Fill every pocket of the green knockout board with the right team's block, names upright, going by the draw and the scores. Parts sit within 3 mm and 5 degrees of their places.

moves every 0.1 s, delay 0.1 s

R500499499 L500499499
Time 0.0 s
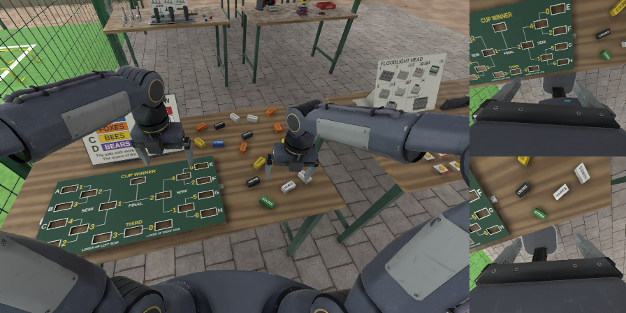C550 R543634342500600500600500497110e578541280 L458614339500600500600500497110e429537268 E502549

R500497499 L500497499
R500491499e500491501 L500491499e500491501
R500485499e500484501 L501485499e500484501
R500484499e500483501 L500484498e500483501
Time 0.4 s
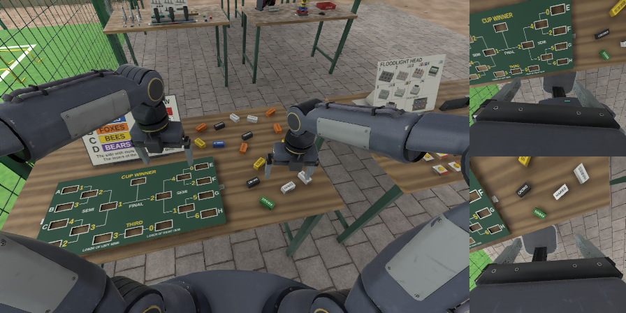C550 R543634342500600500600500497110e578542280 L458614339500600500600500497110e429539268 E502549

R500491499e500491501 L500491498e500490501
hold
hold
hold
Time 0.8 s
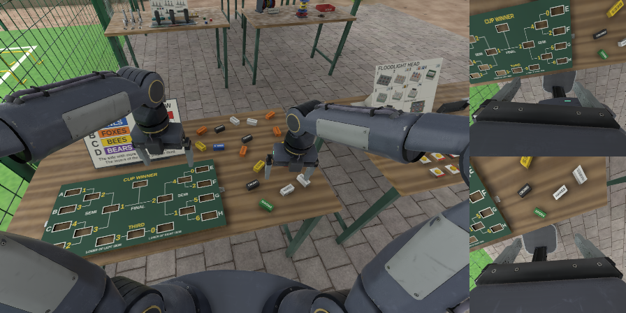C550 R543635342500600500600500497110e578541280 L458614339500600500600500497110e429537268 E502549

hold
R501499500500501500460 L499499498
R502501502500503500460 L496500495
R505505506500508500460 L489502488
R509512511500514500500 L482505481
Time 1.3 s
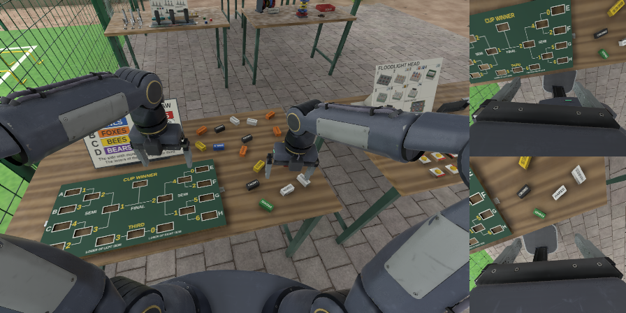C550 R544635343500600500600500494110e577541281 L457615337500600500600500497110e429537267 E502549

R513529517500521500500 L473514471
R516548522500527500460 L466523464
R518565525501530500466 L462530460
R518574526501530499500 L461534459
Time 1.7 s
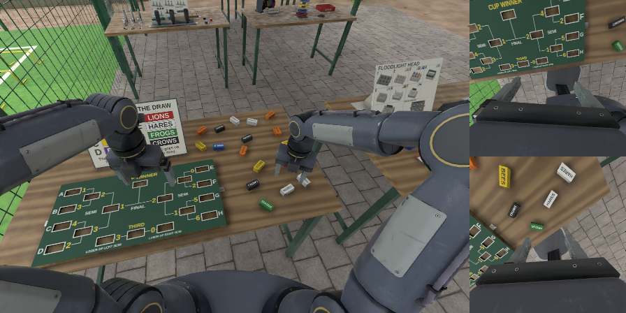C550 R550651351500600499592500460070e576545291 L444622325500600500600500497110e425537255 E502549

R518573525501530499500 L462532460
R517562524501529500500 L465526462
R515541519501523500500 L472516469
R511524514501517500500 L479508476
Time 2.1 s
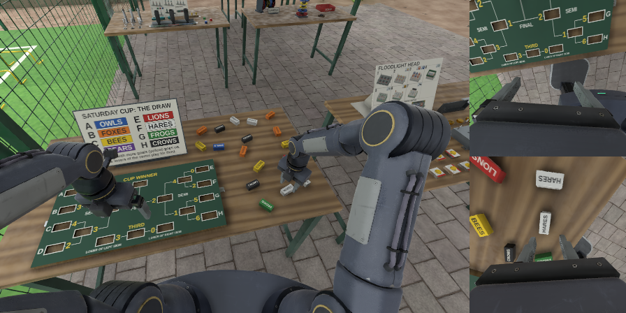C550 R558680362500600499566499425047e571560311 L428635308500600500600500497110e424539240 E502549

R506511508501511500500 L487503485
R503505503 L494500493
R502501501500502500500
L500499499
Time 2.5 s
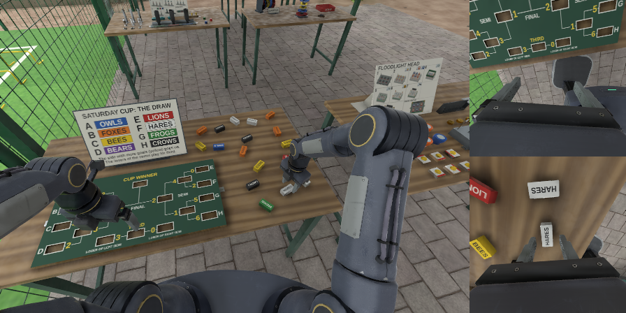C550 R560685365500600500556500417047e571566317 L424637303500600500600500497110e425540234 E502549

hold
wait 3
R500499499 L500499498
R500499498
hold
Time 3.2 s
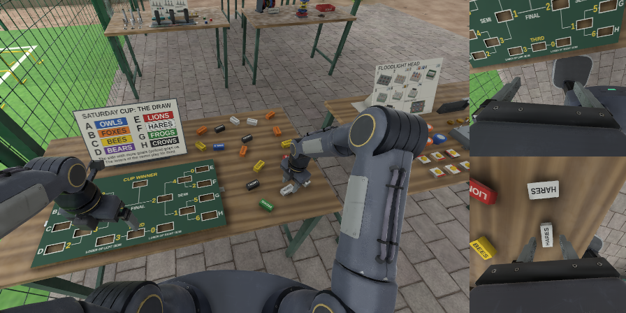C550 R560685365500600500555500416047e570566316 L423637303500600500600500497110e425540234 E502549

hold
hold
R499504500
R499509500501501500500
R499514500500502500500
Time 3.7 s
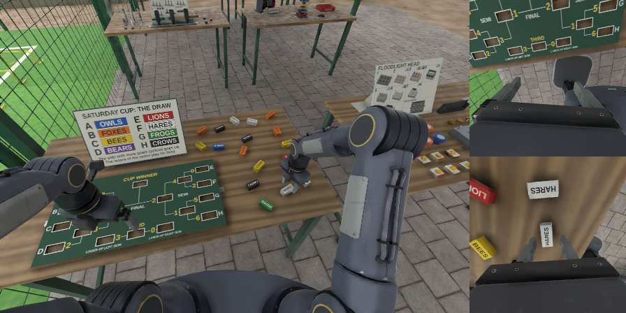C550 R560685365500600500555500416047e570566317 L423637303500600500600500497110e425540234 E502549

R500516499
R500513499
R500507499501500500500
R500503499
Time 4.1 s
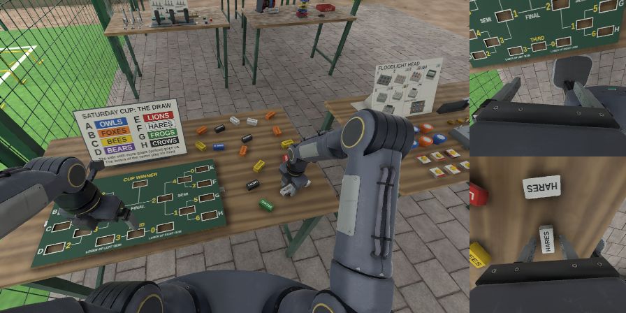C550 R559692365500600499554499416047e569570320 L423637303500600500600500497110e425540234 E502549

hold
hold
R500499500500500500460
R500499500500500500460
R500499499500500500460
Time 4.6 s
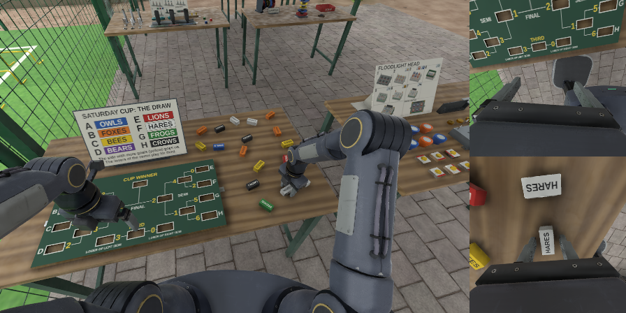C550 R559693366500600500553500415047e569571320 L423637303500600500600500497110e425540234 E502549

R500499499500500500461
hold
hold
hold
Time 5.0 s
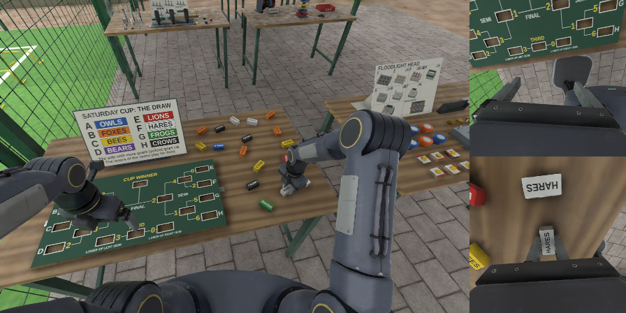C550 R559693366500600500553500415025e569571320 L423637303500600500600500497110e425540234 E502549

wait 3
R500495499
R500490499
R498484499
R493479499500501500500
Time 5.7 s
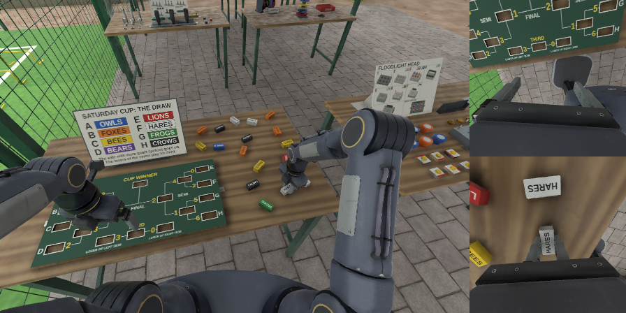C550 R559690366500600500553500415025e569569319 L423637303500600500600500497110e425540234 E502549

R482477500500502500500
R470477502500503500500e486489494
R455481503500505500500
R443487503500506500500
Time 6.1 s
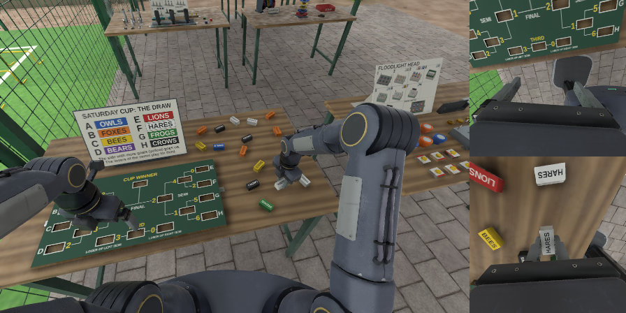C550 R549680366500600500550500413025e565564316 L423637303500600500600500497110e425540234 E502549

R438494504500507500500
R434498505500507500500
R432499504500507500500
R432500504500507501500
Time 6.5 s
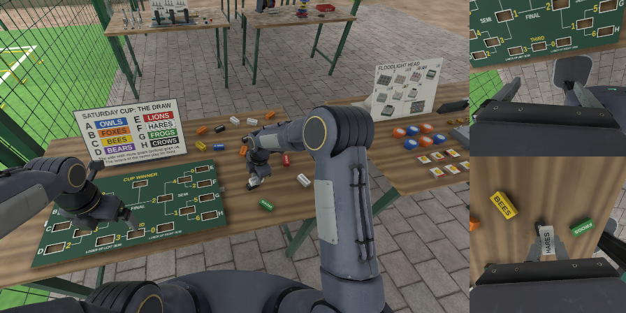C550 R522678368501600500541499409025e549565317 L423637303500600500600500497110e425540234 E502549

R432501504501508501500
R434502504501508500500e459522502
R436504504500507500500
R441506504500506501500
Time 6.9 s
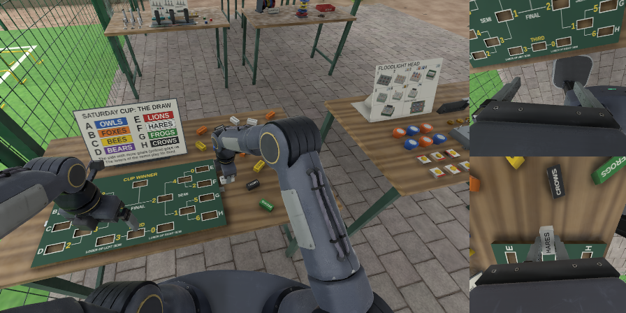C550 R495679370501600500531500405025e529572318 L423637303500600500600500497110e426540234 E502549

R452506503501505501500
R463506502501504501500
R479504501
R491503500500501500500
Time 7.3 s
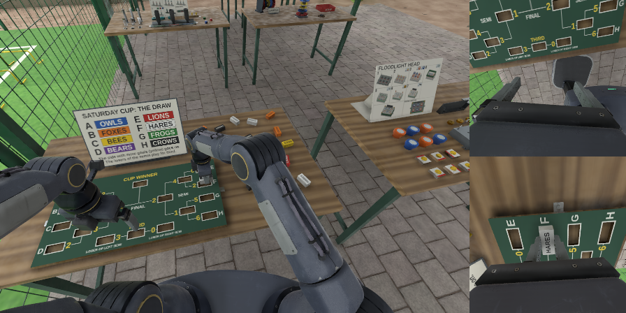C550 R473682372500600500523500403025e516584318 L424637303500600500600500497110e426540234 E502549

hold
R500500499
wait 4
R502499500
hold
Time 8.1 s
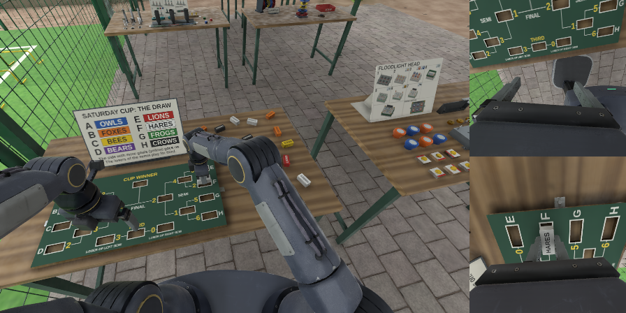C550 R471683372501600500523500403025e514586318 L424637303500600500600500497110e426540234 E502549

hold
hold
R500502499
R500506499
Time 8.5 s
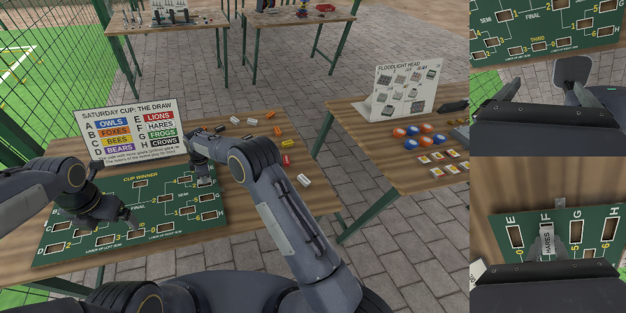C550 R471683372501600500523500403025e514586318 L424637303500600500600500497110e426540234 E502549

R500509499
R500509500
R500509499
R501509499
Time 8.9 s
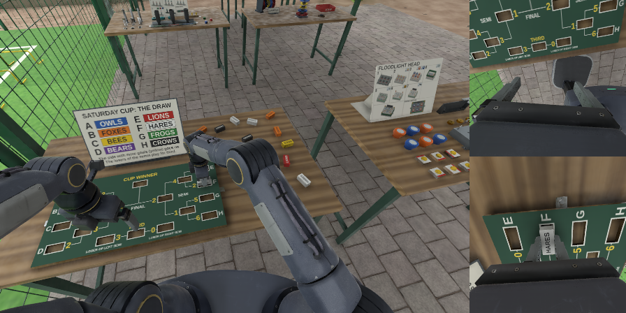C550 R471687372501600500523500403025e513589319 L424637303500600500600500497110e426540234 E502549

R501507499
R501505499
R501502499
hold
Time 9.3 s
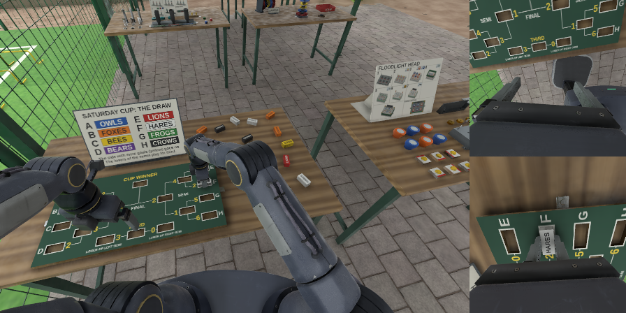C550 R471690372501600500523500403025e513591319 L424637303500600500600500497110e426540234 E502549

hold
R501499499500500500519
hold
hold
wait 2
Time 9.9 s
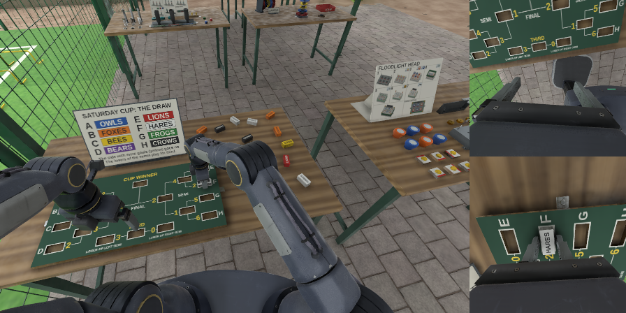C550 R471690372501600500523499403042e513591319 L424637303500600500600500497110e426540234 E502549

hold
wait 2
R501495499
R501490499
R502485498500499500500
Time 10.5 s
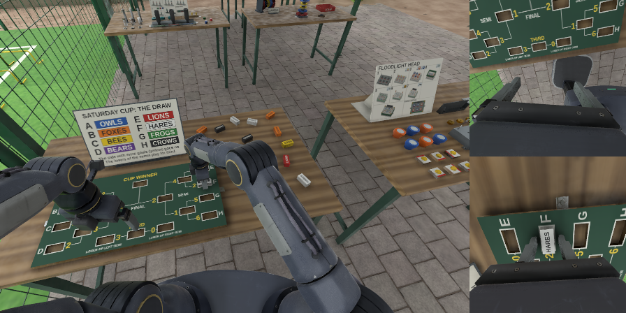C550 R471689372500600500523500403044e513591319 L424637303500600500600500497110e426540234 E502549

R505482497500496500503
R512483495500489500500
R520488492500481500500
R530493488500472501500
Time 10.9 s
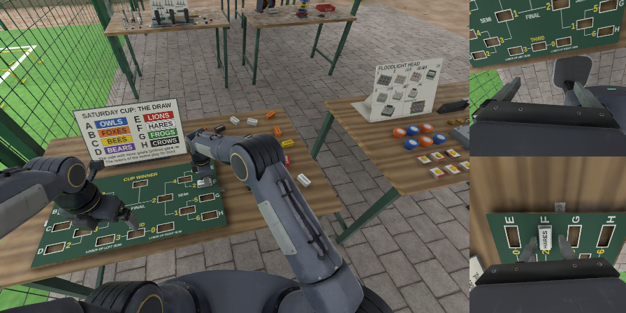C550 R474682371501600500534499406044e515585318 L424637303500600500600500497110e426540234 E502549

R537497486500465501500
R541499484500460500500
R542499483500459500500
R543499483500459500500e541484503
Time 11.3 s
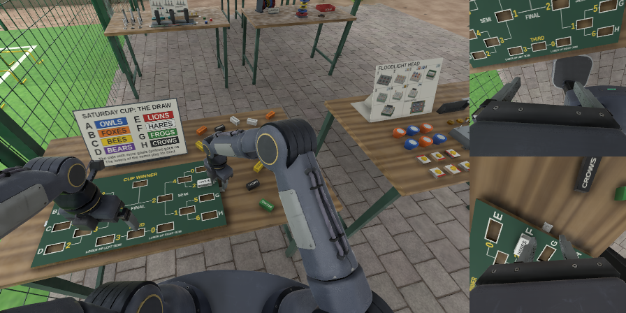C550 R490681365500600500578500437047e528574318 L424637303500600500600500497110e426540234 E502549

R544499483500458499500e543487502
R543499483500457499500e541489500
R543500483499458500500e540491498
R543501483499458500500e540493497
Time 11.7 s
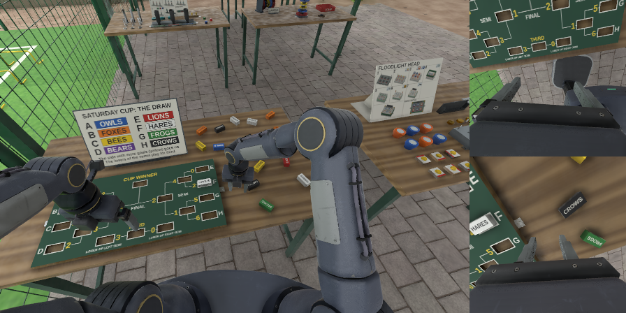C550 R509681358500600501600500497047e546567319 L423637303500600500600500497110e426540234 E502549

R542502483500459500500
R542503483500459500500
R539504484500462500500
R531505487500469500500
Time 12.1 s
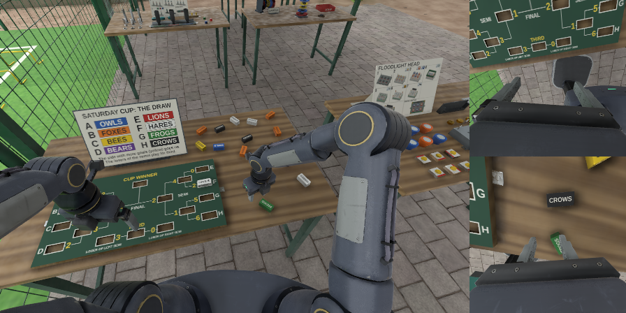C550 R527682351500600500583500556047e564564317 L423637303500600500600500497110e425540234 E502549

R523505490500477499500
R515504494499486499500
R507502497499493500500
hold
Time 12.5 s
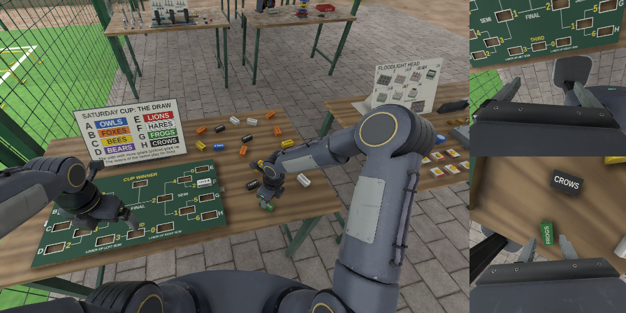C550 R536684348500600500563500578047e573565315 L423637303500600500600500497110e425540234 E502549

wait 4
R500500499
hold
hold
hold
R499504499
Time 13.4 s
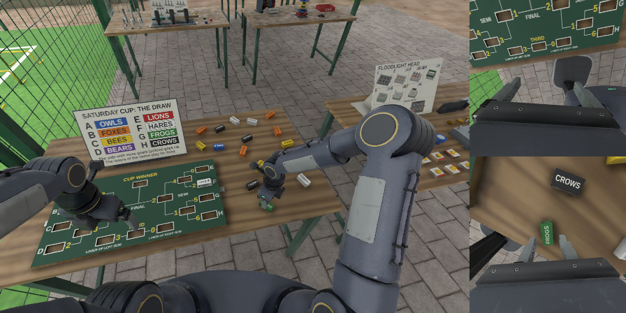C550 R536685347500600500562500579047e573565315 L423637303500600500600500497110e425540234 E502549

R498509500
R499514500
R499516499
R500512499
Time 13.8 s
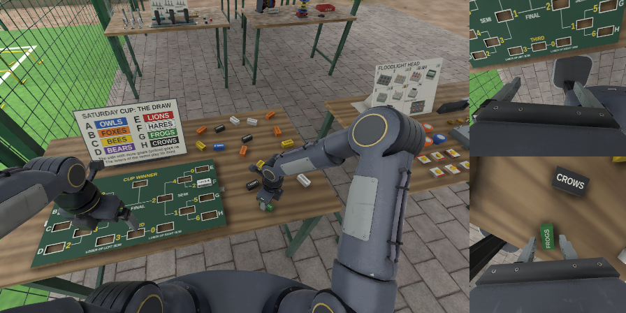C550 R535690348500600500562500578047e572567317 L423637303500600500600500497110e425540234 E502549

R500508499
hold
hold
hold
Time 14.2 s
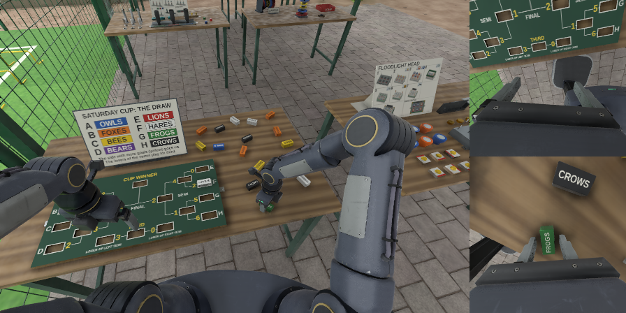C550 R535693347500600500562500579047e570570319 L423637303500600500600500497110e425540234 E502549

R500499499501500500460
R501500499501500500460
R501500499500500500460
hold
R500499500500500500466
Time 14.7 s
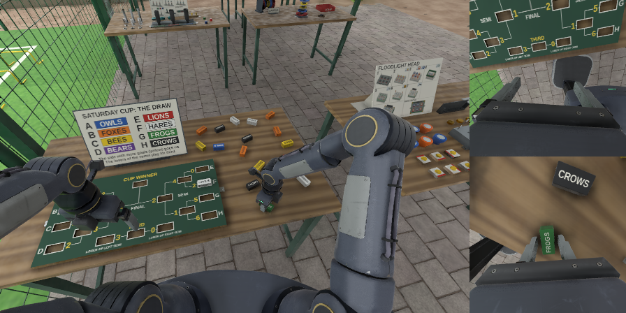C550 R535693347500600500562500579034e570570319 L423637303500600500600500497110e425540234 E502549

hold
hold
hold
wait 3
R500495499
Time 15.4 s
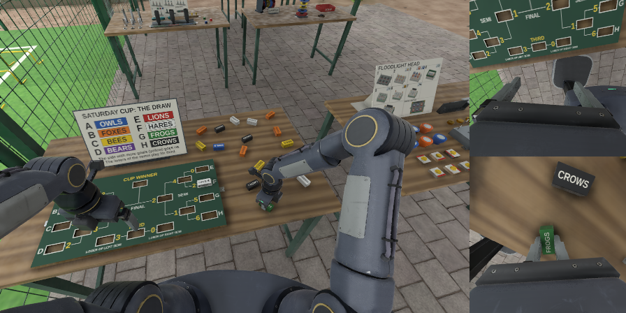C550 R535693348500600500562500579025e570570319 L423637303500600500600500497110e425540234 E502549

R500490499
R499483499500501500500
R497479499500504500500
R490477500500511500500
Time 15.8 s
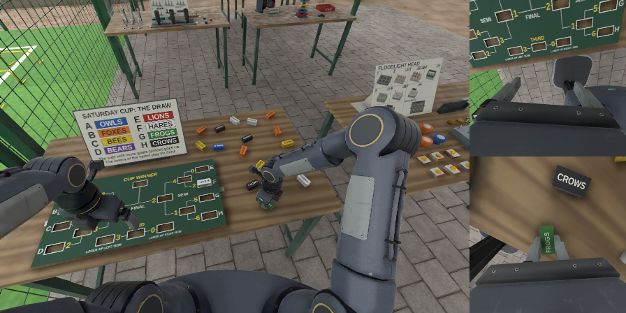C550 R535689348500600500562500578025e571567317 L423637303500600500600500497110e425540234 E502549

R482478502500519500500
R474482503500528500500e482492497
R468487503500535500500
R463493504500539500500
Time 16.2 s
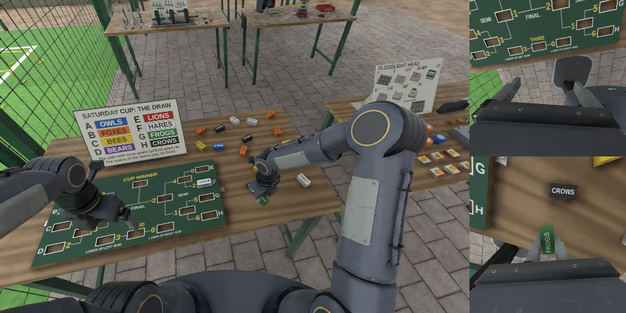C550 R527680349500600500581500558025e566562314 L423637303500600500600500497110e425540234 E502549

R461497504500541500500
R462500504500542500500
R461500504501543500500
R461499504501543500500
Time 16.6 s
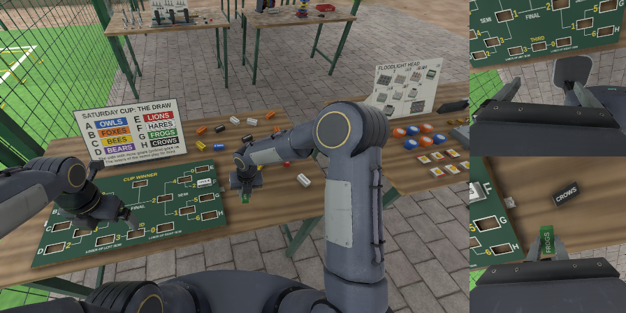C550 R511678350500600500600500501025e550562315 L423637303500600500600500497110e425540234 E502549

R461499504501542500500
R462501504500542501500
R462502504500542501500
R463504504501541500500e465513496
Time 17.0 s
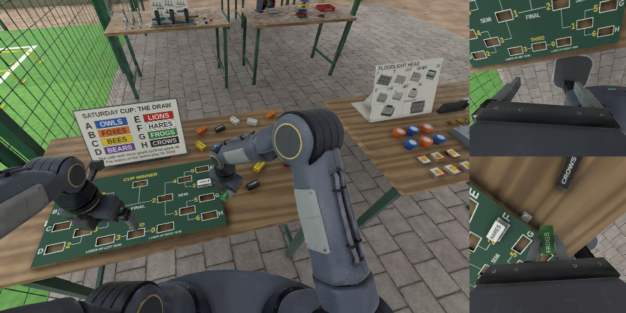C550 R494678352500600500581500441025e533564313 L423637303500600500600500497110e426540234 E502549

R466506503501538500500
R471507502500532500500
R480506502500523500500
R489504501501514501500
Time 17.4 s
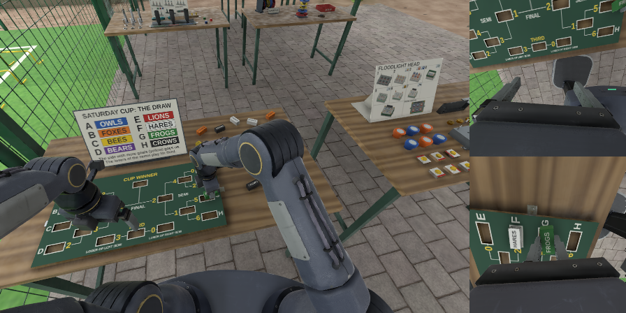C550 R478681354501600500536499407025e518571311 L424637303500600500600500497110e426540234 E502549

R495502500501507501500
hold
hold
hold
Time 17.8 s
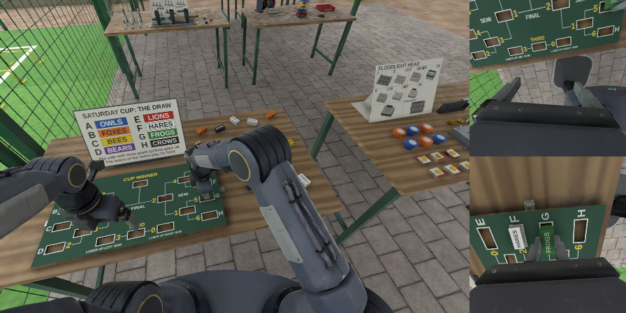C550 R475683355500600500523500403025e515573311 L424637303500600500600500497110e426540234 E502549

hold
R500503500
R500506500
R500509500
R500509500
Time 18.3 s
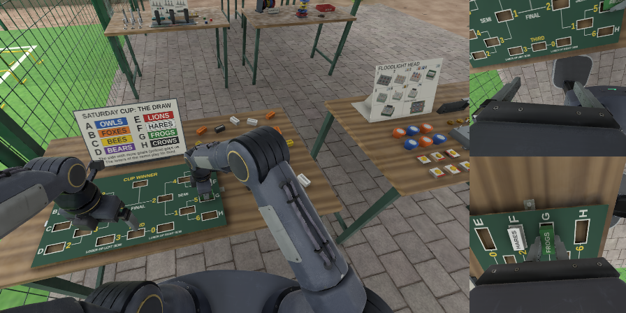C550 R475685355500600500523500403025e514574311 L424637303500600500600500497110e426540234 E502549

R500510499
R501508499
R501506499500501500500
R501505499
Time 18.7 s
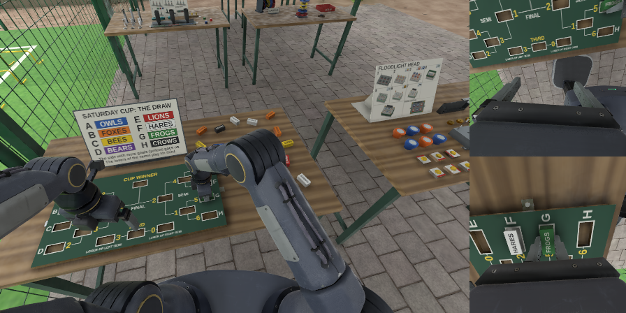C550 R474689355500600500523500403025e513577312 L424637303500600500600500497110e426540234 E502549

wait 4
R501500499500500500519
hold
hold
hold
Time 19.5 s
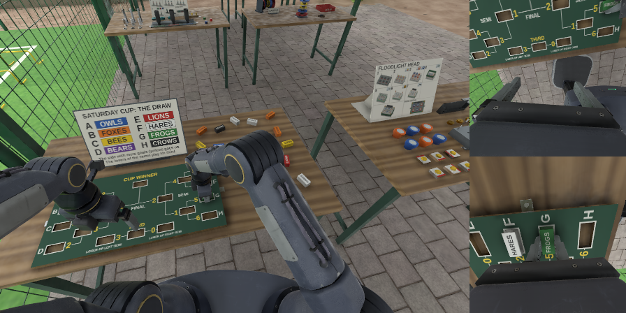C550 R474690355500600500522500403025e513578313 L424637303500600500600500497110e426540234 E502549

hold
hold
hold
hold
R500494499
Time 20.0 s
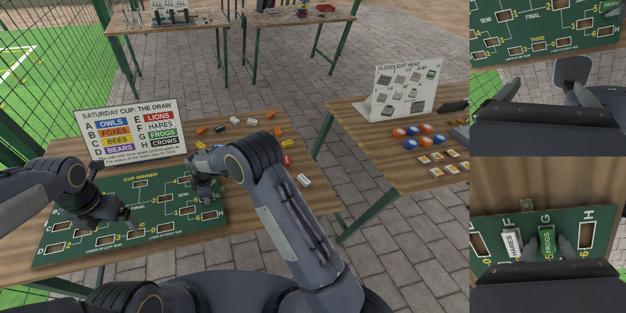C550 R474690355500600500522500403044e513578313 L424637303500600500600500497110e426540234 E502549

R501489500
R503484500500499500500
R506483501500499500503
R515483504500497500500
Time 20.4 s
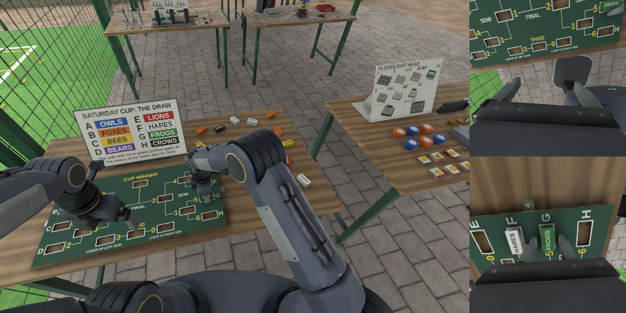C550 R475687355500600500523500403044e514575312 L424637303500600500600500497110e426540234 E502549

R527488507500496500500
R539493512500494500500
R548498515500492500500
R554501517500491500500
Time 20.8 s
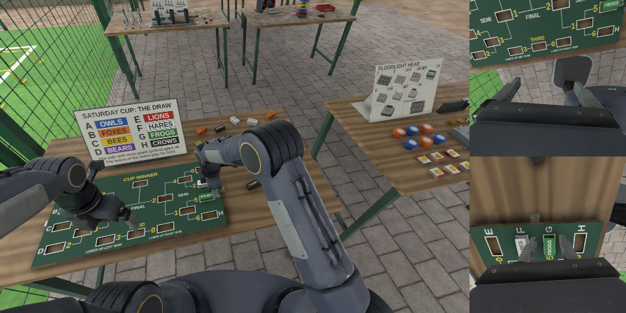C550 R483681358500600500527500404046e522570313 L424637303500600500600500497110e426540234 E502549

R555501517500491500500
R554503516500491500500
R552504516500491500500
R541505513500493500500e530505509
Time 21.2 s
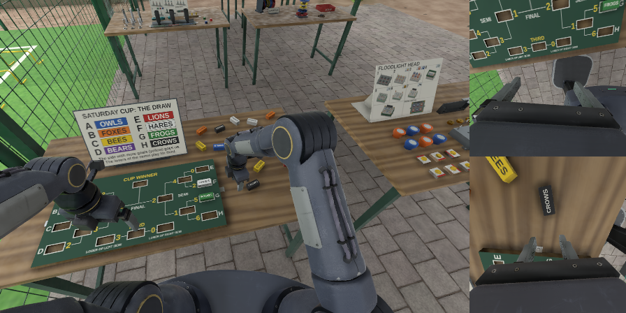C550 R509682367500600500542500409047e537569318 L423637303500600500600500497110e426540234 E502549

R531504510500495500500
R519504505
R510502502501499500500
R503501500
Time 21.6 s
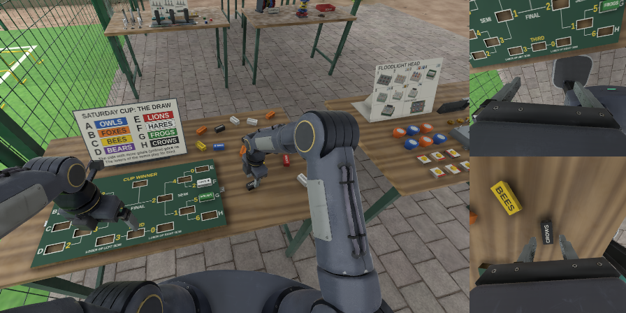C550 R523684371500600499549500413047e547570321 L423636303500600500600500497110e425540234 E502549

hold
hold
hold
R500504499
R499509499
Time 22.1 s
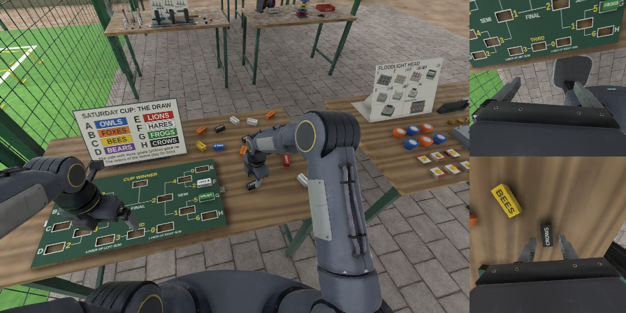C550 R523685372500600500549500413047e547571321 L423636303500600500600500497110e425540234 E502549

R499514500
R500516500
R501512499
R501507499
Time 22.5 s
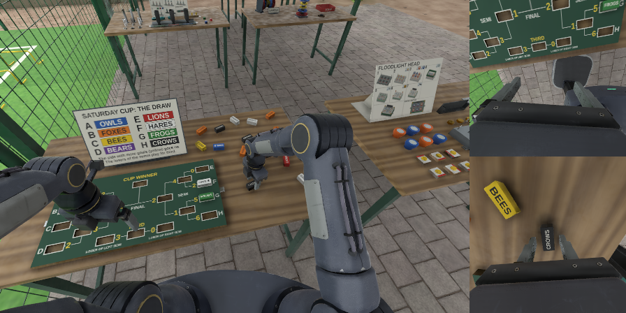C550 R523690372500600500549500413047e546574323 L423636303500600500600500497110e425540234 E502549

R500503499
hold
hold
R501499499500500500460
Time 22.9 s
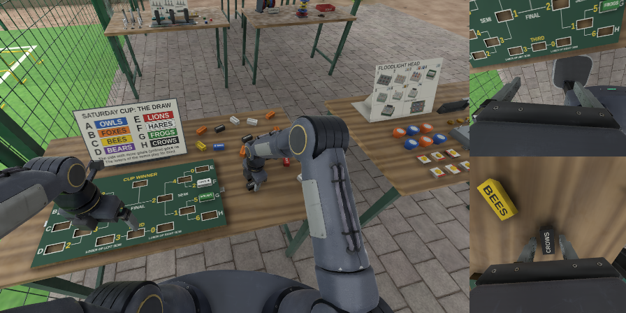C550 R523693372500600500549500413047e545576324 L423636303500600500600500497110e425540234 E502549

R501499499500500500460
R500499499500500500460
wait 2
R501499500500500500466
hold
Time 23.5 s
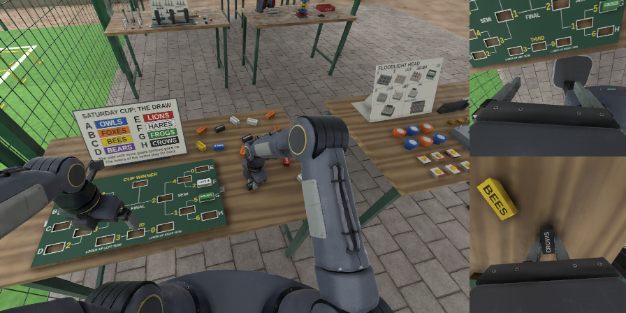C550 R523692372500600500549500413025e545576324 L423636303500600500600500497110e425540234 E502549

hold
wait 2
R500495499
R500490498
R499484497
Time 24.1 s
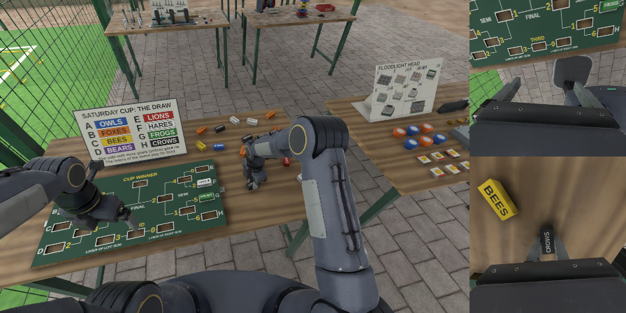C550 R523692372500600500549500413025e545575324 L423636303500600500600500497110e425540234 E502549

R496479495
R488476488500502500500
R478477481500505500500
R467482472500507500500
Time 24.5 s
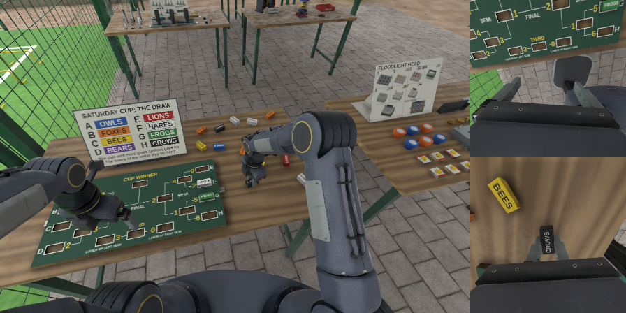C550 R521685370500600500549500413025e545569320 L423636303500600500600500497110e425540234 E502549

R458487464500508500500
R453494460500508500500
R452500459500509500500 L501499499501500500500
R452505459499509500500
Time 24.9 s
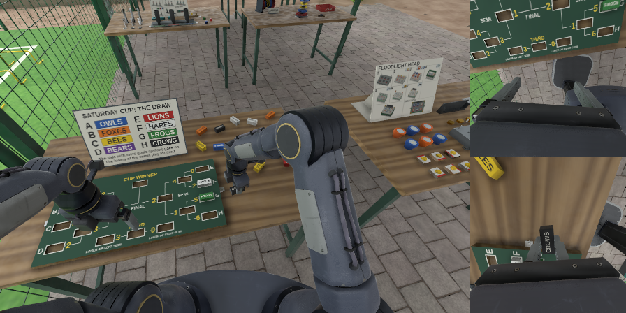C550 R503678355500600500538500407025e533562311 L423636303500600500600500497110e426540234 E502549

R457506463500508500500
R465506469500507500500e474502487
R473506477500505501500
R484505486500503501500
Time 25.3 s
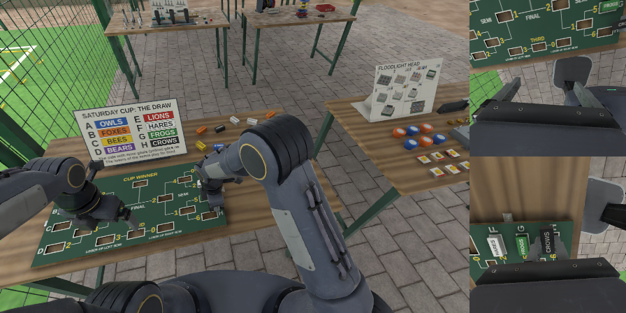C550 R484681339501600500526500403025e519562304 L424637303500600501600500497110e426540234 E502549

R494503493
R498501497
hold
R501499499
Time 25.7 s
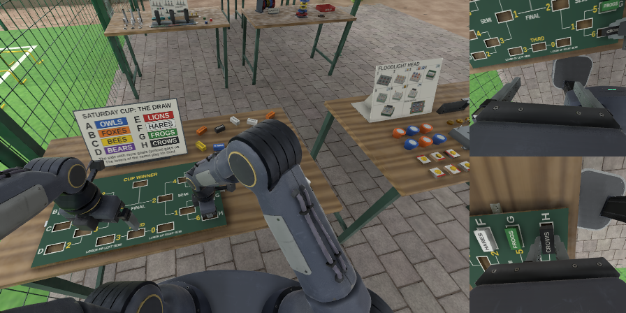C550 R479683335500600500523500403025e515563302 L424637303500600500600500497110e426540234 E502549

hold
hold
R500502500
R500506500
R500509499
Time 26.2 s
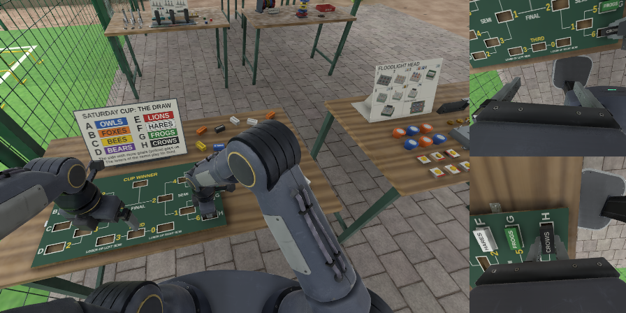C550 R479683336500600500523500403025e515563302 L424637303500600500600500497110e426540234 E502549

R500509499
R500509499
R501508499
R501507499
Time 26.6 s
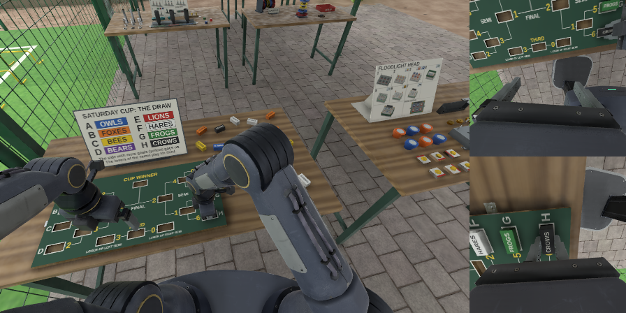C550 R479688335500600500523500403025e513566303 L424637303500600500600500497110e426540234 E502549

R501506499
hold
hold
R501500499500500500519
hold
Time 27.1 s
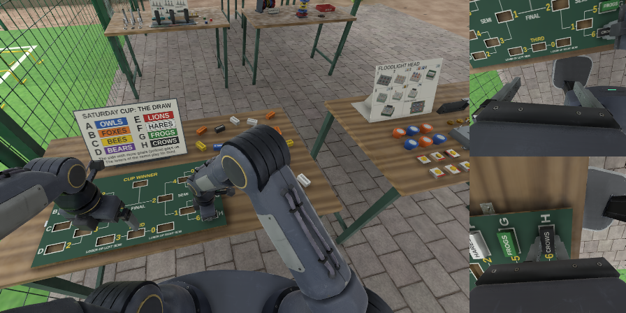C550 R479690335500600500523500403025e512567304 L424637303500600500600500497110e426540234 E502549

hold
hold
hold
hold
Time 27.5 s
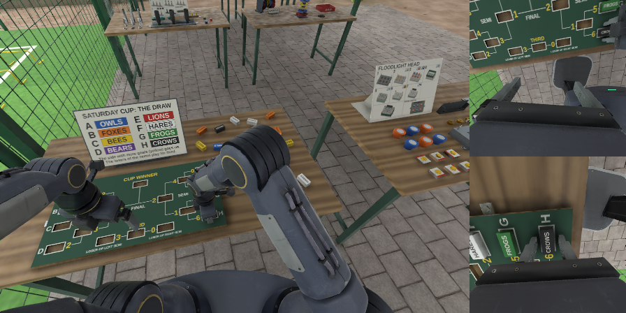C550 R479690335500600500523500403044e512568304 L424637303500600500600500497110e426540234 E502549

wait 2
R501495499
R501490499
R501485499
R500482499
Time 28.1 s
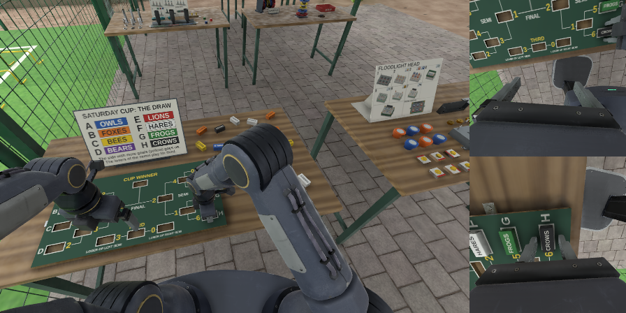C550 R479687335500600500523500403044e513566304 L424637303500600500600500497110e426540234 E502549

R500480500
R501481500
R501485499
R501489499
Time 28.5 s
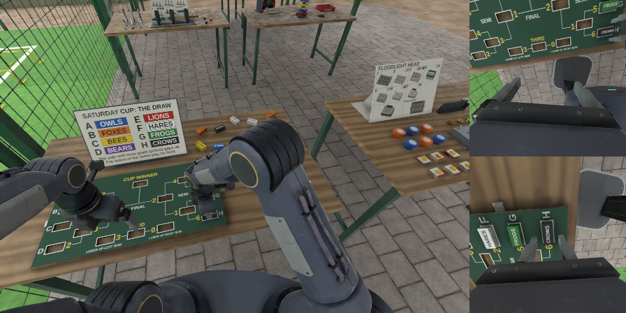C550 R479680336500600500523500403044e515561301 L424637303500600500600500497110e426540234 E502549

hold
R501498499
hold
hold
B501501503
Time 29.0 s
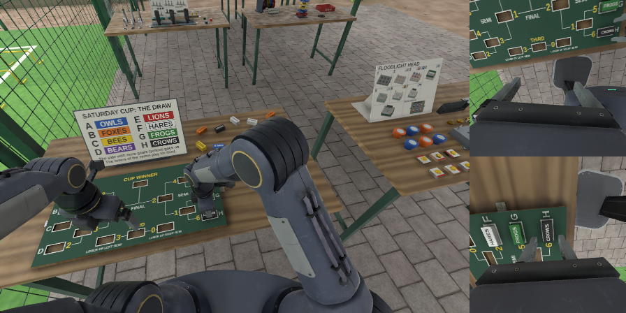C550 R479678336500600500523500403044e516560300 L424637303500600500600500497110e426540234 E502549

B504504510
B509509522
B513515534
B517519543
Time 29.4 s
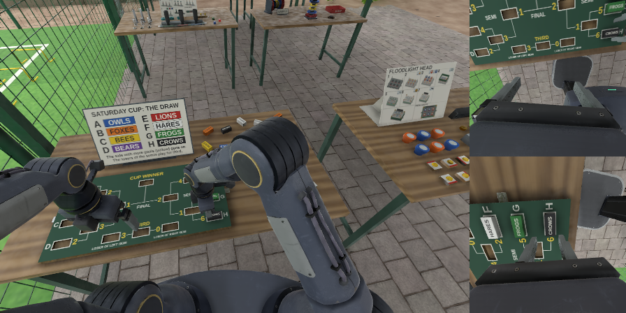C550 R479677336500600500523500403044e517560299 L423637303500600501600500497110e426540234 E502549

B521523553
B523527560
B525531569
B527533574
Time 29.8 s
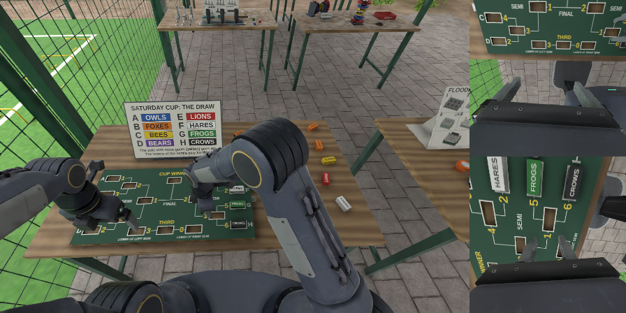C550 R478678336500600500523500403044e519560298 L423637303500600500600500497110e426540234 E502549

B528533576
B529534577
B529534577
B528533576
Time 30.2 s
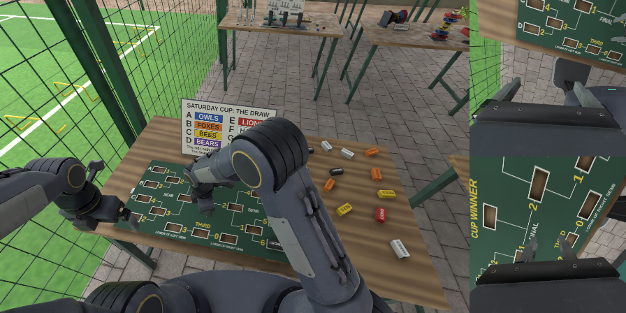C550 R479678335500600500523500403044e520560298 L423637303500600501600500497110e427540234 E502549

B526531571
B524529566
B522527560
B520522551
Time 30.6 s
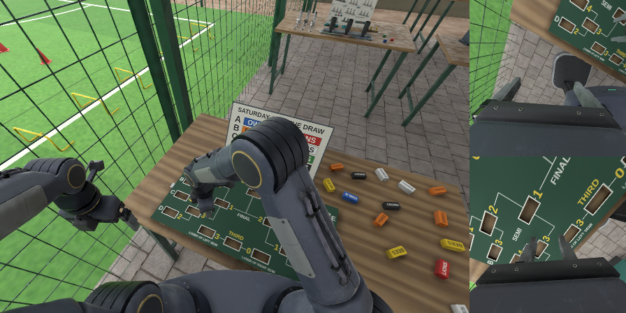C550 R479678335500600500523500403044e519560298 L424637303500600501600500497110e427540234 E502549

B516517540
B512513531
B507509520
hold
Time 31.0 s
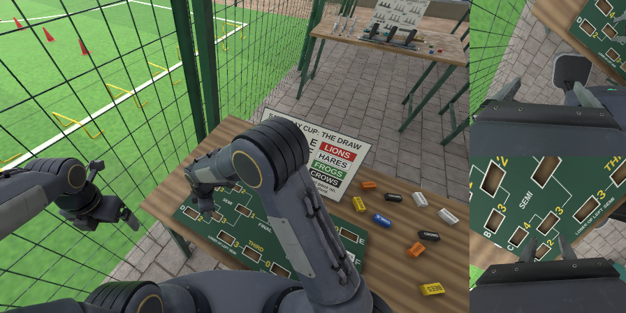C550 R479678335500600500523500403044e518560299 L424637303500600501600500497110e426540233 E502549

hold
hold
hold
hold
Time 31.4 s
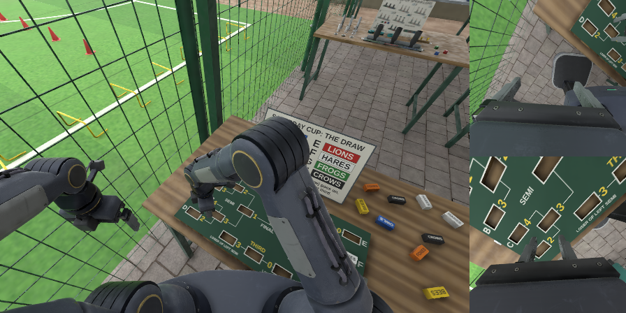C550 R479677336500600500523500403044e516560300 L424637303500600501600500497110e425540234 E502549

hold
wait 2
E492501
E468505
E435510
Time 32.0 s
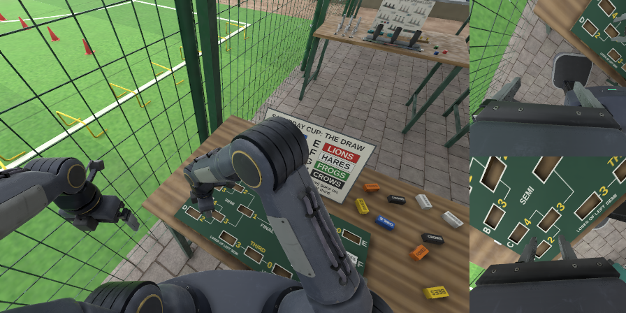C550 R478678335500600500524500403044e516560300 L423637302500600500600500498110e426540233 E502550

E403515
E385517
E384517
E403515
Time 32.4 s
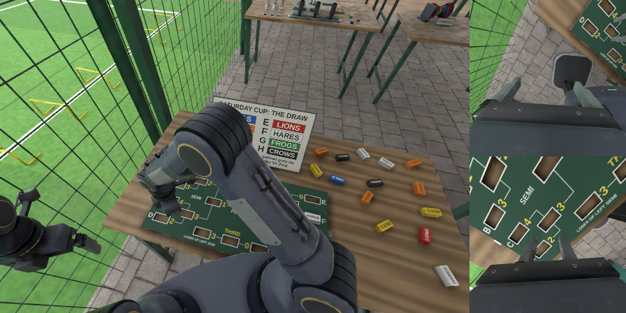C553 R444677321500600500555500417044e491559301 L404636271500600501595500532110e429539207 E482553

E436510
hold
hold
hold
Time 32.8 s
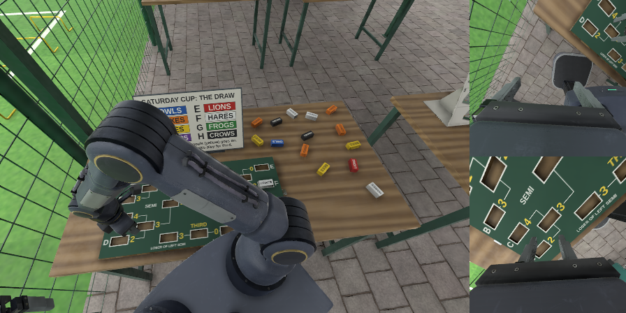C556 R418676297500600500580500440044e469558293 L396635236500600500579500562110e442538184 E462555

hold
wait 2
R504499501500500500503
R508499503500499500500
R518500508500497500500
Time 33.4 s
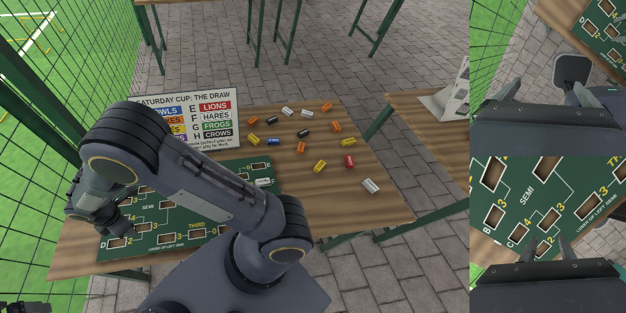C556 R417676296500600500581500441044e468558293 L396635235500600500578500563110e442538184 E461556

R530500513500495500500
R544499519500494500500
R556499524500492500500
R563500527500491500500
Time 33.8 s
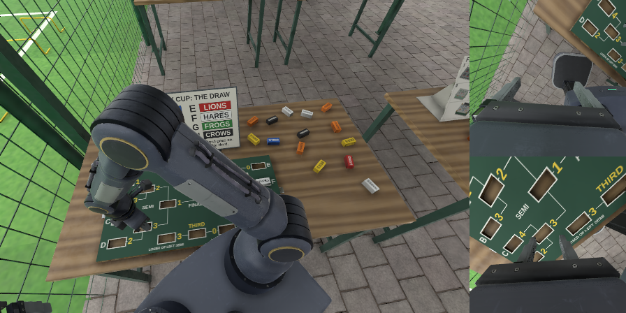C556 R429676301501600500585500447047e474553297 L396635235500600500578500563110e442538184 E461556

R564500527500491500500
R566501527500490500500
R567501527500490500500
R566501526500490500500e538492526
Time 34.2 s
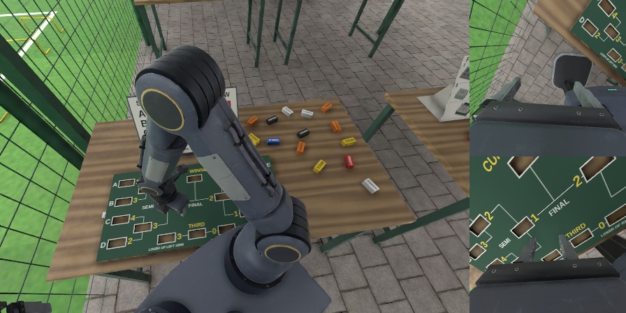C556 R453676312500600500591500458047e489546308 L396635235500600500578500563110e442538184 E461556

R567501525500490500500e541494526
R567502524500490499500e542495522
R568502523500491499500e543497519
R567502521500491499500e546498516
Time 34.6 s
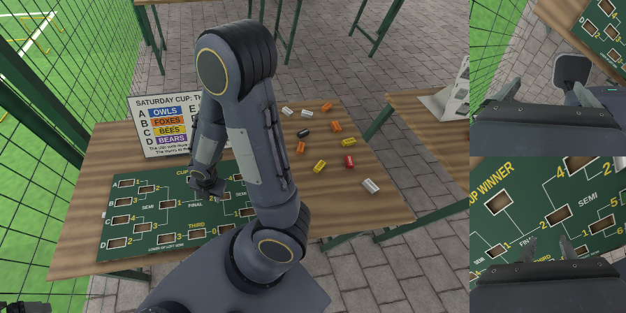C556 R485677325500600500597500474047e506543318 L396635235500600500578500563110e442538183 E461556

R569501520500490500500e551499514
R569502518501490500500e554500509
R569502516501490499500e551501502
R567501514500491499500e546502496
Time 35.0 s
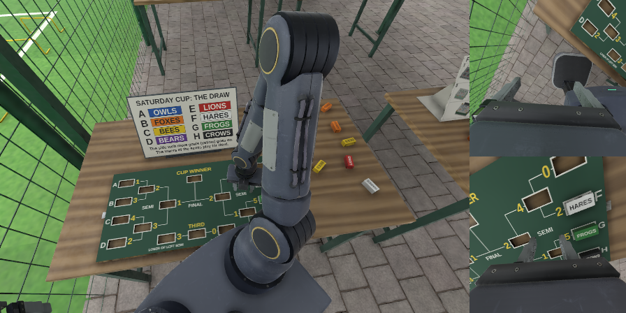C556 R515678333499600500599501488047e529543325 L396635235500600500578500563110e442538184 E461556

R568501513500491499500e543502492
R568501511500490499500e537503491
R567501509500490499500e532504492
R570501508500490500500e529506494
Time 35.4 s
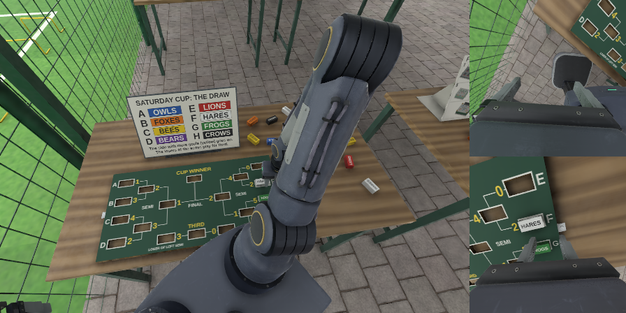C556 R540678338500600500600500500047e548544322 L396634235500600500578500563110e442538183 E461556

R571501507500490500500e528508495
R572501505500489500500e529510495
R571501503500489499500
R572501502501489499500
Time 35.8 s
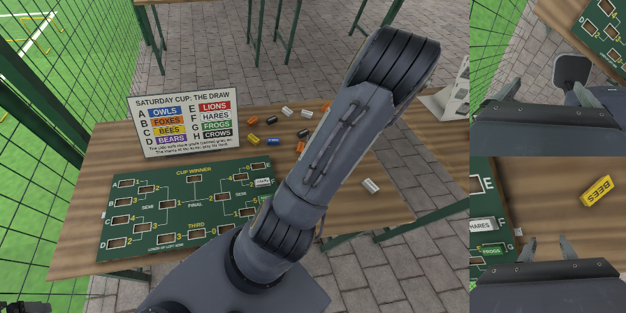C556 R574679342499600500599501517047e561547319 L396635235500600500578500563110e441538184 E461556

R570500502501490500500
R571501501500490500500
R571502500500490499500
R569503500500490499500
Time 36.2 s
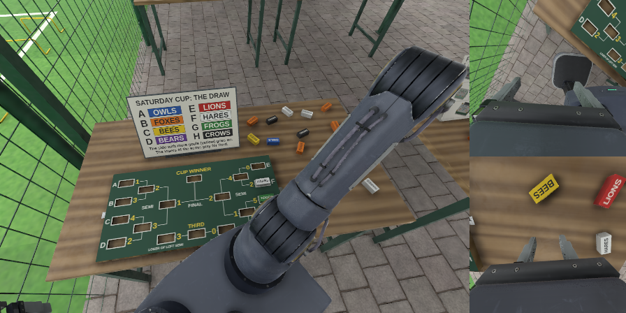C556 R605679344499600500595501532047e574554318 L396634235500600500578500563110e441538184 E461556

R564504499500490499500
R554505499500492499500
R541505499501495499500
R525504500501497499500
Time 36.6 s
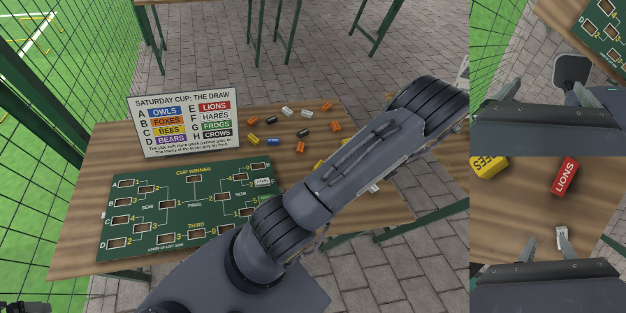C556 R630681343499600499590501544047e587566317 L395634235500600500578500563110e441538183 E461556

R513502499500498499500
R504501500
hold
R499499499500500500500
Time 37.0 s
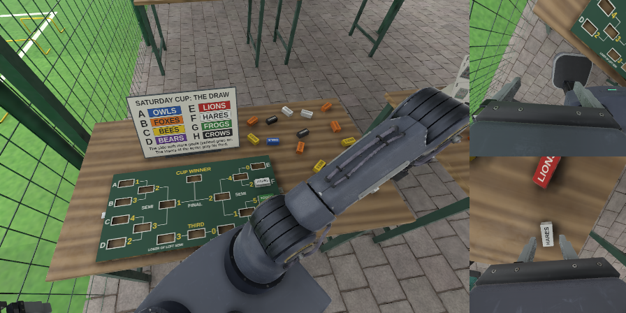C556 R640683343500600500588500548047e591570317 L395634235500600500578500563110e441538183 E461556

hold
hold
R499503500
R499507499
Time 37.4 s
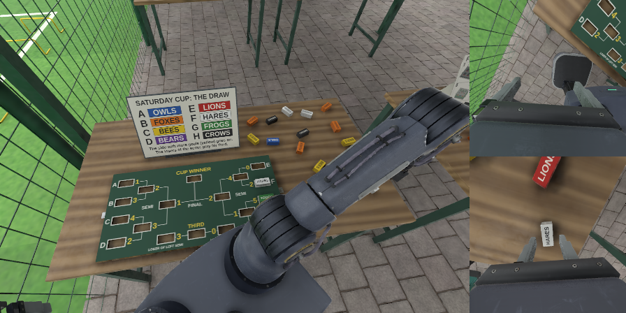C556 R640683343500600500588500548047e591570317 L395634235500600500578500563110e441538183 E461556

R499512499
R499515499
R499513500
R499508500
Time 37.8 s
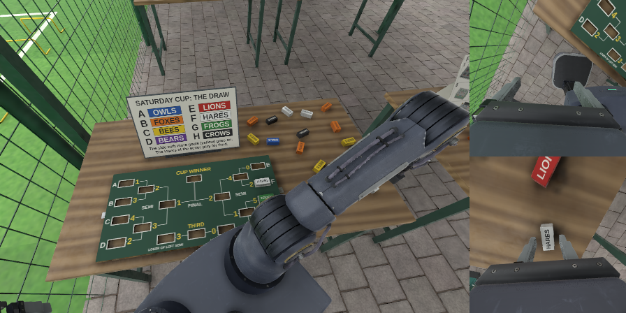C556 R640688343500600500588500548047e592573317 L395634235500600500578500563110e441538183 E461556

R500503500
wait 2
R499499499500500500460
R499499499500500500460
R499499499500500500460
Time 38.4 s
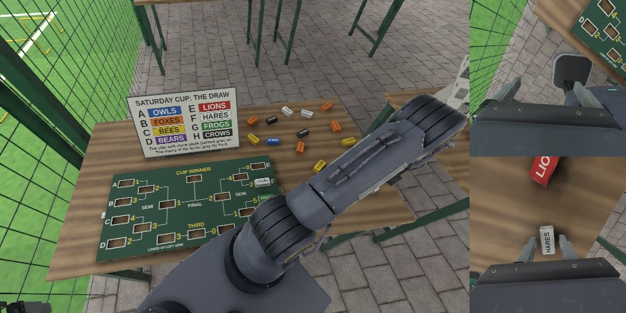C556 R640691343500600500588500548047e593575318 L395634235500600500578500563110e441538183 E461556

hold
hold
R500499500500500500469
hold
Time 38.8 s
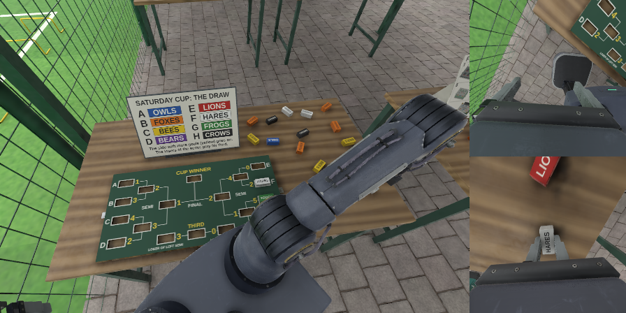C556 R640691343500600500588500548025e593575318 L395634235500600500578500563110e441538183 E461556

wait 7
R498499499
hold
hold
R499499500
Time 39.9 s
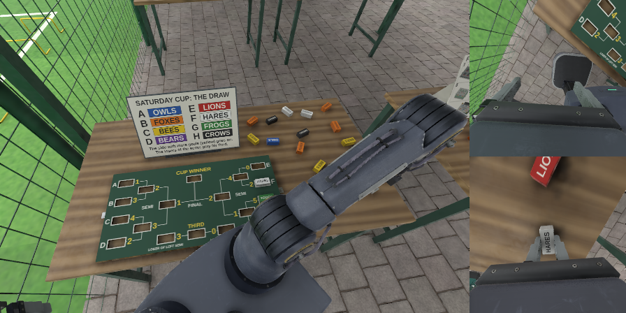C556 R640691343500600500588500548025e593575318 L395634235500600500578500563110e441538183 E461556

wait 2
R499496499
R499491499
R498484500
R495479500500502500500
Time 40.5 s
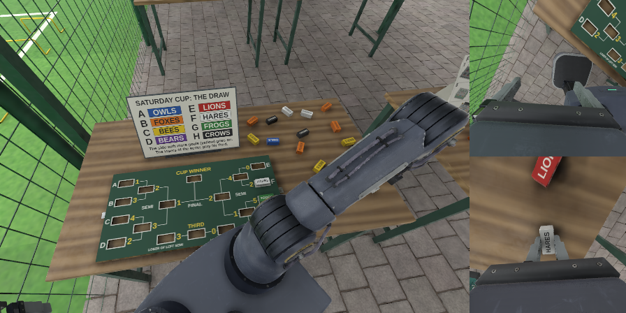C556 R640688343500600500588500548025e592574318 L395634235500600500578500563110e441538183 E461556

R484478500500506500500
R472477501500511500500
R457480503500518500500
R446486504500523500500
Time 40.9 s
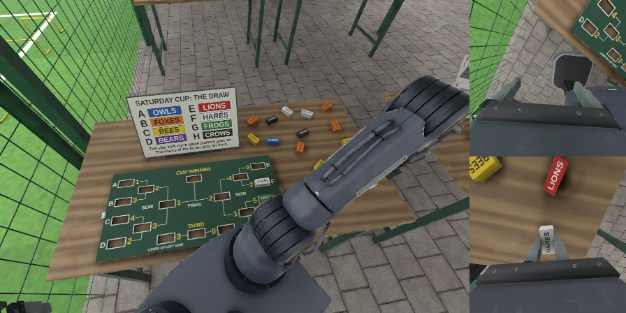C556 R631679344500600500593500536025e586564317 L395634235500600500578500563110e441538183 E461556

R438493504500525500500
R436497504500526500500
R434499504500528501500
R434499505500529501500
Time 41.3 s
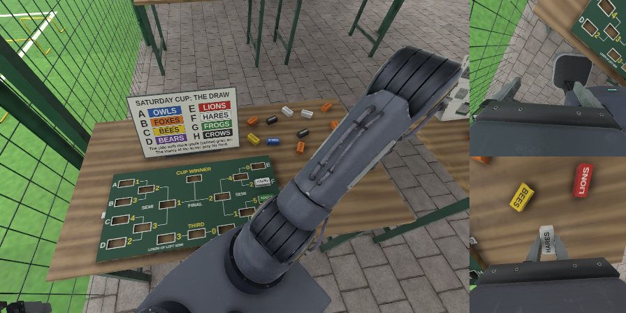C556 R604676346501600500600499498025e572553319 L396634235500600500578500563110e441538183 E461556

R433500505500528500500
R433500504500528500500
R435499504500528501500
R434499505500528501500
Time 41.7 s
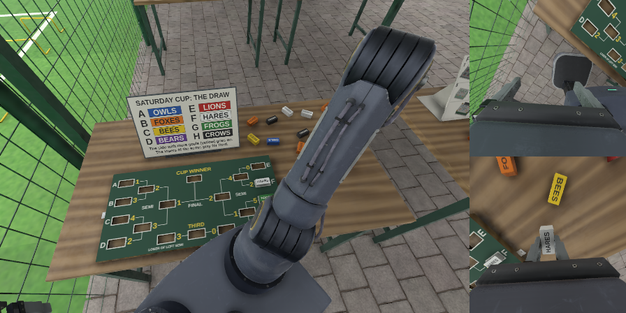C556 R575676347501600500590500457025e559547320 L396634235500600500578500563110e442538183 E461556

R434499505499528501500
R433499505500528500500
R434501505500528500500
R433502505500529500500
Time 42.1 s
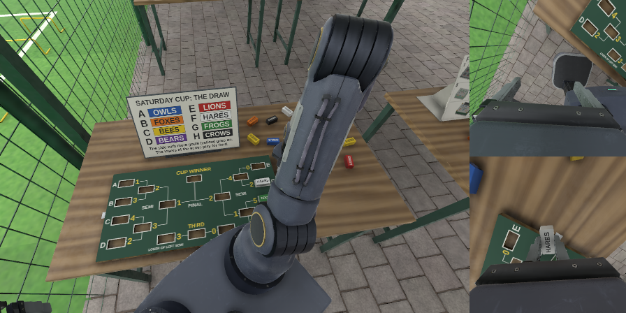C556 R546676350500600500564500424025e545544324 L396634235500600500578500563110e442538183 E461556

R436503505500527501500
R438505505501525501500
R447506504501522500500
R460506502500517500500
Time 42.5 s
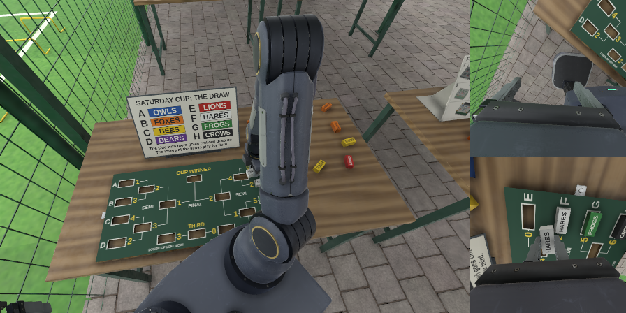C556 R519679352500600500530500405025e523545328 L396635235500600500578500563110e442538183 E461556

R476505501500511501500
R489504500500505501500
R496501500
hold
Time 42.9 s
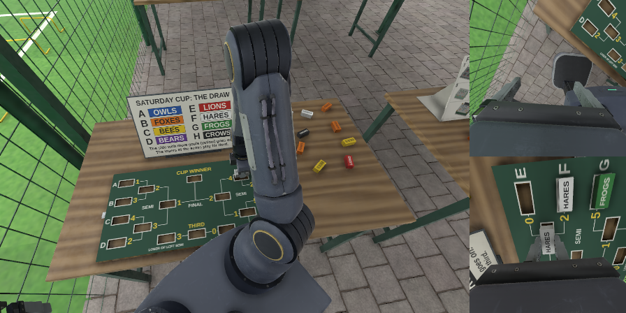C556 R510681352500600500516499401025e512547329 L396635235500600500578500563110e442538183 E461556

hold
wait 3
R502500499
hold
hold
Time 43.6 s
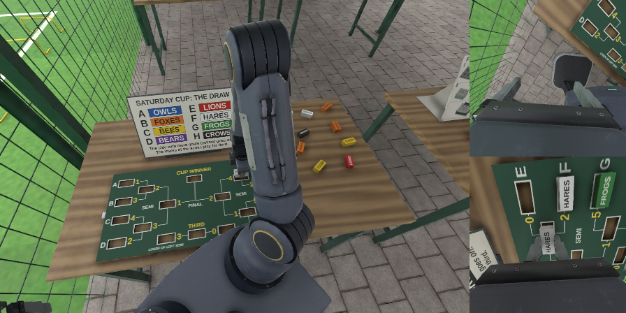C556 R510681352500600500516500401025e512547329 L396635235500600500578500563110e442538183 E461556

hold
R500503499501501500500
R500506499
R500508498
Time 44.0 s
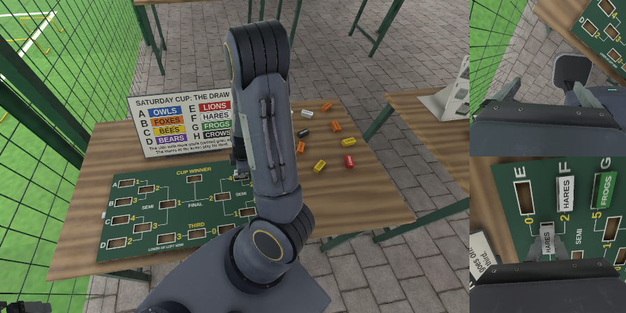C556 R510682352500600500516500401025e512548329 L396635235500600500578500563110e442538183 E461556

R500509499
R500510499
R500509499
R501507499
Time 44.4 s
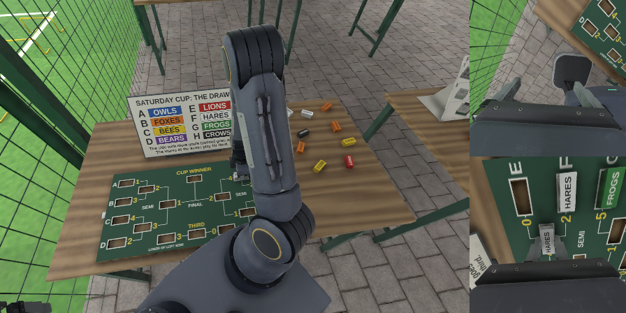C556 R509686352500600500515500401025e511551333 L396635235500600500578500563110e442538183 E461556

R501505500
hold
hold
R500500499500500500519
hold
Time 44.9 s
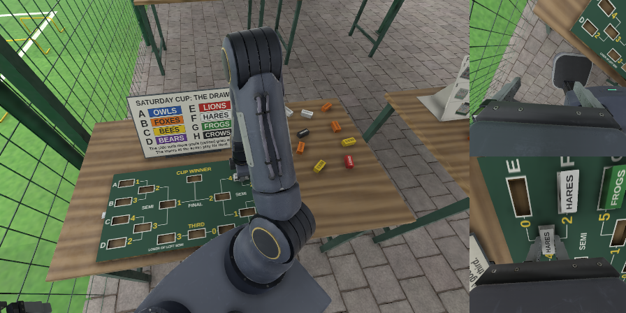C556 R509688352500600500515500401025e511553335 L396635235500600500578500563110e442538183 E461556

hold
hold
hold
hold
hold
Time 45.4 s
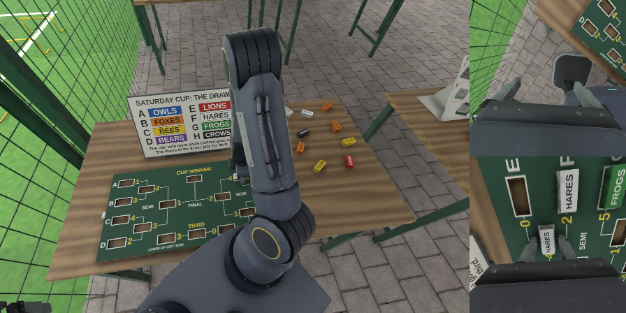C556 R509688352500600500515500401044e511553335 L396635235500600500578500563110e442538183 E461556

hold
R501495500
R501490500
R503485499
R507483500500498500503
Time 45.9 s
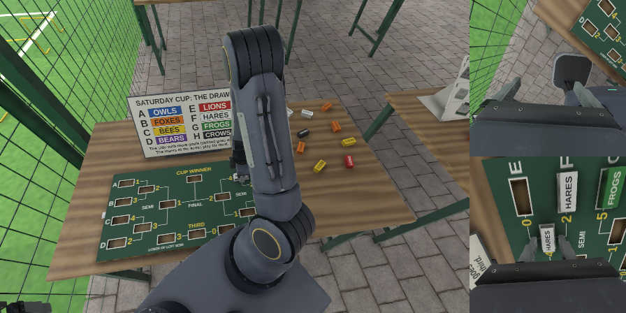C556 R510685352500600500516500401044e511551333 L396635235500600500578500563110e442538183 E461556

R519485502500494500500
R531489504500490500500
R546494507500486500500
R557498509500483500500
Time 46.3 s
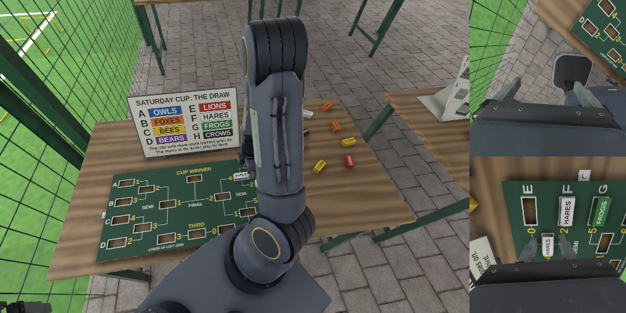C556 R519680354500600500527500404047e519547329 L396635235500600500578500563110e442538183 E461556

R565500511499480500500
R567500511500479500500
R567499510500479500500
R568499510500478500500
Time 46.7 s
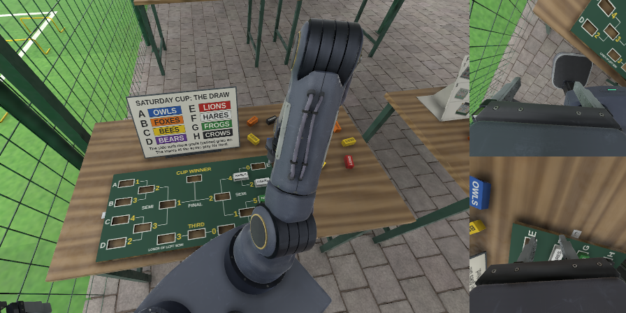C556 R547680358500600500554500416047e539548331 L396634235500600500578500563110e442538183 E461556

R569500511500478500500
R568500510500479499500
R569500510500478499500
R569500510500478500500
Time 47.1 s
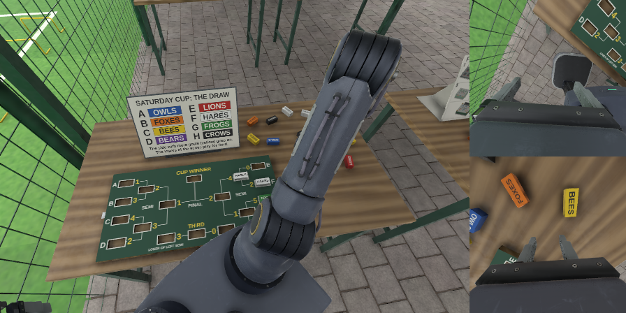C556 R577679364500600500578500438047e556552330 L396634235500600500578500563110e442538183 E461556

R568501510501479500500
R567502510501479500500
R566503510500479500500
R559504510500481499500
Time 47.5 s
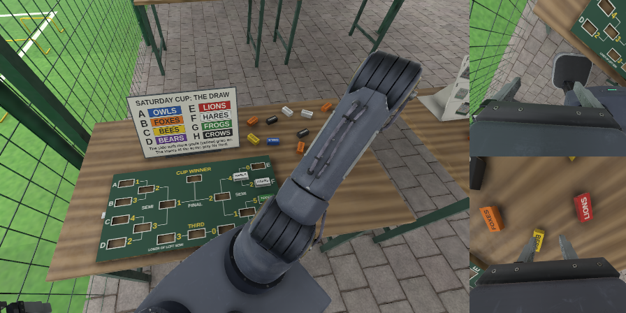C556 R607680369499600500594501466047e570561331 L396634235500600500578500563110e441538183 E461556

R548505508501484499500
R536504505501488499500
R522503503500493499500
R510502502500497500500
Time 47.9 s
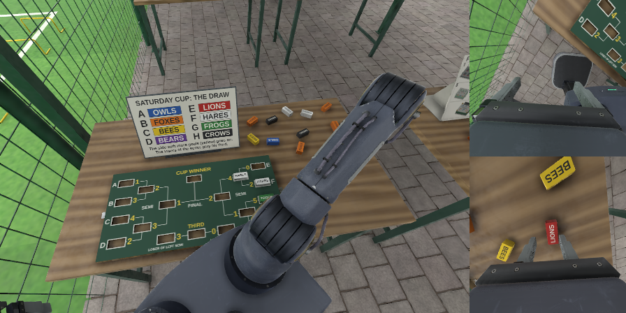C556 R626682372500600500599500487047e581572331 L395634235500600500578500563110e441538183 E461556

R503500501
R501499499
hold
hold
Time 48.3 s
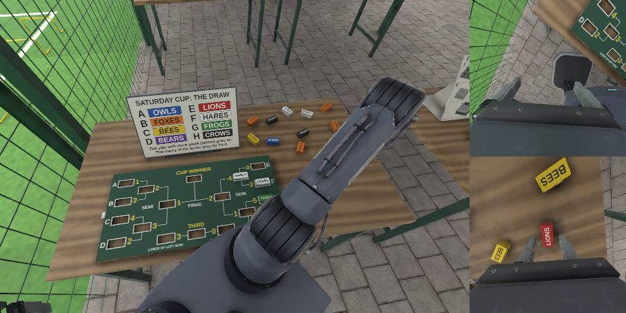C556 R627683372499600500599501488047e583575332 L396634235500600500578500563110e441538183 E461556

hold
hold
R499499500
R498498500
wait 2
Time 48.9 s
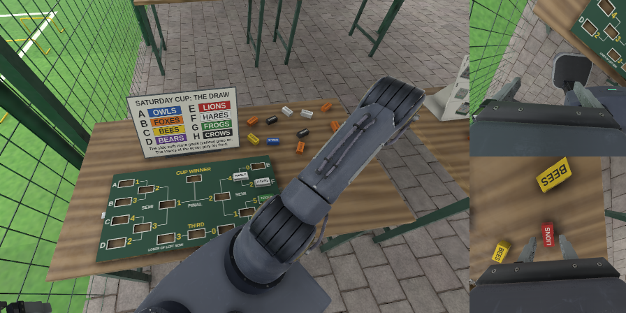C556 R627683372499600500599500488047e582575332 L396634235500600500578500563110e441538183 E461556

hold
R500504499500499499500
R500509498
R499513498
R500515499
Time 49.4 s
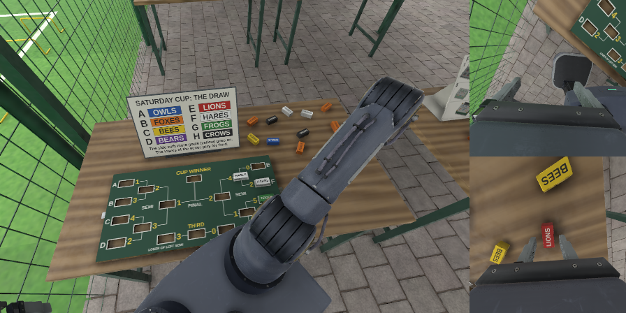C556 R627685372500600500599500489047e583576332 L396634235500600500578500563110e441538183 E461556

R500512499
R500507499
R499503499
hold
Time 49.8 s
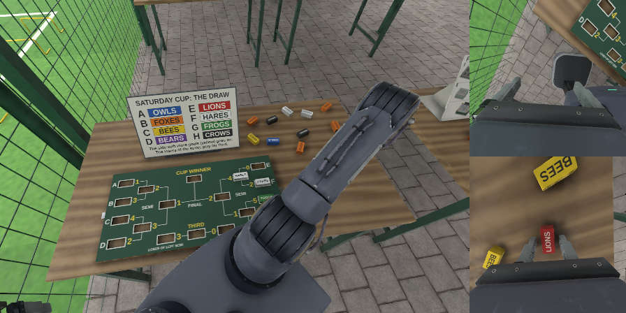C556 R627690372500600499599500489047e584579333 L395634235500600500578500563110e441538183 E461556

hold
R500499500501500500460
R500499500501500500460
R500499499500500500460
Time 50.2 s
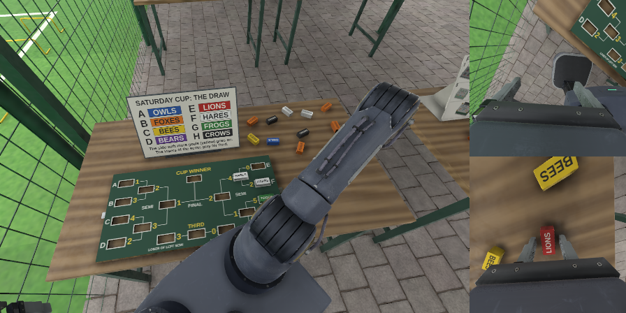C556 R627691372500600500599500489047e584579333 L396634235500600500578500563110e441538183 E461556

hold
R499499499500500500467
hold
hold
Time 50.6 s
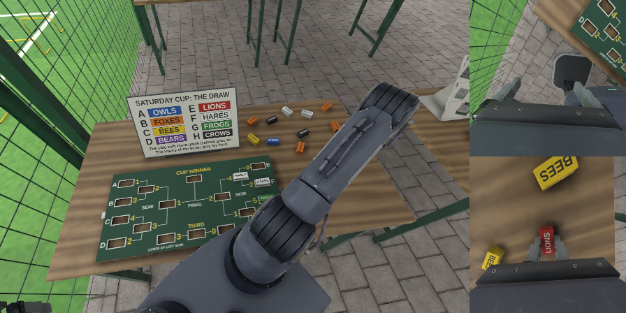C556 R627691372500600500599500489025e584579333 L396634235500600500578500563110e441538183 E461556

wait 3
R500494499
R499489499
R497483499500501500500
R493479499500502500500
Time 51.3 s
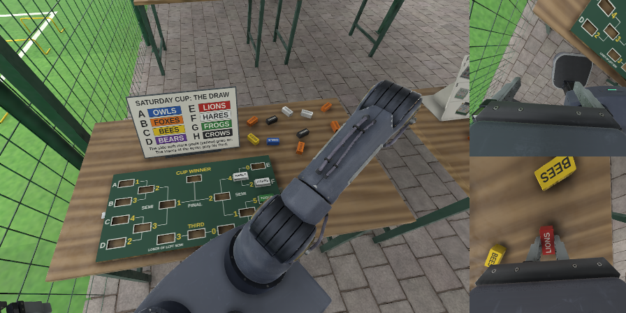C556 R627688372500600500599500489025e584578333 L395634235500600500578500563110e441538183 E461556

R483477498500506500500
R470478498500511500500
R456482497500516500500
R444487496500521501500
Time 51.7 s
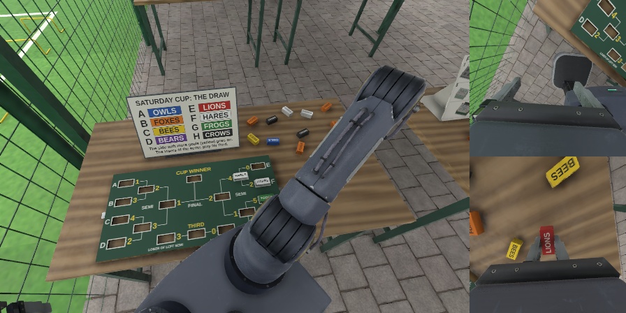C556 R617679372500600500597500477025e578568331 L395634235500600500578500563110e441538183 E461556

R438493495499523501500
R437497495499524500500
R434499495500525500500
R435499495500524500500
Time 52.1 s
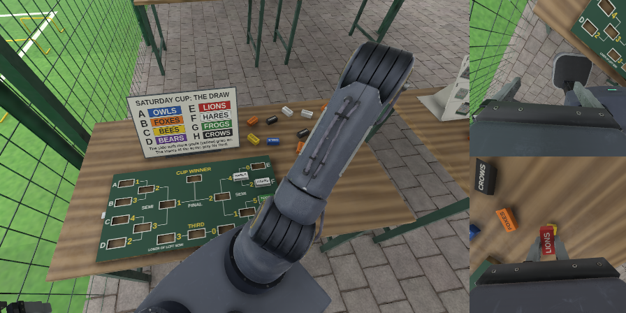C556 R591676370500600500583500445025e564557331 L396634235500600500578500563110e441538183 E461556

R434499495500525500500
R436499495500525500500
R435501495500525501500
R435502496500524501500
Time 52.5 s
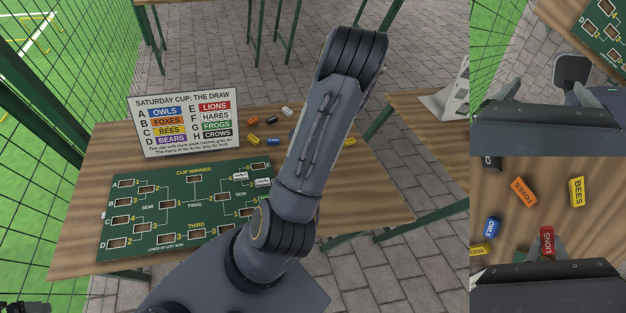C556 R566676368501600500561500421025e550550331 L396634235500600500578500563110e442538183 E461556

R436504496500524500500
R442506496500522500500
R452507496500519500500
R465506497500514500500
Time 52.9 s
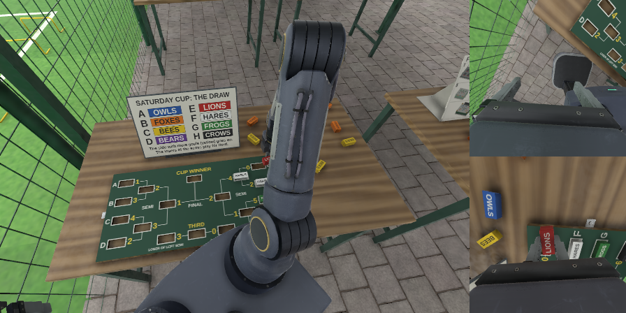C556 R536679366500600500527500404025e535549333 L396635235500600500578500563110e442538183 E461556

R478504498500508501500
R489503499500504501500
hold
hold
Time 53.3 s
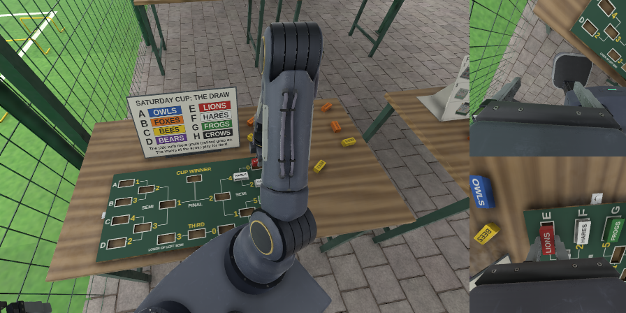C556 R528681365500600500516500401025e527550335 L396635235500600500578500563110e442538183 E461556

hold
hold
hold
R501500499
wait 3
R501502499
R501505498
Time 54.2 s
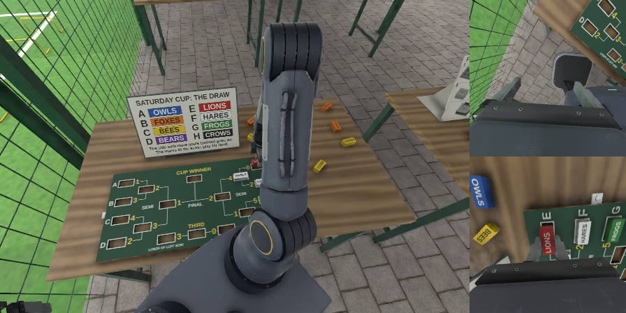C556 R528681365500600500516500401025e527550335 L396635235500600500578500563110e442538183 E461556

R500508499501501500500
R500510499
R501510499
R501508499500500500500
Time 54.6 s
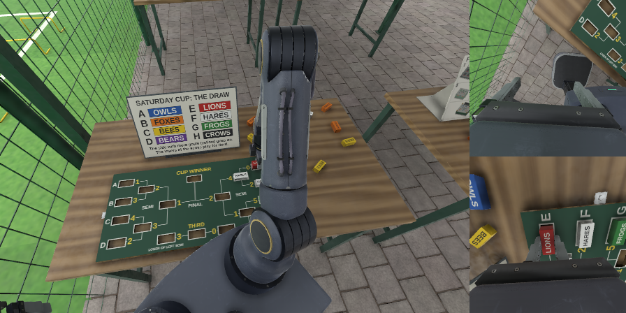C556 R528685365500600500515500401025e526553338 L396635235500600500578500563110e442538183 E461556

R500506499
R500505499
hold
R501500500
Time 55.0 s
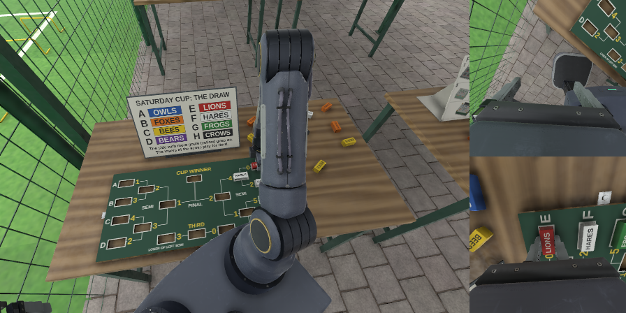C556 R528688365500600500515500401025e526555340 L396635235500600500578500563110e442538183 E461556

hold
hold
R500500499500500500519
hold
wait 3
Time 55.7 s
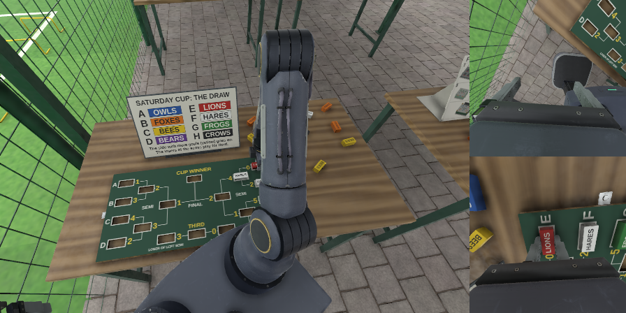C556 R528688365500600500515500401032e526555340 L396635235500600500578500563110e442538183 E461556

hold
hold
hold
R500495499
R501490499
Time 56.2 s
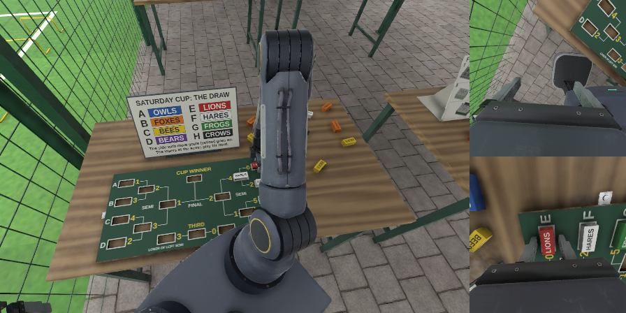C556 R528688365500600500515500401044e526555340 L396635235500600500578500563110e442538183 E461556

R503485500500499500500
R506482502500496500503
R515483507500490500500
R526488512500484500500
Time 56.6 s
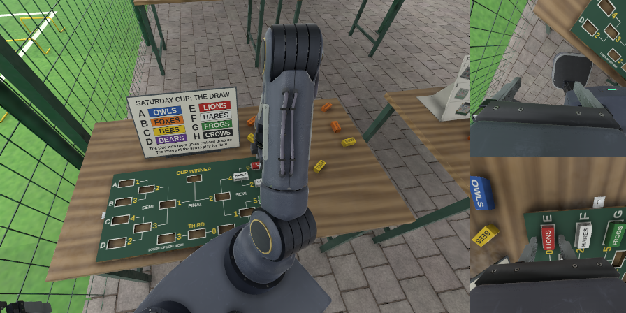C556 R530682366500600500520500402044e528551336 L396635235500600500578500563110e442538183 E461556

R539494519500477500500
R548498524500471500500
R554501527500467500500
R556502527500465500500
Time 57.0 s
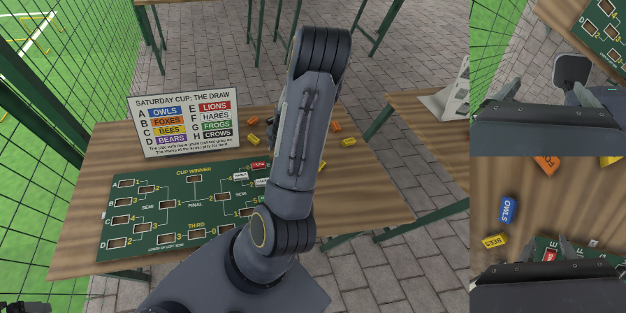C556 R545679374500600500550500413047e539552336 L396635235500600500578500563110e442538183 E461556

R556503527500465500500
R551504525500468500500
R543505521500473500500
R532505516501479500500
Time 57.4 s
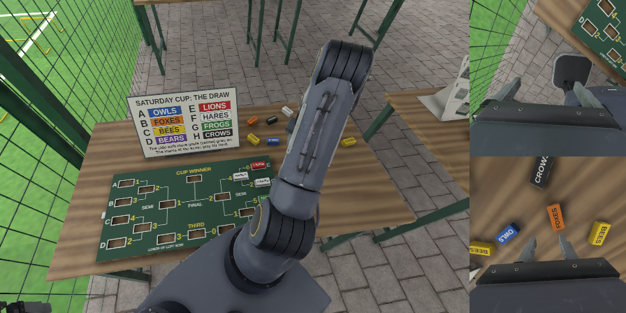C556 R571681387500600499588500453047e554560340 L396634235500600500578500563110e442538183 E461556

R518504509501488500500
R509502503500494500500
R503500500
hold
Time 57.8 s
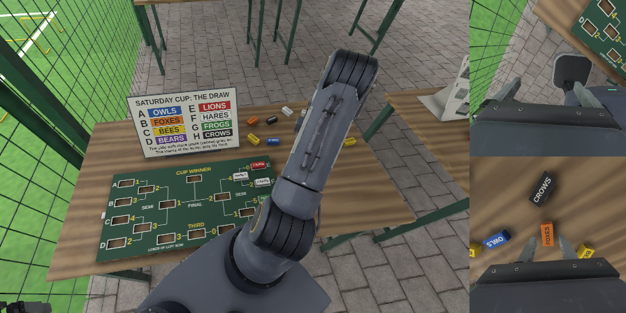C556 R578683390499600499595500468047e560566342 L396634235500600500578500563110e441538183 E461556

hold
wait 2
R499499500
Re503499498
R499499499
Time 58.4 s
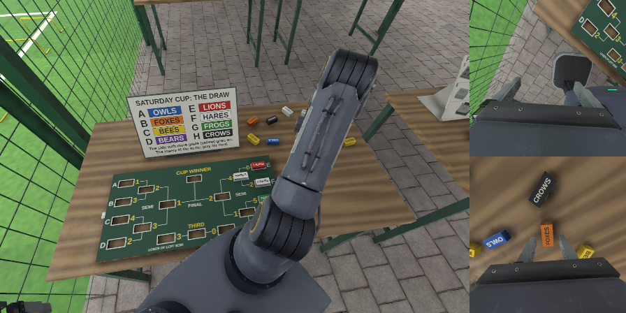C556 R578683391500600500595500467047e560566342 L396634235500600500578500563110e442538183 E461556

hold
hold
hold
R500504499
R500509499
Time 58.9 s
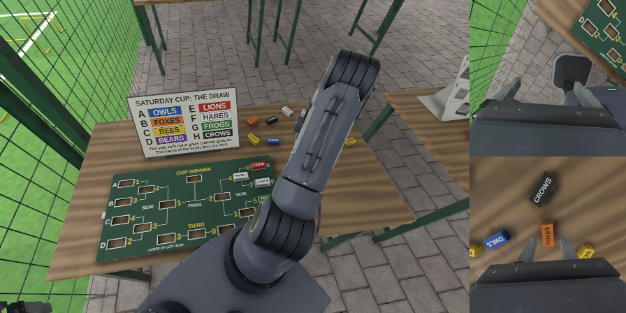C556 R578683391500600500595500467047e561566342 L396635235500600500578500563110e441538183 E461556

R500513499
R500515499501501500500
R499513499
R499507499
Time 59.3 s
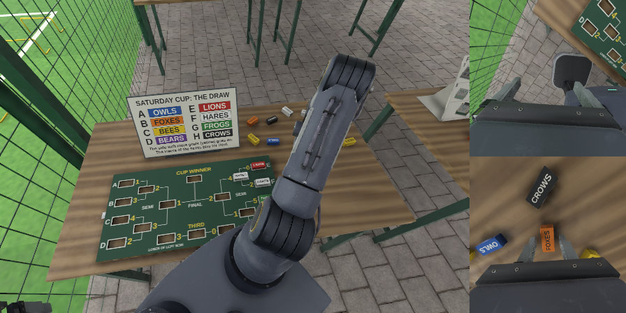C556 R578690390500600500594500467047e561569344 L396635235500600500578500563110e441538183 E461556

R500502499
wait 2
R500499499500500500460
R500499499500500500460
R500499499500500500460
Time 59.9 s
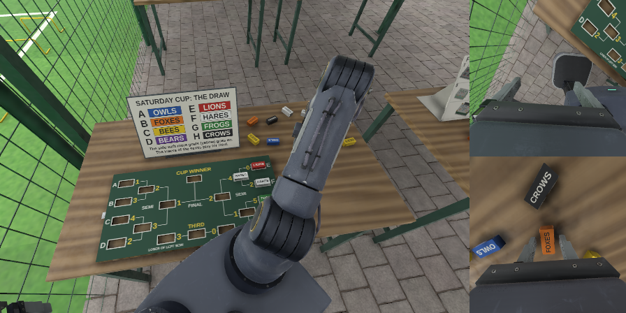C556 R578691390500600500594500467047e562571345 L396635235500600500578500563110e441538183 E461556

hold
R499499499500500500466
hold
hold
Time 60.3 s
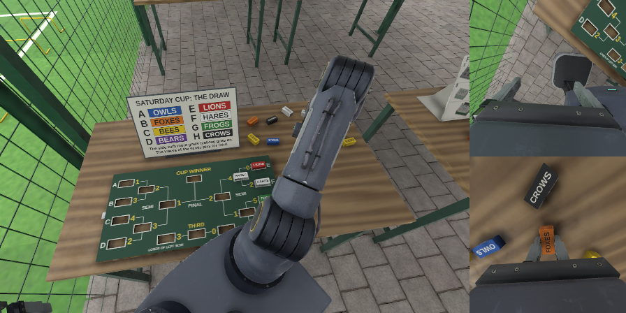C556 R578691390500600500594500467025e561571345 L396635235500600500578500563110e441538183 E461556

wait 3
R500495500
R500490499
R498483498
R494478496500501500500
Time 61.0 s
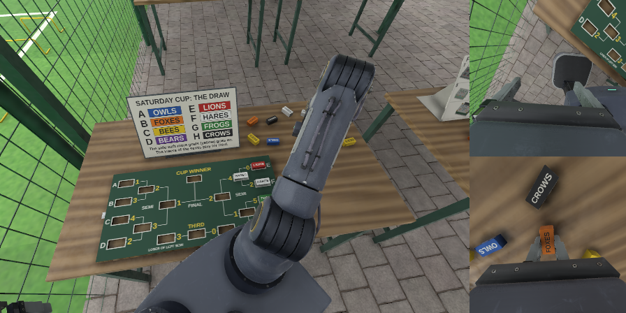C556 R578689391500600500594500467025e561569344 L396635235500600500578500563110e441538183 E461556

R483476493500503500500
R471478489500505500500
R457481484500507499500
R447487480500509500500
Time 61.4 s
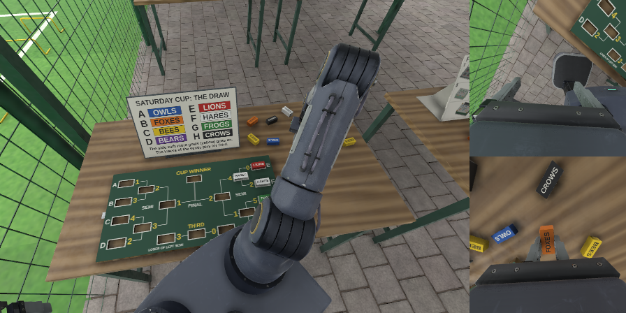C556 R570680388500600500593500462025e556561339 L396635235500600500578500563110e441538183 E461556

R439493477500510500500
R438497476499510500500
R435499476499511500500
R437500477500511500500
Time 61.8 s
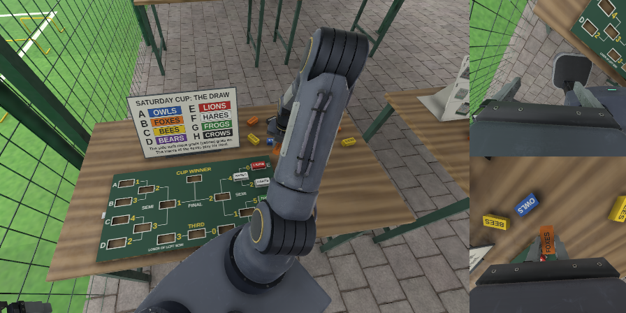C556 R549676380500600500587500451025e544552335 L396635235500600500578500563110e441538183 E461556

R437500476500511500500
R437499476500511501500
R437499476500511501500
R437499476500511500500
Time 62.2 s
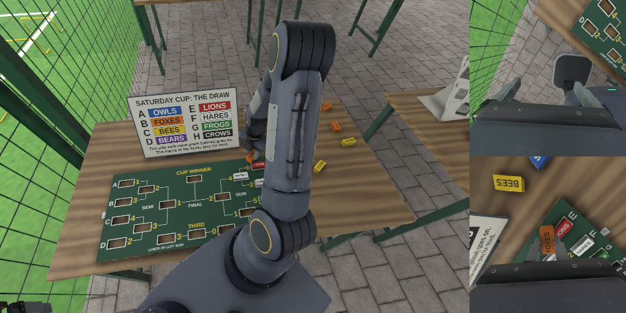C556 R521676370501600500578500438025e528549333 L396635235500600500578500563110e442538183 E461556

R437499477500511500500e459499490
R437499477500511500500
R437499477500511501500
R437499477500511501500
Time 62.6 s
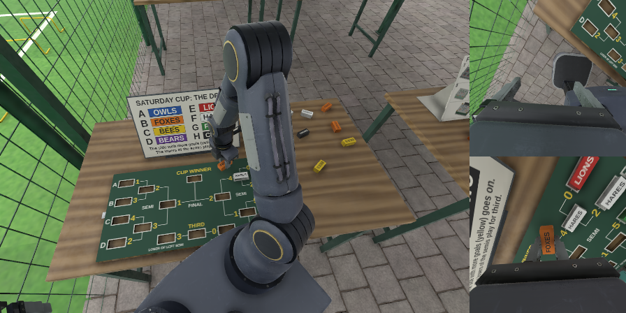C556 R490676358501600500565499424025e510548328 L396635235500600500578500563110e442538183 E461556

R436499476500511501500
R436499476500511500500
R436500476500511500500
R437500477500511501500
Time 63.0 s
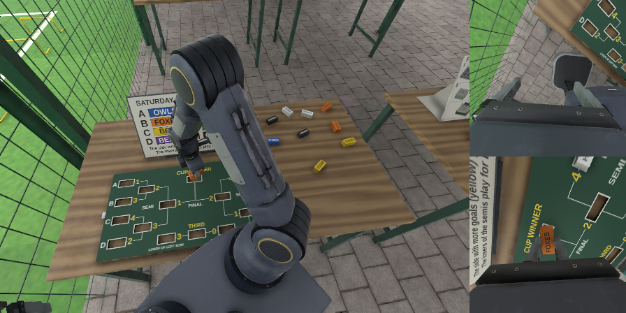C556 R462676348501600500552500414025e490551319 L396635235500600500578500563110e442538183 E461556

R437499477500511501500
R438499477500510501500e467517478
R438501477500510501500e468521479
R437502477500511501500e468525479
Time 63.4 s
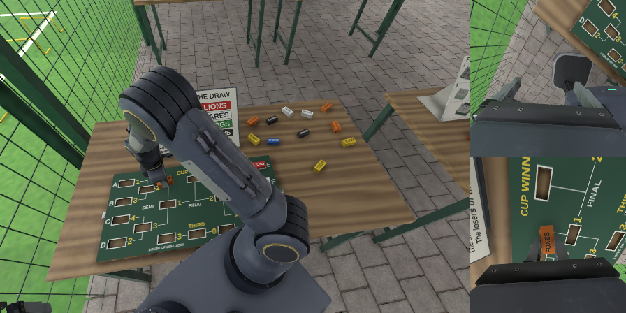C556 R434676338501600500537500407025e474557309 L396635235500600500578500563110e442538183 E461556

R440504478501511500500e469529480
R445506480500510500500e472531483
R454507483500508501500
R466506487500505501500
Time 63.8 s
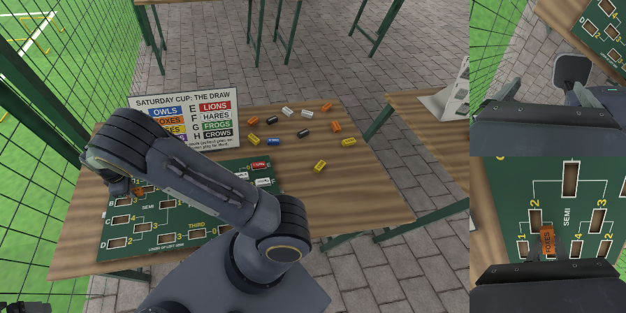C556 R408678328501600500522500402025e461570300 L396635235500600500578500563110e442538183 E461556

R481504494500503501500
R491503497500502501500
R498501499
hold
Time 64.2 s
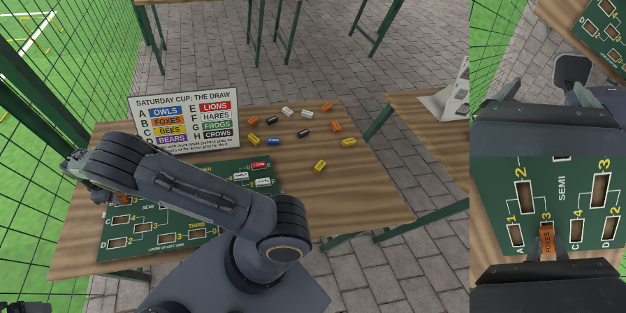C556 R397681324501600500516500401025e456578297 L396635235500600500578500563110e442538184 E461556

hold
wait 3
R502499501
R503499501
R503499501
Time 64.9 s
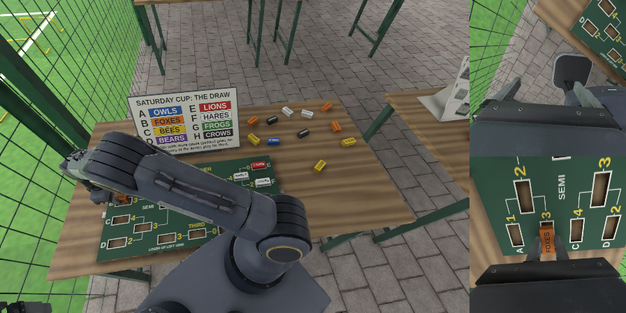C556 R397681324500600500516500401025e456578297 L396635235500600500578500563110e442538184 E461556

hold
hold
R501502499
R501506499
R501509499
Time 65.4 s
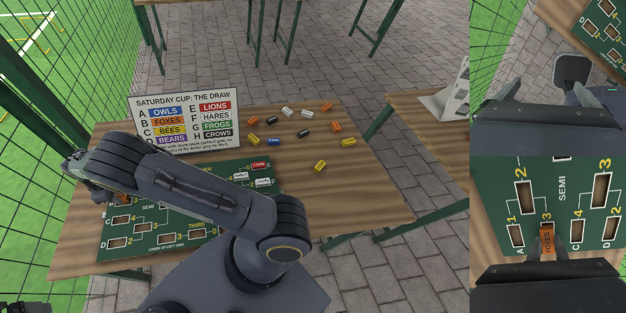C556 R397681324500600500516500401025e456577297 L396635235500600500578500563110e442538184 E461556

R501509500
R501509500
R501508500
R501507499
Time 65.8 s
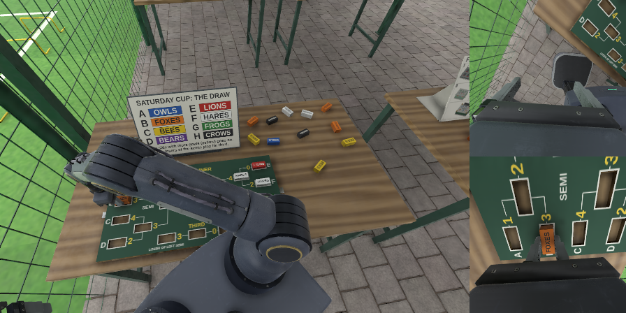C556 R397686324500600500516500401025e454580298 L396635235500600500578500563110e442538183 E461556

R501505499
hold
R501500500
hold
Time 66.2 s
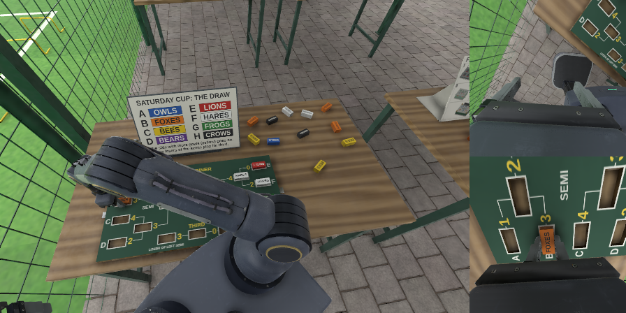C556 R397688324500600500516500401025e454582298 L396635235500600500578500563110e442538184 E461556

hold
R501500500500500500519
hold
hold
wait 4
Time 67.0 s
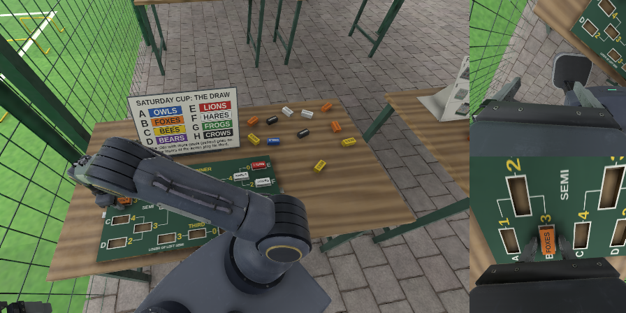C556 R397688324500600500516500401044e454582298 L396635235500600500578500563110e442538184 E461556

hold
R502494500
R502489500
R503485501
R507483503500501500503
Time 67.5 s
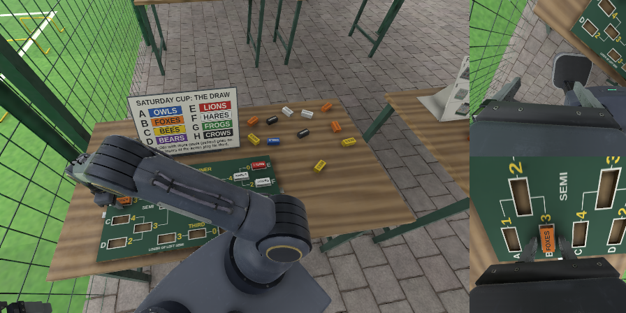C556 R397685324500600500516500401044e454580298 L396635235500600500578500563110e442538183 E461556

R518484508
R530488514
R544493521500501500500
R555497527
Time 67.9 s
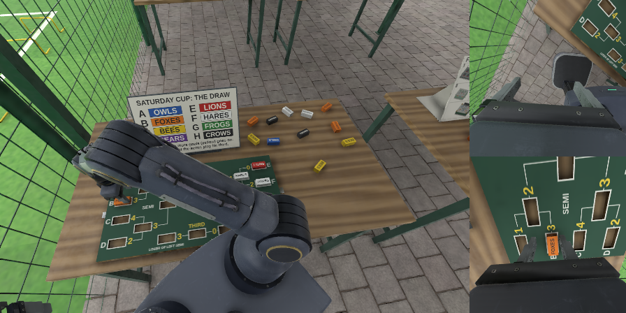C556 R407680329500600500515500401047e459573299 L396635235500600500578500563110e442538184 E461556

R560499529500501500500
R564499530500502500500
R564499528
R566499528500501500500
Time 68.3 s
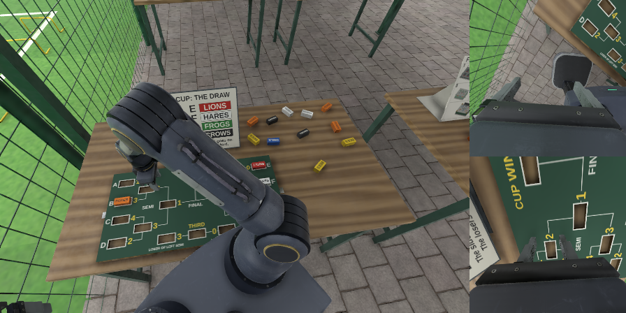C556 R433679342500600500512500401047e470562308 L396635235500600500578500563110e442538183 E461556

R567500527500502500500
R565500525e535488526
R566499525500501499500e537490526
R566499525500502499500e538492525
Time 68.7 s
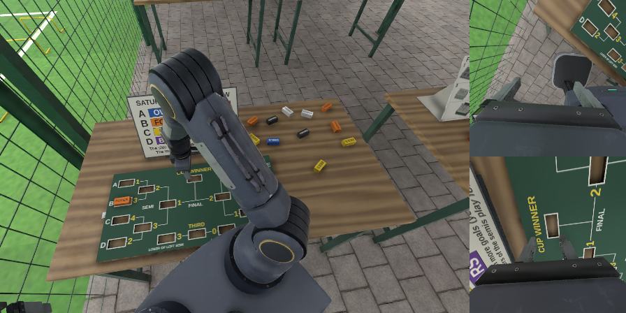C556 R461679353499600500511500401047e484555319 L396635235500600500578500563110e442538183 E461556

R566500526e539495524
R564500527500501500500e539497522
R565499530500502500500
R563499530
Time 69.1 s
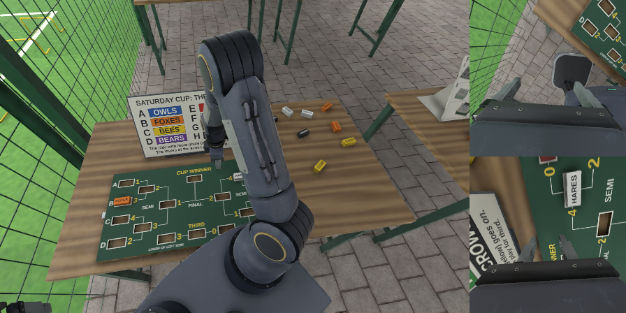C556 R490679366500600500508500400047e502552330 L396635235500600500578500563110e442538183 E461556

R563500531
R563500533500502500500
R561500534
R559501535
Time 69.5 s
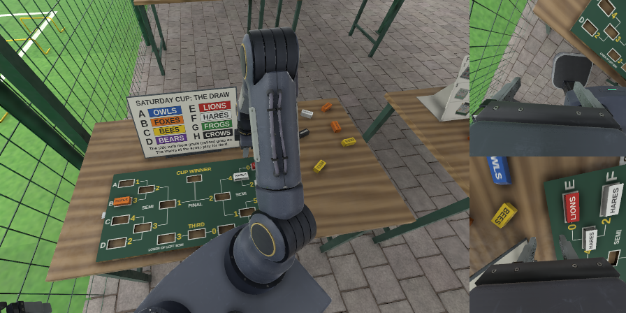C556 R517680380499600499506499400047e519554338 L396635235500600500578500563110e442538183 E461556

R557503535501502499500
R553504534
R543505528
R532505521500501500500
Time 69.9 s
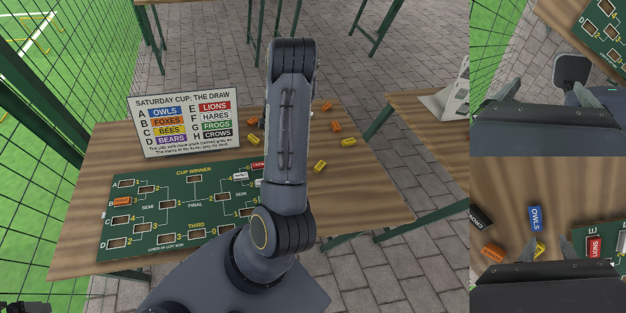C556 R541681395500600500504500400047e531561345 L396635235500600500578500563110e442538183 E461556

R519504512
R509502506
hold
R501499499
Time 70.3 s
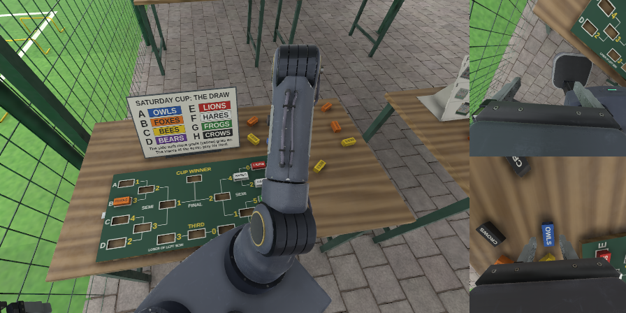C556 R548683400500600500503500400047e535566349 L396635235500600500578500563110e442538183 E461556

hold
hold
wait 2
R499499498
hold
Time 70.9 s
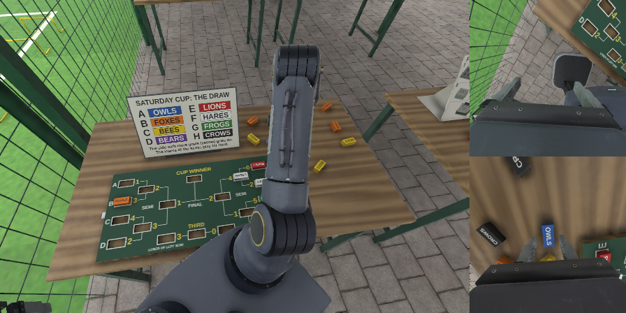C556 R548683400500600500503500400047e535566349 L396635235500600500578500563110e442538183 E461556

R499499499
hold
R500499499
hold
R500502498
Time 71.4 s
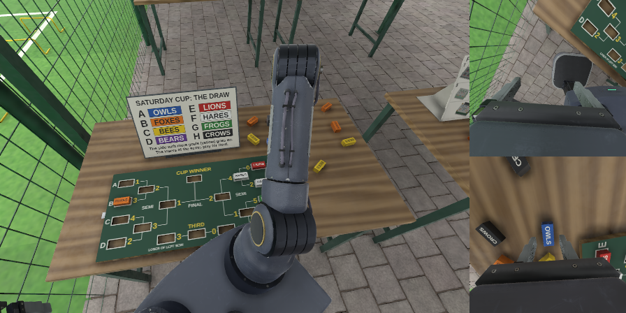C556 R548683400500600500503500400047e535566349 L396635235500600500578500563110e442538183 E461556

R501506498
R501511498
R500514499
R500515499
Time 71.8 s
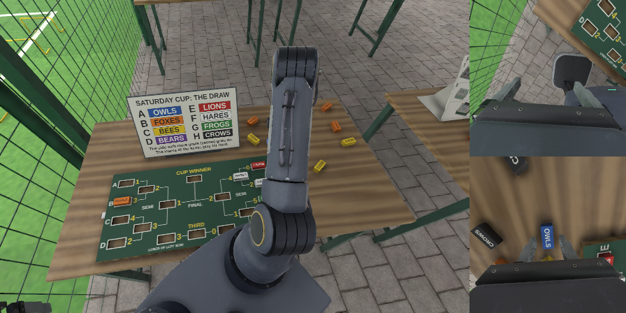C556 R548686400500600500503500400047e535568350 L396635235500600500578500563110e442538183 E461556

R500510499
R500505499
hold
hold
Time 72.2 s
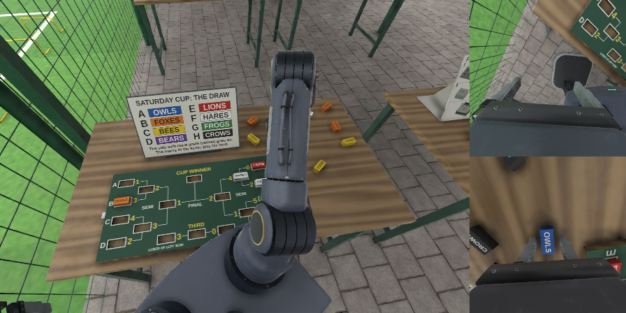C556 R548691400500600500503500400047e535571352 L396635235500600500578500563110e442538183 E461556

R500498499501500500460
R500499499500500500460
R500499499500500500460
hold
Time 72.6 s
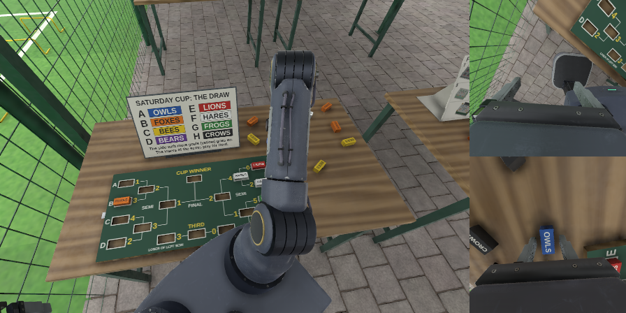C556 R548691400500600500503500400045e535571352 L396635235500600500578500563110e442538183 E461556

R501499499500500500462
hold
hold
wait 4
R500495499
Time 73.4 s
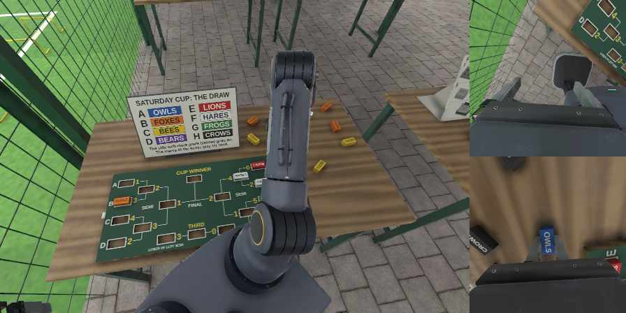C556 R548691400500600500503500400025e535571352 L396635235500600500578500563110e442538183 E461556

R500489498
R498483497500499500500
R494479495500496500500
R485476490500490500500
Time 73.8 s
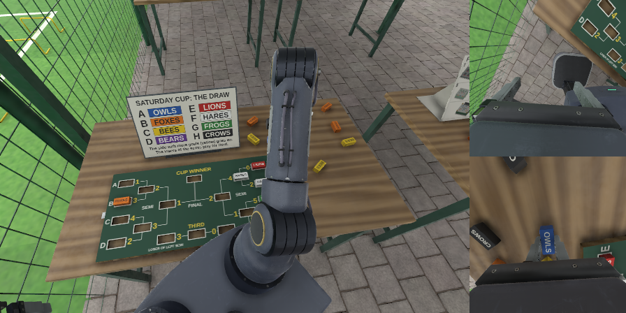C556 R547686399500600500505500400025e535568351 L396635235500600500578500563110e442538183 E461556

R475478482500483500500e498476482
R462482475500474500500e495476480
R451487470500467501500
R443493467500463500500
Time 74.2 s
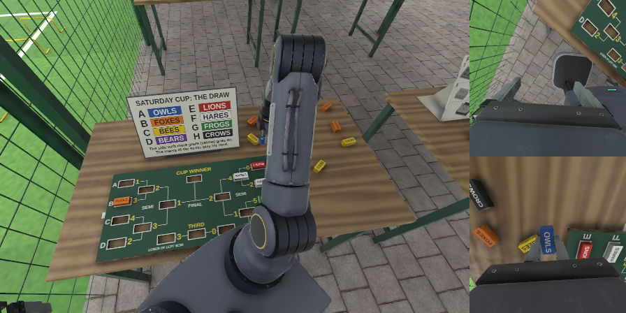C556 R534677391500600500536500407025e533558343 L396635235500600500578500563110e441538183 E461556

R442497467500462500500
R439499469499461500500
R438500472499461500500
R438500475500462501500
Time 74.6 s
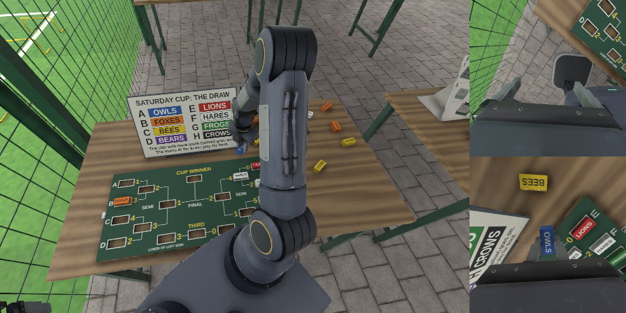C556 R508676377501600500581499442025e525553338 L396634235500600500578500563110e442538183 E461556

R436499476500461501500
R435499479500461500500
R435500482500462500500
R434499484500462501500
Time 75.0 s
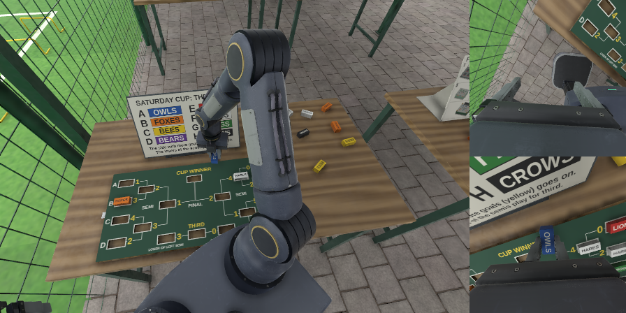C556 R483676369501600500599499490025e513553336 L396634235500600500578500563110e442538183 E461556

R433499485500461501500
R434499486500461500500
R434500485500461500500
R435500482500461501500
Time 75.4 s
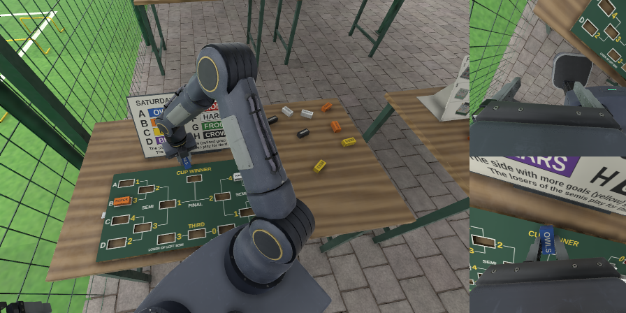C556 R454676362500600500588500547025e500559337 L396634235500600500578500563110e442538183 E461556

R435499479500461501500
R435500477500461500500e466528499
R438502477500462500500
R439505479500463501500
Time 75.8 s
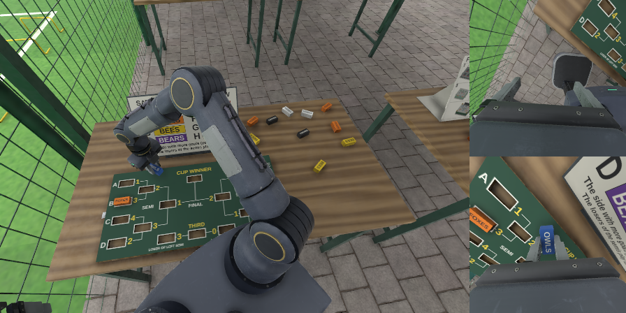C556 R425677353501600500547500588025e485570337 L396635235500600500578500563110e442538183 E461556

R443506482500465501500
R453506487500471501500
R464506491500478501500
R479504495500488501500
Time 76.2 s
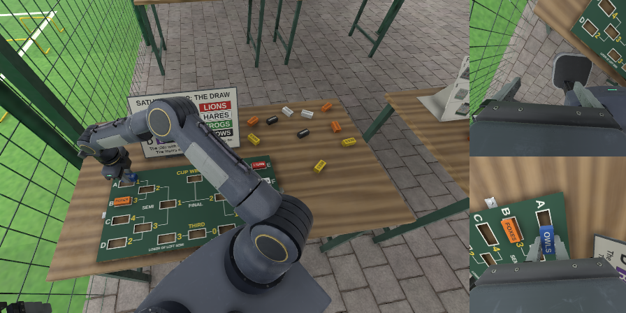C556 R399680345501600500493500600025e470586333 L396635235500600500578500563110e443538183 E461556

R491503498500494501500
R498501500
hold
R501499500
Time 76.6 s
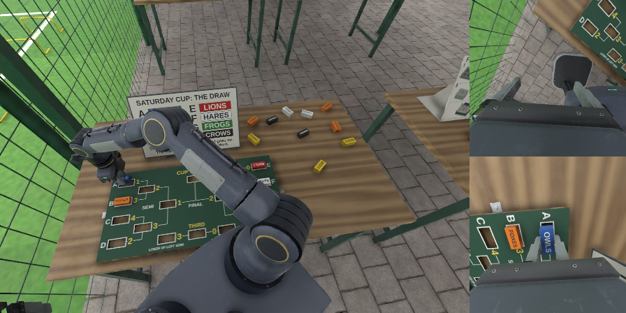C556 R394681344500600500484500599025e465592330 L396635234500600500578500563110e442538183 E461556

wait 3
R502499500
R502499501
R502499501
hold
hold
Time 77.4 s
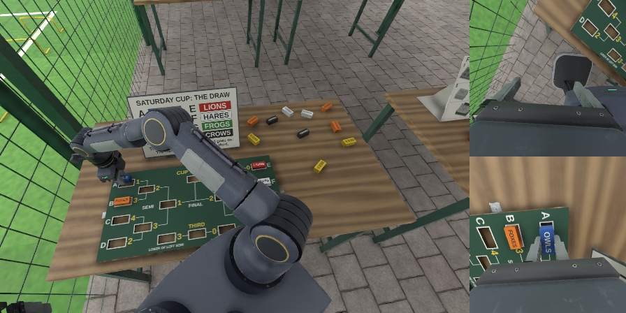C556 R394681344500600500484500599025e465592331 L396635234500600500578500563110e442538183 E461556

R501502499
R501505499
R501508499
R501510500
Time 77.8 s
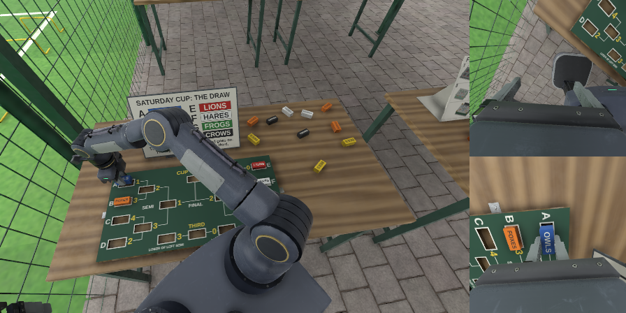C556 R394683344500600500484500599025e465592331 L396635235500600500578500563110e442538183 E461556

R501510500
R501507500
R501506500
R501505500
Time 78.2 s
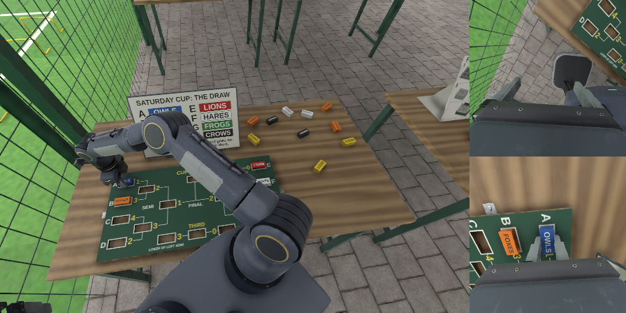C556 R394687344500600500484500599025e464595330 L396635235500600500578500563110e442538183 E461556

R501503500
hold
hold
R501499500
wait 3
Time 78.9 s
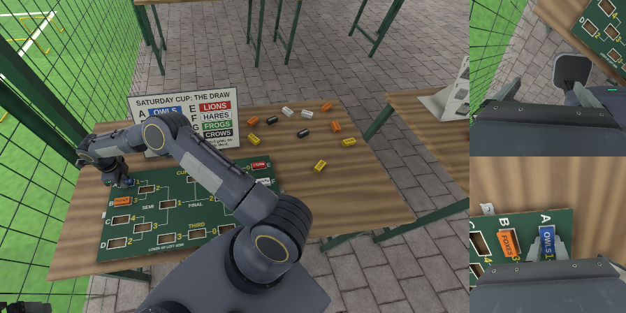C556 R394688344500600500484500599025e464596331 L396635235500600500578500563110e442538183 E461556

R501499500500500500519
hold
hold
hold
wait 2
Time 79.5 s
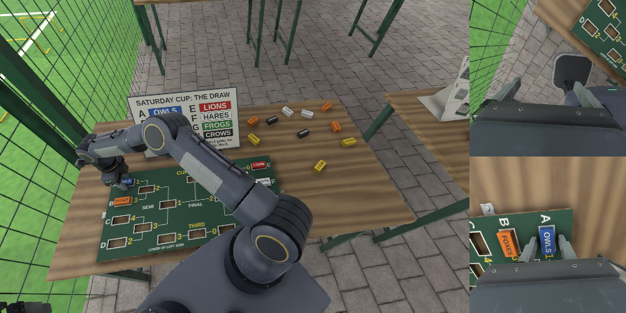C556 R394688344500600499484501599044e464596330 L396635235500600500578500563110e442538183 E461556

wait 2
R501495500
R502491500
R504485500
R508482501500499500503
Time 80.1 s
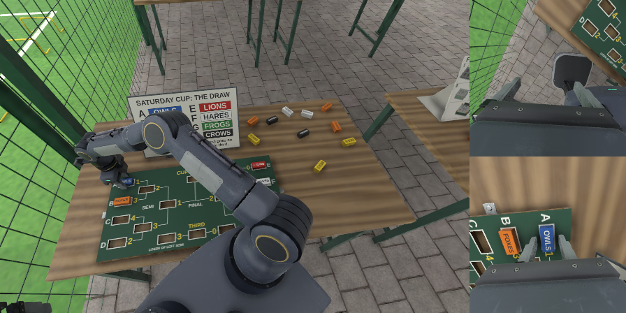C556 R395686344500600500484500599044e464595330 L396635234500600500578500563110e442538183 E461556

R518483505500498500500
R531489508500497500500
R546494510500496500500
R558497510500495500500
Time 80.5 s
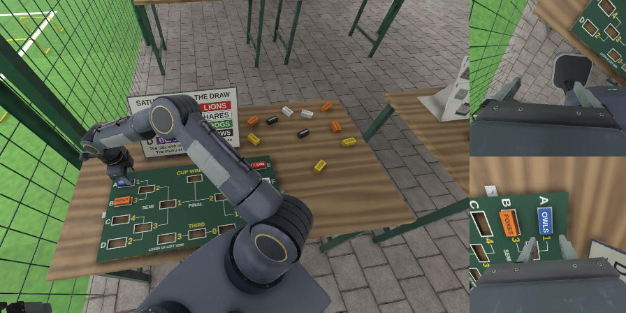C556 R404680346500600500481500598047e471586334 L396635235500600500578500563110e442538183 E461556

R566499510500494500500
R568499508500493500500
R569499508500494500500
R569500508500494499500
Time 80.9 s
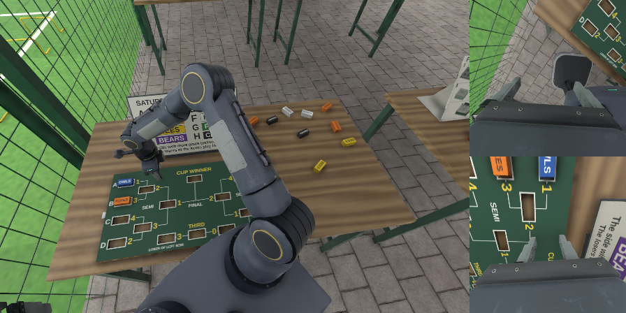C556 R432679351499600500472499596047e489571341 L396635234500600500578500563110e442538183 E461556

R569500509499493499500e548483509
R569500510499493499500e550485507
R568499511500494500500
R568499513500494500500
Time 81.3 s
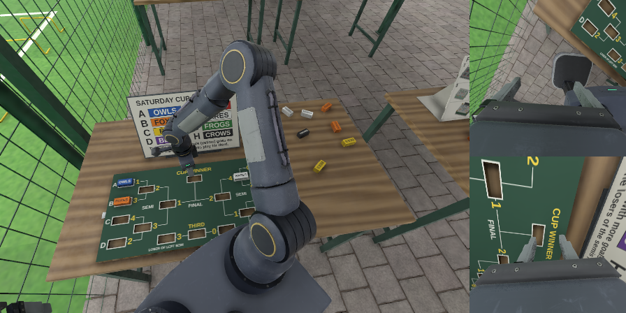C556 R462680355500600500463500593047e510563344 L396635234500600500578500563110e442538183 E461556

R567500516500494499500
R566500518500494499500
R564499521500494500500
R563499525500494500500
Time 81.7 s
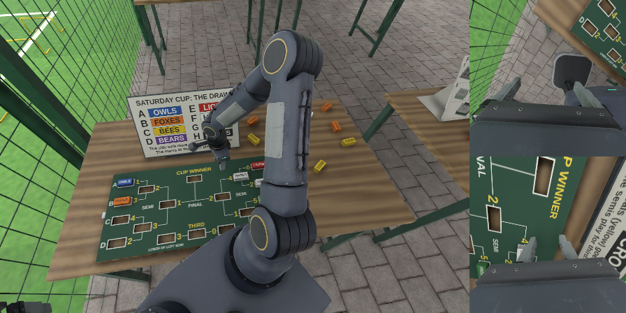C556 R491679363500600500454500589047e531558343 L396635235500600500578500563110e442538183 E461556

R562500530500493500500
R559500534500493499500
R555499541500493499500
R548499546500494500500
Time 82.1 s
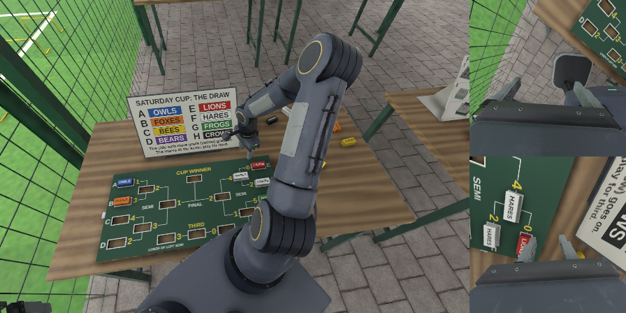C556 R517679378500600500445500584047e548559341 L396635235500600500578500563110e442538183 E461556

R539500551500494500500
R530500556500493500500
R517500560501494500500
R505502559501494500500
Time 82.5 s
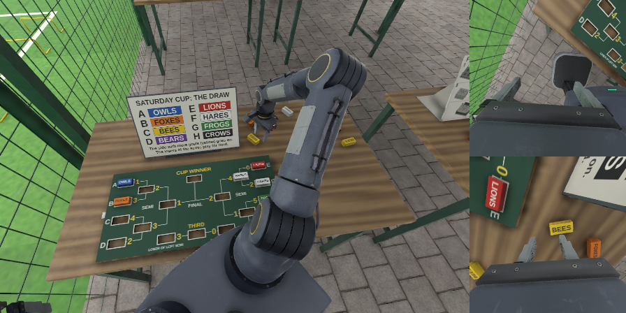C556 R533680401500600499438500578047e556568346 L396635235500600500578500563110e442538183 E461556

R493503558501494499500
R485504555501495499500
R480504542501496500500
R480505530501496500500
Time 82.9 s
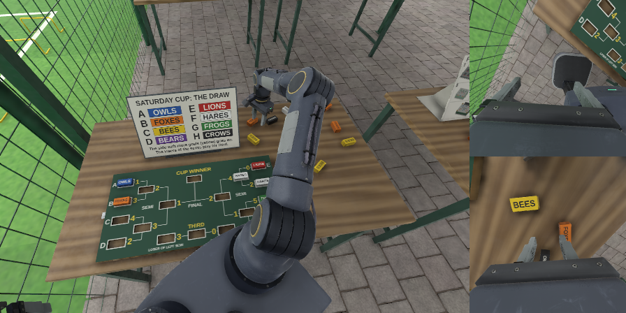C556 R530681425500600499432500573047e551586357 L396635235500600500578500563110e442538183 E461556

R486503517
R492501508
R498500502
hold
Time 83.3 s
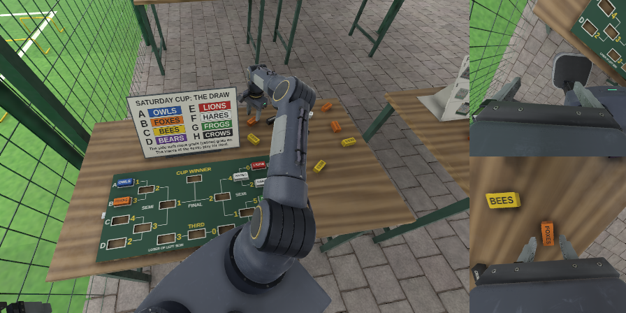C556 R525683432500600500430500572047e543596361 L396635234500600500578500563110e442538183 E461556

hold
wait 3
R499498499
hold
R499499499
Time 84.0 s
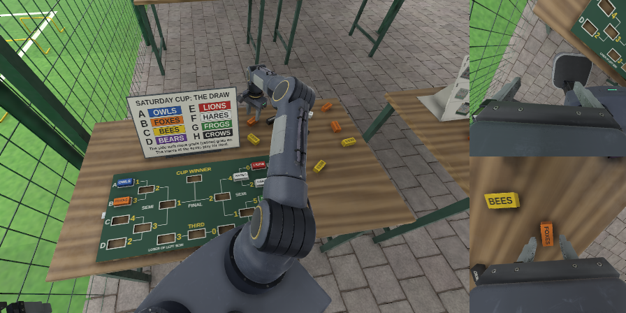C556 R525683432500600500430500571047e543596361 L396635234500600500578500563110e442538183 E461556

hold
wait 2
R500503498
R500508497
R501513497
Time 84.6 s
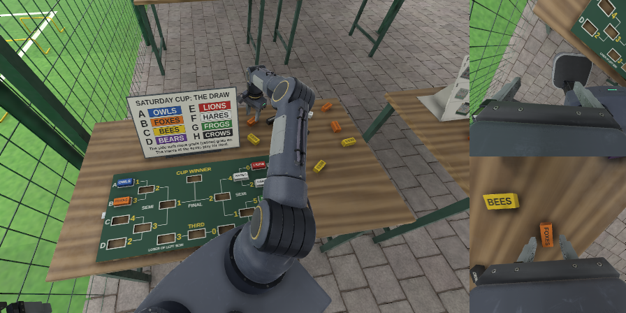C556 R525684432500600500430500571047e543596362 L396635234500600500578500563110e442538183 E461556

R501515498
R501512499
R500507499
R500502499
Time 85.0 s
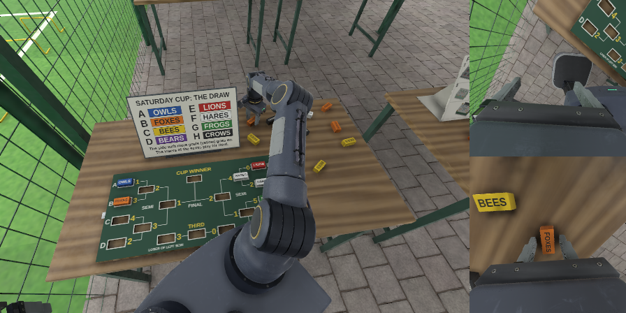C556 R525690432500600500430500572047e543599362 L396635234500600500578500563110e442538183 E461556

R500500499
R500499499500500500460
R500499499500500500460
R500499499500500500460
hold
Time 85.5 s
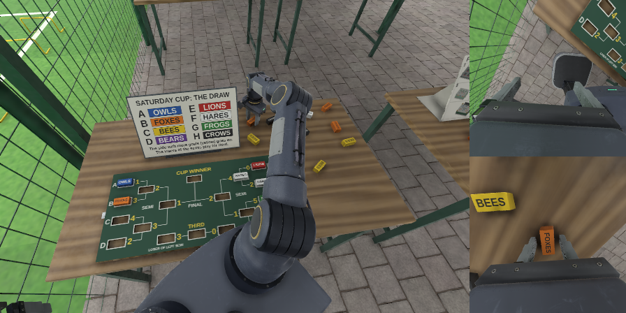C556 R525691432500600500430500572047e543600362 L396635234500600500578500563110e442538183 E461556

R500499499500500500469
hold
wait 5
R500495499
R501489498
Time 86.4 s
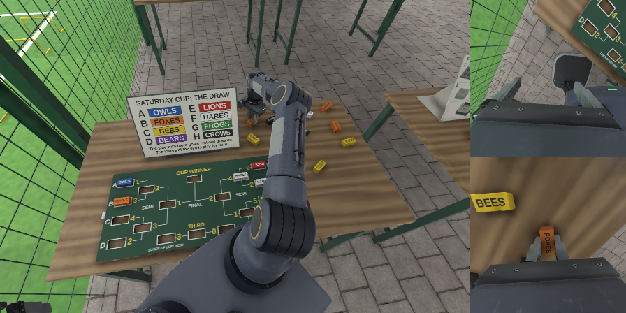C556 R525691432500600500430500572025e542600362 L396635234500600500578500563110e442538183 E461556

R502483496
R504478493500501500500
R509477483500503500500e517473489
R514477470500504500500
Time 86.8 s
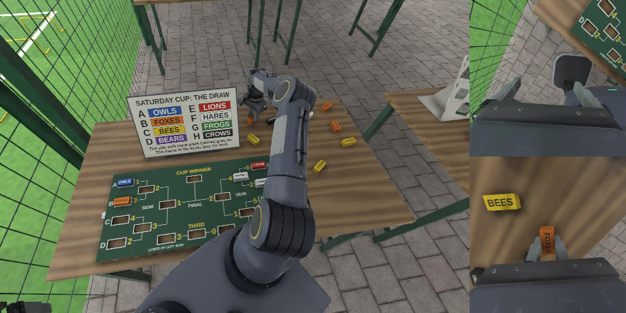C556 R526685430500600500430500572025e544595361 L396635234500600500578500563110e442538183 E461556

R516481454500505500500
R515487443500507500500
R507493438499507500500
R495497439499506500500
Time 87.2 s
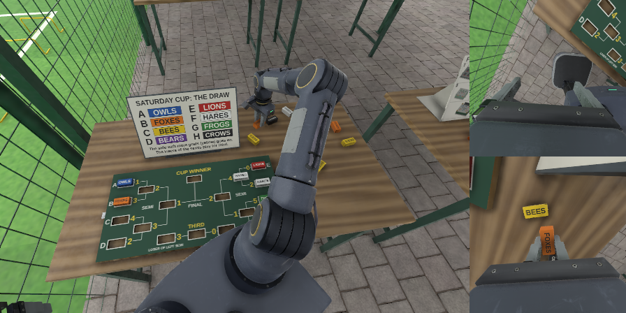C556 R532677413500600501436500577025e555576351 L396635234500600500578500563110e442538183 E461556

R479499444499506500500
R467500448499507500500
R454500452500507500500
R445499455500508500500
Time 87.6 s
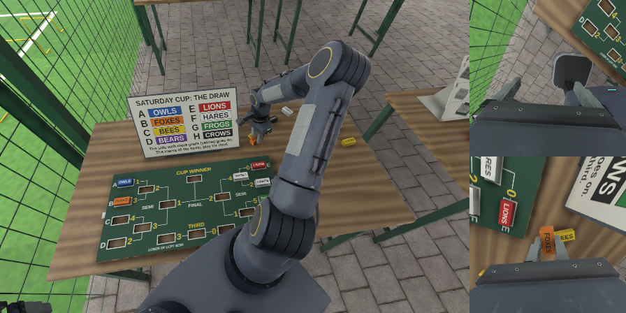C556 R525677389500600500444500583025e553562342 L396635235500600500578500563110e441538183 E461556

R439499460499508500500
R436499465499508501500
R434500468500508501500e463501507
R434499470500507500500
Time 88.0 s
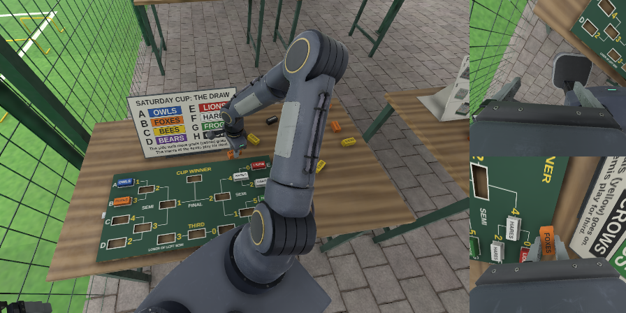C556 R499677371500600500455500589025e539557342 L396635235500600500578500563110e442538183 E461556

R435499472500507500500
R432499473500508500500
R432500473500508500500
R432500473500508501500
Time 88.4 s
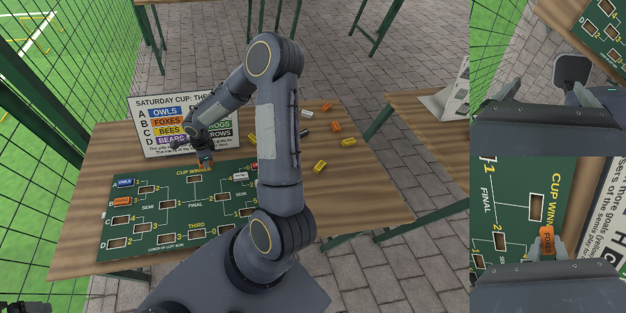C556 R470677359501600500465500594025e519560344 L396635235500600500578500563110e442538183 E461556

R432500473500507501500
R433502473500507501500
R436504474500507501500
R441505476500506500500
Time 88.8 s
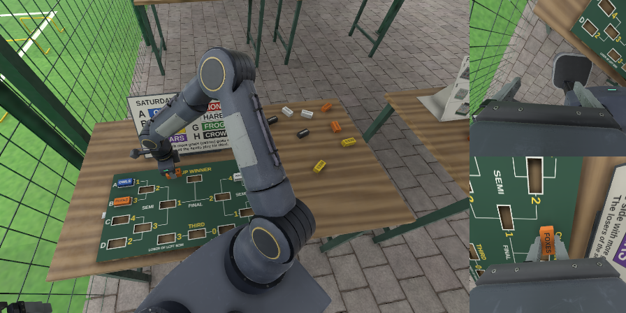C556 R444677349500600500474500597025e497565341 L396635235500600500578500563110e442538183 E461556

R450506480500505500500
R464506485500504501500
R479505491
R490503496500501501500
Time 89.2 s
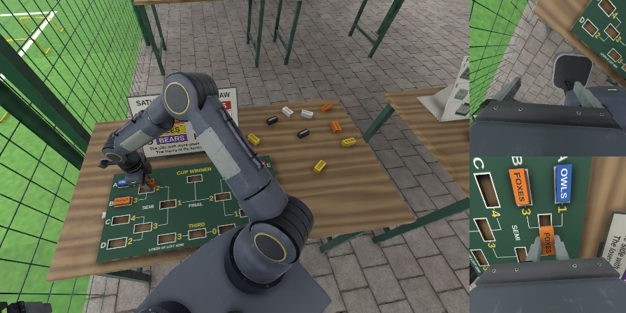C556 R419680338501600499483501599025e480573335 L396635235500600500578500563110e442538183 E461556

hold
R501500500
hold
hold
hold
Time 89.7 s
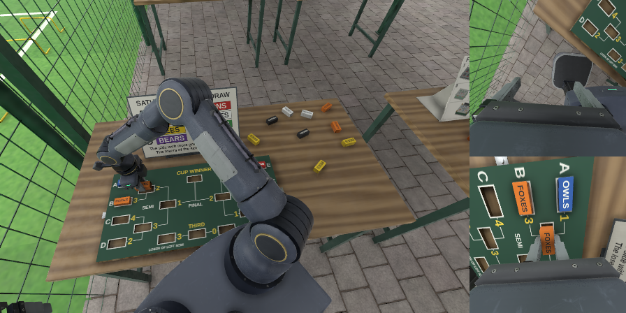C556 R416681337500600499484501599025e478575334 L396635235500600500578500563110e442538183 E461556

hold
hold
R502499500
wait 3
R501503500
R501506499
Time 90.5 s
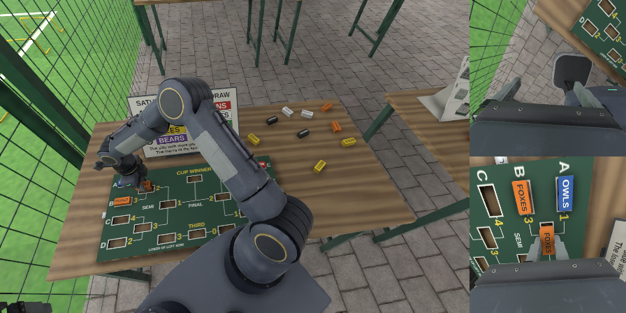C556 R416681337500600499484501599025e478575335 L396635235500600500578500563110e442538183 E461556

R501508499
R501509499e497508503
R501509500501501500500e497508503
R501508500e497506501
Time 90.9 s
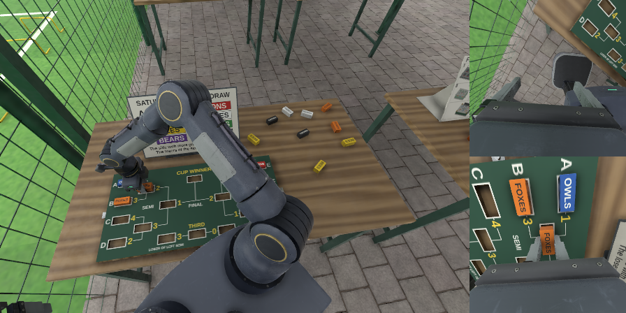C556 R416685337500600499484501599025e477577335 L396635235500600500578500563110e442538183 E461556

R501507500
R501505500
R501502500
hold
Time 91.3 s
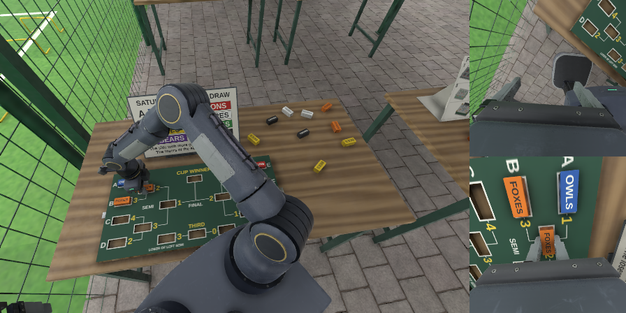C556 R416688337500600500485500599025e476579335 L396635235500600500578500563110e442538183 E461556

hold
R501500500500500500519
hold
hold
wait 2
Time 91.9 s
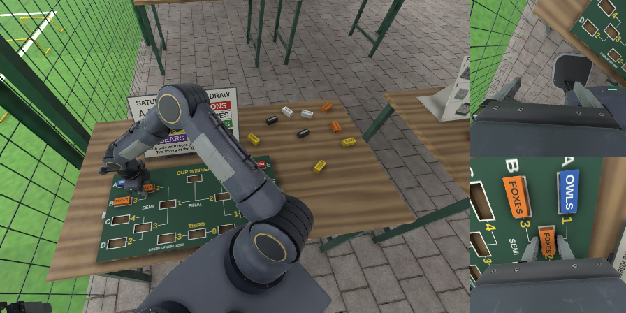C556 R416688337500600500485500599044e476579336 L396635235500600500578500563110e442538183 E461556

hold
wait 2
R501495499
R501490499
R503485501500501500500
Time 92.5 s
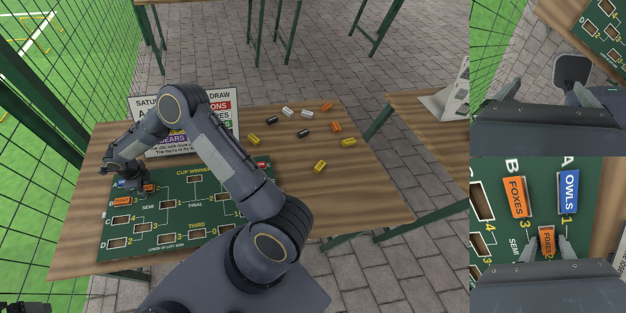C556 R416688337500600500485500599044e476579335 L396635235500600500578500563110e442538183 E461556

R507483503500504499532
R518484506500511498500
R530488511500518497500
R544493516500526496500
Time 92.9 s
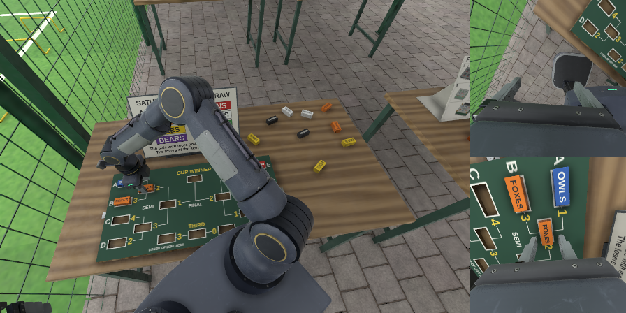C556 R419681339502600500493500600044e480574335 L396635235500600500578500563110e442538183 E461556

R557498519499533495500
R564499518498537495500
R566499517497538495500
R567499515497538495500
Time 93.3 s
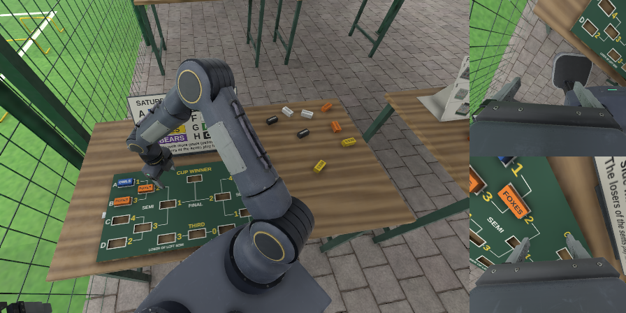C556 R442680346508600497539500592076e491565337 L396635235500600500578500563110e442538183 E461556

R567500513496537495500
R567499512495537496500
R566499511495536496500
R565499512495535497500
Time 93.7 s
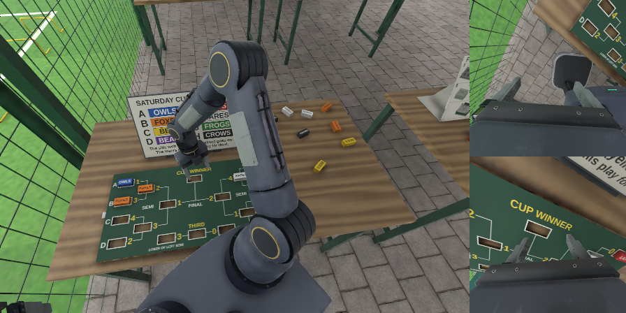C556 R471680353509598485583501556076e507559340 L396635235500600500578500563110e442538183 E461556

R564499514495534498500
R564499518495534499500
R561499522495533500500
R556499530495532500500
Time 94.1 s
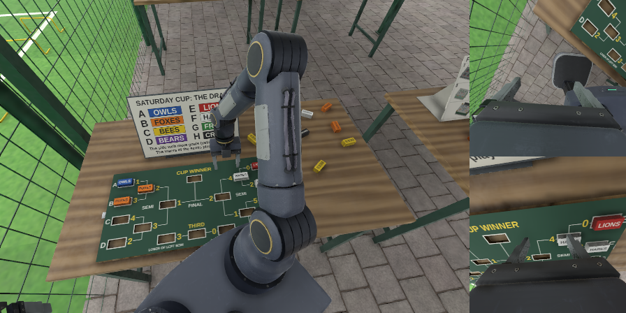C556 R499679359501597475600500506076e525557342 L396635235500600500578500563110e442538183 E461556

R550500537495531500500e531514510
R540501543495529501500
R531502549496527502500
R519503552497526502500
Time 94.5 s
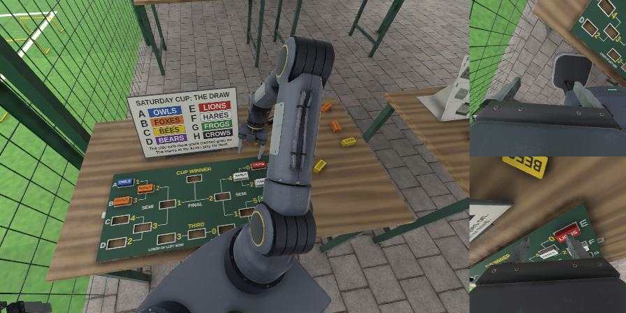C556 R520679375487594470592500460076e538562346 L396635235500600500578500563110e442538183 E461556

R509504551498524502500
R501504544498519502500
R497504534499514501500
R496503519500508501500
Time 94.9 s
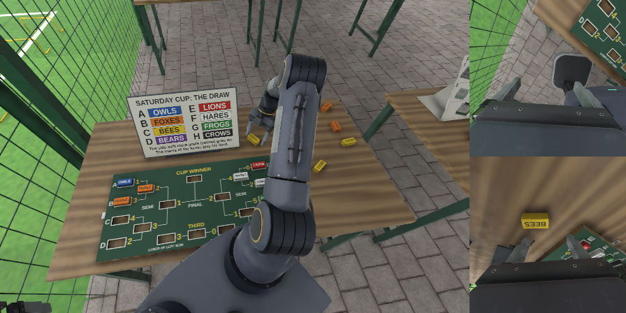C556 R525681397473592472572500430076e541575354 L396635235500600500578500563110e442538183 E461556

R498502508501504500500
R499500502501502500500
hold
R500499499
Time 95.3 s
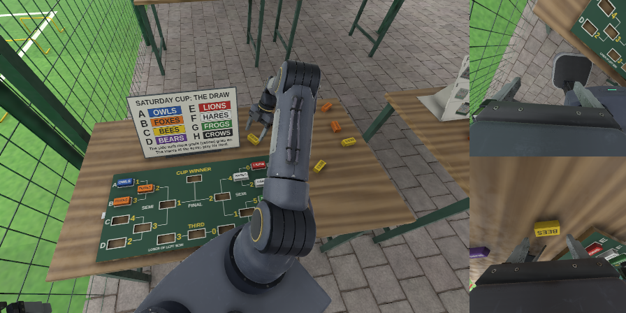C556 R524682403471592474566500425076e541580356 L396635234500600500578500563110e442538183 E461556

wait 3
R499499499
R499499498
hold
hold
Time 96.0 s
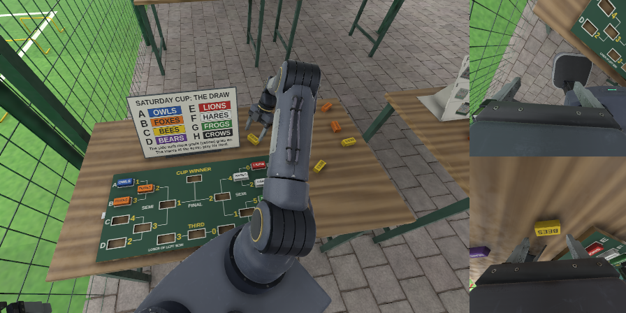C556 R524682403471592475566500425076e541579356 L396635234500600500578500563110e442538183 E461556

hold
R500504499500499500500
R500509498500497500500
R500513498
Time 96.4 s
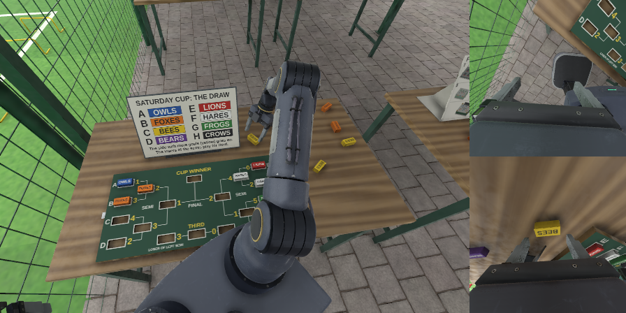C556 R524684402471592474567500425076e541580356 L396635235500600500578500563110e442538183 E461556

R500514499500499500500
R500512499
R501507499
R501503499
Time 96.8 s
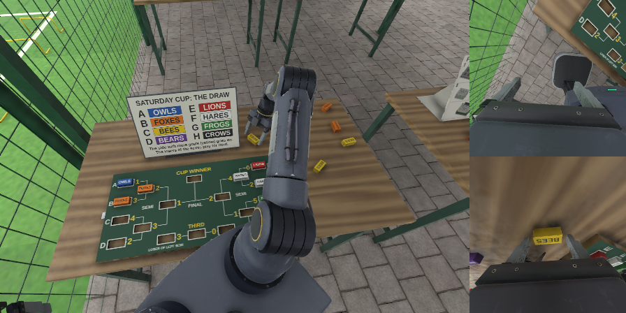C556 R524689402471592473568500427076e540584358 L396635234500600500578500563110e442538183 E461556

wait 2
R500499499500500500460
R500499499500500500460
R500499499500500500460
hold
R500499499500500500460
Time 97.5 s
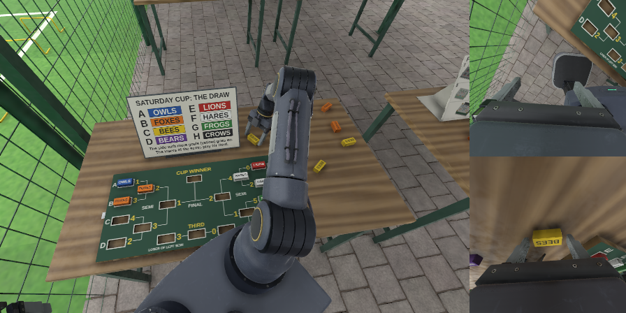C556 R524690402471592473568500427072e540585358 L396635234500600500578500563110e442538183 E461556

R500499499500500500460
R500499499501500500490
R500499499501500500490
R500499499500500500490
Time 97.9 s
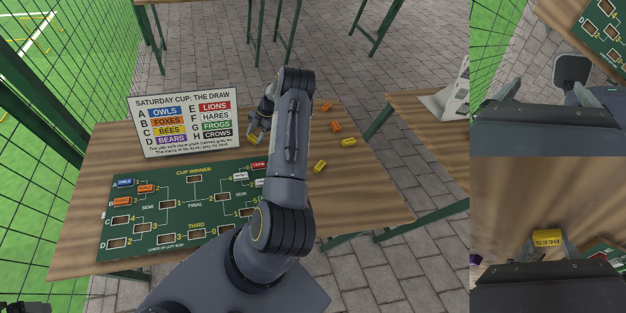C556 R524690402471592474568500426055e540585358 L396635234500600500578500563110e442538183 E461556

hold
hold
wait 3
R500495499
R500490499
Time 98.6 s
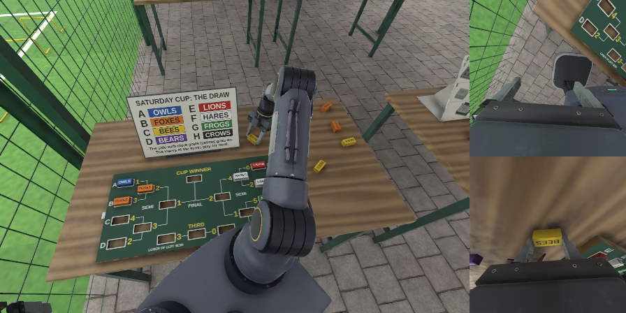C556 R524690402471592474568500426055e540585358 L396635234500600500578500563110e442538183 E461556

R501483497500498500500
R501479493500496500500
R502477484500489500500
R503477473500481500500
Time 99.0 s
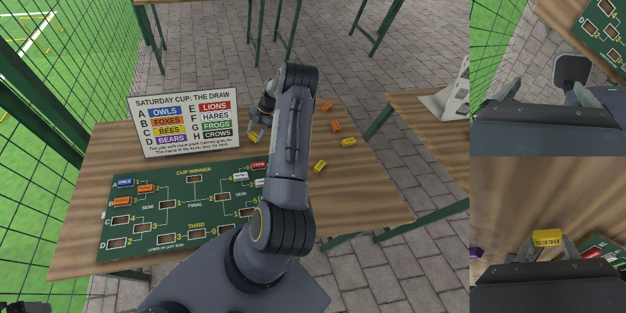C556 R524685402472592473569500428055e540580356 L396635234500600500578500563110e442538183 E461556

R502482460500472500500
R500488451500465500500
R493493446499460500500
R487497447499459500500
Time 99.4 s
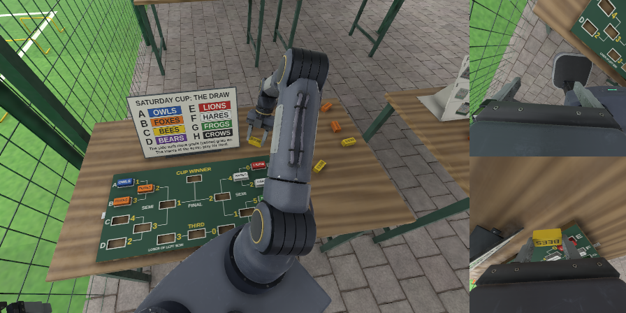C556 R525677388482592466589500455055e540568350 L396635234500600500578500563110e442538183 E461556

R481499450500458500500
R476499453500458500500
R471499456500458500500
R468499460500459500500e476491492
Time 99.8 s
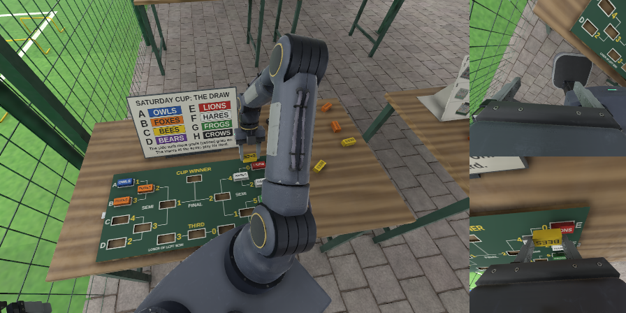C556 R517676364509592462597500524055e533559344 L396635235500600500578500563110e442538183 E461556

R465499463499459500500e473494494
R463499466499460500500e468497494
R460499469500460500500e465498493
R459499470500459500500
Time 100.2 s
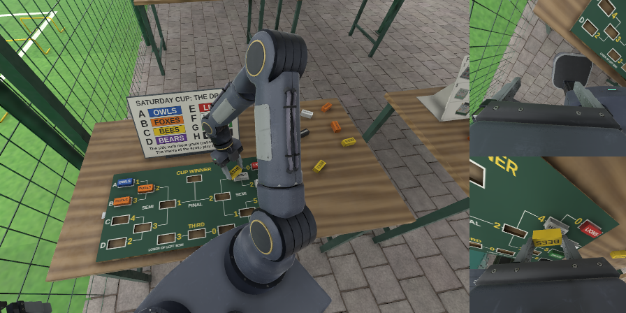C556 R502676347530592475564500577055e520556340 L396635235500600500578500563110e442538183 E461556

R457499472500459500500
R456500473500460501500
R454500473500458501500
R454499475500459500500
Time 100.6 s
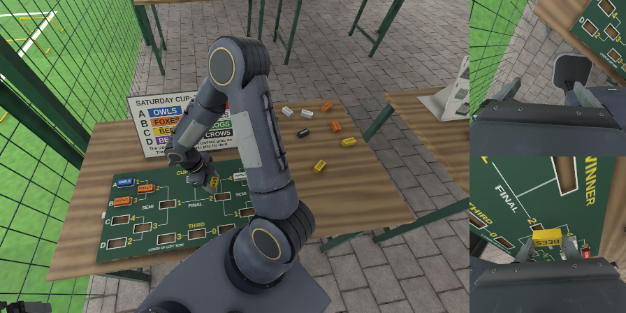C556 R483676335539592497506500600055e503557336 L396635235500600500578500563110e442538183 E461556

R452499476500459500500
R451500476500459501500
R451500476500459501500
R450500475500459500500
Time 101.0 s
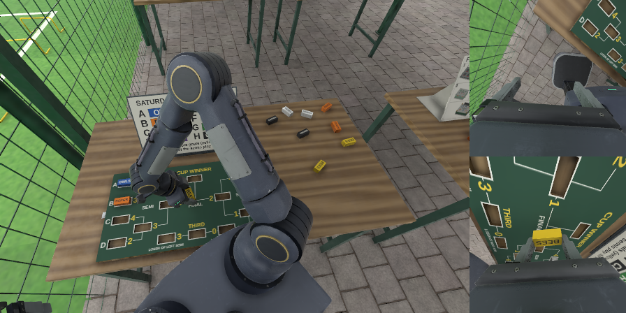C556 R464676325535592518453500588055e487559328 L396635235500600500578500563110e442538183 E461556

R450501474500459500500
R451502474500459501500e476512484
R452504473500460501500
R456506473500463501500
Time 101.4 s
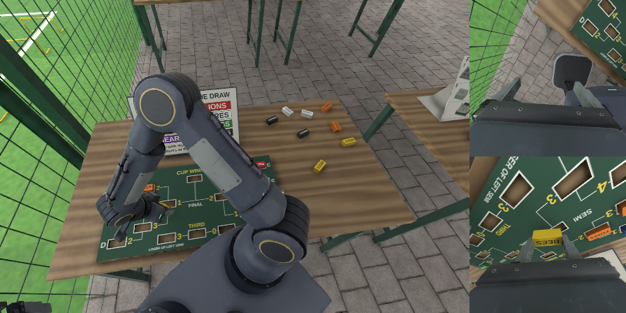C556 R440677313515592536407501536055e474564319 L396635235500600500578500563110e442538184 E461556

R465506477499469501500
R474506482499476501500
R485505490500487501500
R494503495500494500500
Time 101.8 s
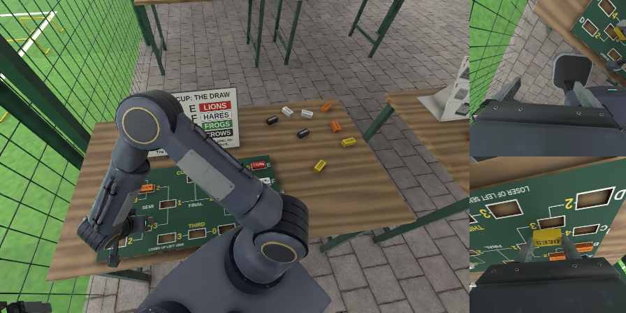C556 R423679303496592539401500490055e467568314 L396635235500600500578500563110e442538184 E461556

R498501498
hold
hold
hold
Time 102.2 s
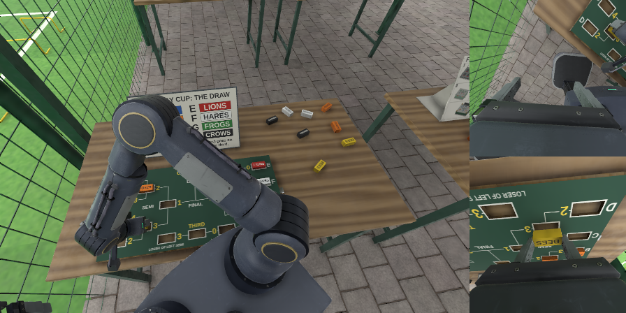C556 R421681301494592538401500484055e466569313 L396635235500600500578500563110e442538184 E461556

hold
R502499500
R503499501
R504499501
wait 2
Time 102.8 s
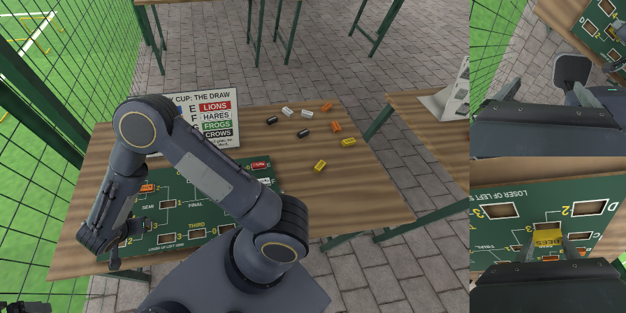C556 R422681302494592538401500484055e466569313 L396635235500600500578500563110e442538184 E461556

hold
R501502500
R500505499
R501508499
R501510499
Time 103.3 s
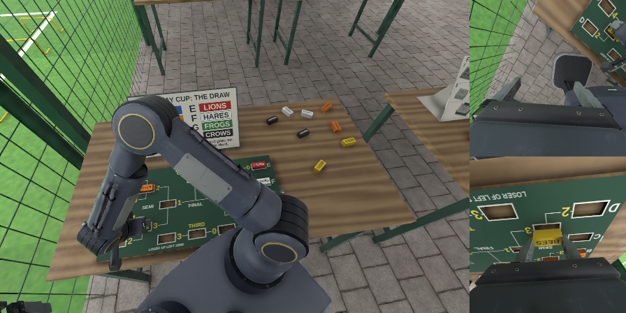C556 R422682301494592538401500485055e466570313 L396635235500600500578500563110e442538184 E461556

R501509500
R501508500
R502506500
R502505500
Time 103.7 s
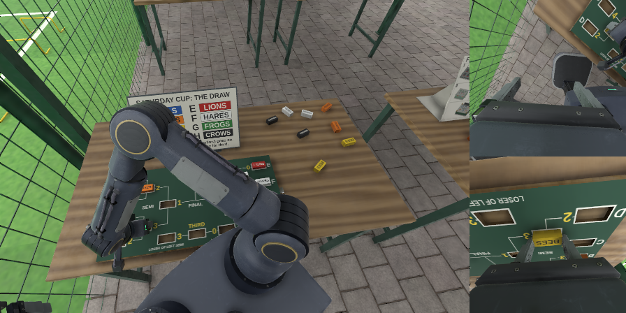C556 R422686301494592538401500484055e464573313 L396635235500600500578500563110e442538184 E461556

hold
hold
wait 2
R501500500500500500519
hold
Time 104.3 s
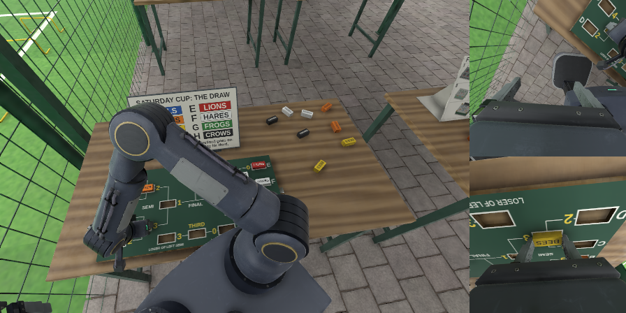C556 R422687302494592538401500485055e463573312 L396635235500600500578500563110e442538184 E461556

hold
hold
hold
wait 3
R501495499
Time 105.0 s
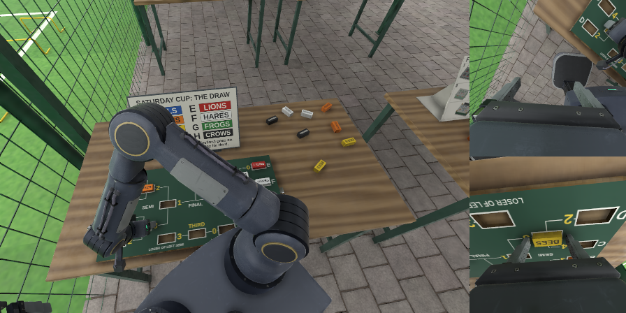C556 R422688302494592538401500485074e463574312 L396635235500600500578500563110e442538184 E461556

R502490500
R504485501500501500500
R508483502500504500473
R519485506499512500500
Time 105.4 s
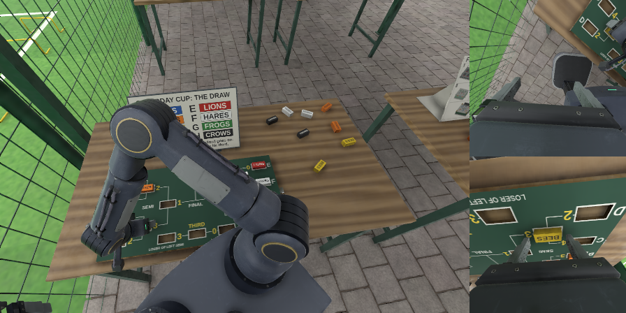C556 R422684302495592538401500485074e465571313 L396635235500600500578500563110e442538184 E461556

R532489511498520500500e516488514
R548494517497530501500e522487519
R560498520496537501500e527486521
R566500521496541501500e531485522
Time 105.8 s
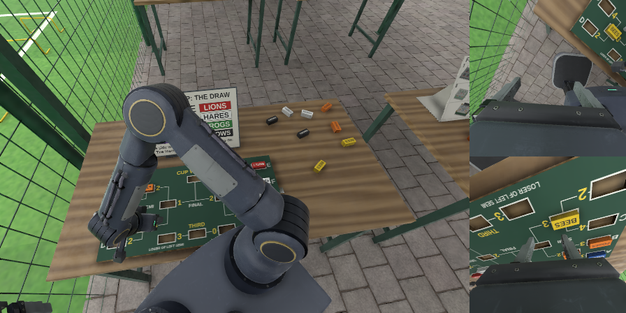C556 R435679306505593536401500515048e472565318 L396635235500600500578500563110e442538184 E461556

R568500522496543501500e536485523
R570500523497545502500e543484524
R569499522497545503500
R570499522497545503500
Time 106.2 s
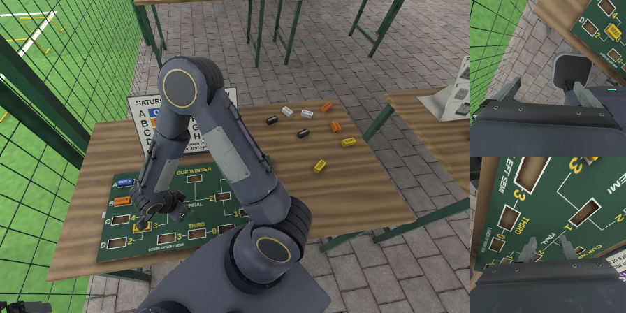C556 R464679316521595521429500571047e488558328 L396635235500600500578500563110e442538184 E461556

R567500522498544504500
R566500522499545504500
R566500522500544504500
R566500522501544504500
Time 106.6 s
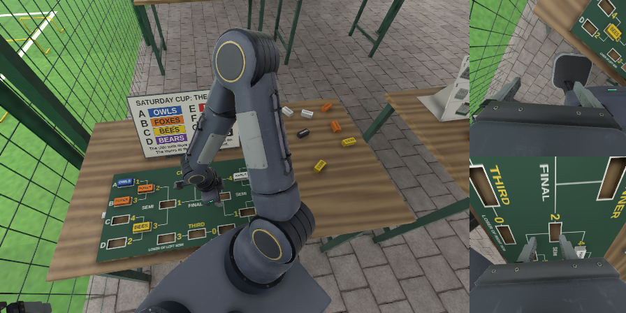C556 R493679326523597502490500600047e512552334 L396635235500600500578500563110e442538183 E461556

R565500523501545504500
R564499524502545503500
R563499524503543503500
R565500525503544503500
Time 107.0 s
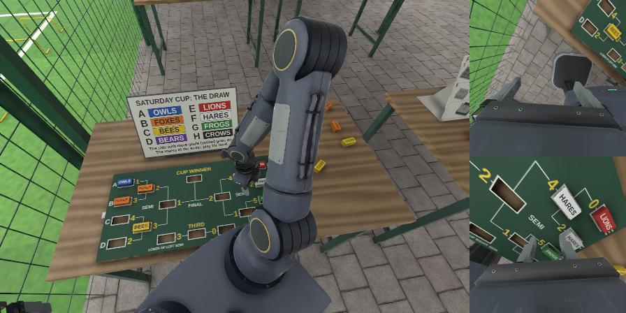C556 R521679336514599490555500584047e536548331 L396635235500600500578500563110e442538183 E461556

R565500525503544502500
R565500525504544501500
R563500525505543500500
R564500525505543500500
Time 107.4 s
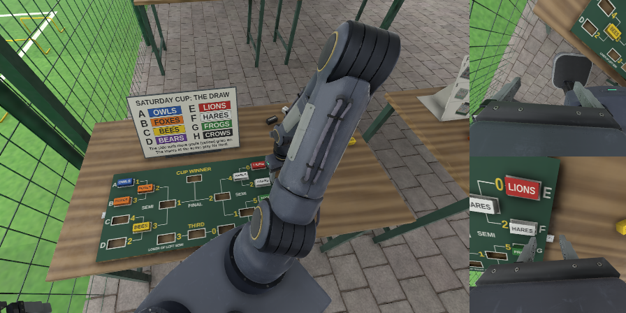C556 R549680348503599490595501531047e552548327 L396635235500600500578500563110e442538183 E461556

R565502526504544500500
R562504525504542499500
R559505524504540498500
R547505519503532498500e516516508
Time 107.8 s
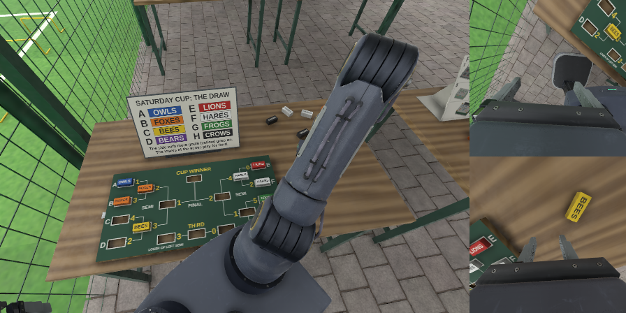C556 R577681359498600496594500466047e562553328 L396634235500600500578500563110e441538183 E461556

R535504513502524498500
R521503508502515498500
R510502503501507499500
R503501500
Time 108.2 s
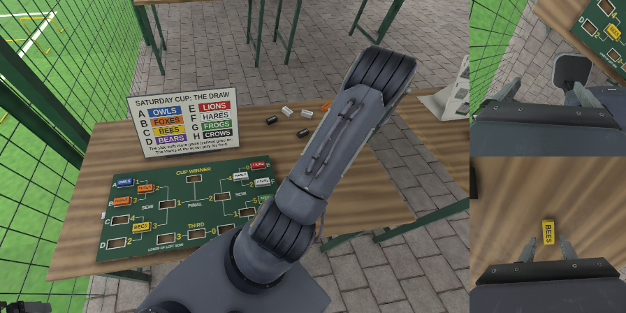C556 R593683366500600500574500433047e567559331 L396634235500600500578500563110e441538183 E461556

hold
hold
R499499500
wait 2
R499499499
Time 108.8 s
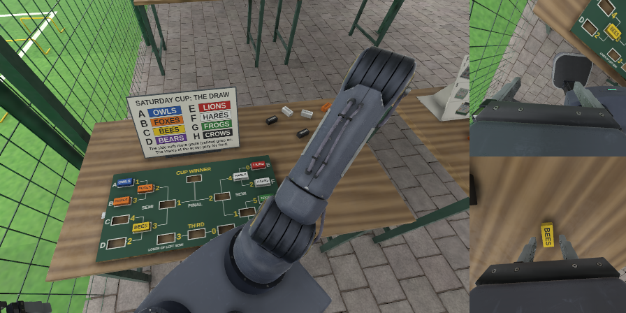C556 R594683366500600500573500432047e567560332 L396634235500600500578500563110e441538183 E461556

R497499499
hold
hold
R500500499
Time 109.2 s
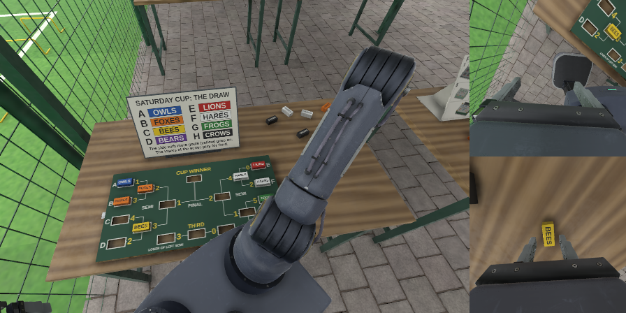C556 R594683366500600500573500432047e567559332 L396634235500600500578500563110e441538183 E461556

hold
R500501499
R500504498
R500509498
R500514499
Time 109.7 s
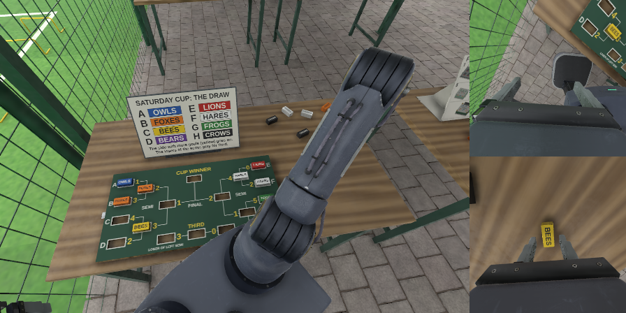C556 R594685366500600500573500432047e567560332 L396634235500600500578500563110e441538183 E461556

R500515499
R500511499
R500506499
R500503499
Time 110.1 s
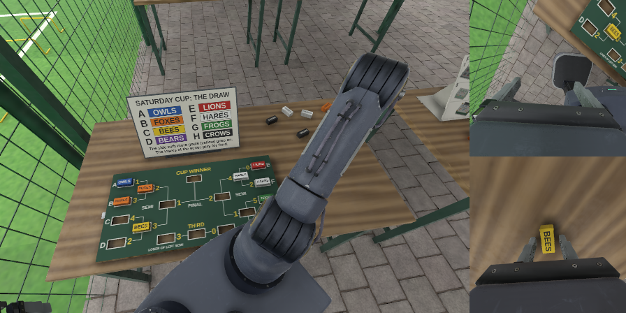C556 R594690366500600500573500432047e569564335 L396634235500600500578500563110e441538183 E461556

hold
R500499500
R500499500500500500460
R500499499500500500460
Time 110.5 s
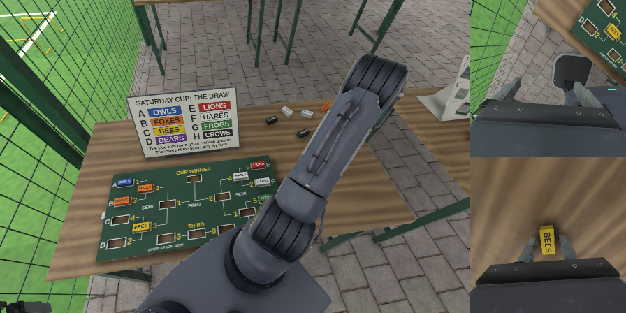C556 R594691366500600500573500432047e569565335 L396634235500600500578500563110e441538183 E461556

R499499499500500500460
hold
R500499499
R500499499500500500469
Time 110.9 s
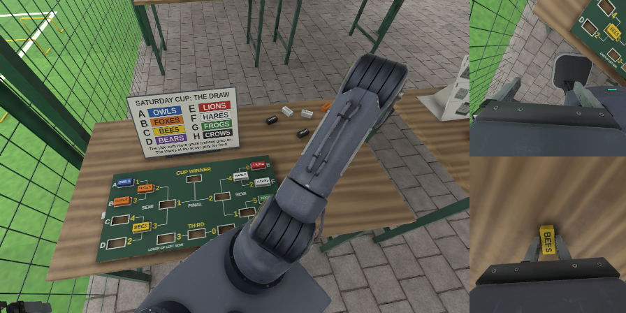C556 R594691366500600500573500432031e569565335 L396634235500600500578500563110e441538183 E461556

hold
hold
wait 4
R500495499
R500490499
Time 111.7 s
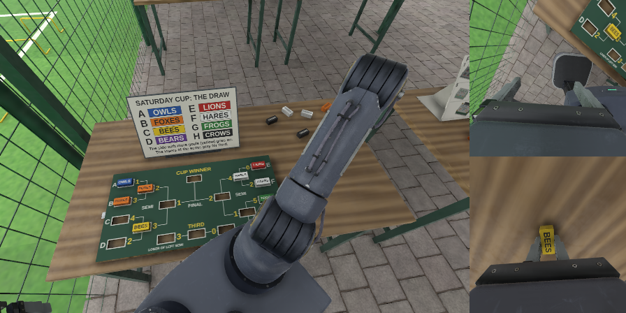C556 R594691366500600500573500432025e569565335 L396634235500600500578500563110e441538183 E461556

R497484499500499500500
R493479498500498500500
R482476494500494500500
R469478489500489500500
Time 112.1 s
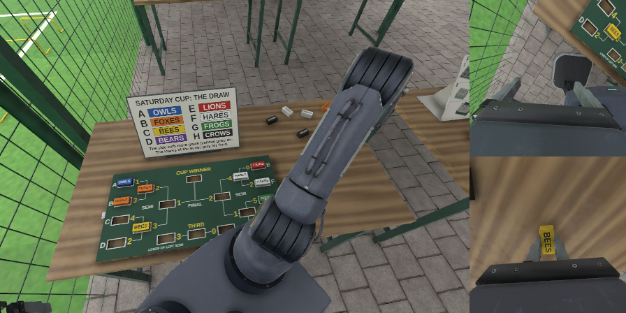C556 R591683365500600500575500434025e567560332 L396634235500600500578500563110e441538183 E461556

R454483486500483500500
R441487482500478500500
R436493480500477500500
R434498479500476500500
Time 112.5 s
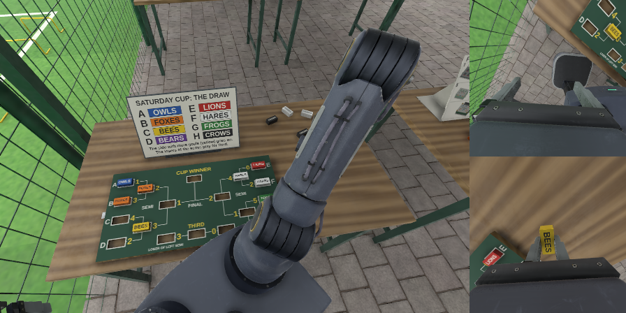C556 R570677359500600500590500457025e559550325 L396634235500600500578500563110e442538183 E461556

R431500479500475501500
R432500479500475501500
R432499479500475500500
R432499479499476500500
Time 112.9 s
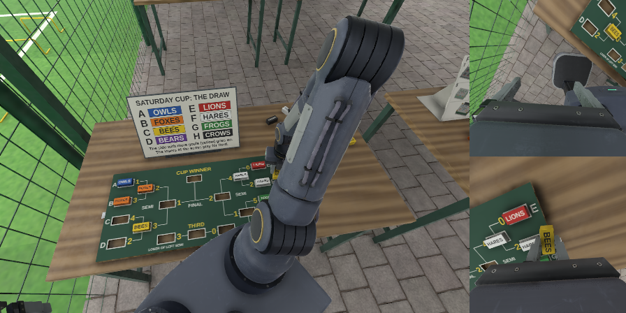C556 R540677350500600500600500493025e548545324 L396634235500600500578500563110e442538183 E461556

R432499479499475500500
R432500480500475501500
R432500480500475501500e461502506
R431500479500475501500e459504505
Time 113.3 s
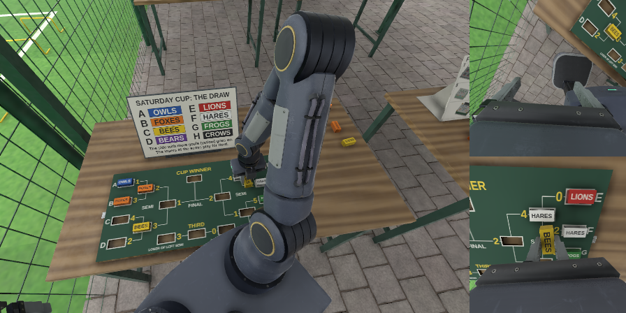C556 R511677341501600500595499531025e532543326 L396634235500600500578500563110e442538183 E461556

R431499479500475501500
R433499480500475501500
R432500479500475501500
R431500479500475501500
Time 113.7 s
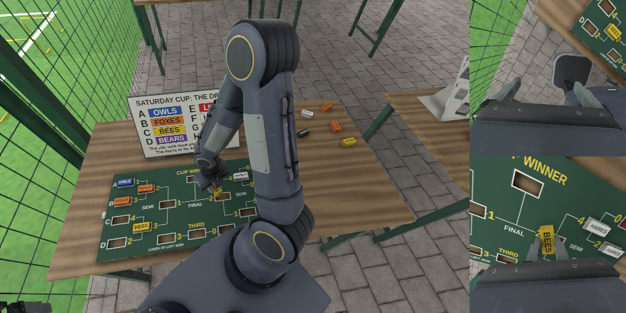C556 R481677332500600500577500564025e514546327 L396635235500600500578500563110e442538184 E461556

R431499479499475500500
R433499480499476500500
R432500479500475501500
R432500479500475501500
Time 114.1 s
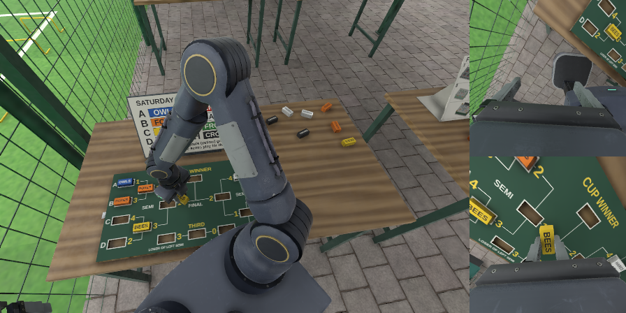C556 R450677322501600500547500588025e496552326 L396635235500600500578500563110e442538183 E461556

R434500480500475501500
R433502480500475501500
R436504481500476501500e462534496
R439506481500477501500e463536493
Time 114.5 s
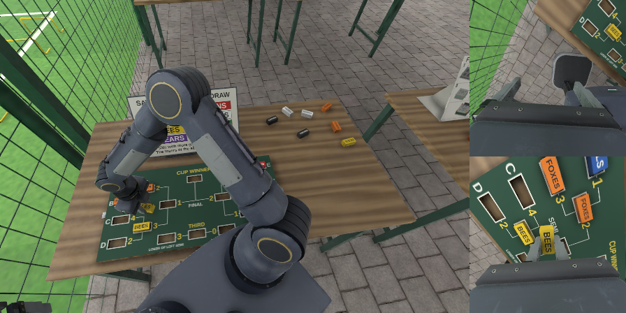C556 R425677314501600500516500599025e479563325 L396635235500600500578500563110e442538183 E461556

R452507486500482501500e470531491
R464506489500487501500e477526491
R479504494500492501500
R491502498
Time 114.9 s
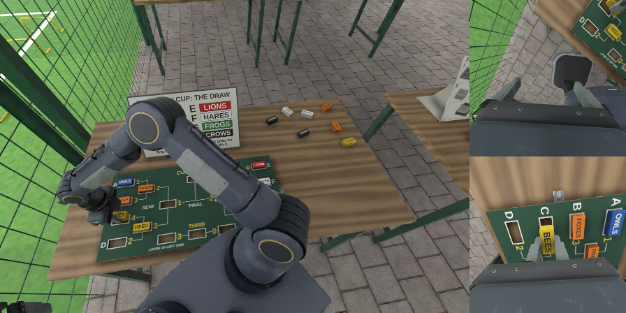C556 R403680307501600499488501599025e466577321 L396635235500600500578500563110e442538184 E461556

R498501500501499501500
hold
R501499500500500500500
hold
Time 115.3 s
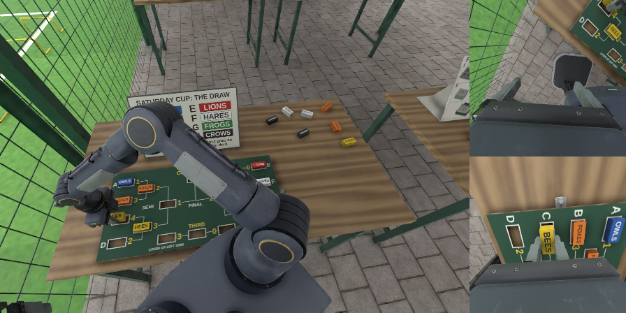C556 R400681307500600500484500599025e464579320 L396635235500600500578500563110e442538183 E461556

hold
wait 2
R502499500
R503499500
hold
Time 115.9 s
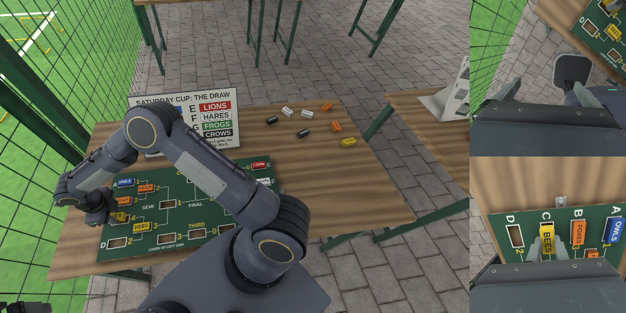C556 R400681307500600500484500599025e464579320 L396635235500600500578500563110e442538183 E461556

hold
hold
R501503500
R501506500
R501508500
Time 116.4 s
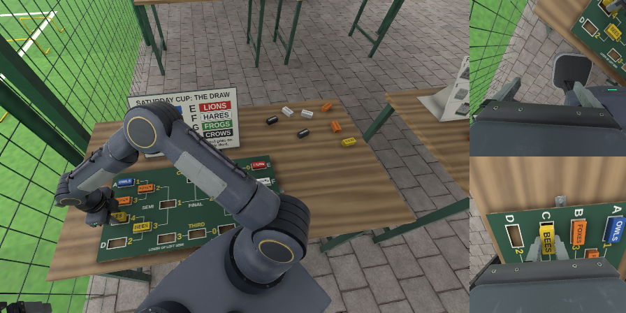C556 R400682307500600500484500599025e464579320 L396635235500600500578500563110e442538183 E461556

R501509500
R501509500
R501508500
R501507500
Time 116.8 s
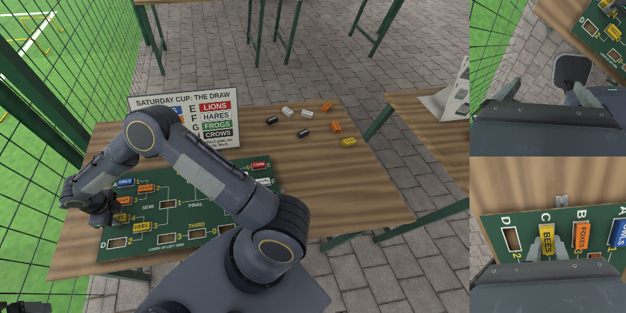C556 R400686307500600500484500599025e463582320 L396635235500600500578500563110e442538183 E461556

R501505500
hold
R501501500
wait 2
R501499500
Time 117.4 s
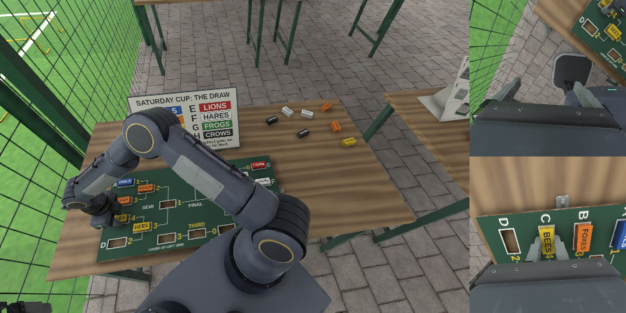C556 R400688307500600500485500599025e462583320 L396635235500600500578500563110e442538184 E461556

hold
hold
hold
R501499500500500500519
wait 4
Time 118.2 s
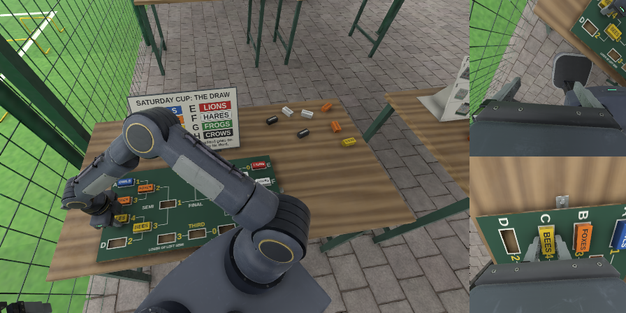C556 R400688307500600500484500599037e462583320 L396635235500600500578500563110e442538183 E461556

hold
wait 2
R501493499
R502485500
R502473502500499500500
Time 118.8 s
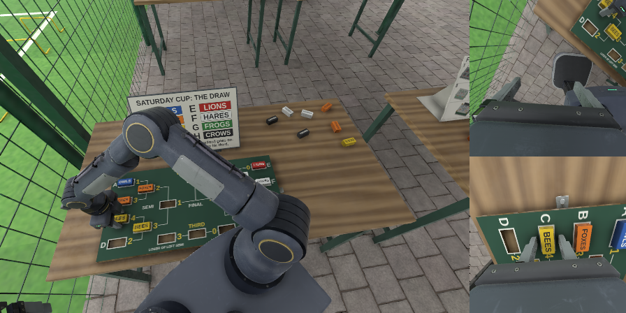C556 R400687307500600500484500599044e462583320 L396635235500600500578500563110e442538183 E461556

R504461506500497500503
R508449516500493499500
R513443528501488497500
R519436543501483496500
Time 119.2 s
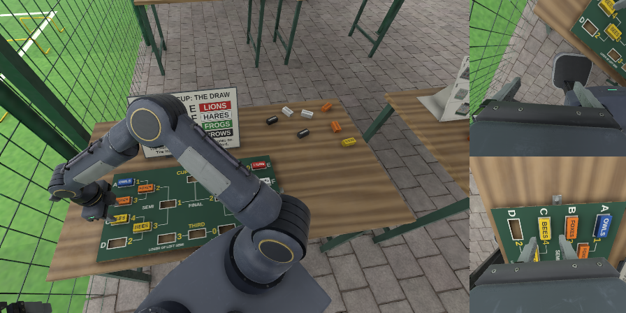C556 R402671310501600500479500598047e468574322 L396635235500600500578500563110e442538184 E461556

R523434554501478496500
R526434559502476495500
R527434563503474495500
R527438563504474495500
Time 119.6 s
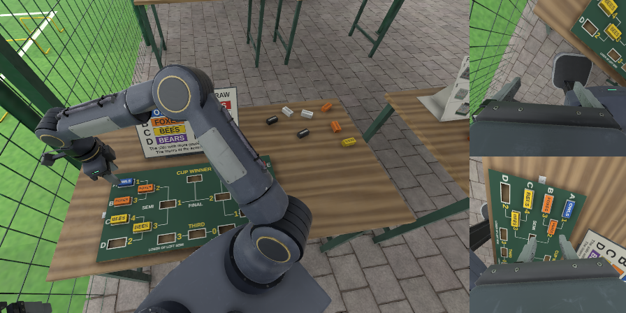C556 R410643332506600504450500587047e482563328 L396635235500600500578500563110e442538183 E461556

R527443564504474495500
R527451564505473496500
R526462564505473496500e514502512
R526475565505474497500
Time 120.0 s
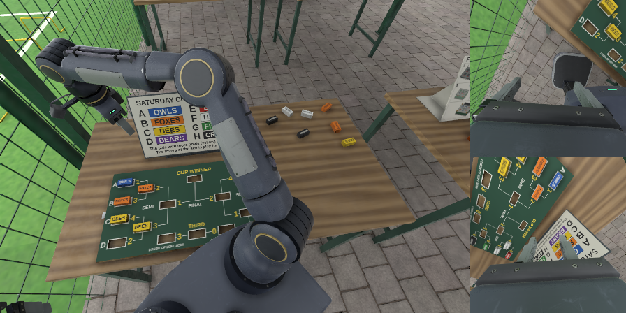C556 R421618360509599512421500561047e492559332 L396635235500600500578500563110e442538183 E461556

R525487565505474497500
R524495561506474498500
R523498558506476499500
R519499547505480499500
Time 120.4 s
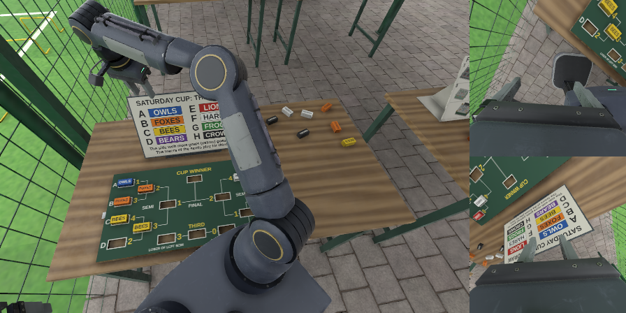C556 R432611388506597523403500526047e498562338 L396635234500600500578500563110e442538183 E461556

R513499535504485499500
R507499520503491500500
R504500509501496501500
hold
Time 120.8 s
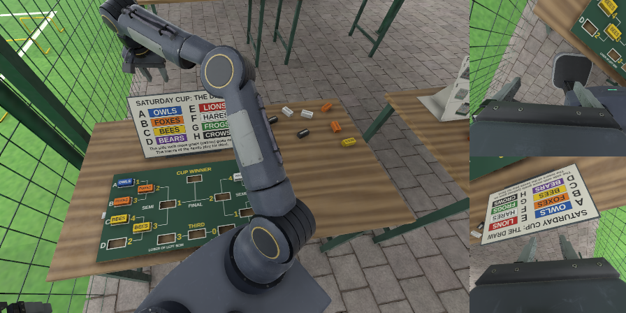C556 R438611404501596529400501503047e501565342 L396635234500600500578500563110e442538183 E461556

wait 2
R501499499
hold
R501499499
R501499498
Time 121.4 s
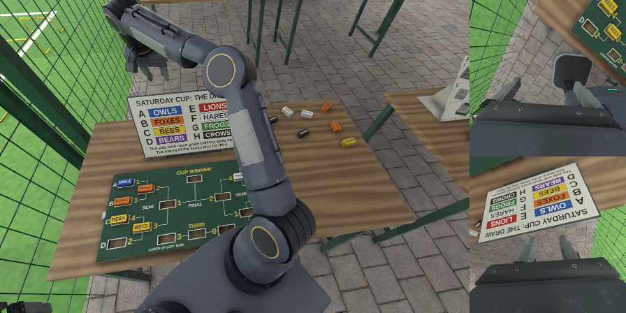C556 R438611405500596529400500502047e501565343 L396635234500600500578500563110e442538183 E461556

hold
hold
hold
B500498503
B499493514
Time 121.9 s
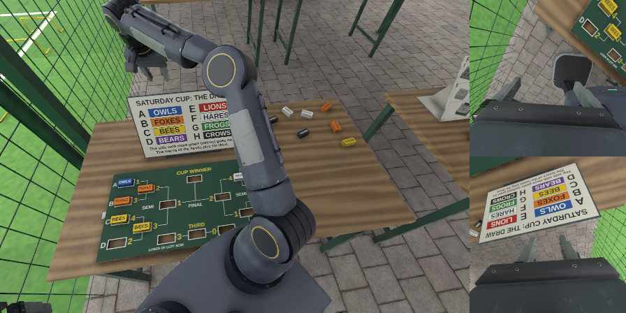C556 R438611405500596529400500502047e502565343 L396635234500600500578500563110e442538183 E461556

B499485528
B499477542
B498470554
R502500501 B498466562
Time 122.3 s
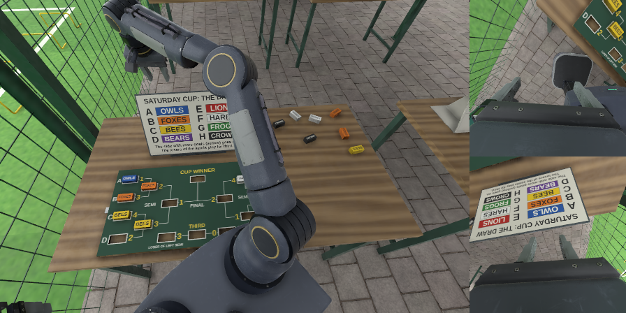C556 R438611405501596529400500502047e501565344 L396635235500600501578500563110e445538184 E461556

B498464568
B499461572
B499461572
B499463569
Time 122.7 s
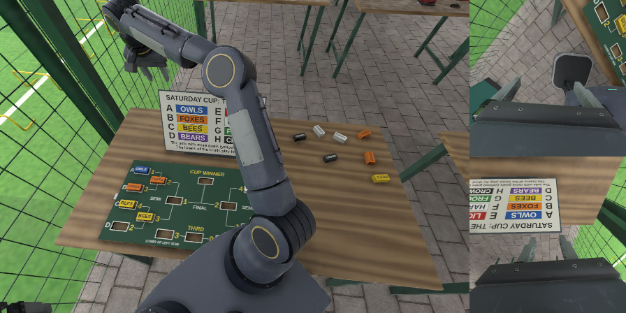C556 R438611405500596529400500502047e501565343 L396635235500600501578500563110e442538184 E461556

B498467562
B498473551
B499479540
B499486526
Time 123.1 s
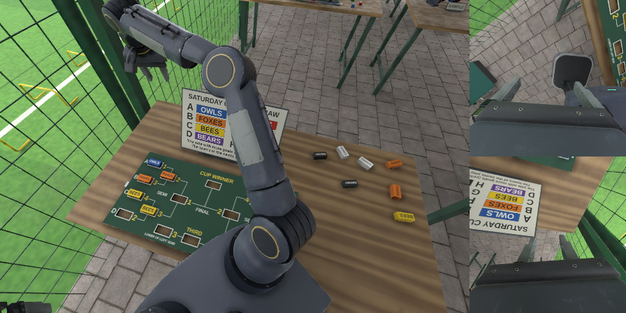C556 R438611405500596529400500502047e501565343 L396635234500600500578500563110e442538183 E461556

B500494512
hold
hold
hold
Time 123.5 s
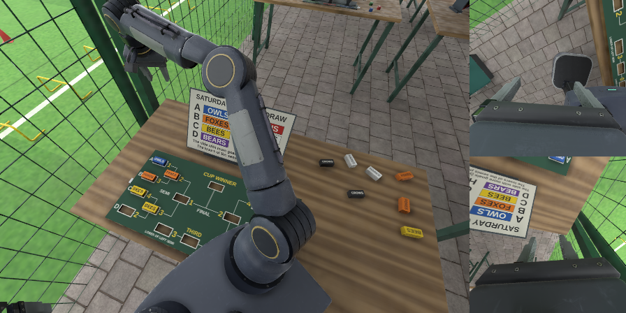C556 R438611405500596529400500502047e501565343 L396635234500600500578500563110e442538183 E461556

hold
R505499501500500500529
R510498504
R518497508
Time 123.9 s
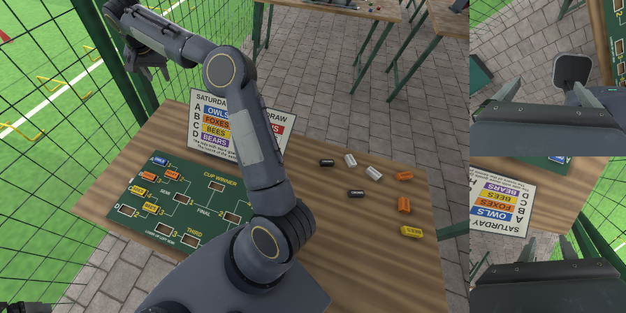C556 R439611405501596529400500502047e502565343 L396635234500600500578500563110e442538183 E461556

R525496513
R535496518
R542497522500502500500
R551499528500506500500
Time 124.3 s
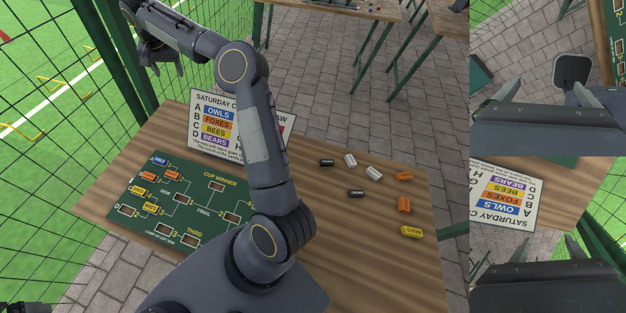C556 R449610411501596529400500502076e509563344 L396635234500600500578500563110e442538183 E461556

R557503531500509500500
R561510531500514500500
R564516529500519500500
R561525523498522501500
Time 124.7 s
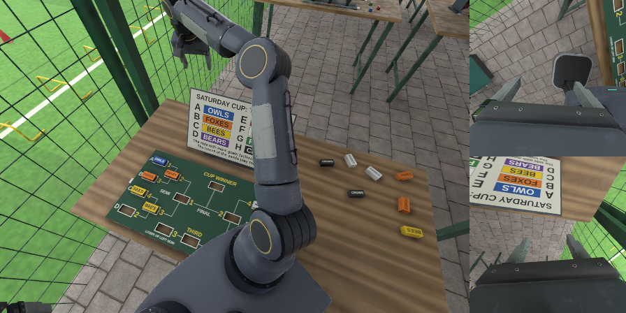C556 R473612424505596529401500516076e520564347 L396635234500600500578500563110e442538183 E461556

R559533517496524502500
R555542511492527504500e520523516
R551548506489529507500
R546552501486528510500
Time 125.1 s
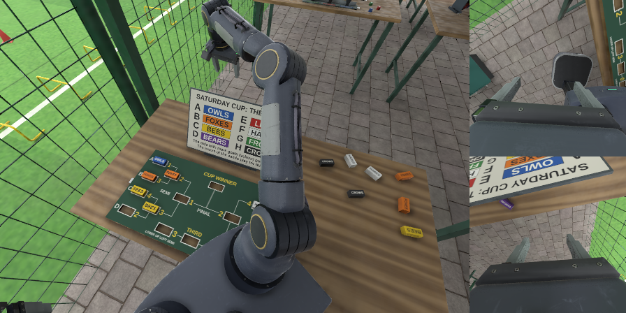C556 R499626433510598519414499551076e529570352 L396635235500600500578500563110e442538183 E461556

R543554497485528514500
R541555492486527517500
R538554487488525517500
R536553481490522517500
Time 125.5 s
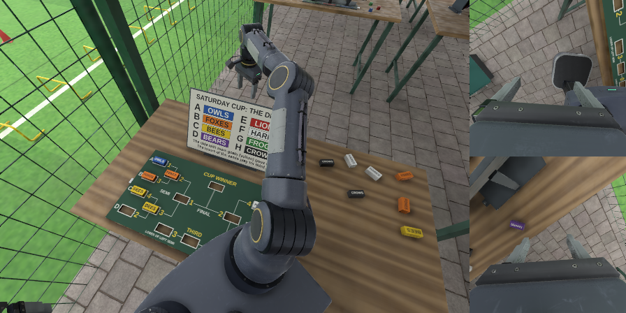C556 R517650432494600496442500582076e540585358 L396635234500600500578500563110e442538183 E461556

R532548476493519516500
R525540472495514513500
R519533470497509509500
R513526473499505505500
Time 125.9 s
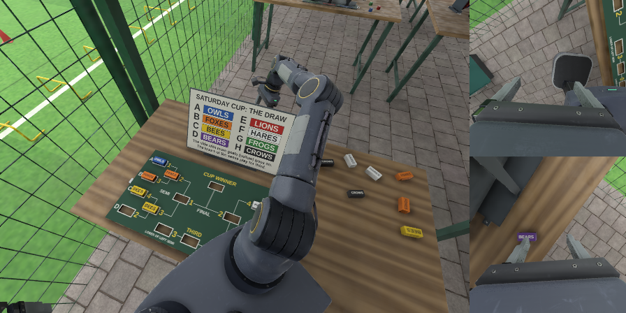C556 R531672422468594489469500595076e560591355 L396635234500600500578500563110e441538183 E461556

R510521476500503503500
R506513484
R503507490
R501502494
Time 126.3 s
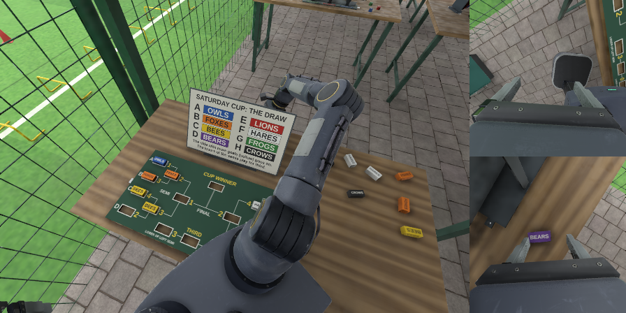C556 R536681413462592490474500597076e569590351 L396635235500600500578500563110e441538183 E461556

hold
hold
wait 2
R499499499
R498499499
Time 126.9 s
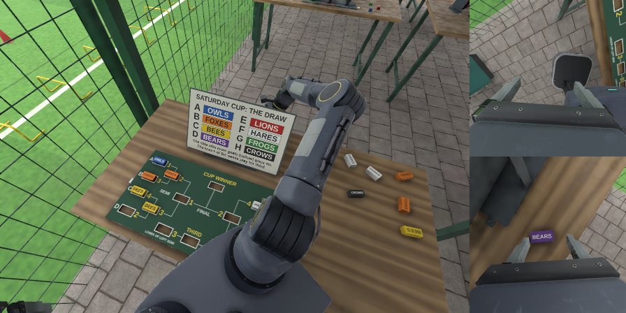C556 R536682412463592490474500596076e570590350 L396635235500600500578500563110e441538183 E461556

hold
hold
hold
R499499497e503502499
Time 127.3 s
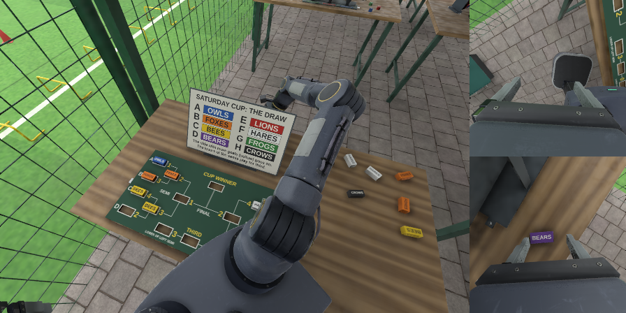C556 R536683412463592490474500596076e569590350 L396635235500600500578500563110e441538183 E461556

R499499495
R499500493
R498502491
R497506491
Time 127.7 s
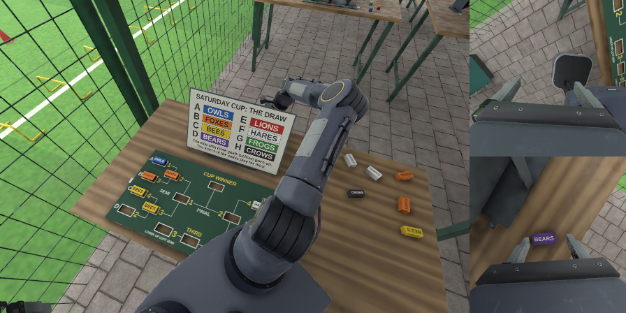C556 R535683410462592490473500596076e570589349 L396634235500600500578500563110e442538183 E461556

R498510493
R499513496
R500513498
R500509499
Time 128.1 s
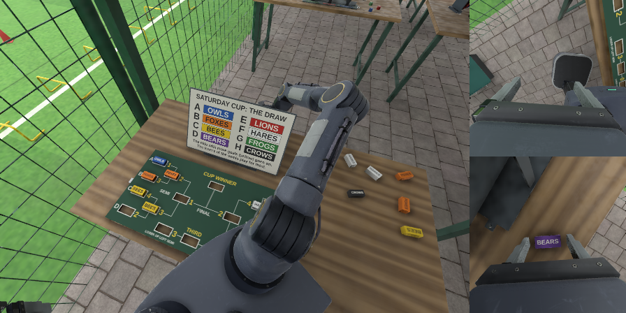C556 R535688408463592490474500596076e571590349 L396634235500600500578500563110e442538183 E461556

R500505499500501500500
R500502499
R500500499500500500500
hold
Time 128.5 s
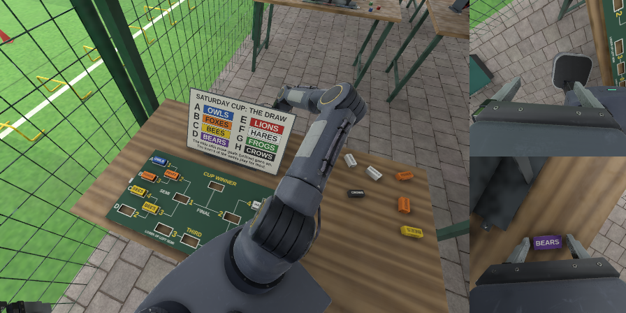C556 R535690408462592490474500597076e571592350 L396634235500600500578500563110e442538183 E461556

R500498499500500500460
R500498499500500500460
R500499499500500500460
hold
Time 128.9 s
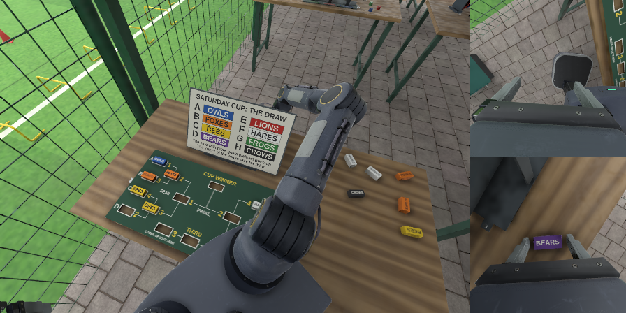C556 R535690408462592490474500597076e571593350 L396634235500600500578500563110e442538183 E461556

hold
R500499499500500500460
R500499499500500500490
R500499499500500500490
R500499499500500500490
hold
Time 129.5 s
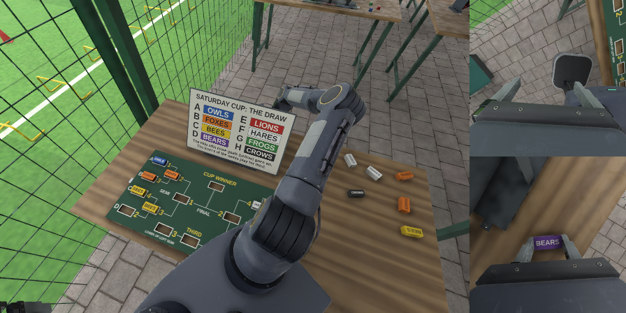C556 R535690408462592490474500597055e571593350 L396634235500600500578500563110e442538183 E461556

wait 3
R500495501
R501490503
R502483507
R503476511
R504467516
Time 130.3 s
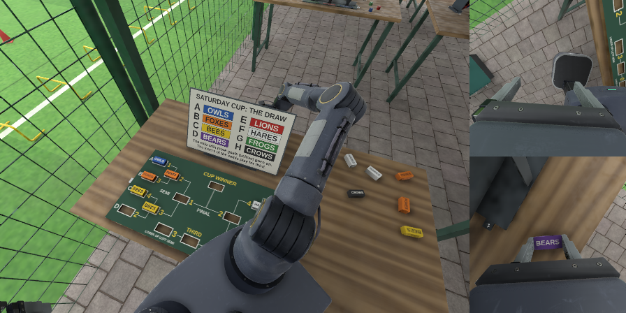C556 R535686410462592490474500597055e570592350 L396634235500600500578500563110e442538183 E461556

R503461519
R500453523
R496446526
R490440525500501500500
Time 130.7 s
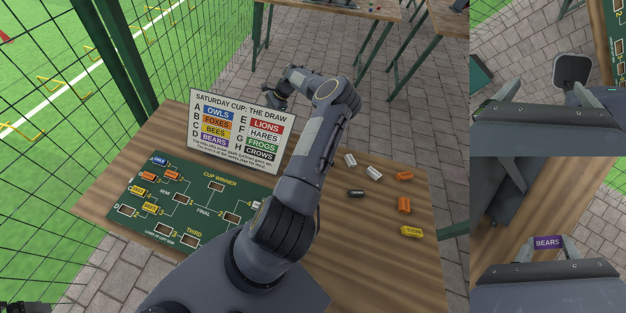C556 R536670418462592489474500597055e566589351 L396634235500600500578500563110e441538183 E461556

R484438521500502500500
R477439513501505500500
R470438505501508500500
R466441493500511500500
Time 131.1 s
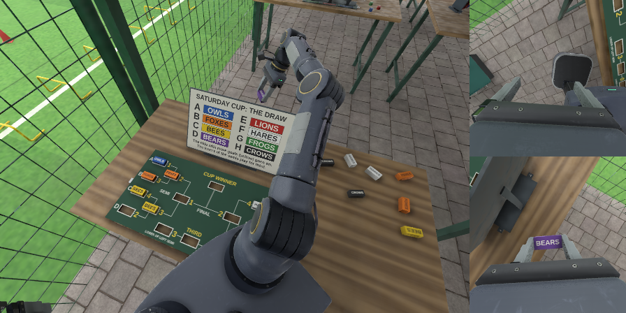C556 R529644428462592491478500597055e556585354 L396634234500600500578500563110e442538183 E461556

R462445483500514500500
R459453474500516500500
R457460466500519500500e503453464
R457471460500521501500e502455460
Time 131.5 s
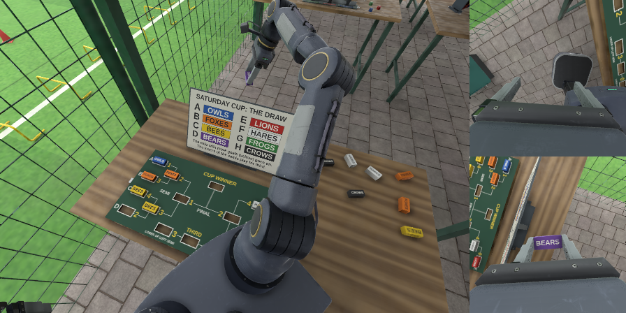C556 R513621422462592499498500600055e552566345 L396634234500600500578500563110e442538183 E461556

R457480456500522501500e497459458
R455493454499524500500e493465460
R454505453499526500500
R455516455500527500500
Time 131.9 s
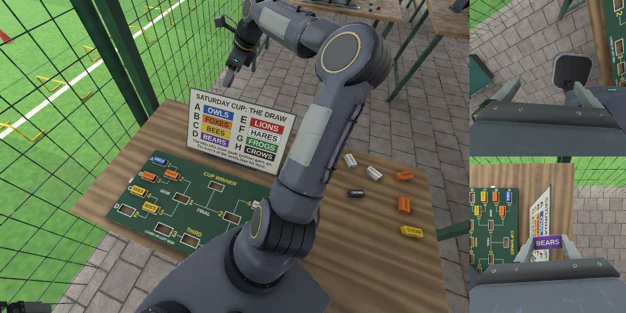C556 R496612407463592511527499596055e552549328 L396635235500600500578500563110e442538183 E461556

R457524457500528500500
R461528461499528501500
R461531463499528501500
R463532466500527500500
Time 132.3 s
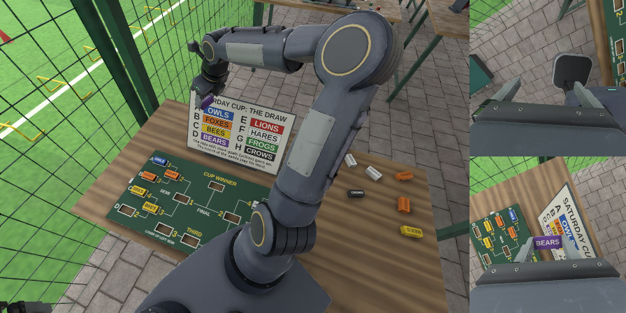C556 R475622386471592526567500574055e546542320 L396635235500600500578500563110e442538184 E461556

R464532467500526500500
R463533465500527501500
R460534462500528501500e447509514
R460534461500528500500
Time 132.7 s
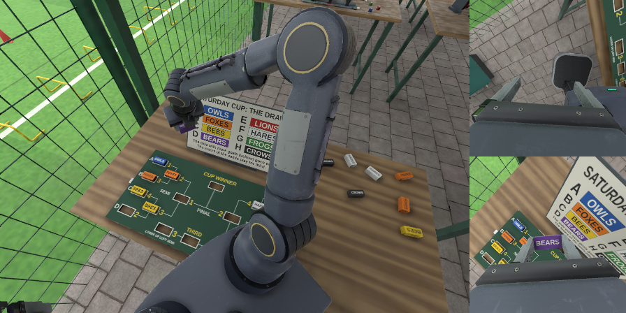C556 R458637371484592535591500542055e530542324 L396635235500600500578500563110e442538183 E461556

R459534460500527500500
R460531459500525501500
R460530457500523501500
R459530456500521501500
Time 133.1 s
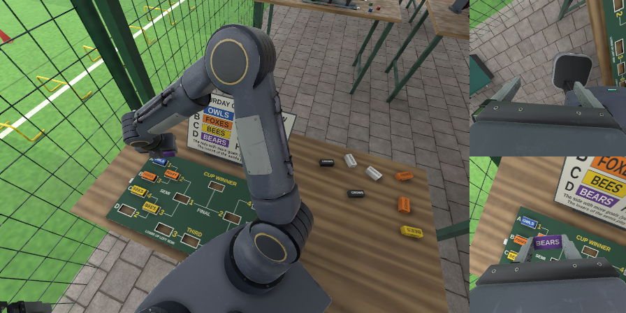C556 R441651354499592539600499504055e503549326 L396635235500600500578500563110e442538183 E461556

R458531456500519501500e440530485
R460530459500516501500e447533484
R460530459500513500500e450535480
R464527464500509500500e458533479
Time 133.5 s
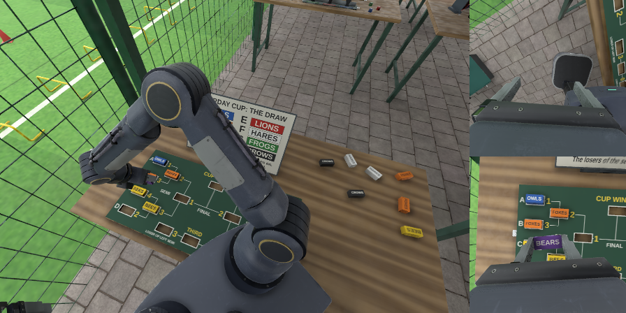C556 R423665335510592538597500476055e477561319 L396635235500600500578500563110e442538183 E461556

R468525469500506501500e466531480
R475521476500504501500e475527484
R481516482500502501500
R486512486
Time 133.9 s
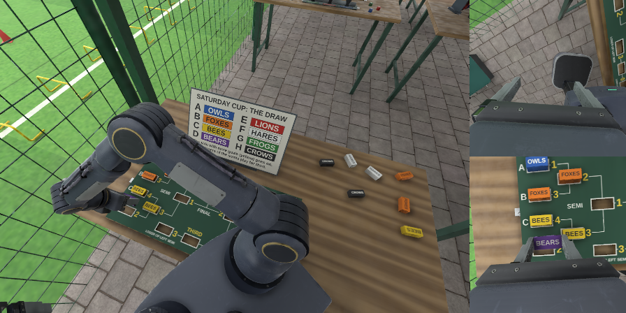C556 R408676321514592537594499465055e462575311 L396635235500600500578500563110e442538184 E461556

R491507491
R496503496
R500501499
R501500500
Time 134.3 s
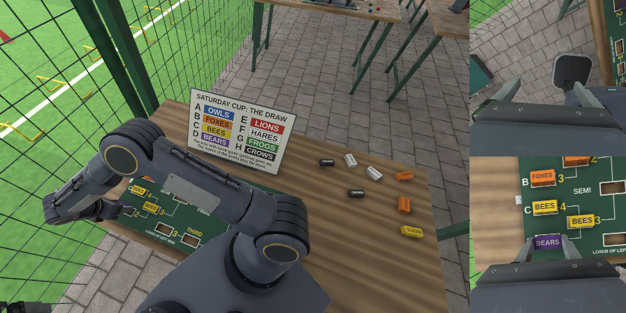C556 R404680317514592537594500465055e458580307 L396635235500600500578500563110e442538184 E461556

R501499500
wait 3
R502499501
hold
R502499500
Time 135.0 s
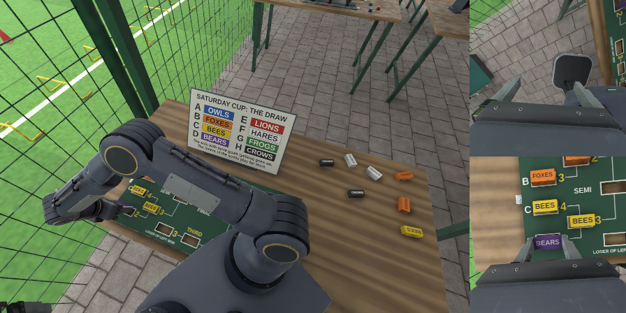C556 R403680317514592536594500465055e457580308 L396635235500600500578500563110e442538184 E461556

hold
hold
R501502500500501500500
R501506500
R501509500500501500500
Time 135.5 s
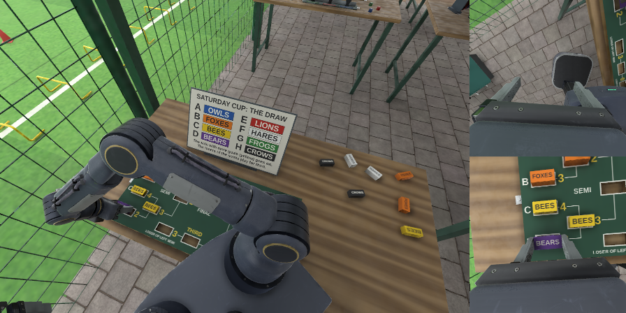C556 R404681317514592536593500464055e457580307 L396635235500600500578500563110e442538184 E461556

R501509500
R501509500
R501509500
R501507500
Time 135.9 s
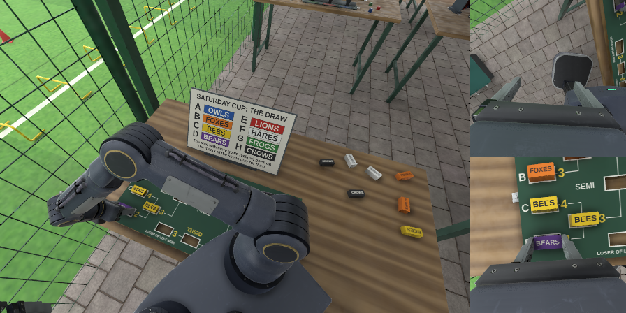C556 R403685317515592536593500463055e456583307 L396635235500600500578500563110e442538183 E461556

R501505500
R501502500
hold
hold
R502500500500500500519
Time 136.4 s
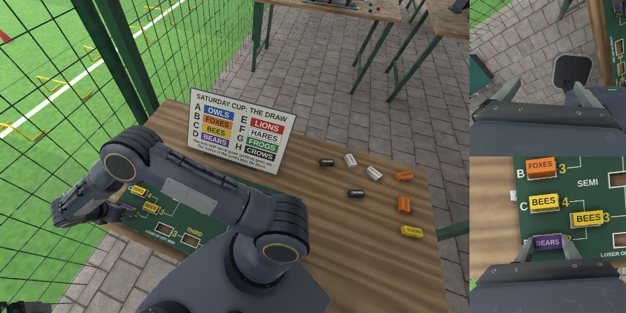C556 R403687317514592536593500463055e455584307 L396635235500600500578500563110e442538184 E461556

hold
hold
hold
hold
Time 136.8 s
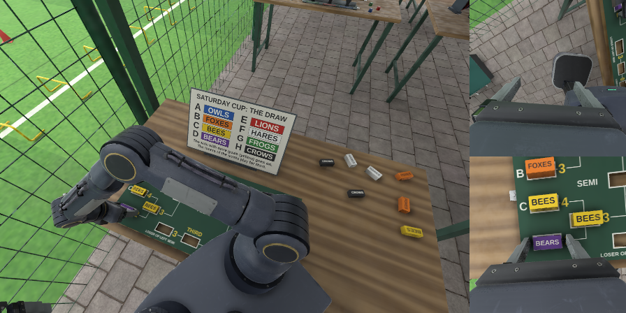C556 R404688317514592536593500463074e455584307 L396635235500600500578500563110e442538184 E461556

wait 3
R501495500
R501490500
R503485501
R506482504500500500473
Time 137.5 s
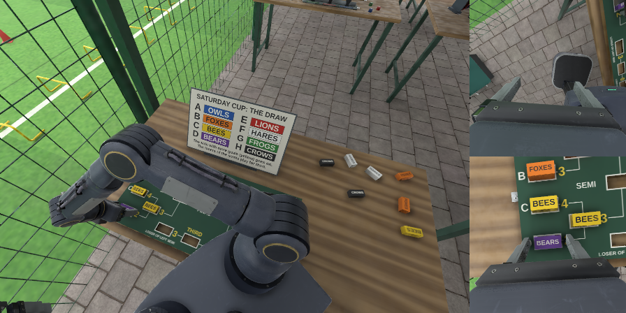C556 R404685317514592536593500463074e456583307 L396635235500600500578500563110e442538184 E461556

R515484511499499501500
R525488519497499501500e521479523
R538493527496498501500e528477531
R549498532495497502500e535476534
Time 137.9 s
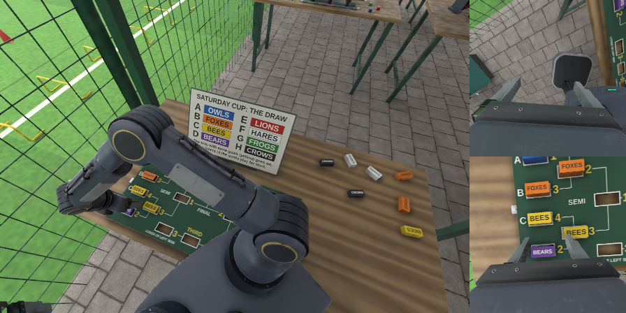C556 R411679323513593534594500465064e462576312 L396635235500600501578500563110e442538184 E461556

R557500531495496502500
R562500528495496502500
R564499523495497501500
R567500520495497501500e547480522
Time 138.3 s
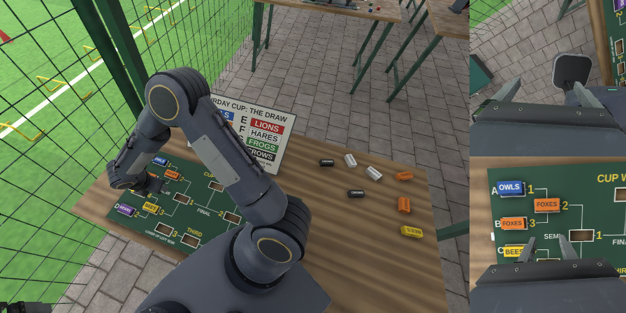C556 R432679335508596528595501470047e478564325 L396635235500600500578500563110e442538183 E461556

R566500515495497501500
R569500512495497501500
R568499507495497501500
R570500505496497501500
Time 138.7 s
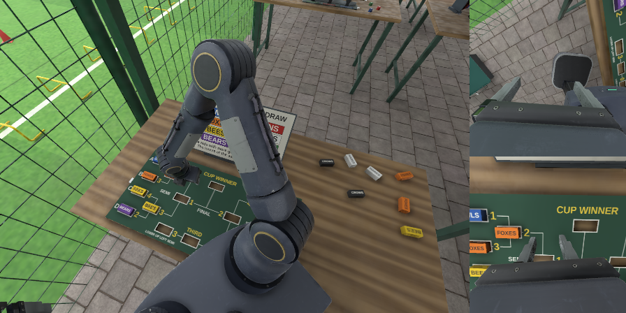C556 R465679343505598521597500475047e499555332 L396635235500600500578500563110e442538183 E461556

R569500502496498500500
R570500499496498500500
R568500497496498501500e546490496
R568500495496498500500e545492493
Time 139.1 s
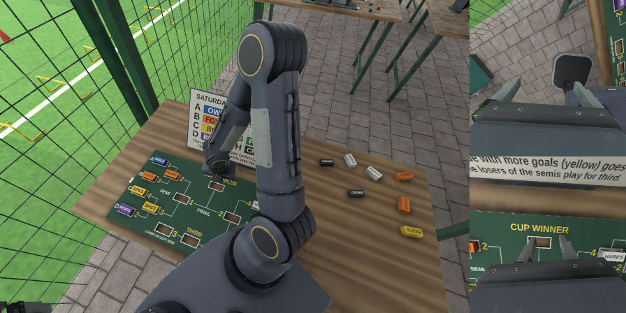C556 R495680344503599515598501479047e518549332 L396635235500600500578500563110e442538184 E461556

R570500493497498500500e543492489
R567499492497498500500e539493487
R562499492497498500500
R560500492497498500500
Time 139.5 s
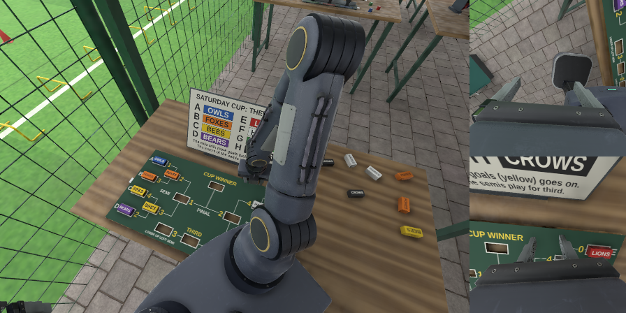C556 R521680341501599510598500482047e537545328 L396635235500600500578500563110e442538184 E461556

R553500492498498500500
R548499494
R546499494498499500500e530501483
R545499495498498500500e528502483
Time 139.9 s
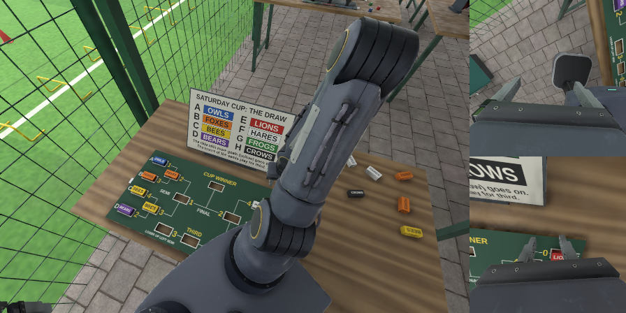C556 R547680338501600507599501484047e552544321 L396635235500600500578500563110e441538184 E461556

R546499495498498500500e526502483
R547500494e522503485
R551500496498499500500e520504487
R559500498498498500500
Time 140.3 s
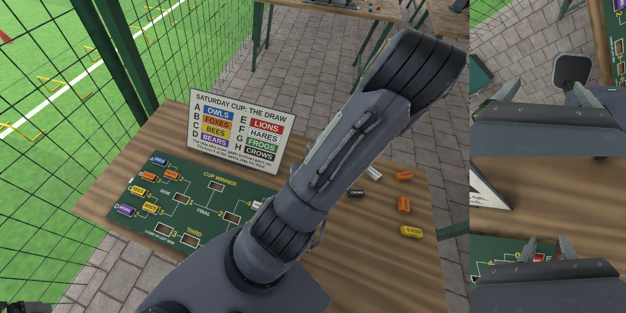C556 R567680337500600505599500485047e563545314 L396635235500600500578500563110e441538184 E461556

R565500501
R568500505499499500500
R566499513498499500500
R563499523
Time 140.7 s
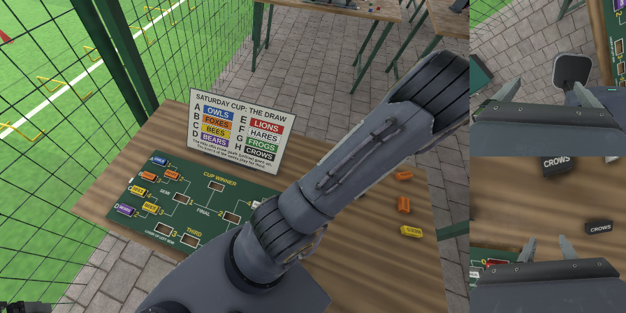C556 R595680339499600502599501487047e574550309 L396635235500600500578500563110e441538184 E461556

R557500533499499499500
R550502543
R542503550e521534520
R535503553499500499500e518538523
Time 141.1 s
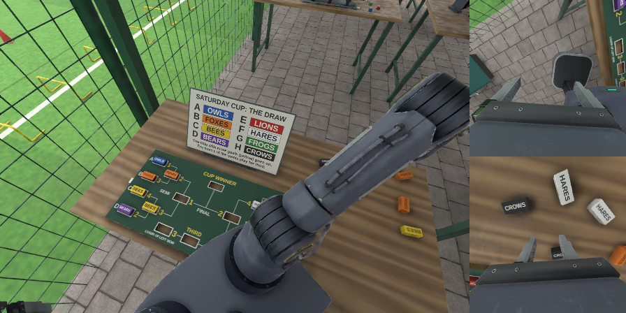C556 R619680355499600500599501488047e585561314 L396635235500600501578500563110e441538184 E461556

R527504550
R518505542
R512504531
R506502516
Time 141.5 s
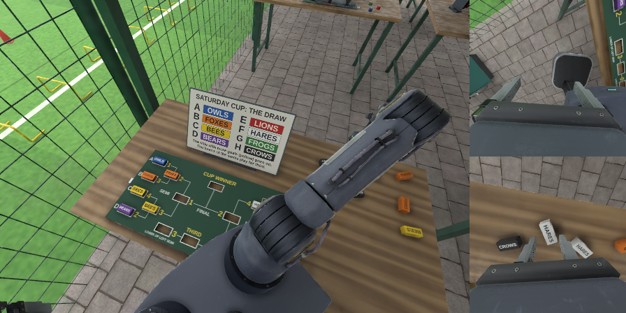C556 R629683374499600499599501488047e591577323 L395635235500600500578500563110e441538183 E461556

R503501506
R501500502
hold
hold
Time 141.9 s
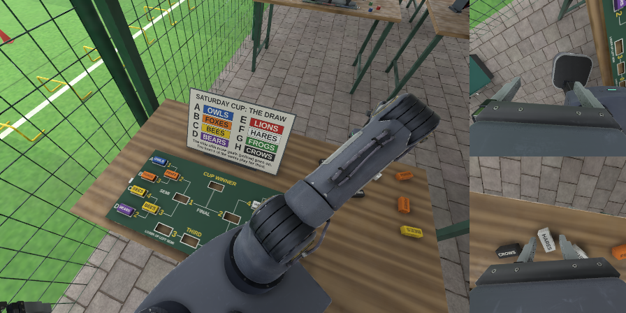C556 R631683378500600499599500488047e591581326 L395635235500600500578500563110e441538183 E461556

hold
hold
hold
R498498499
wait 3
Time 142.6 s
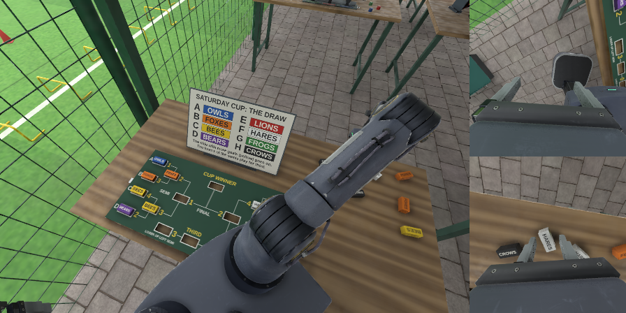C556 R630683378500600500599500488047e591581326 L396635235500600500578500563110e441538183 E461556

R499500497500496500500
R498500495500492500500
R498500493500488500500
R498502492500485500500
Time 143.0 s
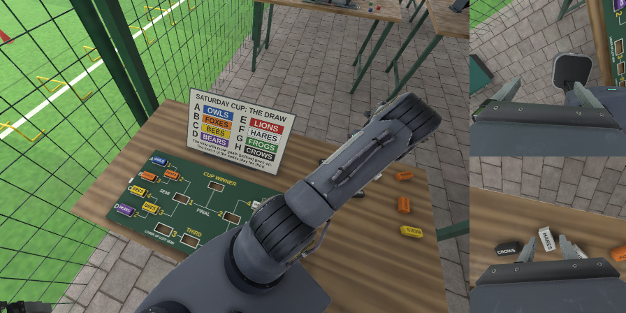C556 R630683377500600500600500492047e591580325 L395635235500600500578500563110e441538183 E461556

R498506492500486500500
R498510494501489500500
R498513496
R499513498500498500500
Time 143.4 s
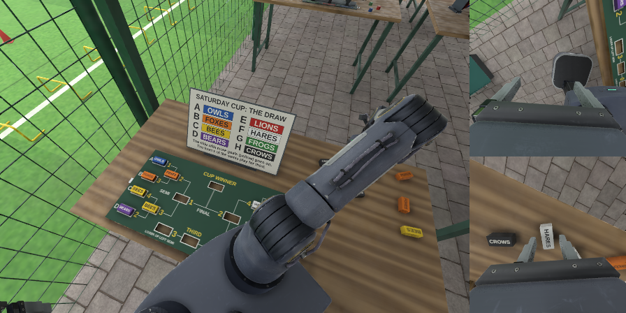C556 R629686374500600500599500514047e592580324 L396635235500600500578500563110e441538183 E461556

R500510499
R500505499
hold
hold
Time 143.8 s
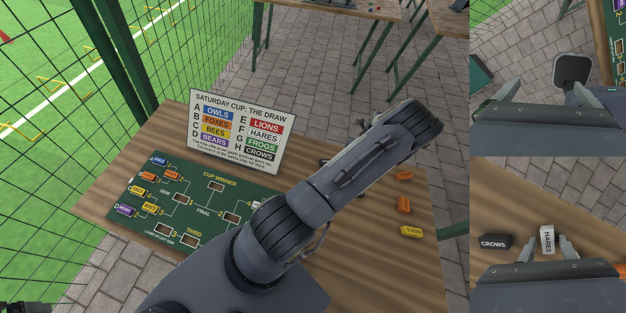C556 R629691374500600500599500516047e593583324 L395635235500600500578500563110e441538183 E461556

R500499500500500500460
R500499500500500500460
R499499499500500500460
R499499499
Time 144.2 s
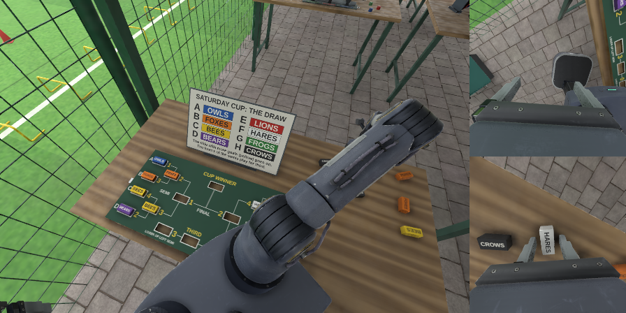C556 R629691374500600500599500516047e594583324 L395635235500600500578500563110e441538183 E461556

hold
R500499499500500500465
R499499499
hold
hold
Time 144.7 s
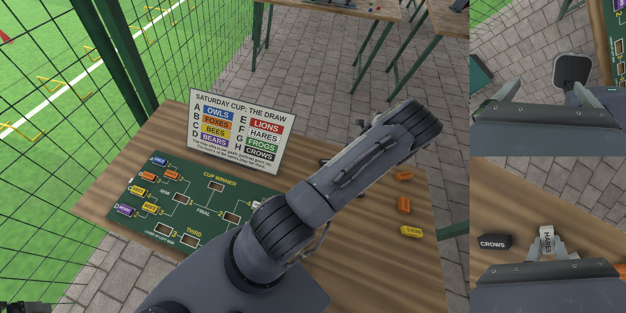C556 R629691374500600500599500516025e593583324 L395635235500600500578500563110e441538183 E461556

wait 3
R500495500
R499490499
R497483498
R494478495500499500500
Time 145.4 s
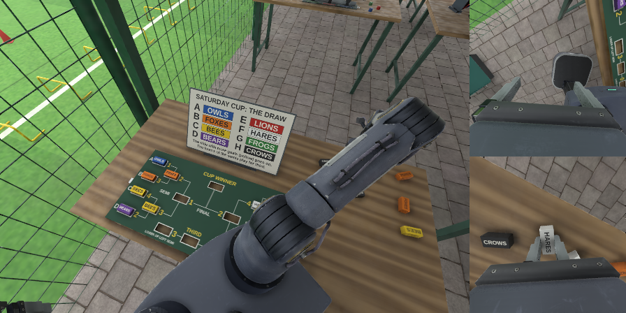C556 R629688373500600500599500516025e593582324 L395635235500600500578500563110e441538183 E461556

R485477489500496500500
R473477482500494500500
R459481475500491500500
R448487471500488500500e480462482
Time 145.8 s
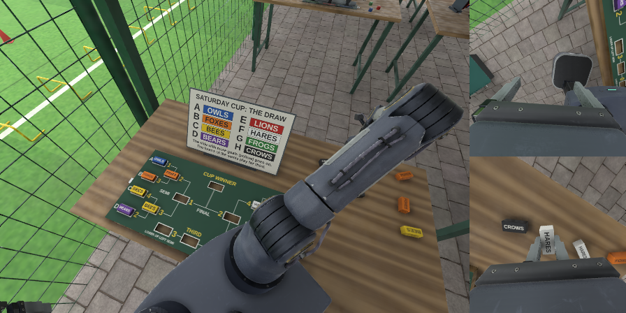C556 R621679368500600500597500522025e589571320 L395635235500600500578500563110e441538183 E461556

R440493471500487500500
R437497474500486501500
R434500475499486501500
R434500476499486501500
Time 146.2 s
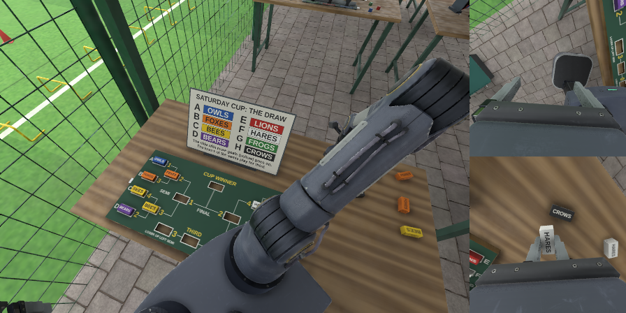C556 R595677356500600500591499542025e579556314 L396635235500600500578500563110e441538184 E461556

R435499475500486501500
R434499473500486500500
R434500474500486500500
R433500477499486501500
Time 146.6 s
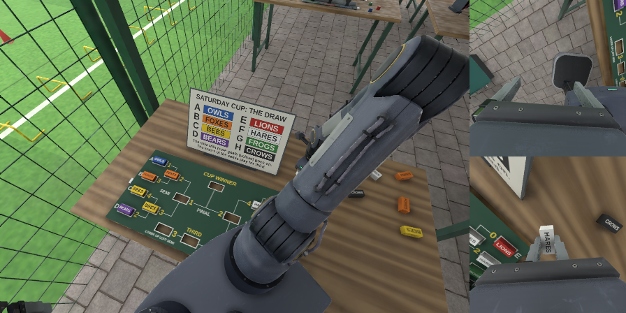C556 R566677345501600500580499560025e568547313 L396635235500600500578500563110e441538184 E461556

R433500482499487501500e483497510
R431500485500486500500e483501516
R431500490500486500500
R431500494500487501500
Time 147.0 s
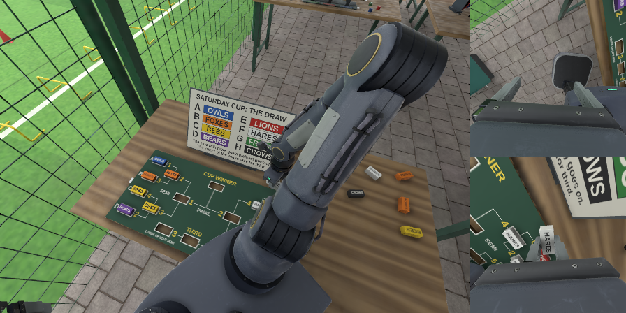C556 R537677338501600500565499576025e559545317 L396635235500600500578500563110e441538184 E461556

R431502499500487501500
R431503503500487501500
R432505506500487500500
R437506507500488500500
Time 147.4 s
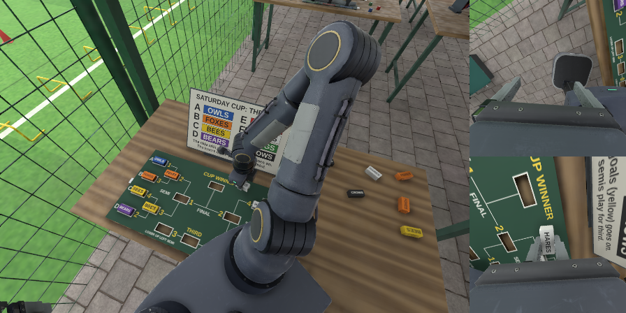C556 R506678338500600500549500587025e548550332 L396635235500600500578500563110e442538184 E461556

R450506507500490501500
R464506507500493501500e480518519
R479505505500496501500
R490503502
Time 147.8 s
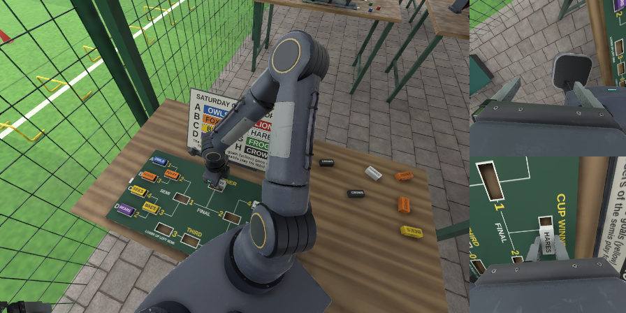C556 R486681340500600500537500593025e535559344 L396635235500600500578500563110e442538183 E461556

R497501500501499500500
hold
R501499499500500500500
hold
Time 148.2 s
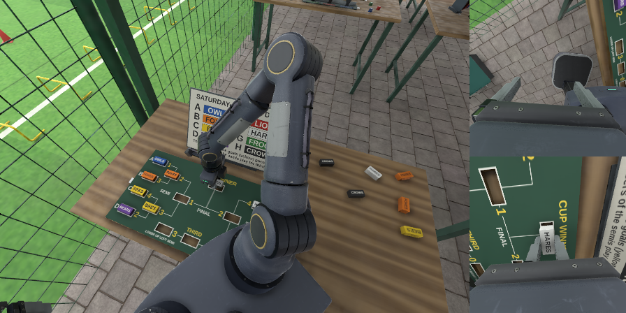C556 R485681341500600500536500593025e532561346 L396635235500600500578500563110e442538183 E461556

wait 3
R501500500
R502500500
hold
hold
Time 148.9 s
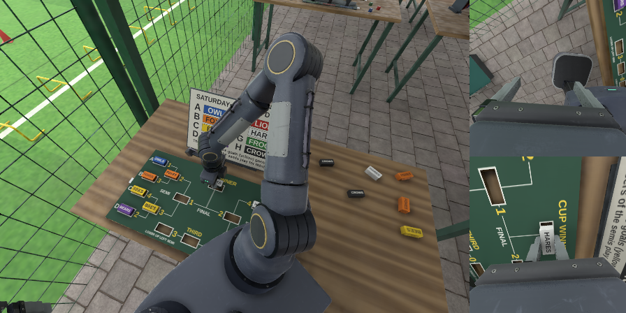C556 R485681341500600500536500593025e533561345 L396635235500600500578500563110e442538184 E461556

hold
R500502499
R500506499
R500509499
R500509499
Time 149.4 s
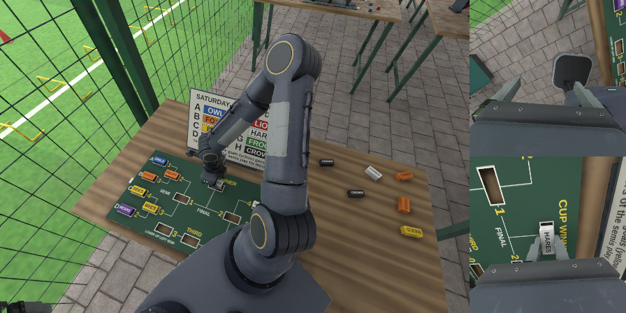C556 R485682341500600500536500593025e532562346 L396635235500600500578500563110e442538184 E461556

R500509499
R500508499
R501507499
R501505500
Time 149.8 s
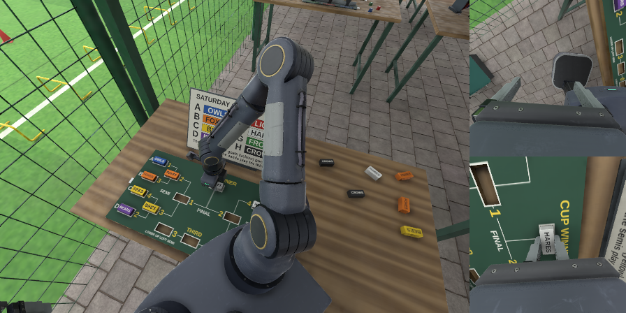C556 R485687341500600500536500593025e529564348 L396635235500600500578500563110e442538183 E461556

hold
R500500499
hold
hold
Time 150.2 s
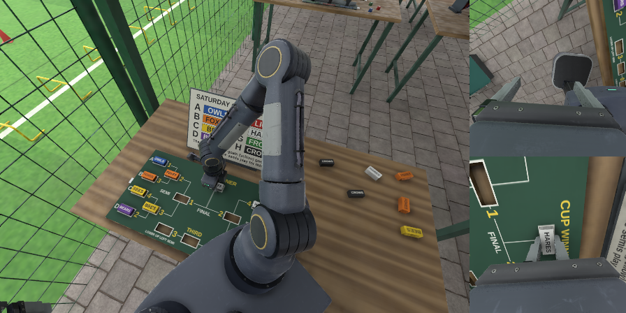C556 R485688341500600500536500593025e528565349 L396635235500600500578500563110e442538184 E461556

R501500499500499500519
hold
hold
hold
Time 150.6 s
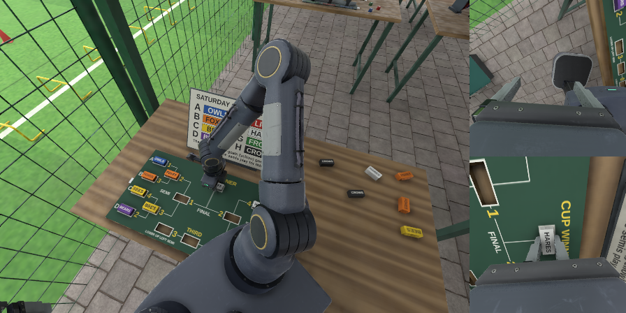C556 R485688341500600500535500594025e528565349 L396635235500600500578500563110e442538184 E461556

hold
hold
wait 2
R500493499
R500486499
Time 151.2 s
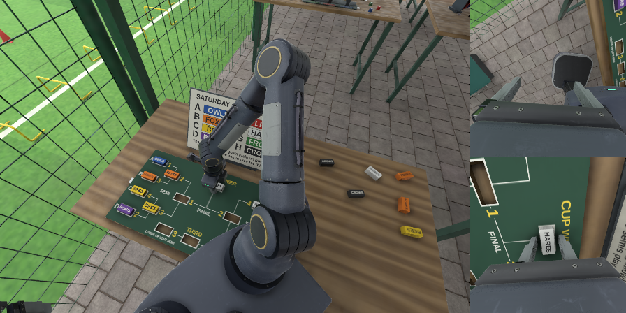C556 R485688341500600500535500594044e528565349 L396635235500600500578500563110e442538183 E461556

R501479499
R501476499
R500478500
R501484500
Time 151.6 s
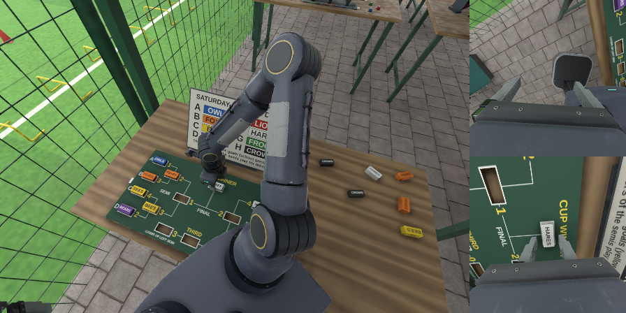C556 R485680341500600500535500594044e532560345 L396635235500600500578500563110e442538183 E461556

R501491500
hold
hold
hold
R500499499 B494497500
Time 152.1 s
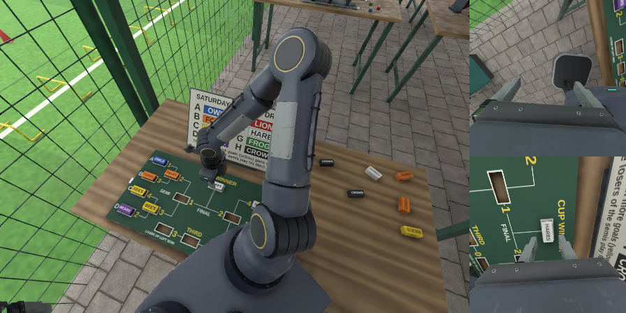C556 R485676341500600500535500594044e535557342 L396635235500600500578500563110e442538184 E461556

B482492500
B469487501
B460482501
B451478501
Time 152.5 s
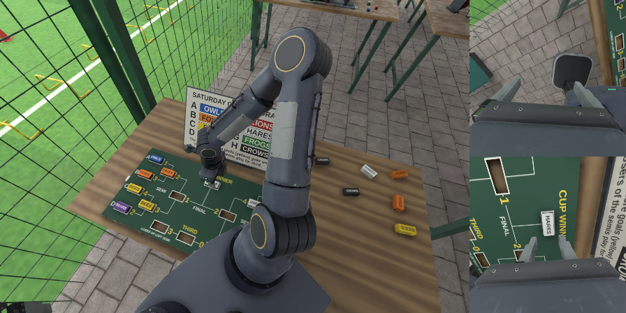C556 R485676340501600500535500594044e536557341 L396635234500600500578500563110e443538182 E461556

B446476501
B445475501
B446476501
B451478500
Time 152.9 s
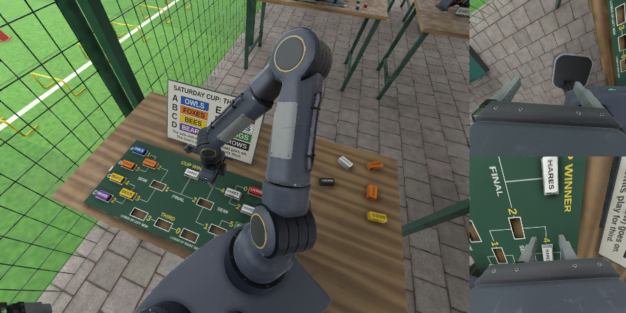C556 R485676341500600500535500594044e535557342 L396635234500600500578500563110e442538183 E461556

B457481500
B465484501
B476490501
B489495500
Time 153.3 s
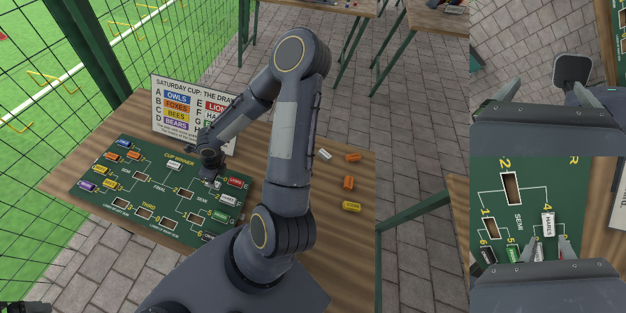C556 R484676341500600500535500594044e534557342 L395635235499600501578500563110e441538184 E461556

hold
hold
hold
hold
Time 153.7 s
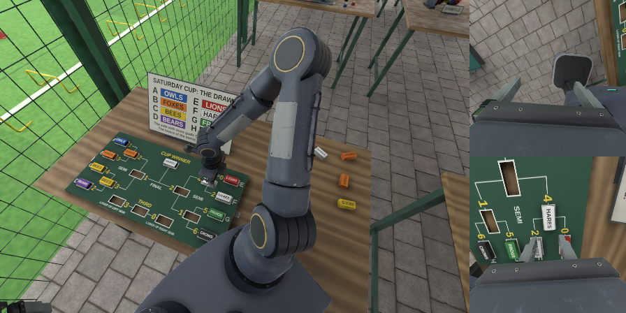C556 R485676341500600500535500594044e535557342 L396635235500600500578500563110e442538183 E461556

hold
hold
hold
R502499501500500500503
R506499504500499500500
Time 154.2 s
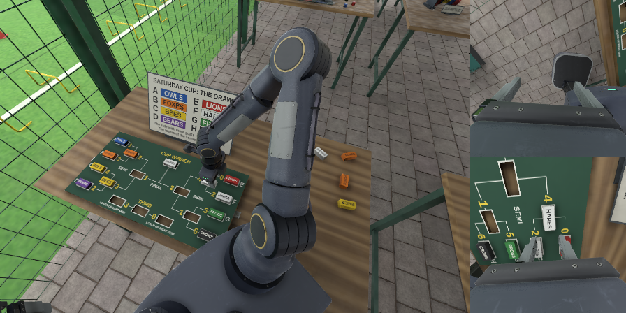C556 R485676341500600500535500594044e535557342 L396635235500600500578500563110e442538184 E461556

R515500510500498500500
R524500518500497500500
R536501528500495500500
R545501535500493500500
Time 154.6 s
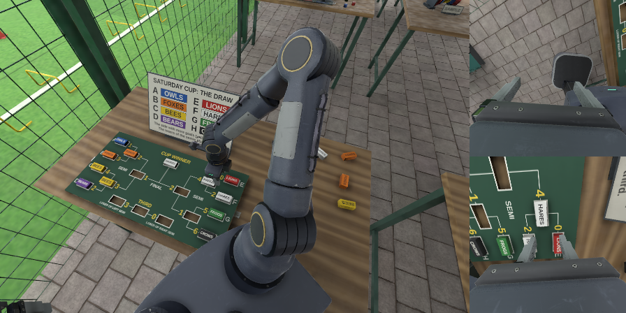C556 R491676345500600500532500595047e540557341 L396635235500600500578500563110e442538184 E461556

R551502539500493500500
R552503540500493500500e534506493
R554504541501492500500e533510495
R553504541501492500500
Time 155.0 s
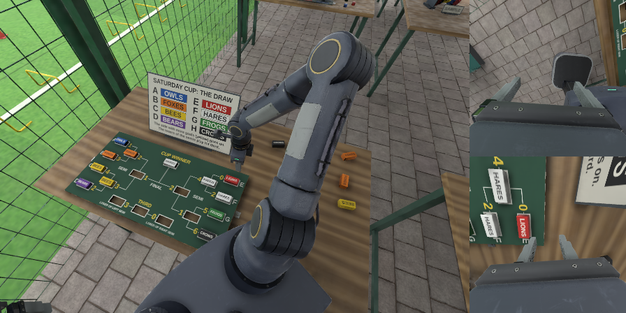C556 R511677362500600500523500597047e554558338 L396635235500600500578500563110e442538184 E461556

R553504542500492500500
R552505541500492500500
R551506540501492500500
R546507536501492500500
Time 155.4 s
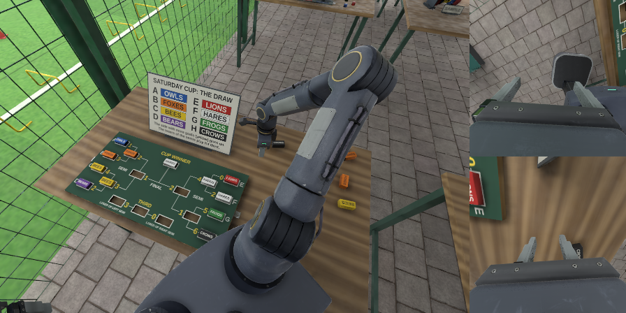C556 R534679381500600499511501599047e566564337 L396635235500600500578500563110e442538183 E461556

R538506529500494500500e517522505
R530506523500496500500e514519504
R516504512501497499500e507511503
R507502506e502505502
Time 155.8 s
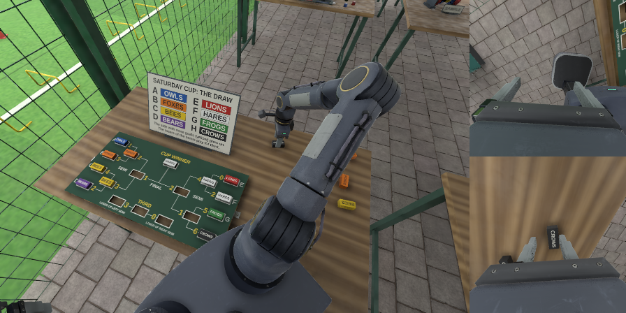C556 R551683394499600499502501600047e573573339 L396635235500600500578500563110e441538183 E461556

hold
R500499499500500500500
hold
R500499499
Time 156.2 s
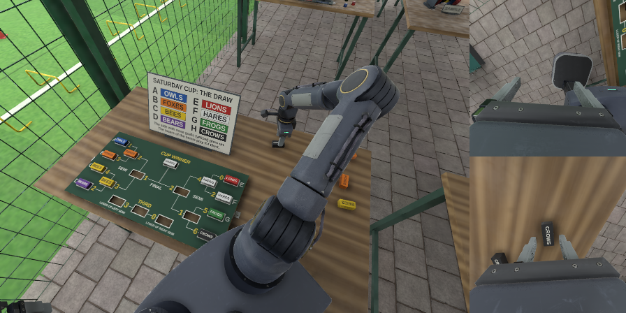C556 R553683396500600500501500600047e574574339 L396635235500600500578500563110e441538183 E461556

R500500499
R500504499
R499509500
R499513500
R500515500
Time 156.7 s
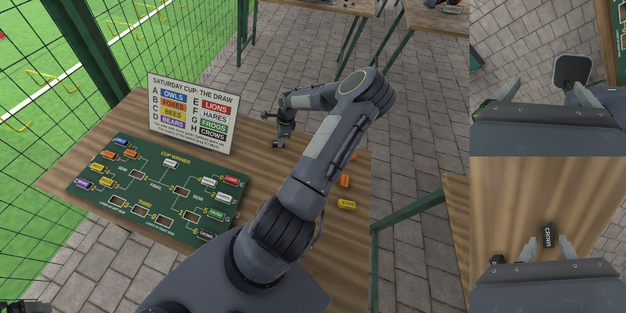C556 R553686396500600500501500600047e574576340 L396635235500600500578500563110e441538183 E461556

R500512499
R500508499
hold
hold
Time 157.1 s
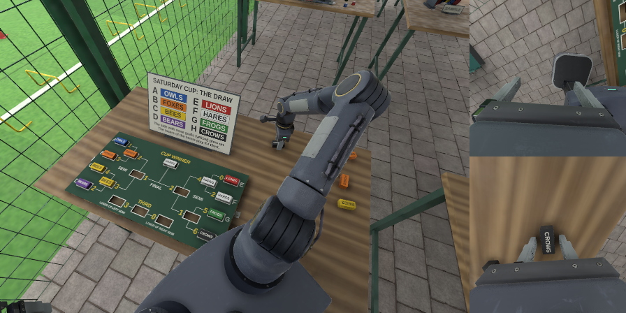C556 R553691396500600500501500600047e574579342 L396635235500600500578500563110e441538183 E461556

R500499499500500500460
R500499499500500500460
R500499499500500500460
hold
R500499499500500500469
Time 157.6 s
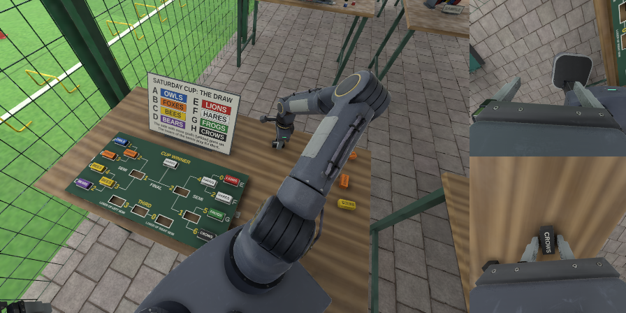C556 R553691396500600500501500600031e574579343 L396635235500600500578500563110e441538183 E461556

hold
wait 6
R500495499
R499490499
R498483498
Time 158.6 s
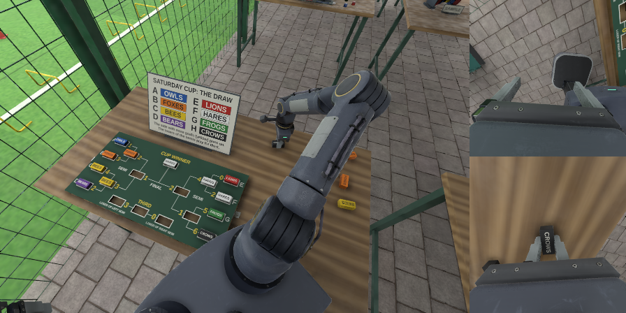C556 R553691396500600500501500600025e574579342 L396635235500600500578500563110e441538183 E461556

R495478495
R487476488500502500500
R476478481500503500500
R465482472500503500500
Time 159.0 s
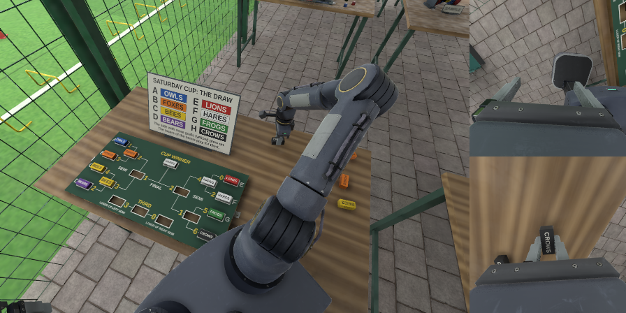C556 R550682394500600500502500600025e572572339 L396635235500600500578500563110e441538183 E461556

R456487464500504500500e485477492
R451493460500504500500e482482496
R449498459500504500500e479486500
R448500459500505501500
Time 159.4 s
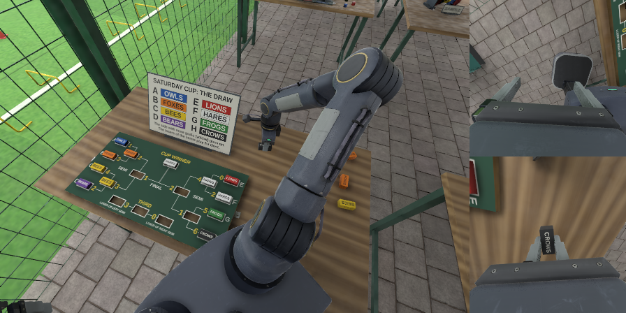C556 R535677382500600500507500600025e565562336 L396635235500600500578500563110e441538184 E461556

R448499459500505501500
R449499458499505500500
R448499458499505500500
R449499459500505500500e468500511
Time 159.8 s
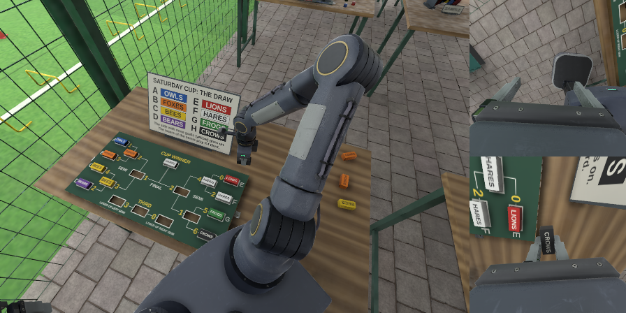C556 R510677362500600500514500599025e553558338 L396635235500600500578500563110e442538183 E461556

R448499458500505500500
R448500458500505501500
R447500458500505501500
R449499459500505500500
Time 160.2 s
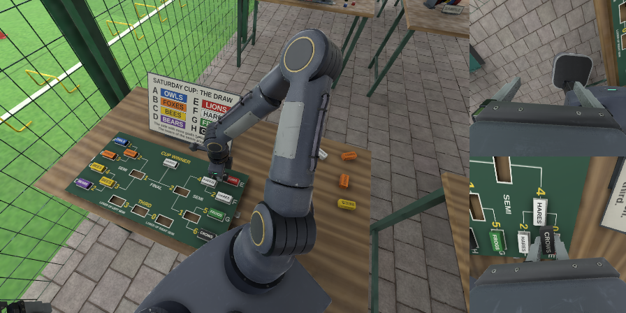C556 R490677346500600500520500598025e537558343 L396635235500600500578500563110e442538183 E461556

R449499459499505500500e450509505
R449501459499505501500e449512503
R449502460500505501500e446512497
R451504460500505500500e446513492
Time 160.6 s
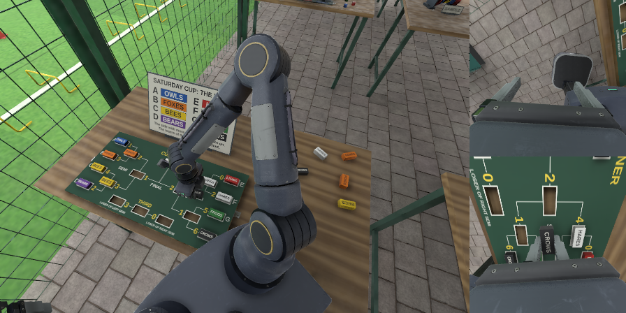C556 R464677326500600500529500596025e514562345 L396635235500600500578500563110e442538184 E461556

R454506462500504500500e449514489
R463506470500503501500e459512488
R473506478500503501500e470510490
R484505486e482508494
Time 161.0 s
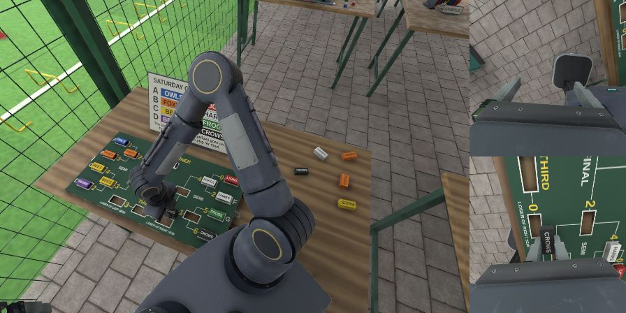C556 R445680310501600500534500594025e493567340 L396635235500600500578500563110e442538184 E461556

R493503494
R498501499
hold
hold
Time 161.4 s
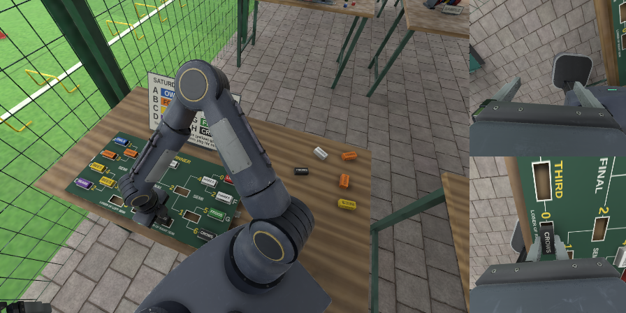C556 R440681306500600500536500593025e487569338 L396635235500600500578500563110e442538183 E461556

hold
hold
hold
R502499500
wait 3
R501502500
R501506499
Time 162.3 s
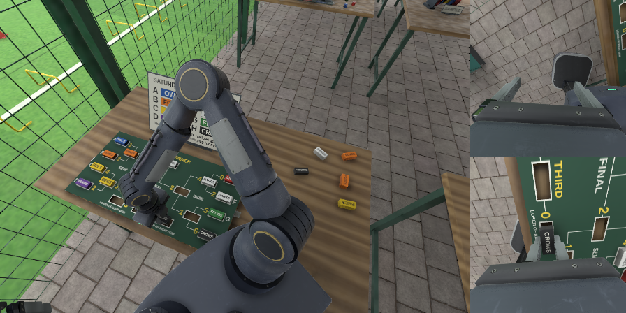C556 R440681306500600500536500593025e488569338 L396635235500600500578500563110e442538183 E461556

R501509499
R501509500
R501509500
R500508500
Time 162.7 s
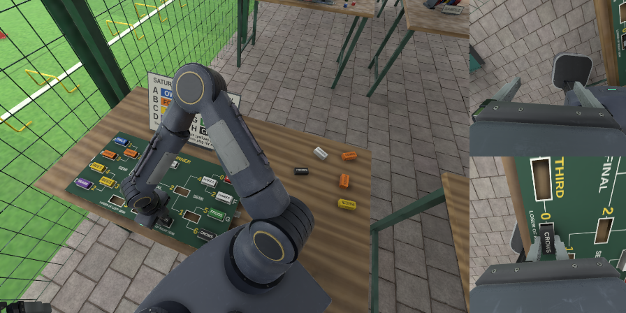C556 R440685306500600500536500593025e486571338 L396635235500600500578500563110e442538183 E461556

R500506500
R501505500
hold
hold
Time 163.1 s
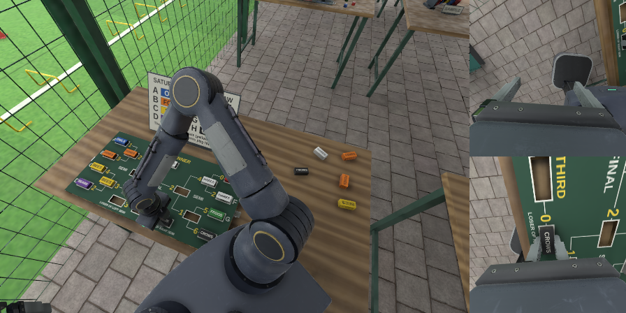C556 R440688306500600500536500593025e484573338 L396635235500600500578500563110e442538183 E461556

hold
R501500500500500500519
hold
hold
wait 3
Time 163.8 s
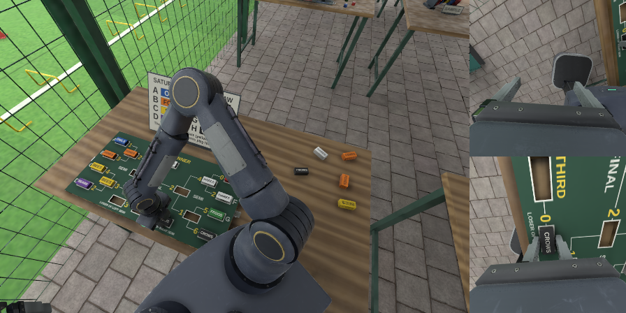C556 R440688306500600500536500593040e484573338 L396635235500600500578500563110e442538183 E461556

R501499499
hold
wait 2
R501495500
R502490500
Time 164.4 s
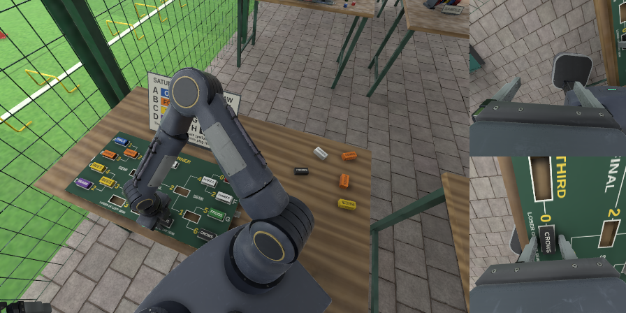C556 R440688306500600500536500593044e484573338 L396635235500600500578500563110e442538183 E461556

R504486501500501500500
R507483502500502500503
R517484506500505500500
R530488512500508500500e527484506
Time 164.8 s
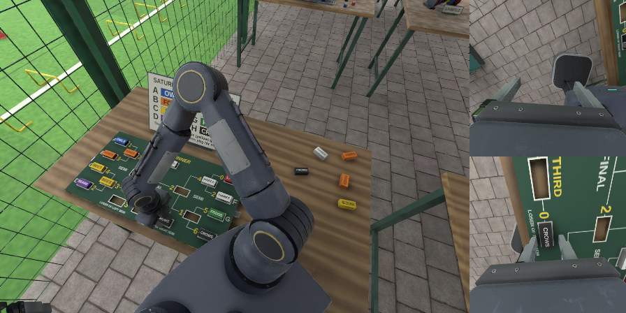C556 R441683307500600500537500593044e488569338 L396635235500600500578500563110e442538183 E461556

R545493518500511500500e536483508
R555498522500514500500e543482507
R560500524500516500500e546482502
R564499525500517500500e549481499
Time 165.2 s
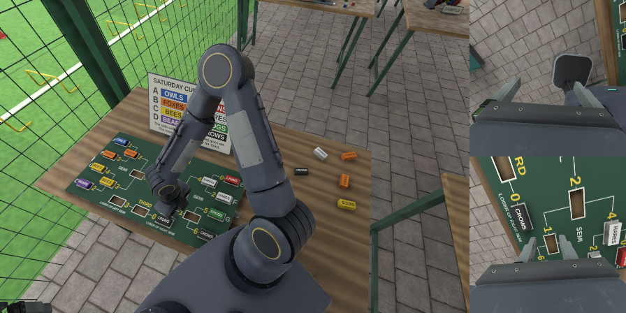C556 R459680314500600500552500586047e502562341 L396635235500600500578500563110e442538184 E461556

R566499524500517500500e551482496
R566500523500517500500e550484492
R567500522500517499500e550486488
R565499520500516499500e547487484
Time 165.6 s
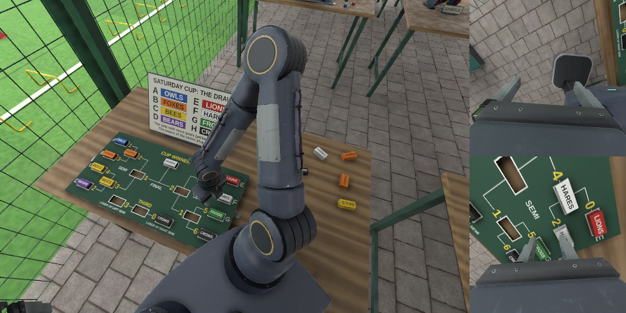C556 R483680324499600500570501572047e525554339 L396635235500600500578500563110e442538184 E461556

R567499519501517499500e545488480
R567500517501517500500
R568500515500517500500
R569499513500517499500
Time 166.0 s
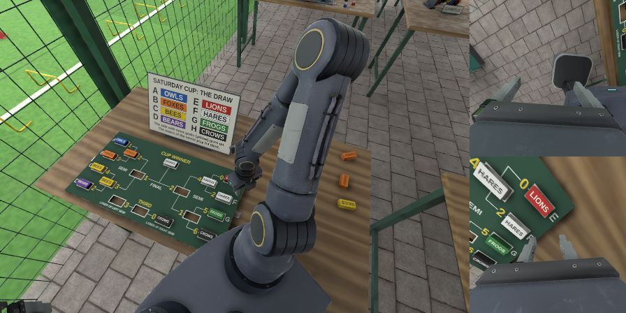C556 R515680334499600500587500549047e544549331 L396635235500600500578500563110e442538184 E461556

R568499511500517499500
R568499510500517500500
R570499510500517500500
R571499509500517499500
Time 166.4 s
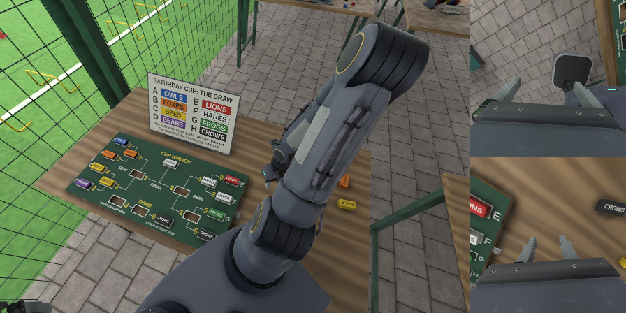C556 R545680339499600500597501525047e558546321 L396635235500600500578500563110e441538184 E461556

R569500508500517499500
R570500508500518499500
R570501508500518500500e527512490
R568502508500517500500e528516492
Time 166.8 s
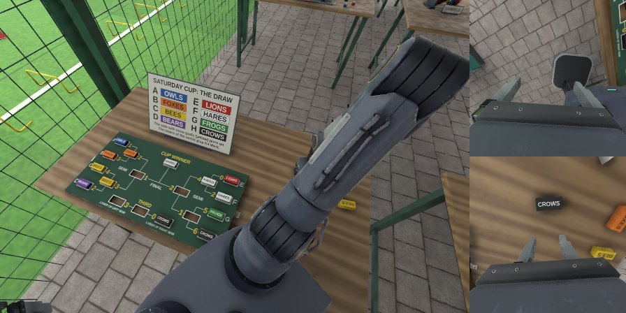C556 R575680343500600500600500498047e569549314 L396635235500600500578500563110e441538184 E461556

R566503508500516499500
R562504508500515499500
R551505507500513499500
R538505505500510500500
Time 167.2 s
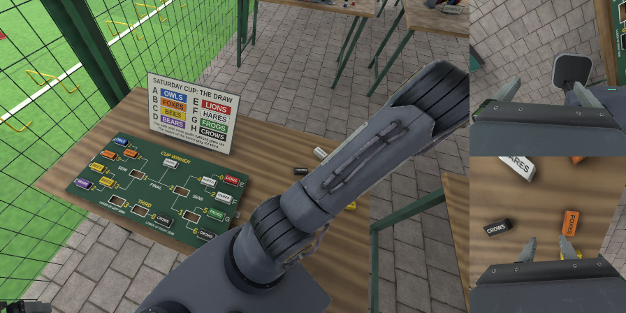C556 R601681347500600500597500476047e581556313 L396635235500600500578500563110e441538184 E461556

R522504503501506500500
R510502501
R503500500500501499500
hold
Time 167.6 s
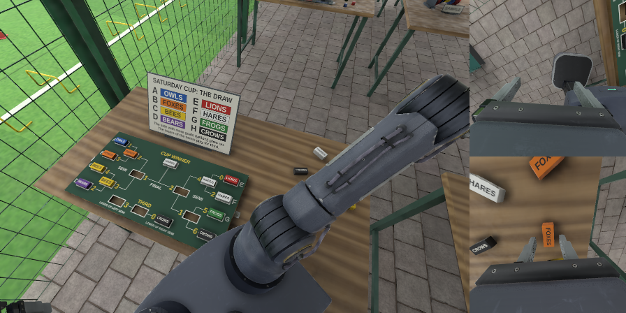C556 R615683349499600500593501464047e586562313 L395634235500600500578500563110e441538184 E461556

hold
hold
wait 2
R498499499
hold
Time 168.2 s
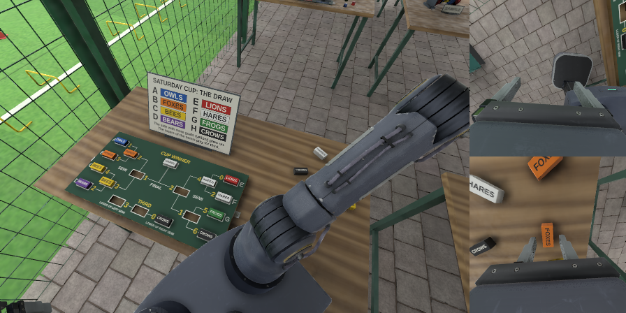C556 R615683349500600500593500464047e586562313 L396635235500600500578500563110e441538184 E461556

hold
R499500500
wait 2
R500503498500501500500
R500508497500502500500
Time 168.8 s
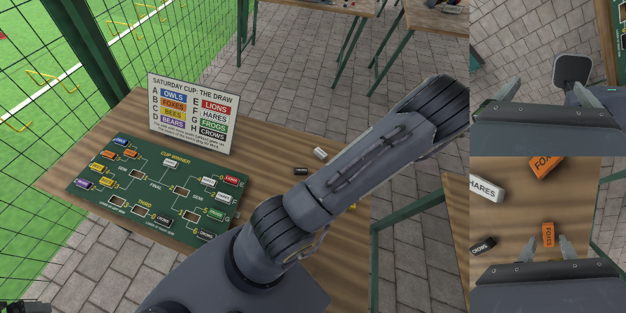C556 R615683349500600500593500464047e585561313 L396635235500600500578500563110e441538184 E461556

R500513498500502500500
R499516499
R499513500
R499507499
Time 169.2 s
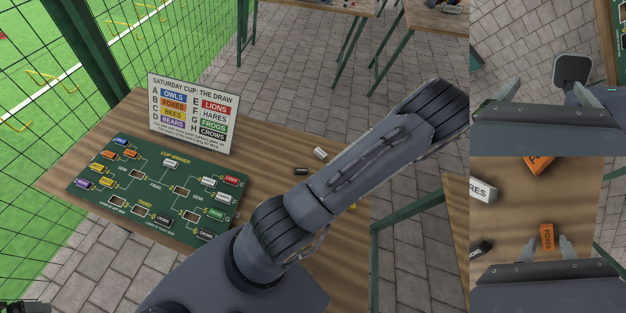C556 R615689348500600500592500461047e587565315 L396635235500600500578500563110e441538184 E461556

R500503499
hold
hold
R499499499500501500460
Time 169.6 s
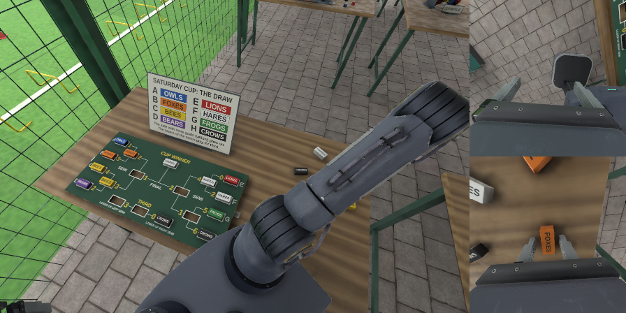C556 R615691348500600500592500461047e588566316 L396635235500600500578500563110e441538184 E461556

R499499499500501500460
R500499500500500500460
hold
hold
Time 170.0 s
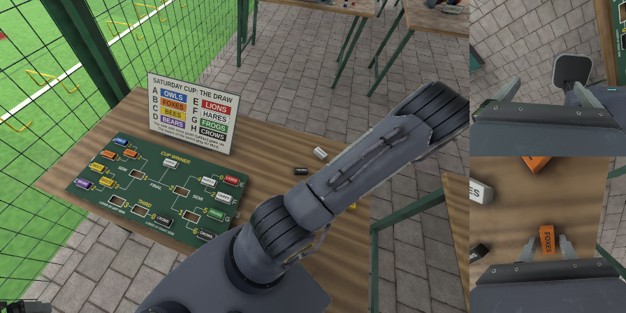C556 R615691348500600500592500461043e588566316 L396635235500600500578500563110e441538184 E461556

R499500499500500500465
hold
hold
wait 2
R499495499
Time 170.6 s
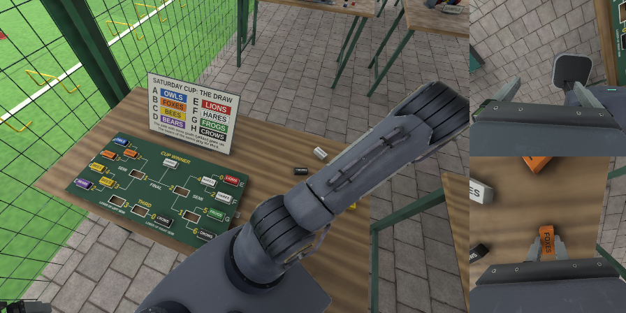C556 R615691348500600500592500461025e588566316 L396635235500600500578500563110e441538184 E461556

R499490499
R497484500
R493479499501498500500
R482476498500495500500
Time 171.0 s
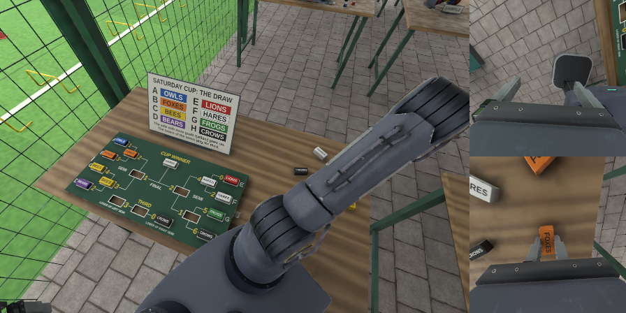C556 R614687348500600500592500461025e586564315 L395635235500600500578500563110e441538183 E461556

R468477496500493500500
R451482495500489500500
R440488493500486500500e475477495
R432493493500485500500e475480497
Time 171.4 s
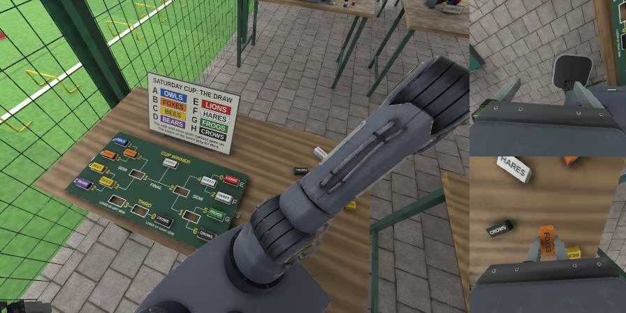C556 R597678346500600500597500474025e578553312 L396635235500600500578500563110e441538184 E461556

R431497492500485500500
R428500491500484500500
R430500490500484501500
R429500490500483501500
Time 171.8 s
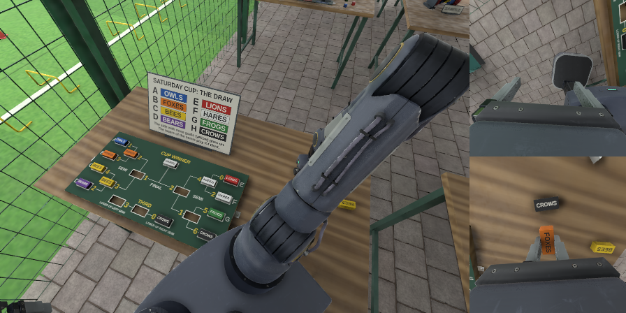C556 R567677343501600500600499498025e566546312 L396635235500600500578500563110e441538184 E461556

R430500489500484500500
R429500489500484500500
R428500489499484501500e481504521
R430500488499484501500e480508526
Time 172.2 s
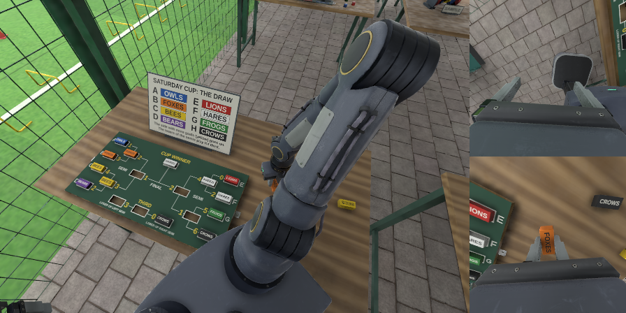C556 R537677338501600500597499522025e556544318 L396635235500600500578500563110e442538184 E461556

R429500487500484501500e473510530
R430499488501484501500e467512531
R429500488500484500500
R429500487500484500500
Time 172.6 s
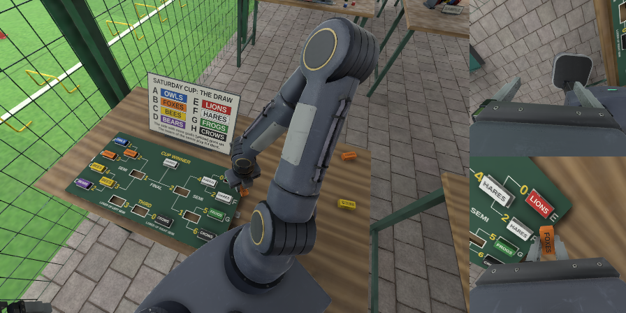C556 R506677332500600500589500546025e545548330 L396635235500600500578500563110e442538184 E461556

R430500487500484501500
R429499486500484501500
R429499486500484501500
R431499487500484501500e452523512
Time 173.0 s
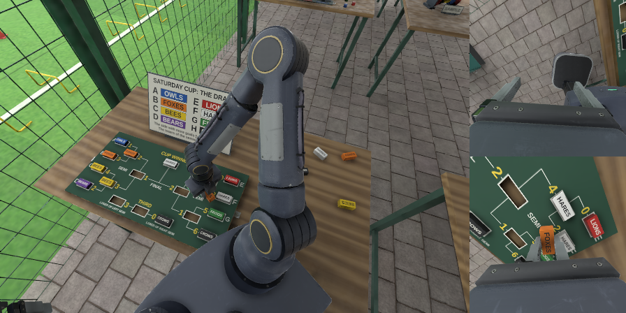C556 R475677327501600500575499566025e524556341 L396635235500600500578500563110e442538184 E461556

R431500487500484501500e452526509
R432501487500484500500e451526503
R432502487500484500500e450527498
R433504487500485501500e452529495
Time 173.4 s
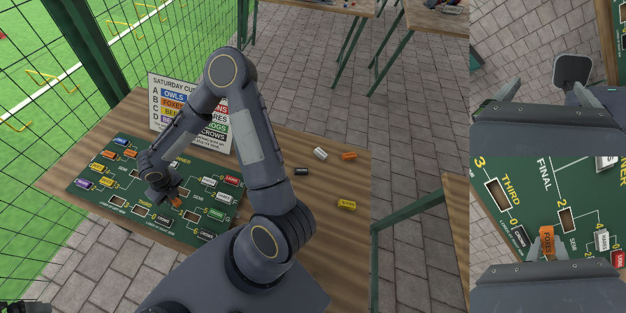C556 R444677321501600500557499582025e502566344 L396635235500600500578500563110e442538183 E461556

R438506489500486501500e455529492
R451506491500488501500e464525491
R462506494500491501500
R478505497500495501500
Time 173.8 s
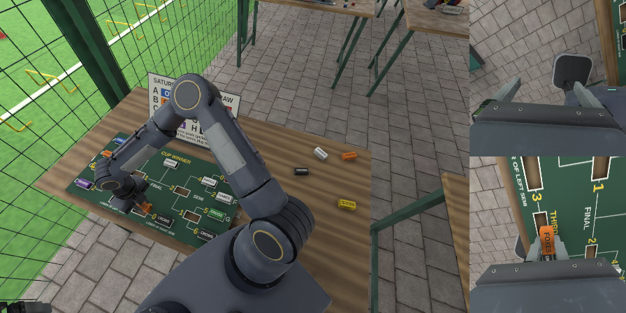C556 R420680316501600500540500592025e483579341 L396635235500600500578500563110e442538183 E461556

R490503499500497501500
R498501500
hold
R501499500
hold
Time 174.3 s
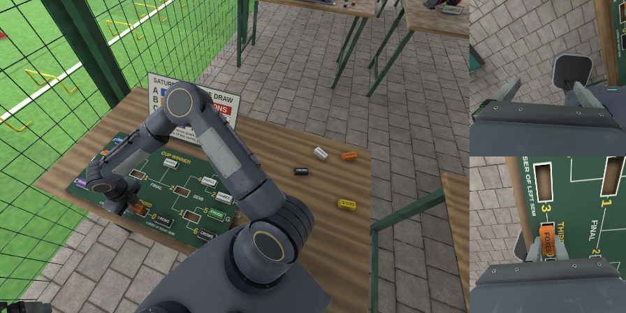C556 R415681316500600500536500593025e478583339 L396635235500600500578500563110e442538183 E461556

hold
hold
R503499500
hold
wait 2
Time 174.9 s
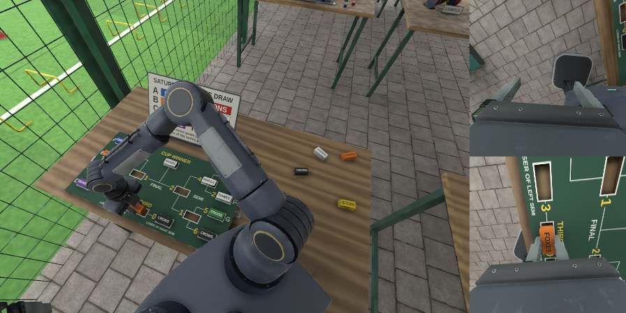C556 R415681316500600500536500593025e478582340 L396635235500600500578500563110e442538183 E461556

R502503500
R502506500
R501508501
R501509501
R501509500
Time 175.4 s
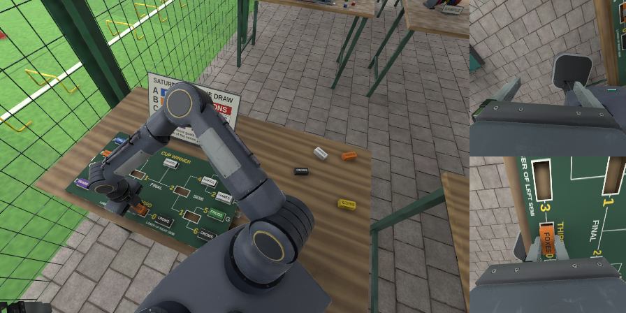C556 R415684316500600500536500593025e478584340 L396635235500600500578500563110e442538183 E461556

R501508499
R501507499
R501505500
R501502500
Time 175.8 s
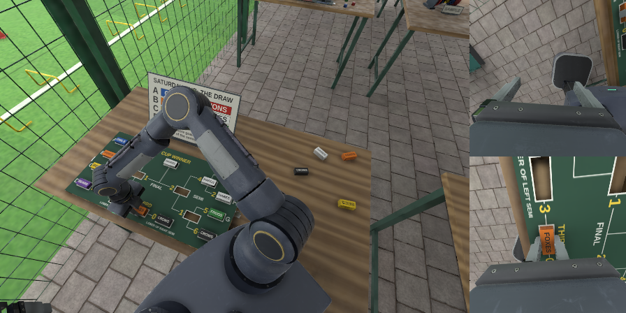C556 R415688316500600500536500593025e476586340 L396635235500600500578500563110e442538183 E461556

hold
hold
R501500500500501500519
hold
hold
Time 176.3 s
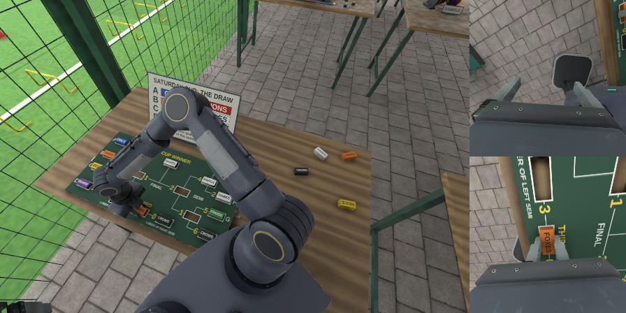C556 R415688316500600500536500593025e476586340 L396635235500600500578500563110e442538183 E461556

hold
hold
hold
hold
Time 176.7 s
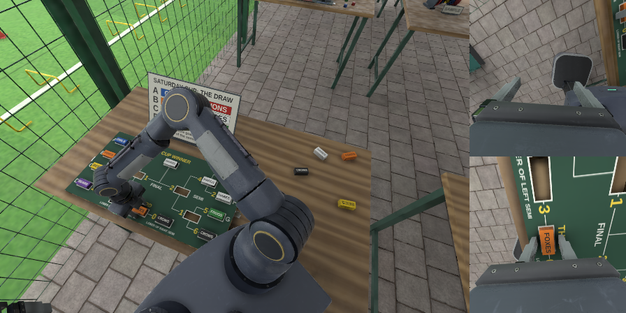C556 R415688316500600500537500593044e476586340 L396635235500600500578500563110e442538183 E461556

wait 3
R502495500
R502490500
R503485500
R507483501500499500503
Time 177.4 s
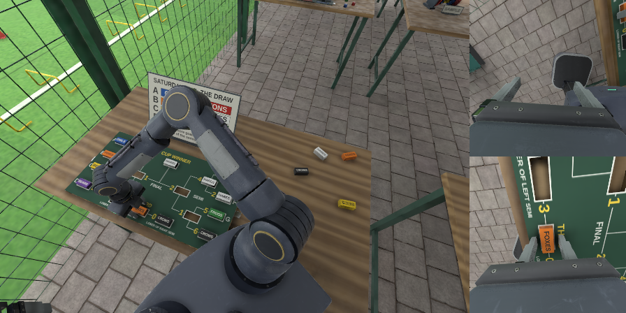C556 R416686316500600500537500593044e477585340 L396635235500600500578500563110e442538183 E461556

R518484504e517488507
R531488508500498500500e526486512
R546493513500497500500e535482515
R557497515500496500500e542481515
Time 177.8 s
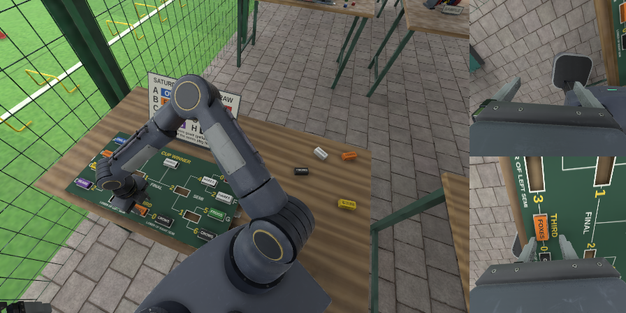C556 R423680318500600500535500594047e484579342 L396635235500600500578500563110e442538183 E461556

R562500517500496500500e546481513
R565500517500496500500e550482510
R567499518500496500500e552482506
R566499517500496499500e552483502
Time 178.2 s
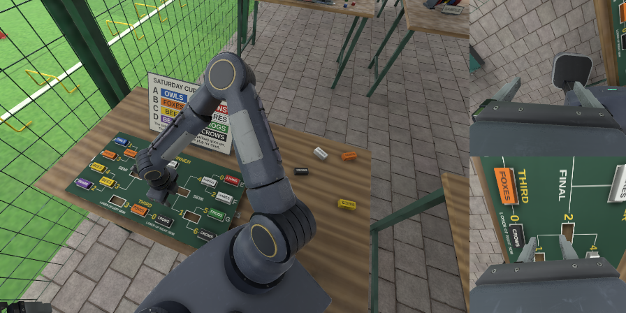C556 R449680325499600500529500596047e505570348 L396635235500600500578500563110e442538183 E461556

R566500517500495499500e553484498
R567500518500495500500e555484493
R567500518500496500500e554484487
R566499517500496500500e551484482
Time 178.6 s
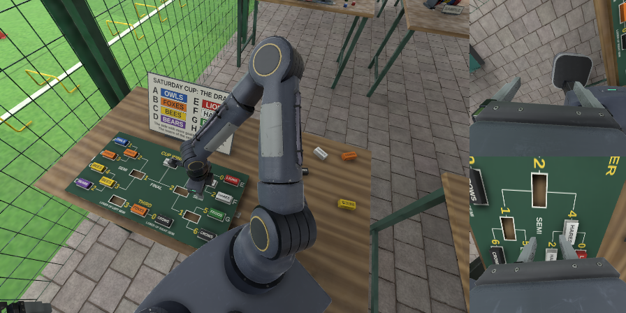C556 R478680333499600500523500597047e528563347 L396635235500600500578500563110e442538183 E461556

R565499517500496499500e548485478
R565499517500496499500
R565500517500496500500
R566500517500496500500
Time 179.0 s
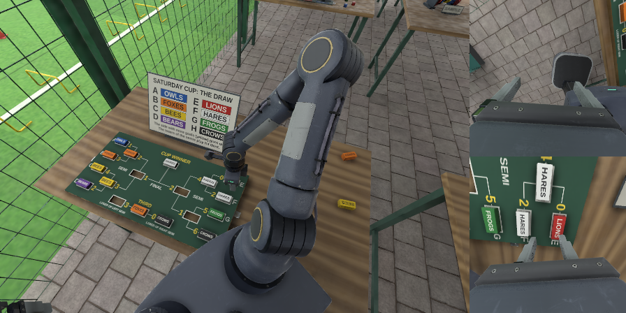C556 R506680341500600500517500599047e550556338 L396635235500600500578500563110e442538184 E461556

R568500518500495499500
R567500518500495499500
R565500518500495500500e528500478
R564501517501495500500e528504481
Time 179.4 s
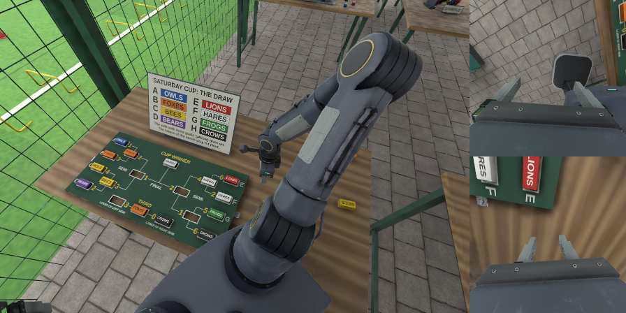C556 R535680349500600499510501599047e563552326 L396635235500600500578500563110e441538184 E461556

R564503516501495499500
R561505515500496499500
R548505512500497500500
R536505509500497500500
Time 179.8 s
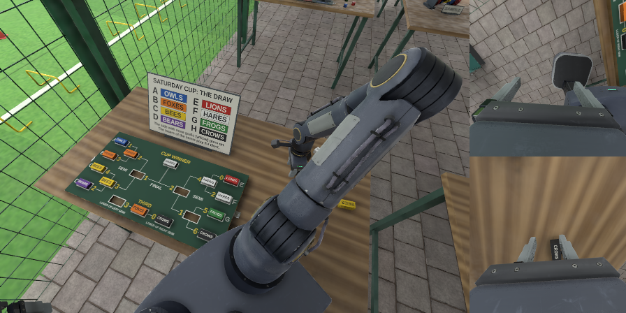C556 R562681357500600500504500600047e575555319 L396635235500600500578500563110e441538184 E461556

R521504506
R509502503
R503500501
hold
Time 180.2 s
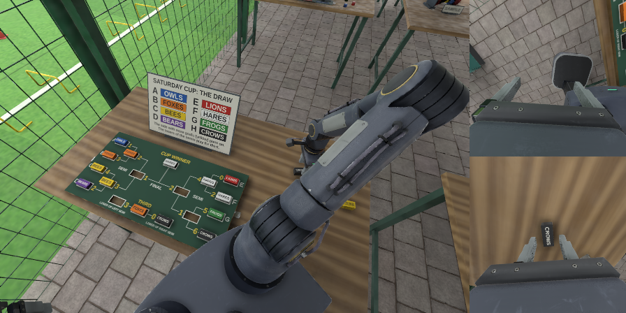C556 R573683360499600500501500600047e580559318 L396635235500600500578500563110e441538184 E461556

hold
hold
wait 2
R498500499
hold
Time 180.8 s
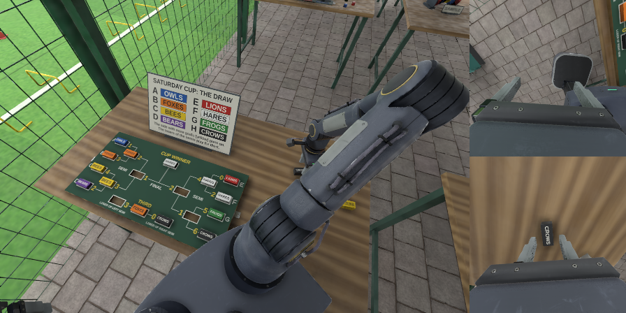C556 R573683360500600500501500600047e580559318 L396635235500600500578500563110e441538184 E461556

hold
hold
R500504499
R500509499
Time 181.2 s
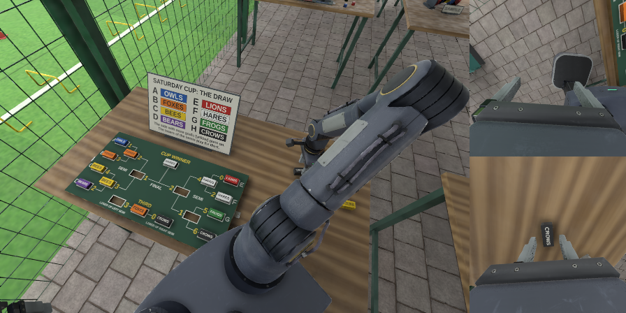C556 R573684360500600500501500600047e580559318 L396635235500600500578500563110e441538184 E461556

R500513499
R500515499
R500513500
R500508500
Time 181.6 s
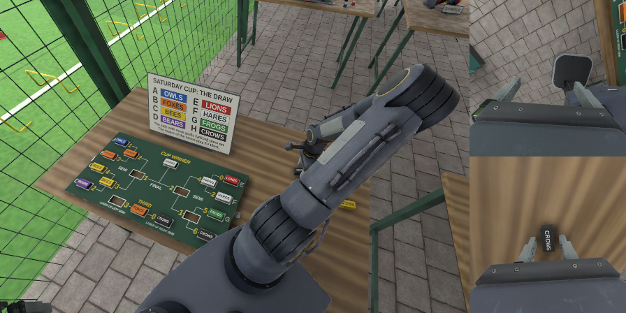C556 R573689360500600500501500600047e581563321 L396635235500600500578500563110e441538184 E461556

R500503500
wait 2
R500499499500500500460
R500499499500500500460
R500499499500500500460
hold
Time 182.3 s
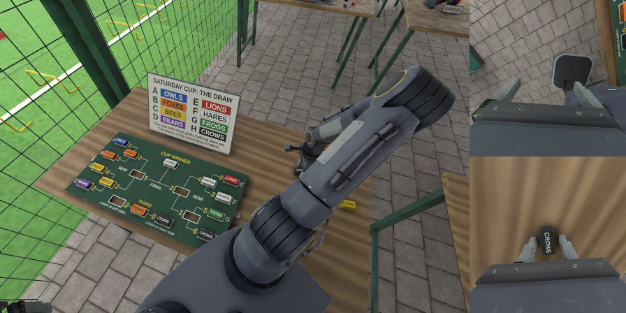C556 R573691360500600500501500600047e582564323 L396635235500600500578500563110e441538184 E461556

hold
R500500500500500500469
hold
hold
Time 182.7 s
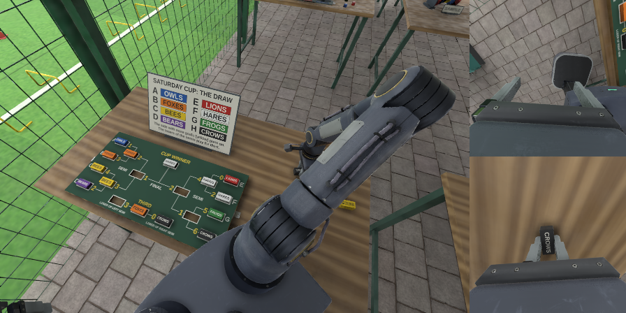C556 R573691360500600500501500600025e582564323 L396635235500600500578500563110e441538184 E461556

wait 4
R499495499
R499490499
R498484498
R494479497
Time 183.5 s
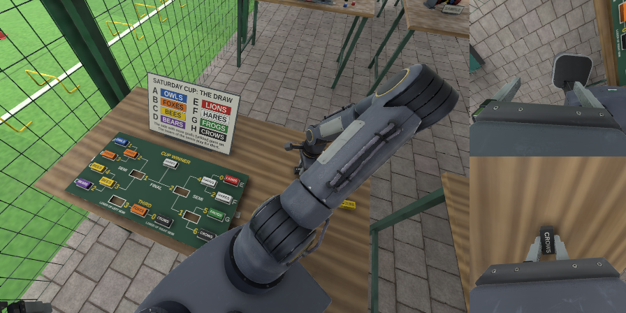C556 R573688360500600500501500600025e581563322 L396635235500600500578500563110e441538184 E461556

R483477492500502500500
R471477487500503500500e482479489
R457482483500504500500e478480494
R446487478500505500500e475482500
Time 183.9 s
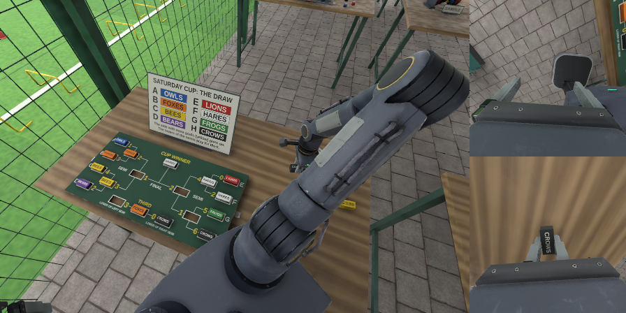C556 R563679356500600500505500600025e575554317 L396635235500600500578500563110e441538184 E461556

R440494475500505500500e475488506
R438498474500506500500e477494512
R436500473500506500500e478498517
R437500473500506501500
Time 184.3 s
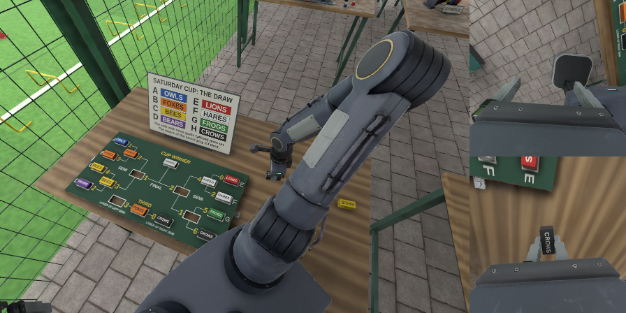C556 R537676345501600500512499599025e564549319 L396635235500600500578500563110e442538184 E461556

R436500472499507501500
R437500472500507500500
R438500471500506500500
R438500470500506501500e459516533
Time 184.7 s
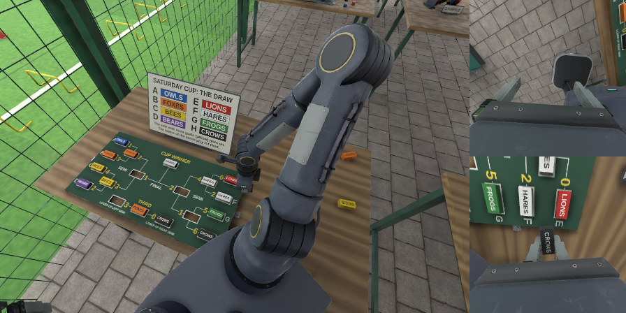C556 R513677335501600500520500598025e552551330 L396635235500600500578500563110e442538184 E461556

R437501469500507501500e451520532
R438503470500507501500
R440504471500506501500
R445505472500505501500
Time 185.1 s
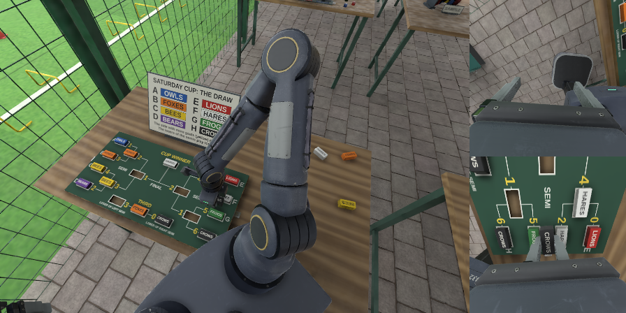C556 R483678320500600500530499595025e531558343 L396635235500600500578500563110e442538183 E461556

R454506476500505500500
R467506483499504500500
R481505490e480511503
R491504495500501501500e490507503
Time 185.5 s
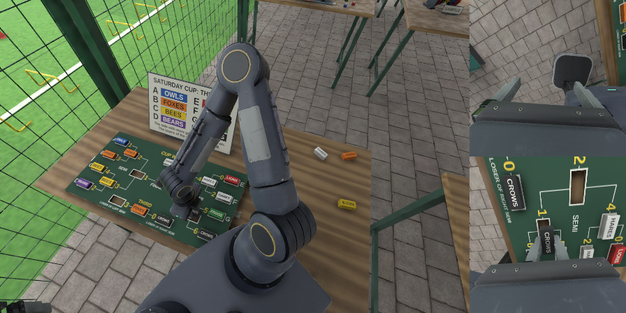C556 R465680311501600500536500593025e509565346 L396635235500600500578500563110e442538183 E461556

hold
hold
R501499500
hold
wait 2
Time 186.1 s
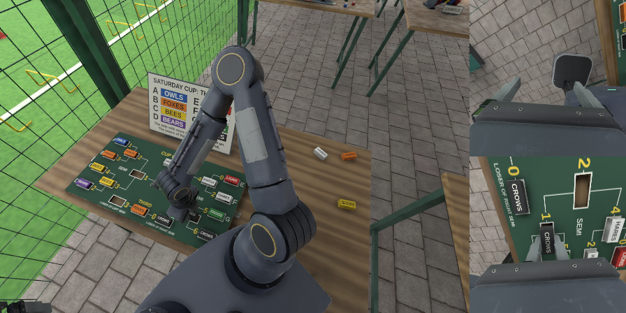C556 R464681310500600500536500593025e506567346 L396635235500600500578500563110e442538184 E461556

hold
R502499500
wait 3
R501503499
R501506499500499500500
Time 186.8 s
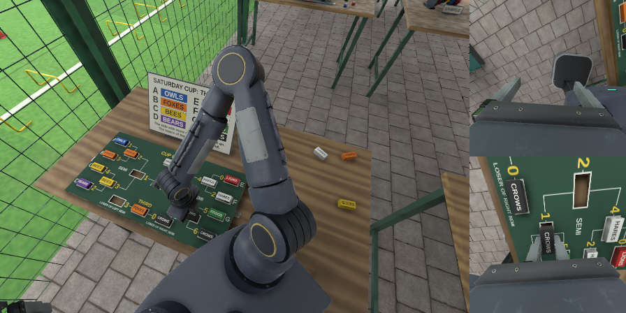C556 R464681310500600500536500593025e506567346 L396635235500600500578500563110e442538184 E461556

R501508499
R501510499
R501510499
R501508499
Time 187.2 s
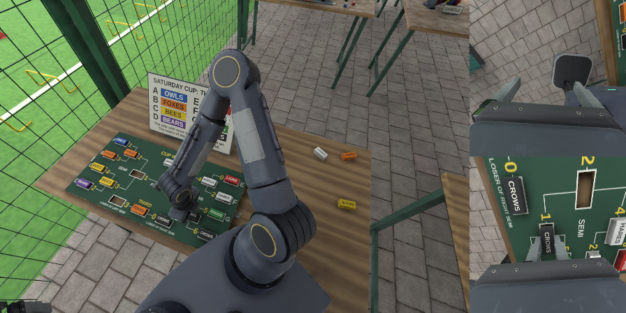C556 R464685310500600500536500593025e503570347 L396635235500600500578500563110e442538184 E461556

R501506499
R501505500
R501503500
hold
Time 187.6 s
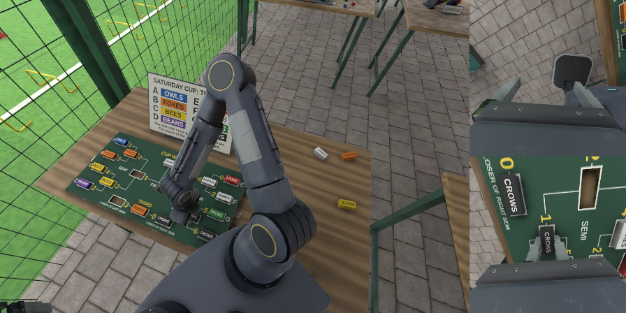C556 R464688310500600500536500593025e501572348 L396635235500600500578500563110e442538184 E461556

hold
R501499500
hold
hold
hold
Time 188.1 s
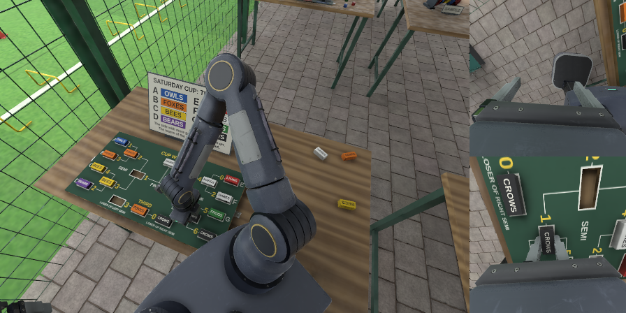C556 R464688310500600500536500593025e501572348 L396635235500600500578500563110e442538184 E461556

R501500499500500500519
hold
hold
hold
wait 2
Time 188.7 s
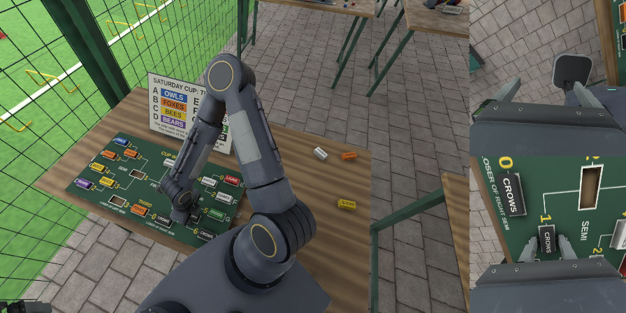C556 R464688310500600500536500593044e501572348 L396635235500600500578500563110e442538184 E461556

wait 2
R501495500
R501491500
R503486501501502500500
R506483503500504500503
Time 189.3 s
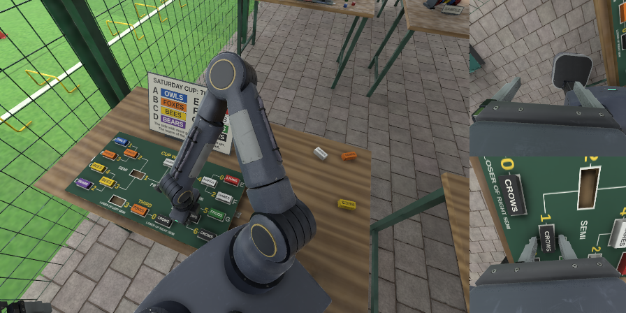C556 R464687310500600500536500593044e502571347 L396635235500600500578500563110e442538184 E461556

R515485510500510500500
R527489517500518500500
R541493524500527500500
R552498528500533500500e551483494
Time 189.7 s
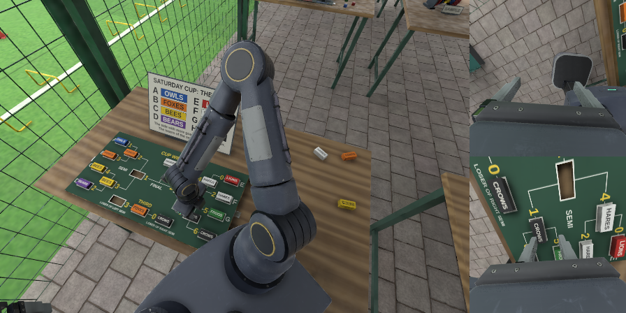C556 R471680315500600500550500586044e513563346 L396635235500600500578500563110e442538184 E461556

R561500530500538500500e556482489
R563500528500538500500e553482481
R566499524500540500500e550481475
R566499519501540500500e543483472
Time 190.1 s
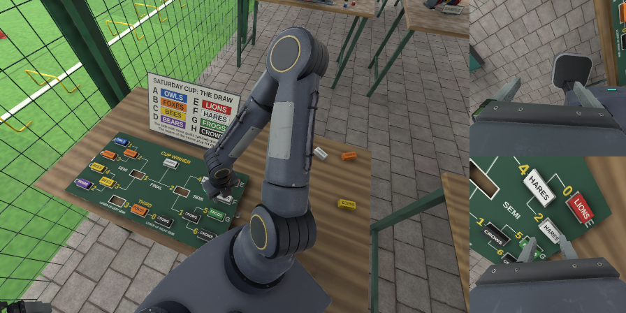C556 R495680328500600500588500548047e536555340 L396635235500600500578500563110e442538184 E461556

R568499516501540499500
R568500511500538499500
R570500506500539500500
R571499503500540500500
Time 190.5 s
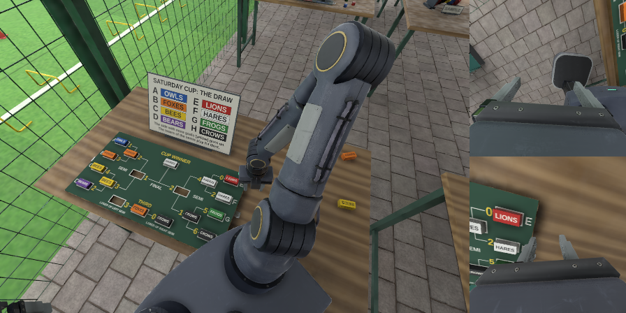C556 R524680335500600500599500490047e552549328 L396635235500600500578500563110e441538184 E461556

R570499498500539499500
R570499494500539499500
R570499489500540499500
R568499487500539500500
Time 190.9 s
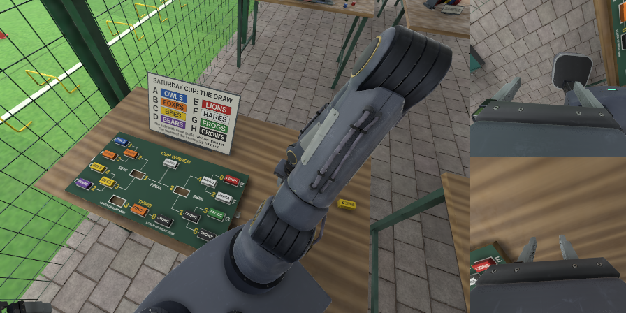C556 R551680335500600500580500441047e562546316 L396635235500600500578500563110e441538184 E461556

R569501485500540500500
R568502484500539500500
R566503485500537499500e524511486
R562504487500535499500e524513489
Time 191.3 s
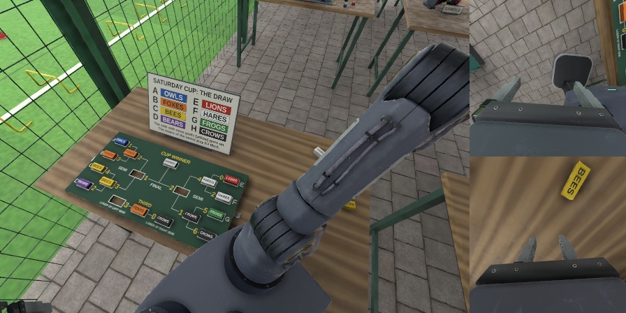C556 R585680329499600500526500403047e572548308 L396635235500600500578500563110e441538184 E461556

R551505489500529500500e521513494
R537505492500522500500e516512497
R522504496500513499500
R510502498500506499500
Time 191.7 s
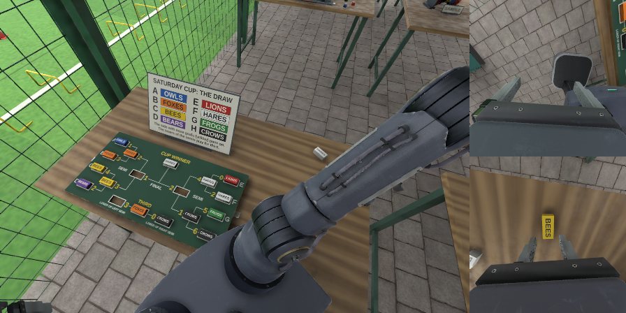C556 R608683325499600500482500402047e581553304 L395635235500600500578500563110e441538184 E461556

R503501499
hold
R500499500500500500500
hold
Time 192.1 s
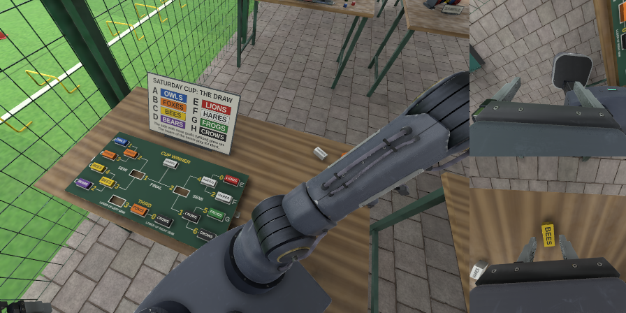C556 R611683324500600500476500403047e583554304 L396635235500600500578500563110e441538184 E461556

hold
hold
hold
R498500500
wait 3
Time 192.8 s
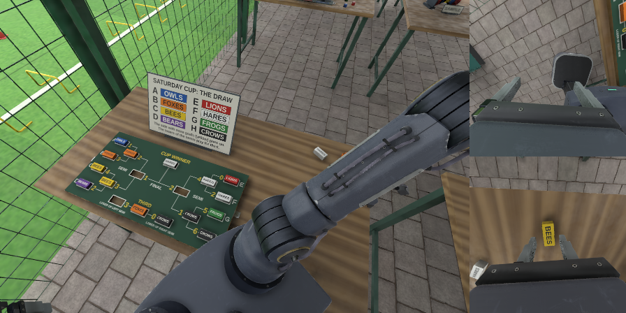C556 R610683324500600500476500403047e583554304 L396635235500600500578500563110e441538184 E461556

R500504499
R500509498500499500500
R499514498
R499515499
R500512499
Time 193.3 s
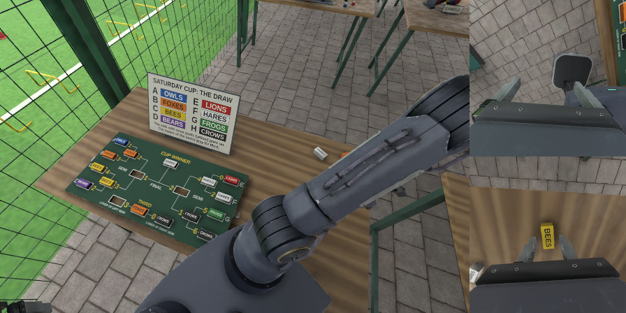C556 R610687324500600500477500403047e585557305 L396635235500600500578500563110e441538184 E461556

R500508499
hold
hold
R499499500500500500460
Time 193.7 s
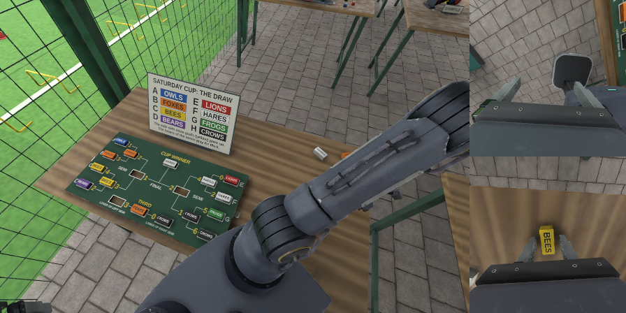C556 R610691324500600500477500403047e587560306 L396635235500600500578500563110e441538184 E461556

R499500500500500500460
R500500500500500500460
hold
hold
R499499499500500500466
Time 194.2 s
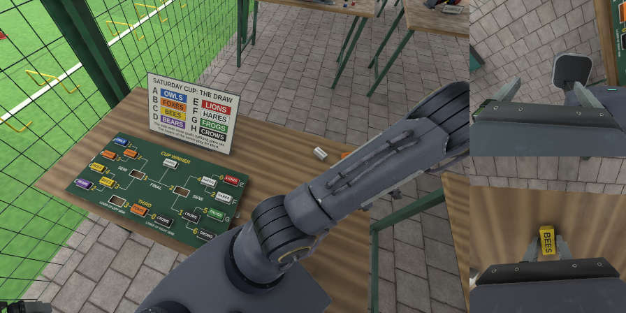C556 R610691324500600500477500403034e587560307 L396635235500600500578500563110e441538184 E461556

hold
hold
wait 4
R500495500
R499490500
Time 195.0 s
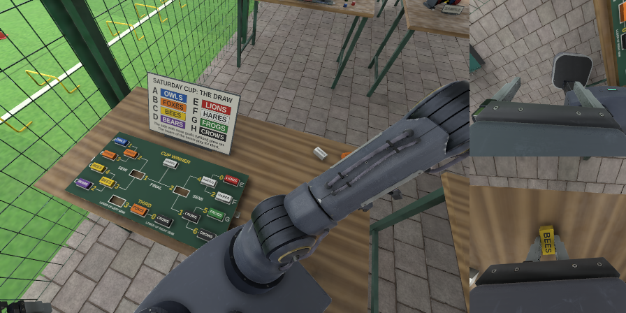C556 R610691324500600500477500403025e587560306 L396635235500600500578500563110e441538184 E461556

R497484500500499500500
R493480501500497500500
R482477503500492500500
R469478505500487500500
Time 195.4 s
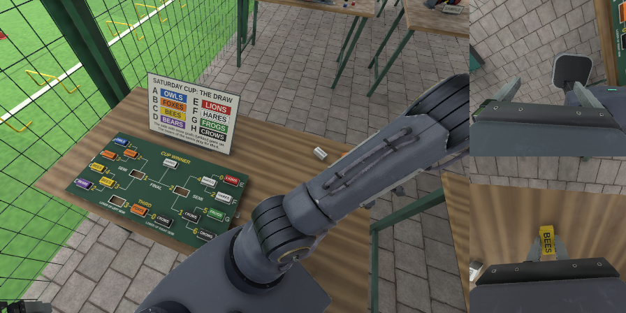C556 R609685324500600500479500402025e583555305 L395635235500600500578500563110e441538184 E461556

R454483508500482500500
R443488510500477500500
R435494511500473500500
R432498511500472500500
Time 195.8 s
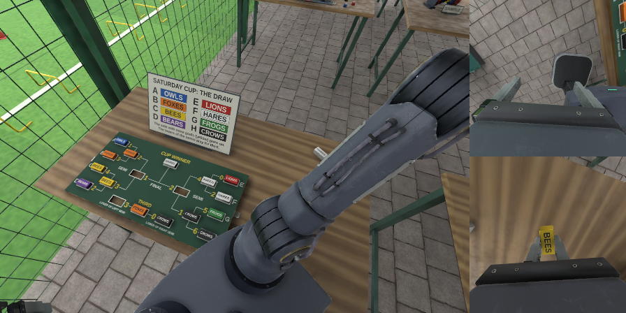C556 R591677327500600500506500400025e571546306 L396635235500600500578500563110e441538184 E461556

R433500510500473500500e483495510
R431500510500472501500
R431500510500471501500
R431500510500471500500
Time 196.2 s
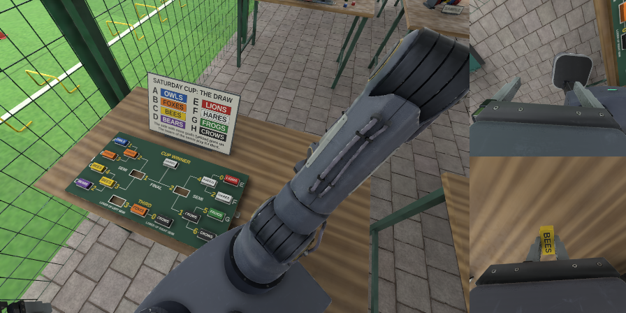C556 R561677332500600500546500411025e562543310 L396635235500600500578500563110e441538184 E461556

R432500510500472500500
R432500510500473501500
R433500509500473501500
R431500510500471501500e480516535
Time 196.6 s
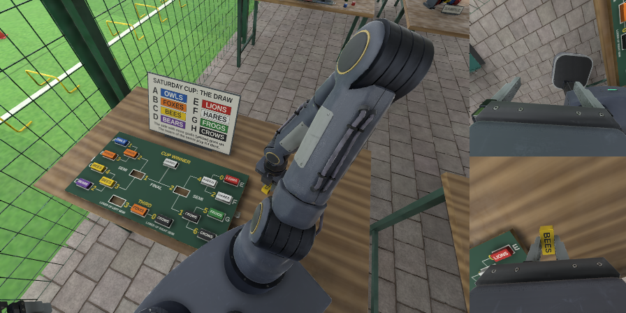C556 R531677336501600500579499439025e555545321 L396635235500600500578500563110e442538184 E461556

R432500510500472501500e477519536
R431500509500472501500e471521535
R432499509500472500500e467522532
R432499509500472500500e465524529
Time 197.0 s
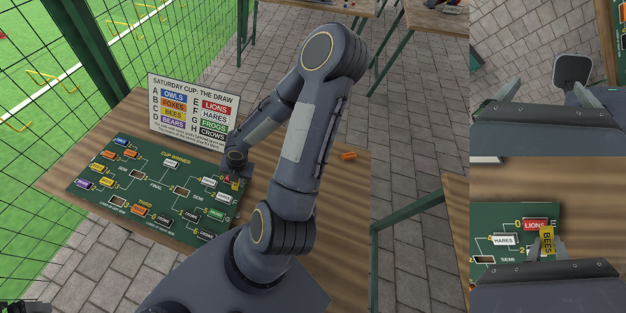C556 R501677340500600500597500477025e544553336 L396635235500600500578500563110e442538184 E461556

R432499509500472501500e463525526
R432500509500472501500e460526523
R432500509500472501500e458528520
R432499509501472501500e458530516
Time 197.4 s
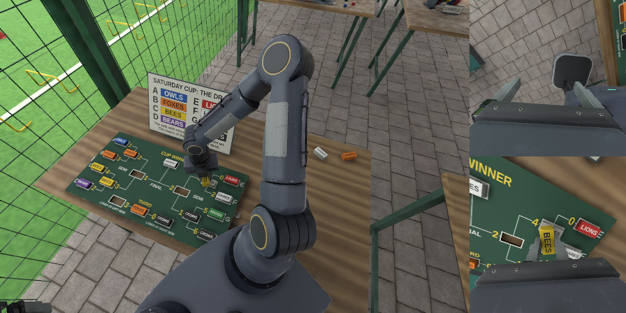C556 R471677344501600500598499520025e527564348 L396635235500600500578500563110e442538183 E461556

R432499510501472501500
R434499510500472501500
R433500510500472501500
R433502510501472501500
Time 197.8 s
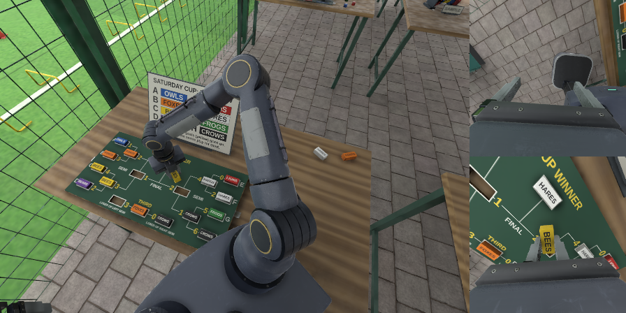C556 R441677348500600499581500559025e508577353 L396635235500600500578500563110e442538183 E461556

R435505511501473500500
R439506511501474501500e451538488
R452506509501479501500e461534487
R463506507501484501500
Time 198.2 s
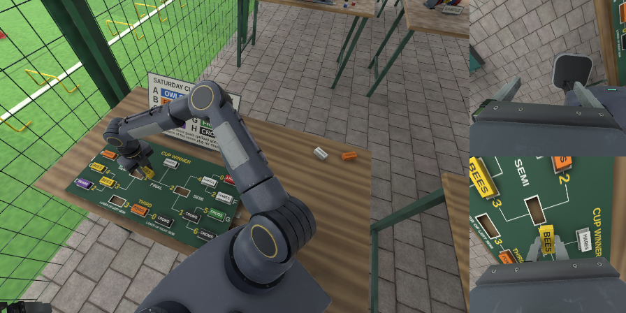C556 R413679352501600499551500586025e487593350 L396635235500600500578500563110e442538183 E461556

R478504505501491501500
R491502503501496501500
R498501502
hold
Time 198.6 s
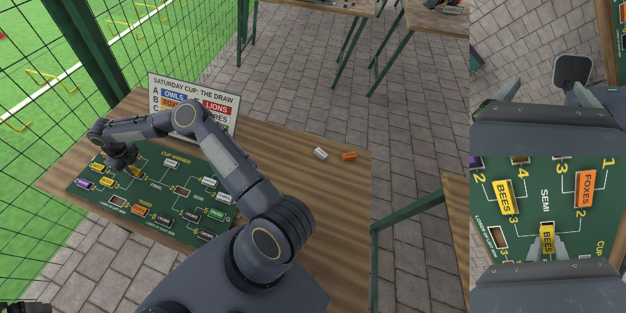C556 R402681354500600500536500593025e477601345 L396635234500600500578500563110e442538183 E461556

hold
hold
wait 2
R503498500
hold
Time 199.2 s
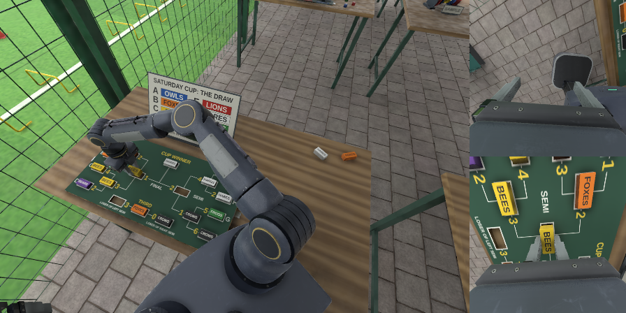C556 R402682354500600500536500593025e477601345 L396635234500600500578500563110e442538183 E461556

hold
hold
R501502499
R502505499
R502508500
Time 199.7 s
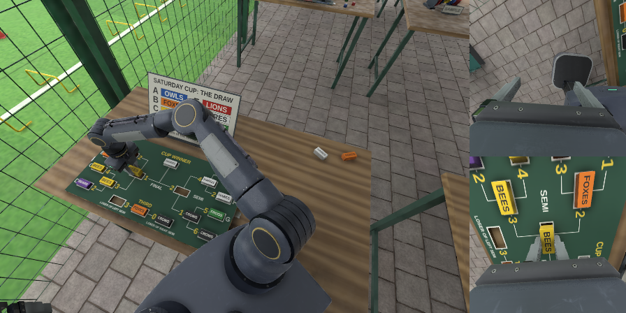C556 R402682354500600500536500593025e477601345 L396635234500600500578500563110e442538183 E461556

R501509500
R501508500
R501507499
R501506500
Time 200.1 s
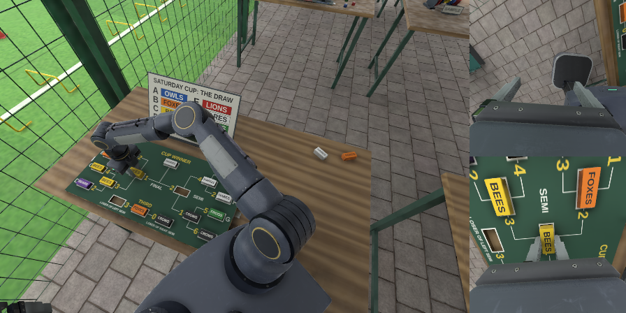C556 R402686354500600500536500593025e477603345 L396635234500600500578500563110e442538183 E461556

R501504500
R501502500
hold
hold
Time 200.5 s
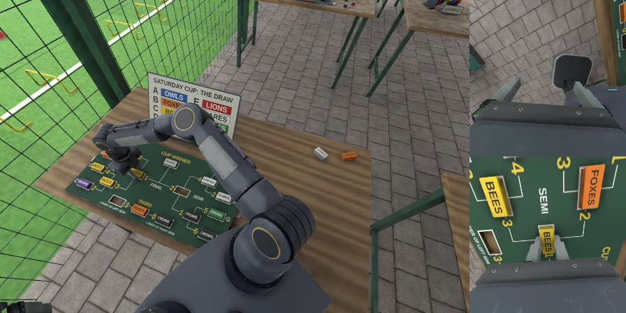C556 R402688354500600500536500593025e476604345 L396635234500600500578500563110e442538183 E461556

R501500499500500500519
hold
hold
hold
hold
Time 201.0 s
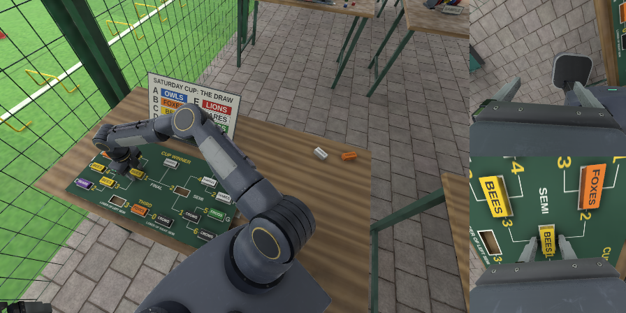C556 R402688354500600500536500593044e476604345 L396635234500600500578500563110e442538183 E461556

R501499500
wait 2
R501495500
R502491500
R504486499
R508483500500500500503
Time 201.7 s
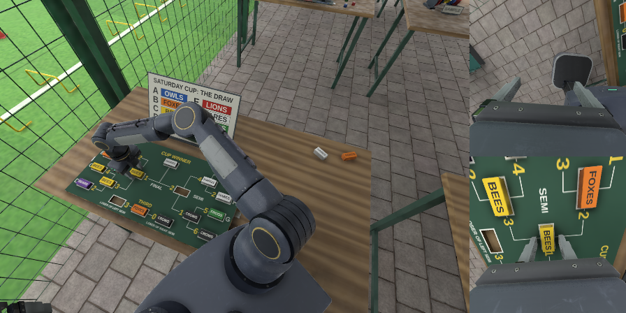C556 R403686354500600500536500593044e477603345 L396635234500600500578500563110e442538183 E461556

R519485501500501500500
R532489502500503500500
R548494503500504500500e541480520
R560497504500505500500e551479521
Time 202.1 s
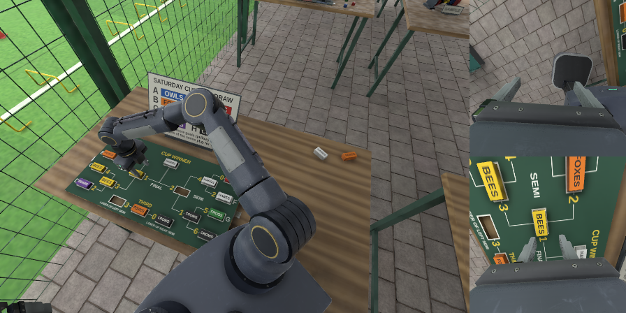C556 R413680355500600501539500592047e484595349 L396635234500600500578500563110e442538183 E461556

R567499504499506500500
R571499504499506500500
R570500505500505500500
R570500506500505500500e555480502
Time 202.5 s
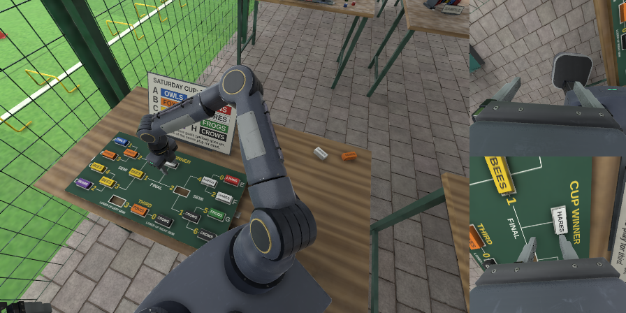C556 R442680357499600500546500589047e508584356 L396635234500600500578500563110e442538183 E461556

R572500506499506499500e557481498
R569499506499506499500e553481492
R570499507500506500500e552480486
R570500508500506500500e551482483
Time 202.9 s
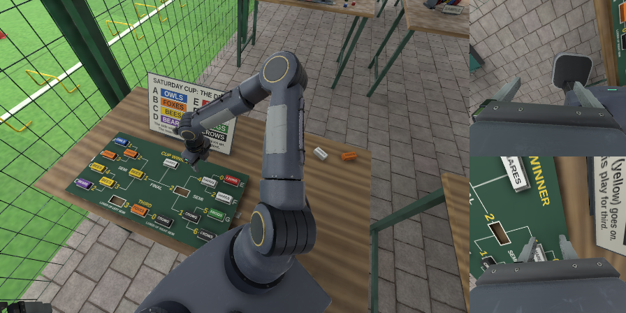C556 R472680360500600500554500584047e532575355 L396635234500600500578500563110e442538183 E461556

R570500508500505499500e548484480
R569499509500505499500
R570499510500506500500
R570499510500506500500
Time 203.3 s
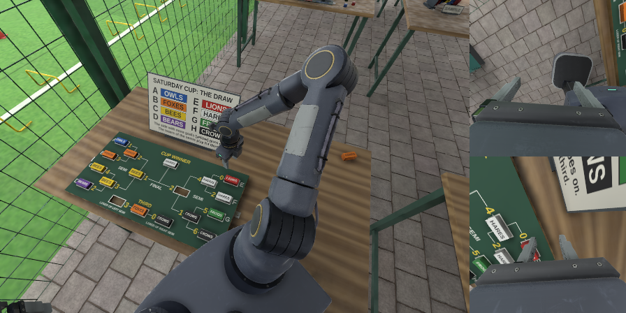C556 R502680364500600500561500579047e553568346 L396635235500600500578500563110e442538183 E461556

R570500511500506500500e535491473
R569500511500506500500e532495474
R570499512500506500500e529497475
R569499512500506499500e525499478
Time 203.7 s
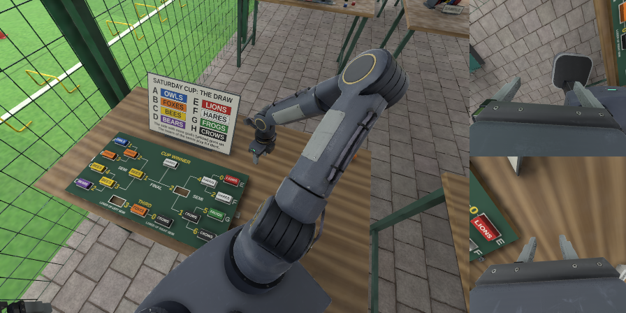C556 R533680370499600500568500573047e568563334 L396635235500600500578500563110e441538184 E461556

R570499512500506499500e523502480
R567500513500505500500e522506483
R568501513500505500500e522511486
R569502513500506499500e522515490
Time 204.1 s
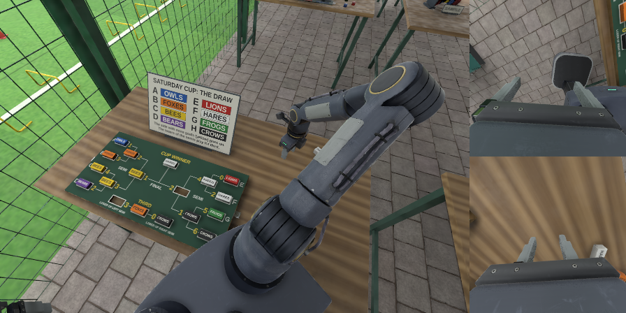C556 R563680376499600500574501567047e579564325 L396635235500600500578500563110e441538184 E461556

R565503513500506499500e521518493
R561504513500505500500
R550505511501504500500
R536505507501503499500
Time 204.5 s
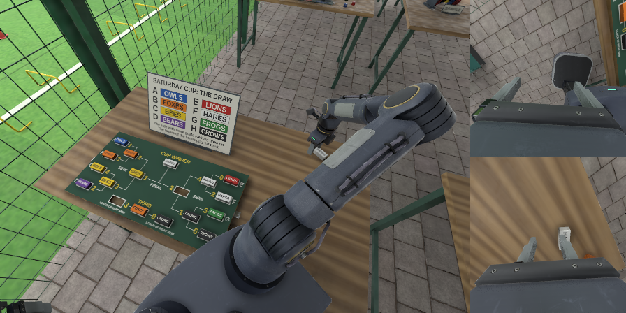C556 R591682382499600500579501561047e589572322 L396635235500600500578500563110e441538183 E461556

R521504504
R510502502500501499500
hold
R500499500
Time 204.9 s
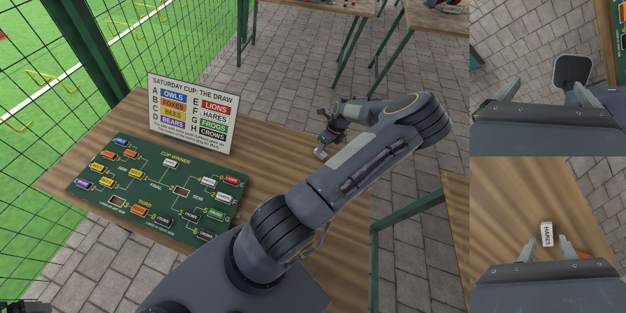C556 R599683383500600500581500559047e592577322 L396635235500600500578500563110e441538183 E461556

hold
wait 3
R498499499
R498499498
hold
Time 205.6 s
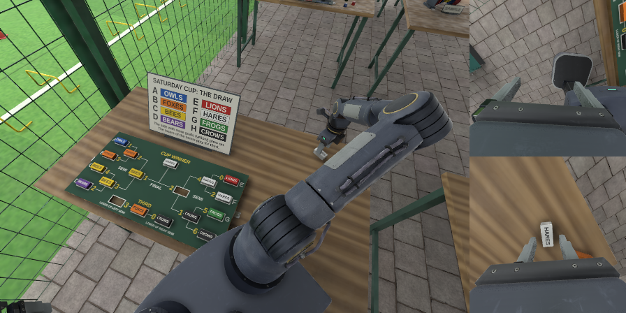C556 R599683383500600500581500559047e591577322 L396635235500600500578500563110e441538183 E461556

R499499499
hold
hold
R500503499
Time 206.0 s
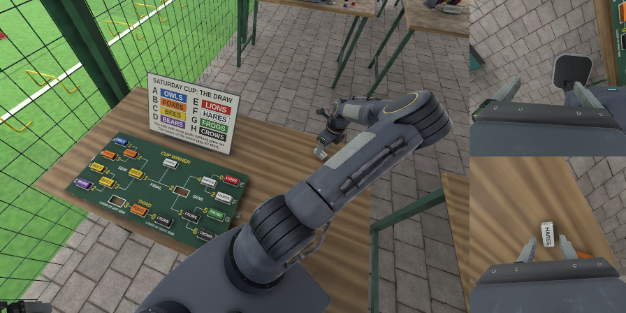C556 R599683383500600500581500559047e591576322 L396635235500600500578500563110e441538183 E461556

R500508499
R500513500
R500516500
R500513499
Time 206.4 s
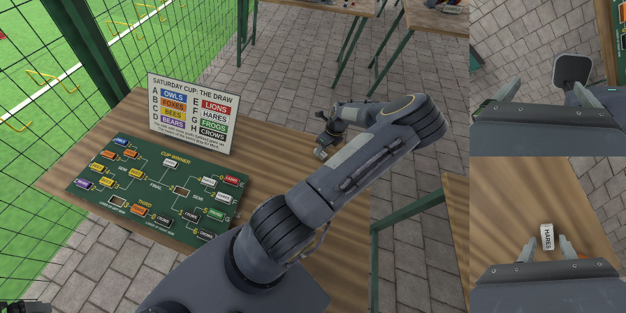C556 R599688383500600500581500559047e592579323 L396635235500600500578500563110e441538183 E461556

R499507499
hold
hold
R500499499500500500460
R500499499500500500460
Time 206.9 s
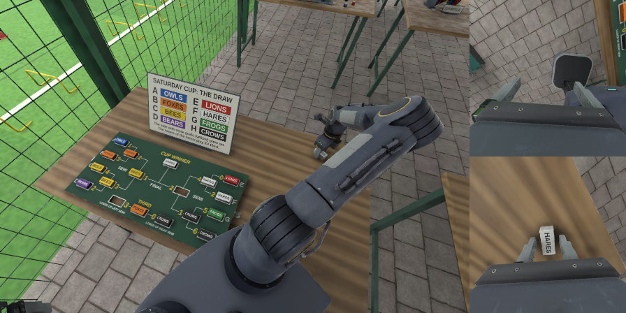C556 R599691383500600500581500559047e593581324 L396635235500600500578500563110e441538183 E461556

R500499499500500500460
hold
R499499500500500500469
hold
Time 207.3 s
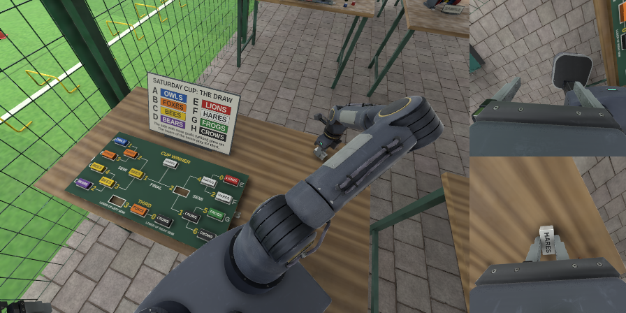C556 R599691383500600500581500559025e593581324 L396635235500600500578500563110e441538183 E461556

hold
R500499499
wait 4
R500495499
R499490499
R497483498
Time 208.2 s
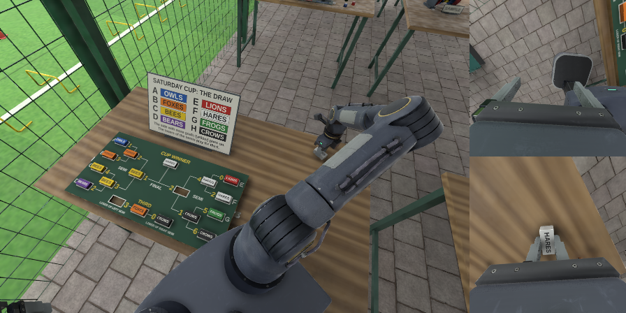C556 R599691383500600500581500559025e592581324 L396635235500600500578500563110e441538183 E461556

R492479497500499500500e498487492
R482477494500498500500e494480491
R470478489500497500500e488475492
R454482485500495500500
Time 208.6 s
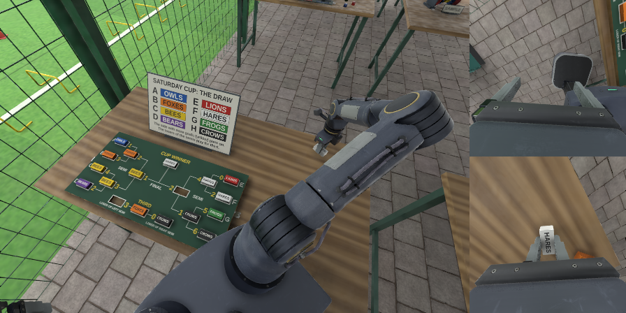C556 R595683382500600500580500560025e590575321 L395635235500600500578500563110e441538184 E461556

R442488481500493501500
R435493479500493501500
R433497478500493500500e480483505
R432499478500492500500
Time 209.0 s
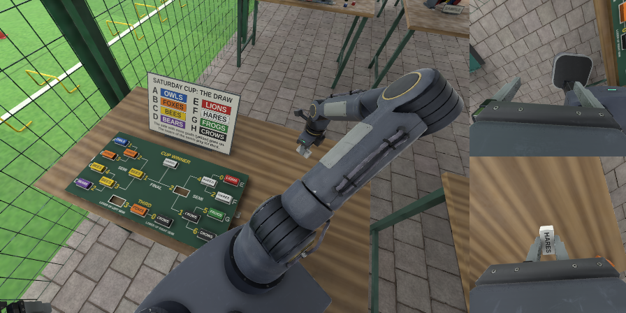C556 R572677375500600500574500567025e582563320 L396634235500600500578500563110e441538183 E461556

R433500478500492501500
R433500478499493501500
R433499478499493500500e478498519
R433499479500493500500e478502522
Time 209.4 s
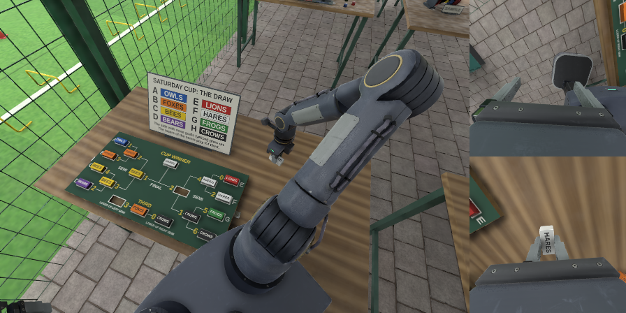C556 R542677365500600500566500575025e572558326 L396635235500600500578500563110e441538184 E461556

R431500478500493500500e475506526
R432500478500493501500e471509529
R433499478500493501500e467512530
R433499478500493500500e462514530
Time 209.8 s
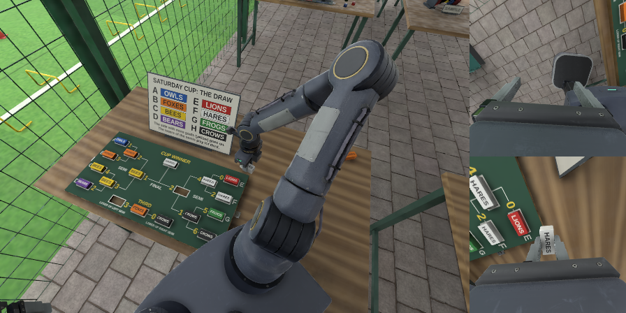C556 R512677355500600500557500582025e561560337 L396635235500600500578500563110e442538183 E461556

R432500477500492500500e455517530
R431501478500492501500e449519528
R432502479500493501500e446520523
R435504479500493500500e444522518
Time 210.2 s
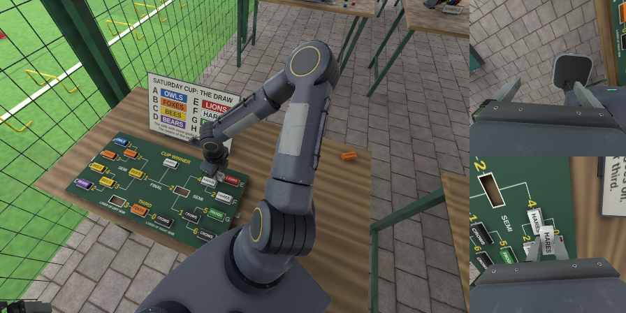C556 R483677346500600500547500588025e541567349 L396635235500600500578500563110e442538183 E461556

R441505479500493500500e446521512
R450506482500494501500e453517506
R463506488500496501500e466514503
R479505493500498501500
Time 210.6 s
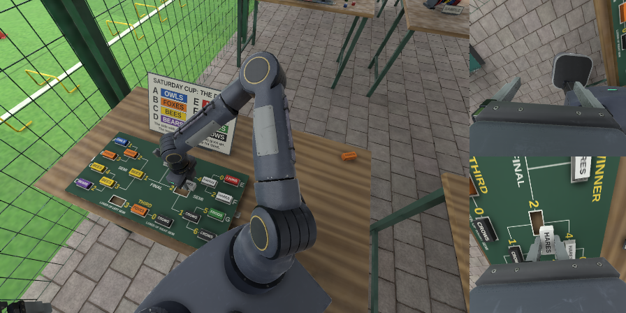C556 R457680337501600500538500592025e518576355 L396635235500600500578500563110e442538183 E461556

R490503496500499501500
hold
hold
hold
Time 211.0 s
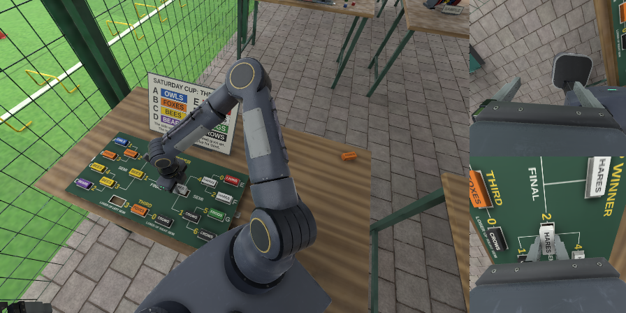C556 R450682335500600500536500593025e512579355 L396635235500600500578500563110e442538183 E461556

hold
hold
R502500500
hold
hold
R501499500
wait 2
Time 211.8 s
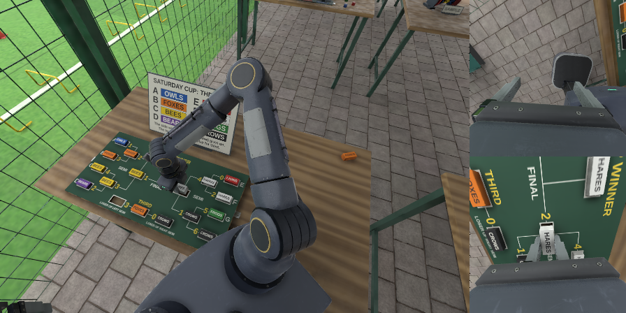C556 R451682335500600500536500593025e513579355 L396635235500600500578500563110e442538183 E461556

R501502499
R501505499
R501508499
R501510499
R501510499
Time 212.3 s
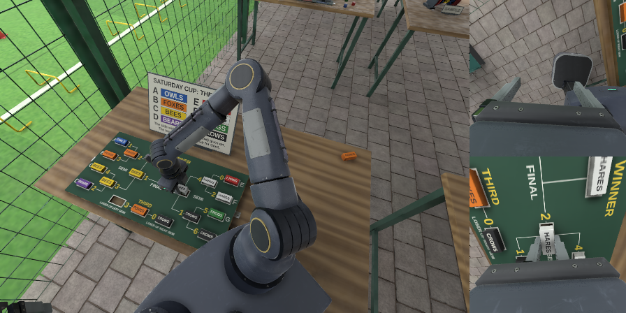C556 R451684335500600500536500593025e512580356 L396635235500600500578500563110e442538183 E461556

R501508500
R501506500
R501505499
hold
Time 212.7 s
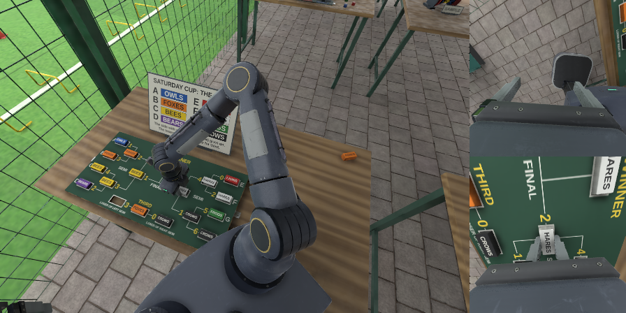C556 R451688335500600500536500593025e510582356 L396635235500600500578500563110e442538183 E461556

hold
hold
R501500500500500500519
hold
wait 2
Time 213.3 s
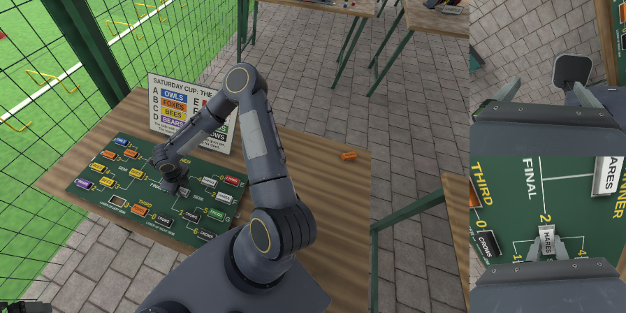C556 R451689335500600500536500593027e510583356 L396635235500600500578500563110e442538184 E461556

hold
hold
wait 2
R500495500
R501490500
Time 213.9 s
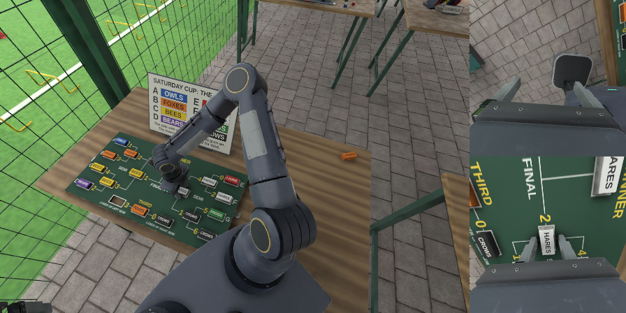C556 R451689335500600500536500593044e510583356 L396635235500600500578500563110e442538183 E461556

R503485500
R508483500500499500503e512491498
R519485504500498500500e522489499
R531489507500498500500e531487498
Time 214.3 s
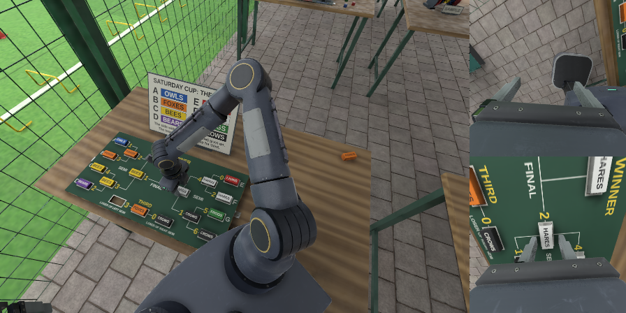C556 R452683336500600500536500593044e513579356 L396635235500600500578500563110e442538183 E461556

R546493510500496500500e542485496
R559497513500495500500e552484493
R565500515500494500500e555483488
R568500516500494500500e556483482
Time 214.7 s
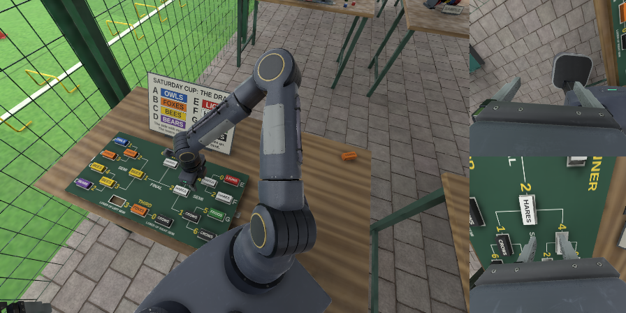C556 R468680339500600500532500595047e531572354 L396635235500600500578500563110e442538183 E461556

R569500516500494500500e554483476
R569499516500494499500e550483471
R569499516500494499500e545484468
R568500516500494500500e539485466
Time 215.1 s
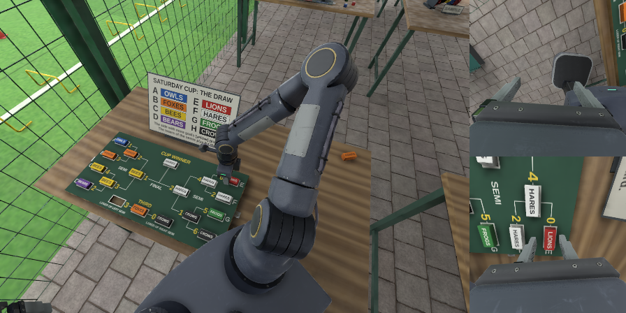C556 R501680348500600500522500598047e555565344 L396635235500600500578500563110e442538184 E461556

R569500516500494500500e534487466
R569499516500493500500e530491467
R570499517500493499500e528494470
R569500516500493499500e525499473
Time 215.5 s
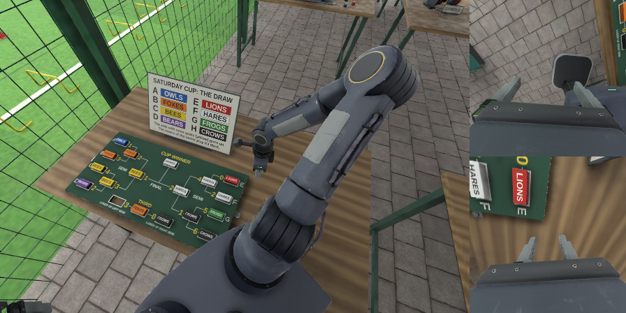C556 R530680355499600500513500599047e570559329 L396635235500600500578500563110e441538184 E461556

R568500516500494500500e524503476
R568500516501494500500e524507479
R568499516501493500500e525511482
R569500516500493499500e525515484
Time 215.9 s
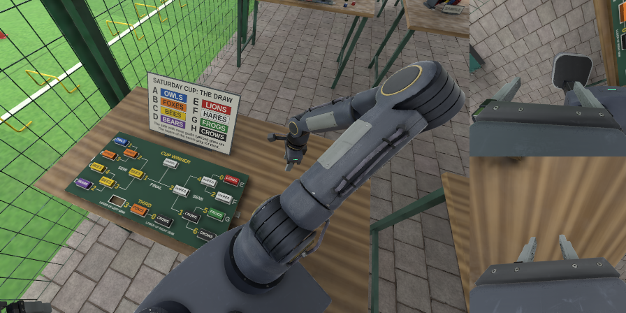C556 R560680363499600500504500600047e581560318 L396635235500600500578500563110e441538184 E461556

R567500516500493499500
R569500517500493500500
R568500516500494500500
R567502516501494499500
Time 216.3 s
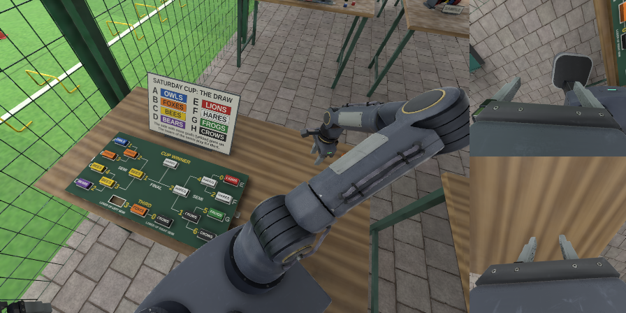C556 R590680370499600499494500600047e592569313 L396635235500600500578500563110e441538184 E461556

R565503516501494499500e519534500
R562504515500494499500e517537504
R550505512500495499500
R536505510501496499500
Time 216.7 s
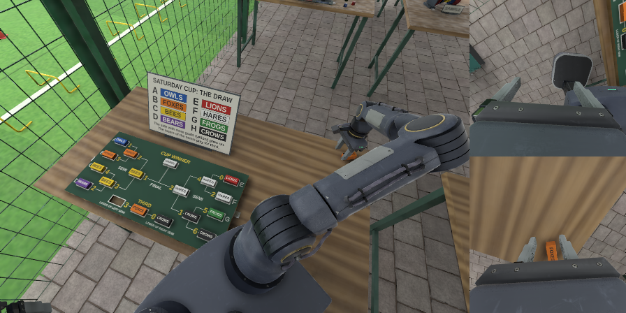C556 R619681377499600499485500599047e600583312 L395635235500600500578500563110e441538183 E461556

R520504506
R509502503500499499500
R502500501
hold
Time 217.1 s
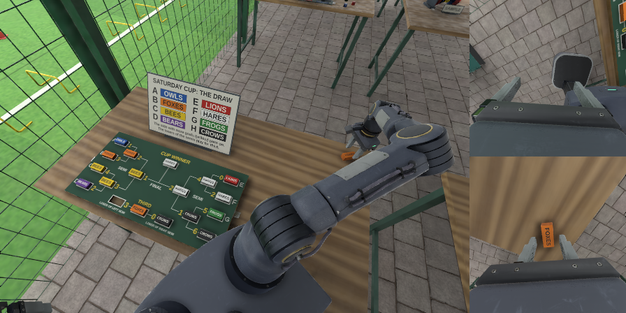C556 R629684380499600500482500598047e602591315 L395635235500600500578500563110e441538183 E461556

hold
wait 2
R498498499
hold
hold
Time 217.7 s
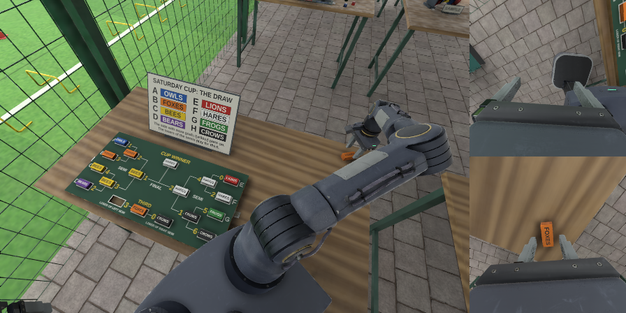C556 R630684380500600500481500598047e602591315 L395635235500600500578500563110e441538184 E461556

hold
R500503499
R500508499
R500513499
R500515499
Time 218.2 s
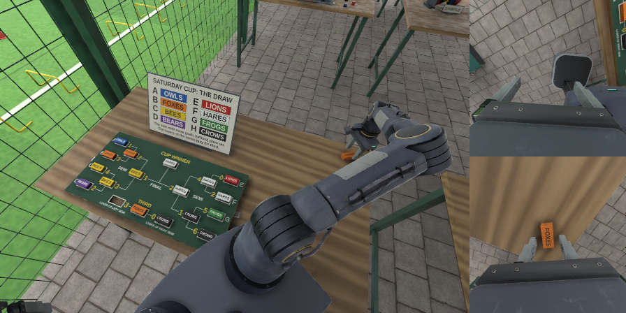C556 R630685380500600500481500598047e602592316 L395635235500600500578500563110e441538184 E461556

R500513499
R499508500
hold
hold
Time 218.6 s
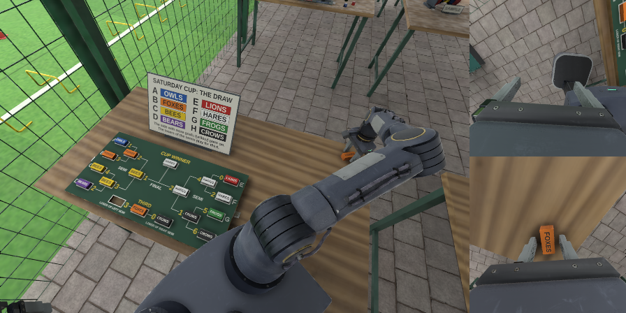C556 R630691380500600500481500598047e602595317 L395635235500600500578500563110e441538183 E461556

R500498499500500500460
R500499499500500500460
R499499499500500500460
hold
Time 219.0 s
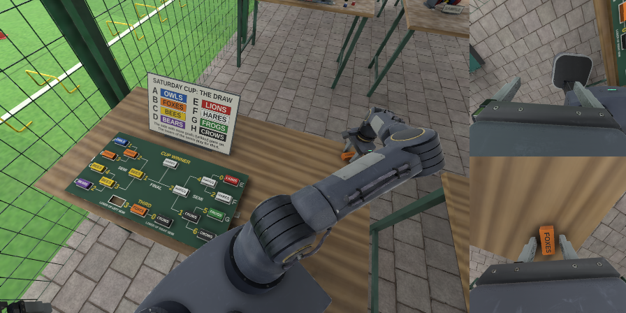C556 R630691380500600500481500598047e603596317 L395635235500600500578500563110e441538184 E461556

R500499500501500500467
R500499500
hold
R499499499
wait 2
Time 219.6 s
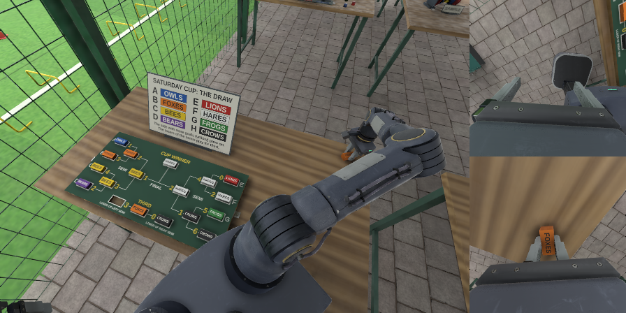C556 R630691380500600500481500598025e603596316 L395635235500600500578500563110e441538184 E461556

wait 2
R500495499
R499490499
R497483499
R492479498500501500500
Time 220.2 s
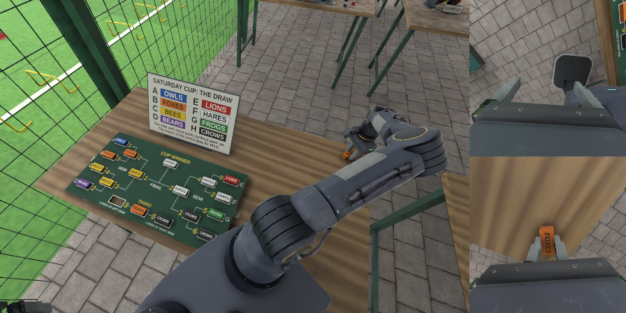C556 R630689380500600500481500598025e602594316 L395635235500600500578500563110e441538183 E461556

R481476495
R468477492499502500500e493471490
R454482490499503500500e490468490
R443488487500504500500e486465492
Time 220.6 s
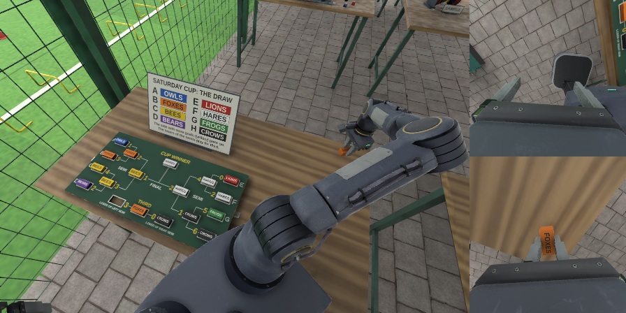C556 R620679378500600500484500599025e600584313 L395635235500600500578500563110e441538184 E461556

R434493485500505500500
R431497483500505501500
R430499483500504501500
R430499484500504501500
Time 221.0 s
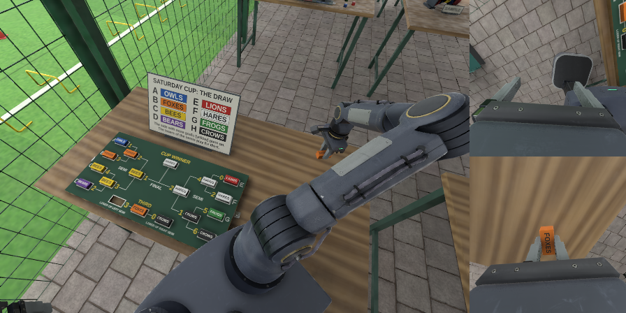C556 R591677371500600500491500600025e593569311 L396635235500600500578500563110e441538184 E461556

R432499484499505500500e479483511
R432500485499505500500
R430500485500504501500
R432499484500504501500
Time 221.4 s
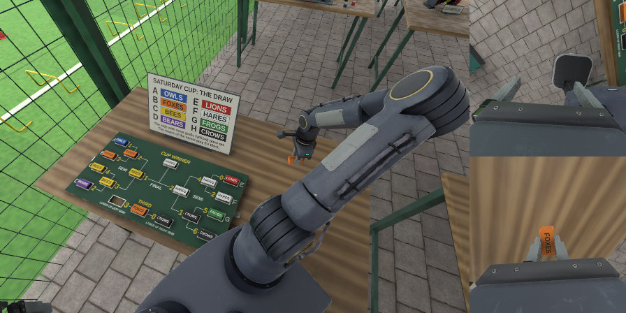C556 R561677364501600500497500600025e582560316 L396635235500600500578500563110e441538184 E461556

R432499484500505500500e478496521
R431499484500505500500e478501525
R433500484500505500500e477505528
R432500484500505501500
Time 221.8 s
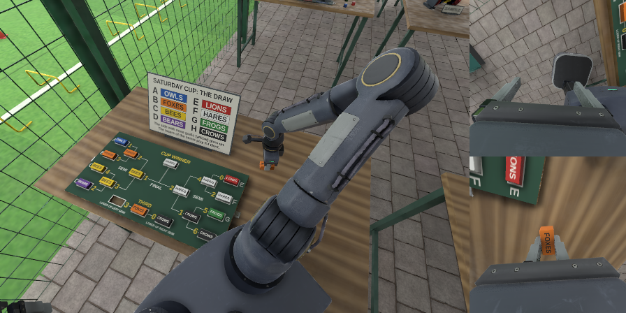C556 R531677357501600500504500600025e572558325 L396635235500600500578500563110e441538184 E461556

R431499485500505501500
R431499484500505500500
R433499484500505500500e460517534
R432499485500505501500e457519532
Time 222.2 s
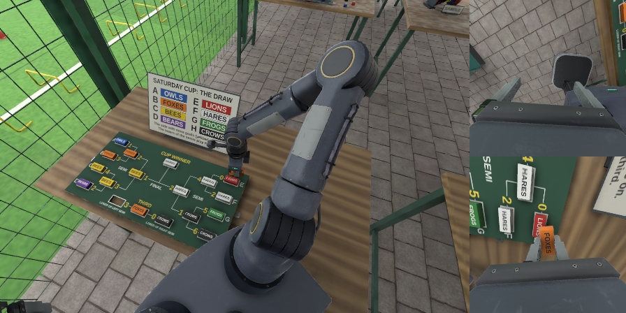C556 R501677350501600500511500599025e558562340 L396635235500600500578500563110e442538183 E461556

R432499485500505501500e450518527
R431500484500505501500e444518522
R433500484500505500500e443519517
R432499484500504500500e441519511
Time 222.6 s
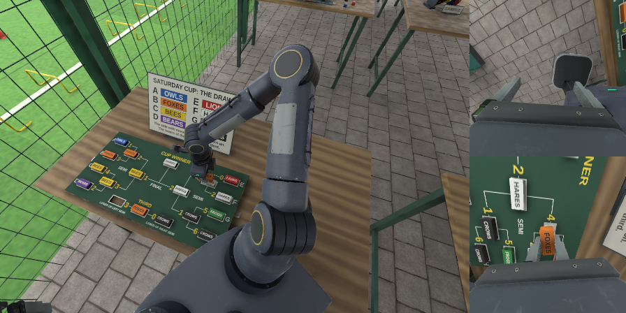C556 R472677344500600500518500598025e536570352 L396635235500600500578500563110e442538183 E461556

R431499484500504501500e440519505
R432499484500505501500e441518499
R433499484500505501500e443519494
R432499484501504501500e442521489
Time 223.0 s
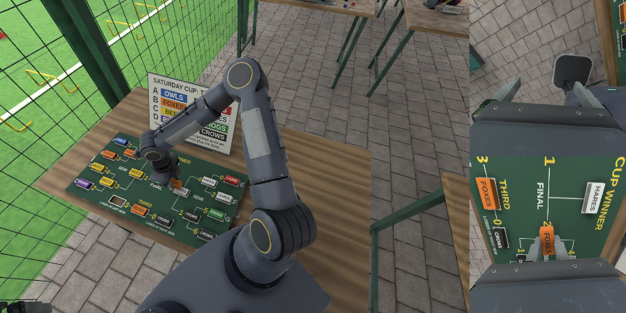C556 R442677337501600500525500597025e510578354 L396635235500600500578500563110e442538183 E461556

R432500484501504501500e443522484
R434502485500504501500e445523479
R434504485500504501500e446525474
R439505486500504501500e450526471
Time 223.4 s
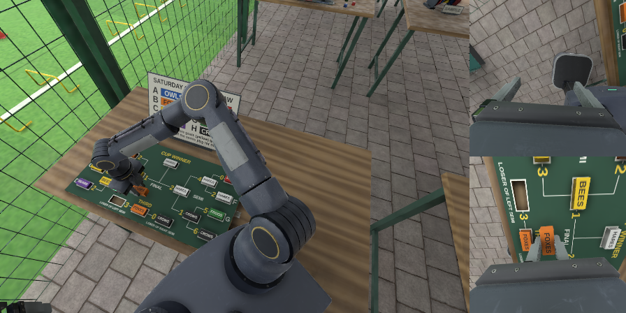C556 R412678330501600500531500595025e485588347 L396635235500600500578500563110e442538183 E461556

R451506489501503501500e460523472
R463506492501503501500e471520476
R479504497
R491502499
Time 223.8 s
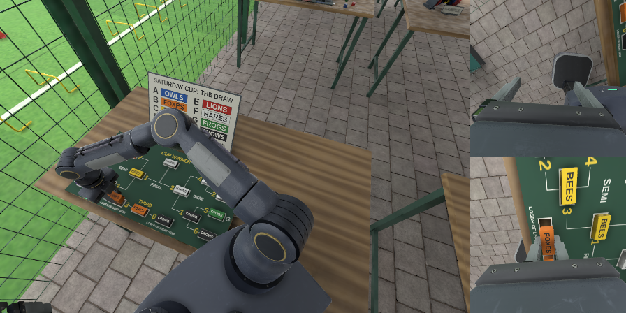C556 R392681325501600500536500593025e467598335 L396635235500600500578500563110e442538183 E461556

R498501500
hold
R501499501
hold
R501500500
R502502500
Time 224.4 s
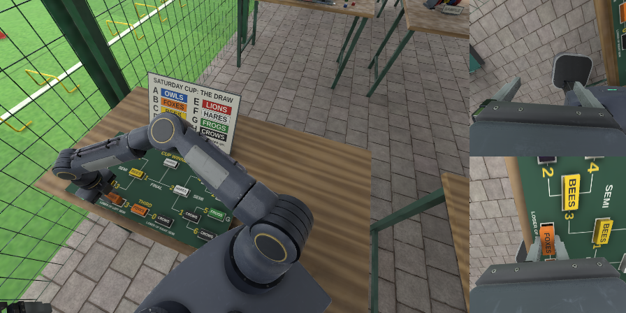C556 R390681325500600500536500593025e465600333 L396635235500600500578500563110e442538183 E461556

R502505500
R502508500
R501509500
R501509500
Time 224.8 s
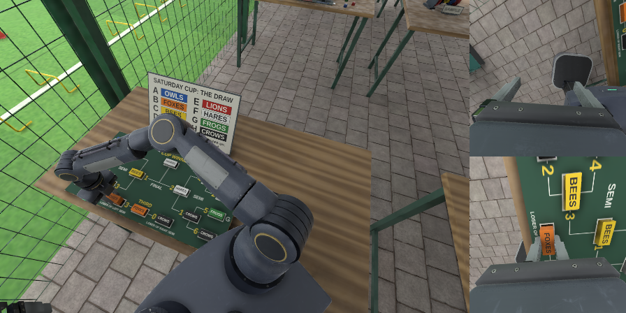C556 R391684325500600500536500593025e465601333 L396635235500600500578500563110e442538183 E461556

R501508500
R501506500
R501507500500501500500
hold
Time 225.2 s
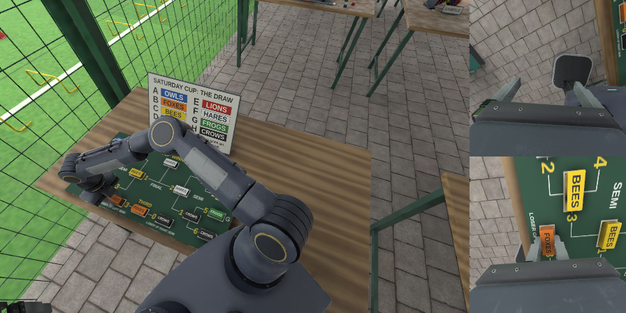C556 R390687325500600500536500593025e464603333 L396635235500600501578500563110e442538184 E461556

hold
R501501500
R501496500
R501492500
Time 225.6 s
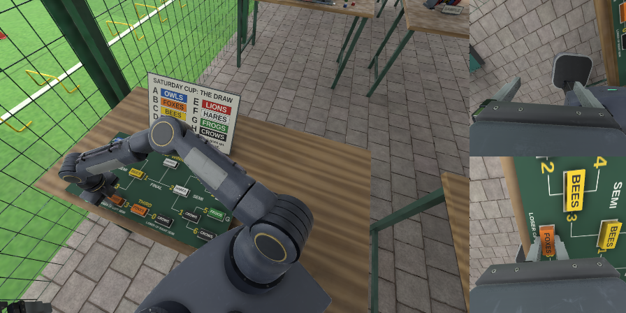C556 R390687325500600500536500593025e464603334 L396635235500600500578500563110e442538184 E461556

R502489500
R502492499
hold
hold
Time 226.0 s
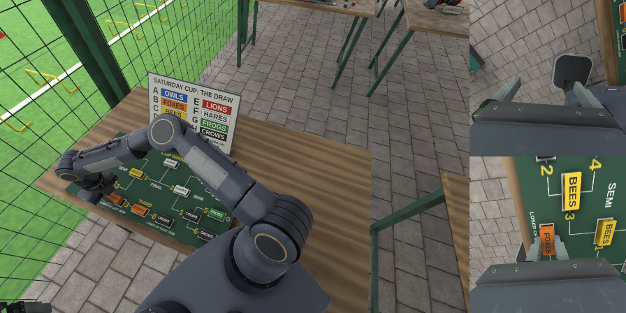C556 R391684325500600500537500593025e465601333 L396635235500600501578500563110e442538183 E461556

hold
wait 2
R503500501
hold
hold
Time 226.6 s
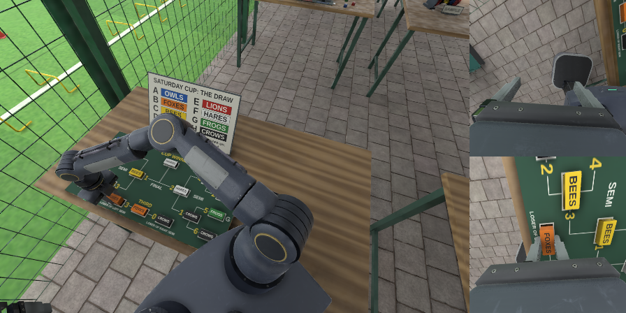C556 R391684325500600500537500593025e465601333 L396635235500600500578500563110e442538183 E461556

hold
R502500499
R502501499
R502504499500499500500
R501508500
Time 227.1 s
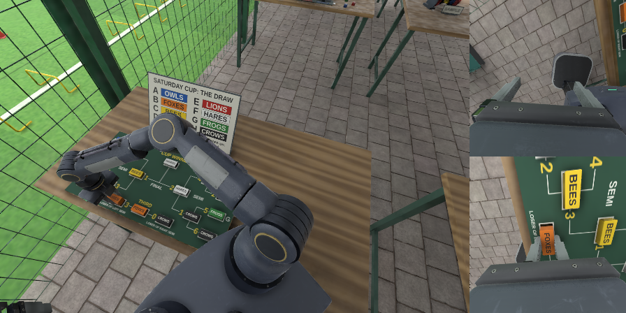C556 R391684325500600500537500593025e465601334 L396635235500600500578500563110e442538183 E461556

R501509500
R501508500
R502507499
hold
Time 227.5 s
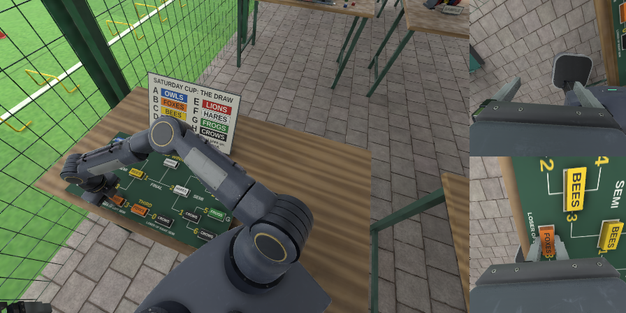C556 R391688325500600500536500593025e465603333 L396635235500600500578500563110e442538183 E461556

hold
hold
R502500499500500500519
hold
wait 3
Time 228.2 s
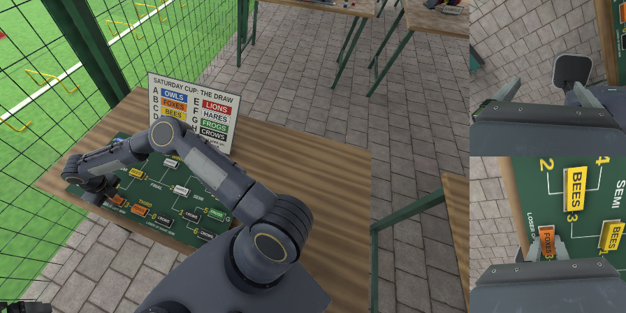C556 R391689325500600500536500593033e465603333 L396635235500600500578500563110e442538183 E461556

hold
hold
hold
R501489500
R502477500
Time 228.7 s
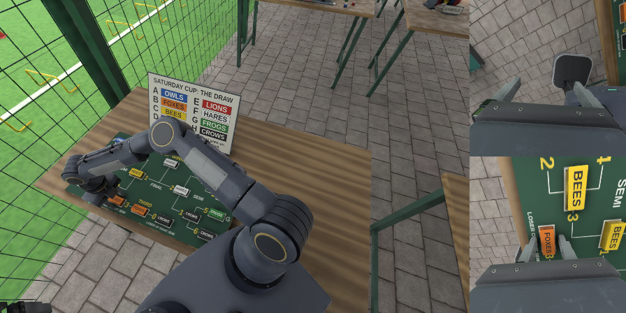C556 R391688325500600500536500593044e465603333 L396635235500600500578500563110e442538183 E461556

R503462500500502500500e508481503
R506449500500504500500e511474504
R514440501500510500500e517464505
R523435502500518500540e525457507
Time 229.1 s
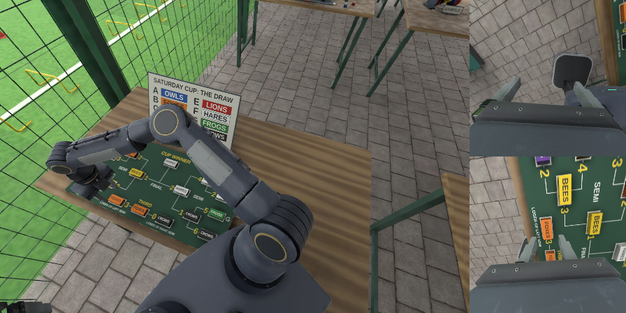C556 R392673325500600500539500592044e468595335 L396635235500600500578500563110e442538183 E461556

R534434503500526500540e535452508
R543439503499533500540e542452507
R549452504499538500540e546457506
R550466504500539499540e545463503
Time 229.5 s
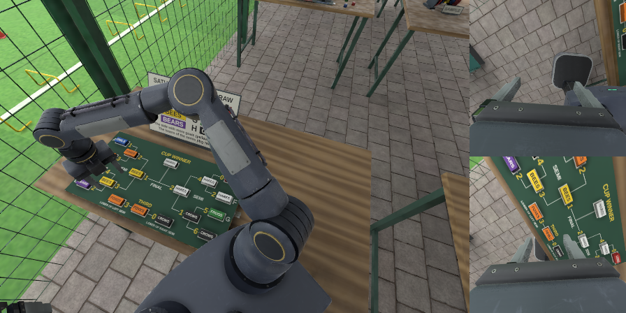C556 R408643326499600500574501567071e482574338 L396635235500600500578500563110e442538183 E461556

R548481504500539499532e543469501
R545494503499536500500
R538499503499530500500
R529499502500522499500
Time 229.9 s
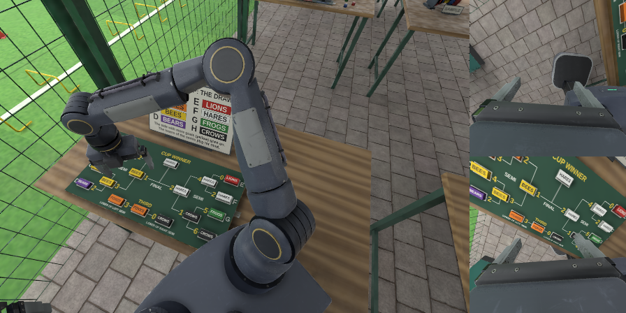C556 R427637328499600500598501518110e501560338 L396635235500600500578500563110e442538183 E461556

R518500501500514499500
R508500500500506500500
R503499500500502500500
hold
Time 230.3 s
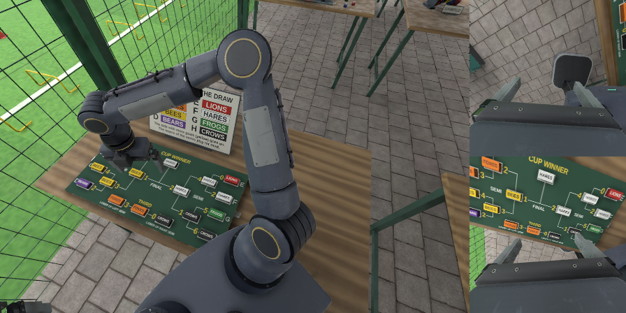C556 R433636329500600500600500500110e508555337 L396635235500600500578500563110e442538184 E461556

hold
hold
hold
hold
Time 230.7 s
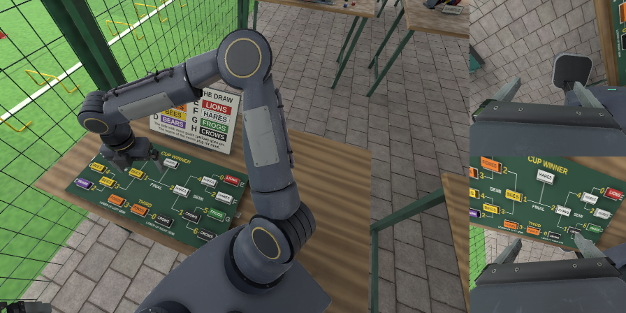C556 R434636329500600500600500500110e508555337 L396635235500600500578500563110e442538183 E461556

hold
hold
hold
hold
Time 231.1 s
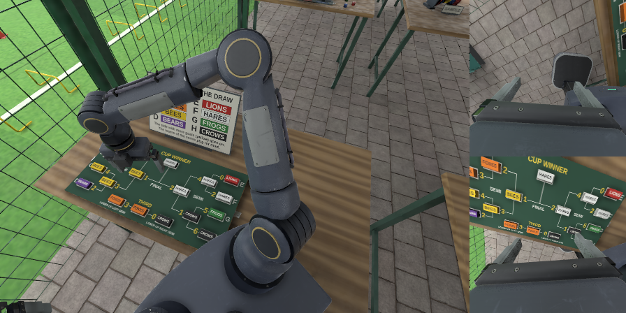C556 R434636329500600500600500500110e508555337 L396635235500600500578500563110e442538183 E461556

done
